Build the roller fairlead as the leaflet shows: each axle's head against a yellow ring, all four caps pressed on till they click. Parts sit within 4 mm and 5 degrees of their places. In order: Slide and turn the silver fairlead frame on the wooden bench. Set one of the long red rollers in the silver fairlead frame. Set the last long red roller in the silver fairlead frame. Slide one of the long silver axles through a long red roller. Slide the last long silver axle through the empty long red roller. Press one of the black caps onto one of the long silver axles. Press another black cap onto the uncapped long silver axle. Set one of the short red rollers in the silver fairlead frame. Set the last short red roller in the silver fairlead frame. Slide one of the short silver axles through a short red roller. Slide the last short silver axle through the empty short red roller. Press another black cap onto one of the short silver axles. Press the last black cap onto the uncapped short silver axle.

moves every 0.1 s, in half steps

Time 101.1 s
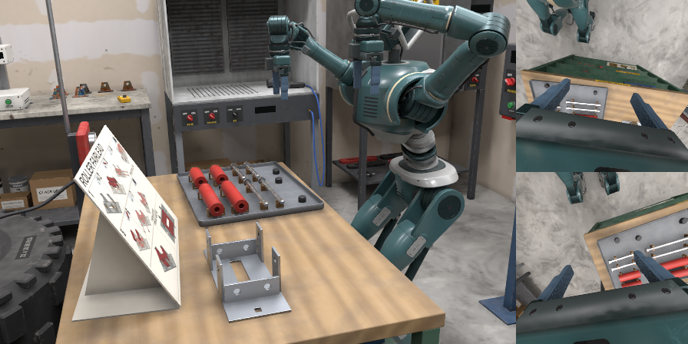C518 R516573659500600500517500401110e534530731 L570559587499600500517500401110e640524566

hold
hold
L499500494502498501500
L496500485502496504500
L493500475504494508500
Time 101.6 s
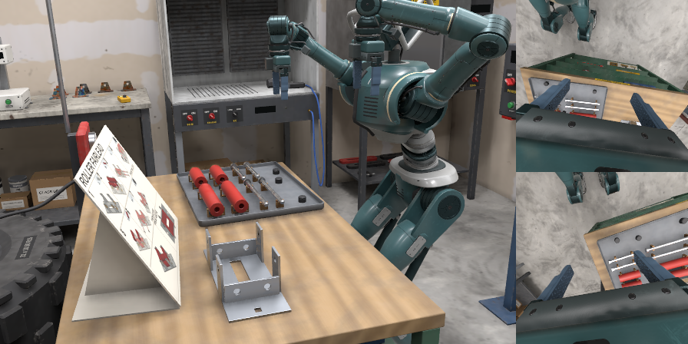C518 R516573659500600500517500401110e534530731 L569559585497600501519502402110e640526565

L489500467505490511500
L486502458508488513500
L485506449509486514500
L483512441510484517500
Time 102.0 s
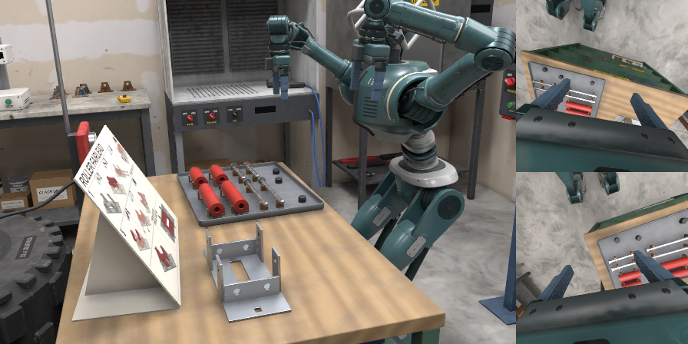C518 R516573659500600500516500401110e534530731 L566559576487599507528510404110e642533560

L478516435510482517500
L474522430511480515500e499562464
L469532426514480515500e491570461
L463542424514480515500e484578461
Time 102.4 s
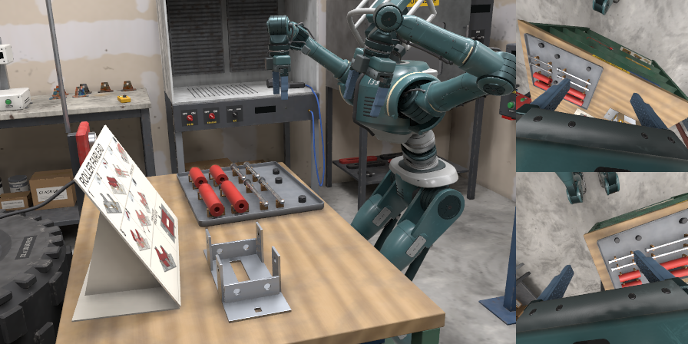C518 R516572659500600500517500401110e534530731 L560565560473595514539524411110e642546553

L457552427512480514500e474580464
L448560433512480511500e465582467
L437570440511482508500e451582469
L426578449511484505500e441582472
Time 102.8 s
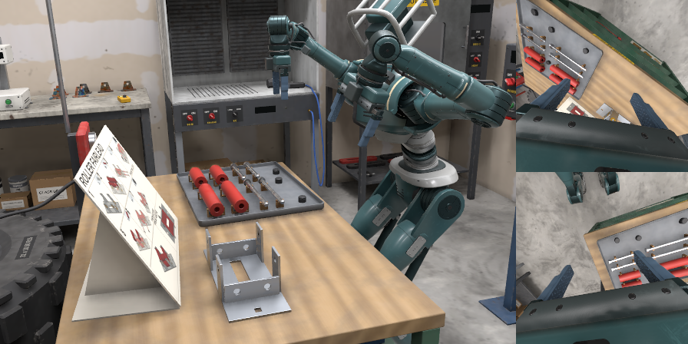C518 R516572659500600500517500401110e534530731 L549578545464592518549535420110e634564545

L414582462509488501500
L405582478504490501500e416568486
L396582494500492497500e407558495
L387574510494496495500e399542503
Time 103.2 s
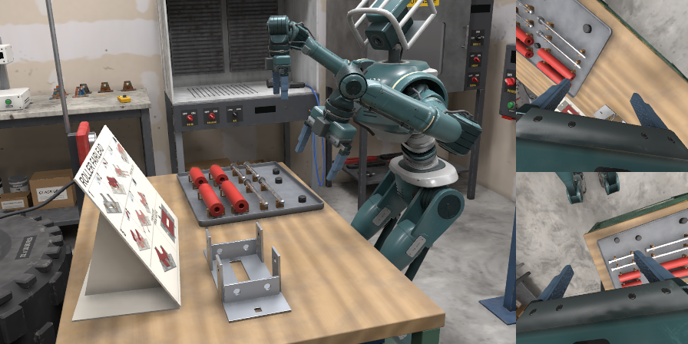C518 R516573659500600500516500401110e534529731 L528596541464591519555537425110e616579543

L379562524488500496500e387532512
L377550537482502497500e386520521
L376536546475504497500e383508532
L378518553470504498500e385492540
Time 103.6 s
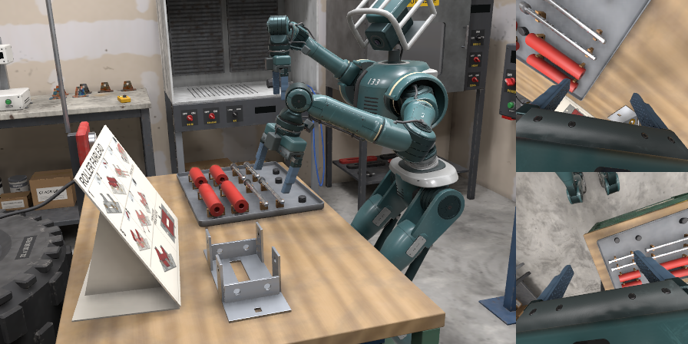C518 R516573659500600500517500401110e534530731 L502606549468594507554524420110e591584547

L385504560467502498500e389478548
L405494560474494496500e405464550
L439494550487480491500e431454541
Re498502499 L477500532502464487500e456450530
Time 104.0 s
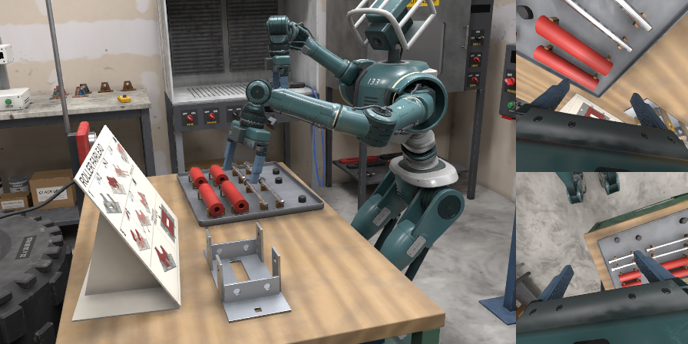C518 R516573660500600500516500401110e534530731 L485606561474596491563509423110e571576557

L503502517512452484500e479452519
L515500506517446483500e484454515
L518494498516446485500e491458513
L517488493512446487500e493460513
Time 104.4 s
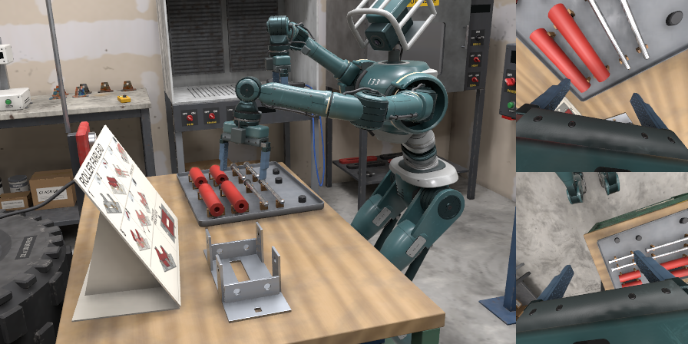C518 R516573659500600500516500401110e534530731 L487606562489599495588507454110e567567561

L517480490508448489500e492456514
L515478489507450490500e495460514
L515476486506454492500e499464512
L513476485505458494500e499466512
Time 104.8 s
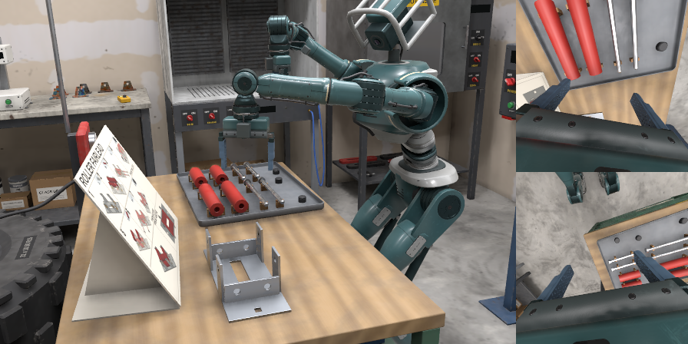C518 R516572659500600500517500401110e534530731 L491601559498600498599502488110e566558564

L511476485502462497500e501472508
L509476487501466498500e504480505
L508478489501472498500e501482506
L506482492503478500500e501482506
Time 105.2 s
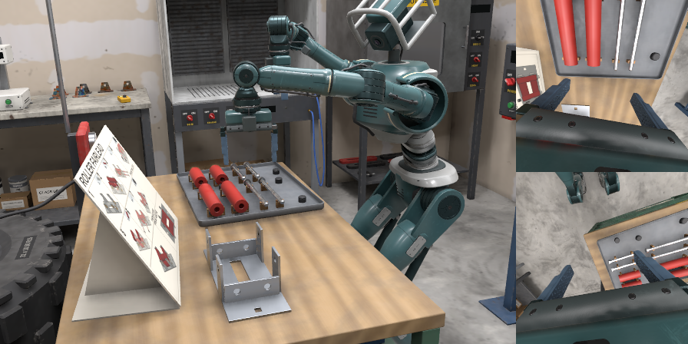C518 R516573659500600500516500401110e534530731 L493597557500600499599500512110e566553565

L503488492503484500500
L502492494500492500500
L501496498500496500500
hold
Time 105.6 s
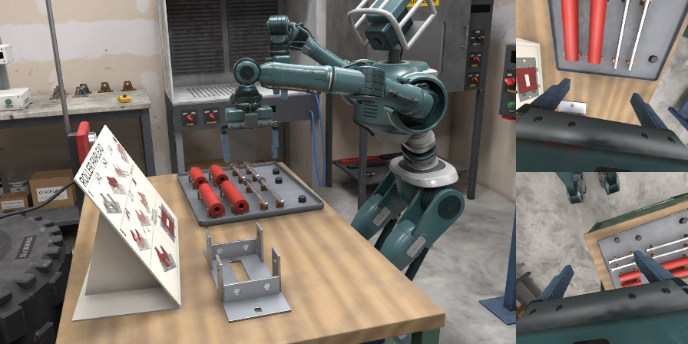C518 R516573659500600500516500401110e534530731 L493595556500600500598500518110e566551566

hold
L500506500500500500460
L501528498500502500460
L501552498500502500460
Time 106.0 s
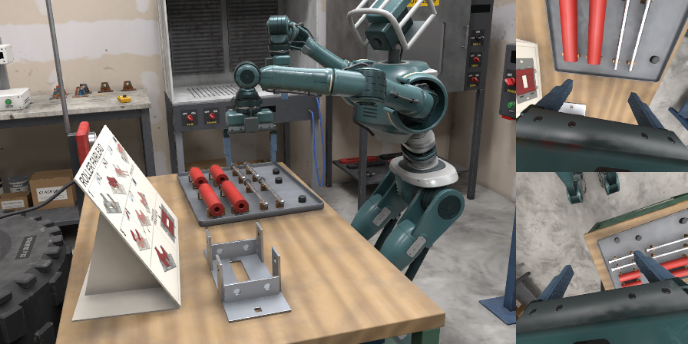C518 R516573659500600500516500401110e534530731 L493599556500600500598500517096e567552565

L500560500500500500460
L500552500500500500460
L500530500500500500460
L500512500500500500460
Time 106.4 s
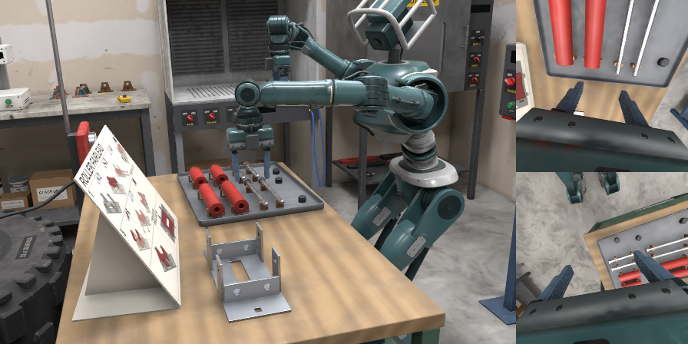C518 R516573659500600500516500401110e534530731 L493608556500600500598500518060e567557563

L500500500500500500463
hold
hold
hold
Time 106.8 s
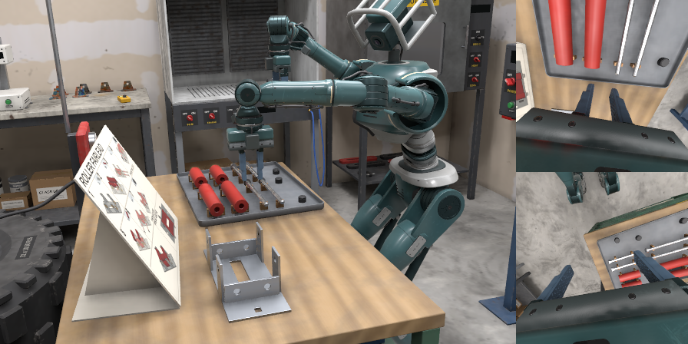C518 R516573659500600500516500401110e534530731 L493608556500600500598500518028e567557563

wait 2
B500501500
B501504500
B502507501
L498502499 B502511502
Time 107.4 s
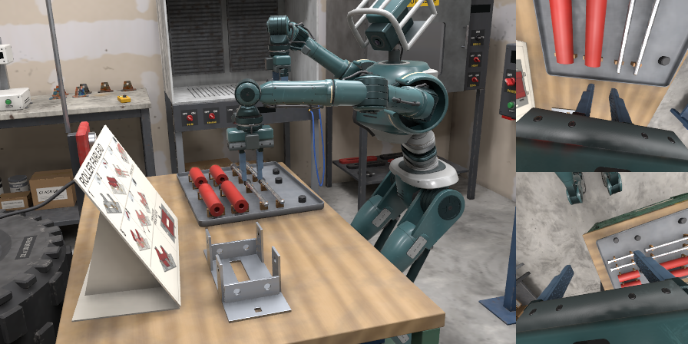C518 R516573658500600500517500401110e534530729 L493608554500600500598500518028e567557561

B503516503
B504520503
B504523503
B505526503
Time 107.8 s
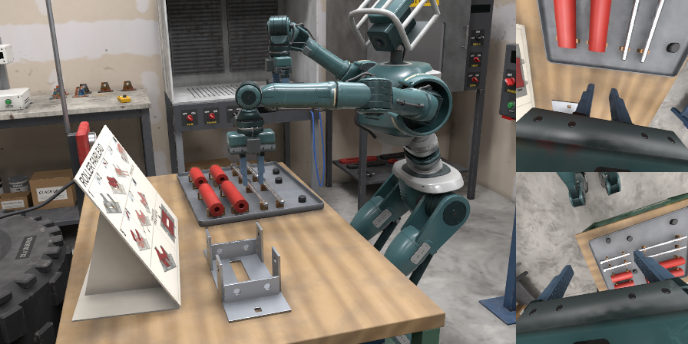C518 R516573649500600500517500402110e533530721 L494608545500600500598500519028e568557553

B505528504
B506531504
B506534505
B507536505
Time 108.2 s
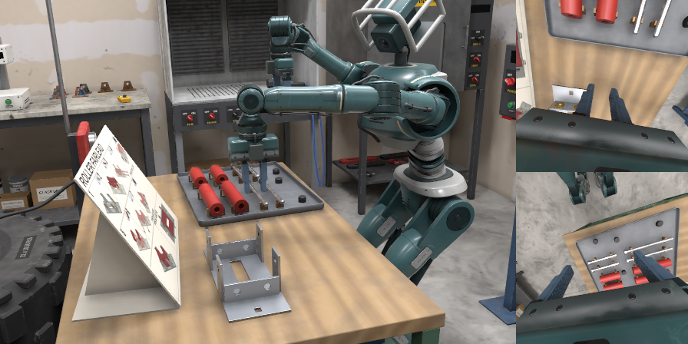C518 R516573634500600500519500402110e533530706 L496608530500600500598500520028e570557539

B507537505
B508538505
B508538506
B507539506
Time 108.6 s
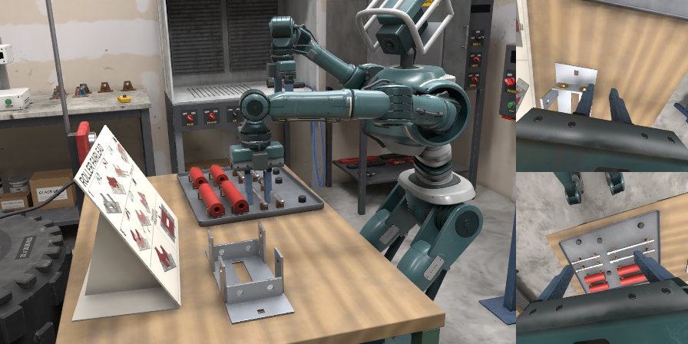C518 R517573616500600500520500402110e532530688 L498608511500600500598500521028e571557521

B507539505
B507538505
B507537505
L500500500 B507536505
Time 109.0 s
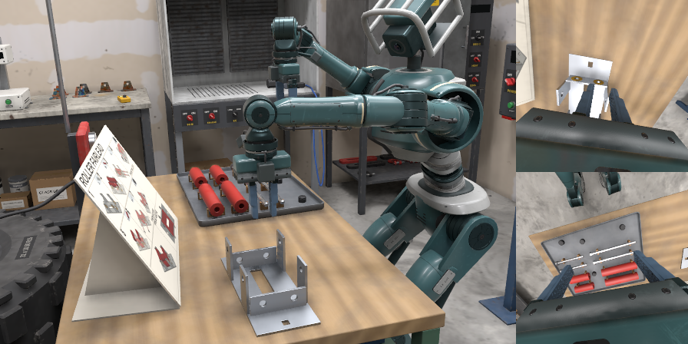C518 R518573598500600500522500402110e531530670 L500608493500600500597500523028e574557504

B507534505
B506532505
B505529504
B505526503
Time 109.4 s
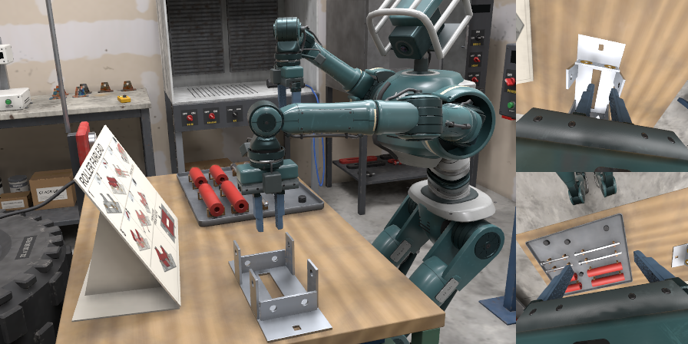C518 R519573582500600500523500403110e531530655 L503608477500600500597500524028e576557489

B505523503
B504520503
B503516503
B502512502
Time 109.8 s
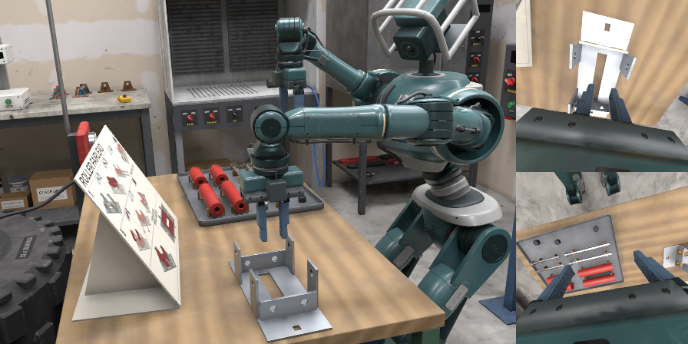C518 R519573572500600500524500403110e531530645 L504608467500600500597500525028e578557480

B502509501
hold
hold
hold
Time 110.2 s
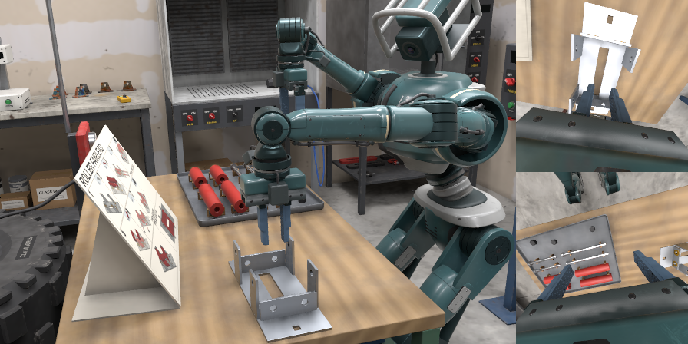C518 R519573569500600500524500403110e531530642 L504608464500600500597500525028e578557477

hold
hold
L519498484
L540494468
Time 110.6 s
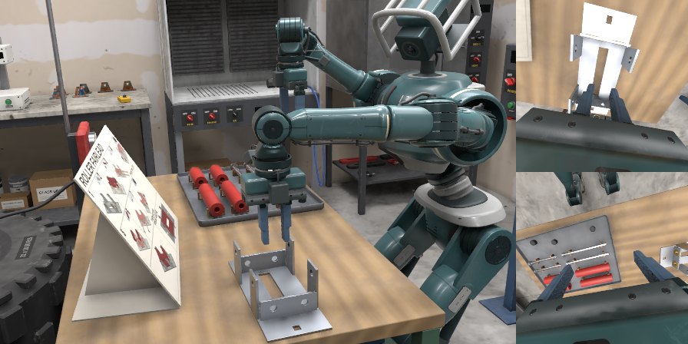C518 R519573570500600500524500403110e531530643 L506608464500600500597500525028e579557477

L559492453500498500500
L562494448
L553498456500498500500
L540506468
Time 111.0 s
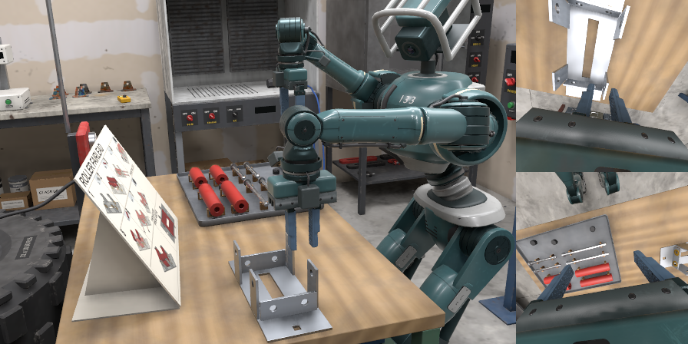C518 R519573570500600500524500403110e531530643 L518606454500600500596500526028e591557470

L520506483
hold
L500500500
hold
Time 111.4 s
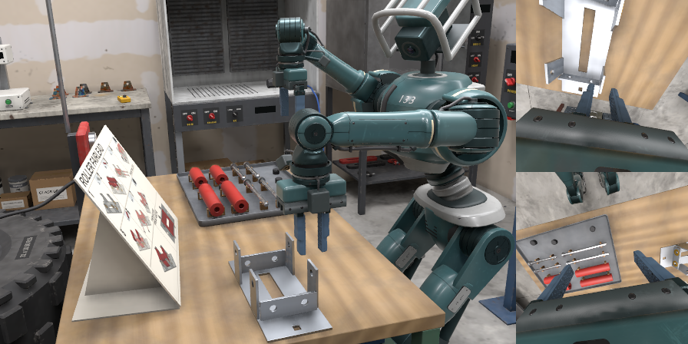C518 R519573570500600500524500403110e531530643 L520607452500600500596500527028e593558469

L500504500
L498528499502498501500
L498556499503496500500
L501572498
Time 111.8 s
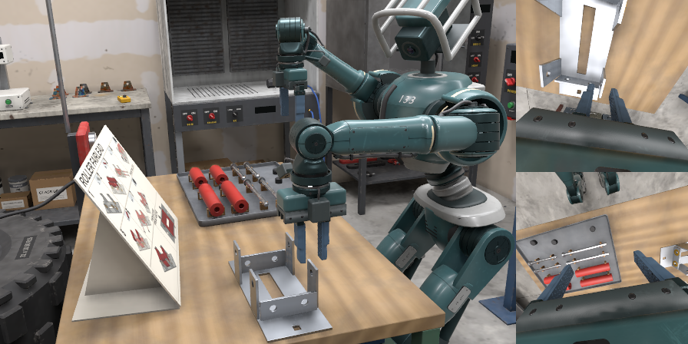C518 R519573570500600500524500403110e531530643 L520613451500600501596500528028e593560468

L502570501
L502552501
L500530500
L500512500
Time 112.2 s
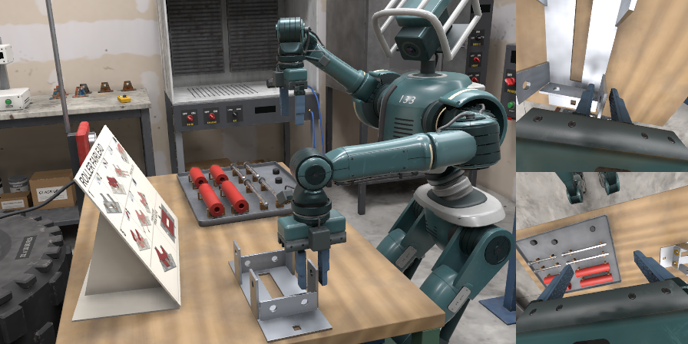C518 R519573570500600500524500403110e531530643 L521624451500600501596500528028e593564467

hold
hold
L499500502500500500472
hold
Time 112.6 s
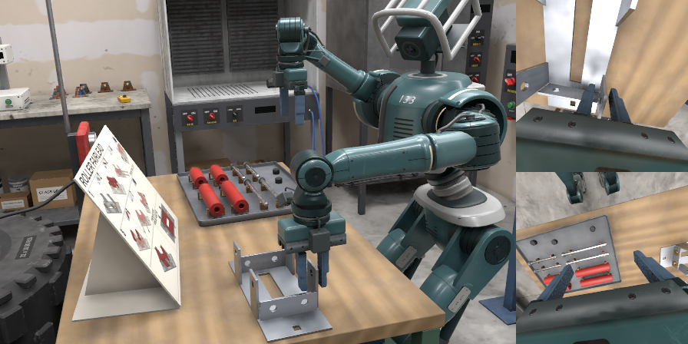C518 R519573570500600500524500403110e531530643 L520625452500600501596500528022e593565467

L500500500
hold
hold
hold
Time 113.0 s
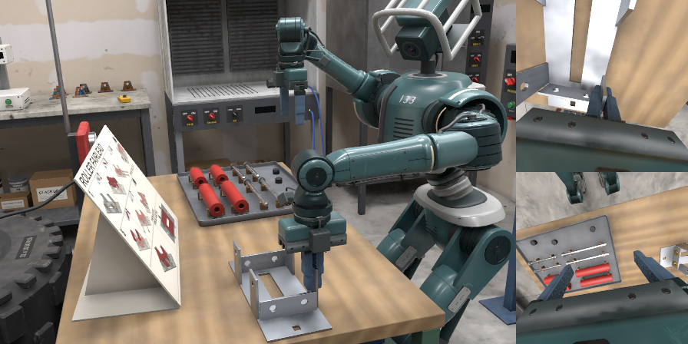C518 R519573570500600500524500403110e531530643 L521625452499600501596501528006e594565467

hold
hold
L506500508501506498500
L514500517501512498500
L527500530501524498500
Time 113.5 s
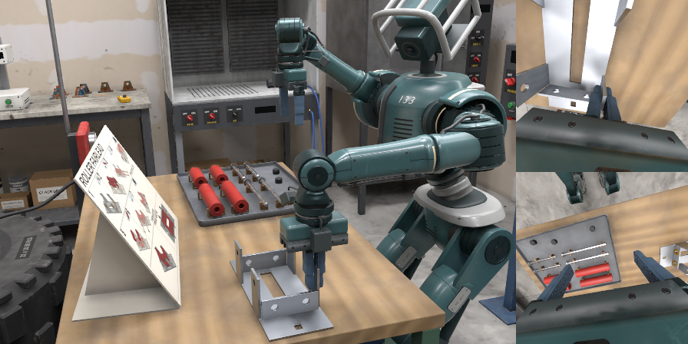C518 R519573569501600500524500403110e531530643 L522625453499600500597501525006e595565466

L536498544501534498500e539494488
L540498549501538498500
L538496551501536498500
L534496553501536498500
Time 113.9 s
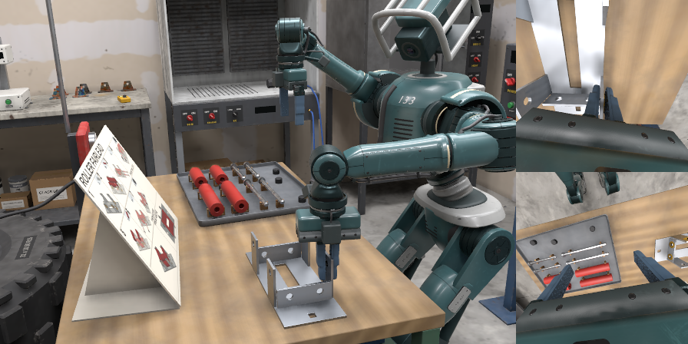C518 R519573569501600500524500403110e531530643 L529625462499600500600501504010e603564464

L531494553503538500500
L531494553504540498500
L530494551501538498500
L523494543501532498500
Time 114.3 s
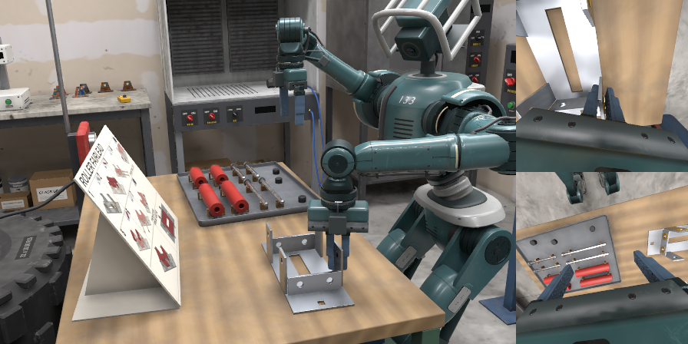C518 R519573569500600500524500403110e531530642 L535625471499600500598501482014e609565463

L517494533503524500500
L509492521503516500500
hold
hold
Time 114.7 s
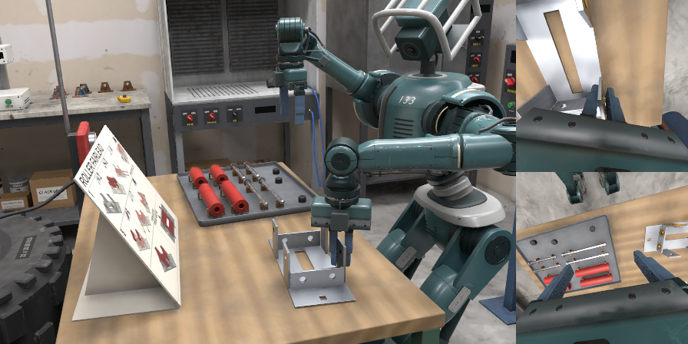C518 R519573570500600500524500403110e531530642 L537625474499600501597501477014e611566462

hold
L494494495501510498500
L488494487501512498500
L477494478501512498500
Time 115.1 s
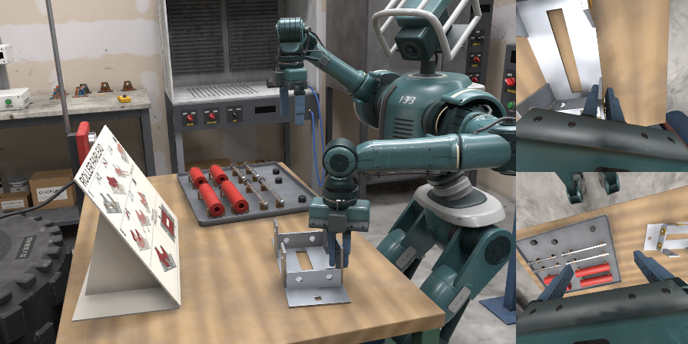C518 R519573570500600500524500403110e531530643 L535625472499600502597501474013e610566462

L469494474498514499500
L466494472498514499500
L466494472498514499500
L468494476498514499500
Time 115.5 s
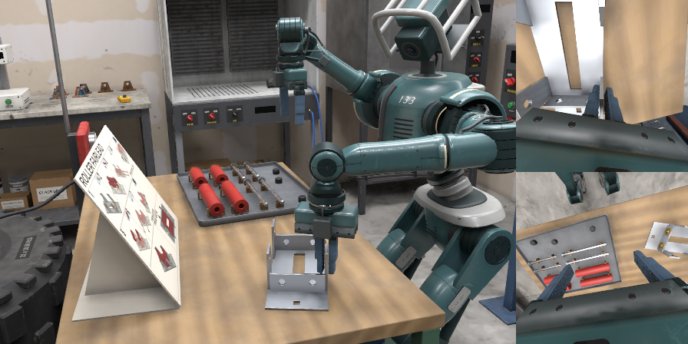C518 R519573570500600500524500403110e531530643 L528625466499600502595501468010e603565464

L471494481500512500500e468488510
L478494486500510500500
L483492489498508499500
hold
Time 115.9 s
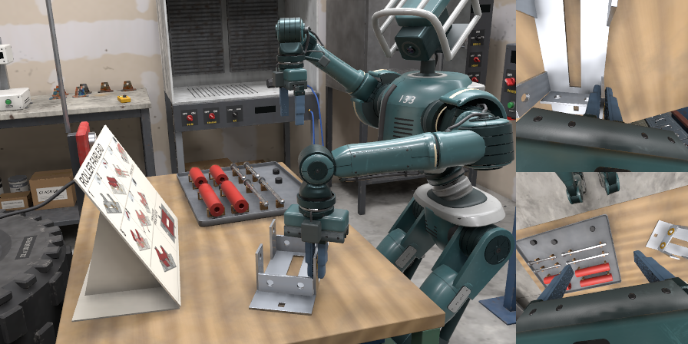C518 R519573570500600500524500403110e531530643 L523626463499600502594501465008e598564465

L498492499498506499500
hold
hold
L502494504500506500518
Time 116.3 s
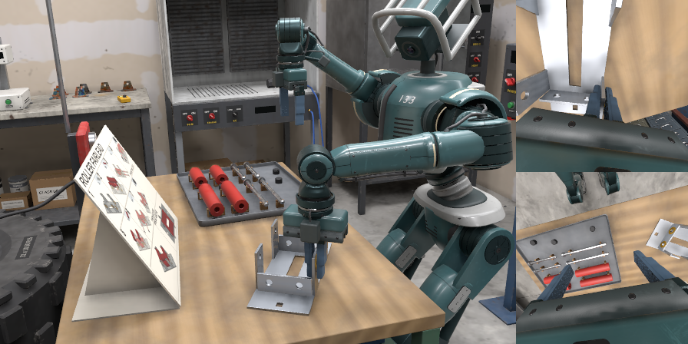C518 R519573570500600500524500403110e531530643 L523625463499600502593501464008e598564466

hold
L502496501500504497500
hold
R503500503 L500500500
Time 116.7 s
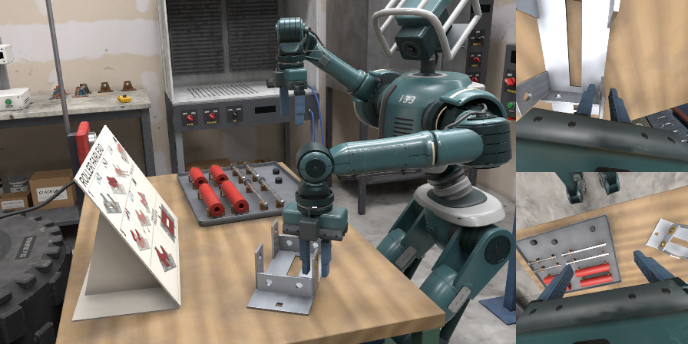C518 R519573570500600500524500403110e531530643 L523625463500600502593500462026e597563466

R519498521 L502482501500500500500
R536494541 L500460500
R550492558 L500438500
R558494565 L496426507500498500526
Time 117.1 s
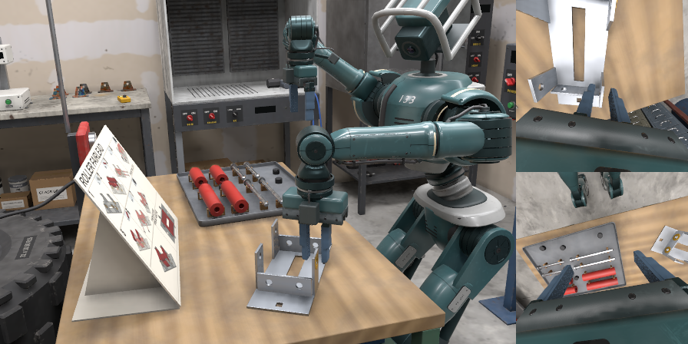C518 R528572579500600500524500403110e532528651 L523615463500600502593501462026e598561466

R551502557 L485440545497492503500
R538506542e511494543 L469462586498484506500
R520506522 L461482608496482507500
L460492615498480509500e462476523
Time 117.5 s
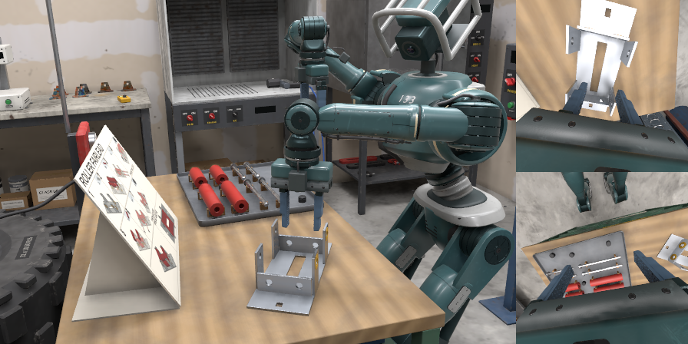C518 R535573587500600500524500403110e534527661 L517607482496600499596504472052e593557469

L460498615499480507500
L460500615501480508500
L460502615499480510500
L460502615499480510500
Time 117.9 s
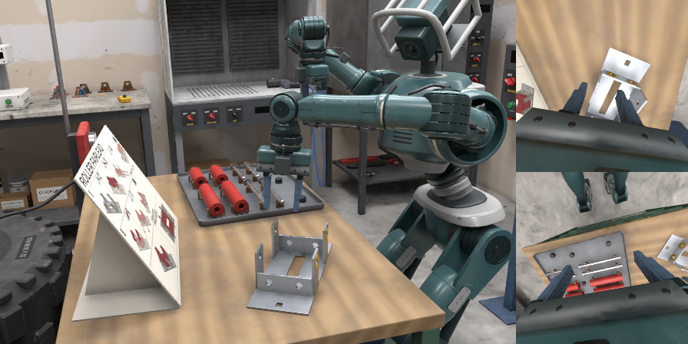C518 R535573586500600500524500403110e534527661 L508607507490599498599510487052e583553476

L458504617501482508500e439478553
L458506617501482508500e438480560
L460506615501482508500
L460506615501482508500
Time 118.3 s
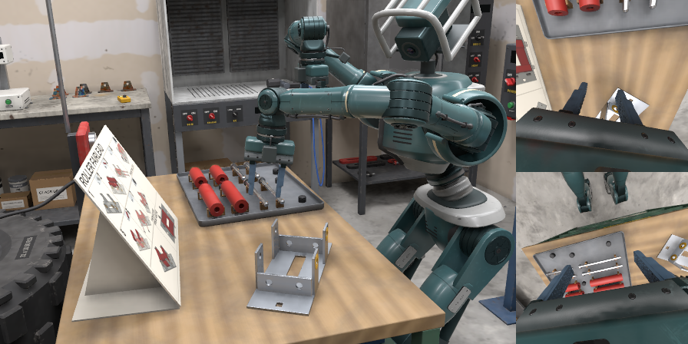C518 R535573586500600500524500403110e534528661 L499608532485599496599515500052e569549488

L460506615501482508500
L460506615502482510500
L460508615502482510500
L460510615502482510500e453502596
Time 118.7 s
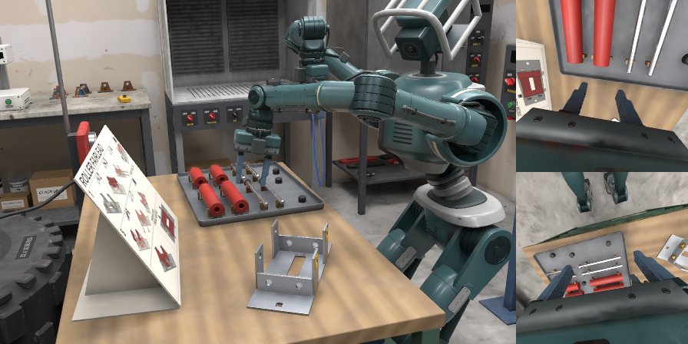C518 R535573586500600500524500403110e534528661 L490610557480598495597520514052e557549506

L460510615501484508500e459504604
L461510611501486508500e465510606
L468512593502490507500e475516591
L476512569502494504500
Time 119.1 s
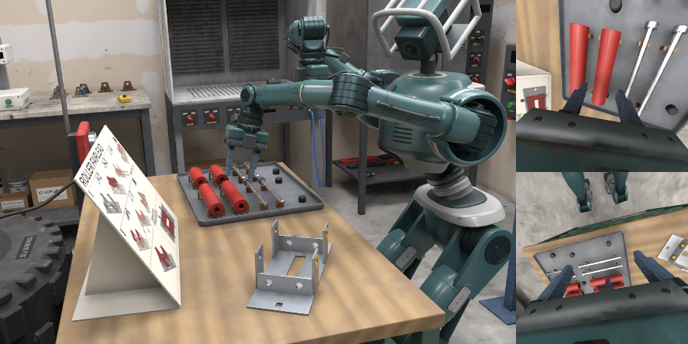C518 R534573587500600500524500403110e534527661 L483612578477597493594524523052e549551528

L487506537
L495500512500500503500
hold
L498500499
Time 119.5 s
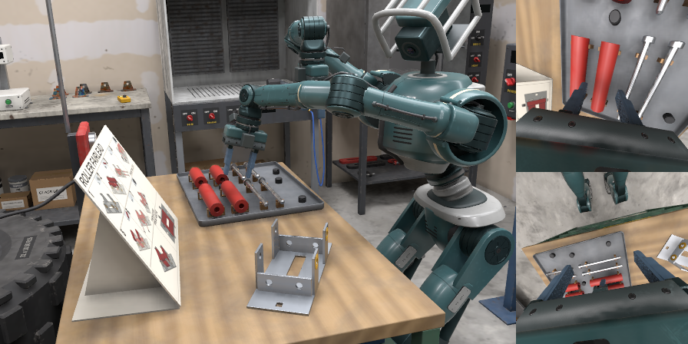C518 R535573586500600500524500403110e534528661 L482613581475597493594526524052e548553533

hold
L498502499
L490502494500498500500
L482504490500494500500
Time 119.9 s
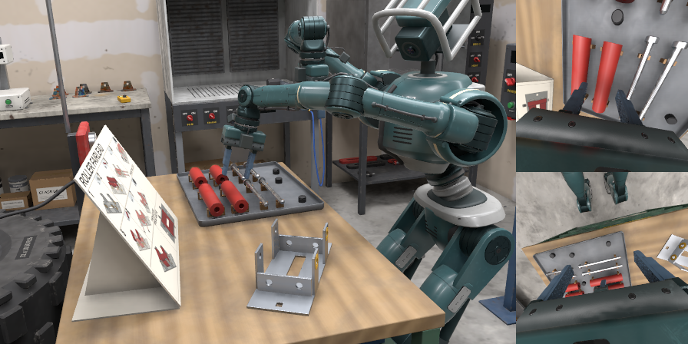C518 R535573586500600500524500403110e534528661 L480613581475597493593526525052e548553533

L485504493
hold
hold
hold
R500472500
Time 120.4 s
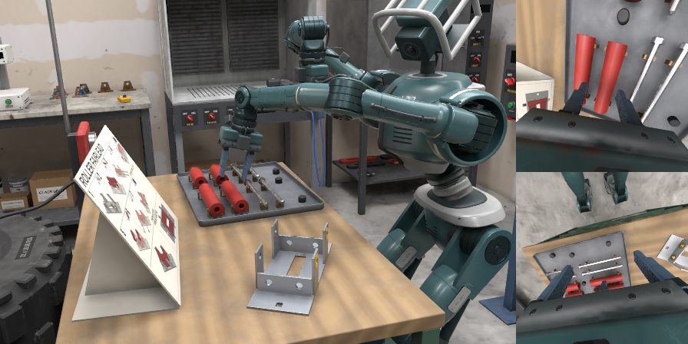C518 R535573586500600500524500403110e534528661 L479614580476597493593525526052e548554534

R500446500
R501440498
R500450500
R500470500
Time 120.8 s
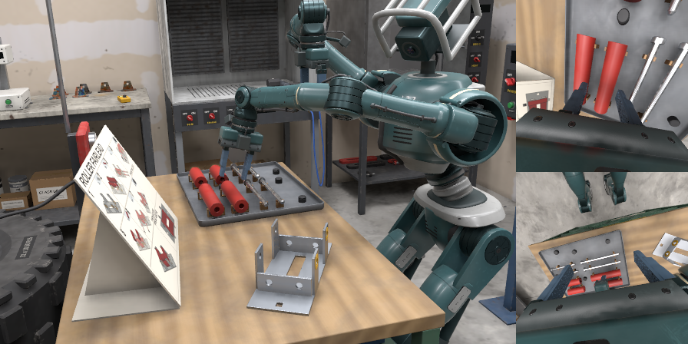C518 R535561586500600500524500403110e536525659 L479614580475597493593526526052e548554534

hold
hold
hold
L498528496502498501500
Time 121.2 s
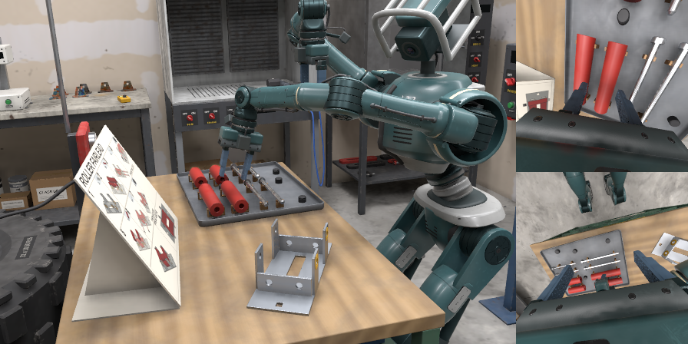C518 R535560586500600500524500403110e536524659 L479614580475597493593526527052e548554534

L497554495
L498568496500498500500
L498562499
L500546500
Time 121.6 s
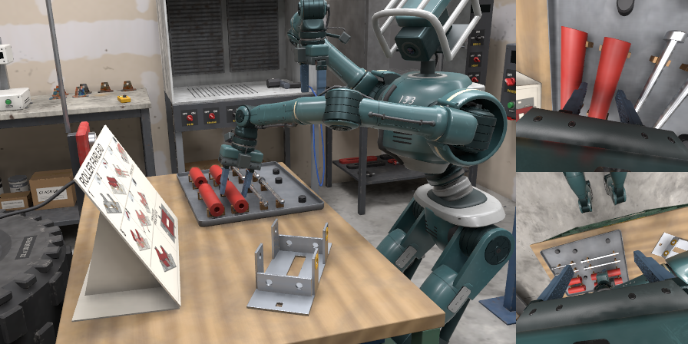C518 R535560586500600500524500403110e536524659 L478627579475597493593526528052e546560534

L500528500
L500512500
L500504500
hold
L500500500500500500460
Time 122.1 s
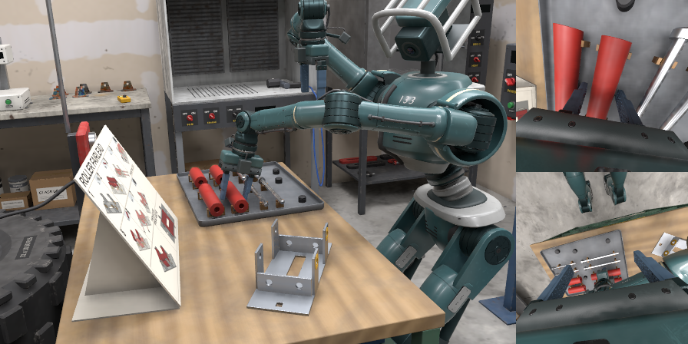C518 R535560586500600500524500403110e536524659 L478630579475597493592526528052e546562534

L500500500500500500460
L500500500500500500460
L500500500500500500460
L500500500500500500490
L500500500500500500490
L500500500500500500490
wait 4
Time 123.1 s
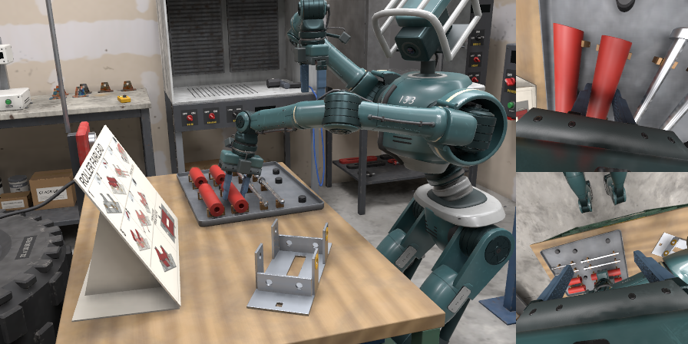C518 R535560586500600500524500403110e536524659 L478630579475597493592526528036e546562534

L500480500
L503456497500498500500
L506422484504488501500
L511402465508474499500
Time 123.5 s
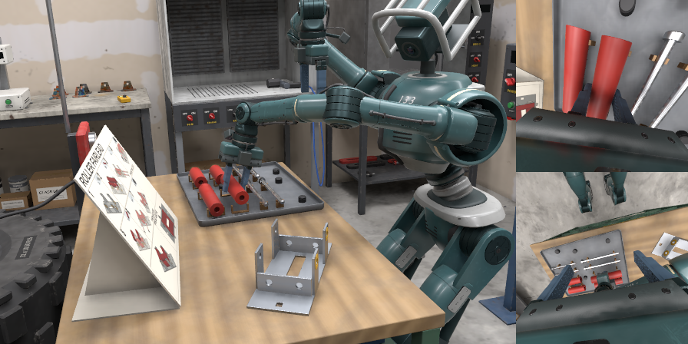C518 R535560587500600500524500403110e536524659 L479621578475597493591526531036e547557532

L516402438513454498500
L523418417517438499500
L528438403518426500500
L532452394518420497500e539464420
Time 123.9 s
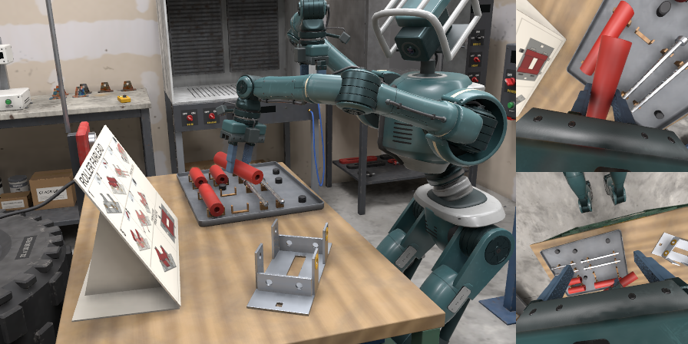C518 R535560586500600500524500403110e536524659 L483603562479598495570519569036e553547518

L532464391518418494500e542474423
L532472391517418496500e544480427
L532482391515416497500e545484431
L532488391514416496500
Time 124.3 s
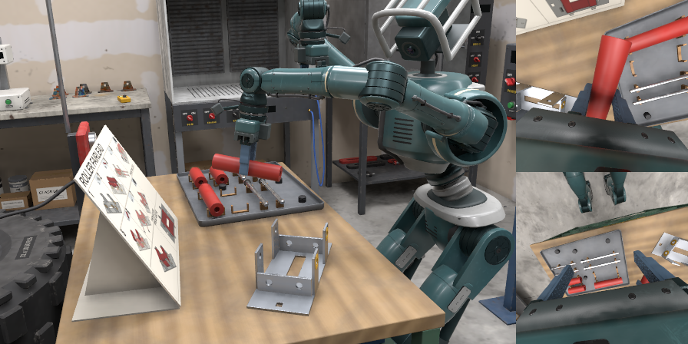C518 R535560586500600500524500403110e536524659 L490597538485599497517506598036e562542501

L532494391512416495500
L532500391512416495500
L532506391511414493500
L532512391509414492500
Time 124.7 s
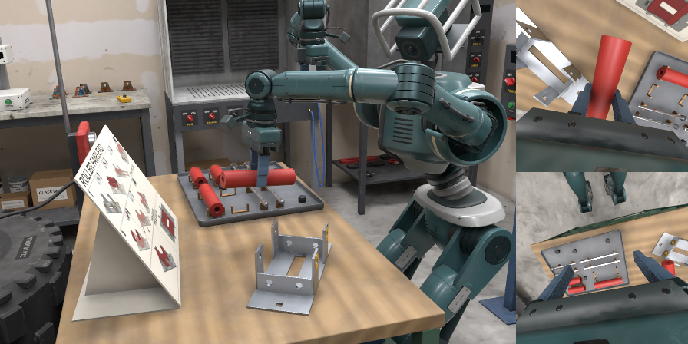C518 R535560586500600500524500403110e536524659 L497598515492600499456497590036e572543489

L531522392506416492500
L531532392505418494500
L529548398504422493500e527520468
L527562410504428493500e520524473
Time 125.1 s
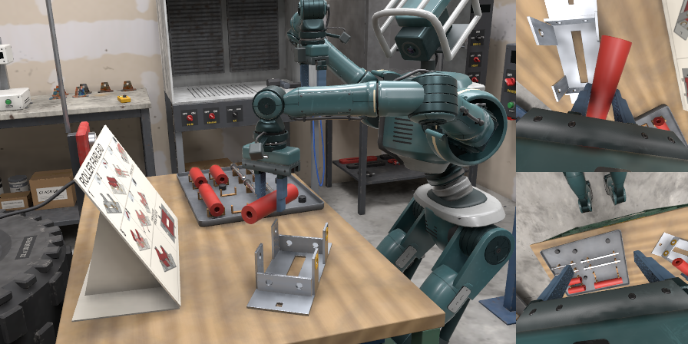C518 R535560586500600500524500403110e536524659 L504605492498600501412497548036e579547480

L518566439502450494500e511526481
L509560468500474497500e505524488
L502534488e498514496
L501510498500498500500e501504498
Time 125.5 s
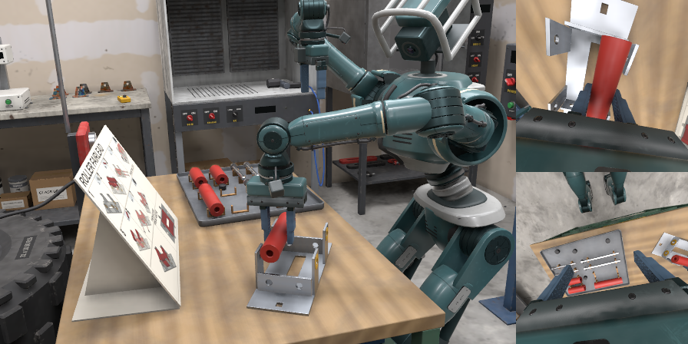C518 R534560586500600500524500403110e536524659 L507617483501600502403500525036e580552478

L500498500
hold
L500500500
L502508504508504499500
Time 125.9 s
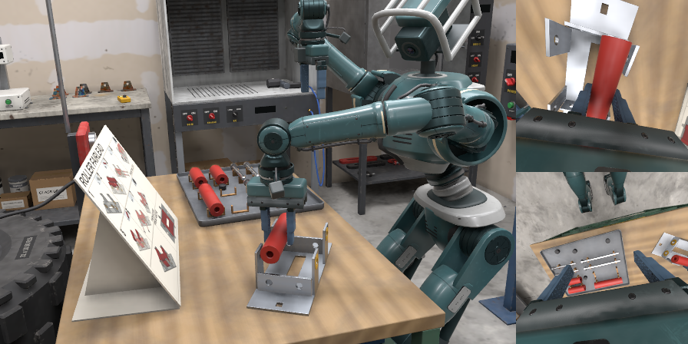C518 R535560586500600500524500403110e536524659 L507617483500600502403500525036e580552477

L504518508517506496500
L502526504
L500526500
L498516496500500500500
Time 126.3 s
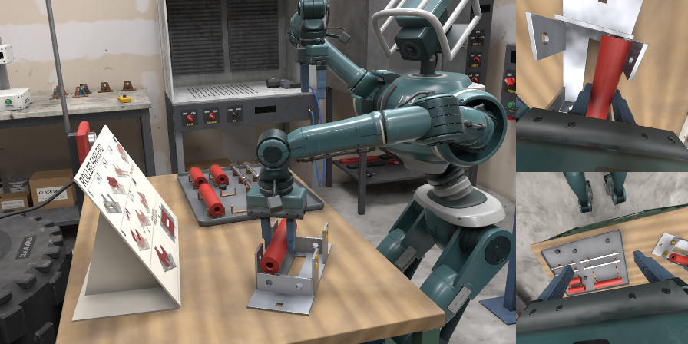C518 R535560586500600500524500403110e536524659 L507622483502600510404500527036e580555477

L498508493
L498510493493500502500
L500516497486500504500
L500526500488500505500
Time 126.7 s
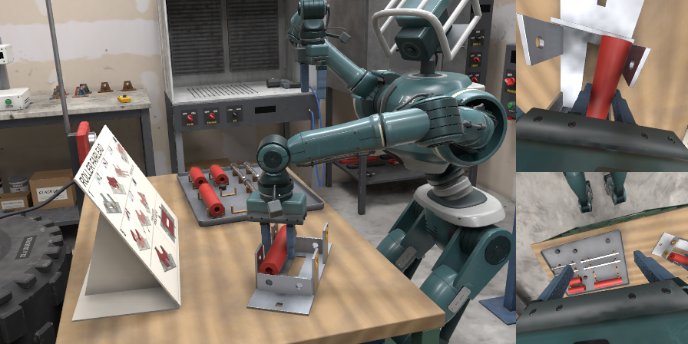C518 R535560586500600500524500403110e536524659 L507625482501600505404500527036e579556477

L500534503493500502500
L500530503e494518498
L499518504e498518496
L500508500
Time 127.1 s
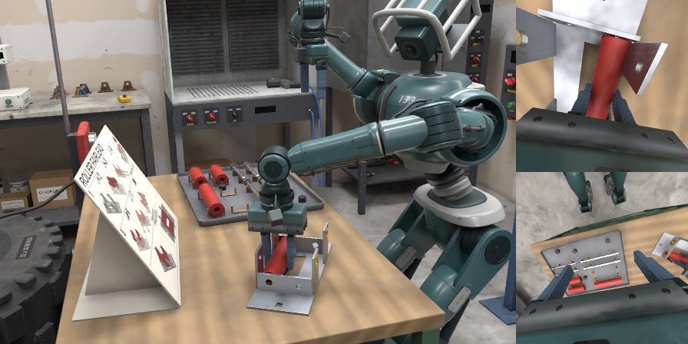C518 R535560586500600500524500403110e536524659 L507631483500600502404500527036e579559476

hold
hold
L500504500497500500510
L500504500497500500503
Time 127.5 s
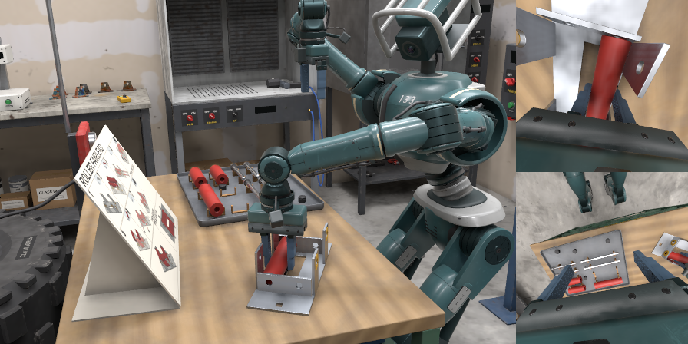C518 R535560586500600500524500403110e536524659 L507631483500600502404500527041e579559476

R497504500500502500460
R483530504494516498460e495510522 L500498500
R467560511487532494460e488526545 L500496500
R448574518478552489460 L500496500
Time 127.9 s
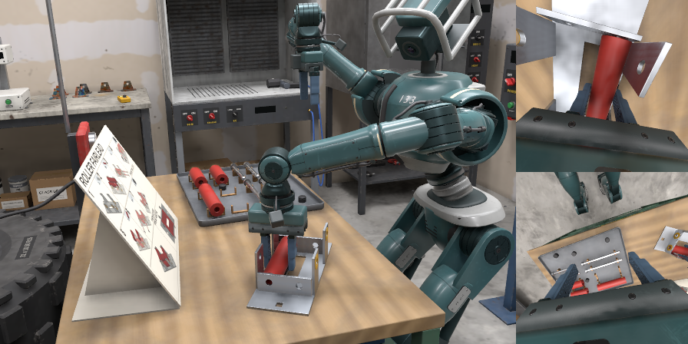C518 R531567587502600495513495401088e535527663 L507631483500600501404500527039e579559476

R434574522472566484460 L500494500500500500504
R427572524473570480460 L500488500
R425568523474570475460e491556566 L500476500500500500509
R427566522475570471467e496554560 L500456500
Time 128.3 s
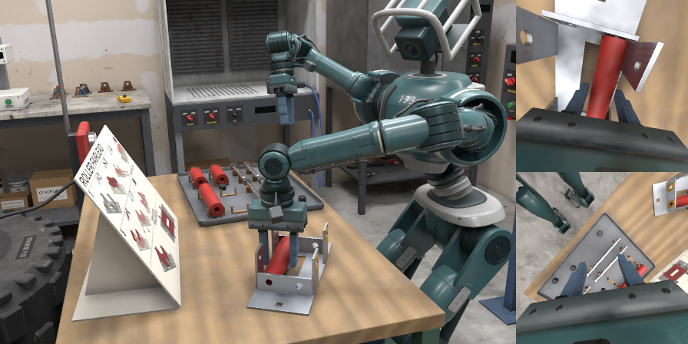C518 R516582592509596473462478410052e532539678 L507629483500600501404500527049e579558476

R427566524476568466500e497558553 L498436506500504500503
R427570524477566462500e497562544 L487420531500524503500
R427574524478564461500e496562536 L474414559502546507500
R428584523481558458500e494562526 L460428584501566508500
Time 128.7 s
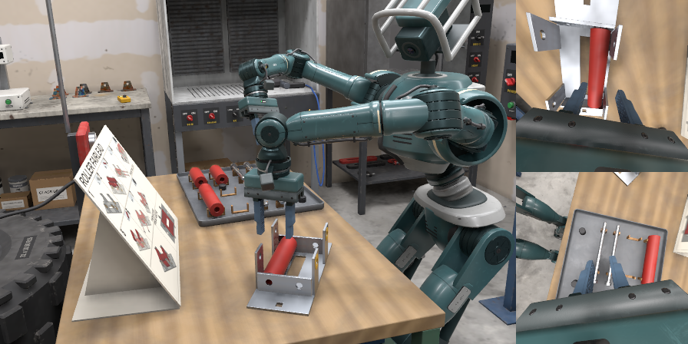C518 R501597597515586451419483444028e531552688 L504613489498600502410497543052e579552478

R435590521482552459500e491560516 L451450600499580510500
R453582515488536471500 L448470608499588510500
R474566509493520484500 L451478608498588512500
R490536502498508493500 L451484608497588513500
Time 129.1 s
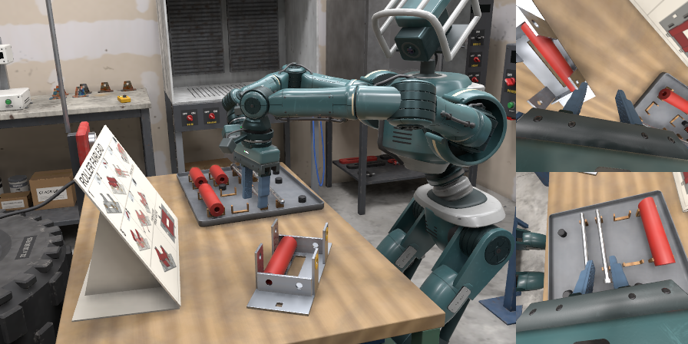C518 R490615601519577439404499470028e529563690 L493604511491600504452492587052e570549488

L451488608496586515500
R500500500 L449494609493586515500
L448498608491586516500
L448502608489588517500
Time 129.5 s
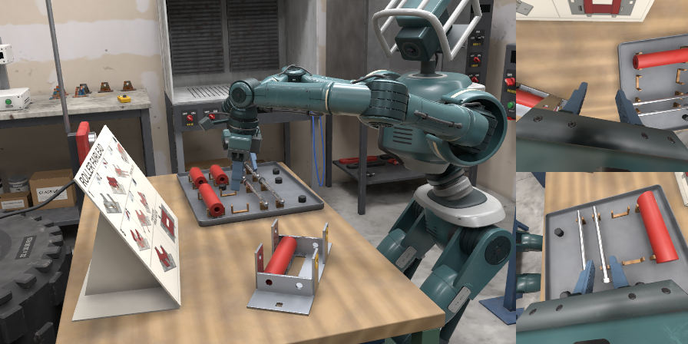C518 R490616601518577439404500471028e529564690 L482602535483598507515496599052e559551500

L449506606489586517500
L451510608486586517500
L451516608484586518500
L449524609482586519500
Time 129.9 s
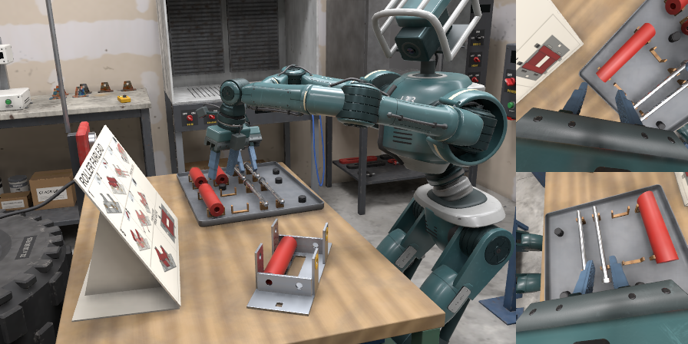C518 R490616601518577439404500471028e529563690 L472605558476597510571511570052e551555517

L452534603482580519500
L462544578486562514500
L476544547491540511500
L488530521495518506500
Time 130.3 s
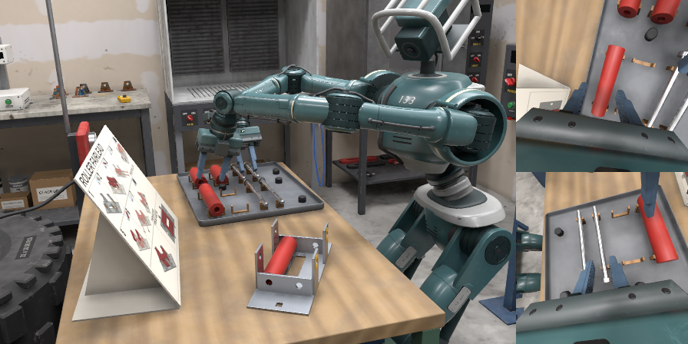C518 R490616601518577439404500471028e529563690 L464613575470595512592525530052e546563533

hold
hold
hold
hold
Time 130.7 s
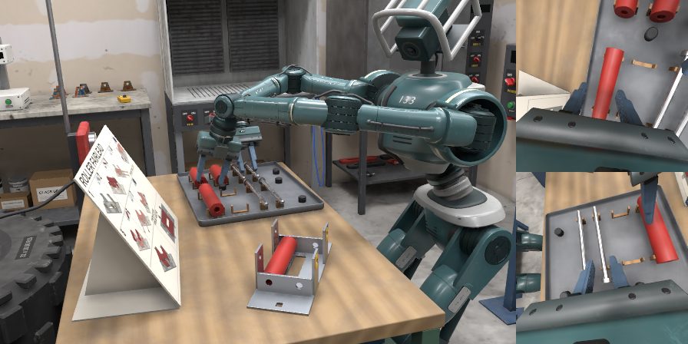C518 R490616601518577439404500471028e529563690 L463615575470595511592526528052e546563534

hold
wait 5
L497526497503502500500
L494552498
L494568498503500500500
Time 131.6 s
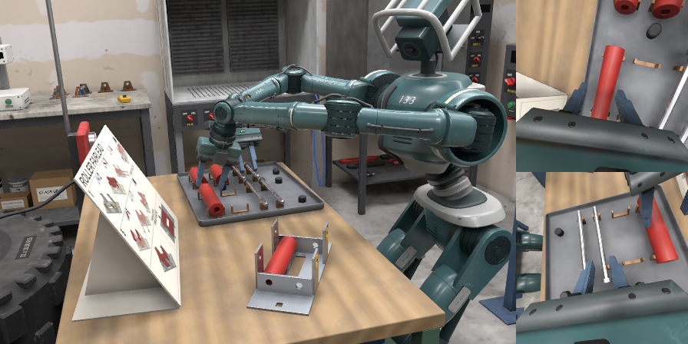C518 R490616601518577439404500471028e529563690 L463620575470595513593526528052e545566533

L497562500
L500546500
L500528500
L500514500
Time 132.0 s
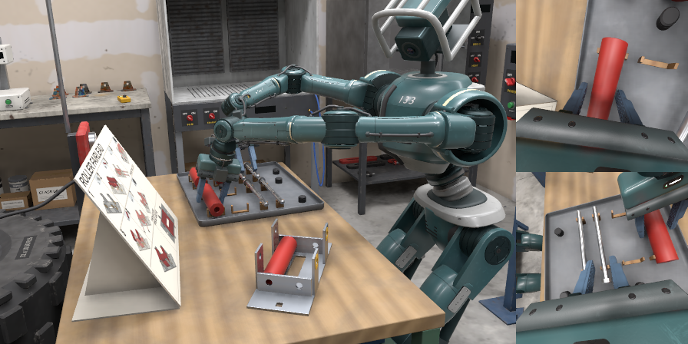C518 R490616601518577439404500471028e529563690 L462630575470594513592526528052e545572533

hold
hold
L500506500500500500460
L500506500500500500460
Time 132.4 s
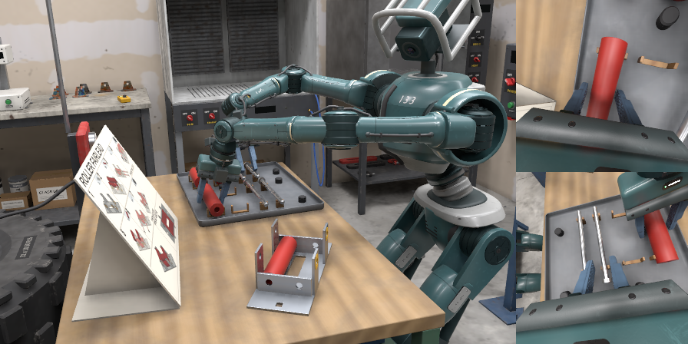C518 R490616601518577439404500471028e529563690 L463630575470594514593525528045e545572533

L498506499499500502460
L497504497499500502460
hold
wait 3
R506500471 L500484500
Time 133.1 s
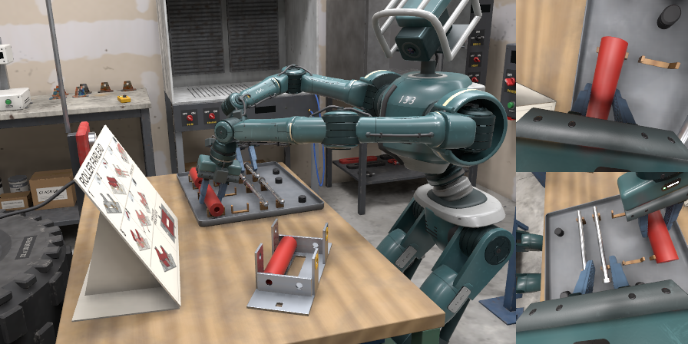C518 R490616601518577439404500471028e529563690 L462630575469594513592526528036e545572533

R511498447 L504464493501496498500e500472494
R515500439 L521442463504474495500
R513502451 L542434428509448489500
R507504470 L556442406512430486500
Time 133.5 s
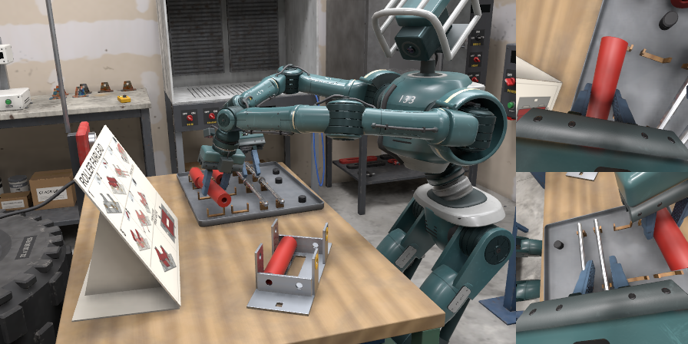C518 R492616590518577439404500471028e525562684 L467620568471595511586521546036e547563524

L561456397512422486500
R500500500 L567468394510418488500
L566472391510418488500
L566474391509416489500
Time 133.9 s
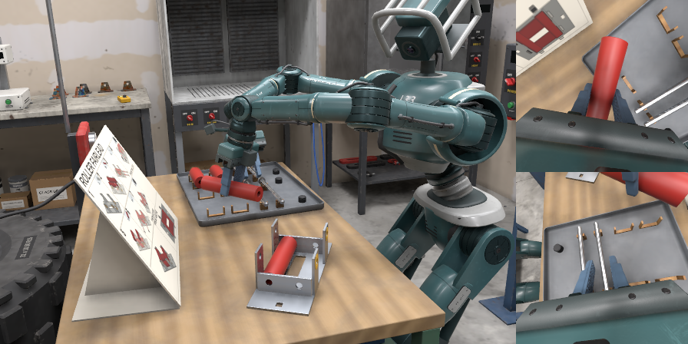C518 R493617589518577439404500471028e525562683 L480613545476597503548509587036e556554504

L566476391508416491500e557466430
L566478391505414494500e560468435
L568480389504414495500e563474438
L568480389503414497500
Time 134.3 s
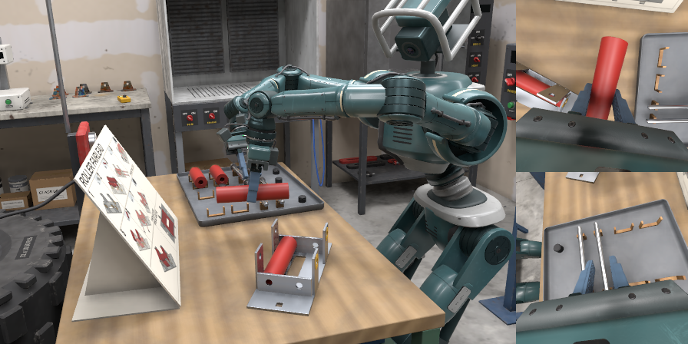C518 R493617589518577439404500471028e525563683 L494608523482598495488503599036e569548489

L568482389503414497500
L566484391500414500500
L566486391499414502500
L568486389497414503500
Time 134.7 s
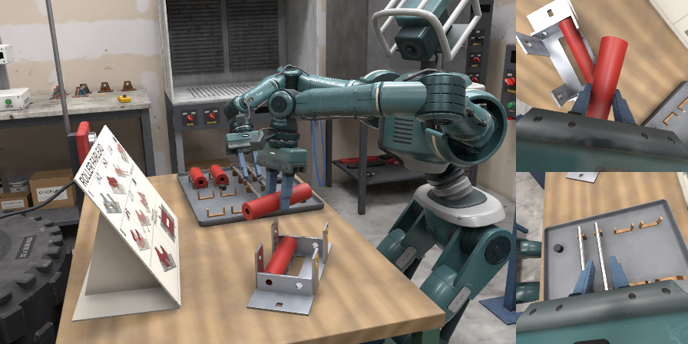C518 R493617589518577439404500471028e525563683 L508605499489599487432502573036e583546478

L565488393496418505500e567498465
L554496412496432505500e555500473
L540500434496448505500e538506480
L523502464497472503500e520506488
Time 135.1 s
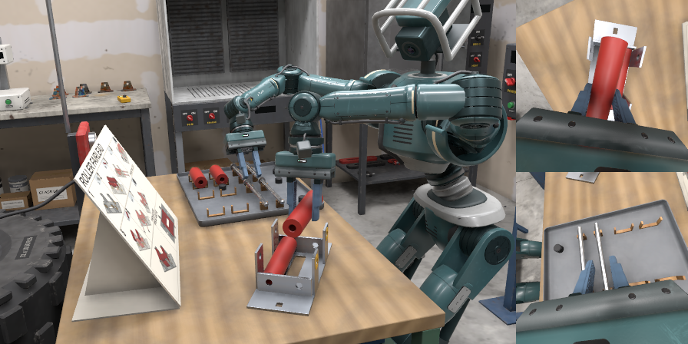C518 R493616589518577439404500471028e525562683 L520605480494598481405500531036e595547472

L508500488e507500498
hold
L499498502500500500500
R501502498
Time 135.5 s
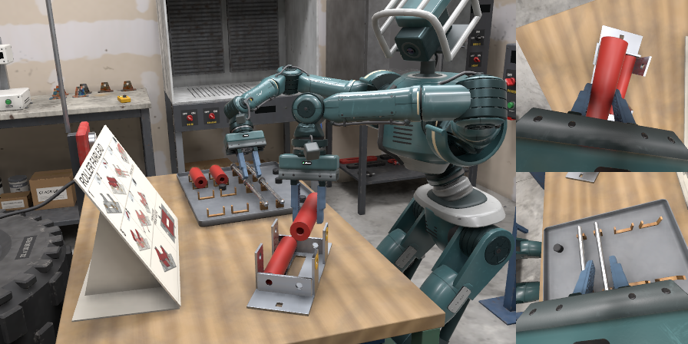C518 R493617589518577439404500471028e525563683 L521605479494598480404500527036e596547471

R502520501498502499500
R502538504
R500546506
R500544503499502502500e499514502
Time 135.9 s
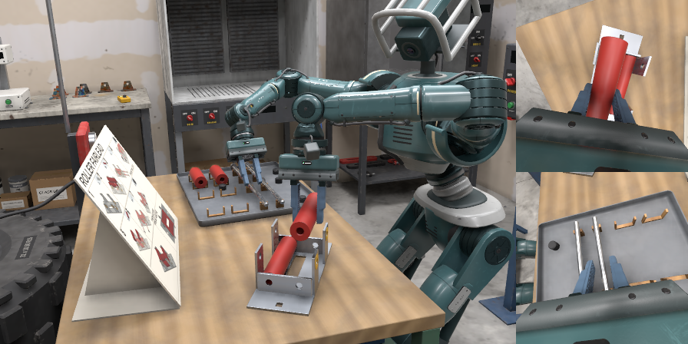C518 R493623589518576438404500472028e525566683 L521605479494598481404500527036e596547471

R500536500e497510497 L500498500
R500524500500500500500
R500512500
R500504500
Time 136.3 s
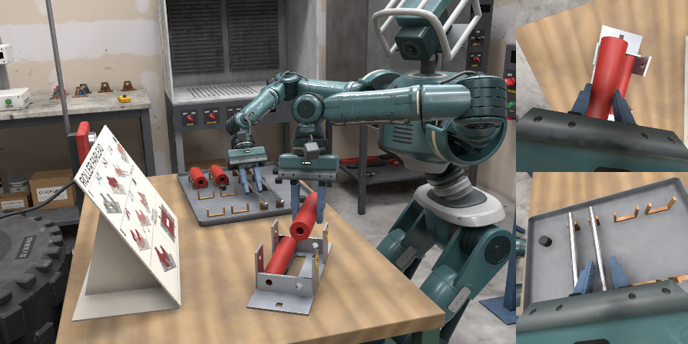C518 R493629589518576438404500472028e524568683 L521605479494598481404500527036e596547471

hold
R500500500500500500472
hold
hold
hold
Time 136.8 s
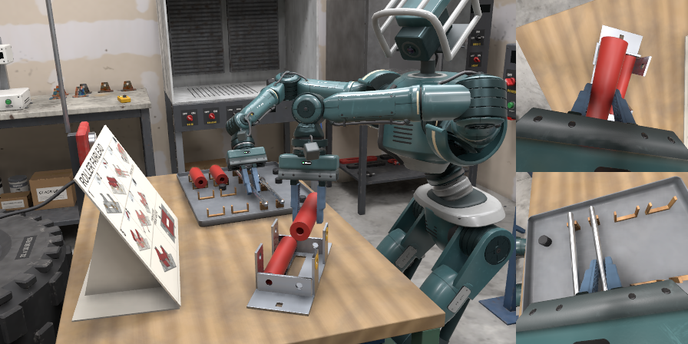C518 R493629589518576438404500472012e524568683 L521605479494598481404500527036e596547471

hold
hold
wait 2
R497480500 L500524500
R501460496500502500500 L500550500e494526492
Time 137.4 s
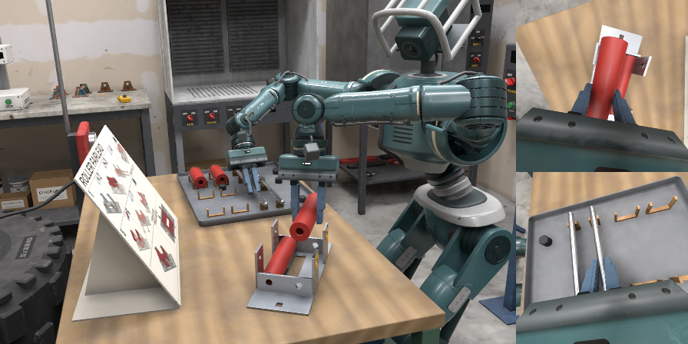C518 R493628589518576438404500472011e524567683 L521607479494598481404500527036e596547471

R518452466502514501500 L500558500e493536489
R537456437502526501500 L500546500
R550468419502532501500 L502526501
R552482413500534500500e496424439
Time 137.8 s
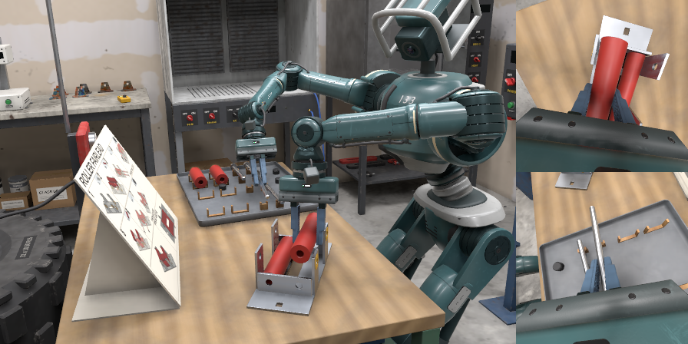C518 R499619578507577437401499488011e524557679 L521617479495598480404500527036e595553469

R554492409500536500500 L500500500
R551496412500534500500
R549502421498530499500
R543504431496528499500
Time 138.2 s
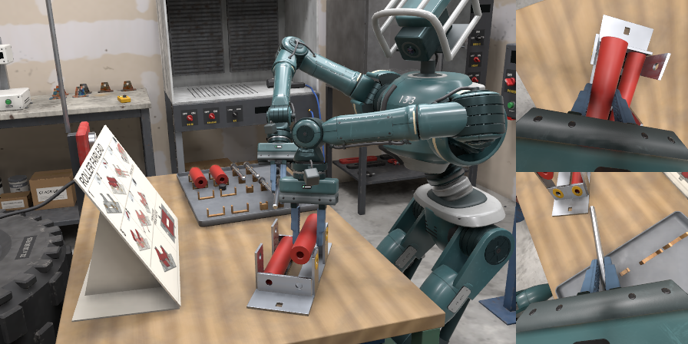C518 R510618559491577437401499512011e527536656 L521617479495598480404500527036e595553469

R539506439496524499500
R535510446498518499500
R525512458498512499500
R510506479
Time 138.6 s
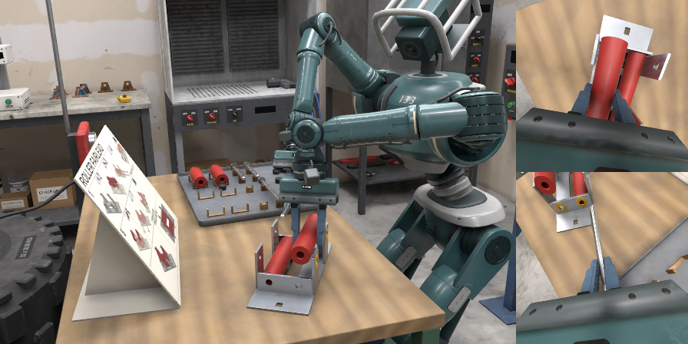C518 R517621547483576438403500526011e545520626 L521617479495598481404500527036e595553469

R502500494500502500500
hold
hold
L500506500511500496500
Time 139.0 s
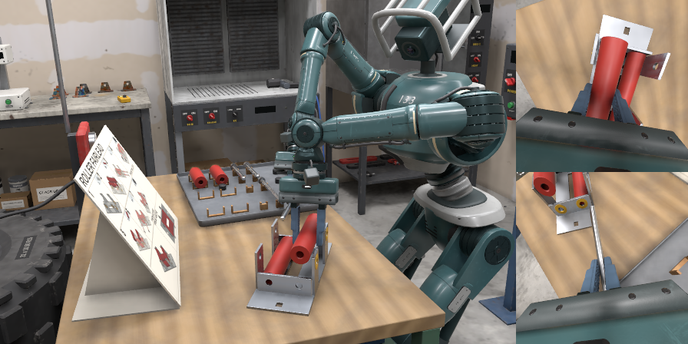C518 R517621547483576438404500527011e546520624 L521617479494598480404500527036e595553469

L500516503521500494500
L500526500517500496500
L500526497
L498516496
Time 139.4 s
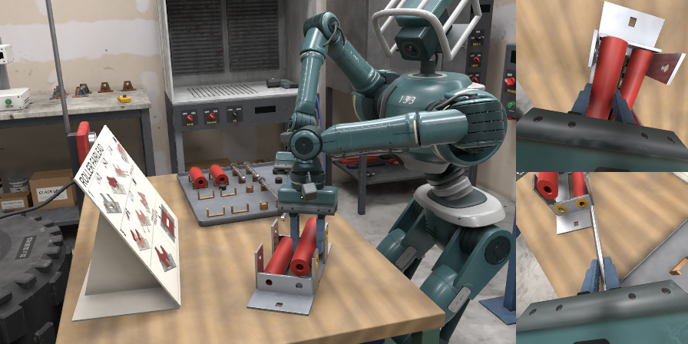C518 R517621547483576438404500527011e546520624 L521621479497600491404500527036e594556469

L498508493497500500500
L500508494492500501500
L500516497486500504500
L500528503489500504500
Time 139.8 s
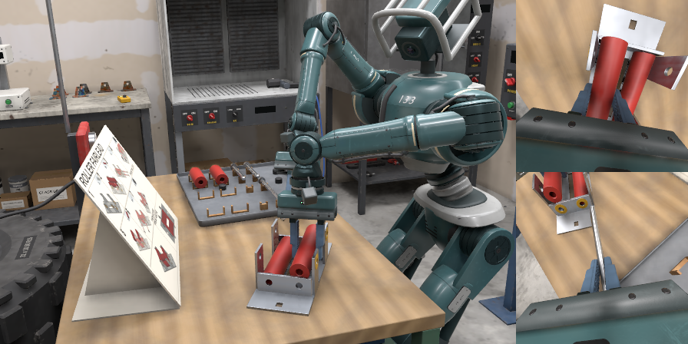C518 R517621547483576438404500527011e546520624 L520624478496599485404500527036e594556469

L500534503493500502500
L500528503
L500518503
L500508503
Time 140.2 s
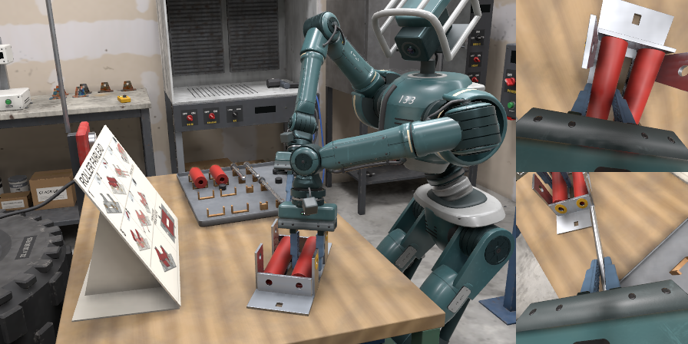C518 R517621547483576438404500527011e546520624 L520630478495598482404500527036e593558469

hold
hold
hold
L502500501500500500510
L502500501500500500503
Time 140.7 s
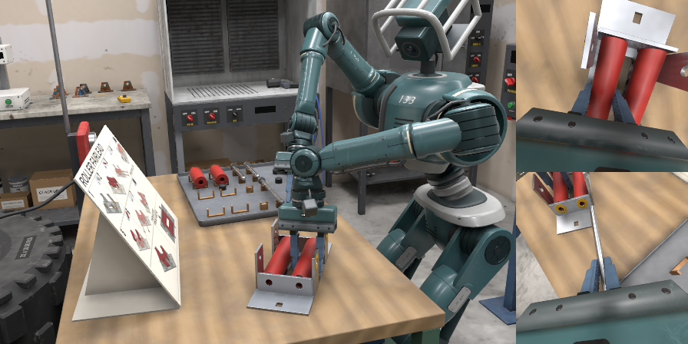C518 R517621547483576438404500527011e546520624 L520631478495598482404500527038e593558469

R505498488 L502498501
R510496461
R514498444 L501498498
R515502445 L500496497
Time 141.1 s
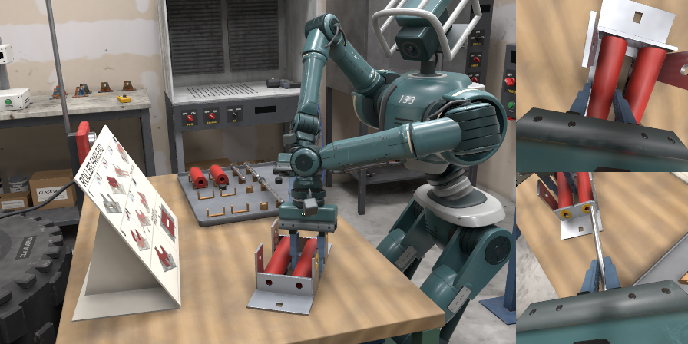C518 R519621540483577438404500527011e546522620 L521631478495598482404500527039e593558469

R511502462497500500500 L500490500500500500504
R504500483 L500482500
L500468500500500500506
L500446500
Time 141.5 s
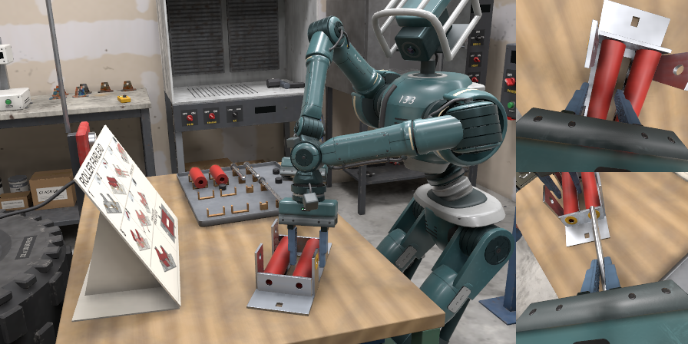C518 R521621535483576437404500527011e548523615 L520627478495598482404500527049e593557469

L502432501
L500430500e509472505
L500438500
L500452500
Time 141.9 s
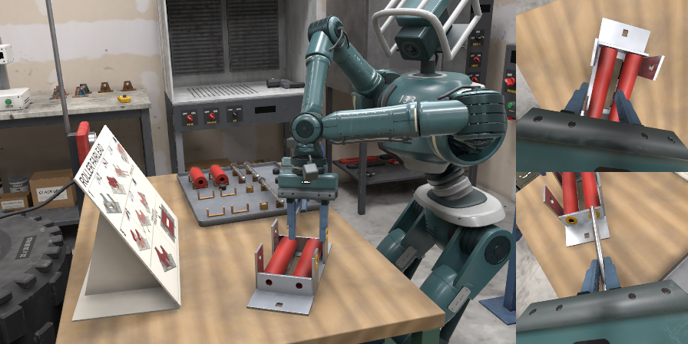C518 R521621535483576437404500527011e548523616 L521612478495598482404500527049e595552470

L500470500
L500486500
hold
hold
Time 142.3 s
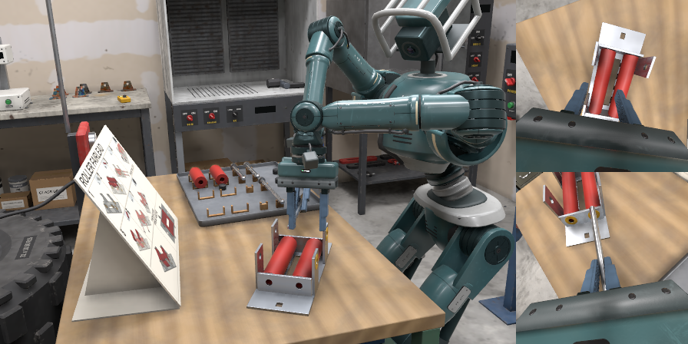C518 R521621535483576437404500527011e548523616 L521608478495598482404500527049e595551470

R501494498505498497500
R498490499508496494500
R495490503
hold
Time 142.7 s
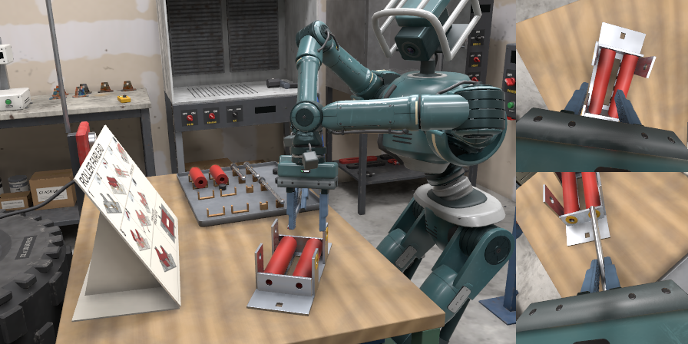C518 R520620535486579440403502525011e540527623 L520609478495598482404500527049e595551470

R503498500500500500500
hold
hold
hold
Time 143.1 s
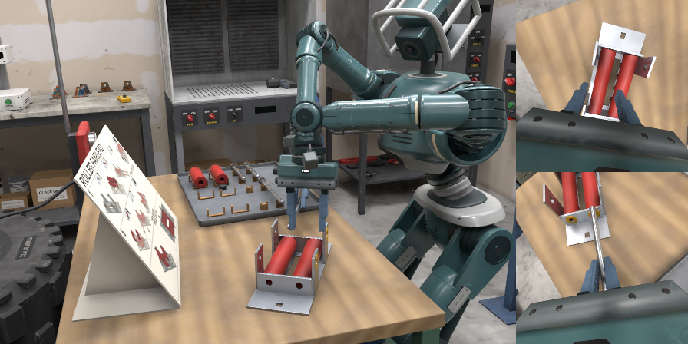C518 R520620535486579440403502525011e540526623 L521609478495598482404500527049e595551470

Re485510511
Re471522522
R500498500e464530530
Re459540533
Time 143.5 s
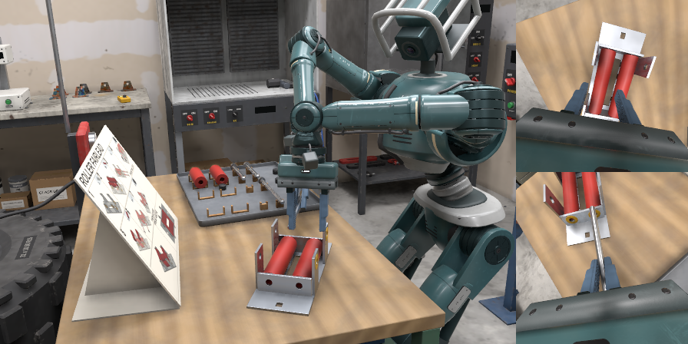C518 R520620535486579440403502525011e535530627 L521609478495598482404500527049e595551470

Re453550536
Re453558536
R500498500e456568536
R501498498e459574533
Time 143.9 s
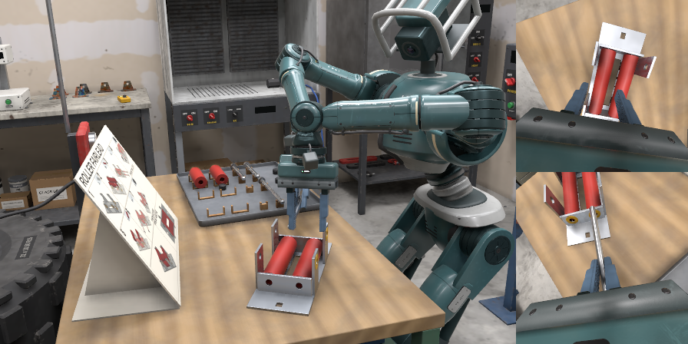C518 R520620535486579441403502526011e525542634 L521609478495598482404500527049e595551470

Re464578530
R498498499e471576525
Re483552514
hold
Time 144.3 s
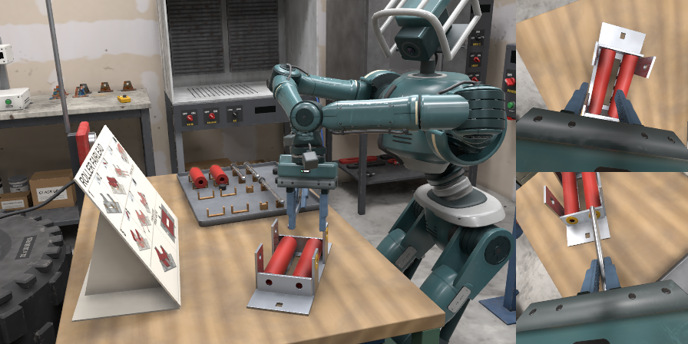C518 R520620535486579441403502526011e519557639 L520608478495598482404500527049e595551470

hold
hold
R506528500495502503500
R510552498492506506500
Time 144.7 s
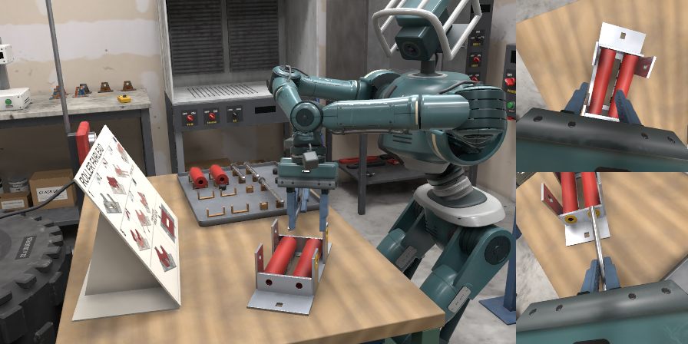C518 R521624535484578439404501527011e519558639 L521609478495598482404500527049e595551470

R510548498493504505500
R503526497
hold
R500502500
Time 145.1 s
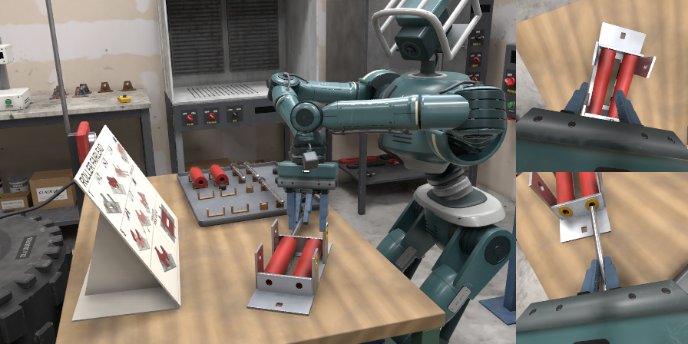C518 R521629534482576438404500528011e518563638 L521609478495598482404500527049e595551470

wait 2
R500500497
R498500493
R496500489
R495498488501502498500
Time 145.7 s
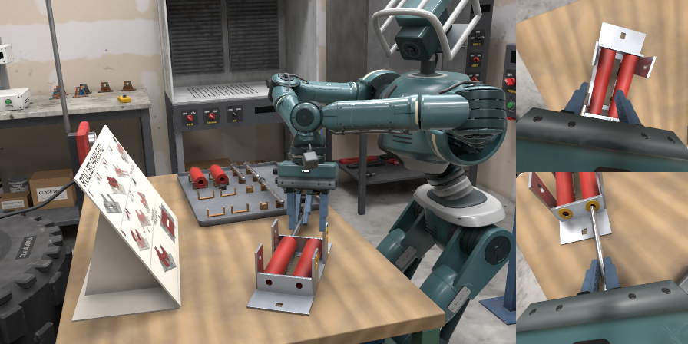C518 R521629532482576438404500528011e518564637 L521609478495598482404500527049e595551470

R496498489
R496498489
R496500489
R498500490
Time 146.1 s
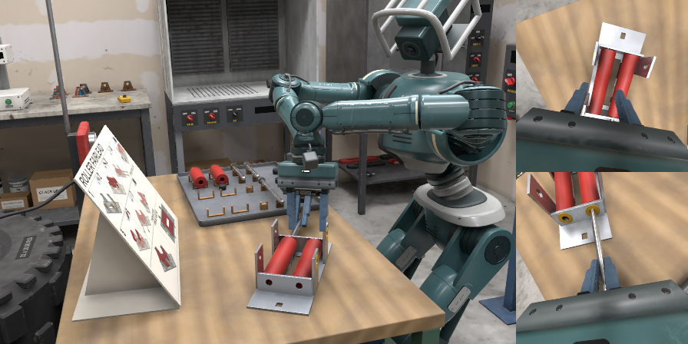C518 R520629530482577438404500529011e519564634 L521609478495598482404500527049e595551470

R496500492
R498500493
hold
hold
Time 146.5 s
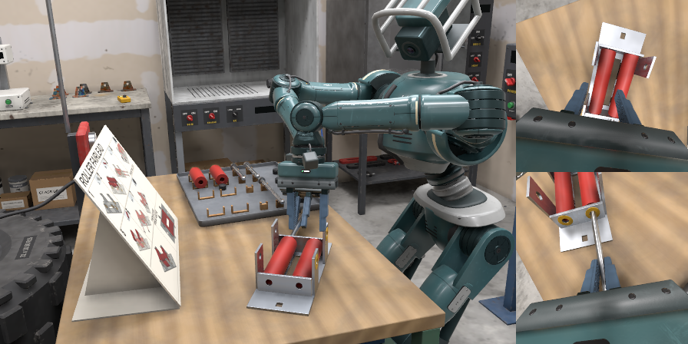C518 R519629529482577438404500529011e519564633 L521609478495598482404500527049e595551470

R492500472e506498474
R484500442e513506448
R476500420499500502500e519516432
R475500416e523524430
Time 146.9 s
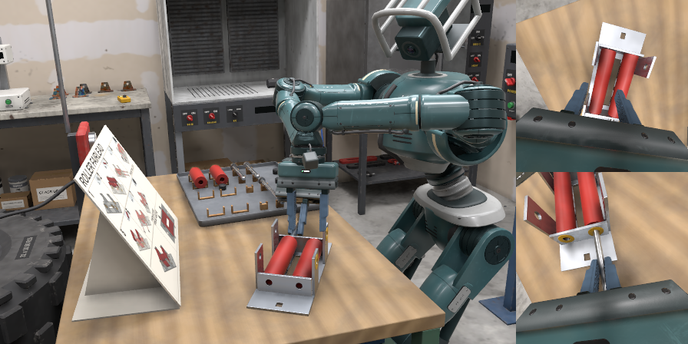C518 R516629517481577439404500529012e521565624 L521609478495598482404500527049e595551470

R479498429e522522440
R486500449497500500510e518516457
R492500475497500500506
R496500492
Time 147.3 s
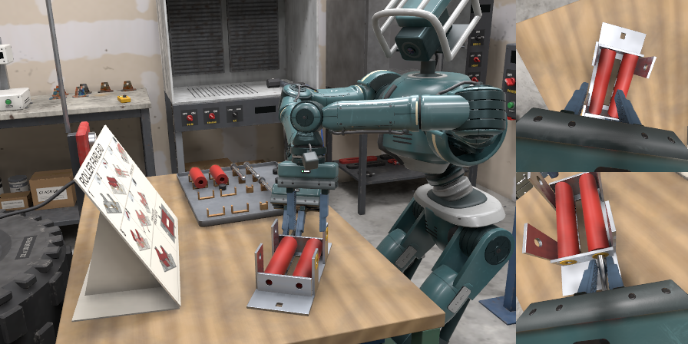C518 R513629508482576438404500528018e525569614 L521609478495598482404500527049e595551470

hold
R502502507500500500516
R512502544
R524502583
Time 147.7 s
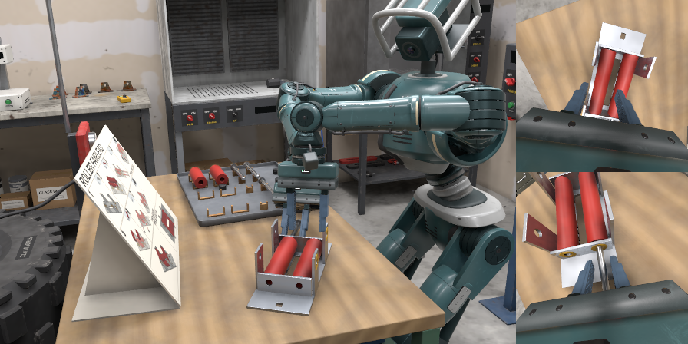C518 R515630514482576438404500528034e524568617 L521609478495598482404500527049e595551470

R528502606
R530504601
R521502571
R512502539
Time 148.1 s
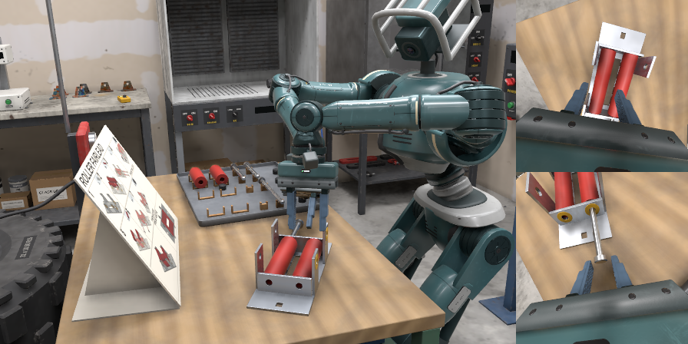C518 R520630531482576438404500528034e519564634 L521608478495598482404500527049e595551470

hold
hold
R500500500
R500500500500500500474
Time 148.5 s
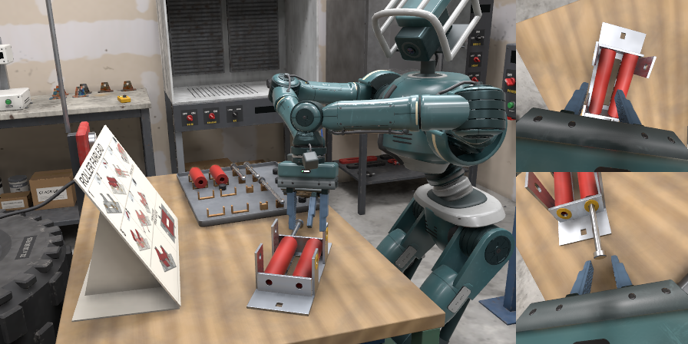C518 R520630532482576438404500528033e518564636 L521609478495598482404500527049e595551470

hold
hold
hold
hold
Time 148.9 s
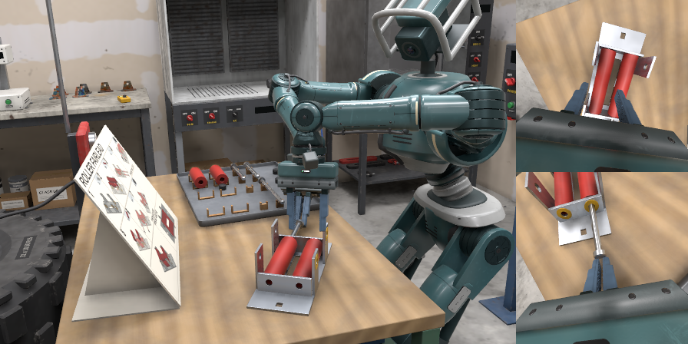C518 R520630532482576438404500528006e518564636 L521608478495598482404500527049e595551470

hold
R500500497
R496500480
R488500461e508496462
R484500447e511502449
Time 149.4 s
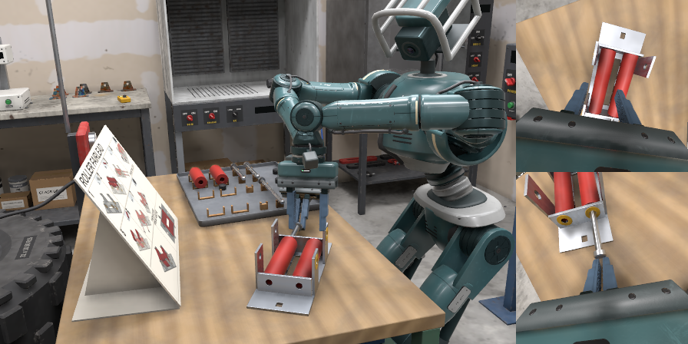C518 R519630527482576438404500528006e519564632 L521608478495598482404500527049e595551470

R484498442e513510448
R482500440e514514449
R483500443
R488500453
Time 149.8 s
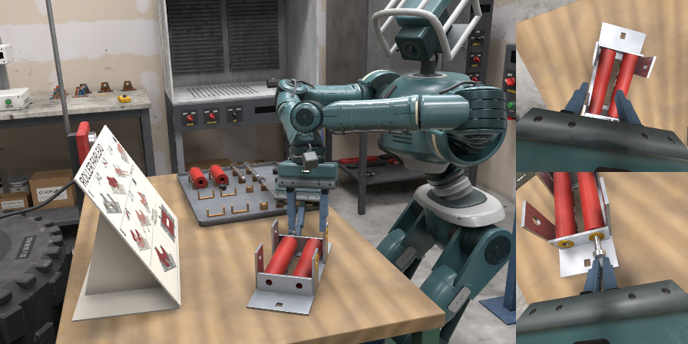C518 R515630515482576438404500528006e522566621 L521609478495598482404500527049e595551470

R490498465
R491500474
R493500478
R496500486
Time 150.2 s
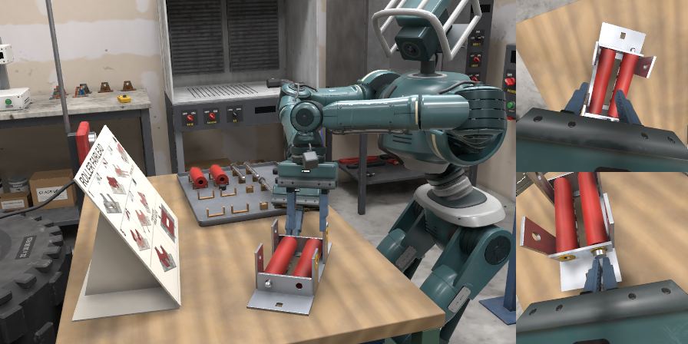C518 R514630509482576438404500528006e524568616 L521608478495598482404500527049e595551470

hold
hold
R502490504
R502478510
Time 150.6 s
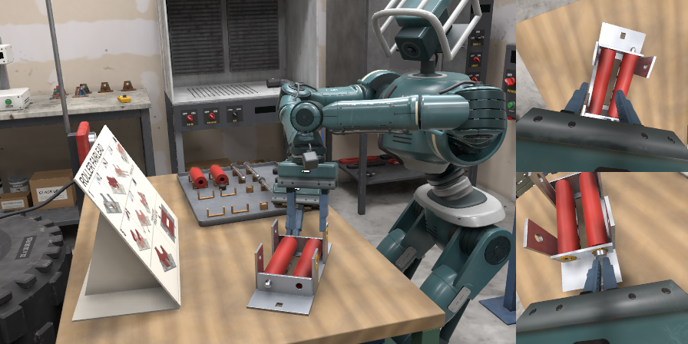C518 R514629510482576438404500528006e524568616 L521609478495598482404500527049e595551470

R502462513
R501448517503500500523 L500498506500500500489
R495448549507492501500 L503496537504496501500
R488458585512482502500 L506492576512494502500
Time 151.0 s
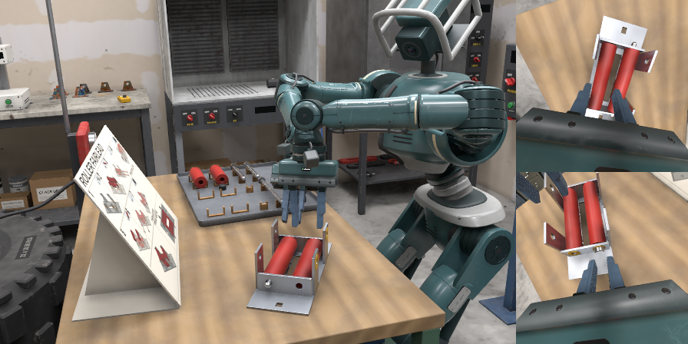C518 R513619517484578440403499525024e523562622 L521608483495599485403499525038e595551470

R485472610513478500500 L507486609523488504500
R485482616513476500500 L509484628533482504500e494486508
R484490618514474502500 L511486635541480504500
R486492619514474499500 L511484638546478502500
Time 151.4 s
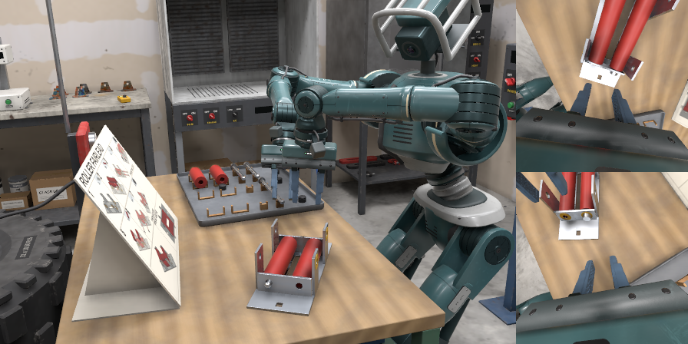C518 R510615542493584445400496507029e518559643 L523604511493599509401492512038e593549472

R484496620514476499500e500502599 L510484640550476500500
R484500620514476499500e507502597 L510484640552474497500
R484500620511474499500 L510486640552474494500
R484502620511474499500 L510490637551478493500
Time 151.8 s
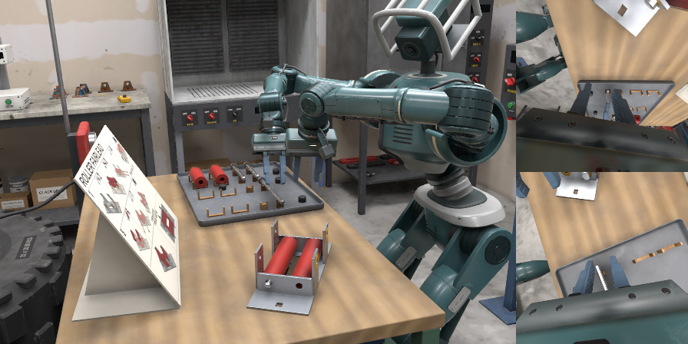C518 R507614567503588452401497489029e519560664 L525601540491590542401494490038e591550472

R484506620513476498500 L508496614541484492500e478508507
R485508616511478496500 L505502583528488495500
R488510597507482498500 L504504545515494497500
R490512573504488498500 L503502515
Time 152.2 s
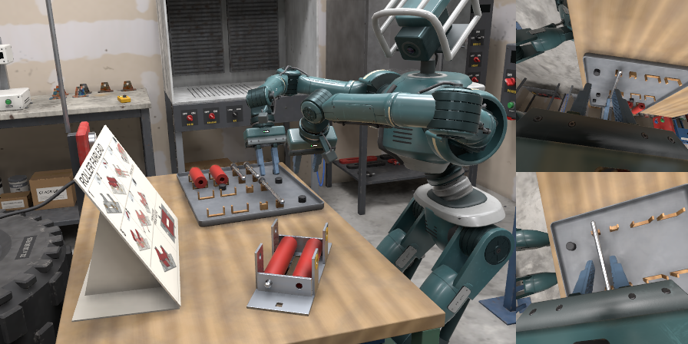C518 R504615590510590458403499474029e524564681 L526601555490582556401500483038e586552474

R493508539
R497504513
L498500499
hold
R500506500
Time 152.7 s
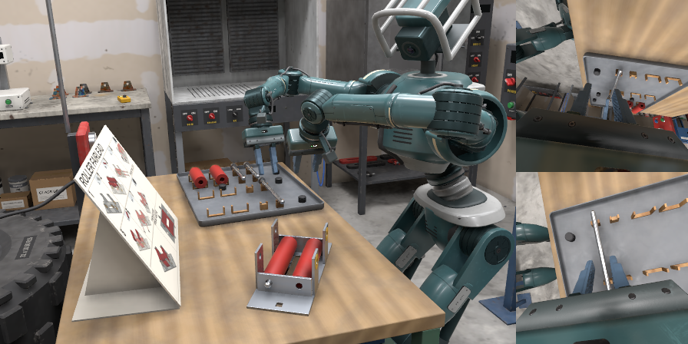C518 R504616593511591459404500473029e526565685 L526601555490582557401500483038e587552474

R502526501
R504546501
R503552503e498512499
R502546501e497510495
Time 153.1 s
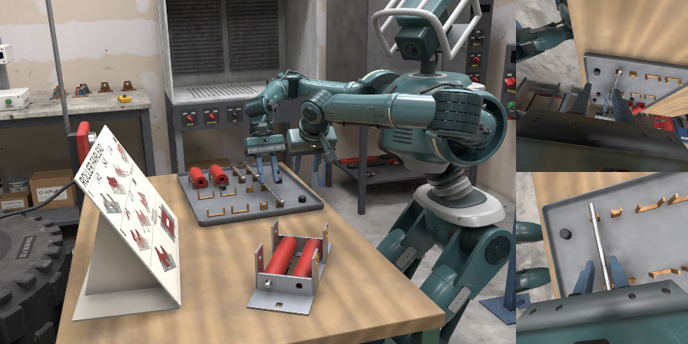C518 R504624593511591459404500473029e525567685 L526601555490582557401500483038e587552474

R500534500e498510499
R500526500e497512495
hold
hold
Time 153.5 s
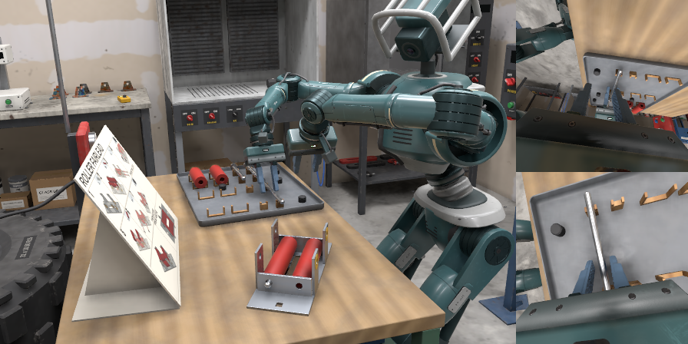C518 R504630593511591459404500473029e525569684 L526601555490582557401500483038e587552474

R500500500
R500500500500500500472
hold
hold
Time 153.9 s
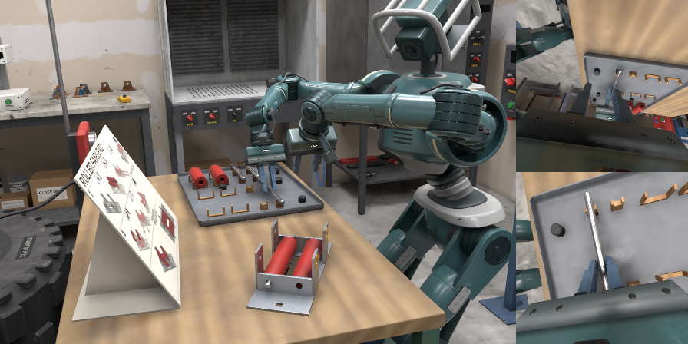C518 R504630593511591459404500473013e525569684 L526601555490582557401500483038e587552474

hold
hold
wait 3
R502482501
R506458500
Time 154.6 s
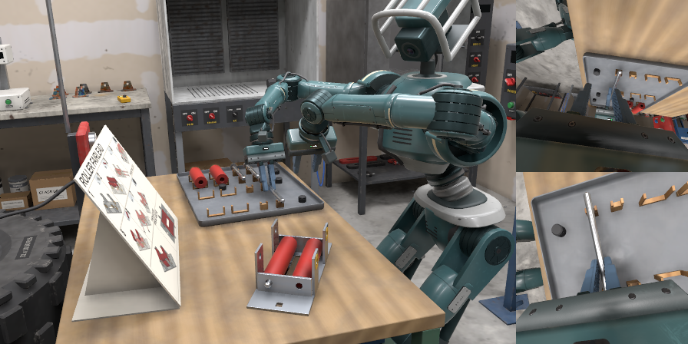C518 R504627593512591460404500473011e525569685 L526601555490582557401500483038e587552474

R525424495
R547402490
R568398487500502500500
R583408486
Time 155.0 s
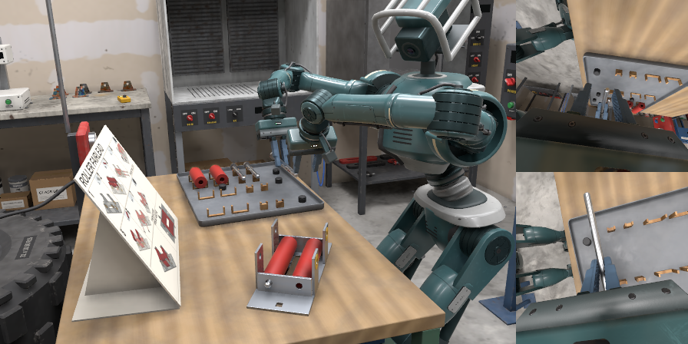C518 R516608591511591459403500474011e527561686 L526601555490582557401500483038e587552474

R592418484e511448496
R596422482501502498500
R599424482
R601428480
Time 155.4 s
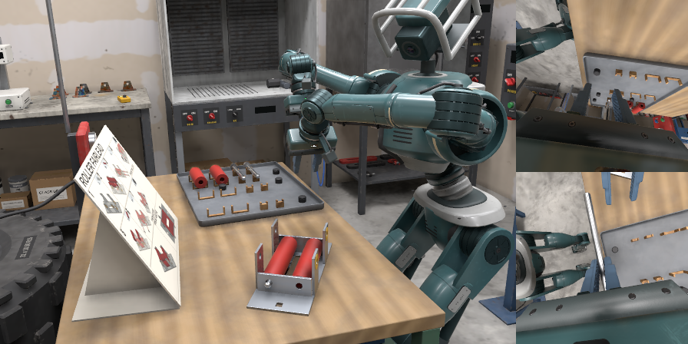C518 R536591587510591460403500475011e529550684 L526601555490582557401500483038e586552474

R602432482498502499500
R602438482e518440473 L499500507
R587454484e518446473 L493506536
R566470488 L485514571
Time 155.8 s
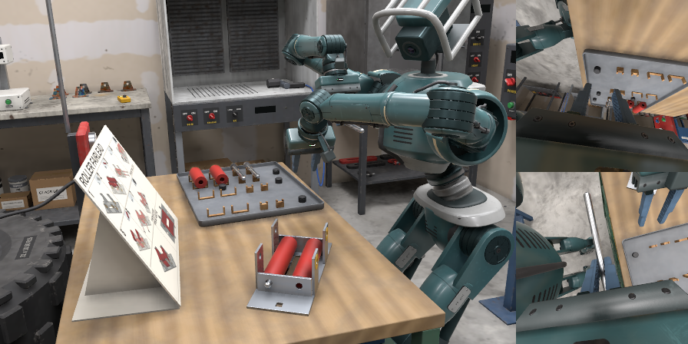C518 R556580583510591460403500476011e532538679 L525602560490582557401500483038e584551475

R535486493 L480522601
L478526615499500502500
L476526621
L476526624
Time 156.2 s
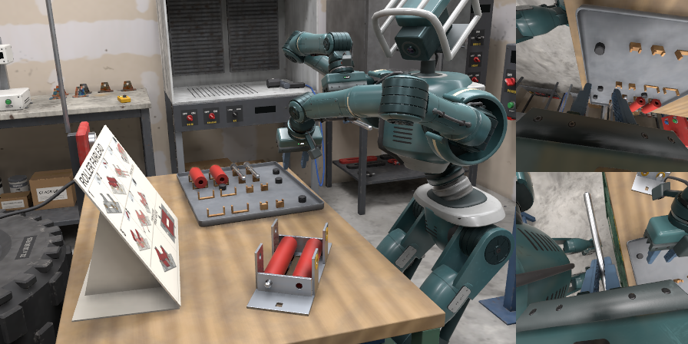C518 R559579583510591459403500476011e533536677 L520607585490582556401500483038e568548490

L476528624
L476530621
L476534621
L477534617
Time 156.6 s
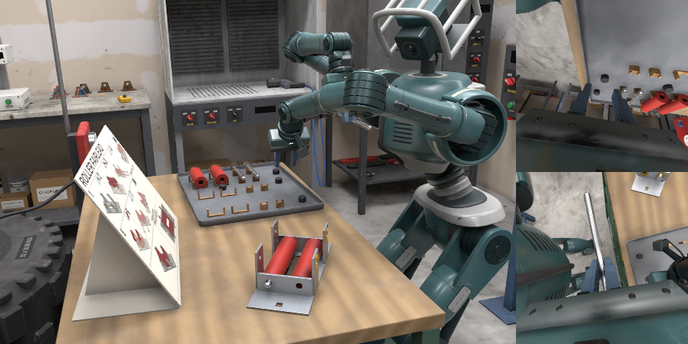C518 R559579583510591459403500476011e533536677 L515614611491582556401500484038e554548513

R502498501 L481534597
L485528571
L492516538
L497506513
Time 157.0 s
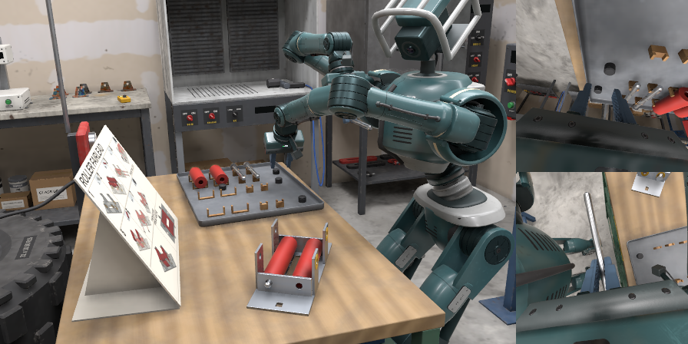C518 R559579583510591459403500476011e533536677 L513619624491582556401500483038e549552528

hold
hold
L491518498
L486536498
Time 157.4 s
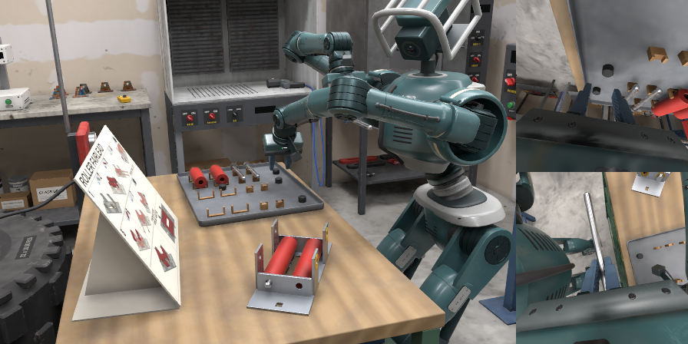C518 R559579583510591459403500476011e533536677 L512621623490582556401500483038e549553528

L490544499
L496540499502500501500
L500534500
L500524500
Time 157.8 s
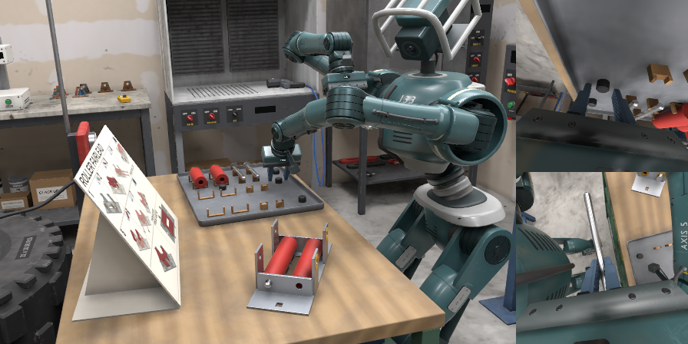C518 R559579583510591459403500476011e533536677 L511630623490582557401500483038e547558529

L500512500
hold
L500504500500500500462
hold
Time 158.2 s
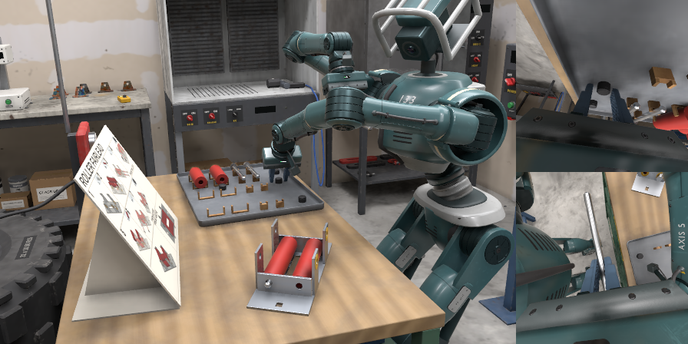C518 R559579583510591459403500476011e533536677 L511630624490581557401500483028e547559529

hold
hold
hold
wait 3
Le502490507
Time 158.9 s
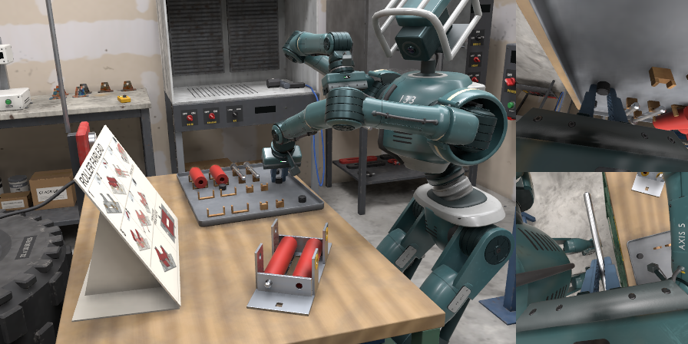C518 R559579583510591459403500476011e533536677 L511630624490581557401500483021e547559529

L498504499e504476514
Le506470518
Le507468519
R504504498 L498500499e507470519
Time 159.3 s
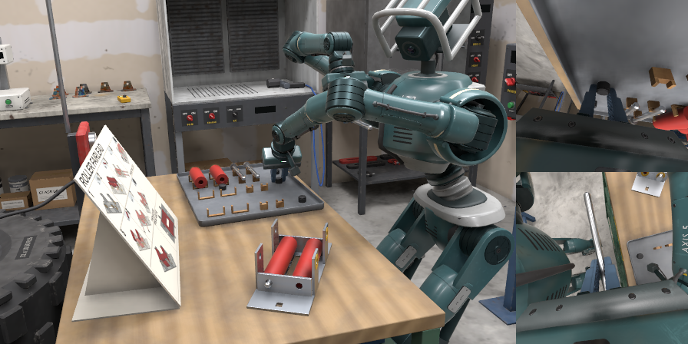C518 R559579583510591459403500476011e533536677 L511630624490581558401500483021e548553532

R528520492 L498482499e509470511
R544540479 L492458501e509474502
R522558456 L468428507e505484504
R483568433 L439406514e501494514
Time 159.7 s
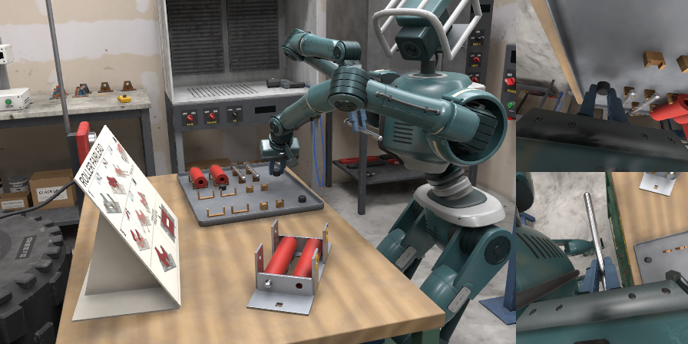C518 R565586578510591459403500476011e532534670 L508621624490582557401499483021e550548534

R451566425 L425398518e498500530
R432558426 L432402516e499500538
R419552431 L461424509500498500500e504490527
R411548438 L497460500e504486501
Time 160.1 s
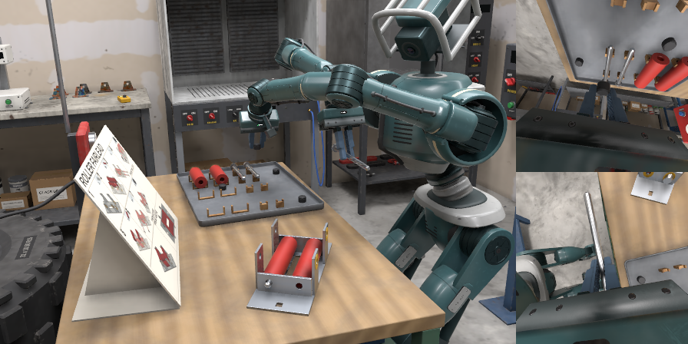C518 R552600562511591460403501476011e525540656 L495602627490582557401500483021e550548540

R431534455 L529504493e504490474
R466516479 L529520493e501498474
hold
hold
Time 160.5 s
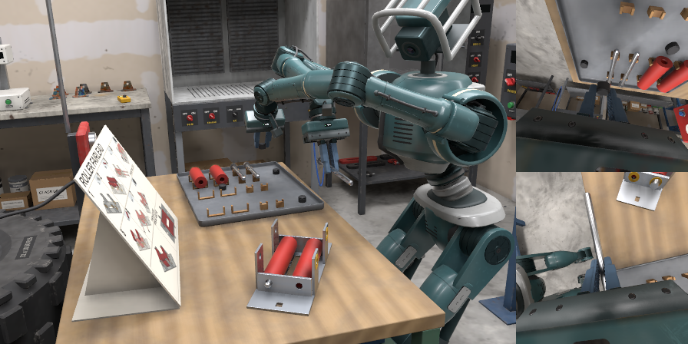C518 R543605557510591459403500476011e523545652 L499603626490582557402500483021e550546536

hold
L500500500
L497500495
L482500466499504502500
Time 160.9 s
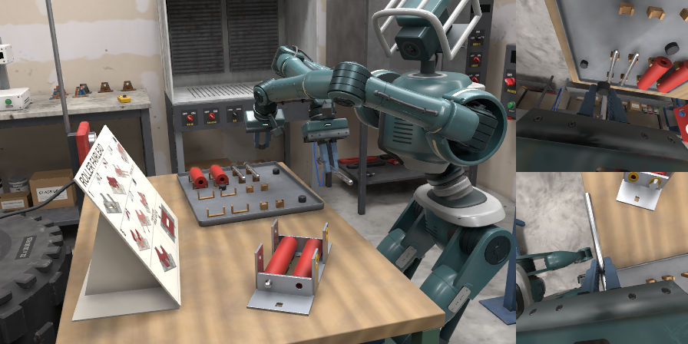C518 R543605557510591459403500476011e523545652 L499603625490582557401500483021e550547536

L466500432500508506500
L460500405501514511500
L461500391500522516500
L468498383500530521500
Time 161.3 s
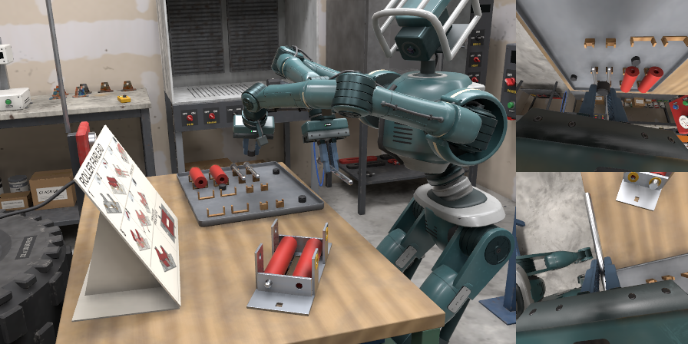C518 R543605557510591459403500476011e523545652 L490603604489581558401490496021e550550523

L473498380501538527500
L482494379500542531500
L487490382499546536500
L494486380500550540500
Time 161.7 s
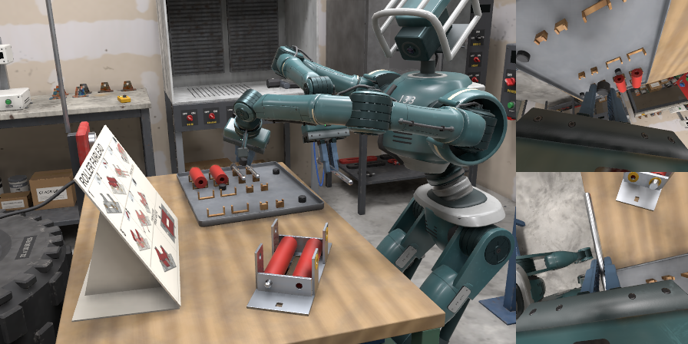C518 R543605557510591459403500476011e523545652 L487601578488578561410466526021e555556505

L500486379501552543500
L506488379501554545500
L509490382498556548500
L514490381499558551500
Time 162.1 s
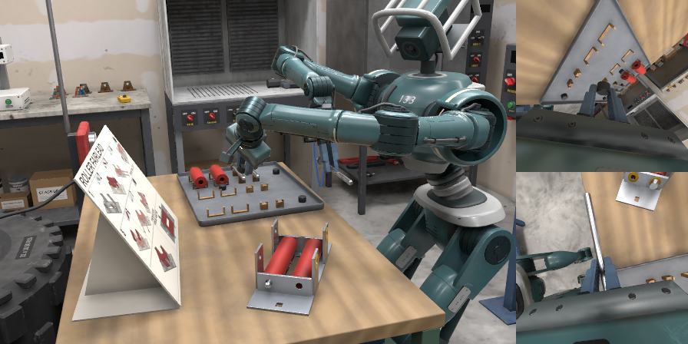C518 R543605557510591459403500476011e523545652 L488599551486574566443440556021e564563489

L520490381499558554500
L524492382499558554500
L530494384497558556500
L536496386498556558500
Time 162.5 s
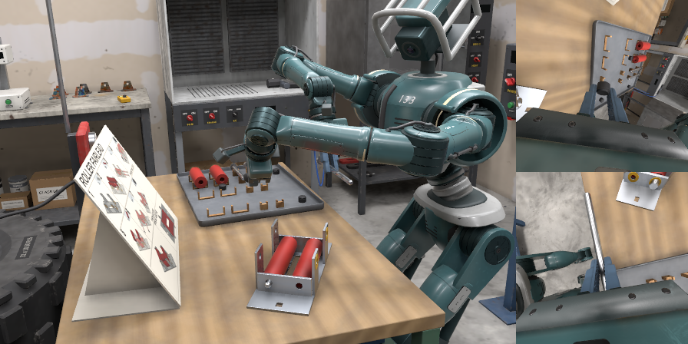C518 R543605557510591459403500476011e523545652 L494597526485569570499429570021e574570478

L539498386499556560500
L545500388496554560500
L551502391496554560500e551516470
L558504395496552560500e553510472
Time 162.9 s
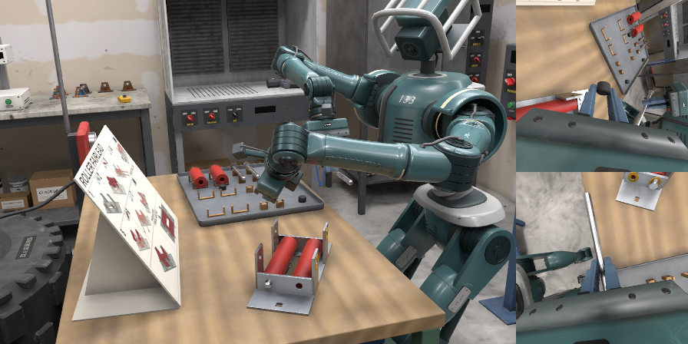C518 R543605557510591459403500476011e523545652 L505598502483564575555443561021e586575470

L564506397498548558500
L572508403497546556500
R496500499 L576510407496542554500
R481506492 L585514415495538549500
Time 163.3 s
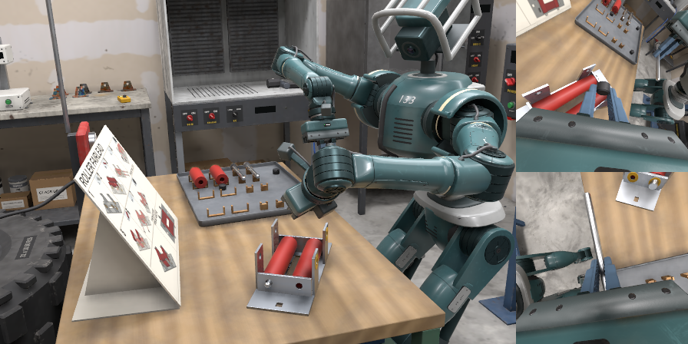C518 R542605556510591459403500476011e523545652 L521600481481560578588475540021e598578465

R465512483 L593518424498532543500
R453518476 L601520436499526536500
R447518473499502502500 L602520448498520527500
R454516477 L589518466500512516500
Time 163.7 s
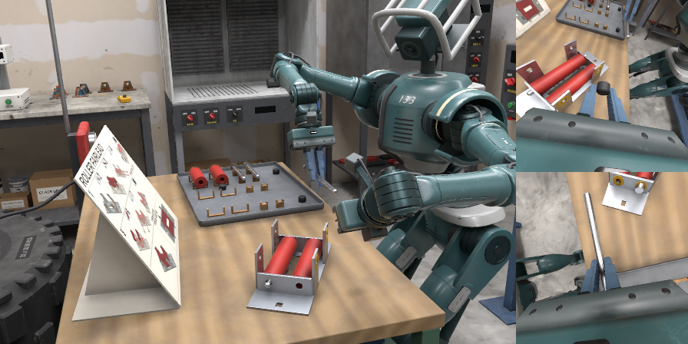C518 R532608551510591459403500477011e521549648 L542604468480557580597498525021e615579461

R465512483 L567514480499506507500
R481506492 L536508491
R494500498
hold
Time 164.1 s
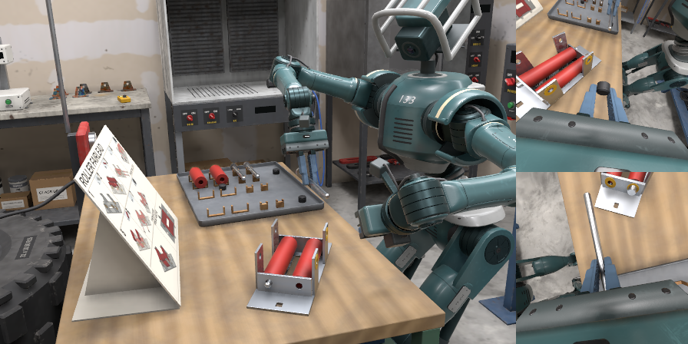C518 R529610550509591459403500477011e520552646 L549605466481557580597500523021e623579461

hold
hold
B499502497
B498506493
B497511489
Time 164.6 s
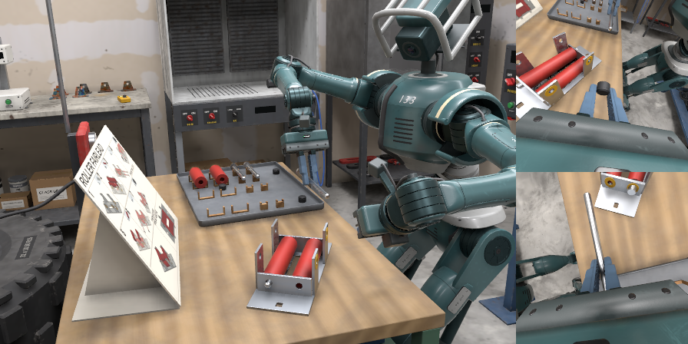C518 R529610550509591459402500478011e521551647 L548605466481557580597500523021e622579460

B497516485
B496519480
L500500500 B495523476
B494526472
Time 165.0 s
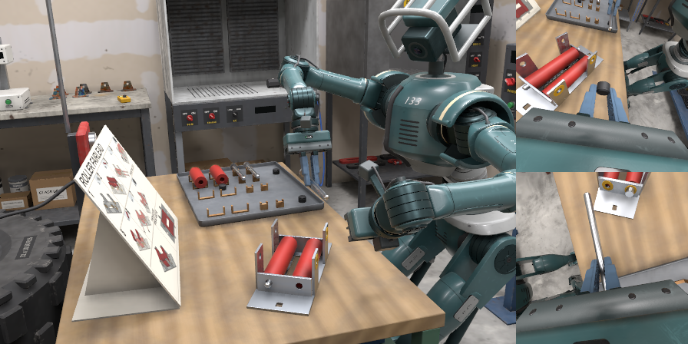C518 R530610548507591458401500483011e528551645 L544605463486557581599500517021e618579453

B493530469
B492532466
B492534464
B492536462
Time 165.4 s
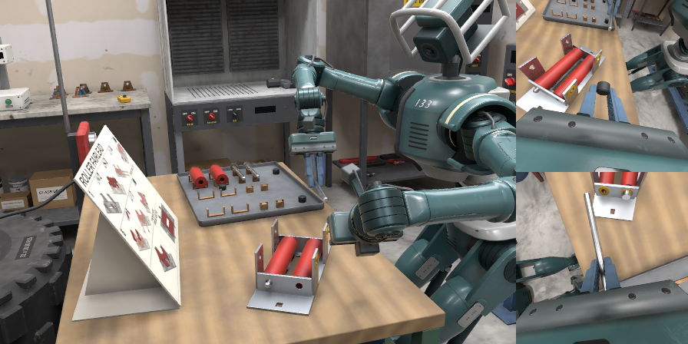C518 R532610544502591458400500493011e539551641 L538605459494557582600500507021e610579441

B492538461
B492539460
B492539460
B491538460
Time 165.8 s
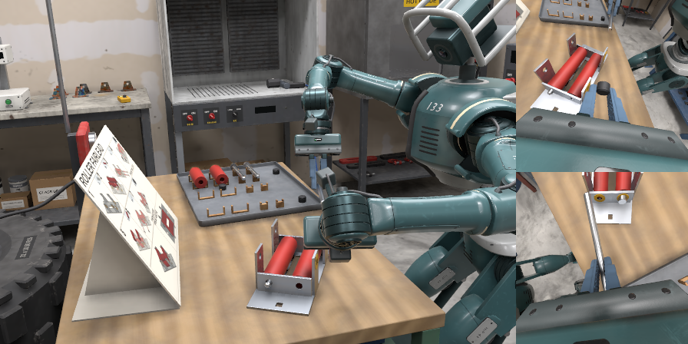C518 R533610540497591458400500505011e552551635 L529605455504557582600500495021e599579428

B491538460
B492537461
B493535463
B493533465
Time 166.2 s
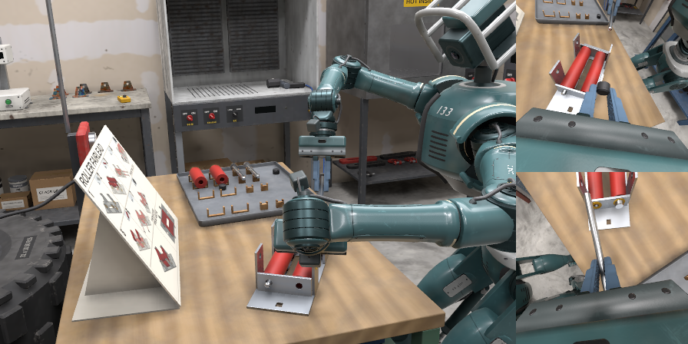C518 R534610536493591458401500517011e564551628 L520605451513557581599500484021e586579417

B493531468
B493528471
B494524475
B495520478
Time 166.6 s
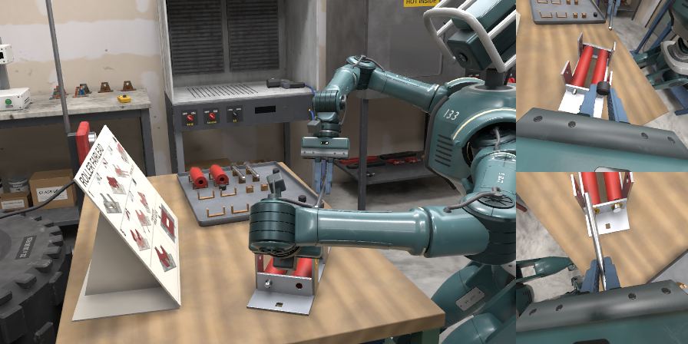C518 R535610532489591459403500525011e573551622 L513605450520557580597500475021e576579410

B496517482
B497513487
B498508492
B499504496
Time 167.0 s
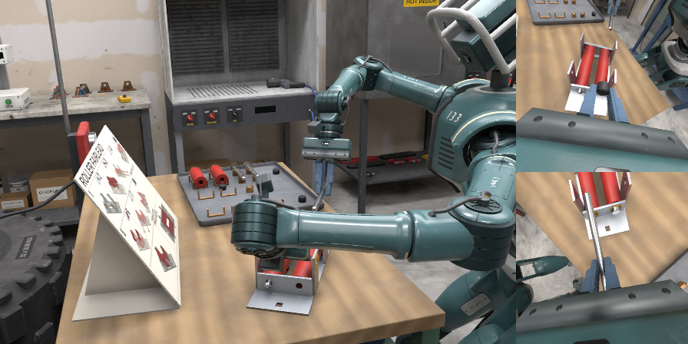C518 R535610531487591460404500529011e576551619 L510605449524557579596500471021e571579406

hold
hold
R505536505
R509572508498498500500
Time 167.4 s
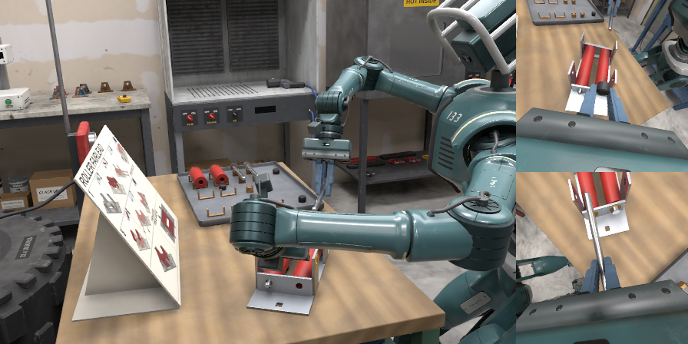C518 R535612531487591460405499530011e576553619 L510605449524557579596500471021e571579406

R507584505
R500572500
R499550496
R499528496
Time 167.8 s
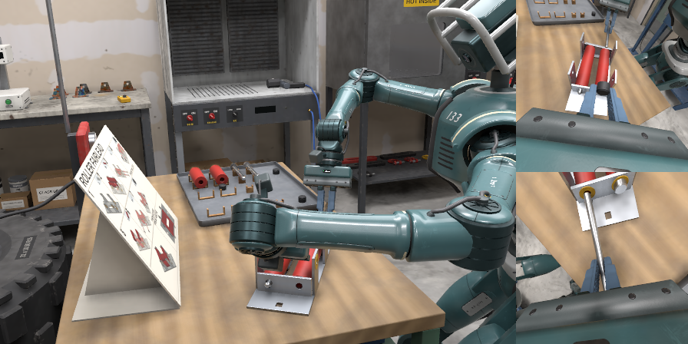C518 R536628531488590459404500529011e574560619 L510605449524557579596500471021e571579406

R498510498
hold
R500498500
hold
hold
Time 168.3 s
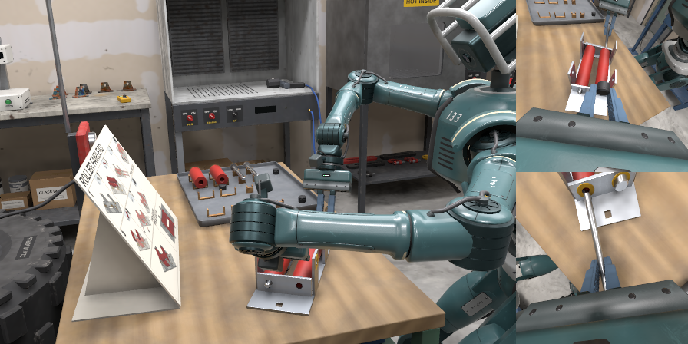C518 R535630531488590459404500529011e574561619 L510605449524557579596500471021e571579406

R499498496
R498498489
R498498487
R498498489
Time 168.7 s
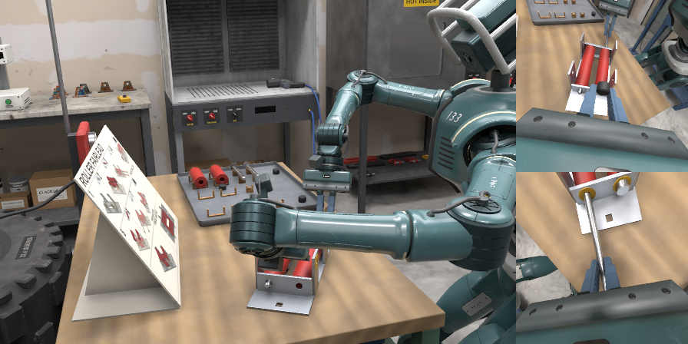C518 R535629529488591459404500529011e573561617 L510605449524557579596500471021e571579406

R498500489
R498500487
R496498487
R496498489
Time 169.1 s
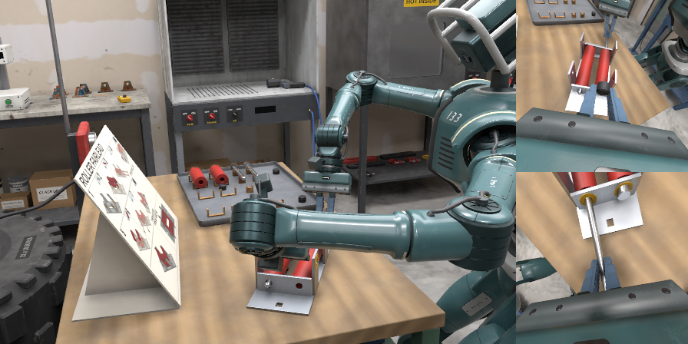C518 R534630527488591460404500529011e572561615 L510605449524557579596500471021e571579406

hold
R501498496
hold
hold
R491498470
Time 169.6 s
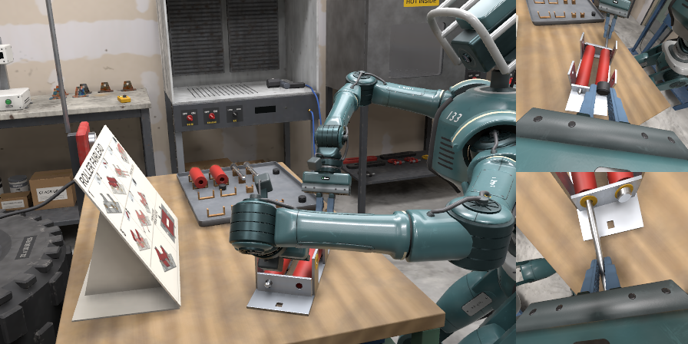C518 R534630526488591460404500529011e572561614 L510605449524557579596500471021e571579406

R482498440
R477500419e474504425
R476500417e477504419
R480500430
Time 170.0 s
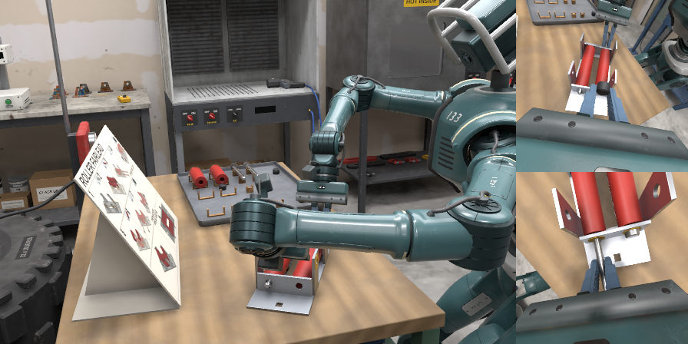C518 R529630509488591460404500529011e567562599 L510605449524557579596500471021e571579406

R486500451500500502510
R492500476500500502507
hold
R500500500
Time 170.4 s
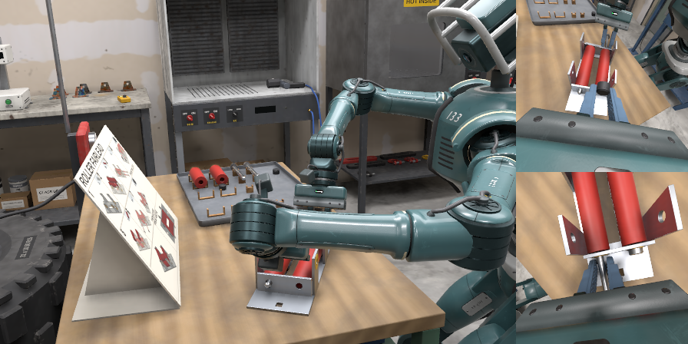C518 R528630504487591460404499529018e565563593 L510605449524557579596500471021e571579406

R503500509500500500516
R513500543
R524500583
R529498604
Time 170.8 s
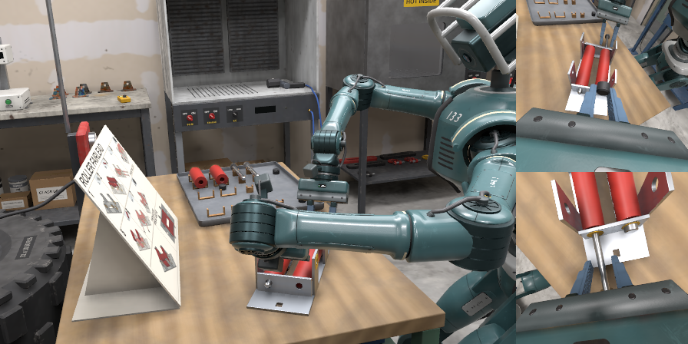C518 R531630516487590459404499529034e567562602 L510605449524557579596500471021e571579406

R530498598
R521500568
R512500537
R504500513
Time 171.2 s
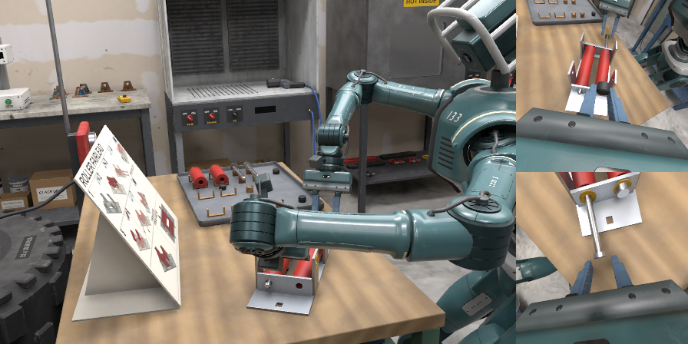C518 R535629529487590459404499529034e573561616 L510605449524557579596500471021e571579406

hold
hold
R500502500500500498474
hold
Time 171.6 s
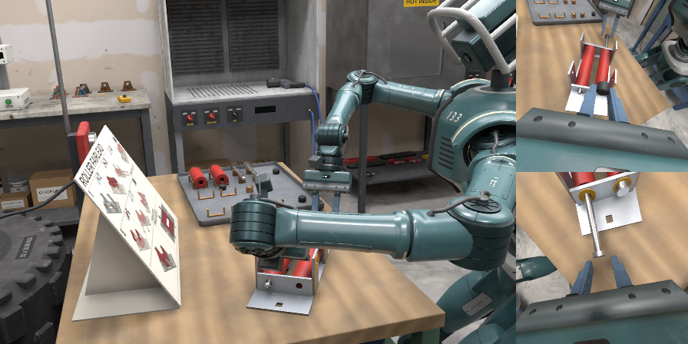C518 R535630529488591460404500529029e573561616 L510605449524557579596500471021e571579406

R500500500
hold
hold
hold
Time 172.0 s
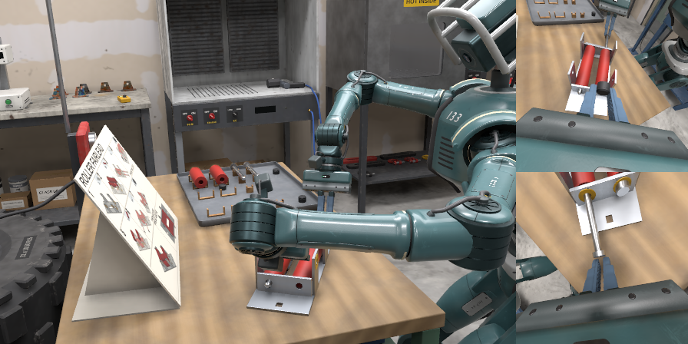C518 R535629529488591460404500529007e573561616 L510605449524557579596500471021e571579406

R499500496
R495500481
R490500462
R485500447
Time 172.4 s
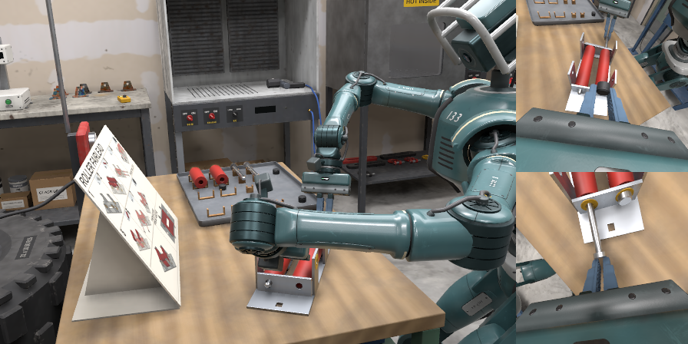C518 R533629523488591460404500529007e571561613 L510605449524557579596500471021e571579406

R482500442
R482500440
R484500442
R488500453
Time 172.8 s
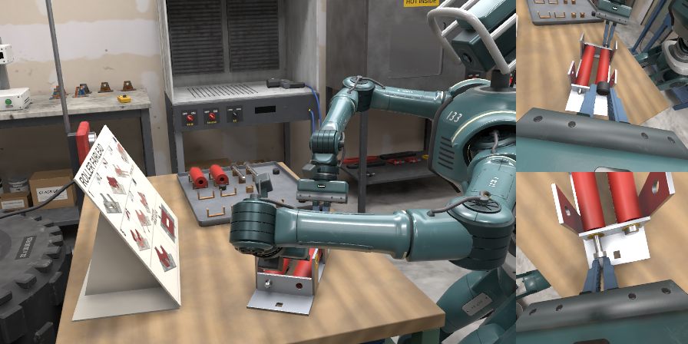C518 R530630511488591460404500529007e567563601 L510605449524557579596500471021e571579406

R492500466
R492500474e497494473
R494500477e496496475
R494498485
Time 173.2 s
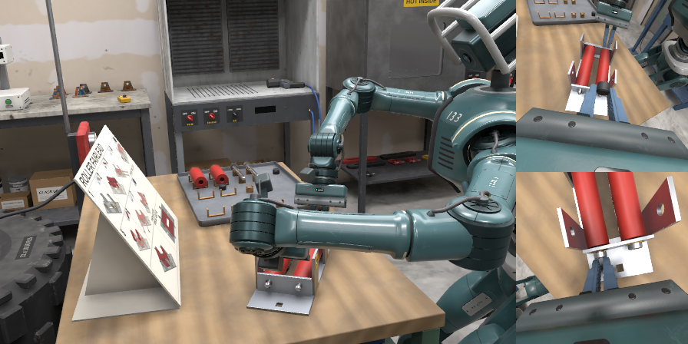C518 R528630506488591460404500529007e566563594 L510605449524557579596500471021e571579406

hold
hold
hold
L502524502
L505552505
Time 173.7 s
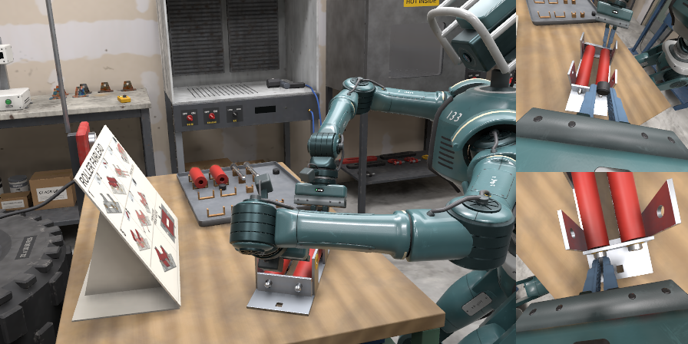C518 R528629506488591460404500529007e566563594 L510607449524557579596500471021e571579406

L507572505
L507578505
L506570503500498500500
L504552503
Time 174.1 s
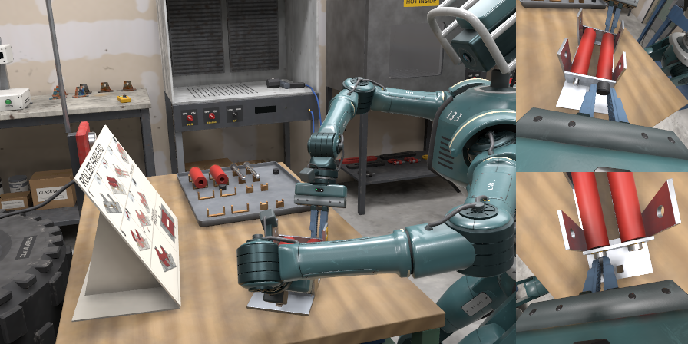C518 R528629506488591460404500529007e566563594 L511622450524557579596500471021e572581406

L500528500
hold
hold
L500500500
R500500498500500502493 L500502500
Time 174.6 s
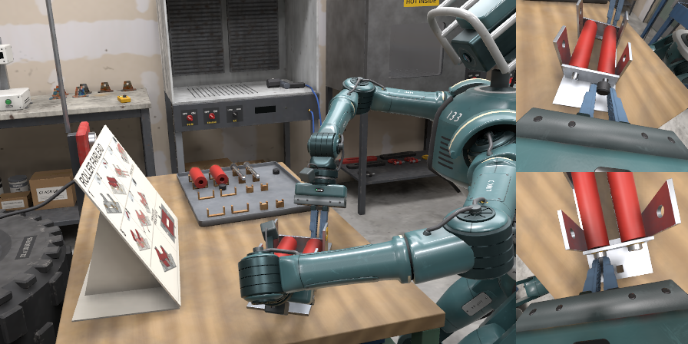C518 R528629506488591460404500529007e566563594 L511625451523557579596500472021e572582406

L505510497502498500500
R498498500498498502500 L507520495502494500500
L508518501
L505512507
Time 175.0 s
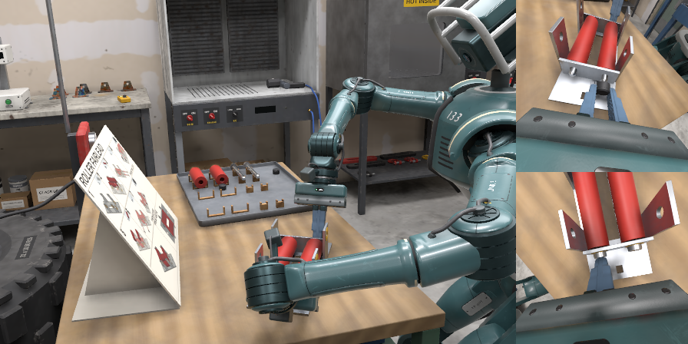C518 R528629506488591459404499528000e566563594 L512629450521557580597500474021e573582405

L501506506
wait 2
L500500500
hold
L502500502
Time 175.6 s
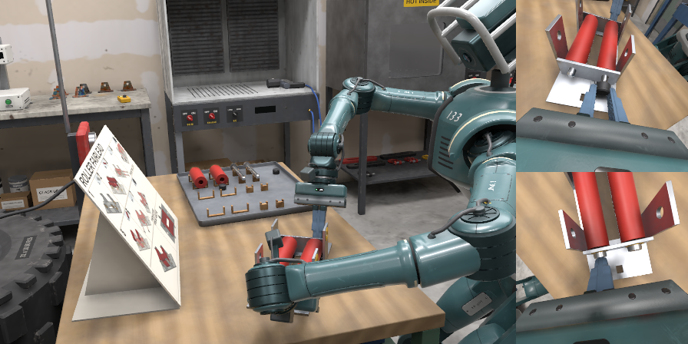C518 R528629506488590459404499528000e566563594 L512629451521557580597500474021e573582405

L503500507500500498500
R498498498 L504500511
L504500513
R499500496 L504500513
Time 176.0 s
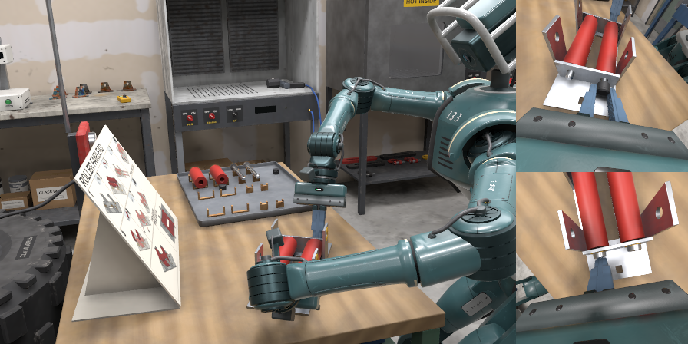C518 R528629506488591460404499528000e566563594 L513630453521557579597499474021e574582405

R499500492 L505498519502500500500
R498498487 L504498521
R497498483 L504498515
L505498517
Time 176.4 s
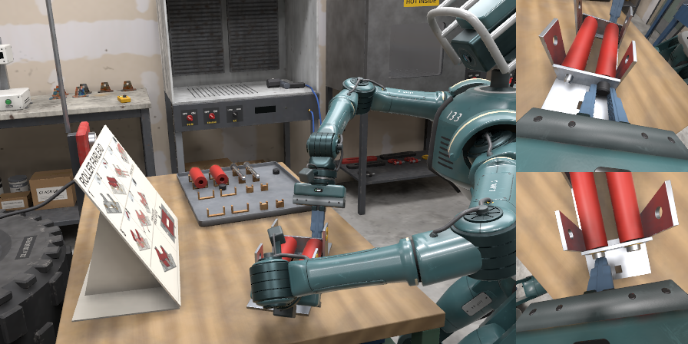C518 R527630506488591461404499529000e565563593 L513629455521557579597500475021e574582405

hold
hold
R502496488 L503498509
R503496494 L500498502
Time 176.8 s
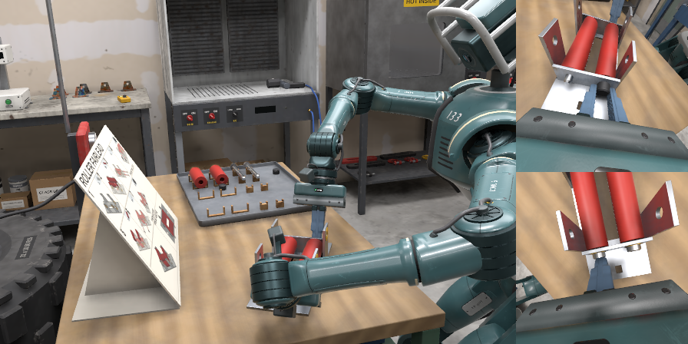C518 R528629506488591461404499528000e565563593 L514630455521557580597500475021e574582405

R502498498496500501500 L499498496
R503500505 L498498489
hold
hold
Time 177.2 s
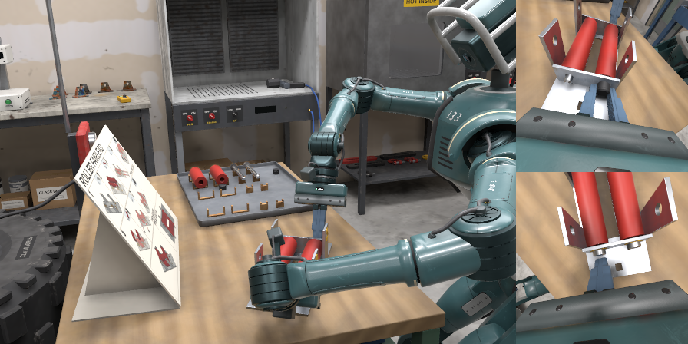C518 R528629506487591459404499528000e566563595 L513630455521556580597500474021e574582405

hold
L500500500500500500500
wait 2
L500500498
L500500498500500500512
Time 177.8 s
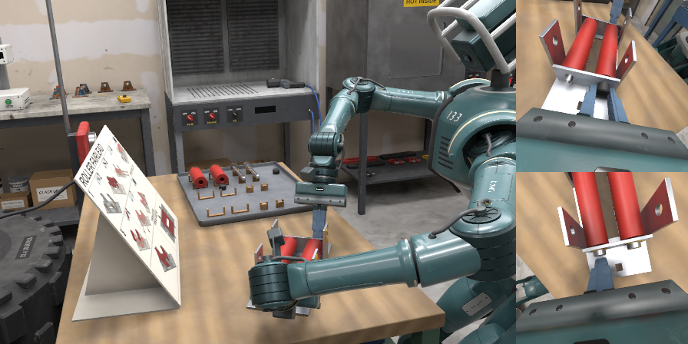C518 R528629506487591459404499528000e566563595 L513630455521556580597500474021e574582405

hold
hold
hold
hold
R501490504 L497490491498500500500
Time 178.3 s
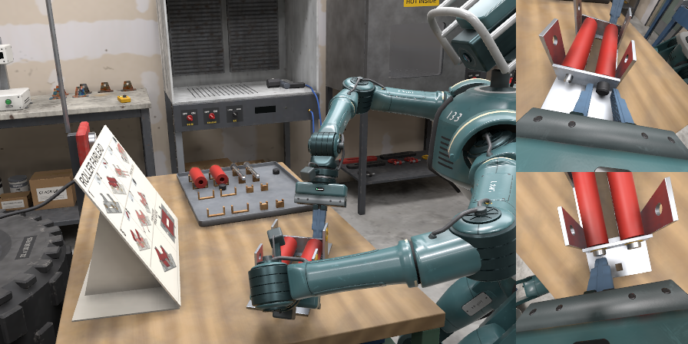C518 R528629506487591459404499528000e566563595 L513630454521556580597500474033e574582405

R503478509 L494476479
R502462511 L492460474
R502450511 L492450476500500502505
R493444539500502500500 L485446471501508518500
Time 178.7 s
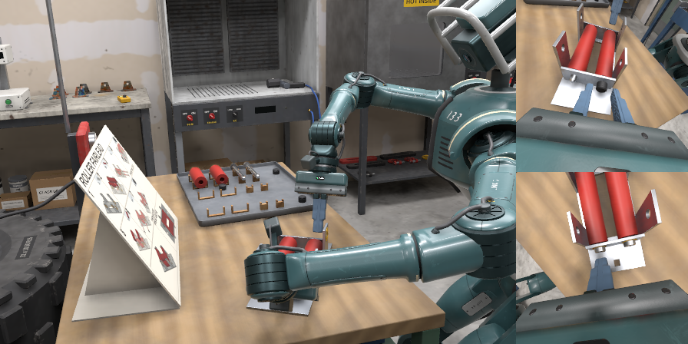C518 R529622508487590459404499528000e567559597 L512622450521556580597500475037e574581405

R483444576500504500500 L477448466503520539500
R474454603500506500500 L481460503504532558500
R471466609500508500500 L492472556502540571500
R472474613500508498500 L502482594499544575500
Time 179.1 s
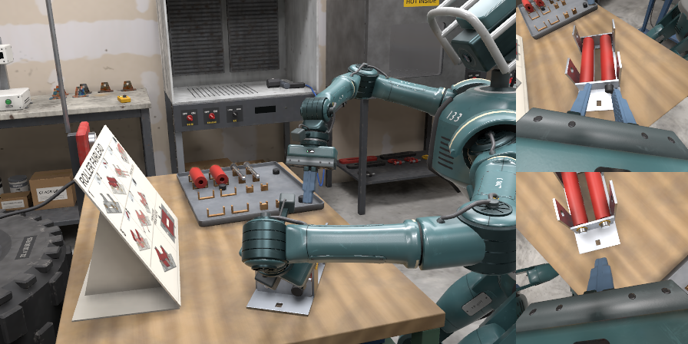C518 R524612528485590460405499533000e572556613 L509613451514562577582537455038e575579404

R472474615500506498500 L507486611499544575500
R472478613500506500500 L510492621498544573500
R470482613500508500500e537500557 L513494624494544570500
R470482615500508500500 L515496626493546566500
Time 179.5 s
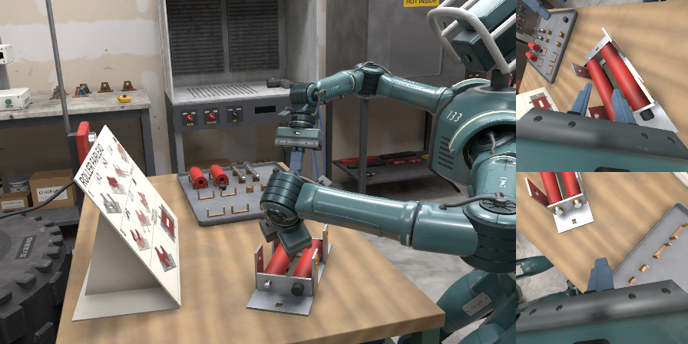C518 R518607552484590460407500537000e580556627 L510611476503570571534567433038e575579404

R470482615502506500500 L515498626491544561500
R470484615500506500500 L515500626490542557500e446512533
R470486615500506500500 L515498624489542555500
R472490615500508500500 L517500625487542551500
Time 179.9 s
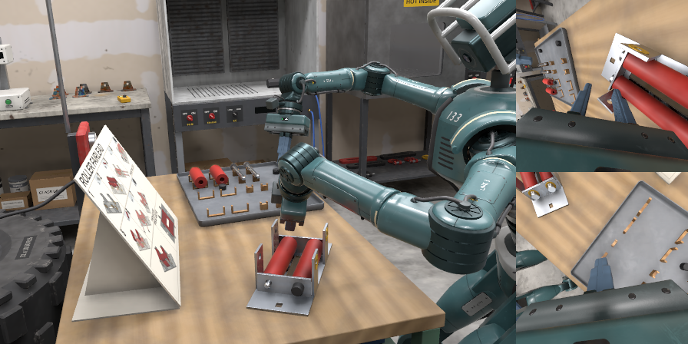C518 R512603577482590461409500542000e587558636 L514611503494575566481564425038e564582411

R472492613 L517504625486540548500
R475498599502504500500 L517504623486538546500
R479504576502504500500 L517504623484538544500
R489504543 L519504623485538542500e428502601
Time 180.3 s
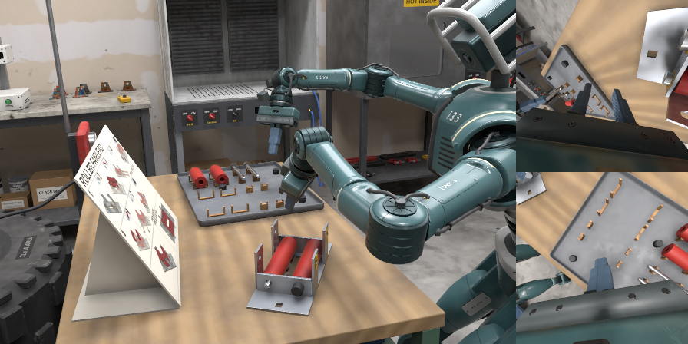C518 R507603598480590462411500545000e589561639 L517612530486579560440542431038e547585428

R495502515 L519506623485536538500e434492612
R500500502e502496500 L522508621484532536500
Re502494500 L521510623484530532500
L523512624487528528500
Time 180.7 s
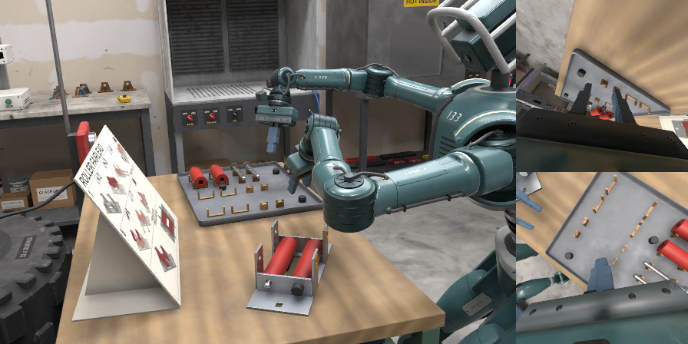C518 R507603600480590462411499545000e590560639 L522613557479581555417515446038e535583454

L526518620488524524500
L523516603491516517500
L519514578496508510500
L511508544499504504500
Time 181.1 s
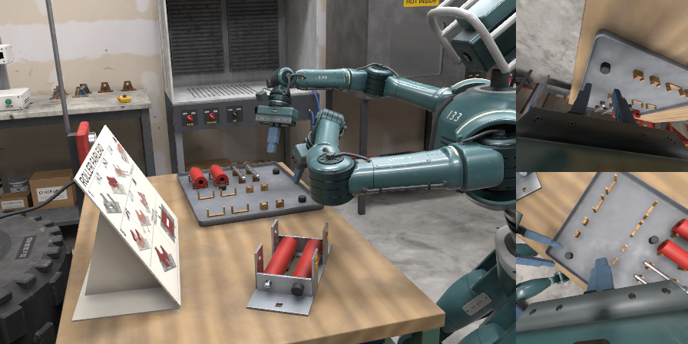C518 R507603600480591462411499545000e590560639 L527617579476582552410500457038e532582477

hold
L500500502
hold
hold
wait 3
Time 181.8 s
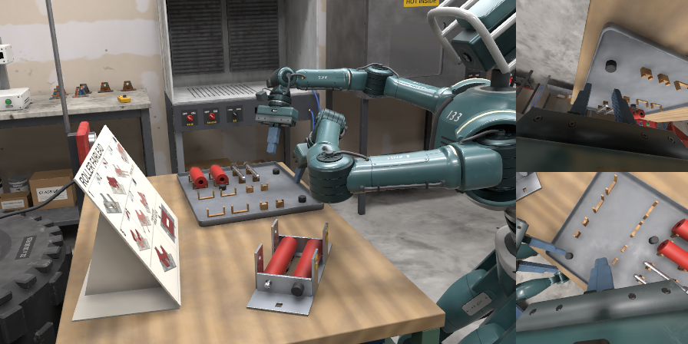C518 R507603600480591462411499545000e590560639 L527617581476582552409500458038e532582479

hold
L490528498
L480554497
L484558497
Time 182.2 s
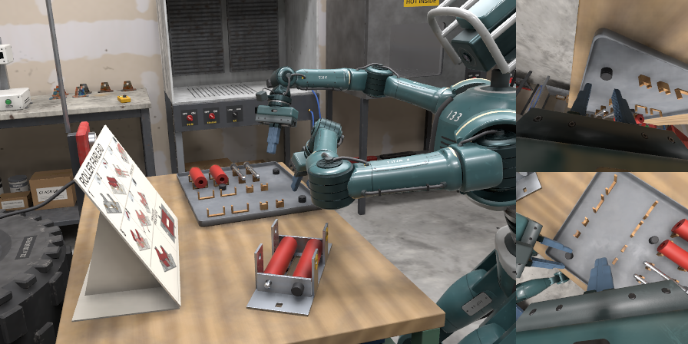C518 R507603600480591462411499545000e590560639 L525625581476582552409500458038e533585479

L496546499
L502534500
L500524500
L500512500
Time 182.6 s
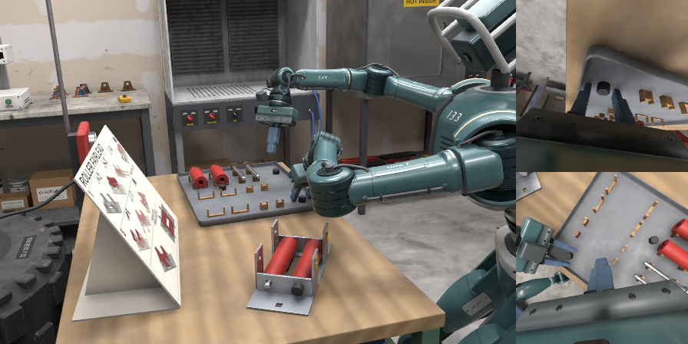C518 R507603600480591462411499545000e590560639 L525631581476582552409500458038e533588478

hold
L500504500498500498462
hold
hold
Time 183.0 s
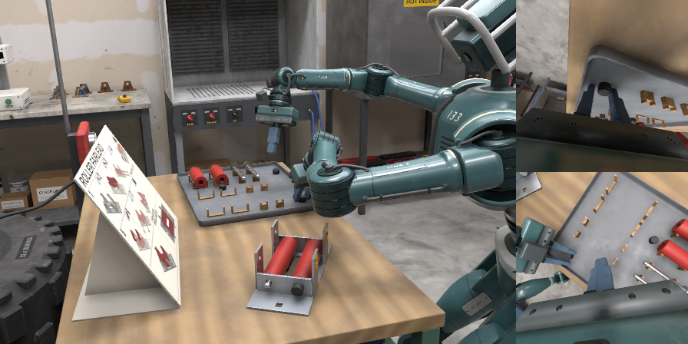C518 R507603600480591462411499545000e590560639 L525631581477582552409501458022e533589478

hold
hold
hold
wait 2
L498484500
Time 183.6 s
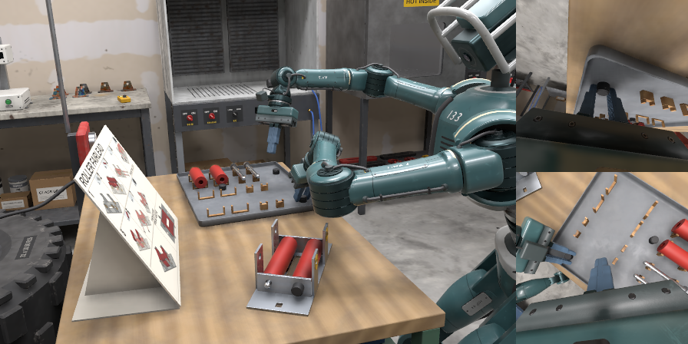C518 R507603600480591462411499545000e590560639 L525631581477582552409501458020e533589478

L495462493500498500500e497486493
L488440461502496498500e496482463
R501500494 L479432421503492492500e497476422
R502506464 L473434398506486487500
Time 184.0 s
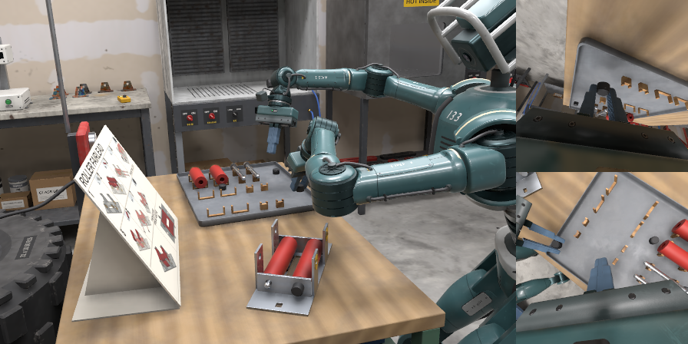C518 R507603599480590462411499545000e590560639 L522618570477582553411505454020e533585470

R506512432500498500500 L474444394510480479500
R508518406500496500500 L474452390512476476500
R508520392500494500500 L473458388513472472500
R510522384500492500500e466496462 L473464386514468468500
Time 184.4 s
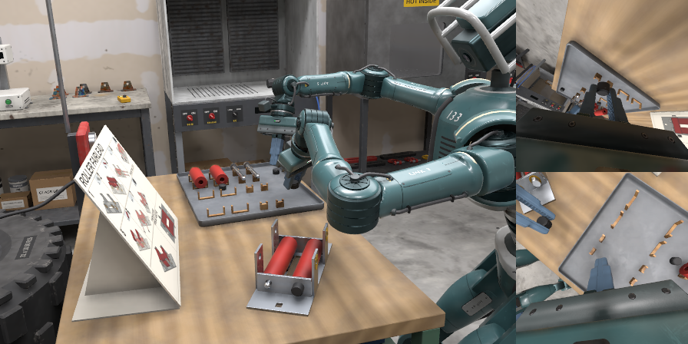C518 R508607578482591462409499542000e585560635 L516608546481580557424525440020e537582447

R510522382500492500500e465494455 L473468384516466464500
R510522384500492500500e464498451 L473472384517466462500
R509522386500492500500e461500445 L473476384515464460500
R510524384498490500500e462500439 L473480384514462456500
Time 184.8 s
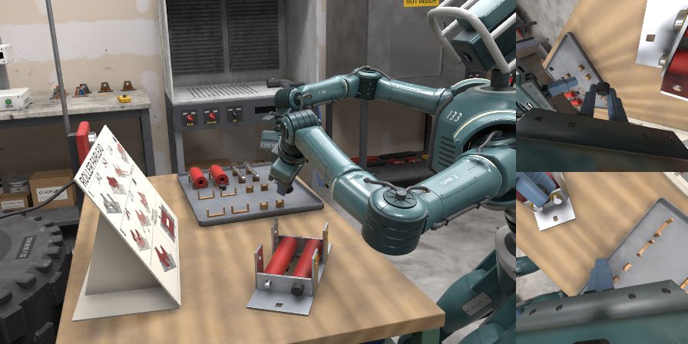C518 R510612553484591461407499537000e577560624 L511602521488578562453551428020e548582426

R512524384498490500500e461506432 L474484382514460454500
R511526386500492500500 L474488380512460451500
R509526386500492500500 L474492382511460449500
R509530386500490500500 L476496382511458447500
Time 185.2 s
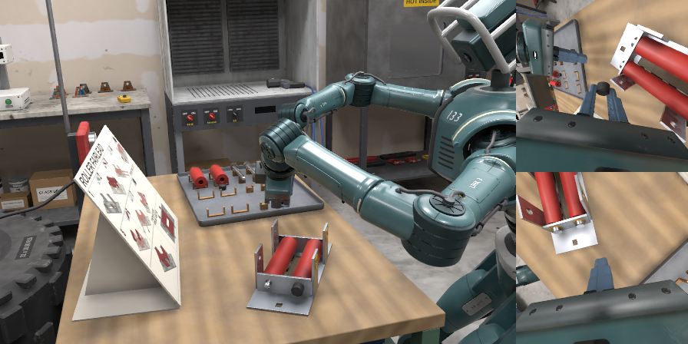C518 R512617528487591460405500530000e569561609 L505599495497574567498567426020e560580414

R509532390498490500500 L474498382510456445500
R507530412500494502500 L476504380508456441500
R505526436500498502500 L476510382507456436500
R502516466 L475516384505456434500
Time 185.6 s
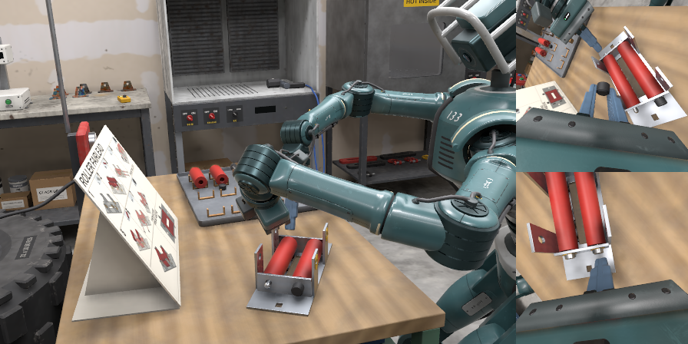C518 R514623511488591459404500526000e565565594 L500600469506568573551561439020e566580409

L477524388504456432500
L481536397500456427500
L485552412498458427500e468504523
R500500500500498500500 L493576448495462432500e470516523
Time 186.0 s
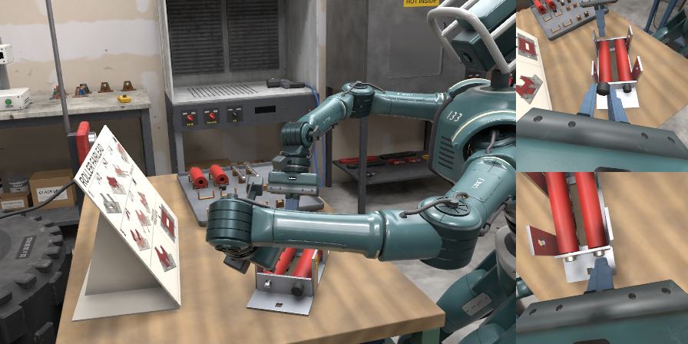C518 R513624511488590459404499526000e565566592 L496609448516560578590524463020e562581412

L503592484494468442500e481526517
L511588516497482461500e494526509
L511564530499492484500
L508534524499498496500
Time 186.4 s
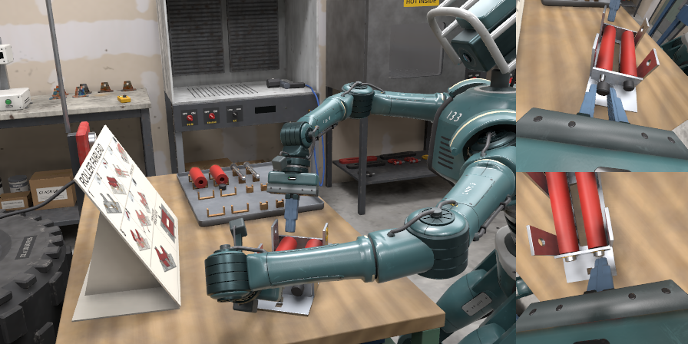C518 R513624511489590459403499526000e565566592 L498625452521557579597501474020e561586414

L503510509
hold
hold
R506516503500504498500 L499510508
R510530504500508498500 L500518514
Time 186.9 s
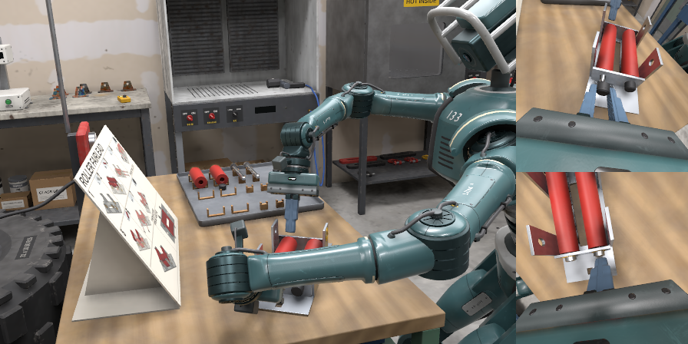C518 R514625511489591459404500527000e565566593 L498626452521557579597501474020e561586414

R504528499 L502520514500502498500
R497516491 L502512513
R497508491 L501506506
L500502502
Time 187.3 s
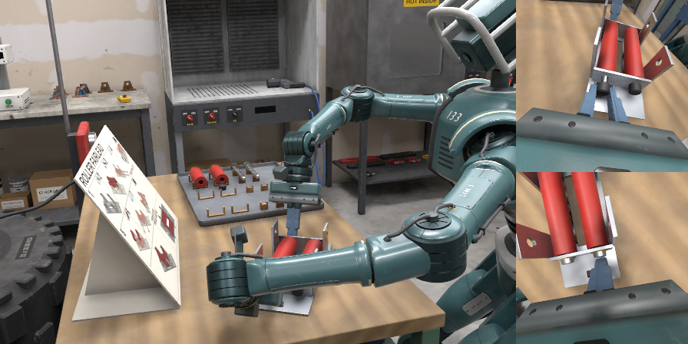C518 R514629510488591460404500529000e565568592 L498629455522557579596500474020e560587415

hold
hold
L502500502
R500500498 L503500507502498500500
L505500509
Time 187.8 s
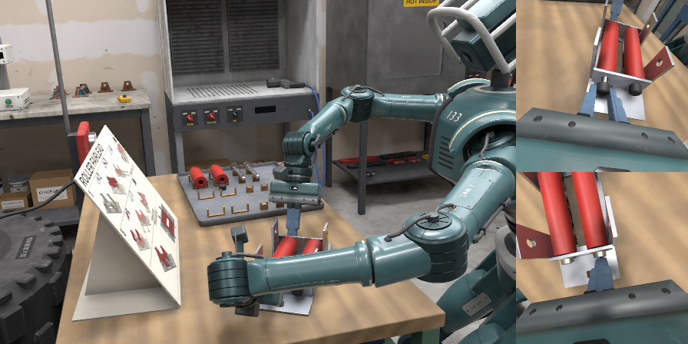C518 R514629510488591460404500529000e565568592 L499629456521557580597500474020e561587414

L504500511
R498500498 L504500515
R497500495 L505500517
R498498487 L505498519
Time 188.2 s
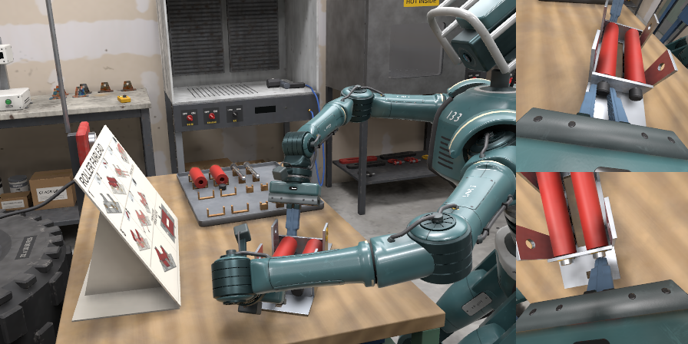C518 R514629510488591460404500529000e565568591 L499630458521557579597500475020e562587414

R498500486 L503498517
R501498484 L503498517
hold
hold
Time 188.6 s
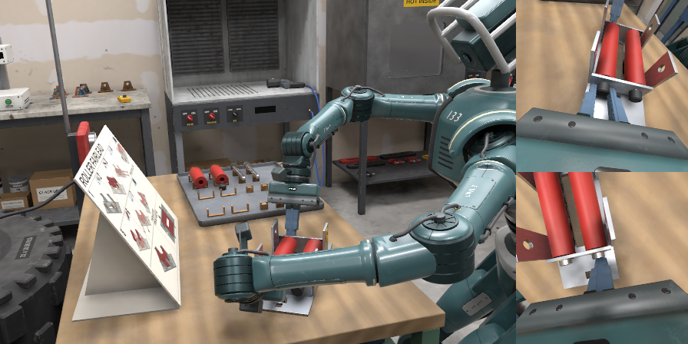C518 R514630510488592462404500529000e565568590 L500629458520557579597500475020e562587413

hold
R499498480 L504500523
R498498475 L507500528
R497496471 L507498532
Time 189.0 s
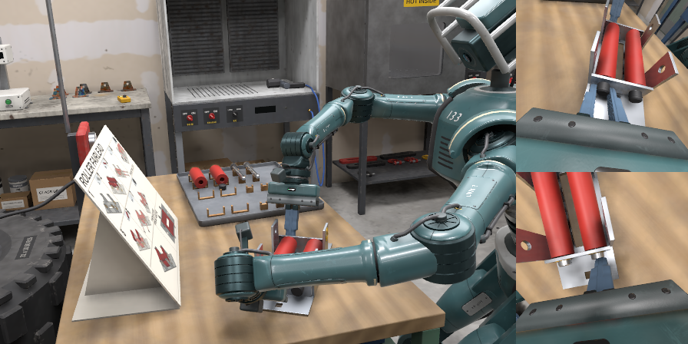C518 R513630510488592463405500530000e564568590 L500629458520558579597500476020e563587413

R498496467 L508498536
hold
R502494466 L508500534
hold
hold
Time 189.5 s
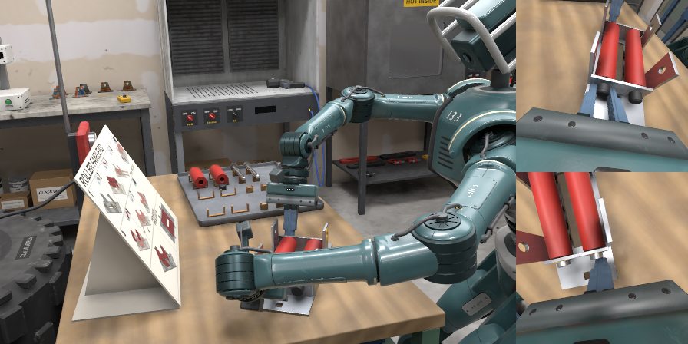C518 R513630510489593464405500530000e564568588 L500629459520558579597500476021e563587413

R508494479 L503500517
R510494492 L498498502
R508498501 L495498493
R505502507 L496498487
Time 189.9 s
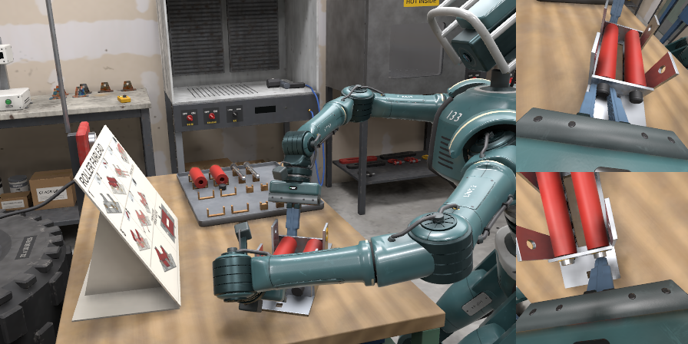C518 R514629510488591460404500529000e565568591 L500629459521557579597500474020e562588414

hold
R500500502
hold
hold
L500500500
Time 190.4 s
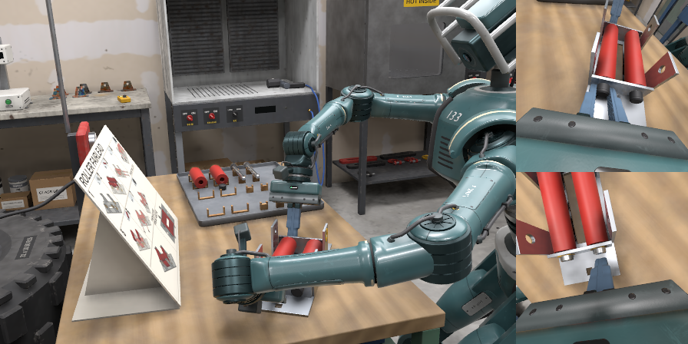C518 R514629511488591460404500529000e565568593 L499629458521557580597500474020e562588414

hold
hold
hold
L500500500
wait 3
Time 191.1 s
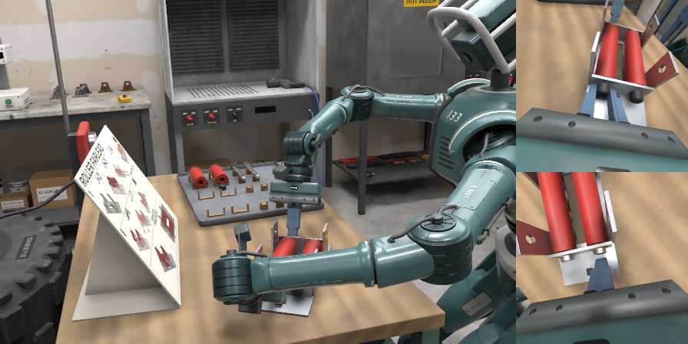C518 R515629511488591460404500529000e565568593 L499630458521557580597500475020e562588414

L500500500500500500512
hold
hold
hold
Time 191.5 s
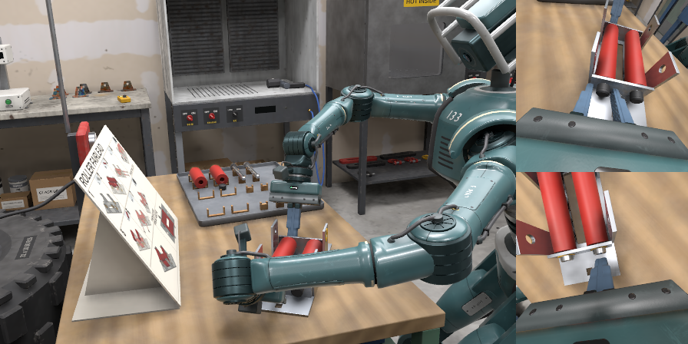C518 R515629511488591460404500529000e565568593 L499630458521557580597500475032e562588414

R500496502 L500496498
R501486506 L496486487
R502474511 L494472477
R505458509 L492458474
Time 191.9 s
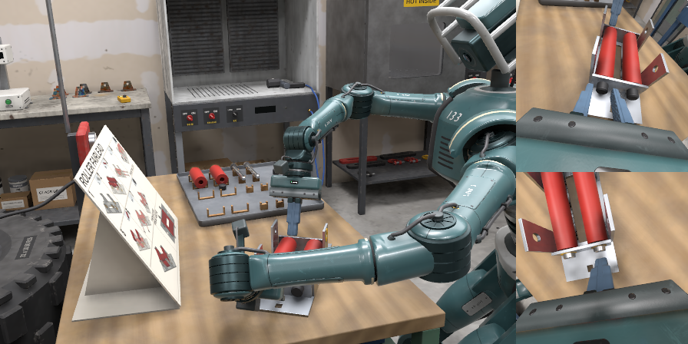C518 R515625512488591460404500529000e565567594 L499625455521556580597500475032e561587414

R497446516502498500540 L491444484498500502519
R478444543511492508540 L481426517491496503500
R457450574520486514540 L470414554487490506500
R445464594526480517540 L457428584482486511500
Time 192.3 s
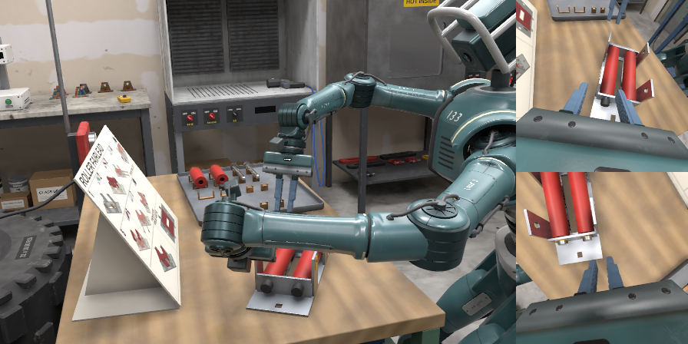C518 R509614523484593468403491521022e567560597 L494610461515562577598502479051e560583414

R442478602530478515535 L448450601478482512500
R440486603530478515500 L443468610478480512500
R440490603530478513500 L442478614477480514500
R440496603530480513500 L440488613477480514500
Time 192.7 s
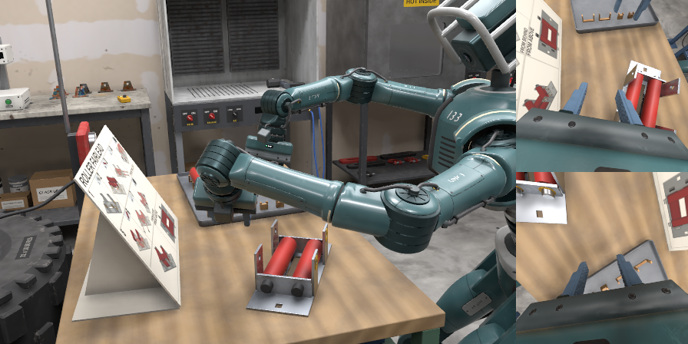C518 R496611545479597486402479502052e568557599 L481603485499575566599508492051e551579422

R443500598529480511500 L440494613477480516500
R452506581521484508500e500502498 L440502613477478516500e449474574
R466510557513490504500e497506495 L440508613477478516500
R483506529508496503500 L440518611477478514500
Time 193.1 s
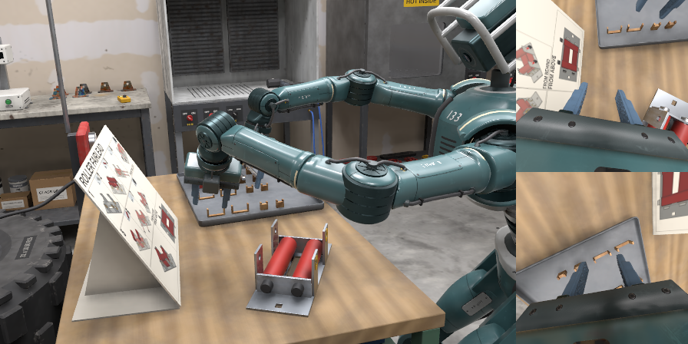C518 R488613561475597496404475489052e567558599 L469604509482584551598518505051e540574438

R494502509 L444530602479480515500
L458540578484484511500
L473542548488490508500
L486530520
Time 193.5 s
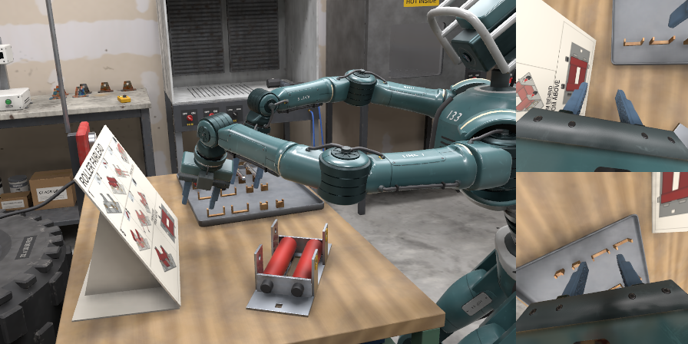C518 R487613561474597497404474488052e567558599 L461611524472588539596526512051e534573456

L495512505
hold
hold
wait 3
L500502498
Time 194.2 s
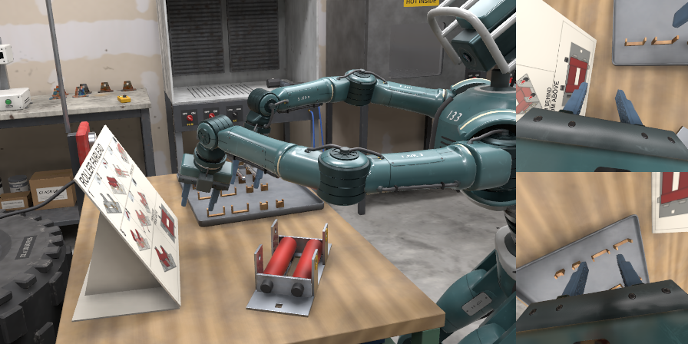C518 R487613561474597497404474489052e567558599 L460612524471587539596526512051e534574457

hold
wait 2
B500499501
B502497501
B503493502
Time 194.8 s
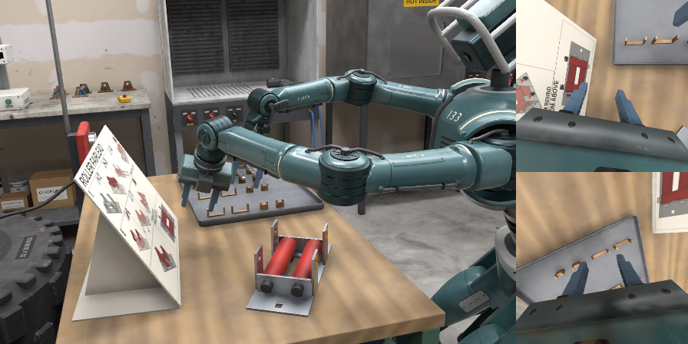C518 R487613561474597497404474488052e567558599 L460612524471587539596526512051e534574457

B505489503
B507485505
B508481506
B509478507
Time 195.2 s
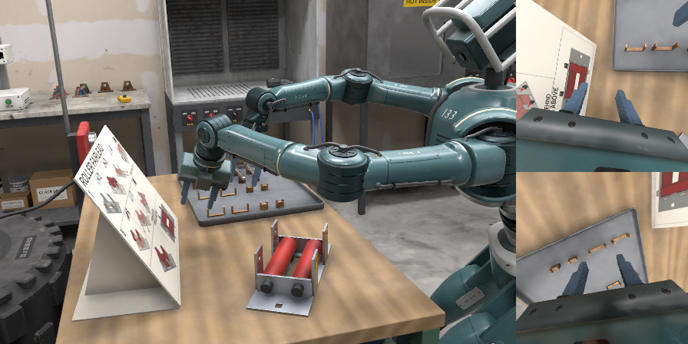C518 R486613566474597497404474487052e565558605 L459612528471587539596526513051e534574462

B511475507
B513472508
B514470509
B514468510
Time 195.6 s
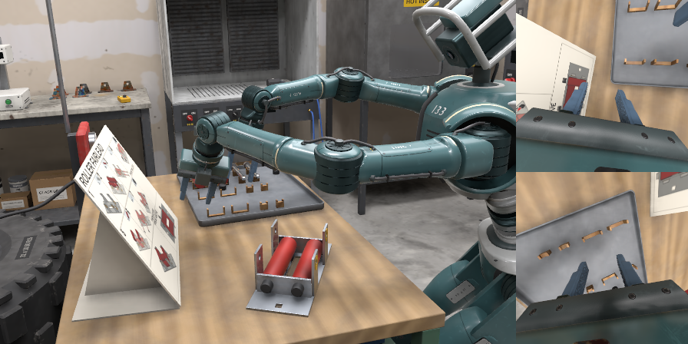C518 R483613575474597496405474485052e561558616 L458612537470587538595526516051e534574472

B515466511
B516464511
B517463511
B517462512
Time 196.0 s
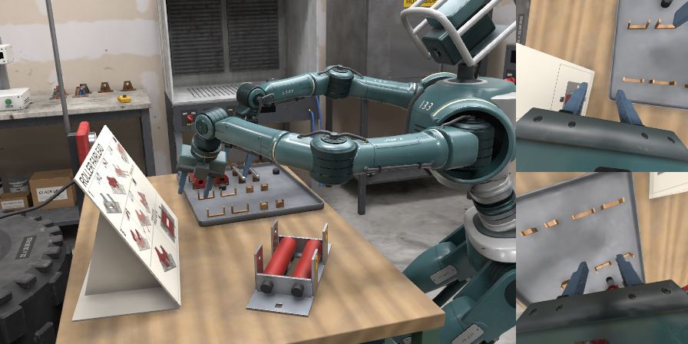C518 R479613587475597495405474482052e556558630 L455612547469587537595526519051e533574485

B517461512
B517461512
B518461512
B518462512
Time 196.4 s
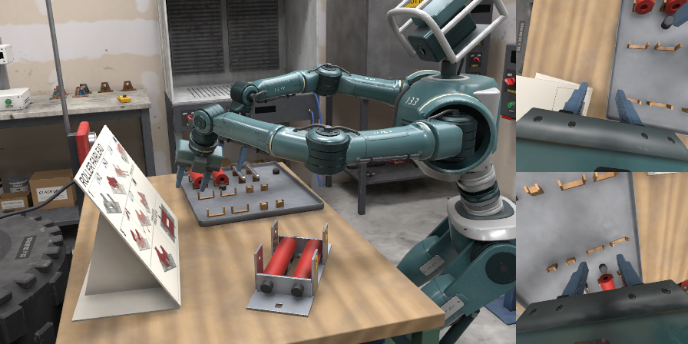C518 R475613599475597494406474478052e550558645 L452612559467587536594526522051e532574500

B517462512
B516464511
B515465511
B514467510
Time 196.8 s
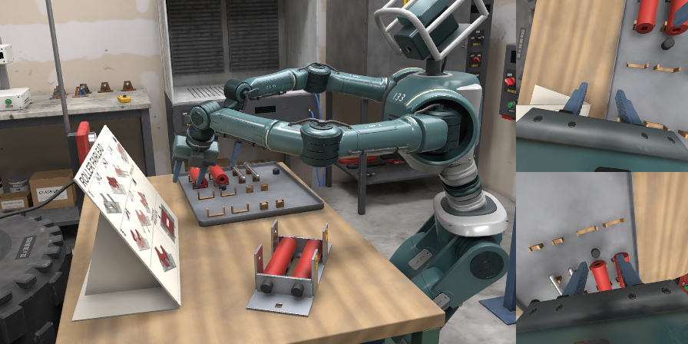C518 R470613610475597493407474475052e543558659 L448612570466587535593526525051e530574513

B514469509
B513472508
B511475508
B510478507
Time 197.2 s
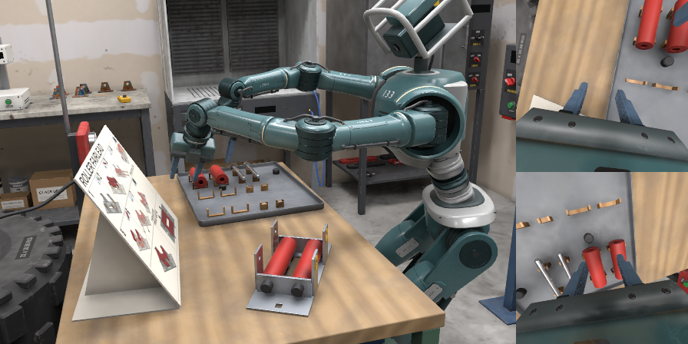C518 R465613619475597493407474473052e538558670 L445612578465588534593526528051e529574524

B509480506
B507484505
B505488504
B504491503
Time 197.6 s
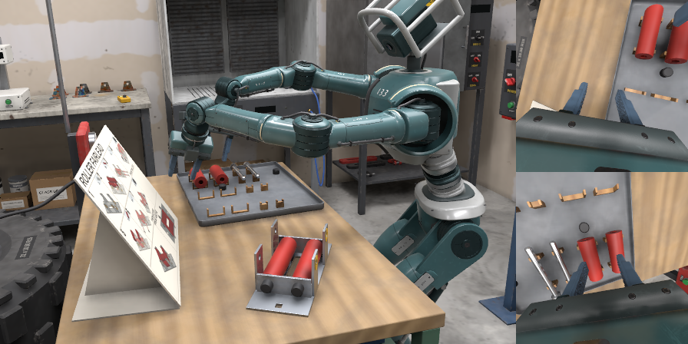C518 R463613624475597492408474471052e535558676 L443612583465588533592526529051e528574530

hold
hold
hold
hold
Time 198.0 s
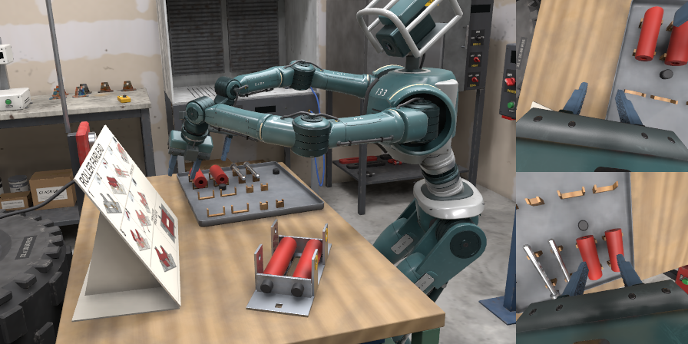C518 R463613625475597492408474471052e534558677 L443612583465587533592526529051e528574531

hold
R511500511500502500500 L510500512500502500500
R521500518 L520500520
R515500516500502500500 L515500516500502500500
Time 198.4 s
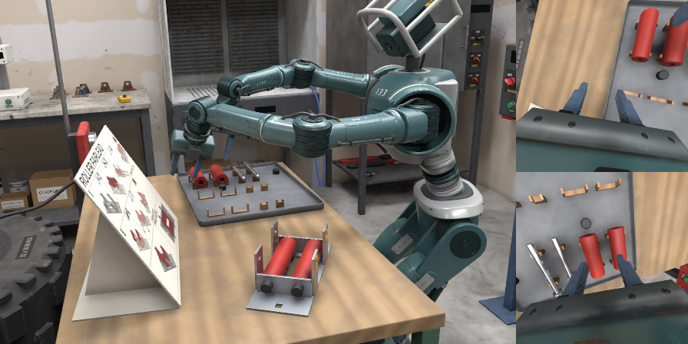C518 R465613627475597492408474472052e535557681 L445612586465587533592526529051e528574530

hold
R500500500
hold
hold
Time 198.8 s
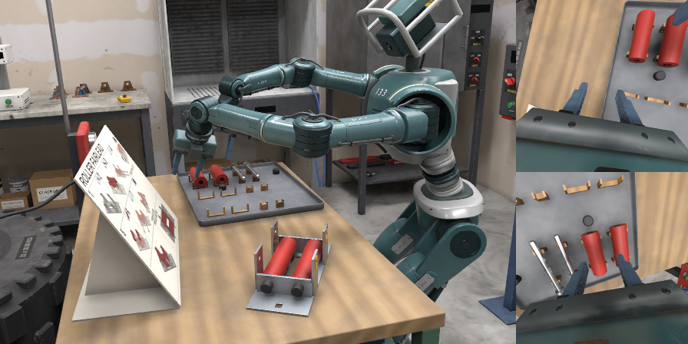C518 R465613628475597493407474472052e535557682 L446612586465587534592526528051e528574530

hold
L500500500
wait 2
R497534503500502500500
R493564506500504500500
R496576505500504500500
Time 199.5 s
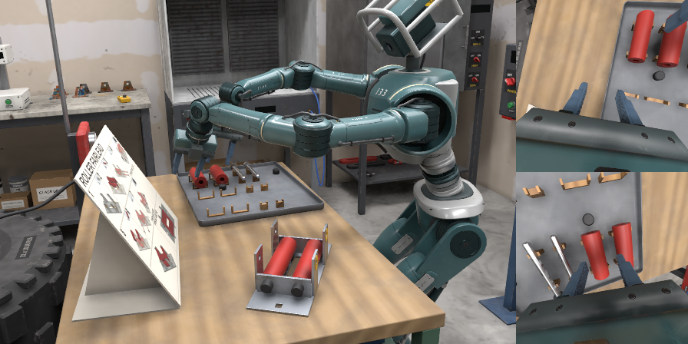C518 R465619628475597493407474473052e534560682 L446612587465587534592526528051e528574530

R499564502
R500548500 L500498500
R500528500
R500512500
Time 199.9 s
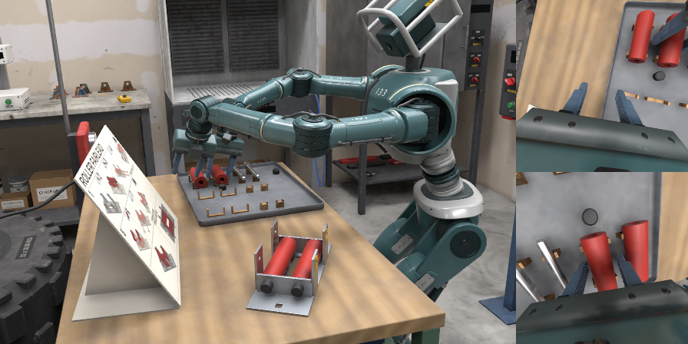C518 R465630629475597493407474474052e533565682 L446612587465587534592526528051e528574530

R500502500
R500502500500500500460
R500502500500500500460
R500500500500500500460
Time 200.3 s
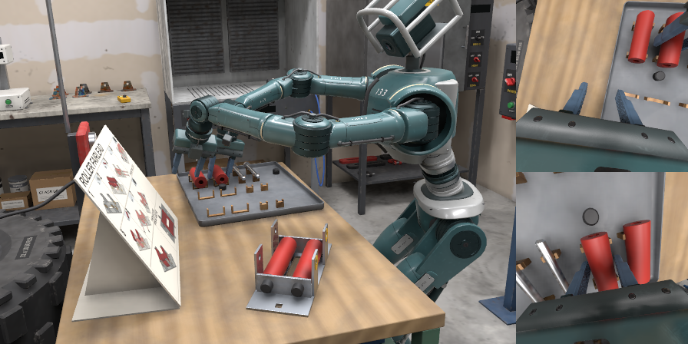C518 R465630629475597493407474474040e533566682 L446612587465587534592526528051e528574530

R500500500500500500460
hold
hold
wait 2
R500480500
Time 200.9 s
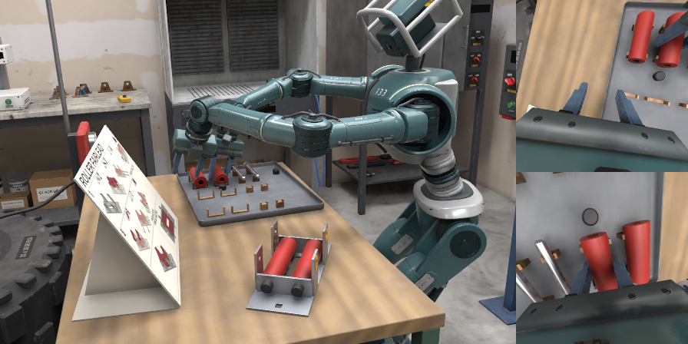C518 R465630629475597493407474474036e533566682 L446612587465587534592526528051e528574530

R502458505501498498500 L502500505
R509436527504490495500 L505498534
R517428553508482490500 L505498566
R523430575510476485500 L506496592
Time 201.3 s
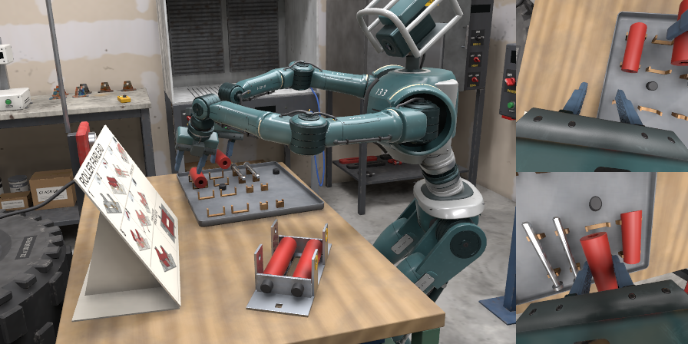C518 R467617636481598495408480465036e535560686 L446612596465588534593526528051e526574534

R528440585510474480500 L508494605499502502500
R530452590510472478500 L509494612
R530460590510470480500 L510498610500502500500
R526476578508476484500 L509504591500502500500
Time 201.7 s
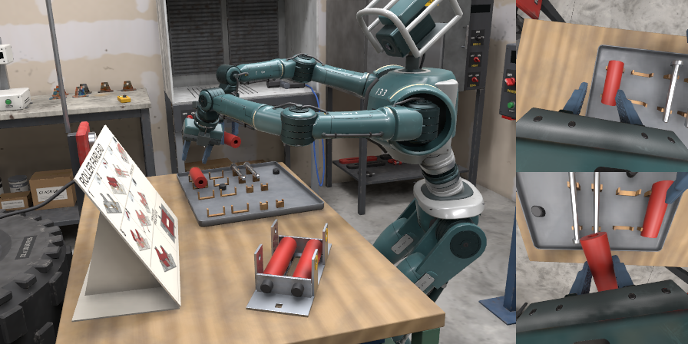C518 R474607655495600499416496446036e538555696 L448611619466588534593526526051e522572549

R518490560504484489500 L506510564
R510498531503492493500 L503510533
R503500510
R500500500 L500500500
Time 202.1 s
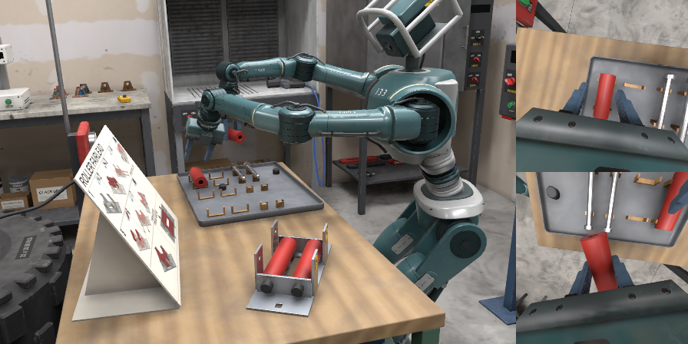C518 R475607661500600500419500441036e539555700 L449613626466588534593526526051e521572556

hold
L501504498
R500500500 L499532491
L496560483500498500500
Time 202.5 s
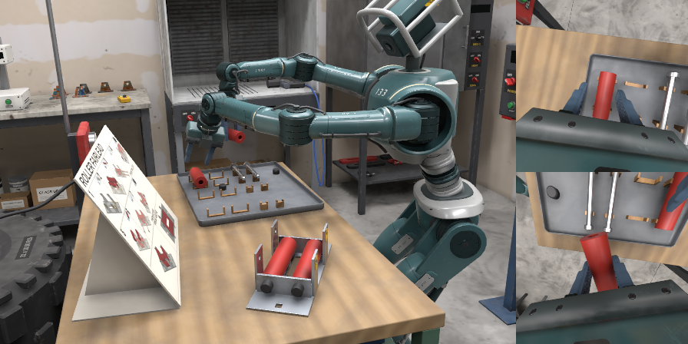C518 R475607661500600501419500442036e539555700 L449617624466588534593526526051e521574555

L497572486
L500566496
L502548501
L500528500
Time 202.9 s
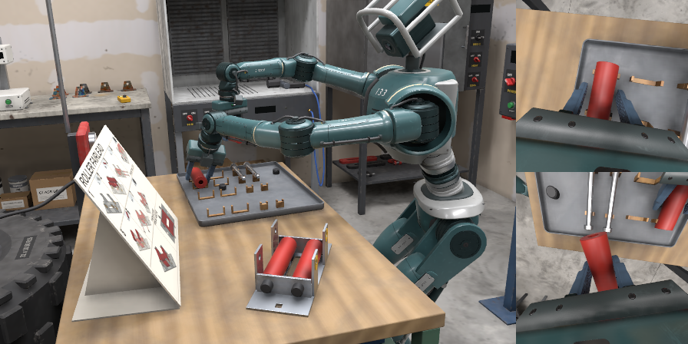C518 R475607661500600501419500442036e539555700 L448629623466588534593526527051e522580554

L500512500
hold
hold
L500508500500500500460
L500508500500500500460
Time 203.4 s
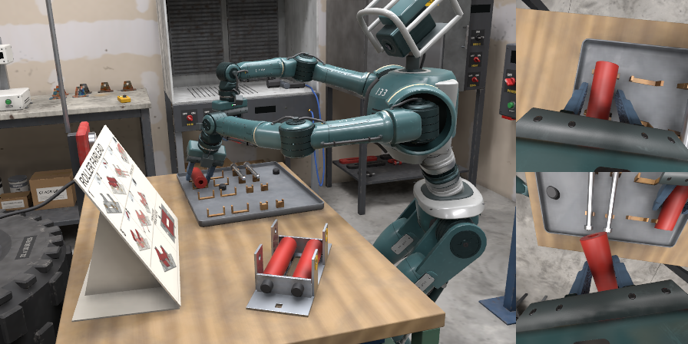C518 R476607661500600501419500442036e539555700 L449629623466587534593526527045e522581554

L496508499500498500460
L500506500500500500463
hold
hold
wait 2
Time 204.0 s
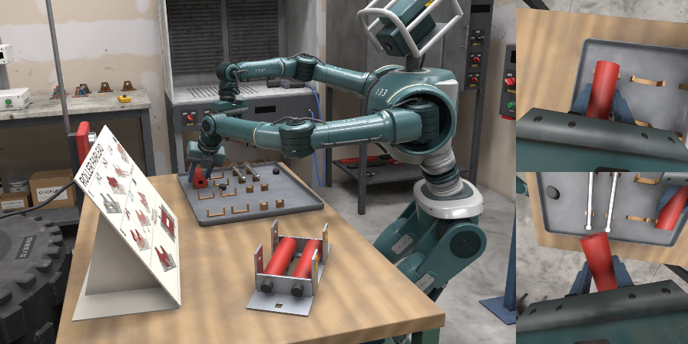C518 R475607661500600501419500442036e539555700 L448630623465587534593526528036e522581553

L500486500
R500498496 L501464498501498498500
R499492470 L499430487503490493500
R496484441 L499412470507478486500
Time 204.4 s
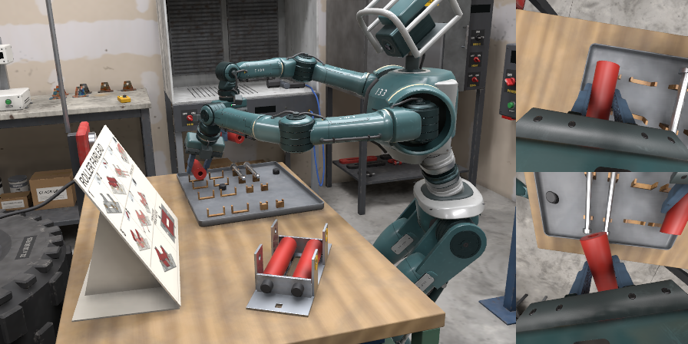C518 R475606657500600500419500442036e539555698 L448620621467588534592522533036e522578553

R493478414 L497410452510468478500
R491478405 L498420444512464474500
R493490416 L498440448511468476500
R496500437 L497462456509474482500
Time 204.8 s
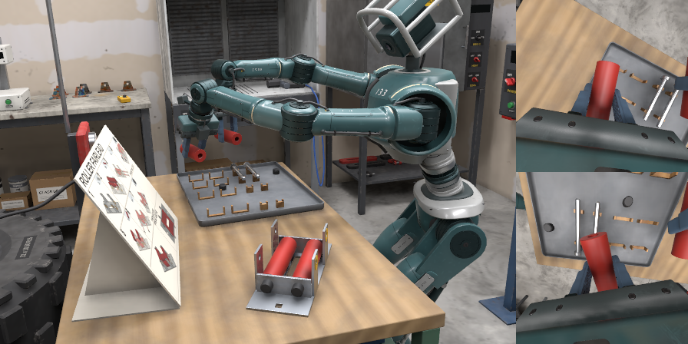C518 R473603639500600501419501442036e535554682 L448605610474590534584503555036e522569550

R497504467499500502500 L498482476503486491500
L501494492
R500500500 L502498501500500500500
R500498500
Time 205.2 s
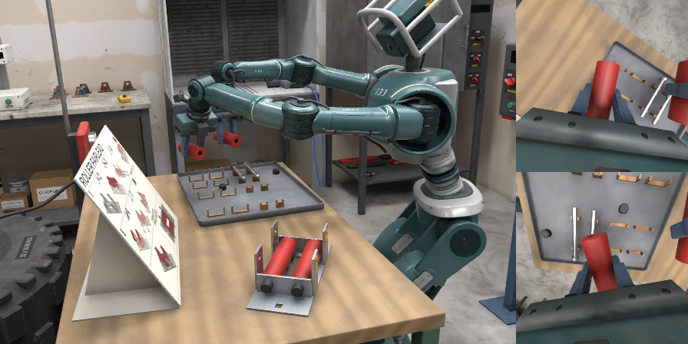C518 R473603636499600501419500442036e535555678 L448604608475591534581500558036e522568549

hold
B499503505
B498508515
B496514526
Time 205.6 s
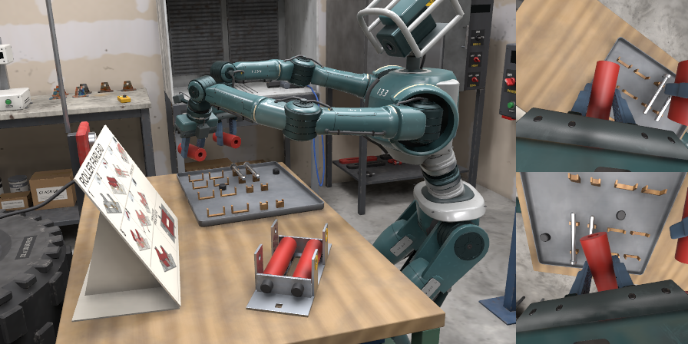C518 R473603630499600500421500439036e534555675 L448604602474591534580500560036e524568546

L500500496 B495519536
B493523545
B492527553
B491530560
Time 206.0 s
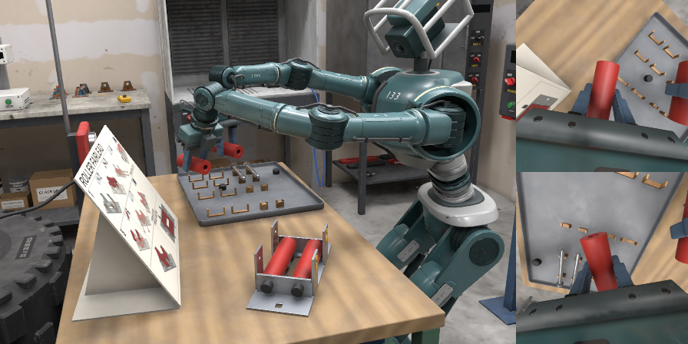C518 R475603599499600500430500429036e530555654 L454604567470591530570500571036e536568525

B490533565
B489535568
B488536570
B488536571
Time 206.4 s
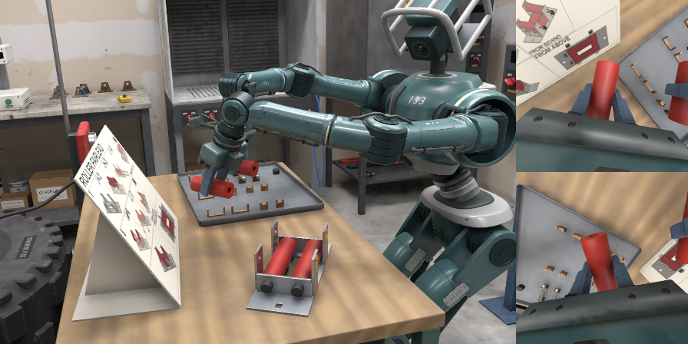C518 R486603555499600500446500416036e528555621 L472604520464590523554500584036e560568496

B489535570
B490534567
B490531562
B491528556
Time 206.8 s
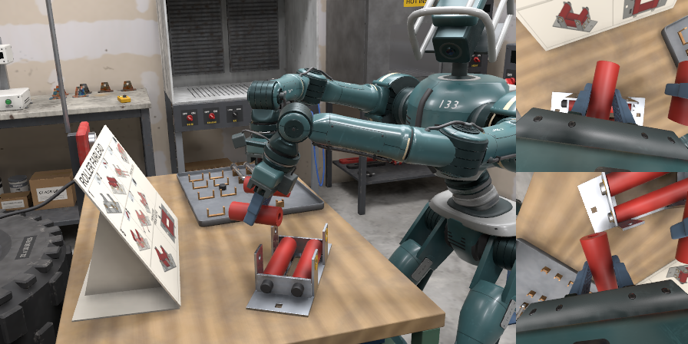C518 R504603516499600501463500407036e532555588 L497604479460590516537500593036e589568472

B493524548
B495520540
B496516530
B497510520
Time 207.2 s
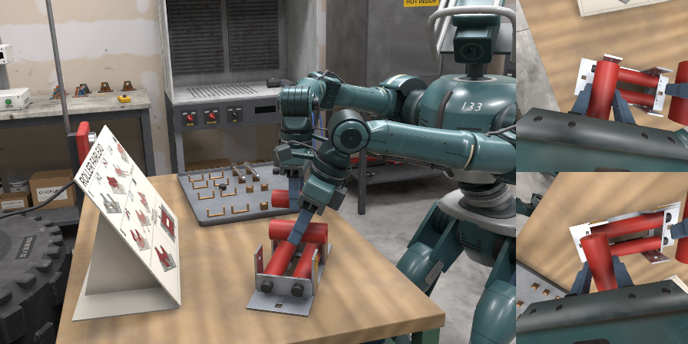C518 R517603496499600500474500403036e538555569 L515604458459590511527500596036e609568460

B498505509
hold
hold
hold
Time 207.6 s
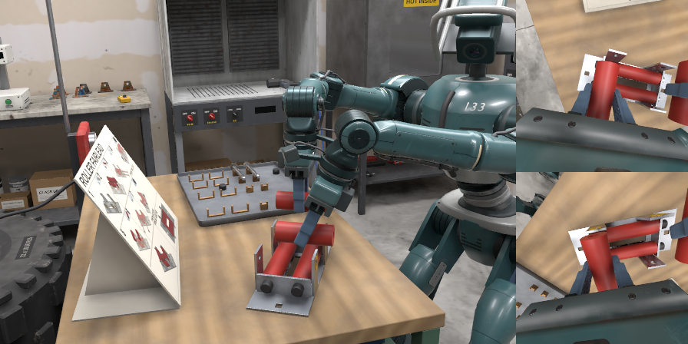C518 R518603495499600500475500403036e539555567 L516604457459591511526500597036e612568459

hold
E499500
E486500
E459499
E425499
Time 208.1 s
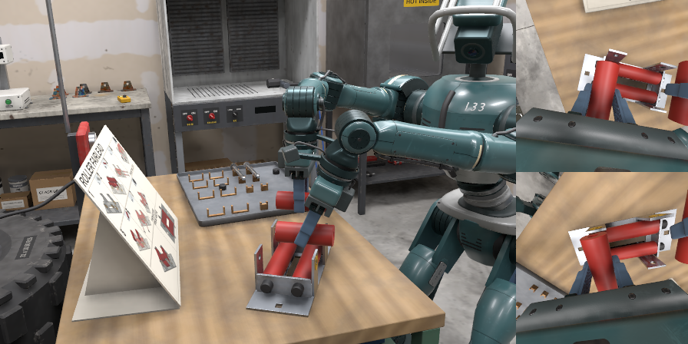C518 R518603495499600500475500403036e539555567 L516604457459591511526500597036e612568459

E397498
E383498
E387498
E410498
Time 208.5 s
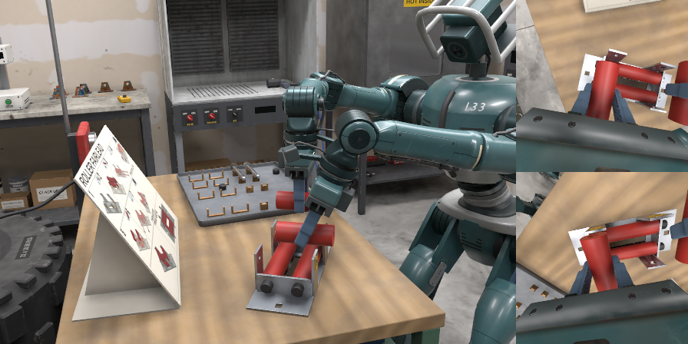C518 R518603495499600500475500403036e539555567 L516604457459591511526500597036e612568459

E445499
hold
hold
hold
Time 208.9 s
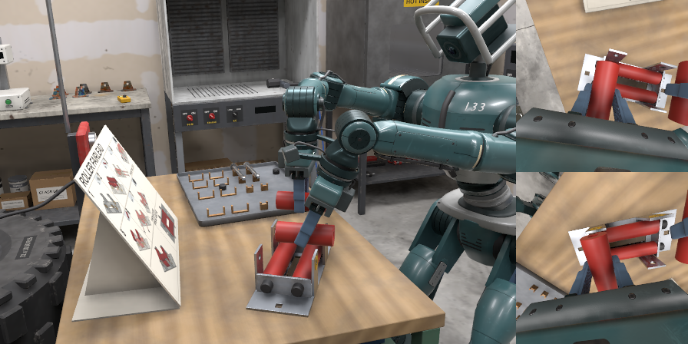C518 R518603495499600500475500403036e539555567 L516604457459591511526500597036e612568459

hold
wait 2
R492524505504504512500
R484546509506508524500
R487546508504506518500
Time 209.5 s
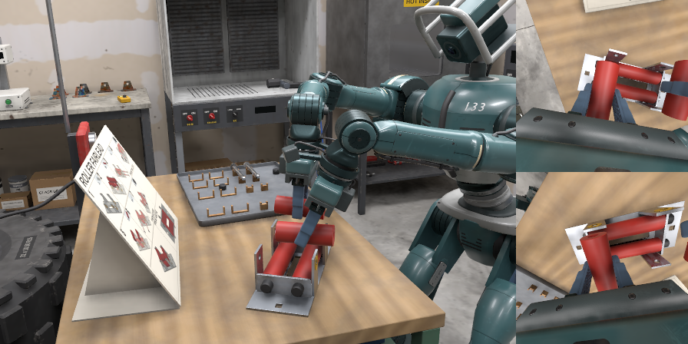C518 R517608496491600503472500404036e539555567 L516604457459591511526500597036e612568459

R497530503
R504516499
R510508497501500498500
R508510496498500489500
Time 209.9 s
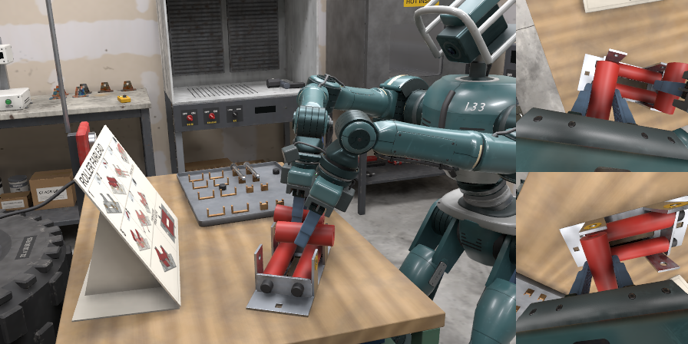C518 R517613496488599503471500404036e538557567 L516604457459591511526500597036e612568459

R504518499495500479500
R502534501493500483500
R500542500496500492500
R500532500499500497500
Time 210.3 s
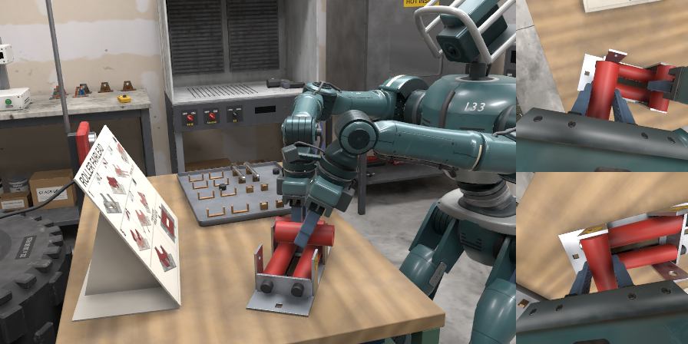C518 R517619496499600500471500404036e536562568 L516604457459591511526500597036e612568459

R500520500
hold
hold
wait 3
R499498502
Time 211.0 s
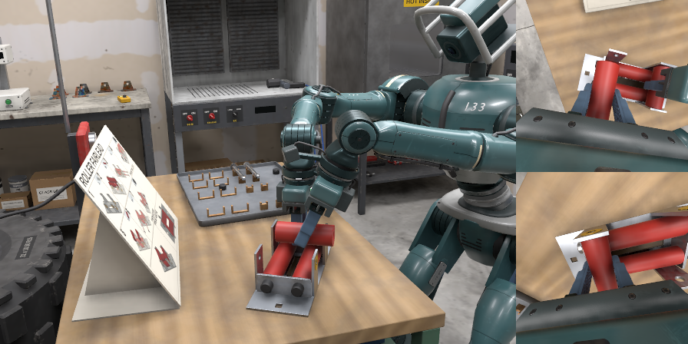C518 R517622496500600500471500404036e536563568 L516604457459591511526500597036e612568459

hold
hold
hold
R500500500500500500510
R500500500500500500503
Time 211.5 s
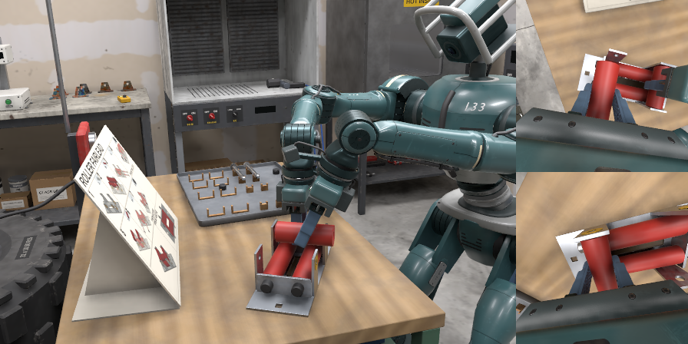C518 R517622496500600500471500404037e536563569 L516604457459591511526500597036e612568459

hold
R500498500
hold
R500496500
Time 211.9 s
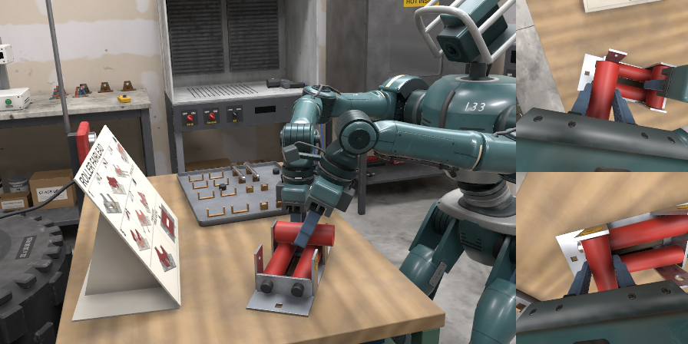C518 R517622496500600500471500404039e536563569 L516604457459591511526500597036e612568459

R500492500500500500504
R500482500
R500466500500500500507
R500446500
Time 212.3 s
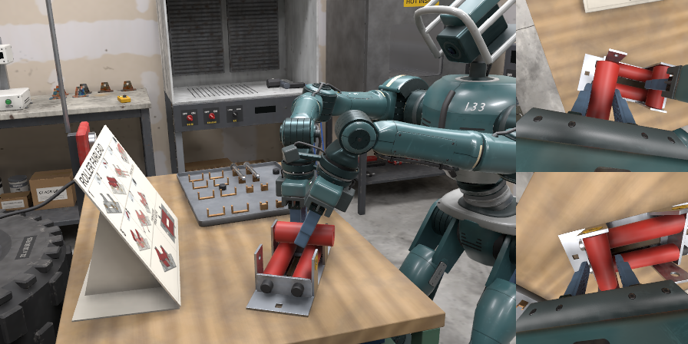C518 R517618496500600500471500404049e536561569 L516604457459591511526500597036e612568459

R487444525500502500487 L491500512
R463462567498504499500 L473502533500504500500
R444482601496508499500 L459506549
R445490612494510498500 L459510549500504500500
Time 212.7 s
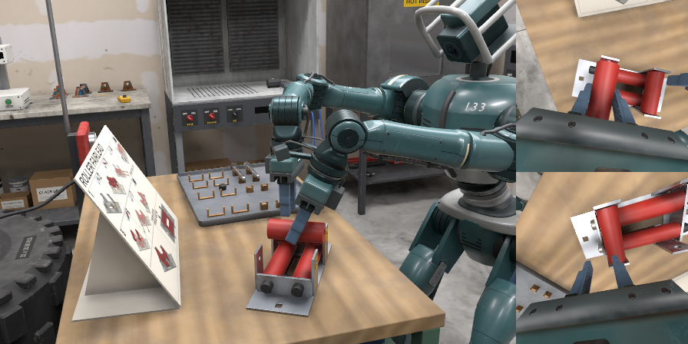C518 R510609508500600498468498405036e530557581 L511605463459591512528500596036e607568464

R451492612495512496500 L473510533500504500500
R455494613495516496500e474494618 L489506513
R454498615495518496500e484496615
R459500615495518496500
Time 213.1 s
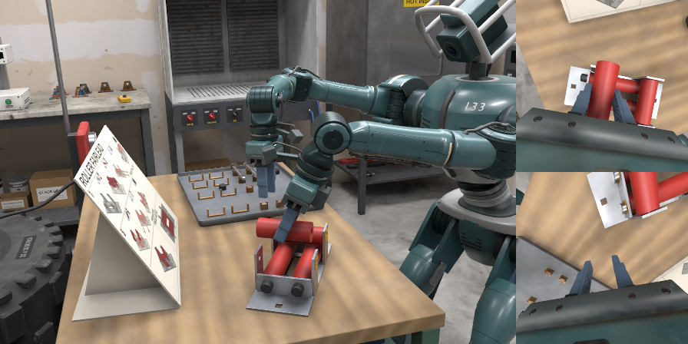C518 R500608533502600494458495410036e524556607 L508606467460591513529500596036e603569468

R459500615493518495500
R461500615493520495500
R462500616493520495500
R462502616493520495500
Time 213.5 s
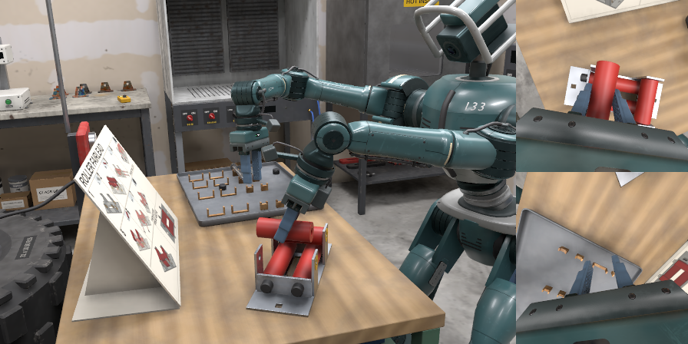C518 R492608558503599488445492417036e525559630 L508606467460591513529500596036e603569468

R462504618491522495500
R464504619492522493500e528516580
R466504617494522494500e533512574
R467504616492522493500
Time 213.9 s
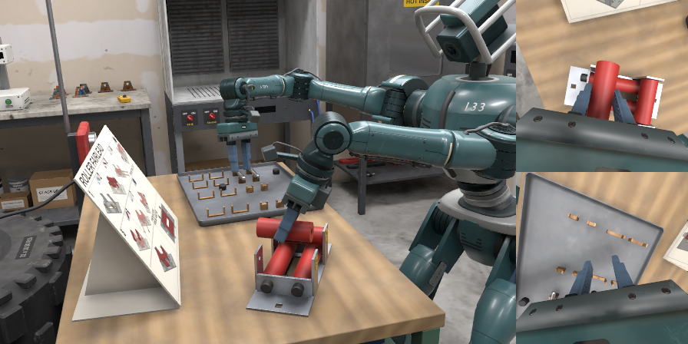C518 R485609583505598481432490428036e531563649 L508606467460591513529500596036e603569468

R468506618493522491500
R470506619493524491500
R471508617493524491500
R473508618493524491500
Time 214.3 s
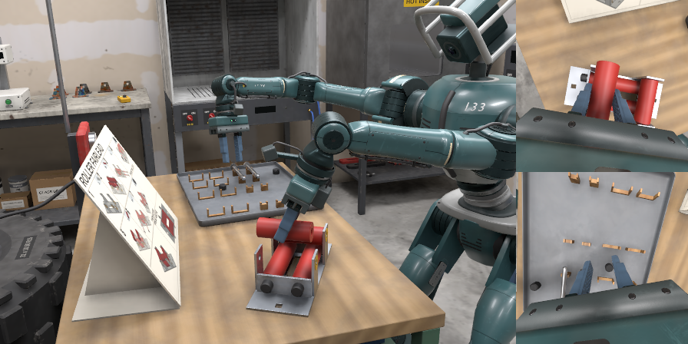C518 R478610608508596474420490441036e538568660 L508606467459591513529500596036e603569468

R474508618493524489500
R476510619491524488500
R481512618491526488500
R486514621492528487500
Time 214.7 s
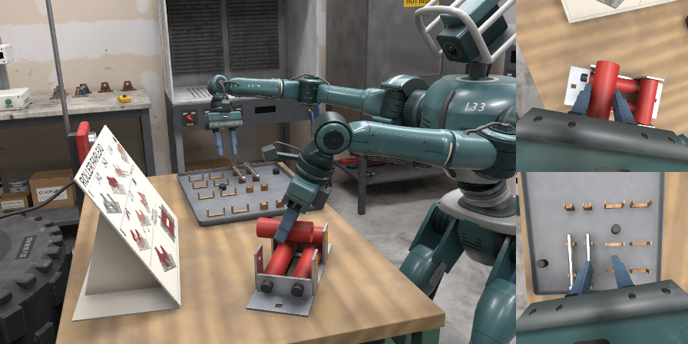C518 R473612634510593465409494458036e541570664 L508606467459591513529500596036e603569468

R501516598494526487500
R522518557495520490500
R527512525496512492500
R514506507
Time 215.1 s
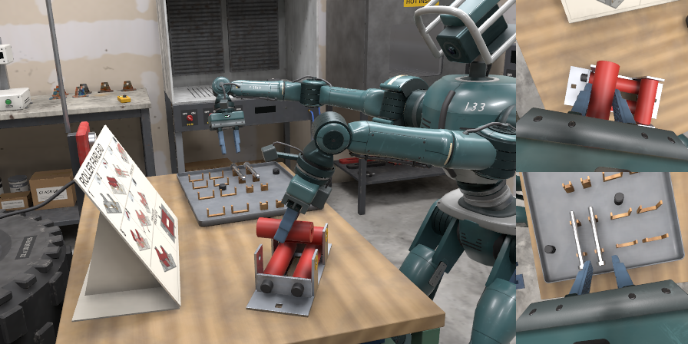C518 R476616648512591460404500472036e545572668 L508606467460591513529500596036e603569468

hold
hold
hold
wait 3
L499498502
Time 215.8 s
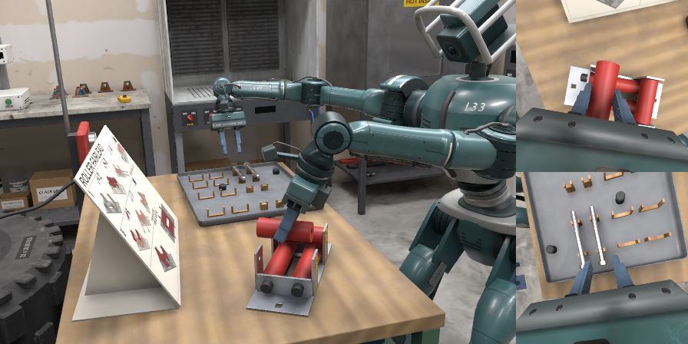C518 R477616648512591460404501472036e545572668 L508606467460591513529500596036e603569468

hold
hold
hold
L504508489496498488500
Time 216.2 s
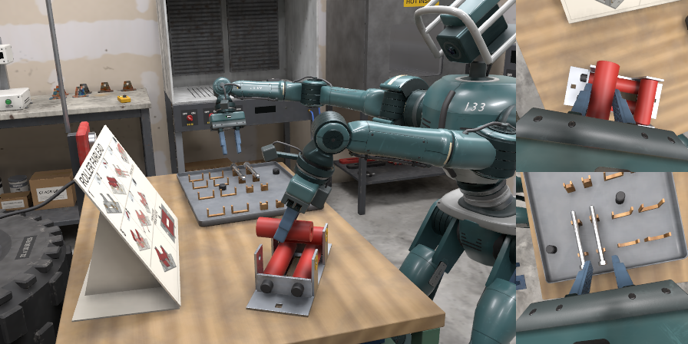C518 R477616648512591460404501472036e545572668 L508606467460591512529500596036e603569468

L507518479493494478500
L505522487495496485500
L499522496498498495500
R502498501 L496516499
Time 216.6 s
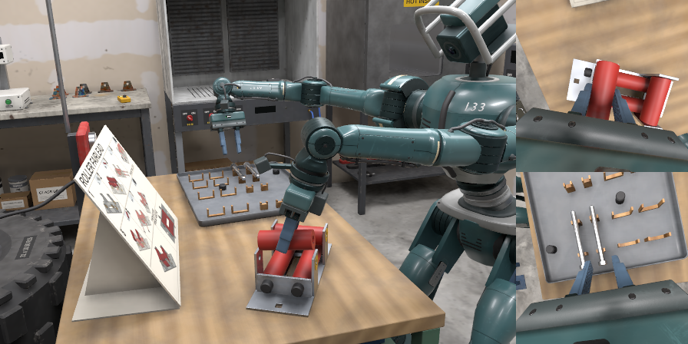C518 R477616648512591460404501472036e545572668 L508611464469595509527500596036e599568474

L490508503499500502500
L492510504502500511500
L497520501506500519500
L499536502507500517500
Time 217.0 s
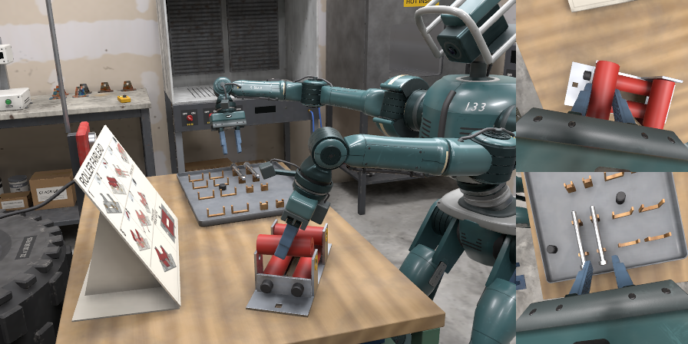C518 R477616648512591460404500472036e545572668 L508614464460591511527500596036e602571469

L499542502503500510500
L501532503
L499520502
L500508500
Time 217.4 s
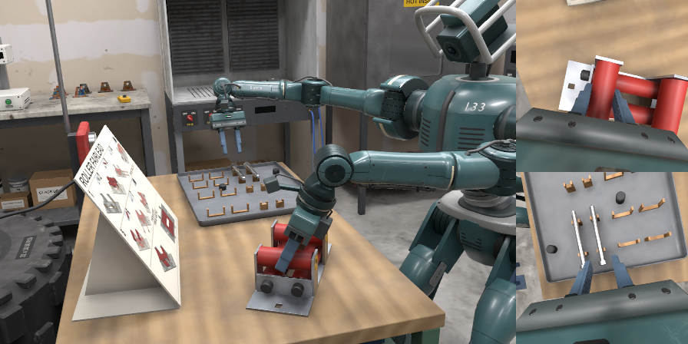C518 R477616649512591460404501472036e545572668 L508620465458590511527500596036e605576466

L500504500
hold
hold
L500500500500500500510
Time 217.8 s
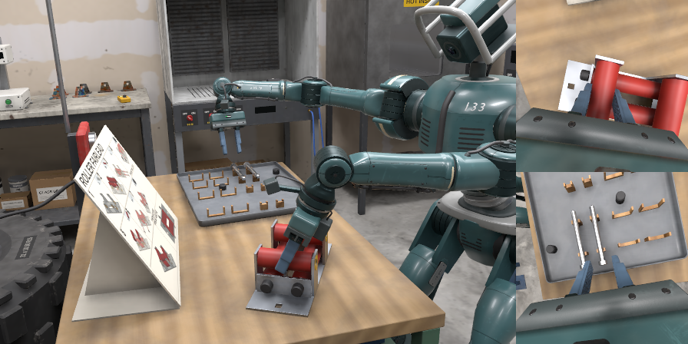C518 R477616649512591460404501472036e545572668 L508621465458590511527500596036e605576465

L500500500500500500503
hold
L500498500
hold
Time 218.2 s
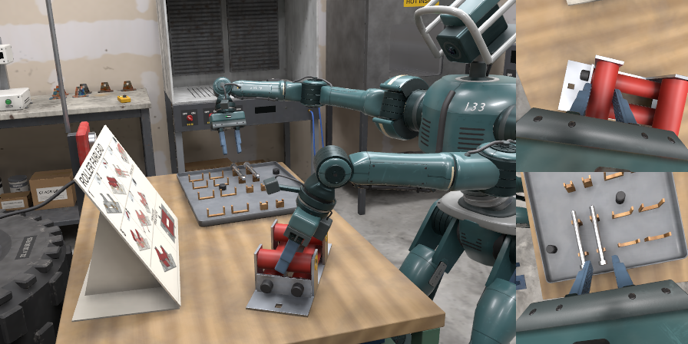C518 R477616649512591460404501472036e545572668 L508621465458590511527500596039e605576465

L500496500
L500494500500500500504
L500488500
L500478500500500500508
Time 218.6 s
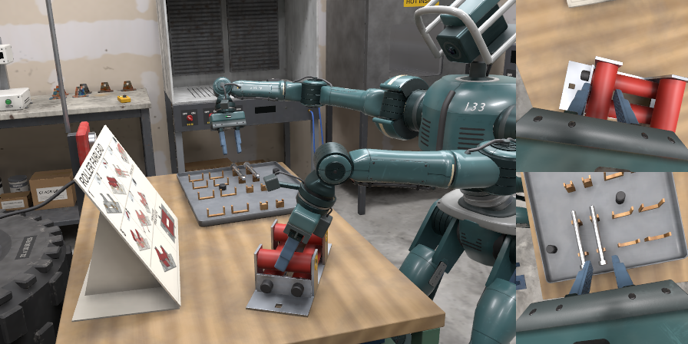C518 R477616649512591460404501472036e545572668 L508619465458590511527500596047e605575466

L500456500
L500438500
L500434500
L501440498
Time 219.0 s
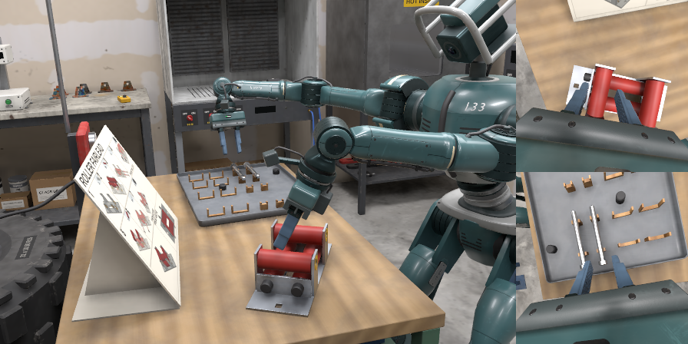C518 R477616649512591460404501472036e545572668 L508606465458590511527500596049e604570467

L500450500
L500464500
L500480500
hold
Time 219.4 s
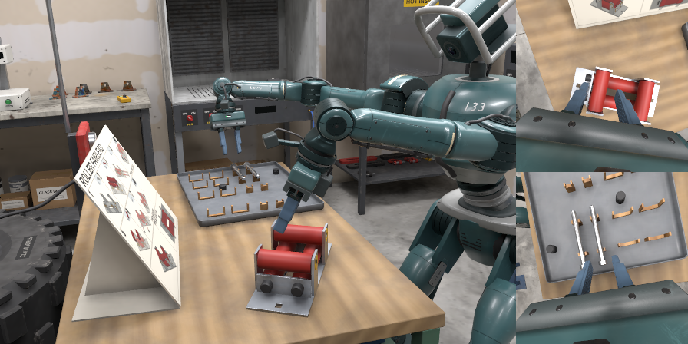C518 R477616649512591460404501472036e545572668 L508600465458590511527500596049e603565468

hold
hold
R501526503499502502500
R504550506
R504558508
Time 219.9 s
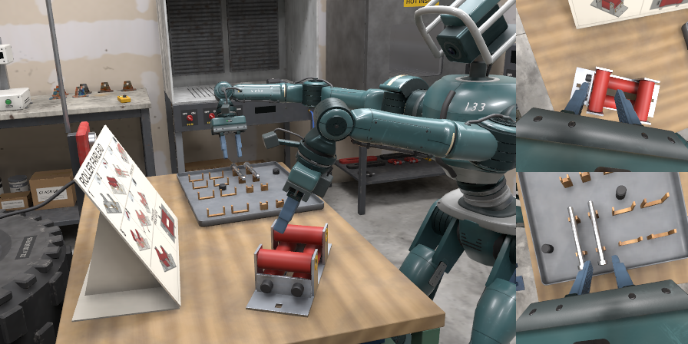C518 R477621649511591459404500473036e546573669 L508600465458590511527500596049e603565468

R501548503
R500536500
R498524499
R498512499
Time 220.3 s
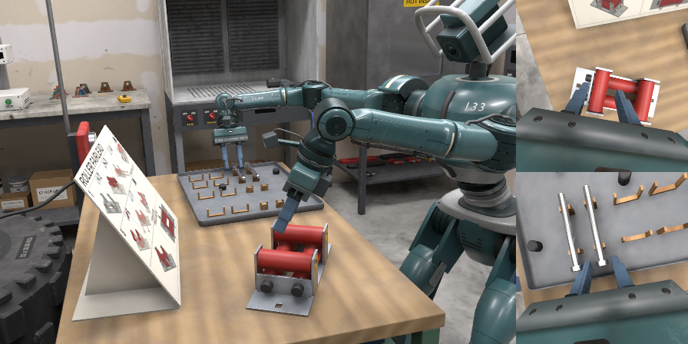C518 R477629650511591459404500473036e546574669 L508600465458590511527500596049e603565468

hold
hold
R500498500500500500464
hold
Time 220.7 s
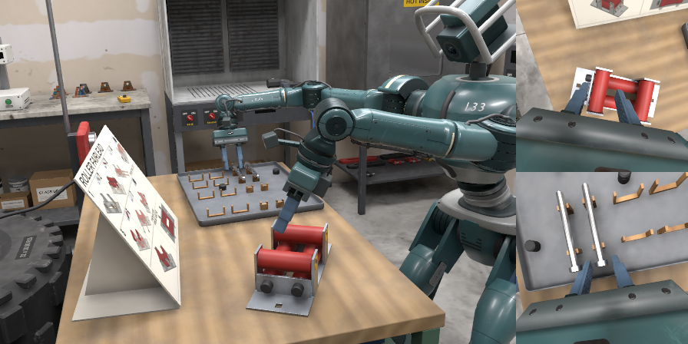C518 R477630649511591459404500473033e546575669 L508600465458590511527500596049e603565468

R500500500
hold
hold
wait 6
R503502499
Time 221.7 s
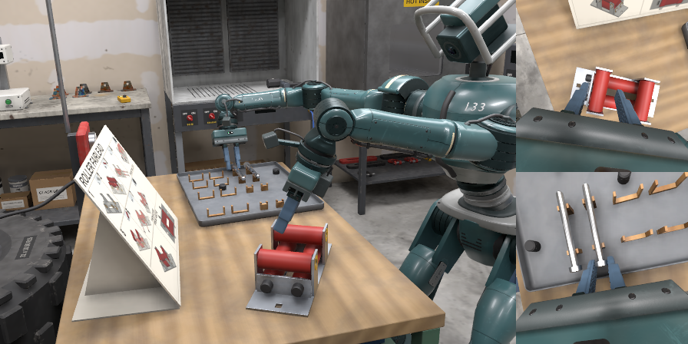C518 R477630649511591459404500473021e546575669 L508600465458590511527500596049e603565468

hold
hold
R500488500 L529502479504484495487
R497474497 L555502458509466486500
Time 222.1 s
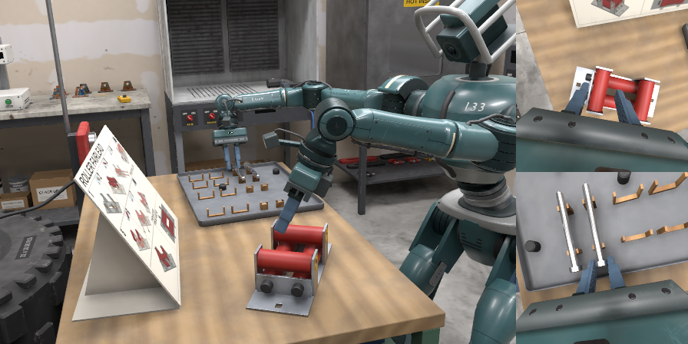C518 R477629650511591460404500473021e546574669 L510600463459591510523499597043e605565466

R481466481500506500500 L570502447511446481500
R466470460501516498500e475484474 L569502450513432477500
R473472433503526497500 L564504453511424474500
R493470408506536496500 L559502455509420476500
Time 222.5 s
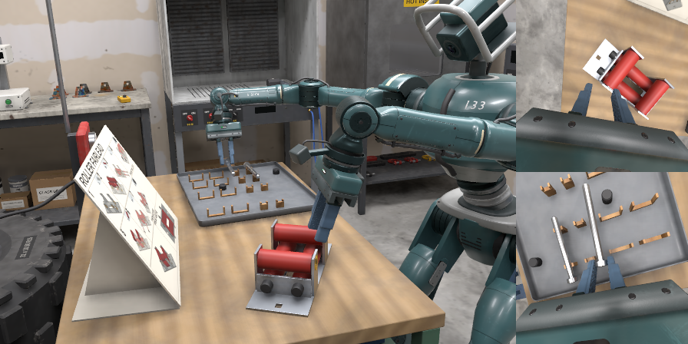C518 R472623641508591460401502484021e543572666 L524600453472596503476490596036e613563459

R513472392504542495500 L557502461506420479500
R524474385501544496500 L555500460502420482500
R535476385502546494500 L552500461500420483500
R539476386500546494500 L551500463495420483500
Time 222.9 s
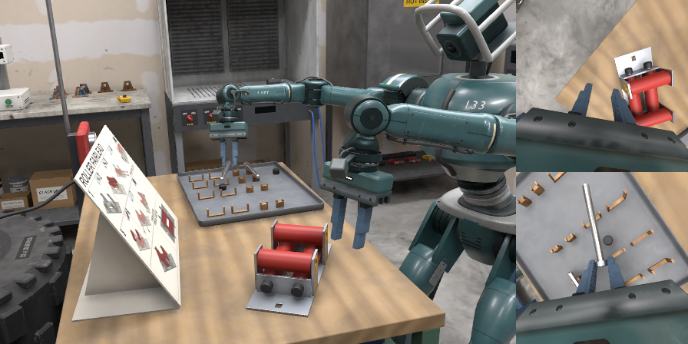C518 R477617618498593463401504516021e546572669 L536601444487599494425495566036e615561457

R543478388499546496500 L550500463493420485500
R547480387497544497500 L549500464490420488500
R551480389497544497500e485486484 L549500464486420491500e503498497
R552482391498544495500 L549500464484420492500e510498497
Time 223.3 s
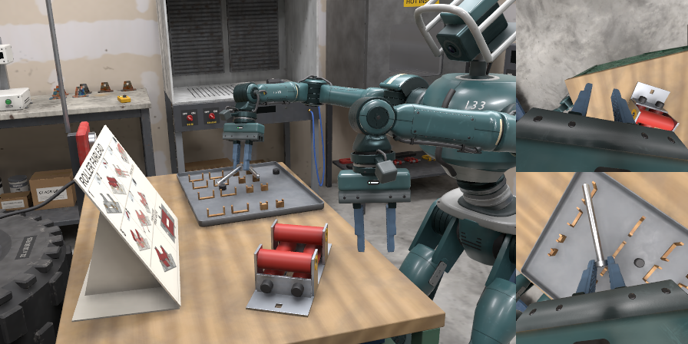C518 R486613593488593465412507547021e544570667 L547601437504599485401506513036e617559456

R552482391495544496500 L550502463479420493500
R554486392495542496500 L550500463477422494500
R556484393495542496500 L551502465474424497500
R556484393492542497500e460464435 L551504463471426498500e515488495
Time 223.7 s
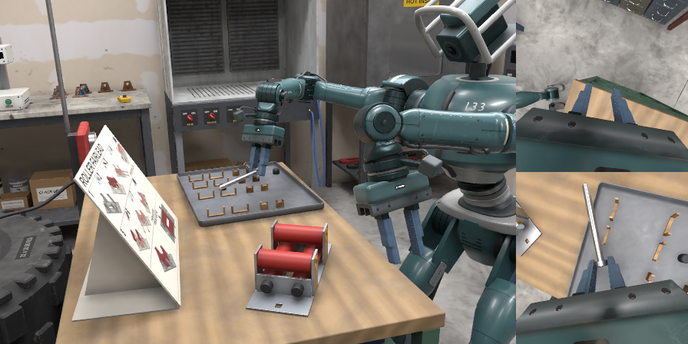C518 R497610570480593468431510572021e536565657 L557601429521595476411508455036e619559455

R559486394492540497500 L548508466475440499500e517484493
R561484396492540497500 L540508472481456500500e515484495
R561486396490540498500 L523506483489476500500e512490496
R561486396489540500500
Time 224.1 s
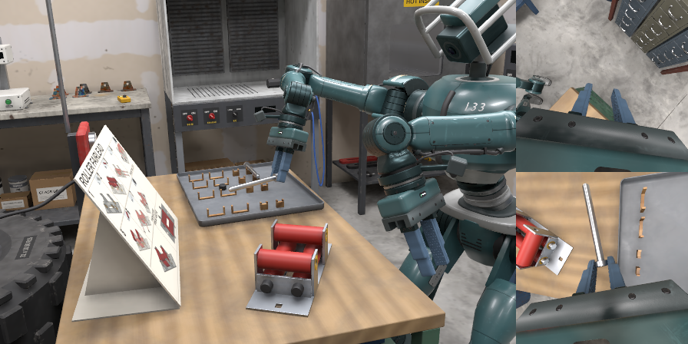C518 R510607547471591470455515588021e528556638 L566603423530591471431500427036e622556454

R564486398490538498500
R566486398490538498500
R566488398489538500500
R568490401489536500500e514468373
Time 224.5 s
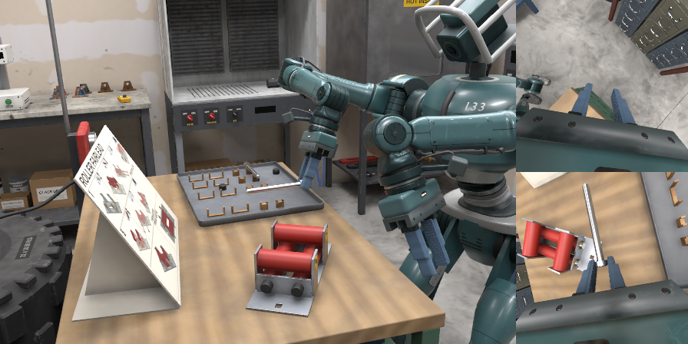C518 R524604525464589474481521596021e526549612 L566603423530591471431500427036e622556454

R571490402487534500500e526470375
R573488403487532502500 L502500501
R575490404487532502500
R578492407489530500500
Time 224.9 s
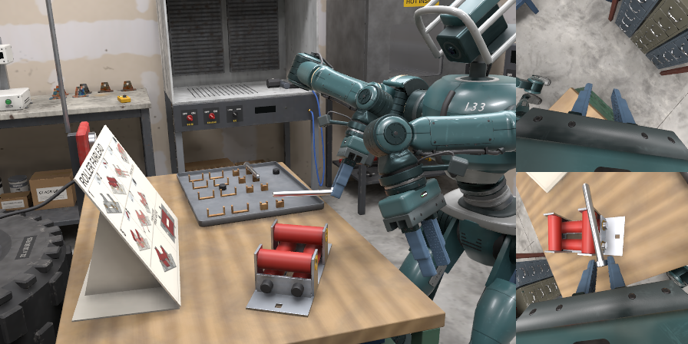C518 R539602504457587476505529596021e533545585 L566603423530591471431500427036e622556454

R581494410489526500500
R584494415489524502500
R579498428490518503500
R571500445493512502500
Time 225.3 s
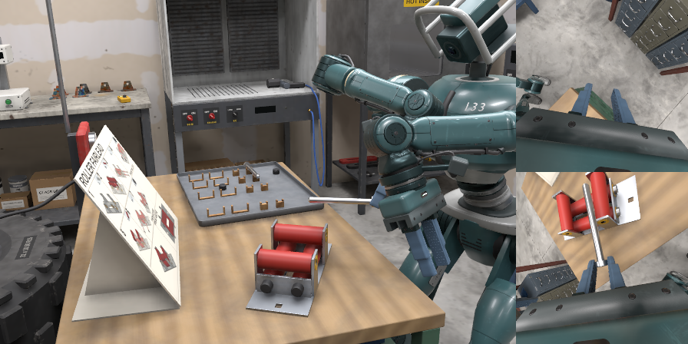C518 R556601486452585478522536591021e547545563 L566603423530591471431500427036e622556454

R556502463496506501500
R541502474
R521500488500502500500
hold
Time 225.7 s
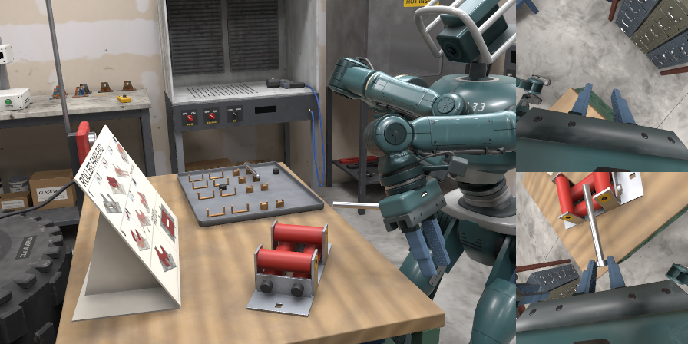C518 R565601480451585478525537589021e554546556 L566603423530591471431500427036e622556454

R500500500
hold
R500504500
R496524501501500503500
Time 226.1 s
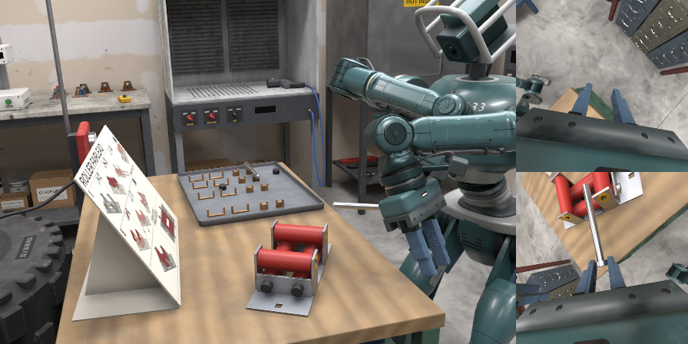C518 R565602480451585479525537589021e554546556 L566603423530591471431500427036e622556454

R493548502501502504500
R495560502e499520491
R497558501e499520491
R497550503e498520493
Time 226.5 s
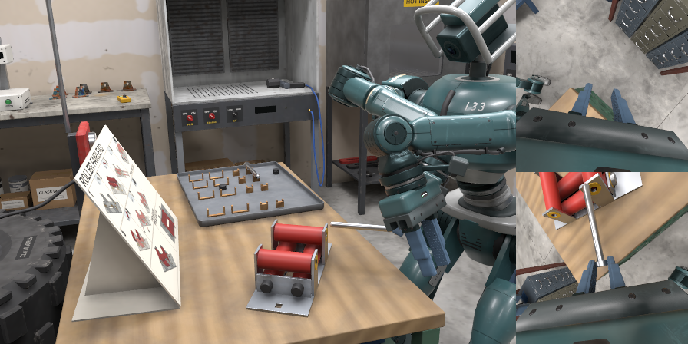C518 R564614480450584479525537589021e554550554 L566603423530591471431500427036e622556454

R497538503
R497524501
R496514501
hold
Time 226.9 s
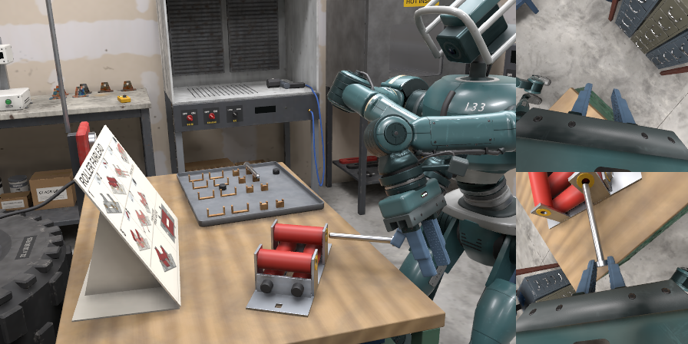C518 R563620481450584479525537589021e553553553 L566603423530591471431500427036e622556454

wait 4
R500498500
hold
R500498500
hold
R500498500
hold
R497498501500502500500
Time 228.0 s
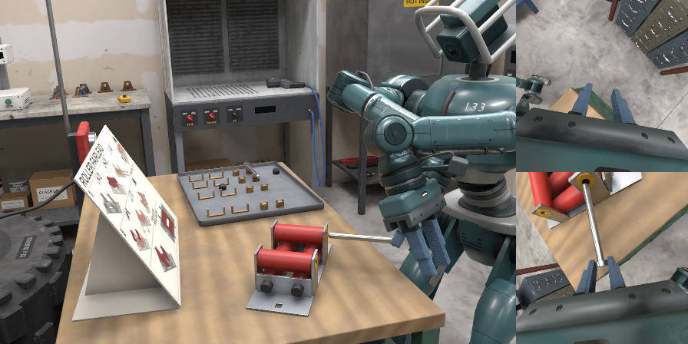C518 R563619481450584479525537589021e553553553 L566603423530591471431500427036e622556454

R496500501499502497500
R493500502
R492500504
R490500505
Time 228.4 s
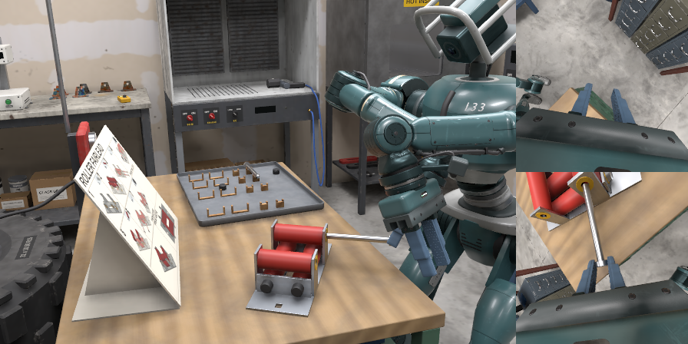C518 R562619481451584479527538589021e552553554 L566603423530591471431500427036e622556454

R488500504
R488500504
R490502505
R490502503
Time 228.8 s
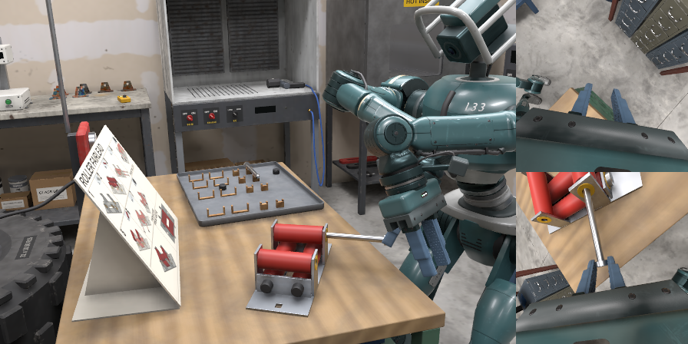C518 R559620482450584479526538589021e550553556 L566603423530591471431500427036e622556454

R493500502
R497500501501500498500
R500500500
hold
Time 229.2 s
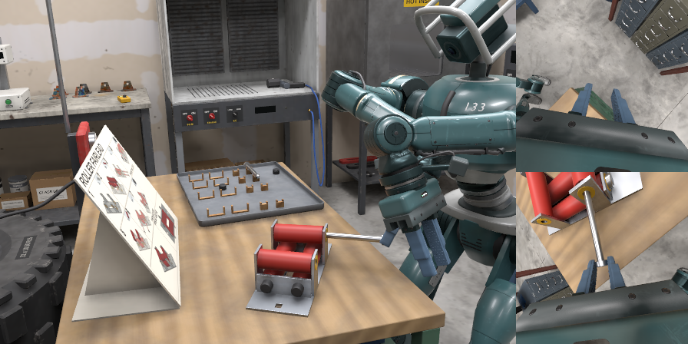C518 R559620482451584480527537589021e550553556 L566603423530591471431500427036e622556454

R496500501
R473502509
R447502517499498497500
R426502522
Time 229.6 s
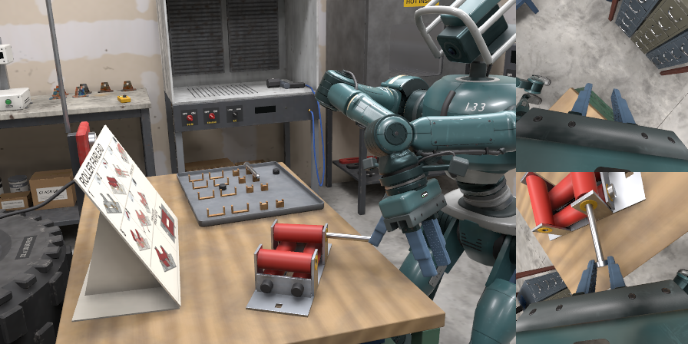C518 R552620485452585478526537589021e546553559 L566603423530591471431500427036e622556454

R419502524
R428502523501500503500
R445504518
R462504512
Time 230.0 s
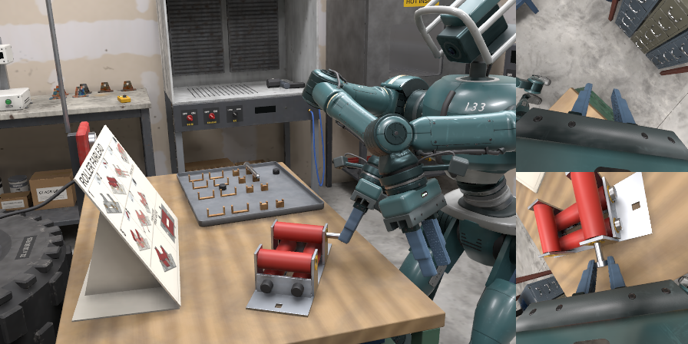C518 R538620489451584478525538589021e539554568 L566603423530591471431500427036e622556454

R473504509
R478504507
R480502508
R483502507500502500500
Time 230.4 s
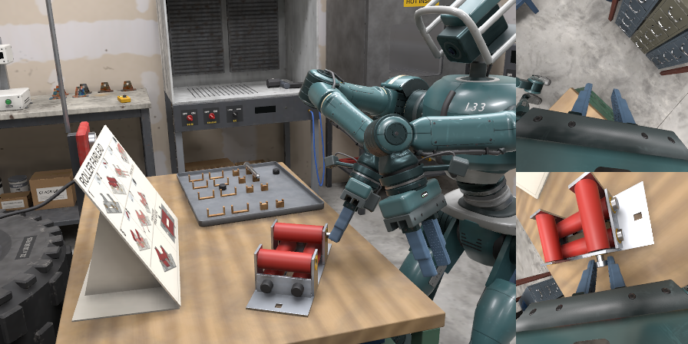C518 R534620490451585478526538589021e537554570 L566603423530591471431500427036e622556454

R490500505
hold
R497500503
hold
hold
R500500500500500500500
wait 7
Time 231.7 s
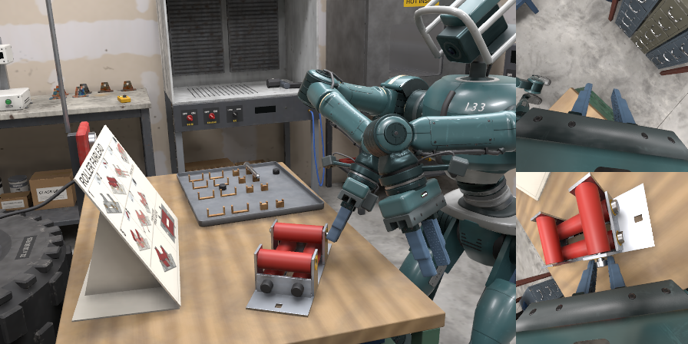C518 R533620490452585478526538589021e537554571 L566603423530591471431500427036e622556454

R500500500500500500510
R500500500500500500509
hold
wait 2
R502492501
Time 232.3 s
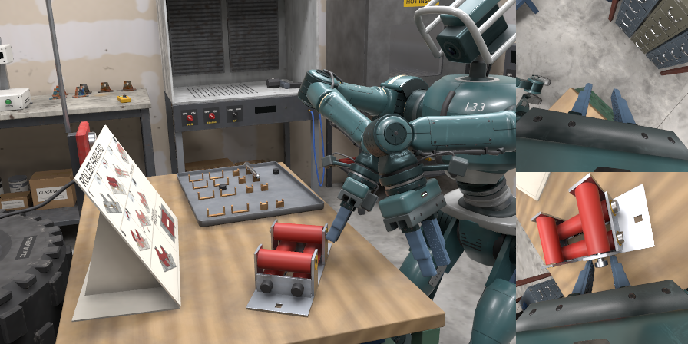C518 R533620490452585478526538589030e537554571 L566603423530591471431500427036e622556454

R504482499501500498500
R507464498
R510450497500500500508
R511454498511478506500
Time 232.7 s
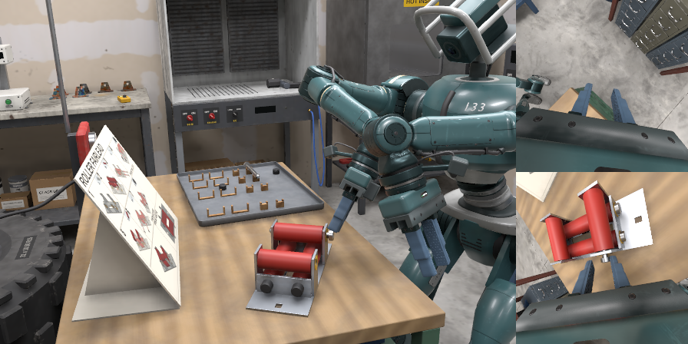C518 R534613490452585478526538589030e537551571 L566603423530591471431500427036e622556454

R511472498525446513500
R511488498533426520500
R513496498534420523500
R513498500534422523500
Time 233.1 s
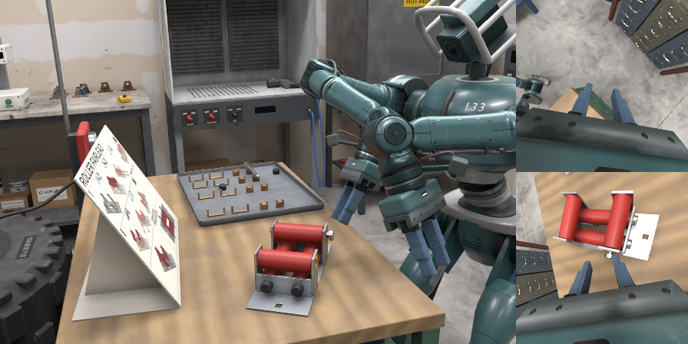C518 R537609489453584473477517596038e538547573 L566603423530591471431500427036e622556454

R511500500534422525500e501484509
R511500498533422527500
R513500498533422527500
R513502498533422527500
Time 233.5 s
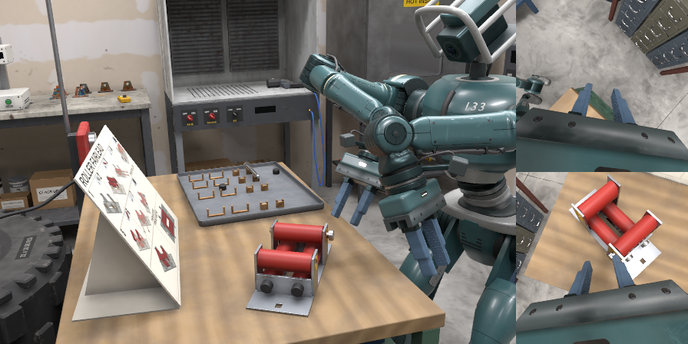C518 R540609489454583467428487568038e538545575 L566603423530591471431500427036e622556454

R513502500532422529500
R513502500531424532500
R513502500531424532500
R513504498532424535500e507482505
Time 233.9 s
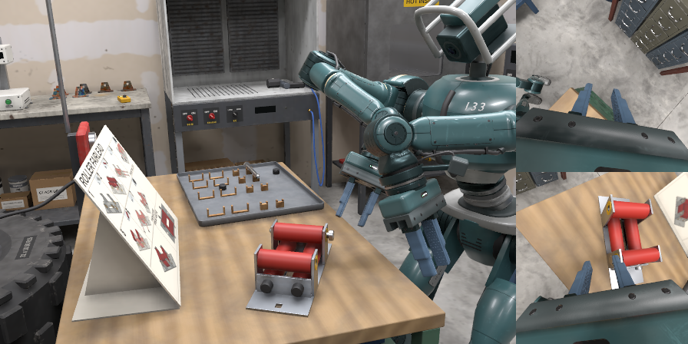C518 R543609489456581461410458513038e538543576 L566603423530591471431500427036e622556454

R513504498532424535500e509482503
R513504498530426536500e507484505
R513504500529426538500
R513502500529426538500
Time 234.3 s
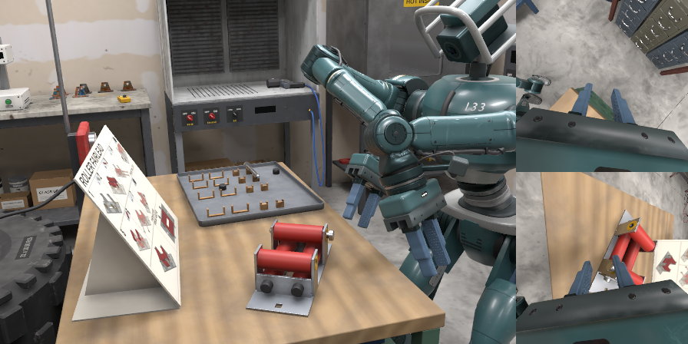C518 R545610489458579455433440456038e540539577 L566603423530591471431500427036e622556454

R513502498530426541500
R513504498529428542500
R513504498527428542500e513480500
R513506500527428544500e515478501
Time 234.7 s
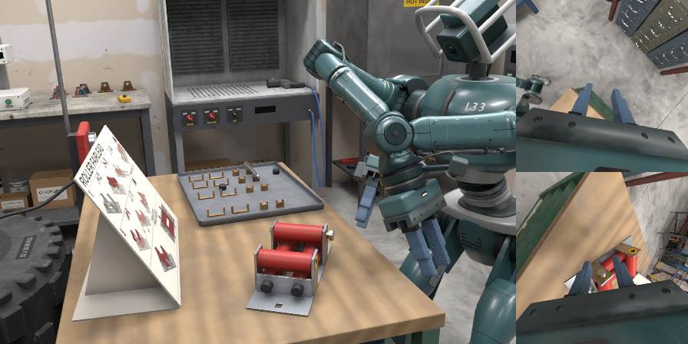C518 R548611488460577450487441420038e542536577 L566603423530591471431500427036e622556454

R515506499526428546500e515480499
R515506499528430546500e518480498
R513504498525430547500e520478497
R515506501525430547500
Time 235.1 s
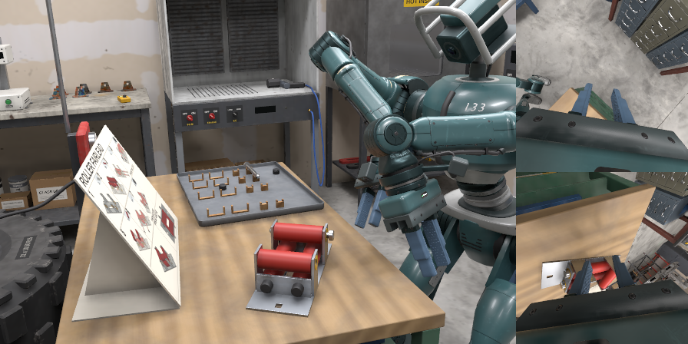C518 R551612488463574444547463420038e545531577 L566603423530591471431500427036e622556454

R516508502525432549500
R515508499522442544500
R513510498517454536500
R508506501510472520500
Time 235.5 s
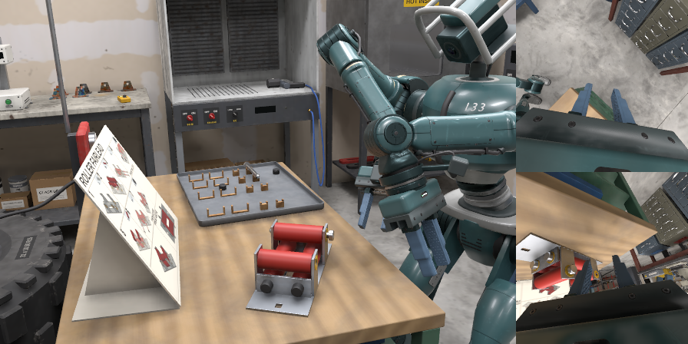C518 R554613488464571440584496446038e550528575 L566603423530591471431500427036e622556454

hold
hold
R500500500500500500500
hold
B500499498
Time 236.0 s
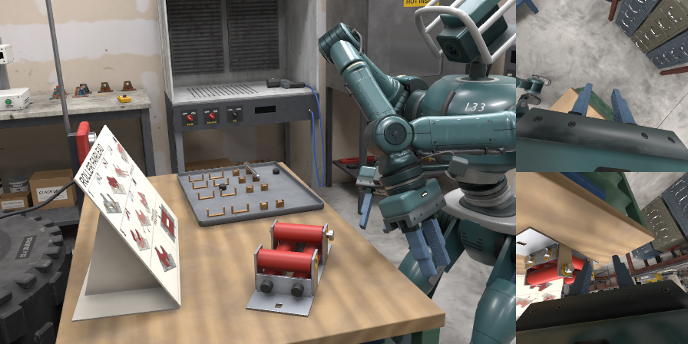C518 R555614488465571439587500450038e550527575 L566603423530591471431500427036e622556454

B500496494
B499492489
B498488483
B498485477
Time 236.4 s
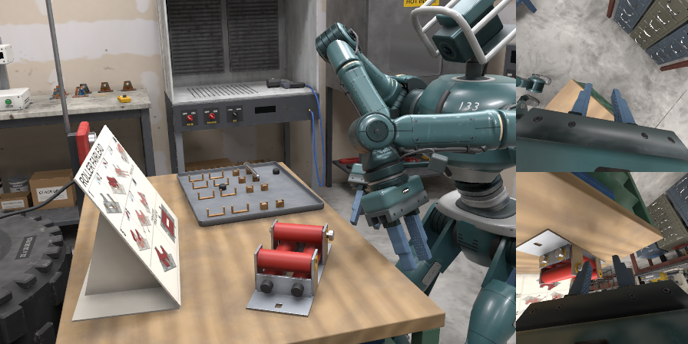C518 R550614495463571440585500447038e549527580 L558603430529591470429500430036e617556457

B498481472
B498478468
B497475463
B496472459
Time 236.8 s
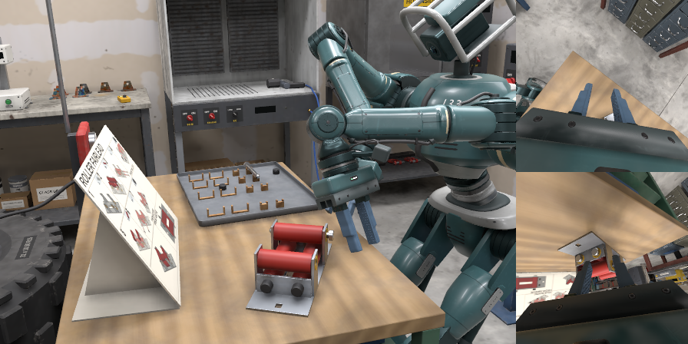C518 R538614514457571445579500439038e546527597 L540603448526591467422500438036e602556468

B496469455
B496467452
B495466449
B494464447
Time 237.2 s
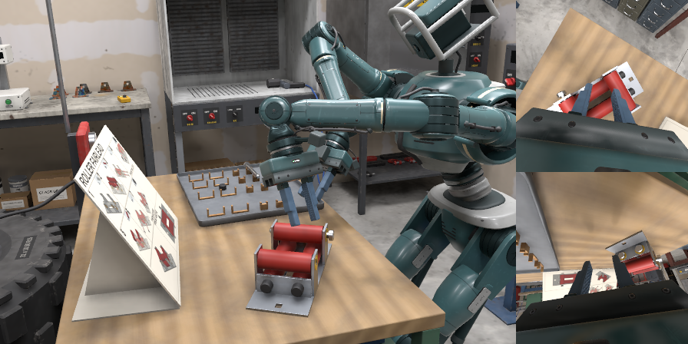C518 R525614542450571451569500428038e545527623 L517603477521591464414500450036e582556487

R500500500 B494463445
B495462443
B495461442
B494461442
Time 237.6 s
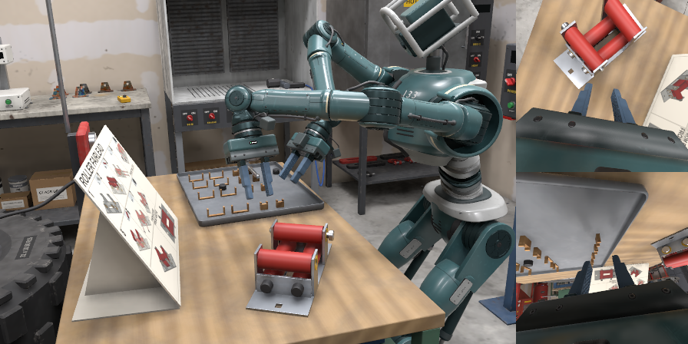C518 R515614578442571461556500417038e548527654 L496603515515591461406500465036e562556514

B494461443
B494462443
B495463444
B495464446
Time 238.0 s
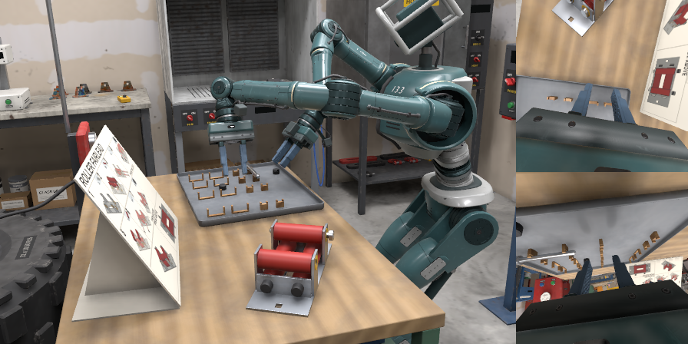C518 R511614614436571471541500409038e557527684 L482603555508591459402500482036e547556543

B495465449
B495467452
B496470455
B497472459
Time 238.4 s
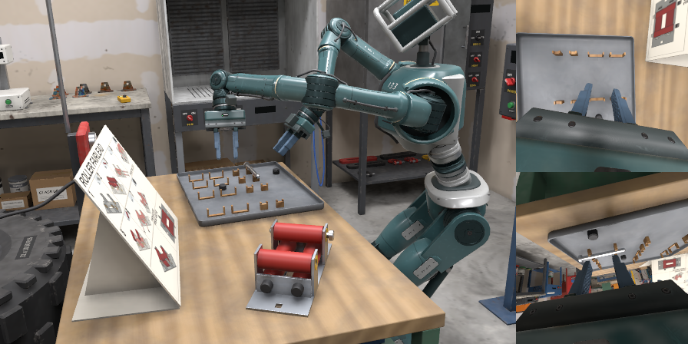C518 R513614645433571480528500404038e568527708 L475603591502591458400500496036e538556570

B497475463
B497478468
B498481473
B498485478
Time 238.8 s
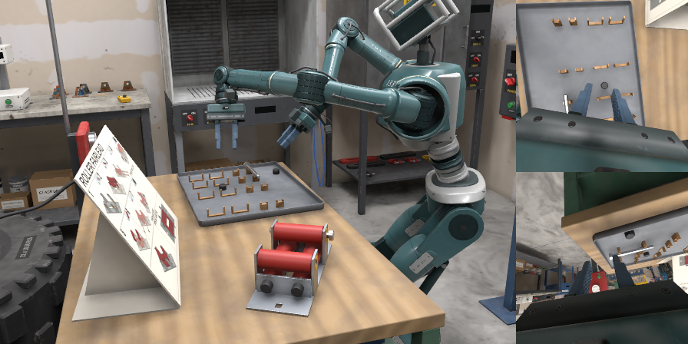C518 R516614665431571486519500402038e578527723 L474603614498591458400500505036e534556589

B499489482
B499492488
B500495494
hold
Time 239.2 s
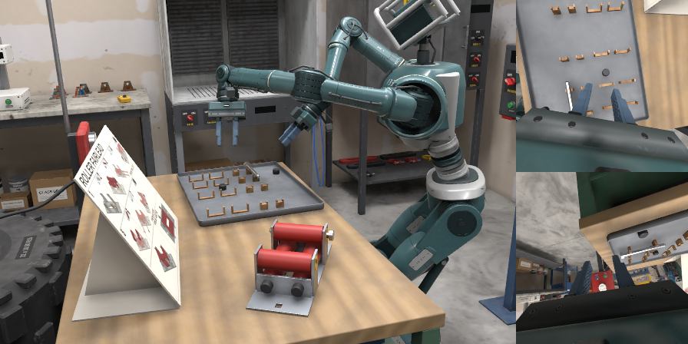C518 R518614671431571489516500401038e582527729 L474603622497591458400500508036e533556597

hold
hold
hold
hold
E508500
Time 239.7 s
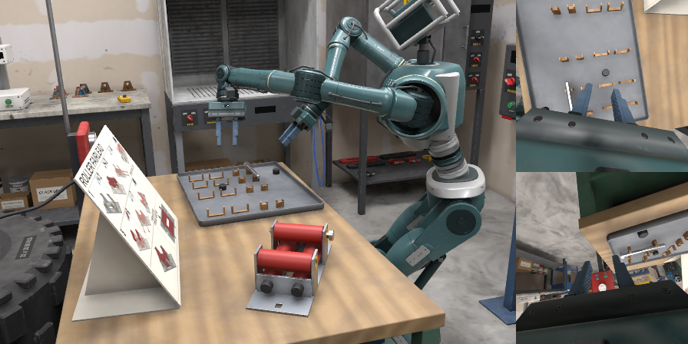C518 R517614671431571489516500401038e582527729 L474603622497591458400500508036e533556597

E532501
E565502
E595503
E610503
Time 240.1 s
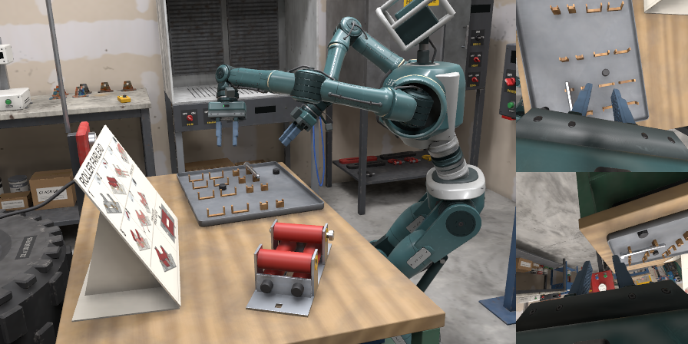C518 R517614671431571489516500401038e582527729 L474603622497591458400500508036e533556597

E606503
E583503
hold
hold
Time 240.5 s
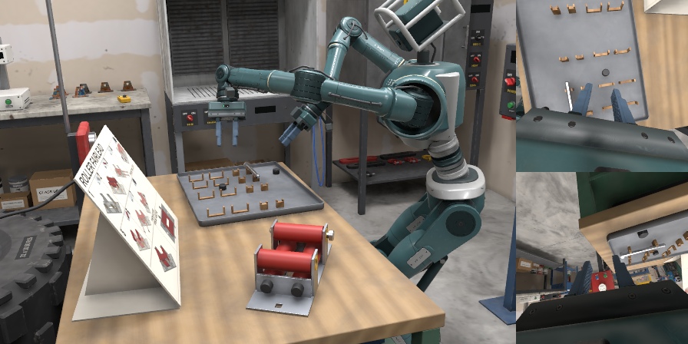C518 R517614671431571489516500401038e582527729 L474603622497591458400500508036e533556597

hold
hold
hold
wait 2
R499518486500498500500 L512508525500494500500
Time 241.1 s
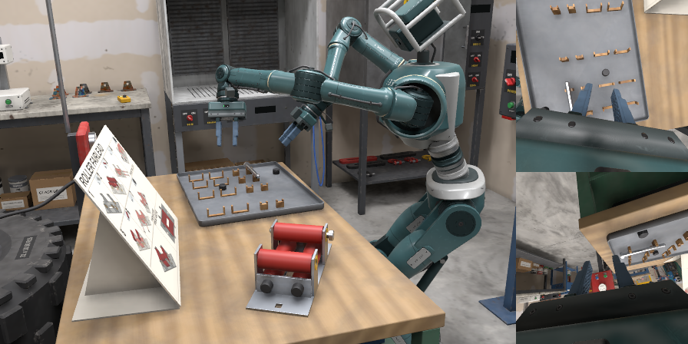C518 R517614671431571489516500401038e582527729 L474603622497591458400500508036e533556597

R498532474 L524518552500488500500e497502532
R498526480 L534528575500480500500e498500550
L539530583502472500500e499500562
L541534588500466500500e502506572
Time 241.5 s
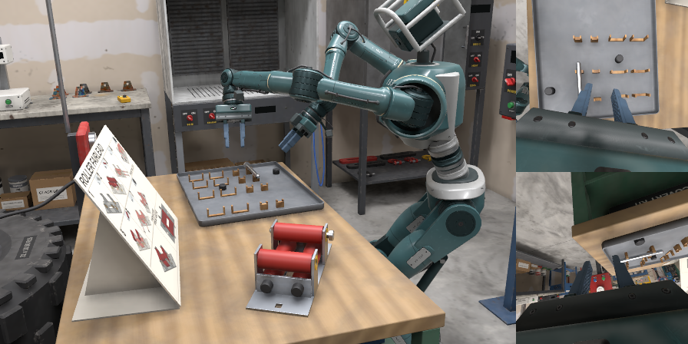C518 R517618667431571488517500401038e579531726 L480608636503591459400500493036e533556607

L539536583500466500500
L533536567500474500500
L522532546500484500500
L512518525500492500500
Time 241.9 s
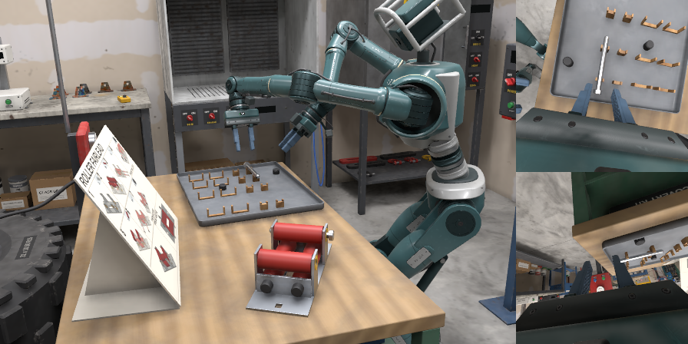C518 R517618668431571488517500401038e579531726 L487615650511591460403500474036e533560619

hold
hold
hold
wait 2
L498500498
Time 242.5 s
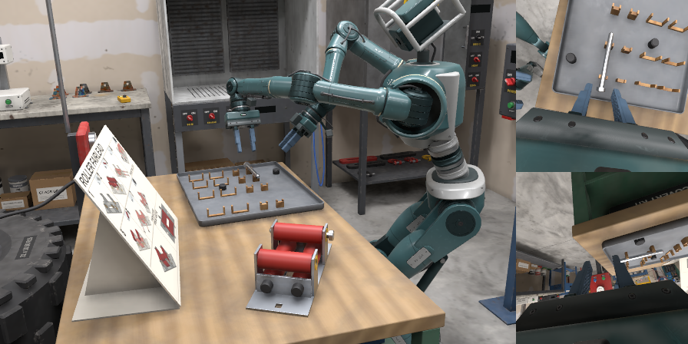C518 R517618668431571488517500401038e579531726 L488616651512591460404500473036e533561620

hold
hold
hold
L498526500500496502500
L496552502500494502500
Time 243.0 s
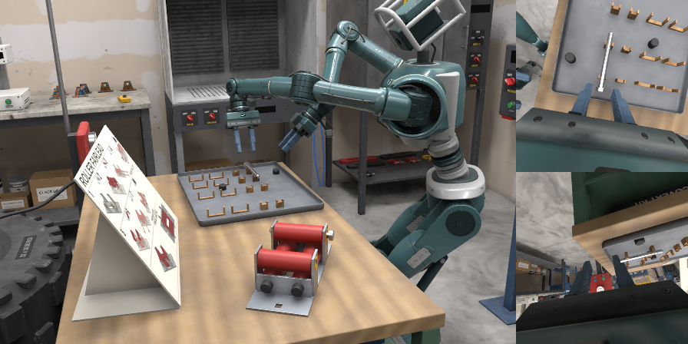C518 R517618668431571488517500401038e579531726 L487618651512591460404500472036e533562620

L496558502
L498548502
L500534500
L500524500
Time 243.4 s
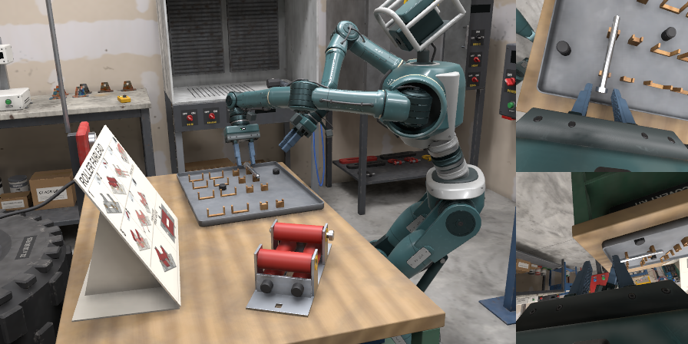C518 R517618668431571488517500401038e579531726 L487629651512591460404500470036e532567621

L500512500
hold
L500500500
L500500500500500500464
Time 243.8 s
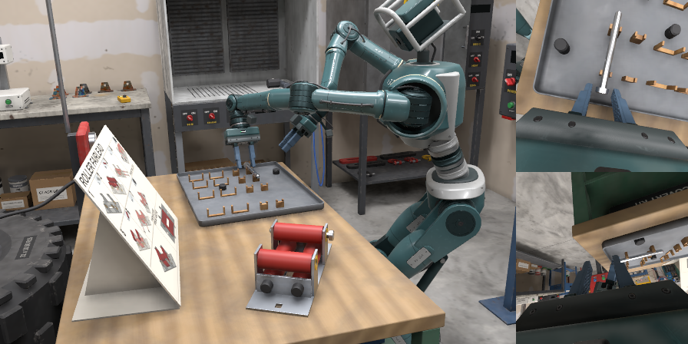C518 R517618668431571488517500401038e579531726 L487630651512591460404500470036e532568621

hold
hold
hold
hold
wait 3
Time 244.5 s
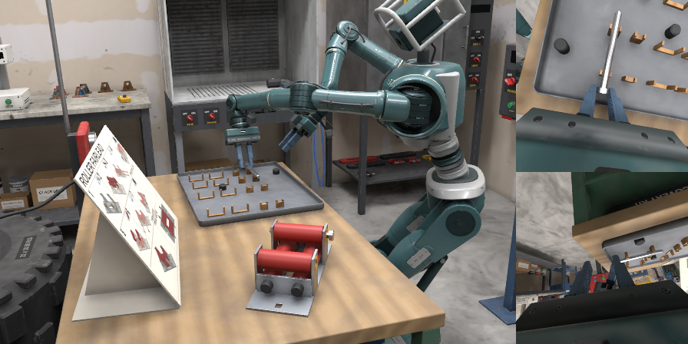C518 R517618668431571488517500401038e579531726 L487630651512591460404499470021e532568621

L500486500
L500470500500502498500
L498456498504514494500
L497452494511530489500
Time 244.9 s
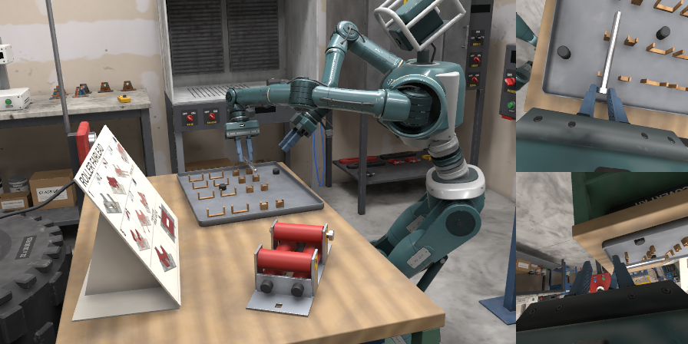C518 R517618668431571488517500401038e579531726 L487624651511592462403503478021e532565620

L495454490517546483500
L493460487522556482500
L493464485524564482500
L491464485524570482500
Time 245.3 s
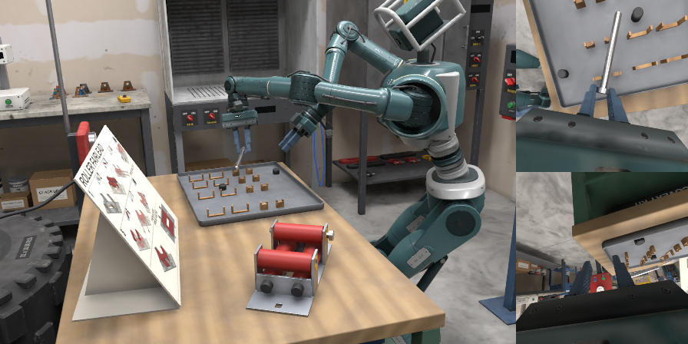C518 R517618668431571488517500401038e579531726 L485615648508596473404515522021e532560610

L491466485523572484500
L491468485523572488500
L491470485523574490500
L491470485523574494500
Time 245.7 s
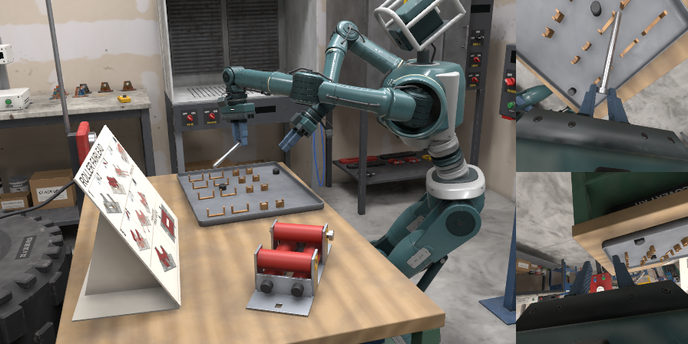C518 R517618668431571488517500401038e579531726 L483608645505599487431513571021e532558600

L493472485522574496500
L493474485522574498500
L491474487520576502500
R498500496500498500500 L491474487520576506500
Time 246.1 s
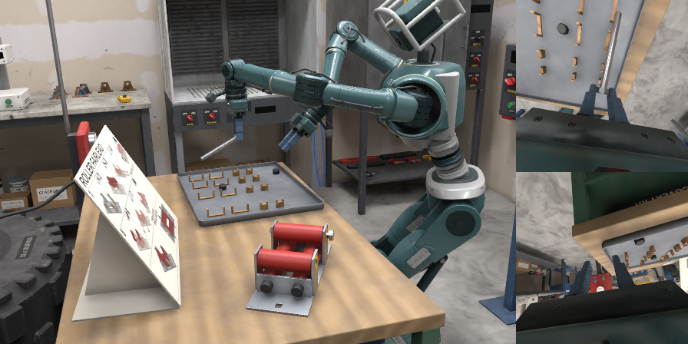C518 R517618667431571488517500401038e579531726 L481602642501600502480498598021e534557591

R490500471500494500500 L491474485519576508500
R481498442500490500500 L491476483517576509500
R473498417500484500500 L491478485517576513500
R471500407500480500500e475538462 L491478485517574515500
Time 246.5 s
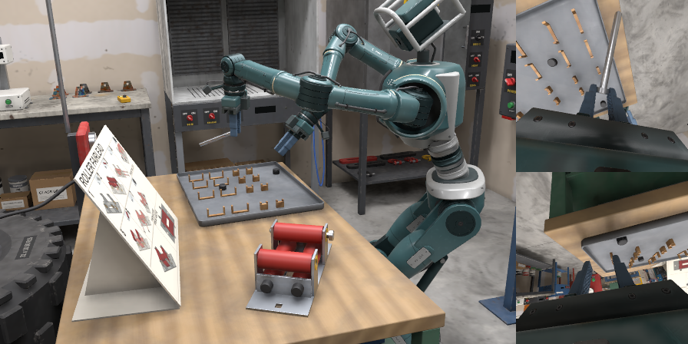C518 R512618654432571482526500403038e576533719 L479597639497599516535486592021e535559583

R475504418500482500500e470554479 L491476485517574517500e511502465
R481510440498486500500e473552490 L491476485516574521500
R490508469e484530497 L491476485516574523500
L491480483516570525500
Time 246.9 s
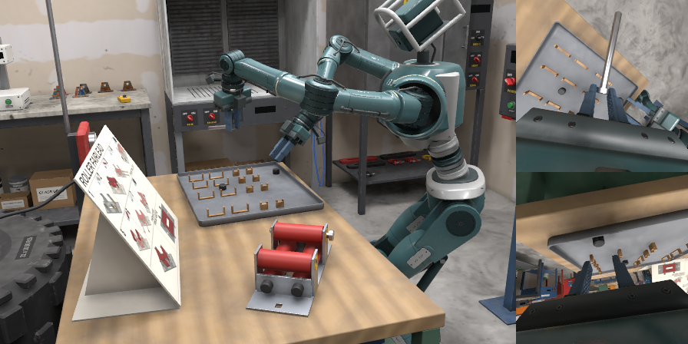C518 R509620644434571476534499406038e571542716 L477592636494595531580486559021e538560576

R498498500500500502500 L491482483514562525500
L493486485510552523500
L493492487507540519500
L495498490505528514500
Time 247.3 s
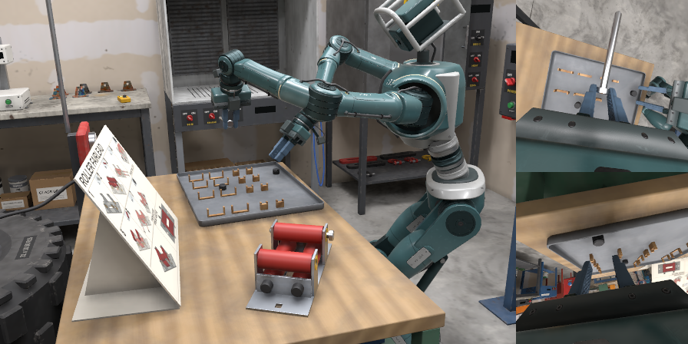C518 R509620644434571476534499406038e571543716 L476590632491591540596498527021e539562571

L497500494503516508500
hold
hold
hold
R500516498
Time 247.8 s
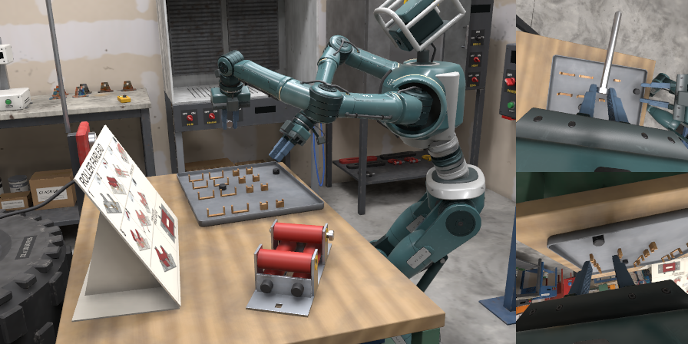C518 R509620644434571476534499406038e571543716 L476590632490591541597500523021e540563570

R498532498500498500500e488532503
R498540498e481550510
R500538500e483544507
R502532500 L500498502502500500500
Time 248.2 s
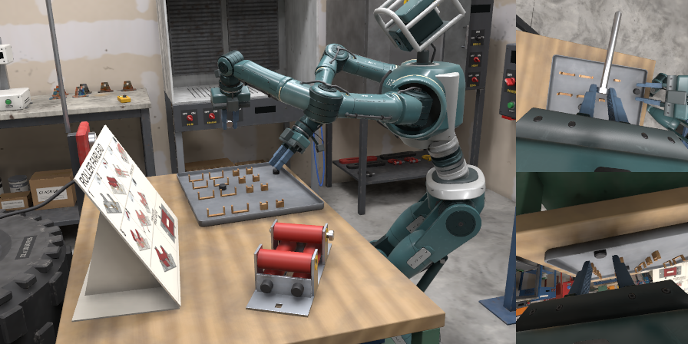C518 R509627643434571476534499406038e568550717 L476590632490591541597500523021e540563570

R502524498
R500514500
hold
hold
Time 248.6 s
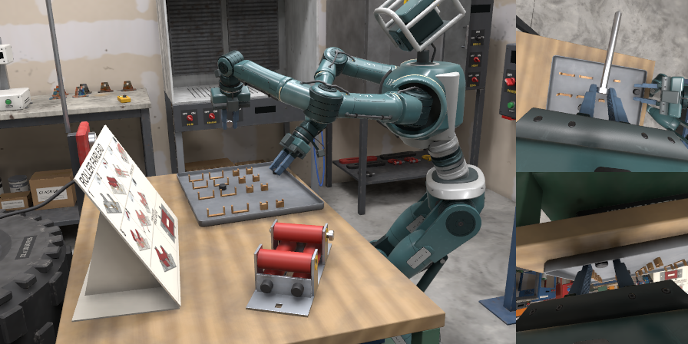C518 R509631643434571475534500406038e567553717 L476590632490591541597500523021e540563570

R500500500500500500462
hold
hold
hold
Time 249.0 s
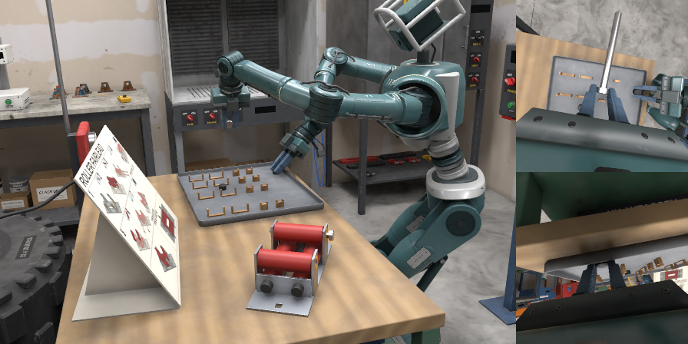C518 R509631643434571476534500406021e567553717 L476590632490591541597500523021e540563570

hold
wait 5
R500500498
hold
hold
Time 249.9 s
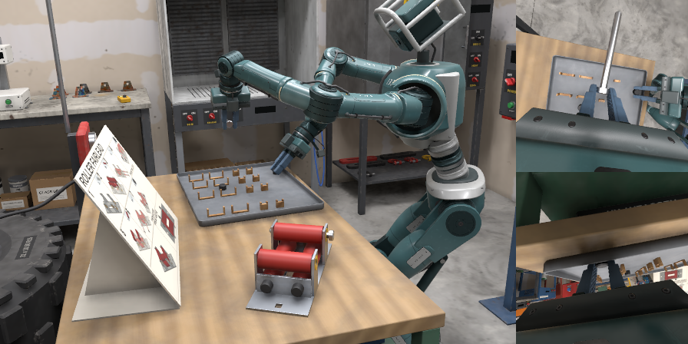C518 R509631643434571476534500406021e567553717 L476590632490591541597500523021e540563570

hold
R500482500
R500462506498502500500
R500450544483508493500
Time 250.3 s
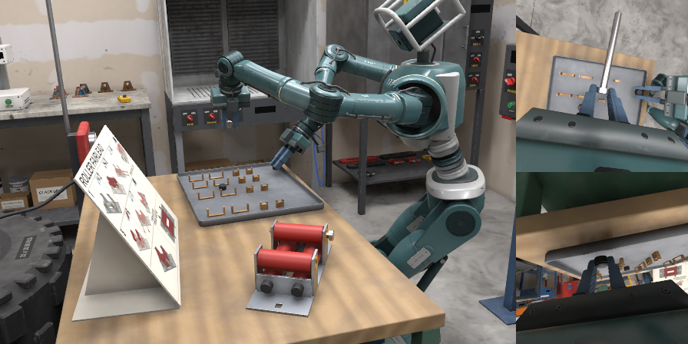C518 R509625644434571475533498406021e568550718 L476590632490590541597500523021e540563570

R501450586465516485500 L502498502
R501454610455520480500 L509500511
R503464615454520478500 L520502522
R505470615456522474500 L531504535
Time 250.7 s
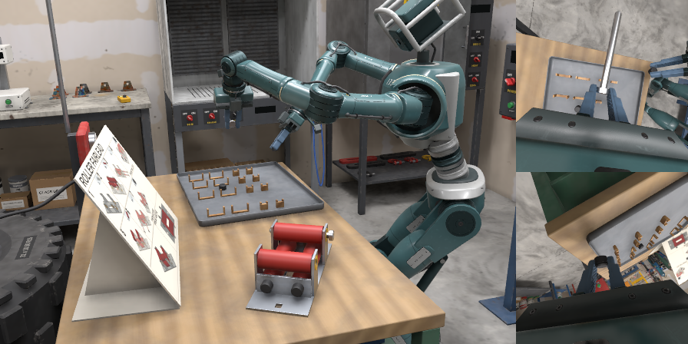C518 R509616668440570461517464408021e575549745 L478591635490591541597500523021e540563569

R504472619456522472500e567500610 L540504547
R502474619458520472500e572508600 L553506561
R502474619458520470500e572536598 L565508569
R500476618458520469500 L570510580
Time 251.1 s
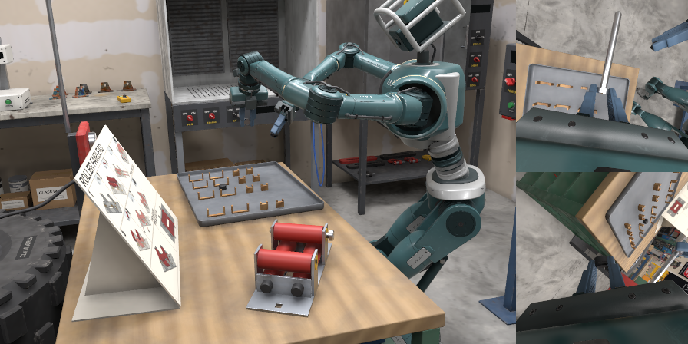C518 R510611693447568448492436424021e590552768 L490592649490591541597500523021e540564570

R502478619461518467500 L573510584
R504480619463518465500 L575512584e487488531
R504478617463518465500 L573510584
R504478617465516465500 L575510584
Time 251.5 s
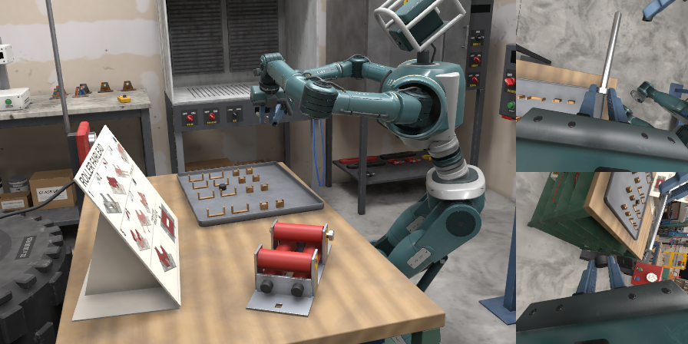C518 R511606719456563436465423447021e603566781 L506595667491591541597500523021e537562576

R502480619467516463500 L575512584
R502482621469514461500e508510505 L573512584
R502484619469514461500e496504498 L572514582502500502500e487482563
R502486621473514464500 L564514573e489484559
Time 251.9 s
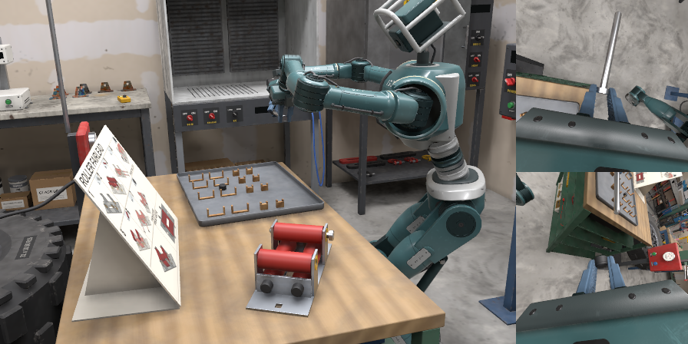C518 R512602745466558426439426471021e606570783 L522598685490591541597500523021e534559588

R504490617477512464500 L555512563
R502496596482508472500 L540512545
R500502572490504481500 L527510532
R499504538495502490500 L515506517
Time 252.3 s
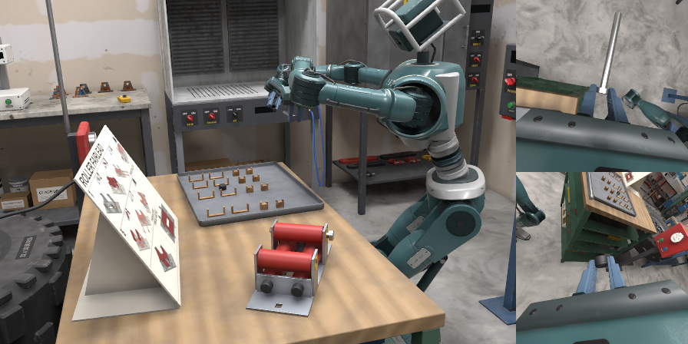C518 R513601764472554421426435482021e599571779 L530600695491591541597500523021e532558597

R499502512
hold
hold
L500498500 B500501501
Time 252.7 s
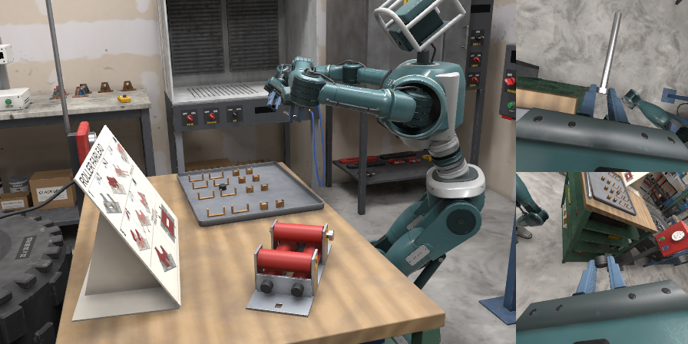C518 R513602764472554421425436483021e597572778 L530600695491590542597500523021e532558598

B500504505
B499509510
B499513514
B498518519
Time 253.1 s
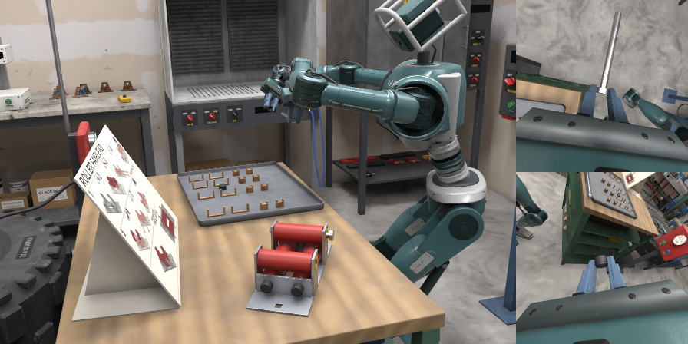C518 R509602756474554420426436480021e593572774 L528600687489591541597500526021e533558592

B498522524
B498525528
B497528531
B496531534
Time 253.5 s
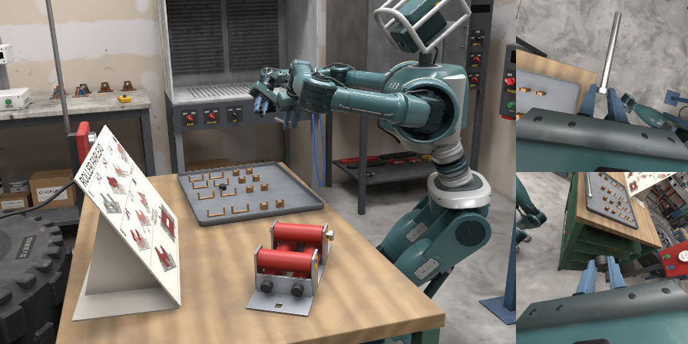C518 R498602734482554418428436474021e582572759 L524600667486591540594500534021e537558574

B496534537
B496536540
B496537542
B496537542
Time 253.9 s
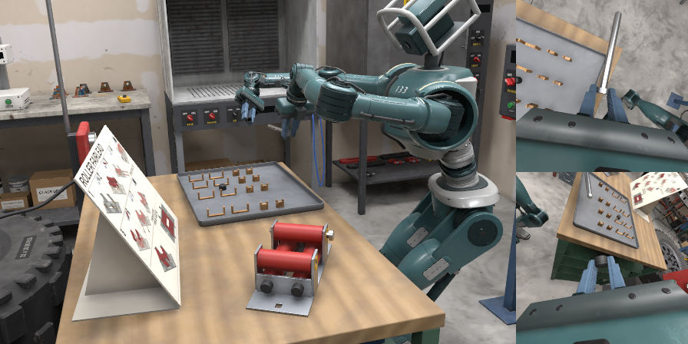C518 R487602701492554416432436465021e568572737 L521600638481590538589500545021e545558548

B496538542
B496538542
B496537541
B496535540
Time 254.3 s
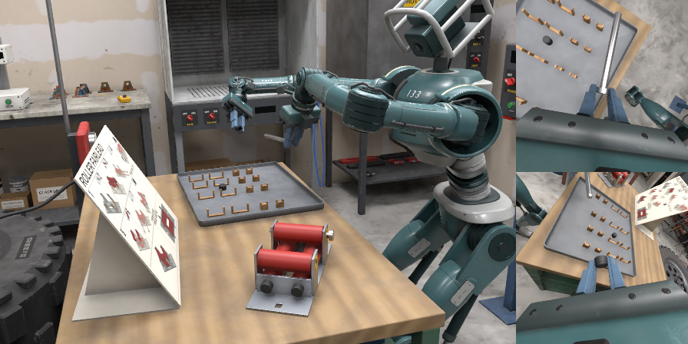C518 R480602666502554416436436457021e555572712 L521600607476590536583500556021e556558521

B496534538
B496532535
B497529531
B497525528
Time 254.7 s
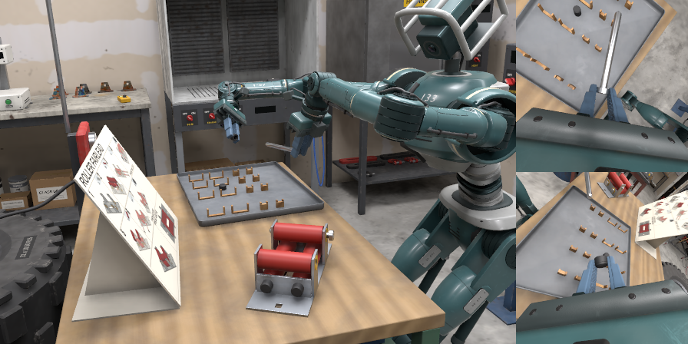C518 R478602637511554417441436451021e548572689 L525600583473590533577500564021e569558499

B498521524
B498517520
B499514515
B499509510
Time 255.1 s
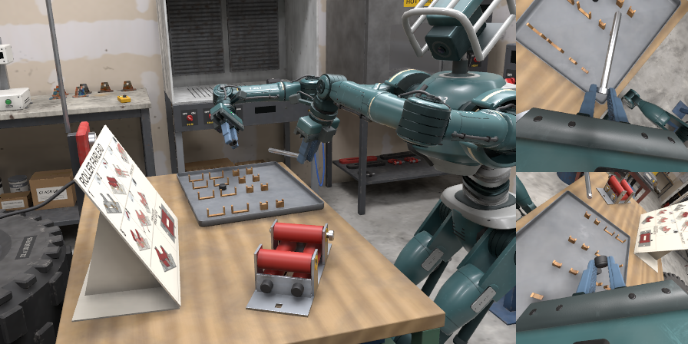C518 R478602621515554417444436448021e544572676 L527600570471590531573500568021e577558488

B500505505
B501503503
B503505506
B505509512
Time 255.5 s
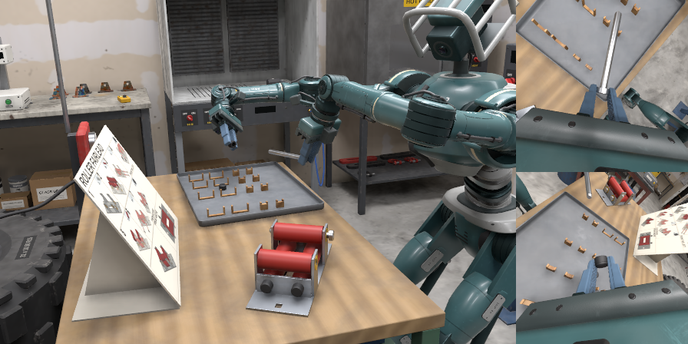C518 R477602617516554417445436447021e543572672 L527600566471591531572500569021e579558485

B507515519
B509520524
B511524529
B512528533
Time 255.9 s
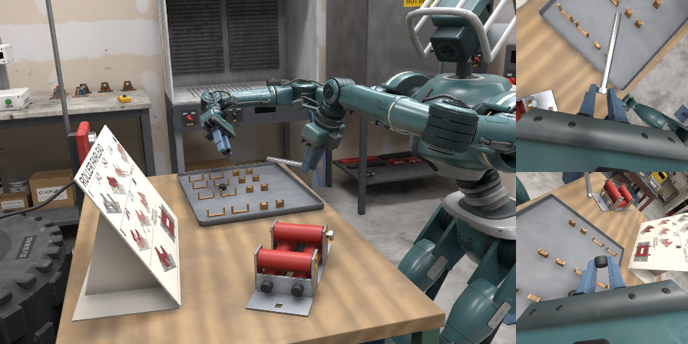C518 R473602595523554419449436443021e536572657 L528600548468591528567500575021e584558472

B514532538
B515534541
B516536543
B516538545
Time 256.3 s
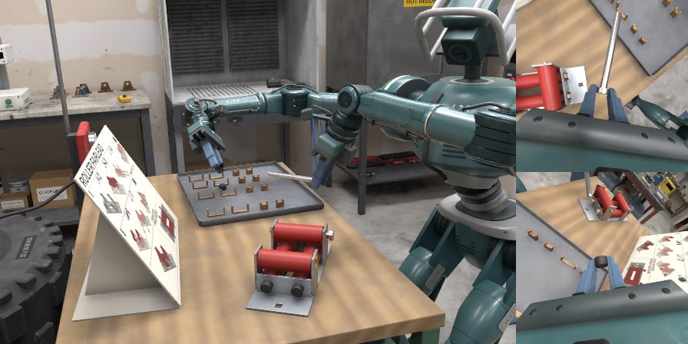C518 R471602558533554422456436437021e526572629 L531600518465591524557500582021e596558451

B517539546
B517538546
B516537546
B516536544
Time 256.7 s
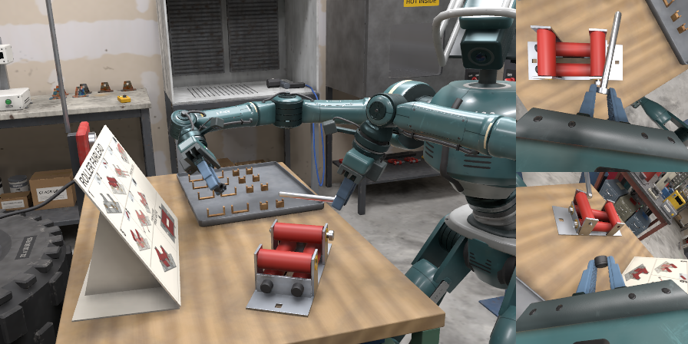C518 R474602518543554428466436431021e518572595 L539600486462590519545500589021e612558429

B515535541
B514532538
B513528535
L501498502 B511524530
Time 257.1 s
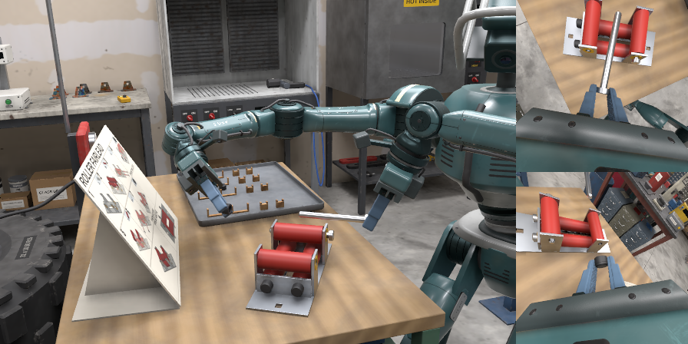C518 R481602485551554433473436428021e516572566 L548600461460590515535500594021e629558412

B509521525
B507516519
B505511514
B503506508
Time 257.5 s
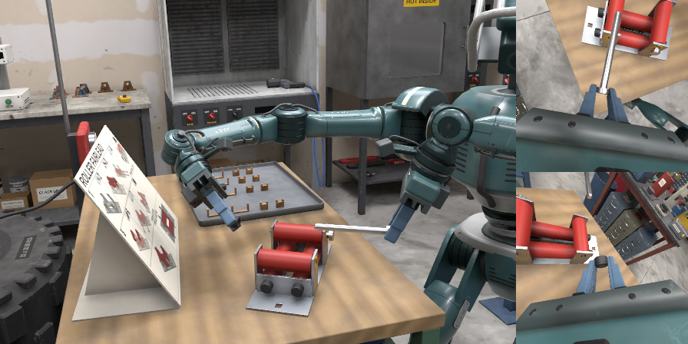C518 R485602470554554436477436427021e516572551 L554600450459590513530500595021e638558404

hold
hold
hold
hold
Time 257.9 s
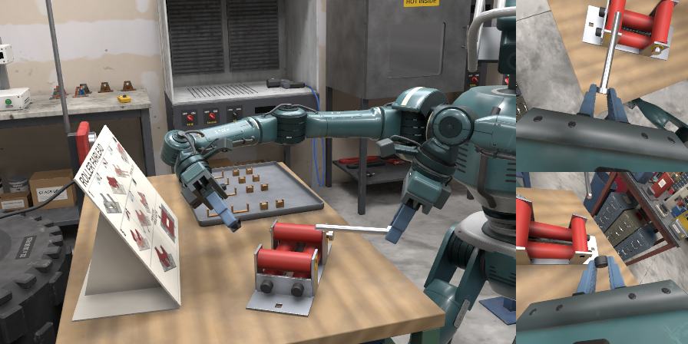C518 R485602470554554436477436427021e516572550 L554600450459591513530500596021e639558403

hold
E494499
E474498
E444496
E410495
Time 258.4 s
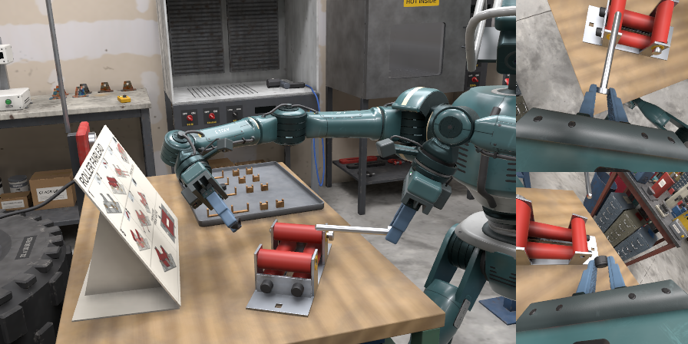C518 R485602470554554436477436427021e516572550 L554600450459590513530500596021e639558403

E381493
E362492
E355491
E362491
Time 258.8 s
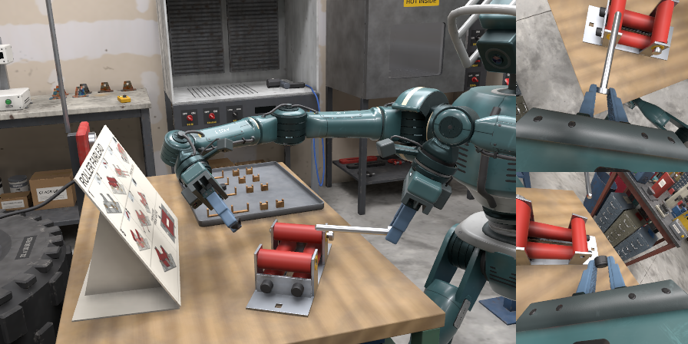C518 R485602470554554436477436427021e516572550 L554600450459590513530500596021e639558403

E382493
E412495
E448497
hold
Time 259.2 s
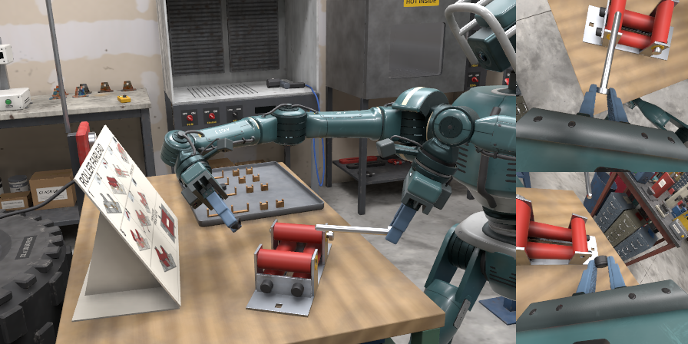C518 R485602470554554436477436427021e516572550 L554600450459590513530500596021e639558403

hold
hold
hold
hold
hold
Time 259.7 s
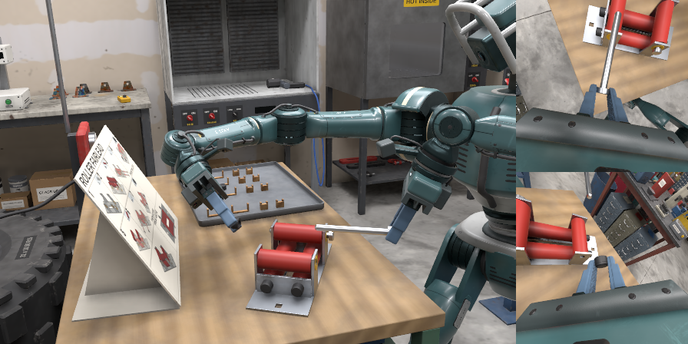C518 R485602470554554436477436427021e516572550 L554600450459590513530500596021e639558403

L512526504502498504500
L522554507502494508500
L518564507
L504558504
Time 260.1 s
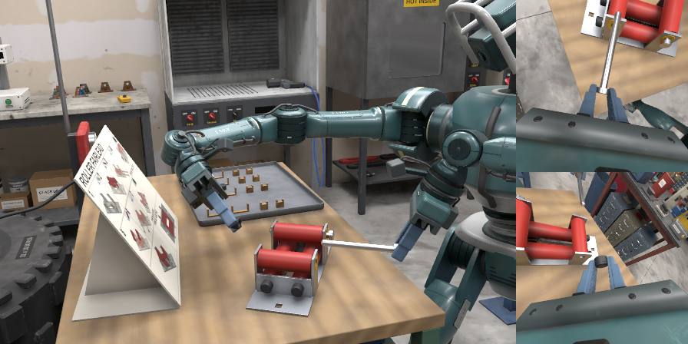C518 R485602470554554436477436427021e516572550 L557611451456589512527500596021e642563401

L496550502
L496538502
L498524502
L498514502
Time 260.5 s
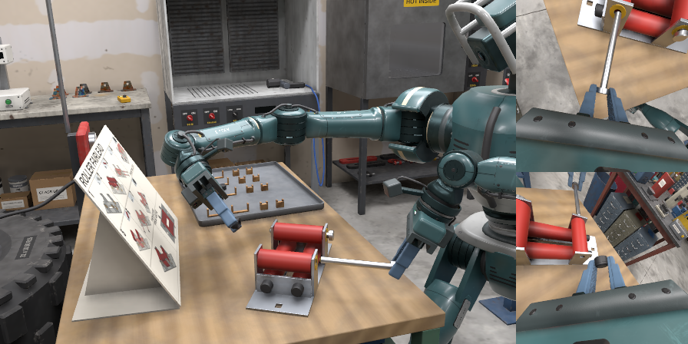C518 R485602470554554436477436427021e516572550 L556618451456589512527500596021e640567401

L498506502
hold
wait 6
L498498500
L494498502502500502500
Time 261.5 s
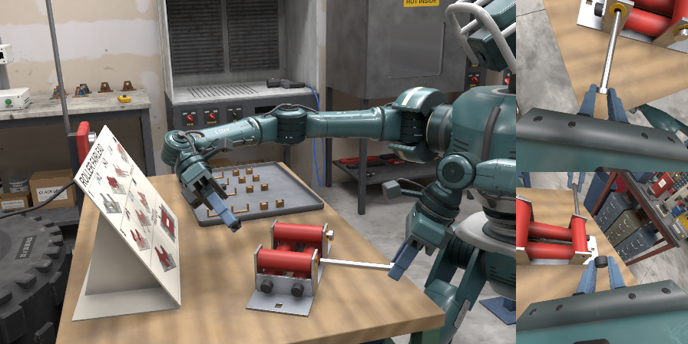C518 R485602470554554436477436427021e516572550 L556619452456589512527500596021e640567401

L490498502
L490498504
L488498504
L500498500
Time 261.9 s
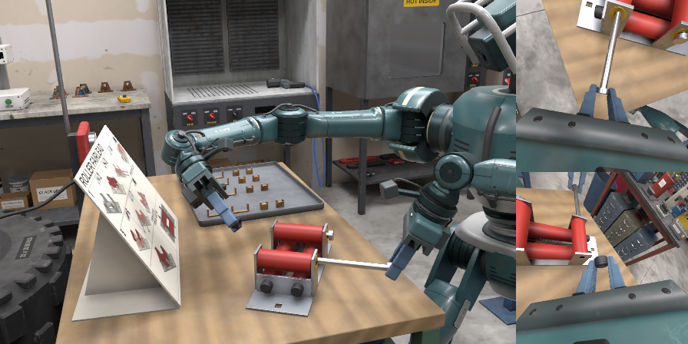C518 R486601470554554436477436427021e516572550 L555619452456589513527500596021e639568401

L504500500
hold
hold
hold
hold
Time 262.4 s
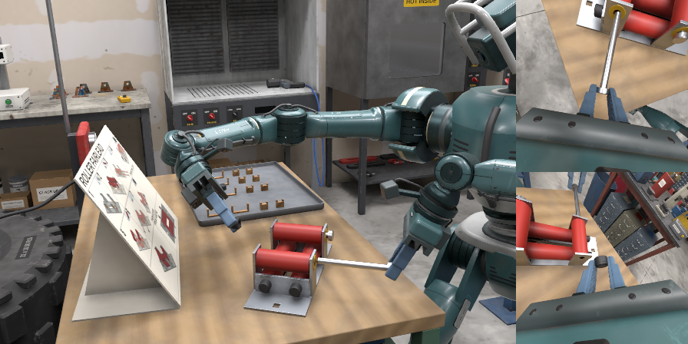C518 R485602470554554436477436427021e516572550 L555619452456589513527500596021e640568401

L504498500498502500500
L506498498
L506500498
hold
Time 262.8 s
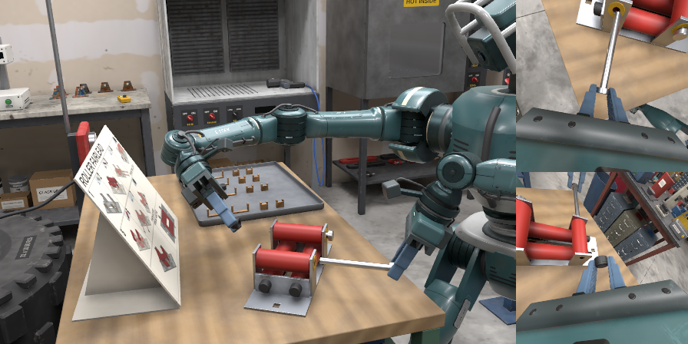C518 R485602470554554436477436427021e516572550 L556619452456589512528500596021e640568401

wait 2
L498498498
L496496494502502502500
L496494492
L496496492
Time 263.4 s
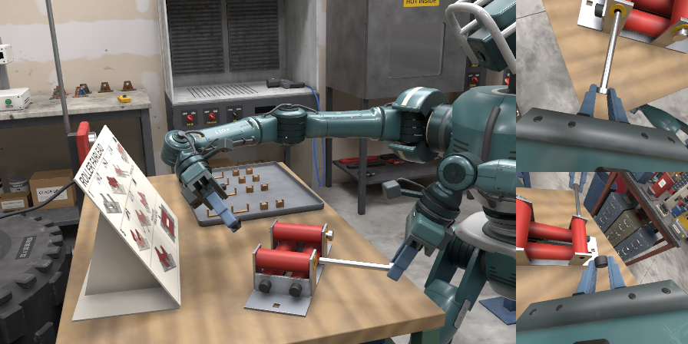C518 R485602470554554436477436427021e516572550 L556618450456589513529500596021e641568401

L494498498
L492498502
L490498504
L490498504
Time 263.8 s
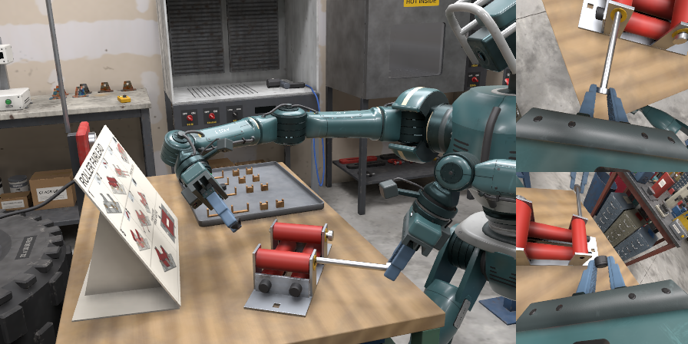C518 R485602470554554436477436427021e516572550 L554618450456589513529500596021e640568401

L490500504
L500500500
hold
hold
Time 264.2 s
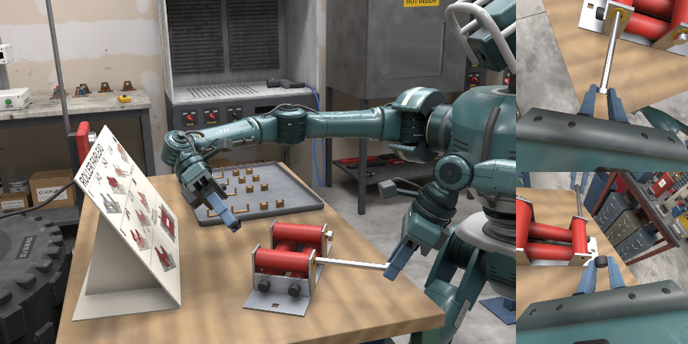C518 R485602470554554436477436427021e516572550 L554618450456589513528500596021e640568401

hold
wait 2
L508500498
L514502496
L510502496500500500500
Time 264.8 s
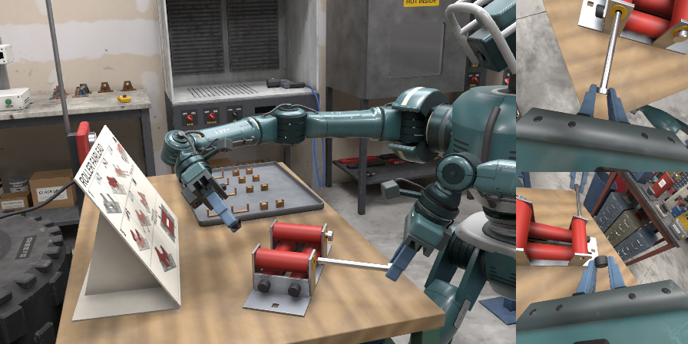C518 R485602470554554436477436427021e516572550 L555618450456589513529500596021e641568400

hold
L500500500
hold
L500500500
L496502500500502500500
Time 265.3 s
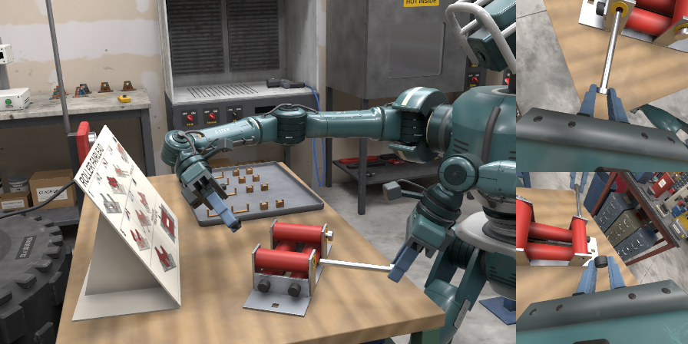C518 R485602470554554436477436427021e516572550 L556619450456589513529500596021e641568400

L494504500
L492502500
L492500502500500502500
L492498504
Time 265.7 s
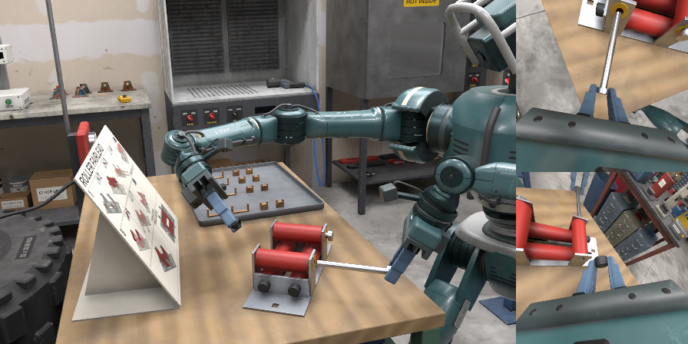C518 R485602470554554436477436427021e516572550 L554619450456589514530500596021e640569401

L490498504
L488498504
L490500504
L490500502
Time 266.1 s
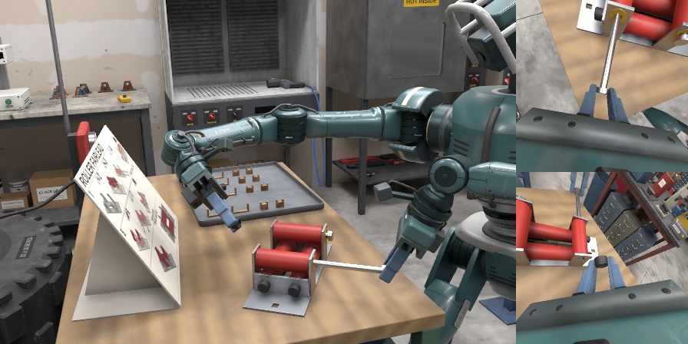C518 R485602470554554436477436427021e516572550 L552619451456589514530500595021e638569402

L490500502
L490498502
L494498502
hold
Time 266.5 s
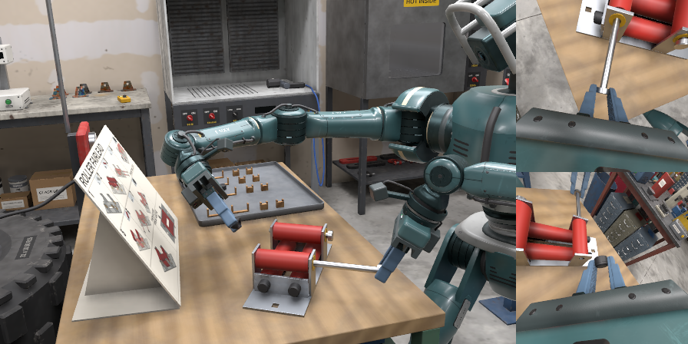C518 R485602470554554436477436427021e516572550 L550619451456589514530500595021e636569402

hold
L496500502
L474498509
L446498516
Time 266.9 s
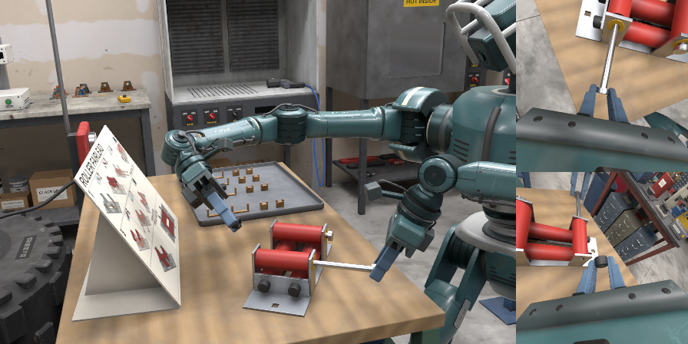C518 R486602470554554436477436427021e516572550 L547619452456589514530500596021e634569403

L425498524
L419500526
L429500522
L444502516500498504500
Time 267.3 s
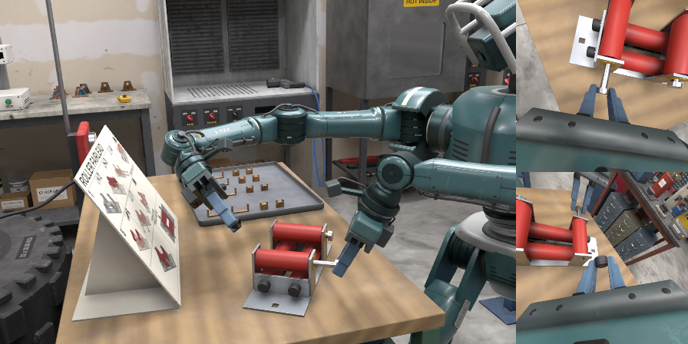C518 R485602470554554436477436427021e516572550 L531619457456589514530500595021e621570412

L462500511
L476500507500500502500
L480498505
L480496505500500500500
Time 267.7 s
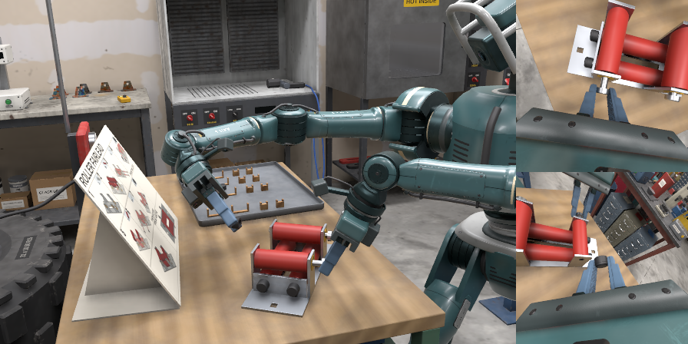C518 R486601470554554436477436427021e516572550 L526619458456589514530500595021e617570416

L480496505
L486496506
L492496506
hold
hold
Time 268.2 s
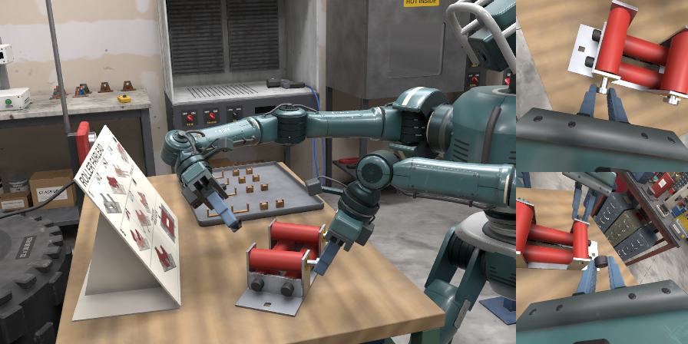C518 R486602470554554436477436427021e516572550 L524619458456589513530500596021e615570418

L500500500500500500500
hold
hold
hold
L500500500
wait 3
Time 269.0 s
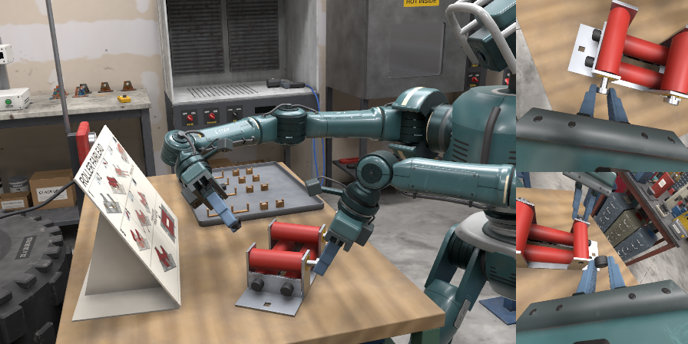C518 R485602470554554436477436427021e516572550 L524619458456589513530500595021e615571418

L500500500500500500511
hold
hold
hold
hold
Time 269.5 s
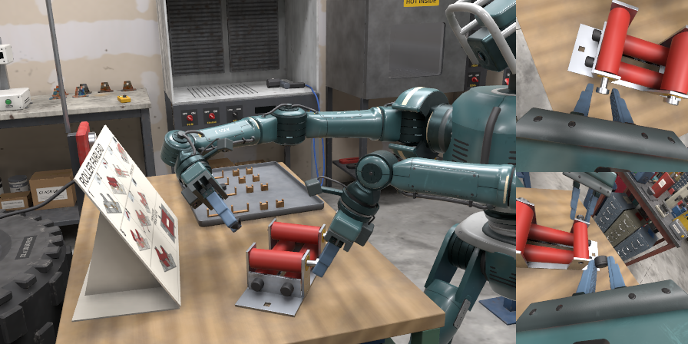C518 R485602470554554436477436427021e516572550 L524619458456589513530500595032e615571418

L498498502500506498500
L498496504500510494500
L498498504
hold
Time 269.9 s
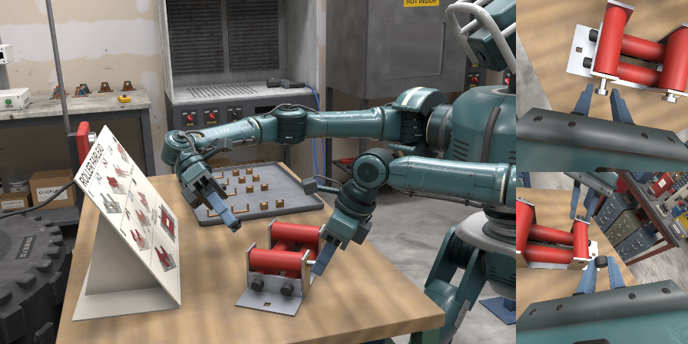C518 R485602470554554436477436427021e516572550 L524619459459590515534499594032e614571419

hold
L500500500500502500468
hold
L500500500500500500500
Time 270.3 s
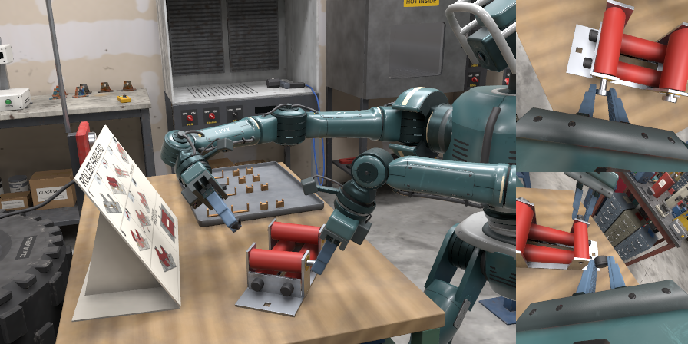C518 R485602470554554436477436427021e516572550 L524619459459590516535499594021e614571419

hold
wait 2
L504500500
L508500498
L506502498500504504500
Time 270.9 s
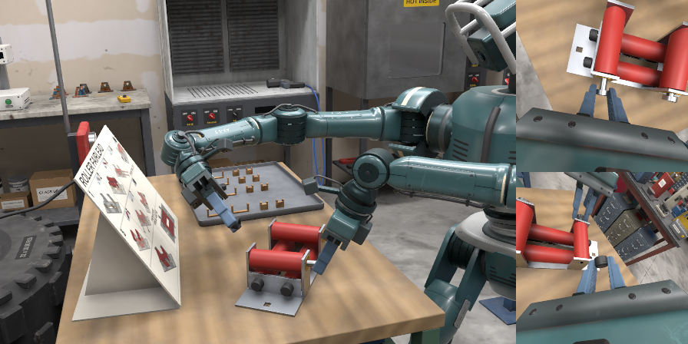C518 R485602470554554436477436427021e516572550 L524619459459590515534500594021e614571419

L502504500502508508500
L498504500502508506500
L496502502
L490502506
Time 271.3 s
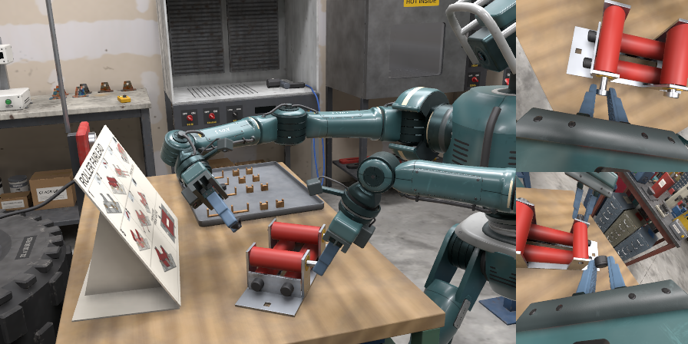C518 R485602470554554436477436427021e516572550 L524619458456588517538501592021e616572417

L484502508
L482500509
L480498509500500498500
L486498508
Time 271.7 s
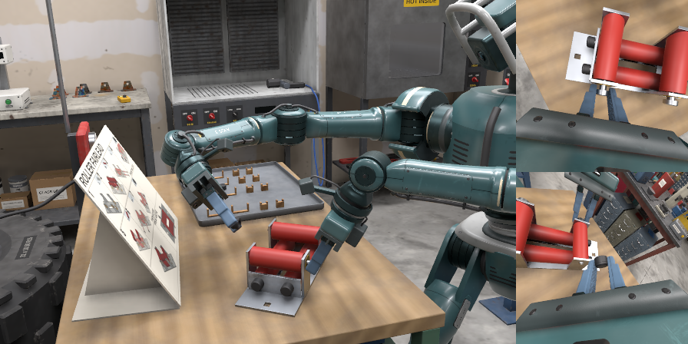C518 R485602470554554436477436427021e516572550 L521619459457589517538500593021e613572421

hold
hold
L500500500500500500500
hold
hold
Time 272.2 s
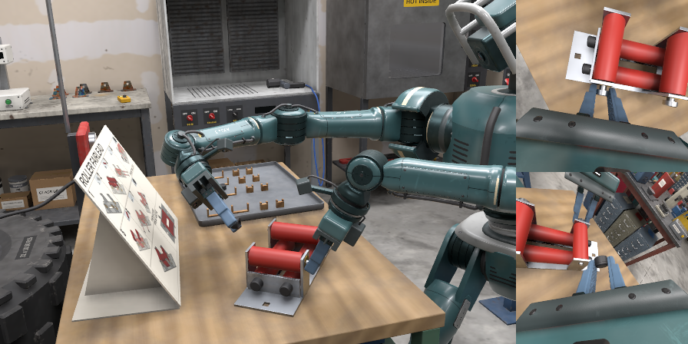C518 R485602470554554436477436427021e516572550 L521619459458589517538500593021e612572421

hold
L498500502500500500510
L498500502500500500509
L498500500
hold
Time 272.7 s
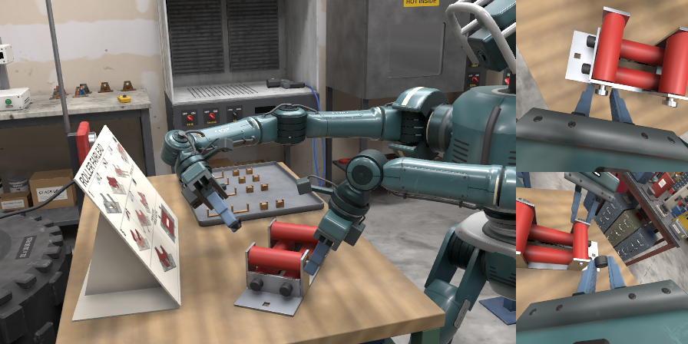C518 R485602470554554436477436427021e516572550 L521619460458589517538500593030e612572421

L500500500
L514500496500498498500
L532500489500496496500
L528500489500496496500
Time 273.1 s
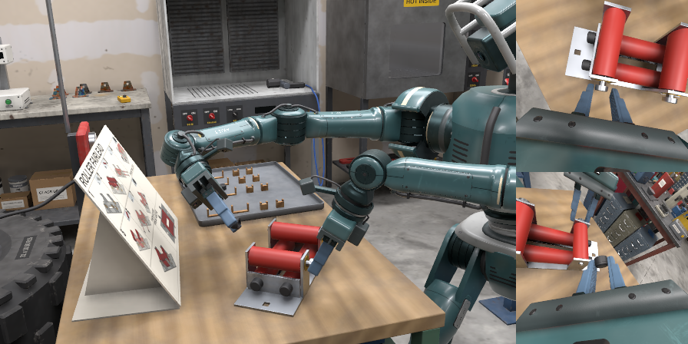C518 R485602470554554436477436427021e516572550 L524619459459590516536500593030e614571419

L512500494
hold
L500500500498500500478
hold
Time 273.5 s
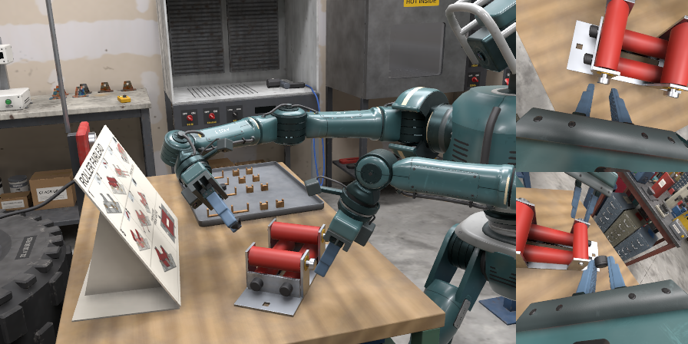C518 R485602470554554436477436427021e516572550 L525619458459590515536500593024e615571418

L500500500500500500500
hold
hold
hold
hold
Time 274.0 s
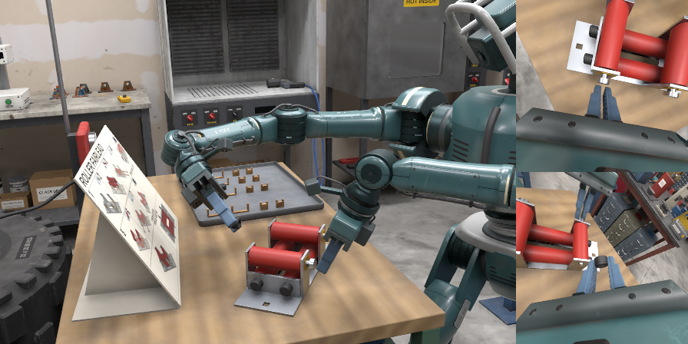C518 R485602470554554436477436427021e516572550 L525619458459590516536500593006e615571418

L492500504
L484500506
L482500507
L486498506
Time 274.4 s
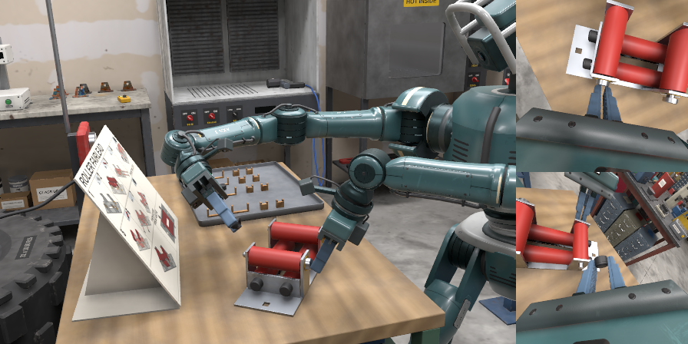C518 R485602470554554436477436427021e516572550 L523619459460590515536500593006e613571420

L492498504
hold
hold
hold
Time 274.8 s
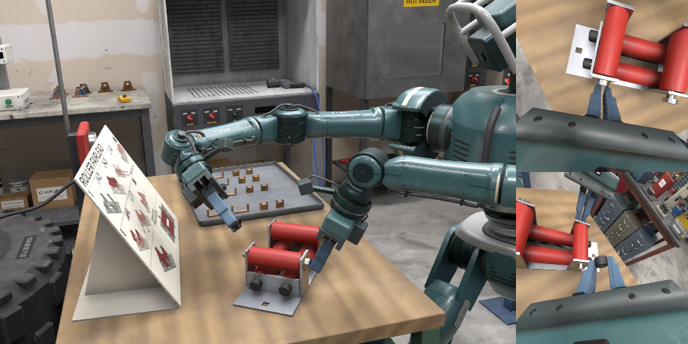C518 R486601470554554436477436427021e516572550 L522619459460590515536500593006e612571421

R494528508500504500500
R488554514500510500500
R486562514500510500500
R490552508500508500500
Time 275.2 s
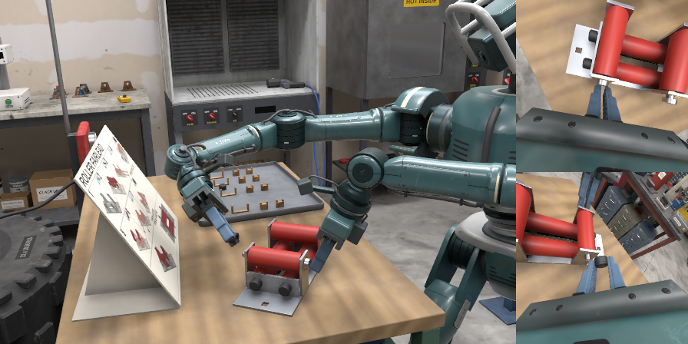C518 R484611472551554433473436428021e516576553 L522619459460590515536500593006e612571421

R494532504
hold
hold
hold
R504516506500502500500 L496498502500500502494
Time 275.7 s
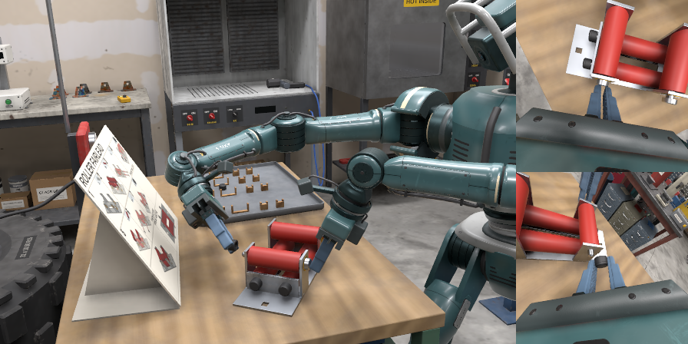C518 R483614473550554432473436428021e516577554 L522619459460590515536500593006e612571421

R508530512500504500500 L496498500
R510528510 L496498500500502500500
R508516500
hold
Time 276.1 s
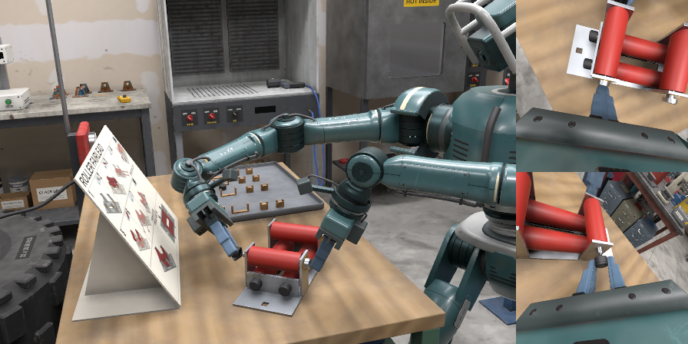C518 R485619474548554431471436429021e516579558 L522619459461591515536500593000e612571421

R502502500
hold
hold
R504500498 L496500502
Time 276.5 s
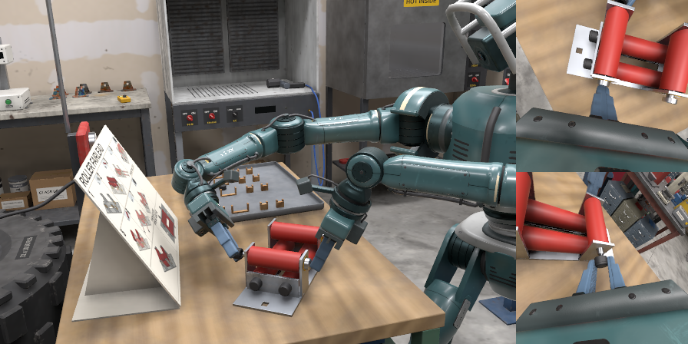C518 R485619474548554432471436429021e516579559 L522619459461591515536500593000e612571421

R508498498
R510498496
R512500494498502498500 L496498504
R514502494 L494498504
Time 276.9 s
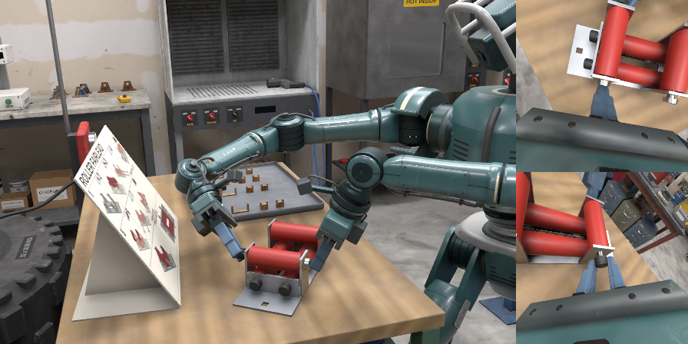C518 R487619473548554431471436429021e516579561 L522619459461591515536500593000e612571421

R514500494500500500500 L490498506
R514500494500498500500 L486500508
R520500491 L484498510
L484496512
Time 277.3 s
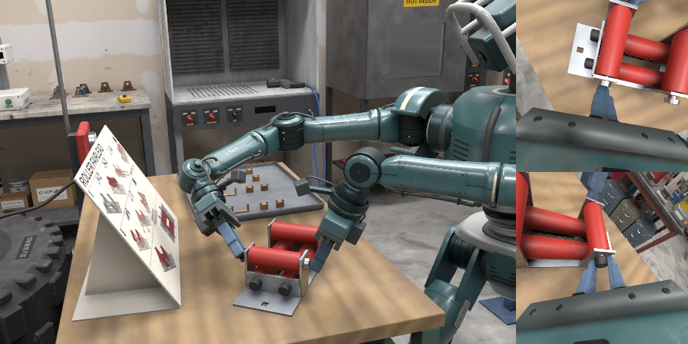C518 R488619473547554430470435430021e516579563 L522619458462592515536500593000e611571422

hold
hold
L484496512
hold
R512502494 L490496510
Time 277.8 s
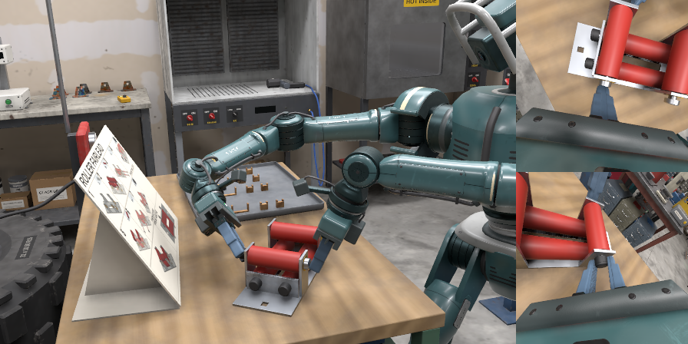C518 R488619473546554430470435430021e516579563 L522619458463592514536500593000e611570422

R506502496 L496496508
R500502498 L500498504
R496500502 L504500502
hold
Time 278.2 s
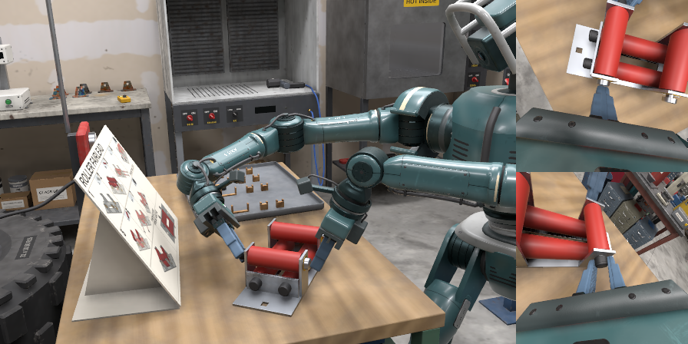C518 R488619473549554431471436429021e516579561 L522619459461591516536500593000e612571421

R494500504
hold
L500500498
hold
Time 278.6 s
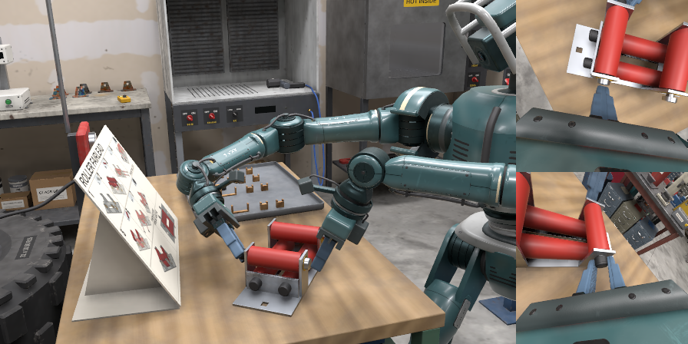C518 R488619473549554431471436429021e516580561 L523619459460590516536500593000e613571421

hold
hold
hold
L500502498
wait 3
R500500500500500500500
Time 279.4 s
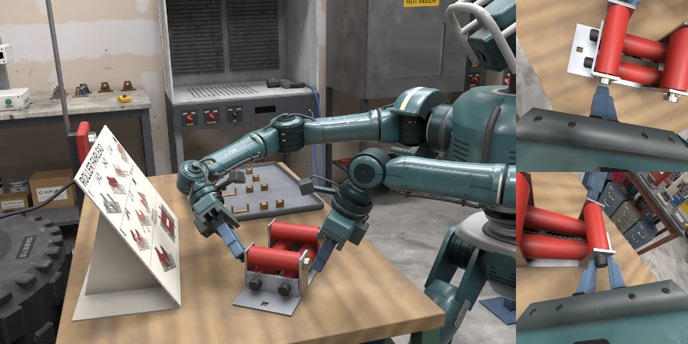C518 R488619473549554431471436429021e516580561 L523619458460590516536500593000e613571420

hold
hold
hold
R500500500500500500512
hold
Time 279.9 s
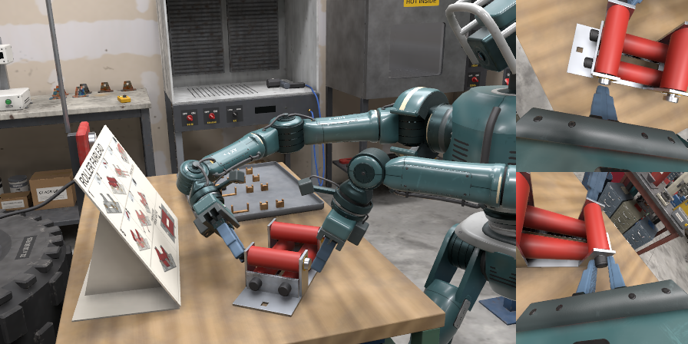C518 R488619473549554431471436429025e516579561 L523619458460590516536500593000e613571420

hold
hold
R496496502 L502494500
R488486506 L506484498
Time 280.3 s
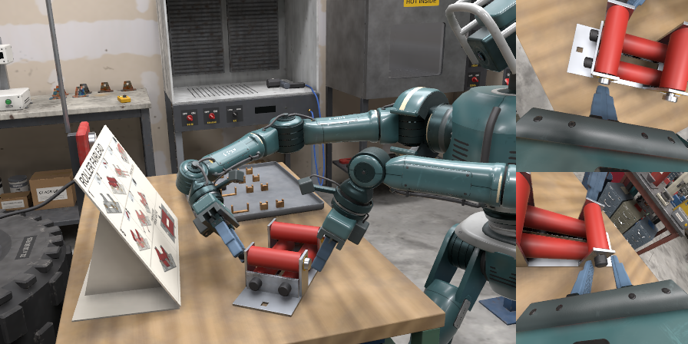C518 R488619473549554431471436429033e516579561 L523618458460590516536500593000e613571420

R480472507 L508470496
R478456509 L508456496
R479452525510504496505 L514450514
R484466572536512485500 L528462555
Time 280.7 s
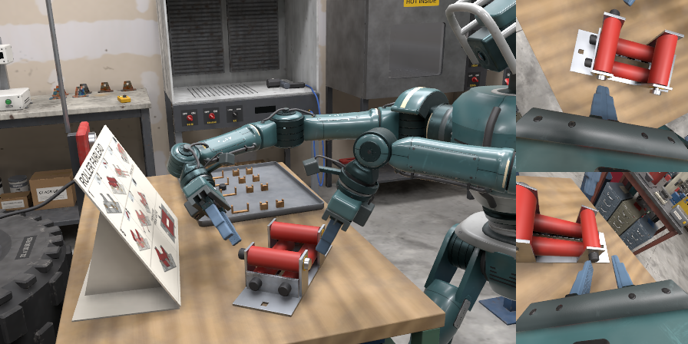C518 R483610478549557433468441426038e516576559 L525609460460590516536500593000e614566419

R487482612557520478500 L539484593500502500500
R486496630567524476500 L545508611
R486504632569528478500 L543528605500502500500
R486510632569532482500e507466534 L534534581
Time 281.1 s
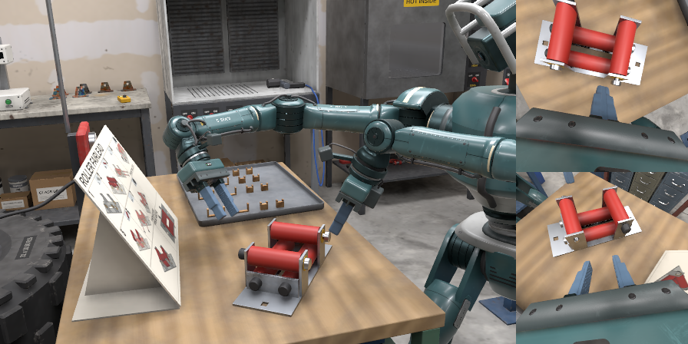C518 R481609505549575456446487417038e517569568 L535611482460590516538500593000e612564423

R488512634568534486500 L522528555
R486512636568534492500 L511516526
R484512636568536496500 L504506506
R484512636568540500500
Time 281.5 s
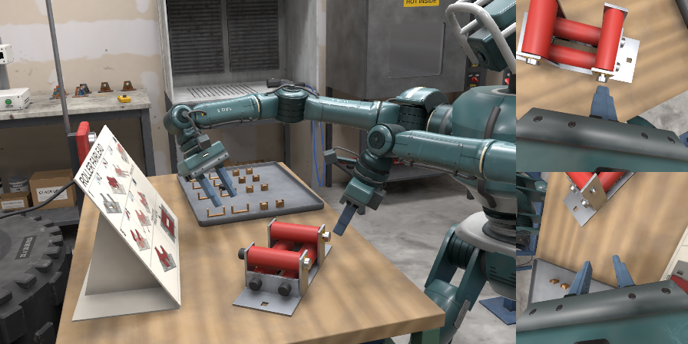C518 R478612534546587484426528439038e519564575 L537614487460590516538500593000e610564425

R484512638566540506500
R484512640566540512500
R484512640564542516500
R482512638559542520500
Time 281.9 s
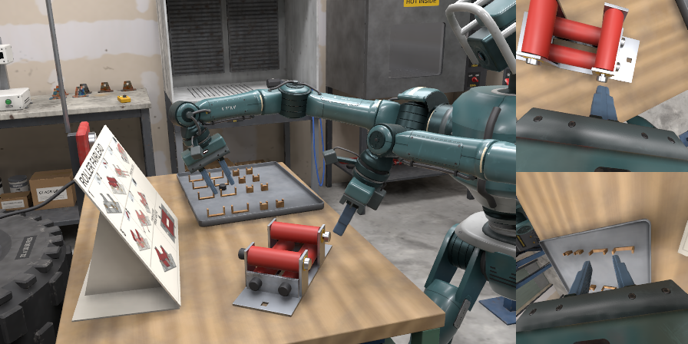C518 R475614563538591514410540482038e522562584 L537614487460590516538500593000e610565425

R482512638557540524500e517498540
R482512638555538528500
R482512638553536530500
R482514638549534531500
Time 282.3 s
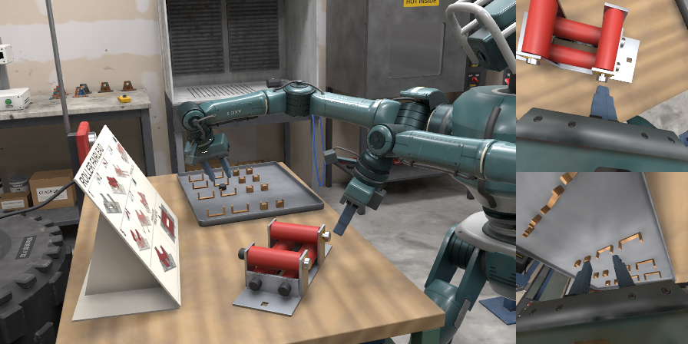C518 R471617593528587540405521522038e526564593 L537614487461590516538500593000e610565425

R482514626541528531500e521534543
R485514602529520525500
R490510570518512515500
R495504532
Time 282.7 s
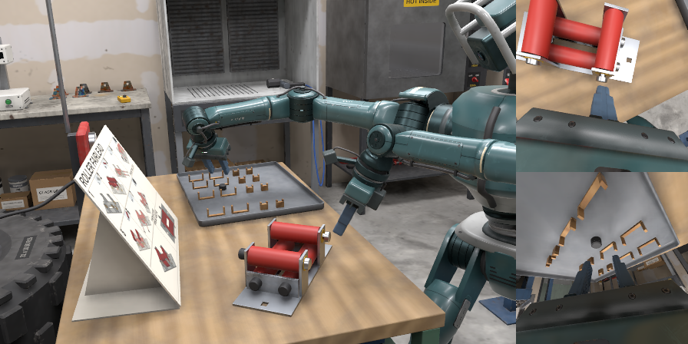C518 R469619612522582553407501537038e530569600 L537614487461590516538500593000e610565425

R498502508502500502500 L500500500
hold
hold
R510522502500498500500
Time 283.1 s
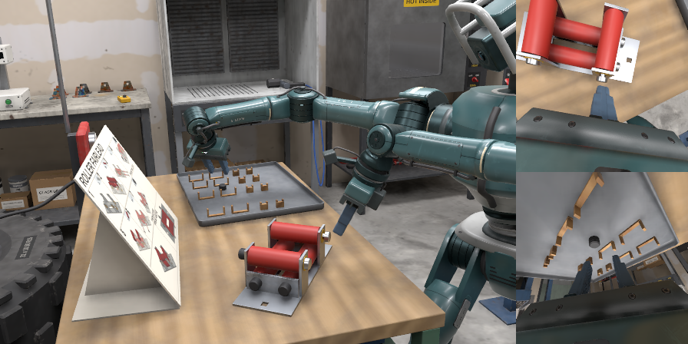C518 R469620612521582553407500537038e530569600 L537614487461590516538500593000e610564425

R518542505
R514550504
R506544500
R500534500
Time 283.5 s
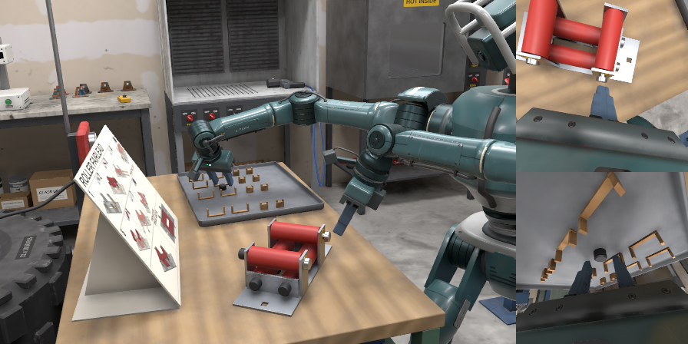C518 R472629613521582554407500536038e531572603 L537614487461590516538500593000e610564425

R500524500
R500512500
hold
hold
R500504500500500500462
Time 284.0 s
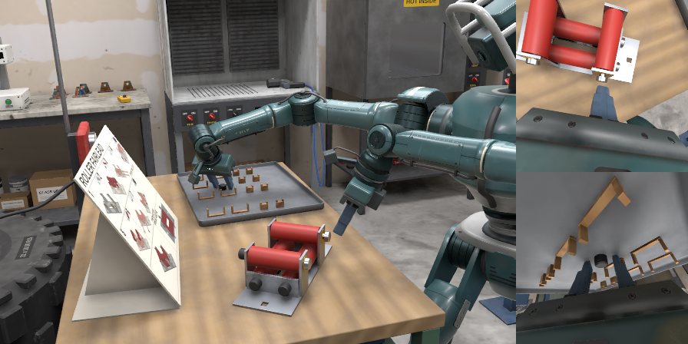C518 R471631613521582554407500536038e531572602 L537614487460590516538500593000e610564425

hold
hold
hold
hold
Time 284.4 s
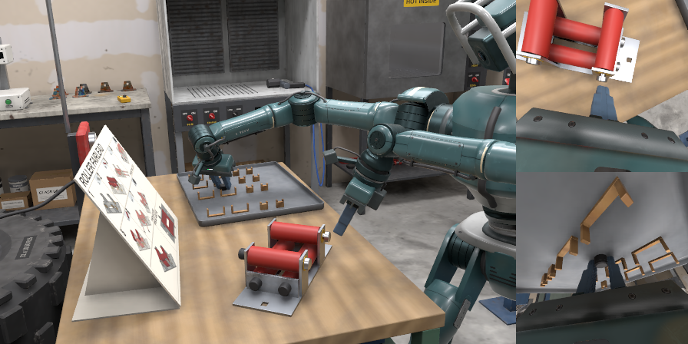C518 R472631613521582554407501536021e531572602 L537614487460590516538500593000e610565425

hold
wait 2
R498484502
R500466502498498500500
R518458507484488484500
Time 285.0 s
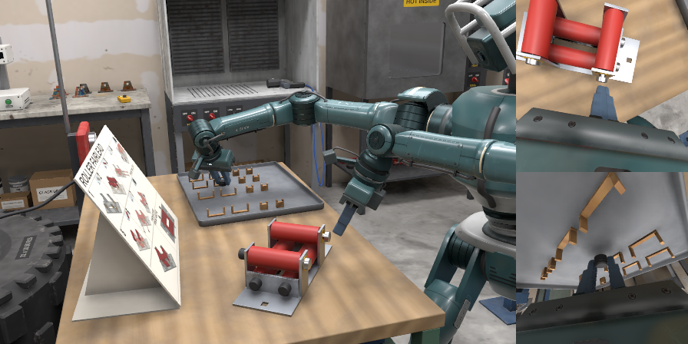C518 R472627613521582552406502535021e532572603 L537614487461590516538500593000e610565425

R534462505471476467500
R534474487467474465500
R529484465469476469500
R527490453471476471500
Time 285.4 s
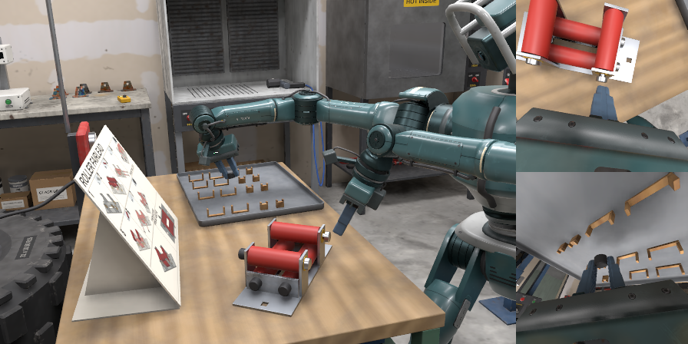C518 R479622609533587537406531513021e533572606 L537614487461590516538500593000e610564425

R528492445469476473500e496484494 Le502500500
R528492439467476475500e496476492
R528490435463476475500e496474490
R532492421457472475500e494474488
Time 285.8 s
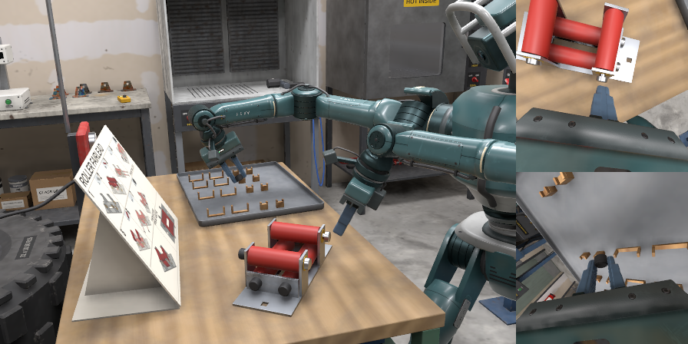C518 R485620595544587522414548485021e533568604 L537614487461590516538500593000e610564425

R535490403447466472500
R537490387439464474500
R537492379435464476500e486510486
R534492373434464482500e484516484
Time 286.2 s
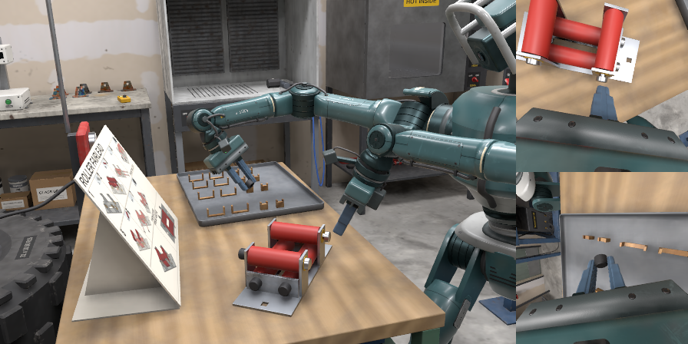C518 R492618571557582497432545442021e531566601 L537614487461590516538500593000e610565425

R532494369432466486500e483514479
R528492365430468490500
R524494363432472494500
R520494363434476498500
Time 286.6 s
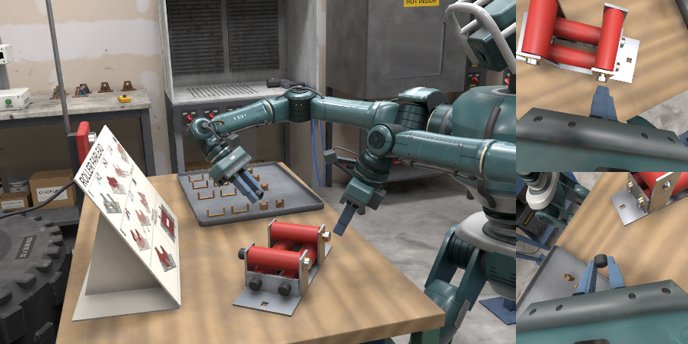C518 R498616542565571473451512414021e527568596 L537614487461590516538500593000e610565425

R514496362438478500500
R502498364444482502500
R492502366450488505500e468502427
R485504384462492505500
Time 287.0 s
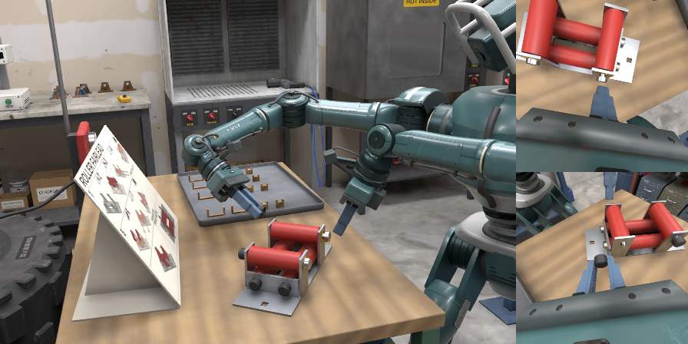C518 R498616514568558456463476411021e521568583 L537614487461590516538500593000e610565425

R479506409478496503500
R480506443490500502500
R491504476
R498502496
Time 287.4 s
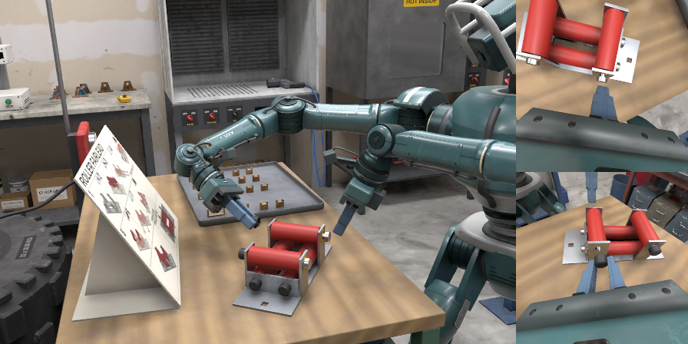C518 R495616504568556452464469412021e518570572 L537614487461590516538500593000e610565425

R500500500500500500500
hold
hold
R504506498 L496508500
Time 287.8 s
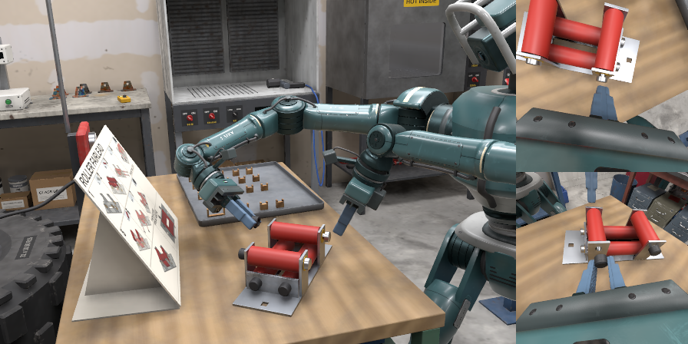C518 R495616504568556452464469412021e518570572 L537614487460590516538500593000e610565425

R508514496500500498500 L490520498
R510518494 L486522498498498500500
R510514494498500498500 L486516502
R508508496 L492508506
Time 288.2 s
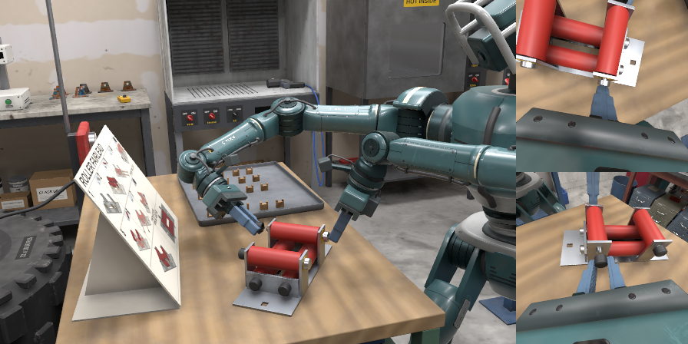C518 R497620503569555452464469412021e518571573 L534618487461591515537500593000e608566426

L496504502
hold
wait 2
R504500500502500500500 L498500502
R508498498
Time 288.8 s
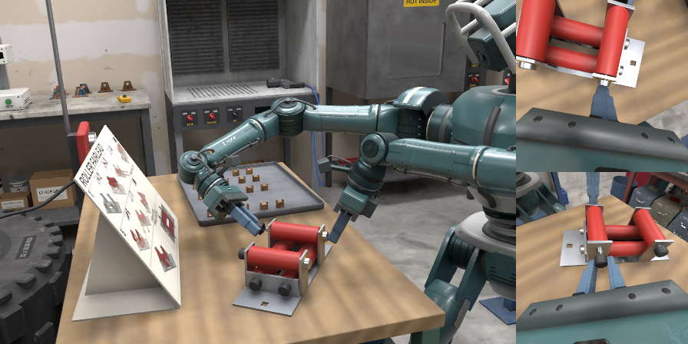C518 R498620503569555452464469412021e518571573 L534619488460591515537500593000e608567427

R512498496
R512500494 L498500500
R512500494 L496500502
R516498492 L494500502
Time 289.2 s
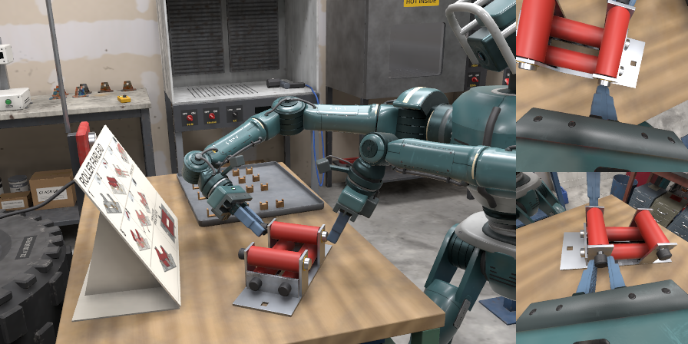C518 R500620502569555452463470412021e518571575 L534619488461591515537500593000e608567427

R516498492 L490500506
R516500492 L486498508
R518500493
hold
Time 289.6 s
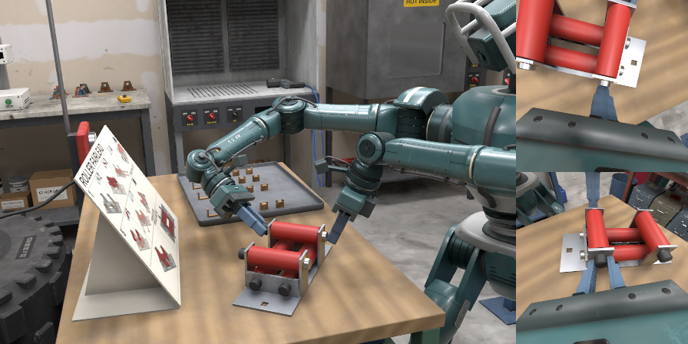C518 R501620502567556452463469412021e518571576 L534619488463592514537500593000e607567428

hold
R522500491 L482496509
R526500489 L478496509
R530500487 L474496511
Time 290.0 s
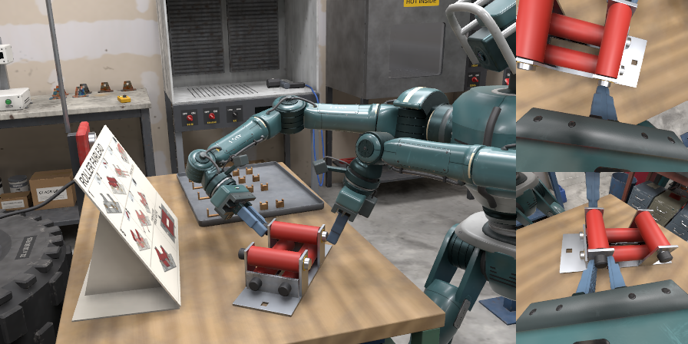C518 R501620502567556452462469413021e519571577 L533619487464592514537501593000e607567428

R532500485 L472494513
R532500485 L472494515
hold
hold
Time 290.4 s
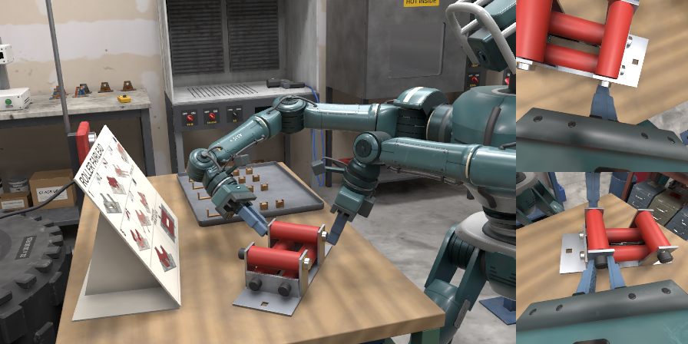C518 R501620502566557452462469413021e519570577 L533620487466593513537500593000e606567429

hold
R516500492 L484492510
R502500498 L496492504
R494500502 L502496500
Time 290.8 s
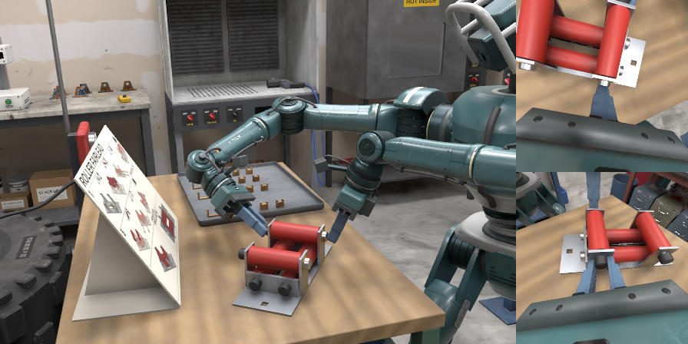C518 R501620502568555452463470412021e518571576 L534618488462591515537501593000e607566428

R488500504 L506500498
R488500506
L502502500
hold
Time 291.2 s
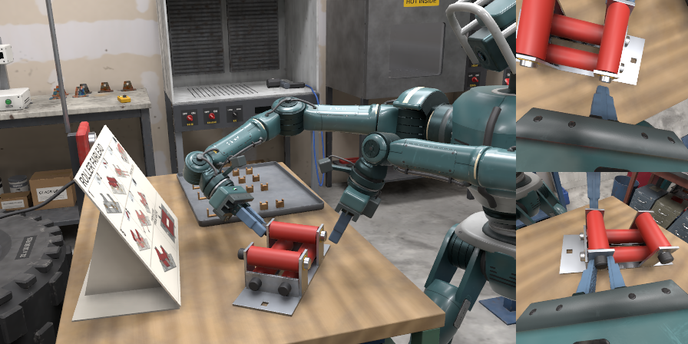C518 R501620502569555453464470412021e518571574 L534619487460591515537501593000e608567426

hold
R500500500500500500500
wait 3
R500500500500500500512
hold
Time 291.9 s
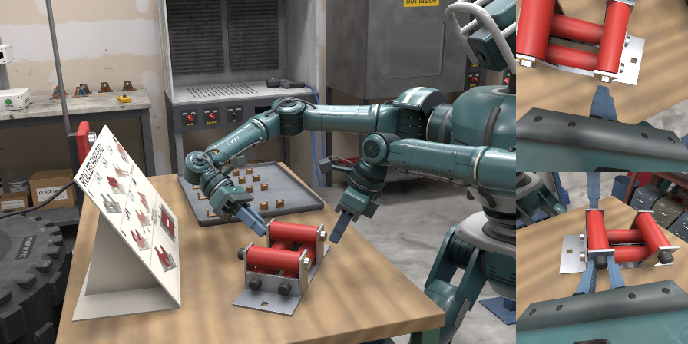C518 R501620502569555453464470412021e518571574 L534619487460591515537500593000e608567426

hold
hold
R498500502 L500498500
R492490504500502500500 L504490498
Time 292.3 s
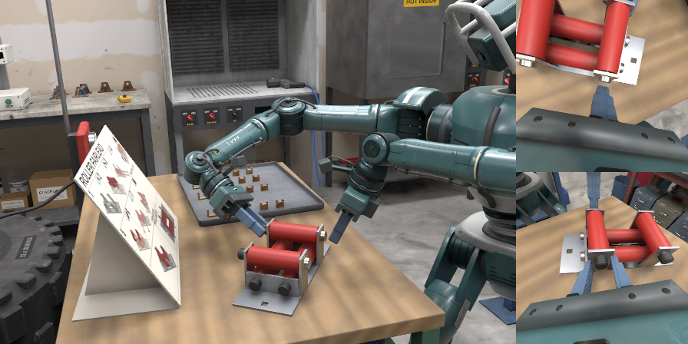C518 R500620502569555453464470412033e518571574 L534619487460591515537500593000e608567426

R482478507 L508478496
R478462509 L508462496
R478450509500500500537 L506448496500500500540
R482434509 L510432498500500500540
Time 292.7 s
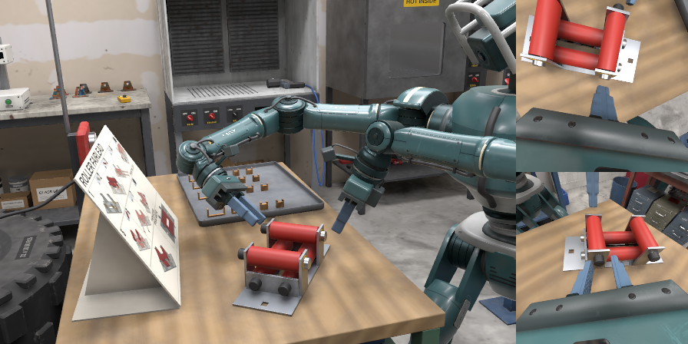C518 R496612504569555453464469412037e518570574 L536611487460591515537500593002e610563425

R486422512 L514420500500500500540
R488414516 L522416503500500500540
R485418522e504468498 L526420503500500500540
R483432522 L528434503500500500540
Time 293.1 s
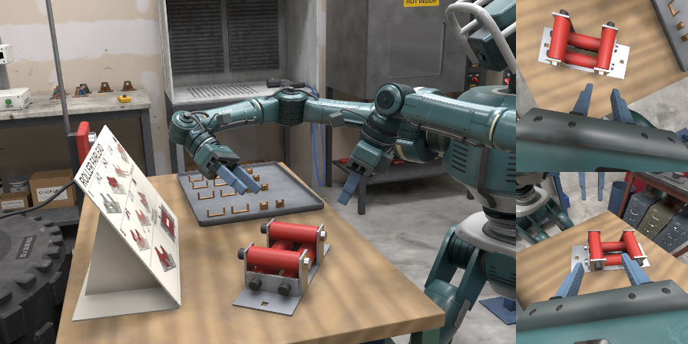C518 R493595507569555452463470412070e518564573 L540594487460590515537500593038e613554425

R485450520 L526450503500500498532
R490472512 L516472502
L504490500500500500500
hold
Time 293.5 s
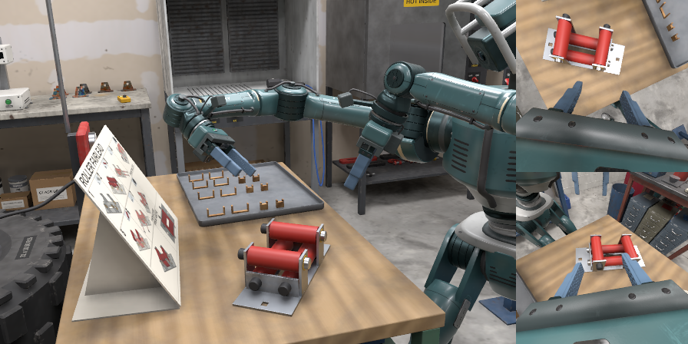C518 R491588510569555452463470412070e519562572 L544587487460591516537500593070e614551424

hold
hold
hold
hold
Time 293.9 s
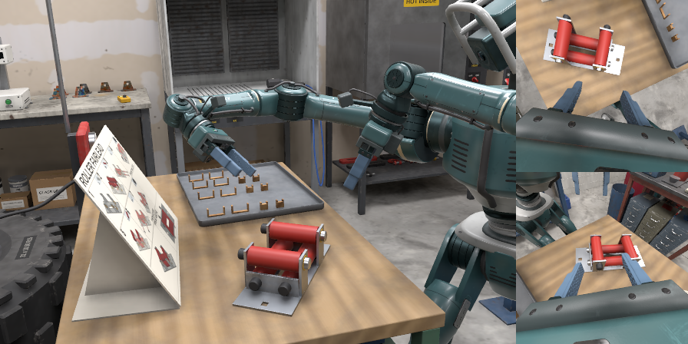C518 R491588510569555453464470412070e519562572 L544587487460590516537500593070e614551424

hold
hold
hold
hold
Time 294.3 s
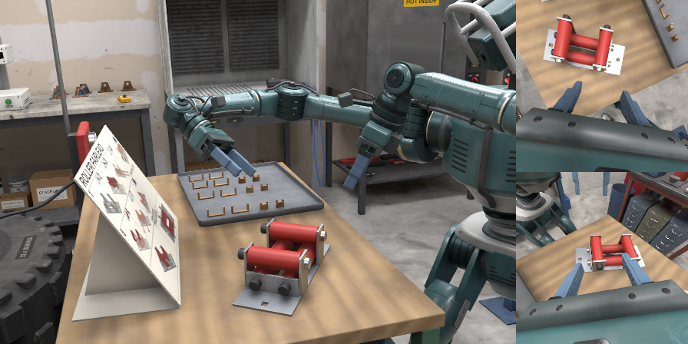C518 R491588510569555453464470412070e519562572 L544587487460590516537500593070e614551424

done
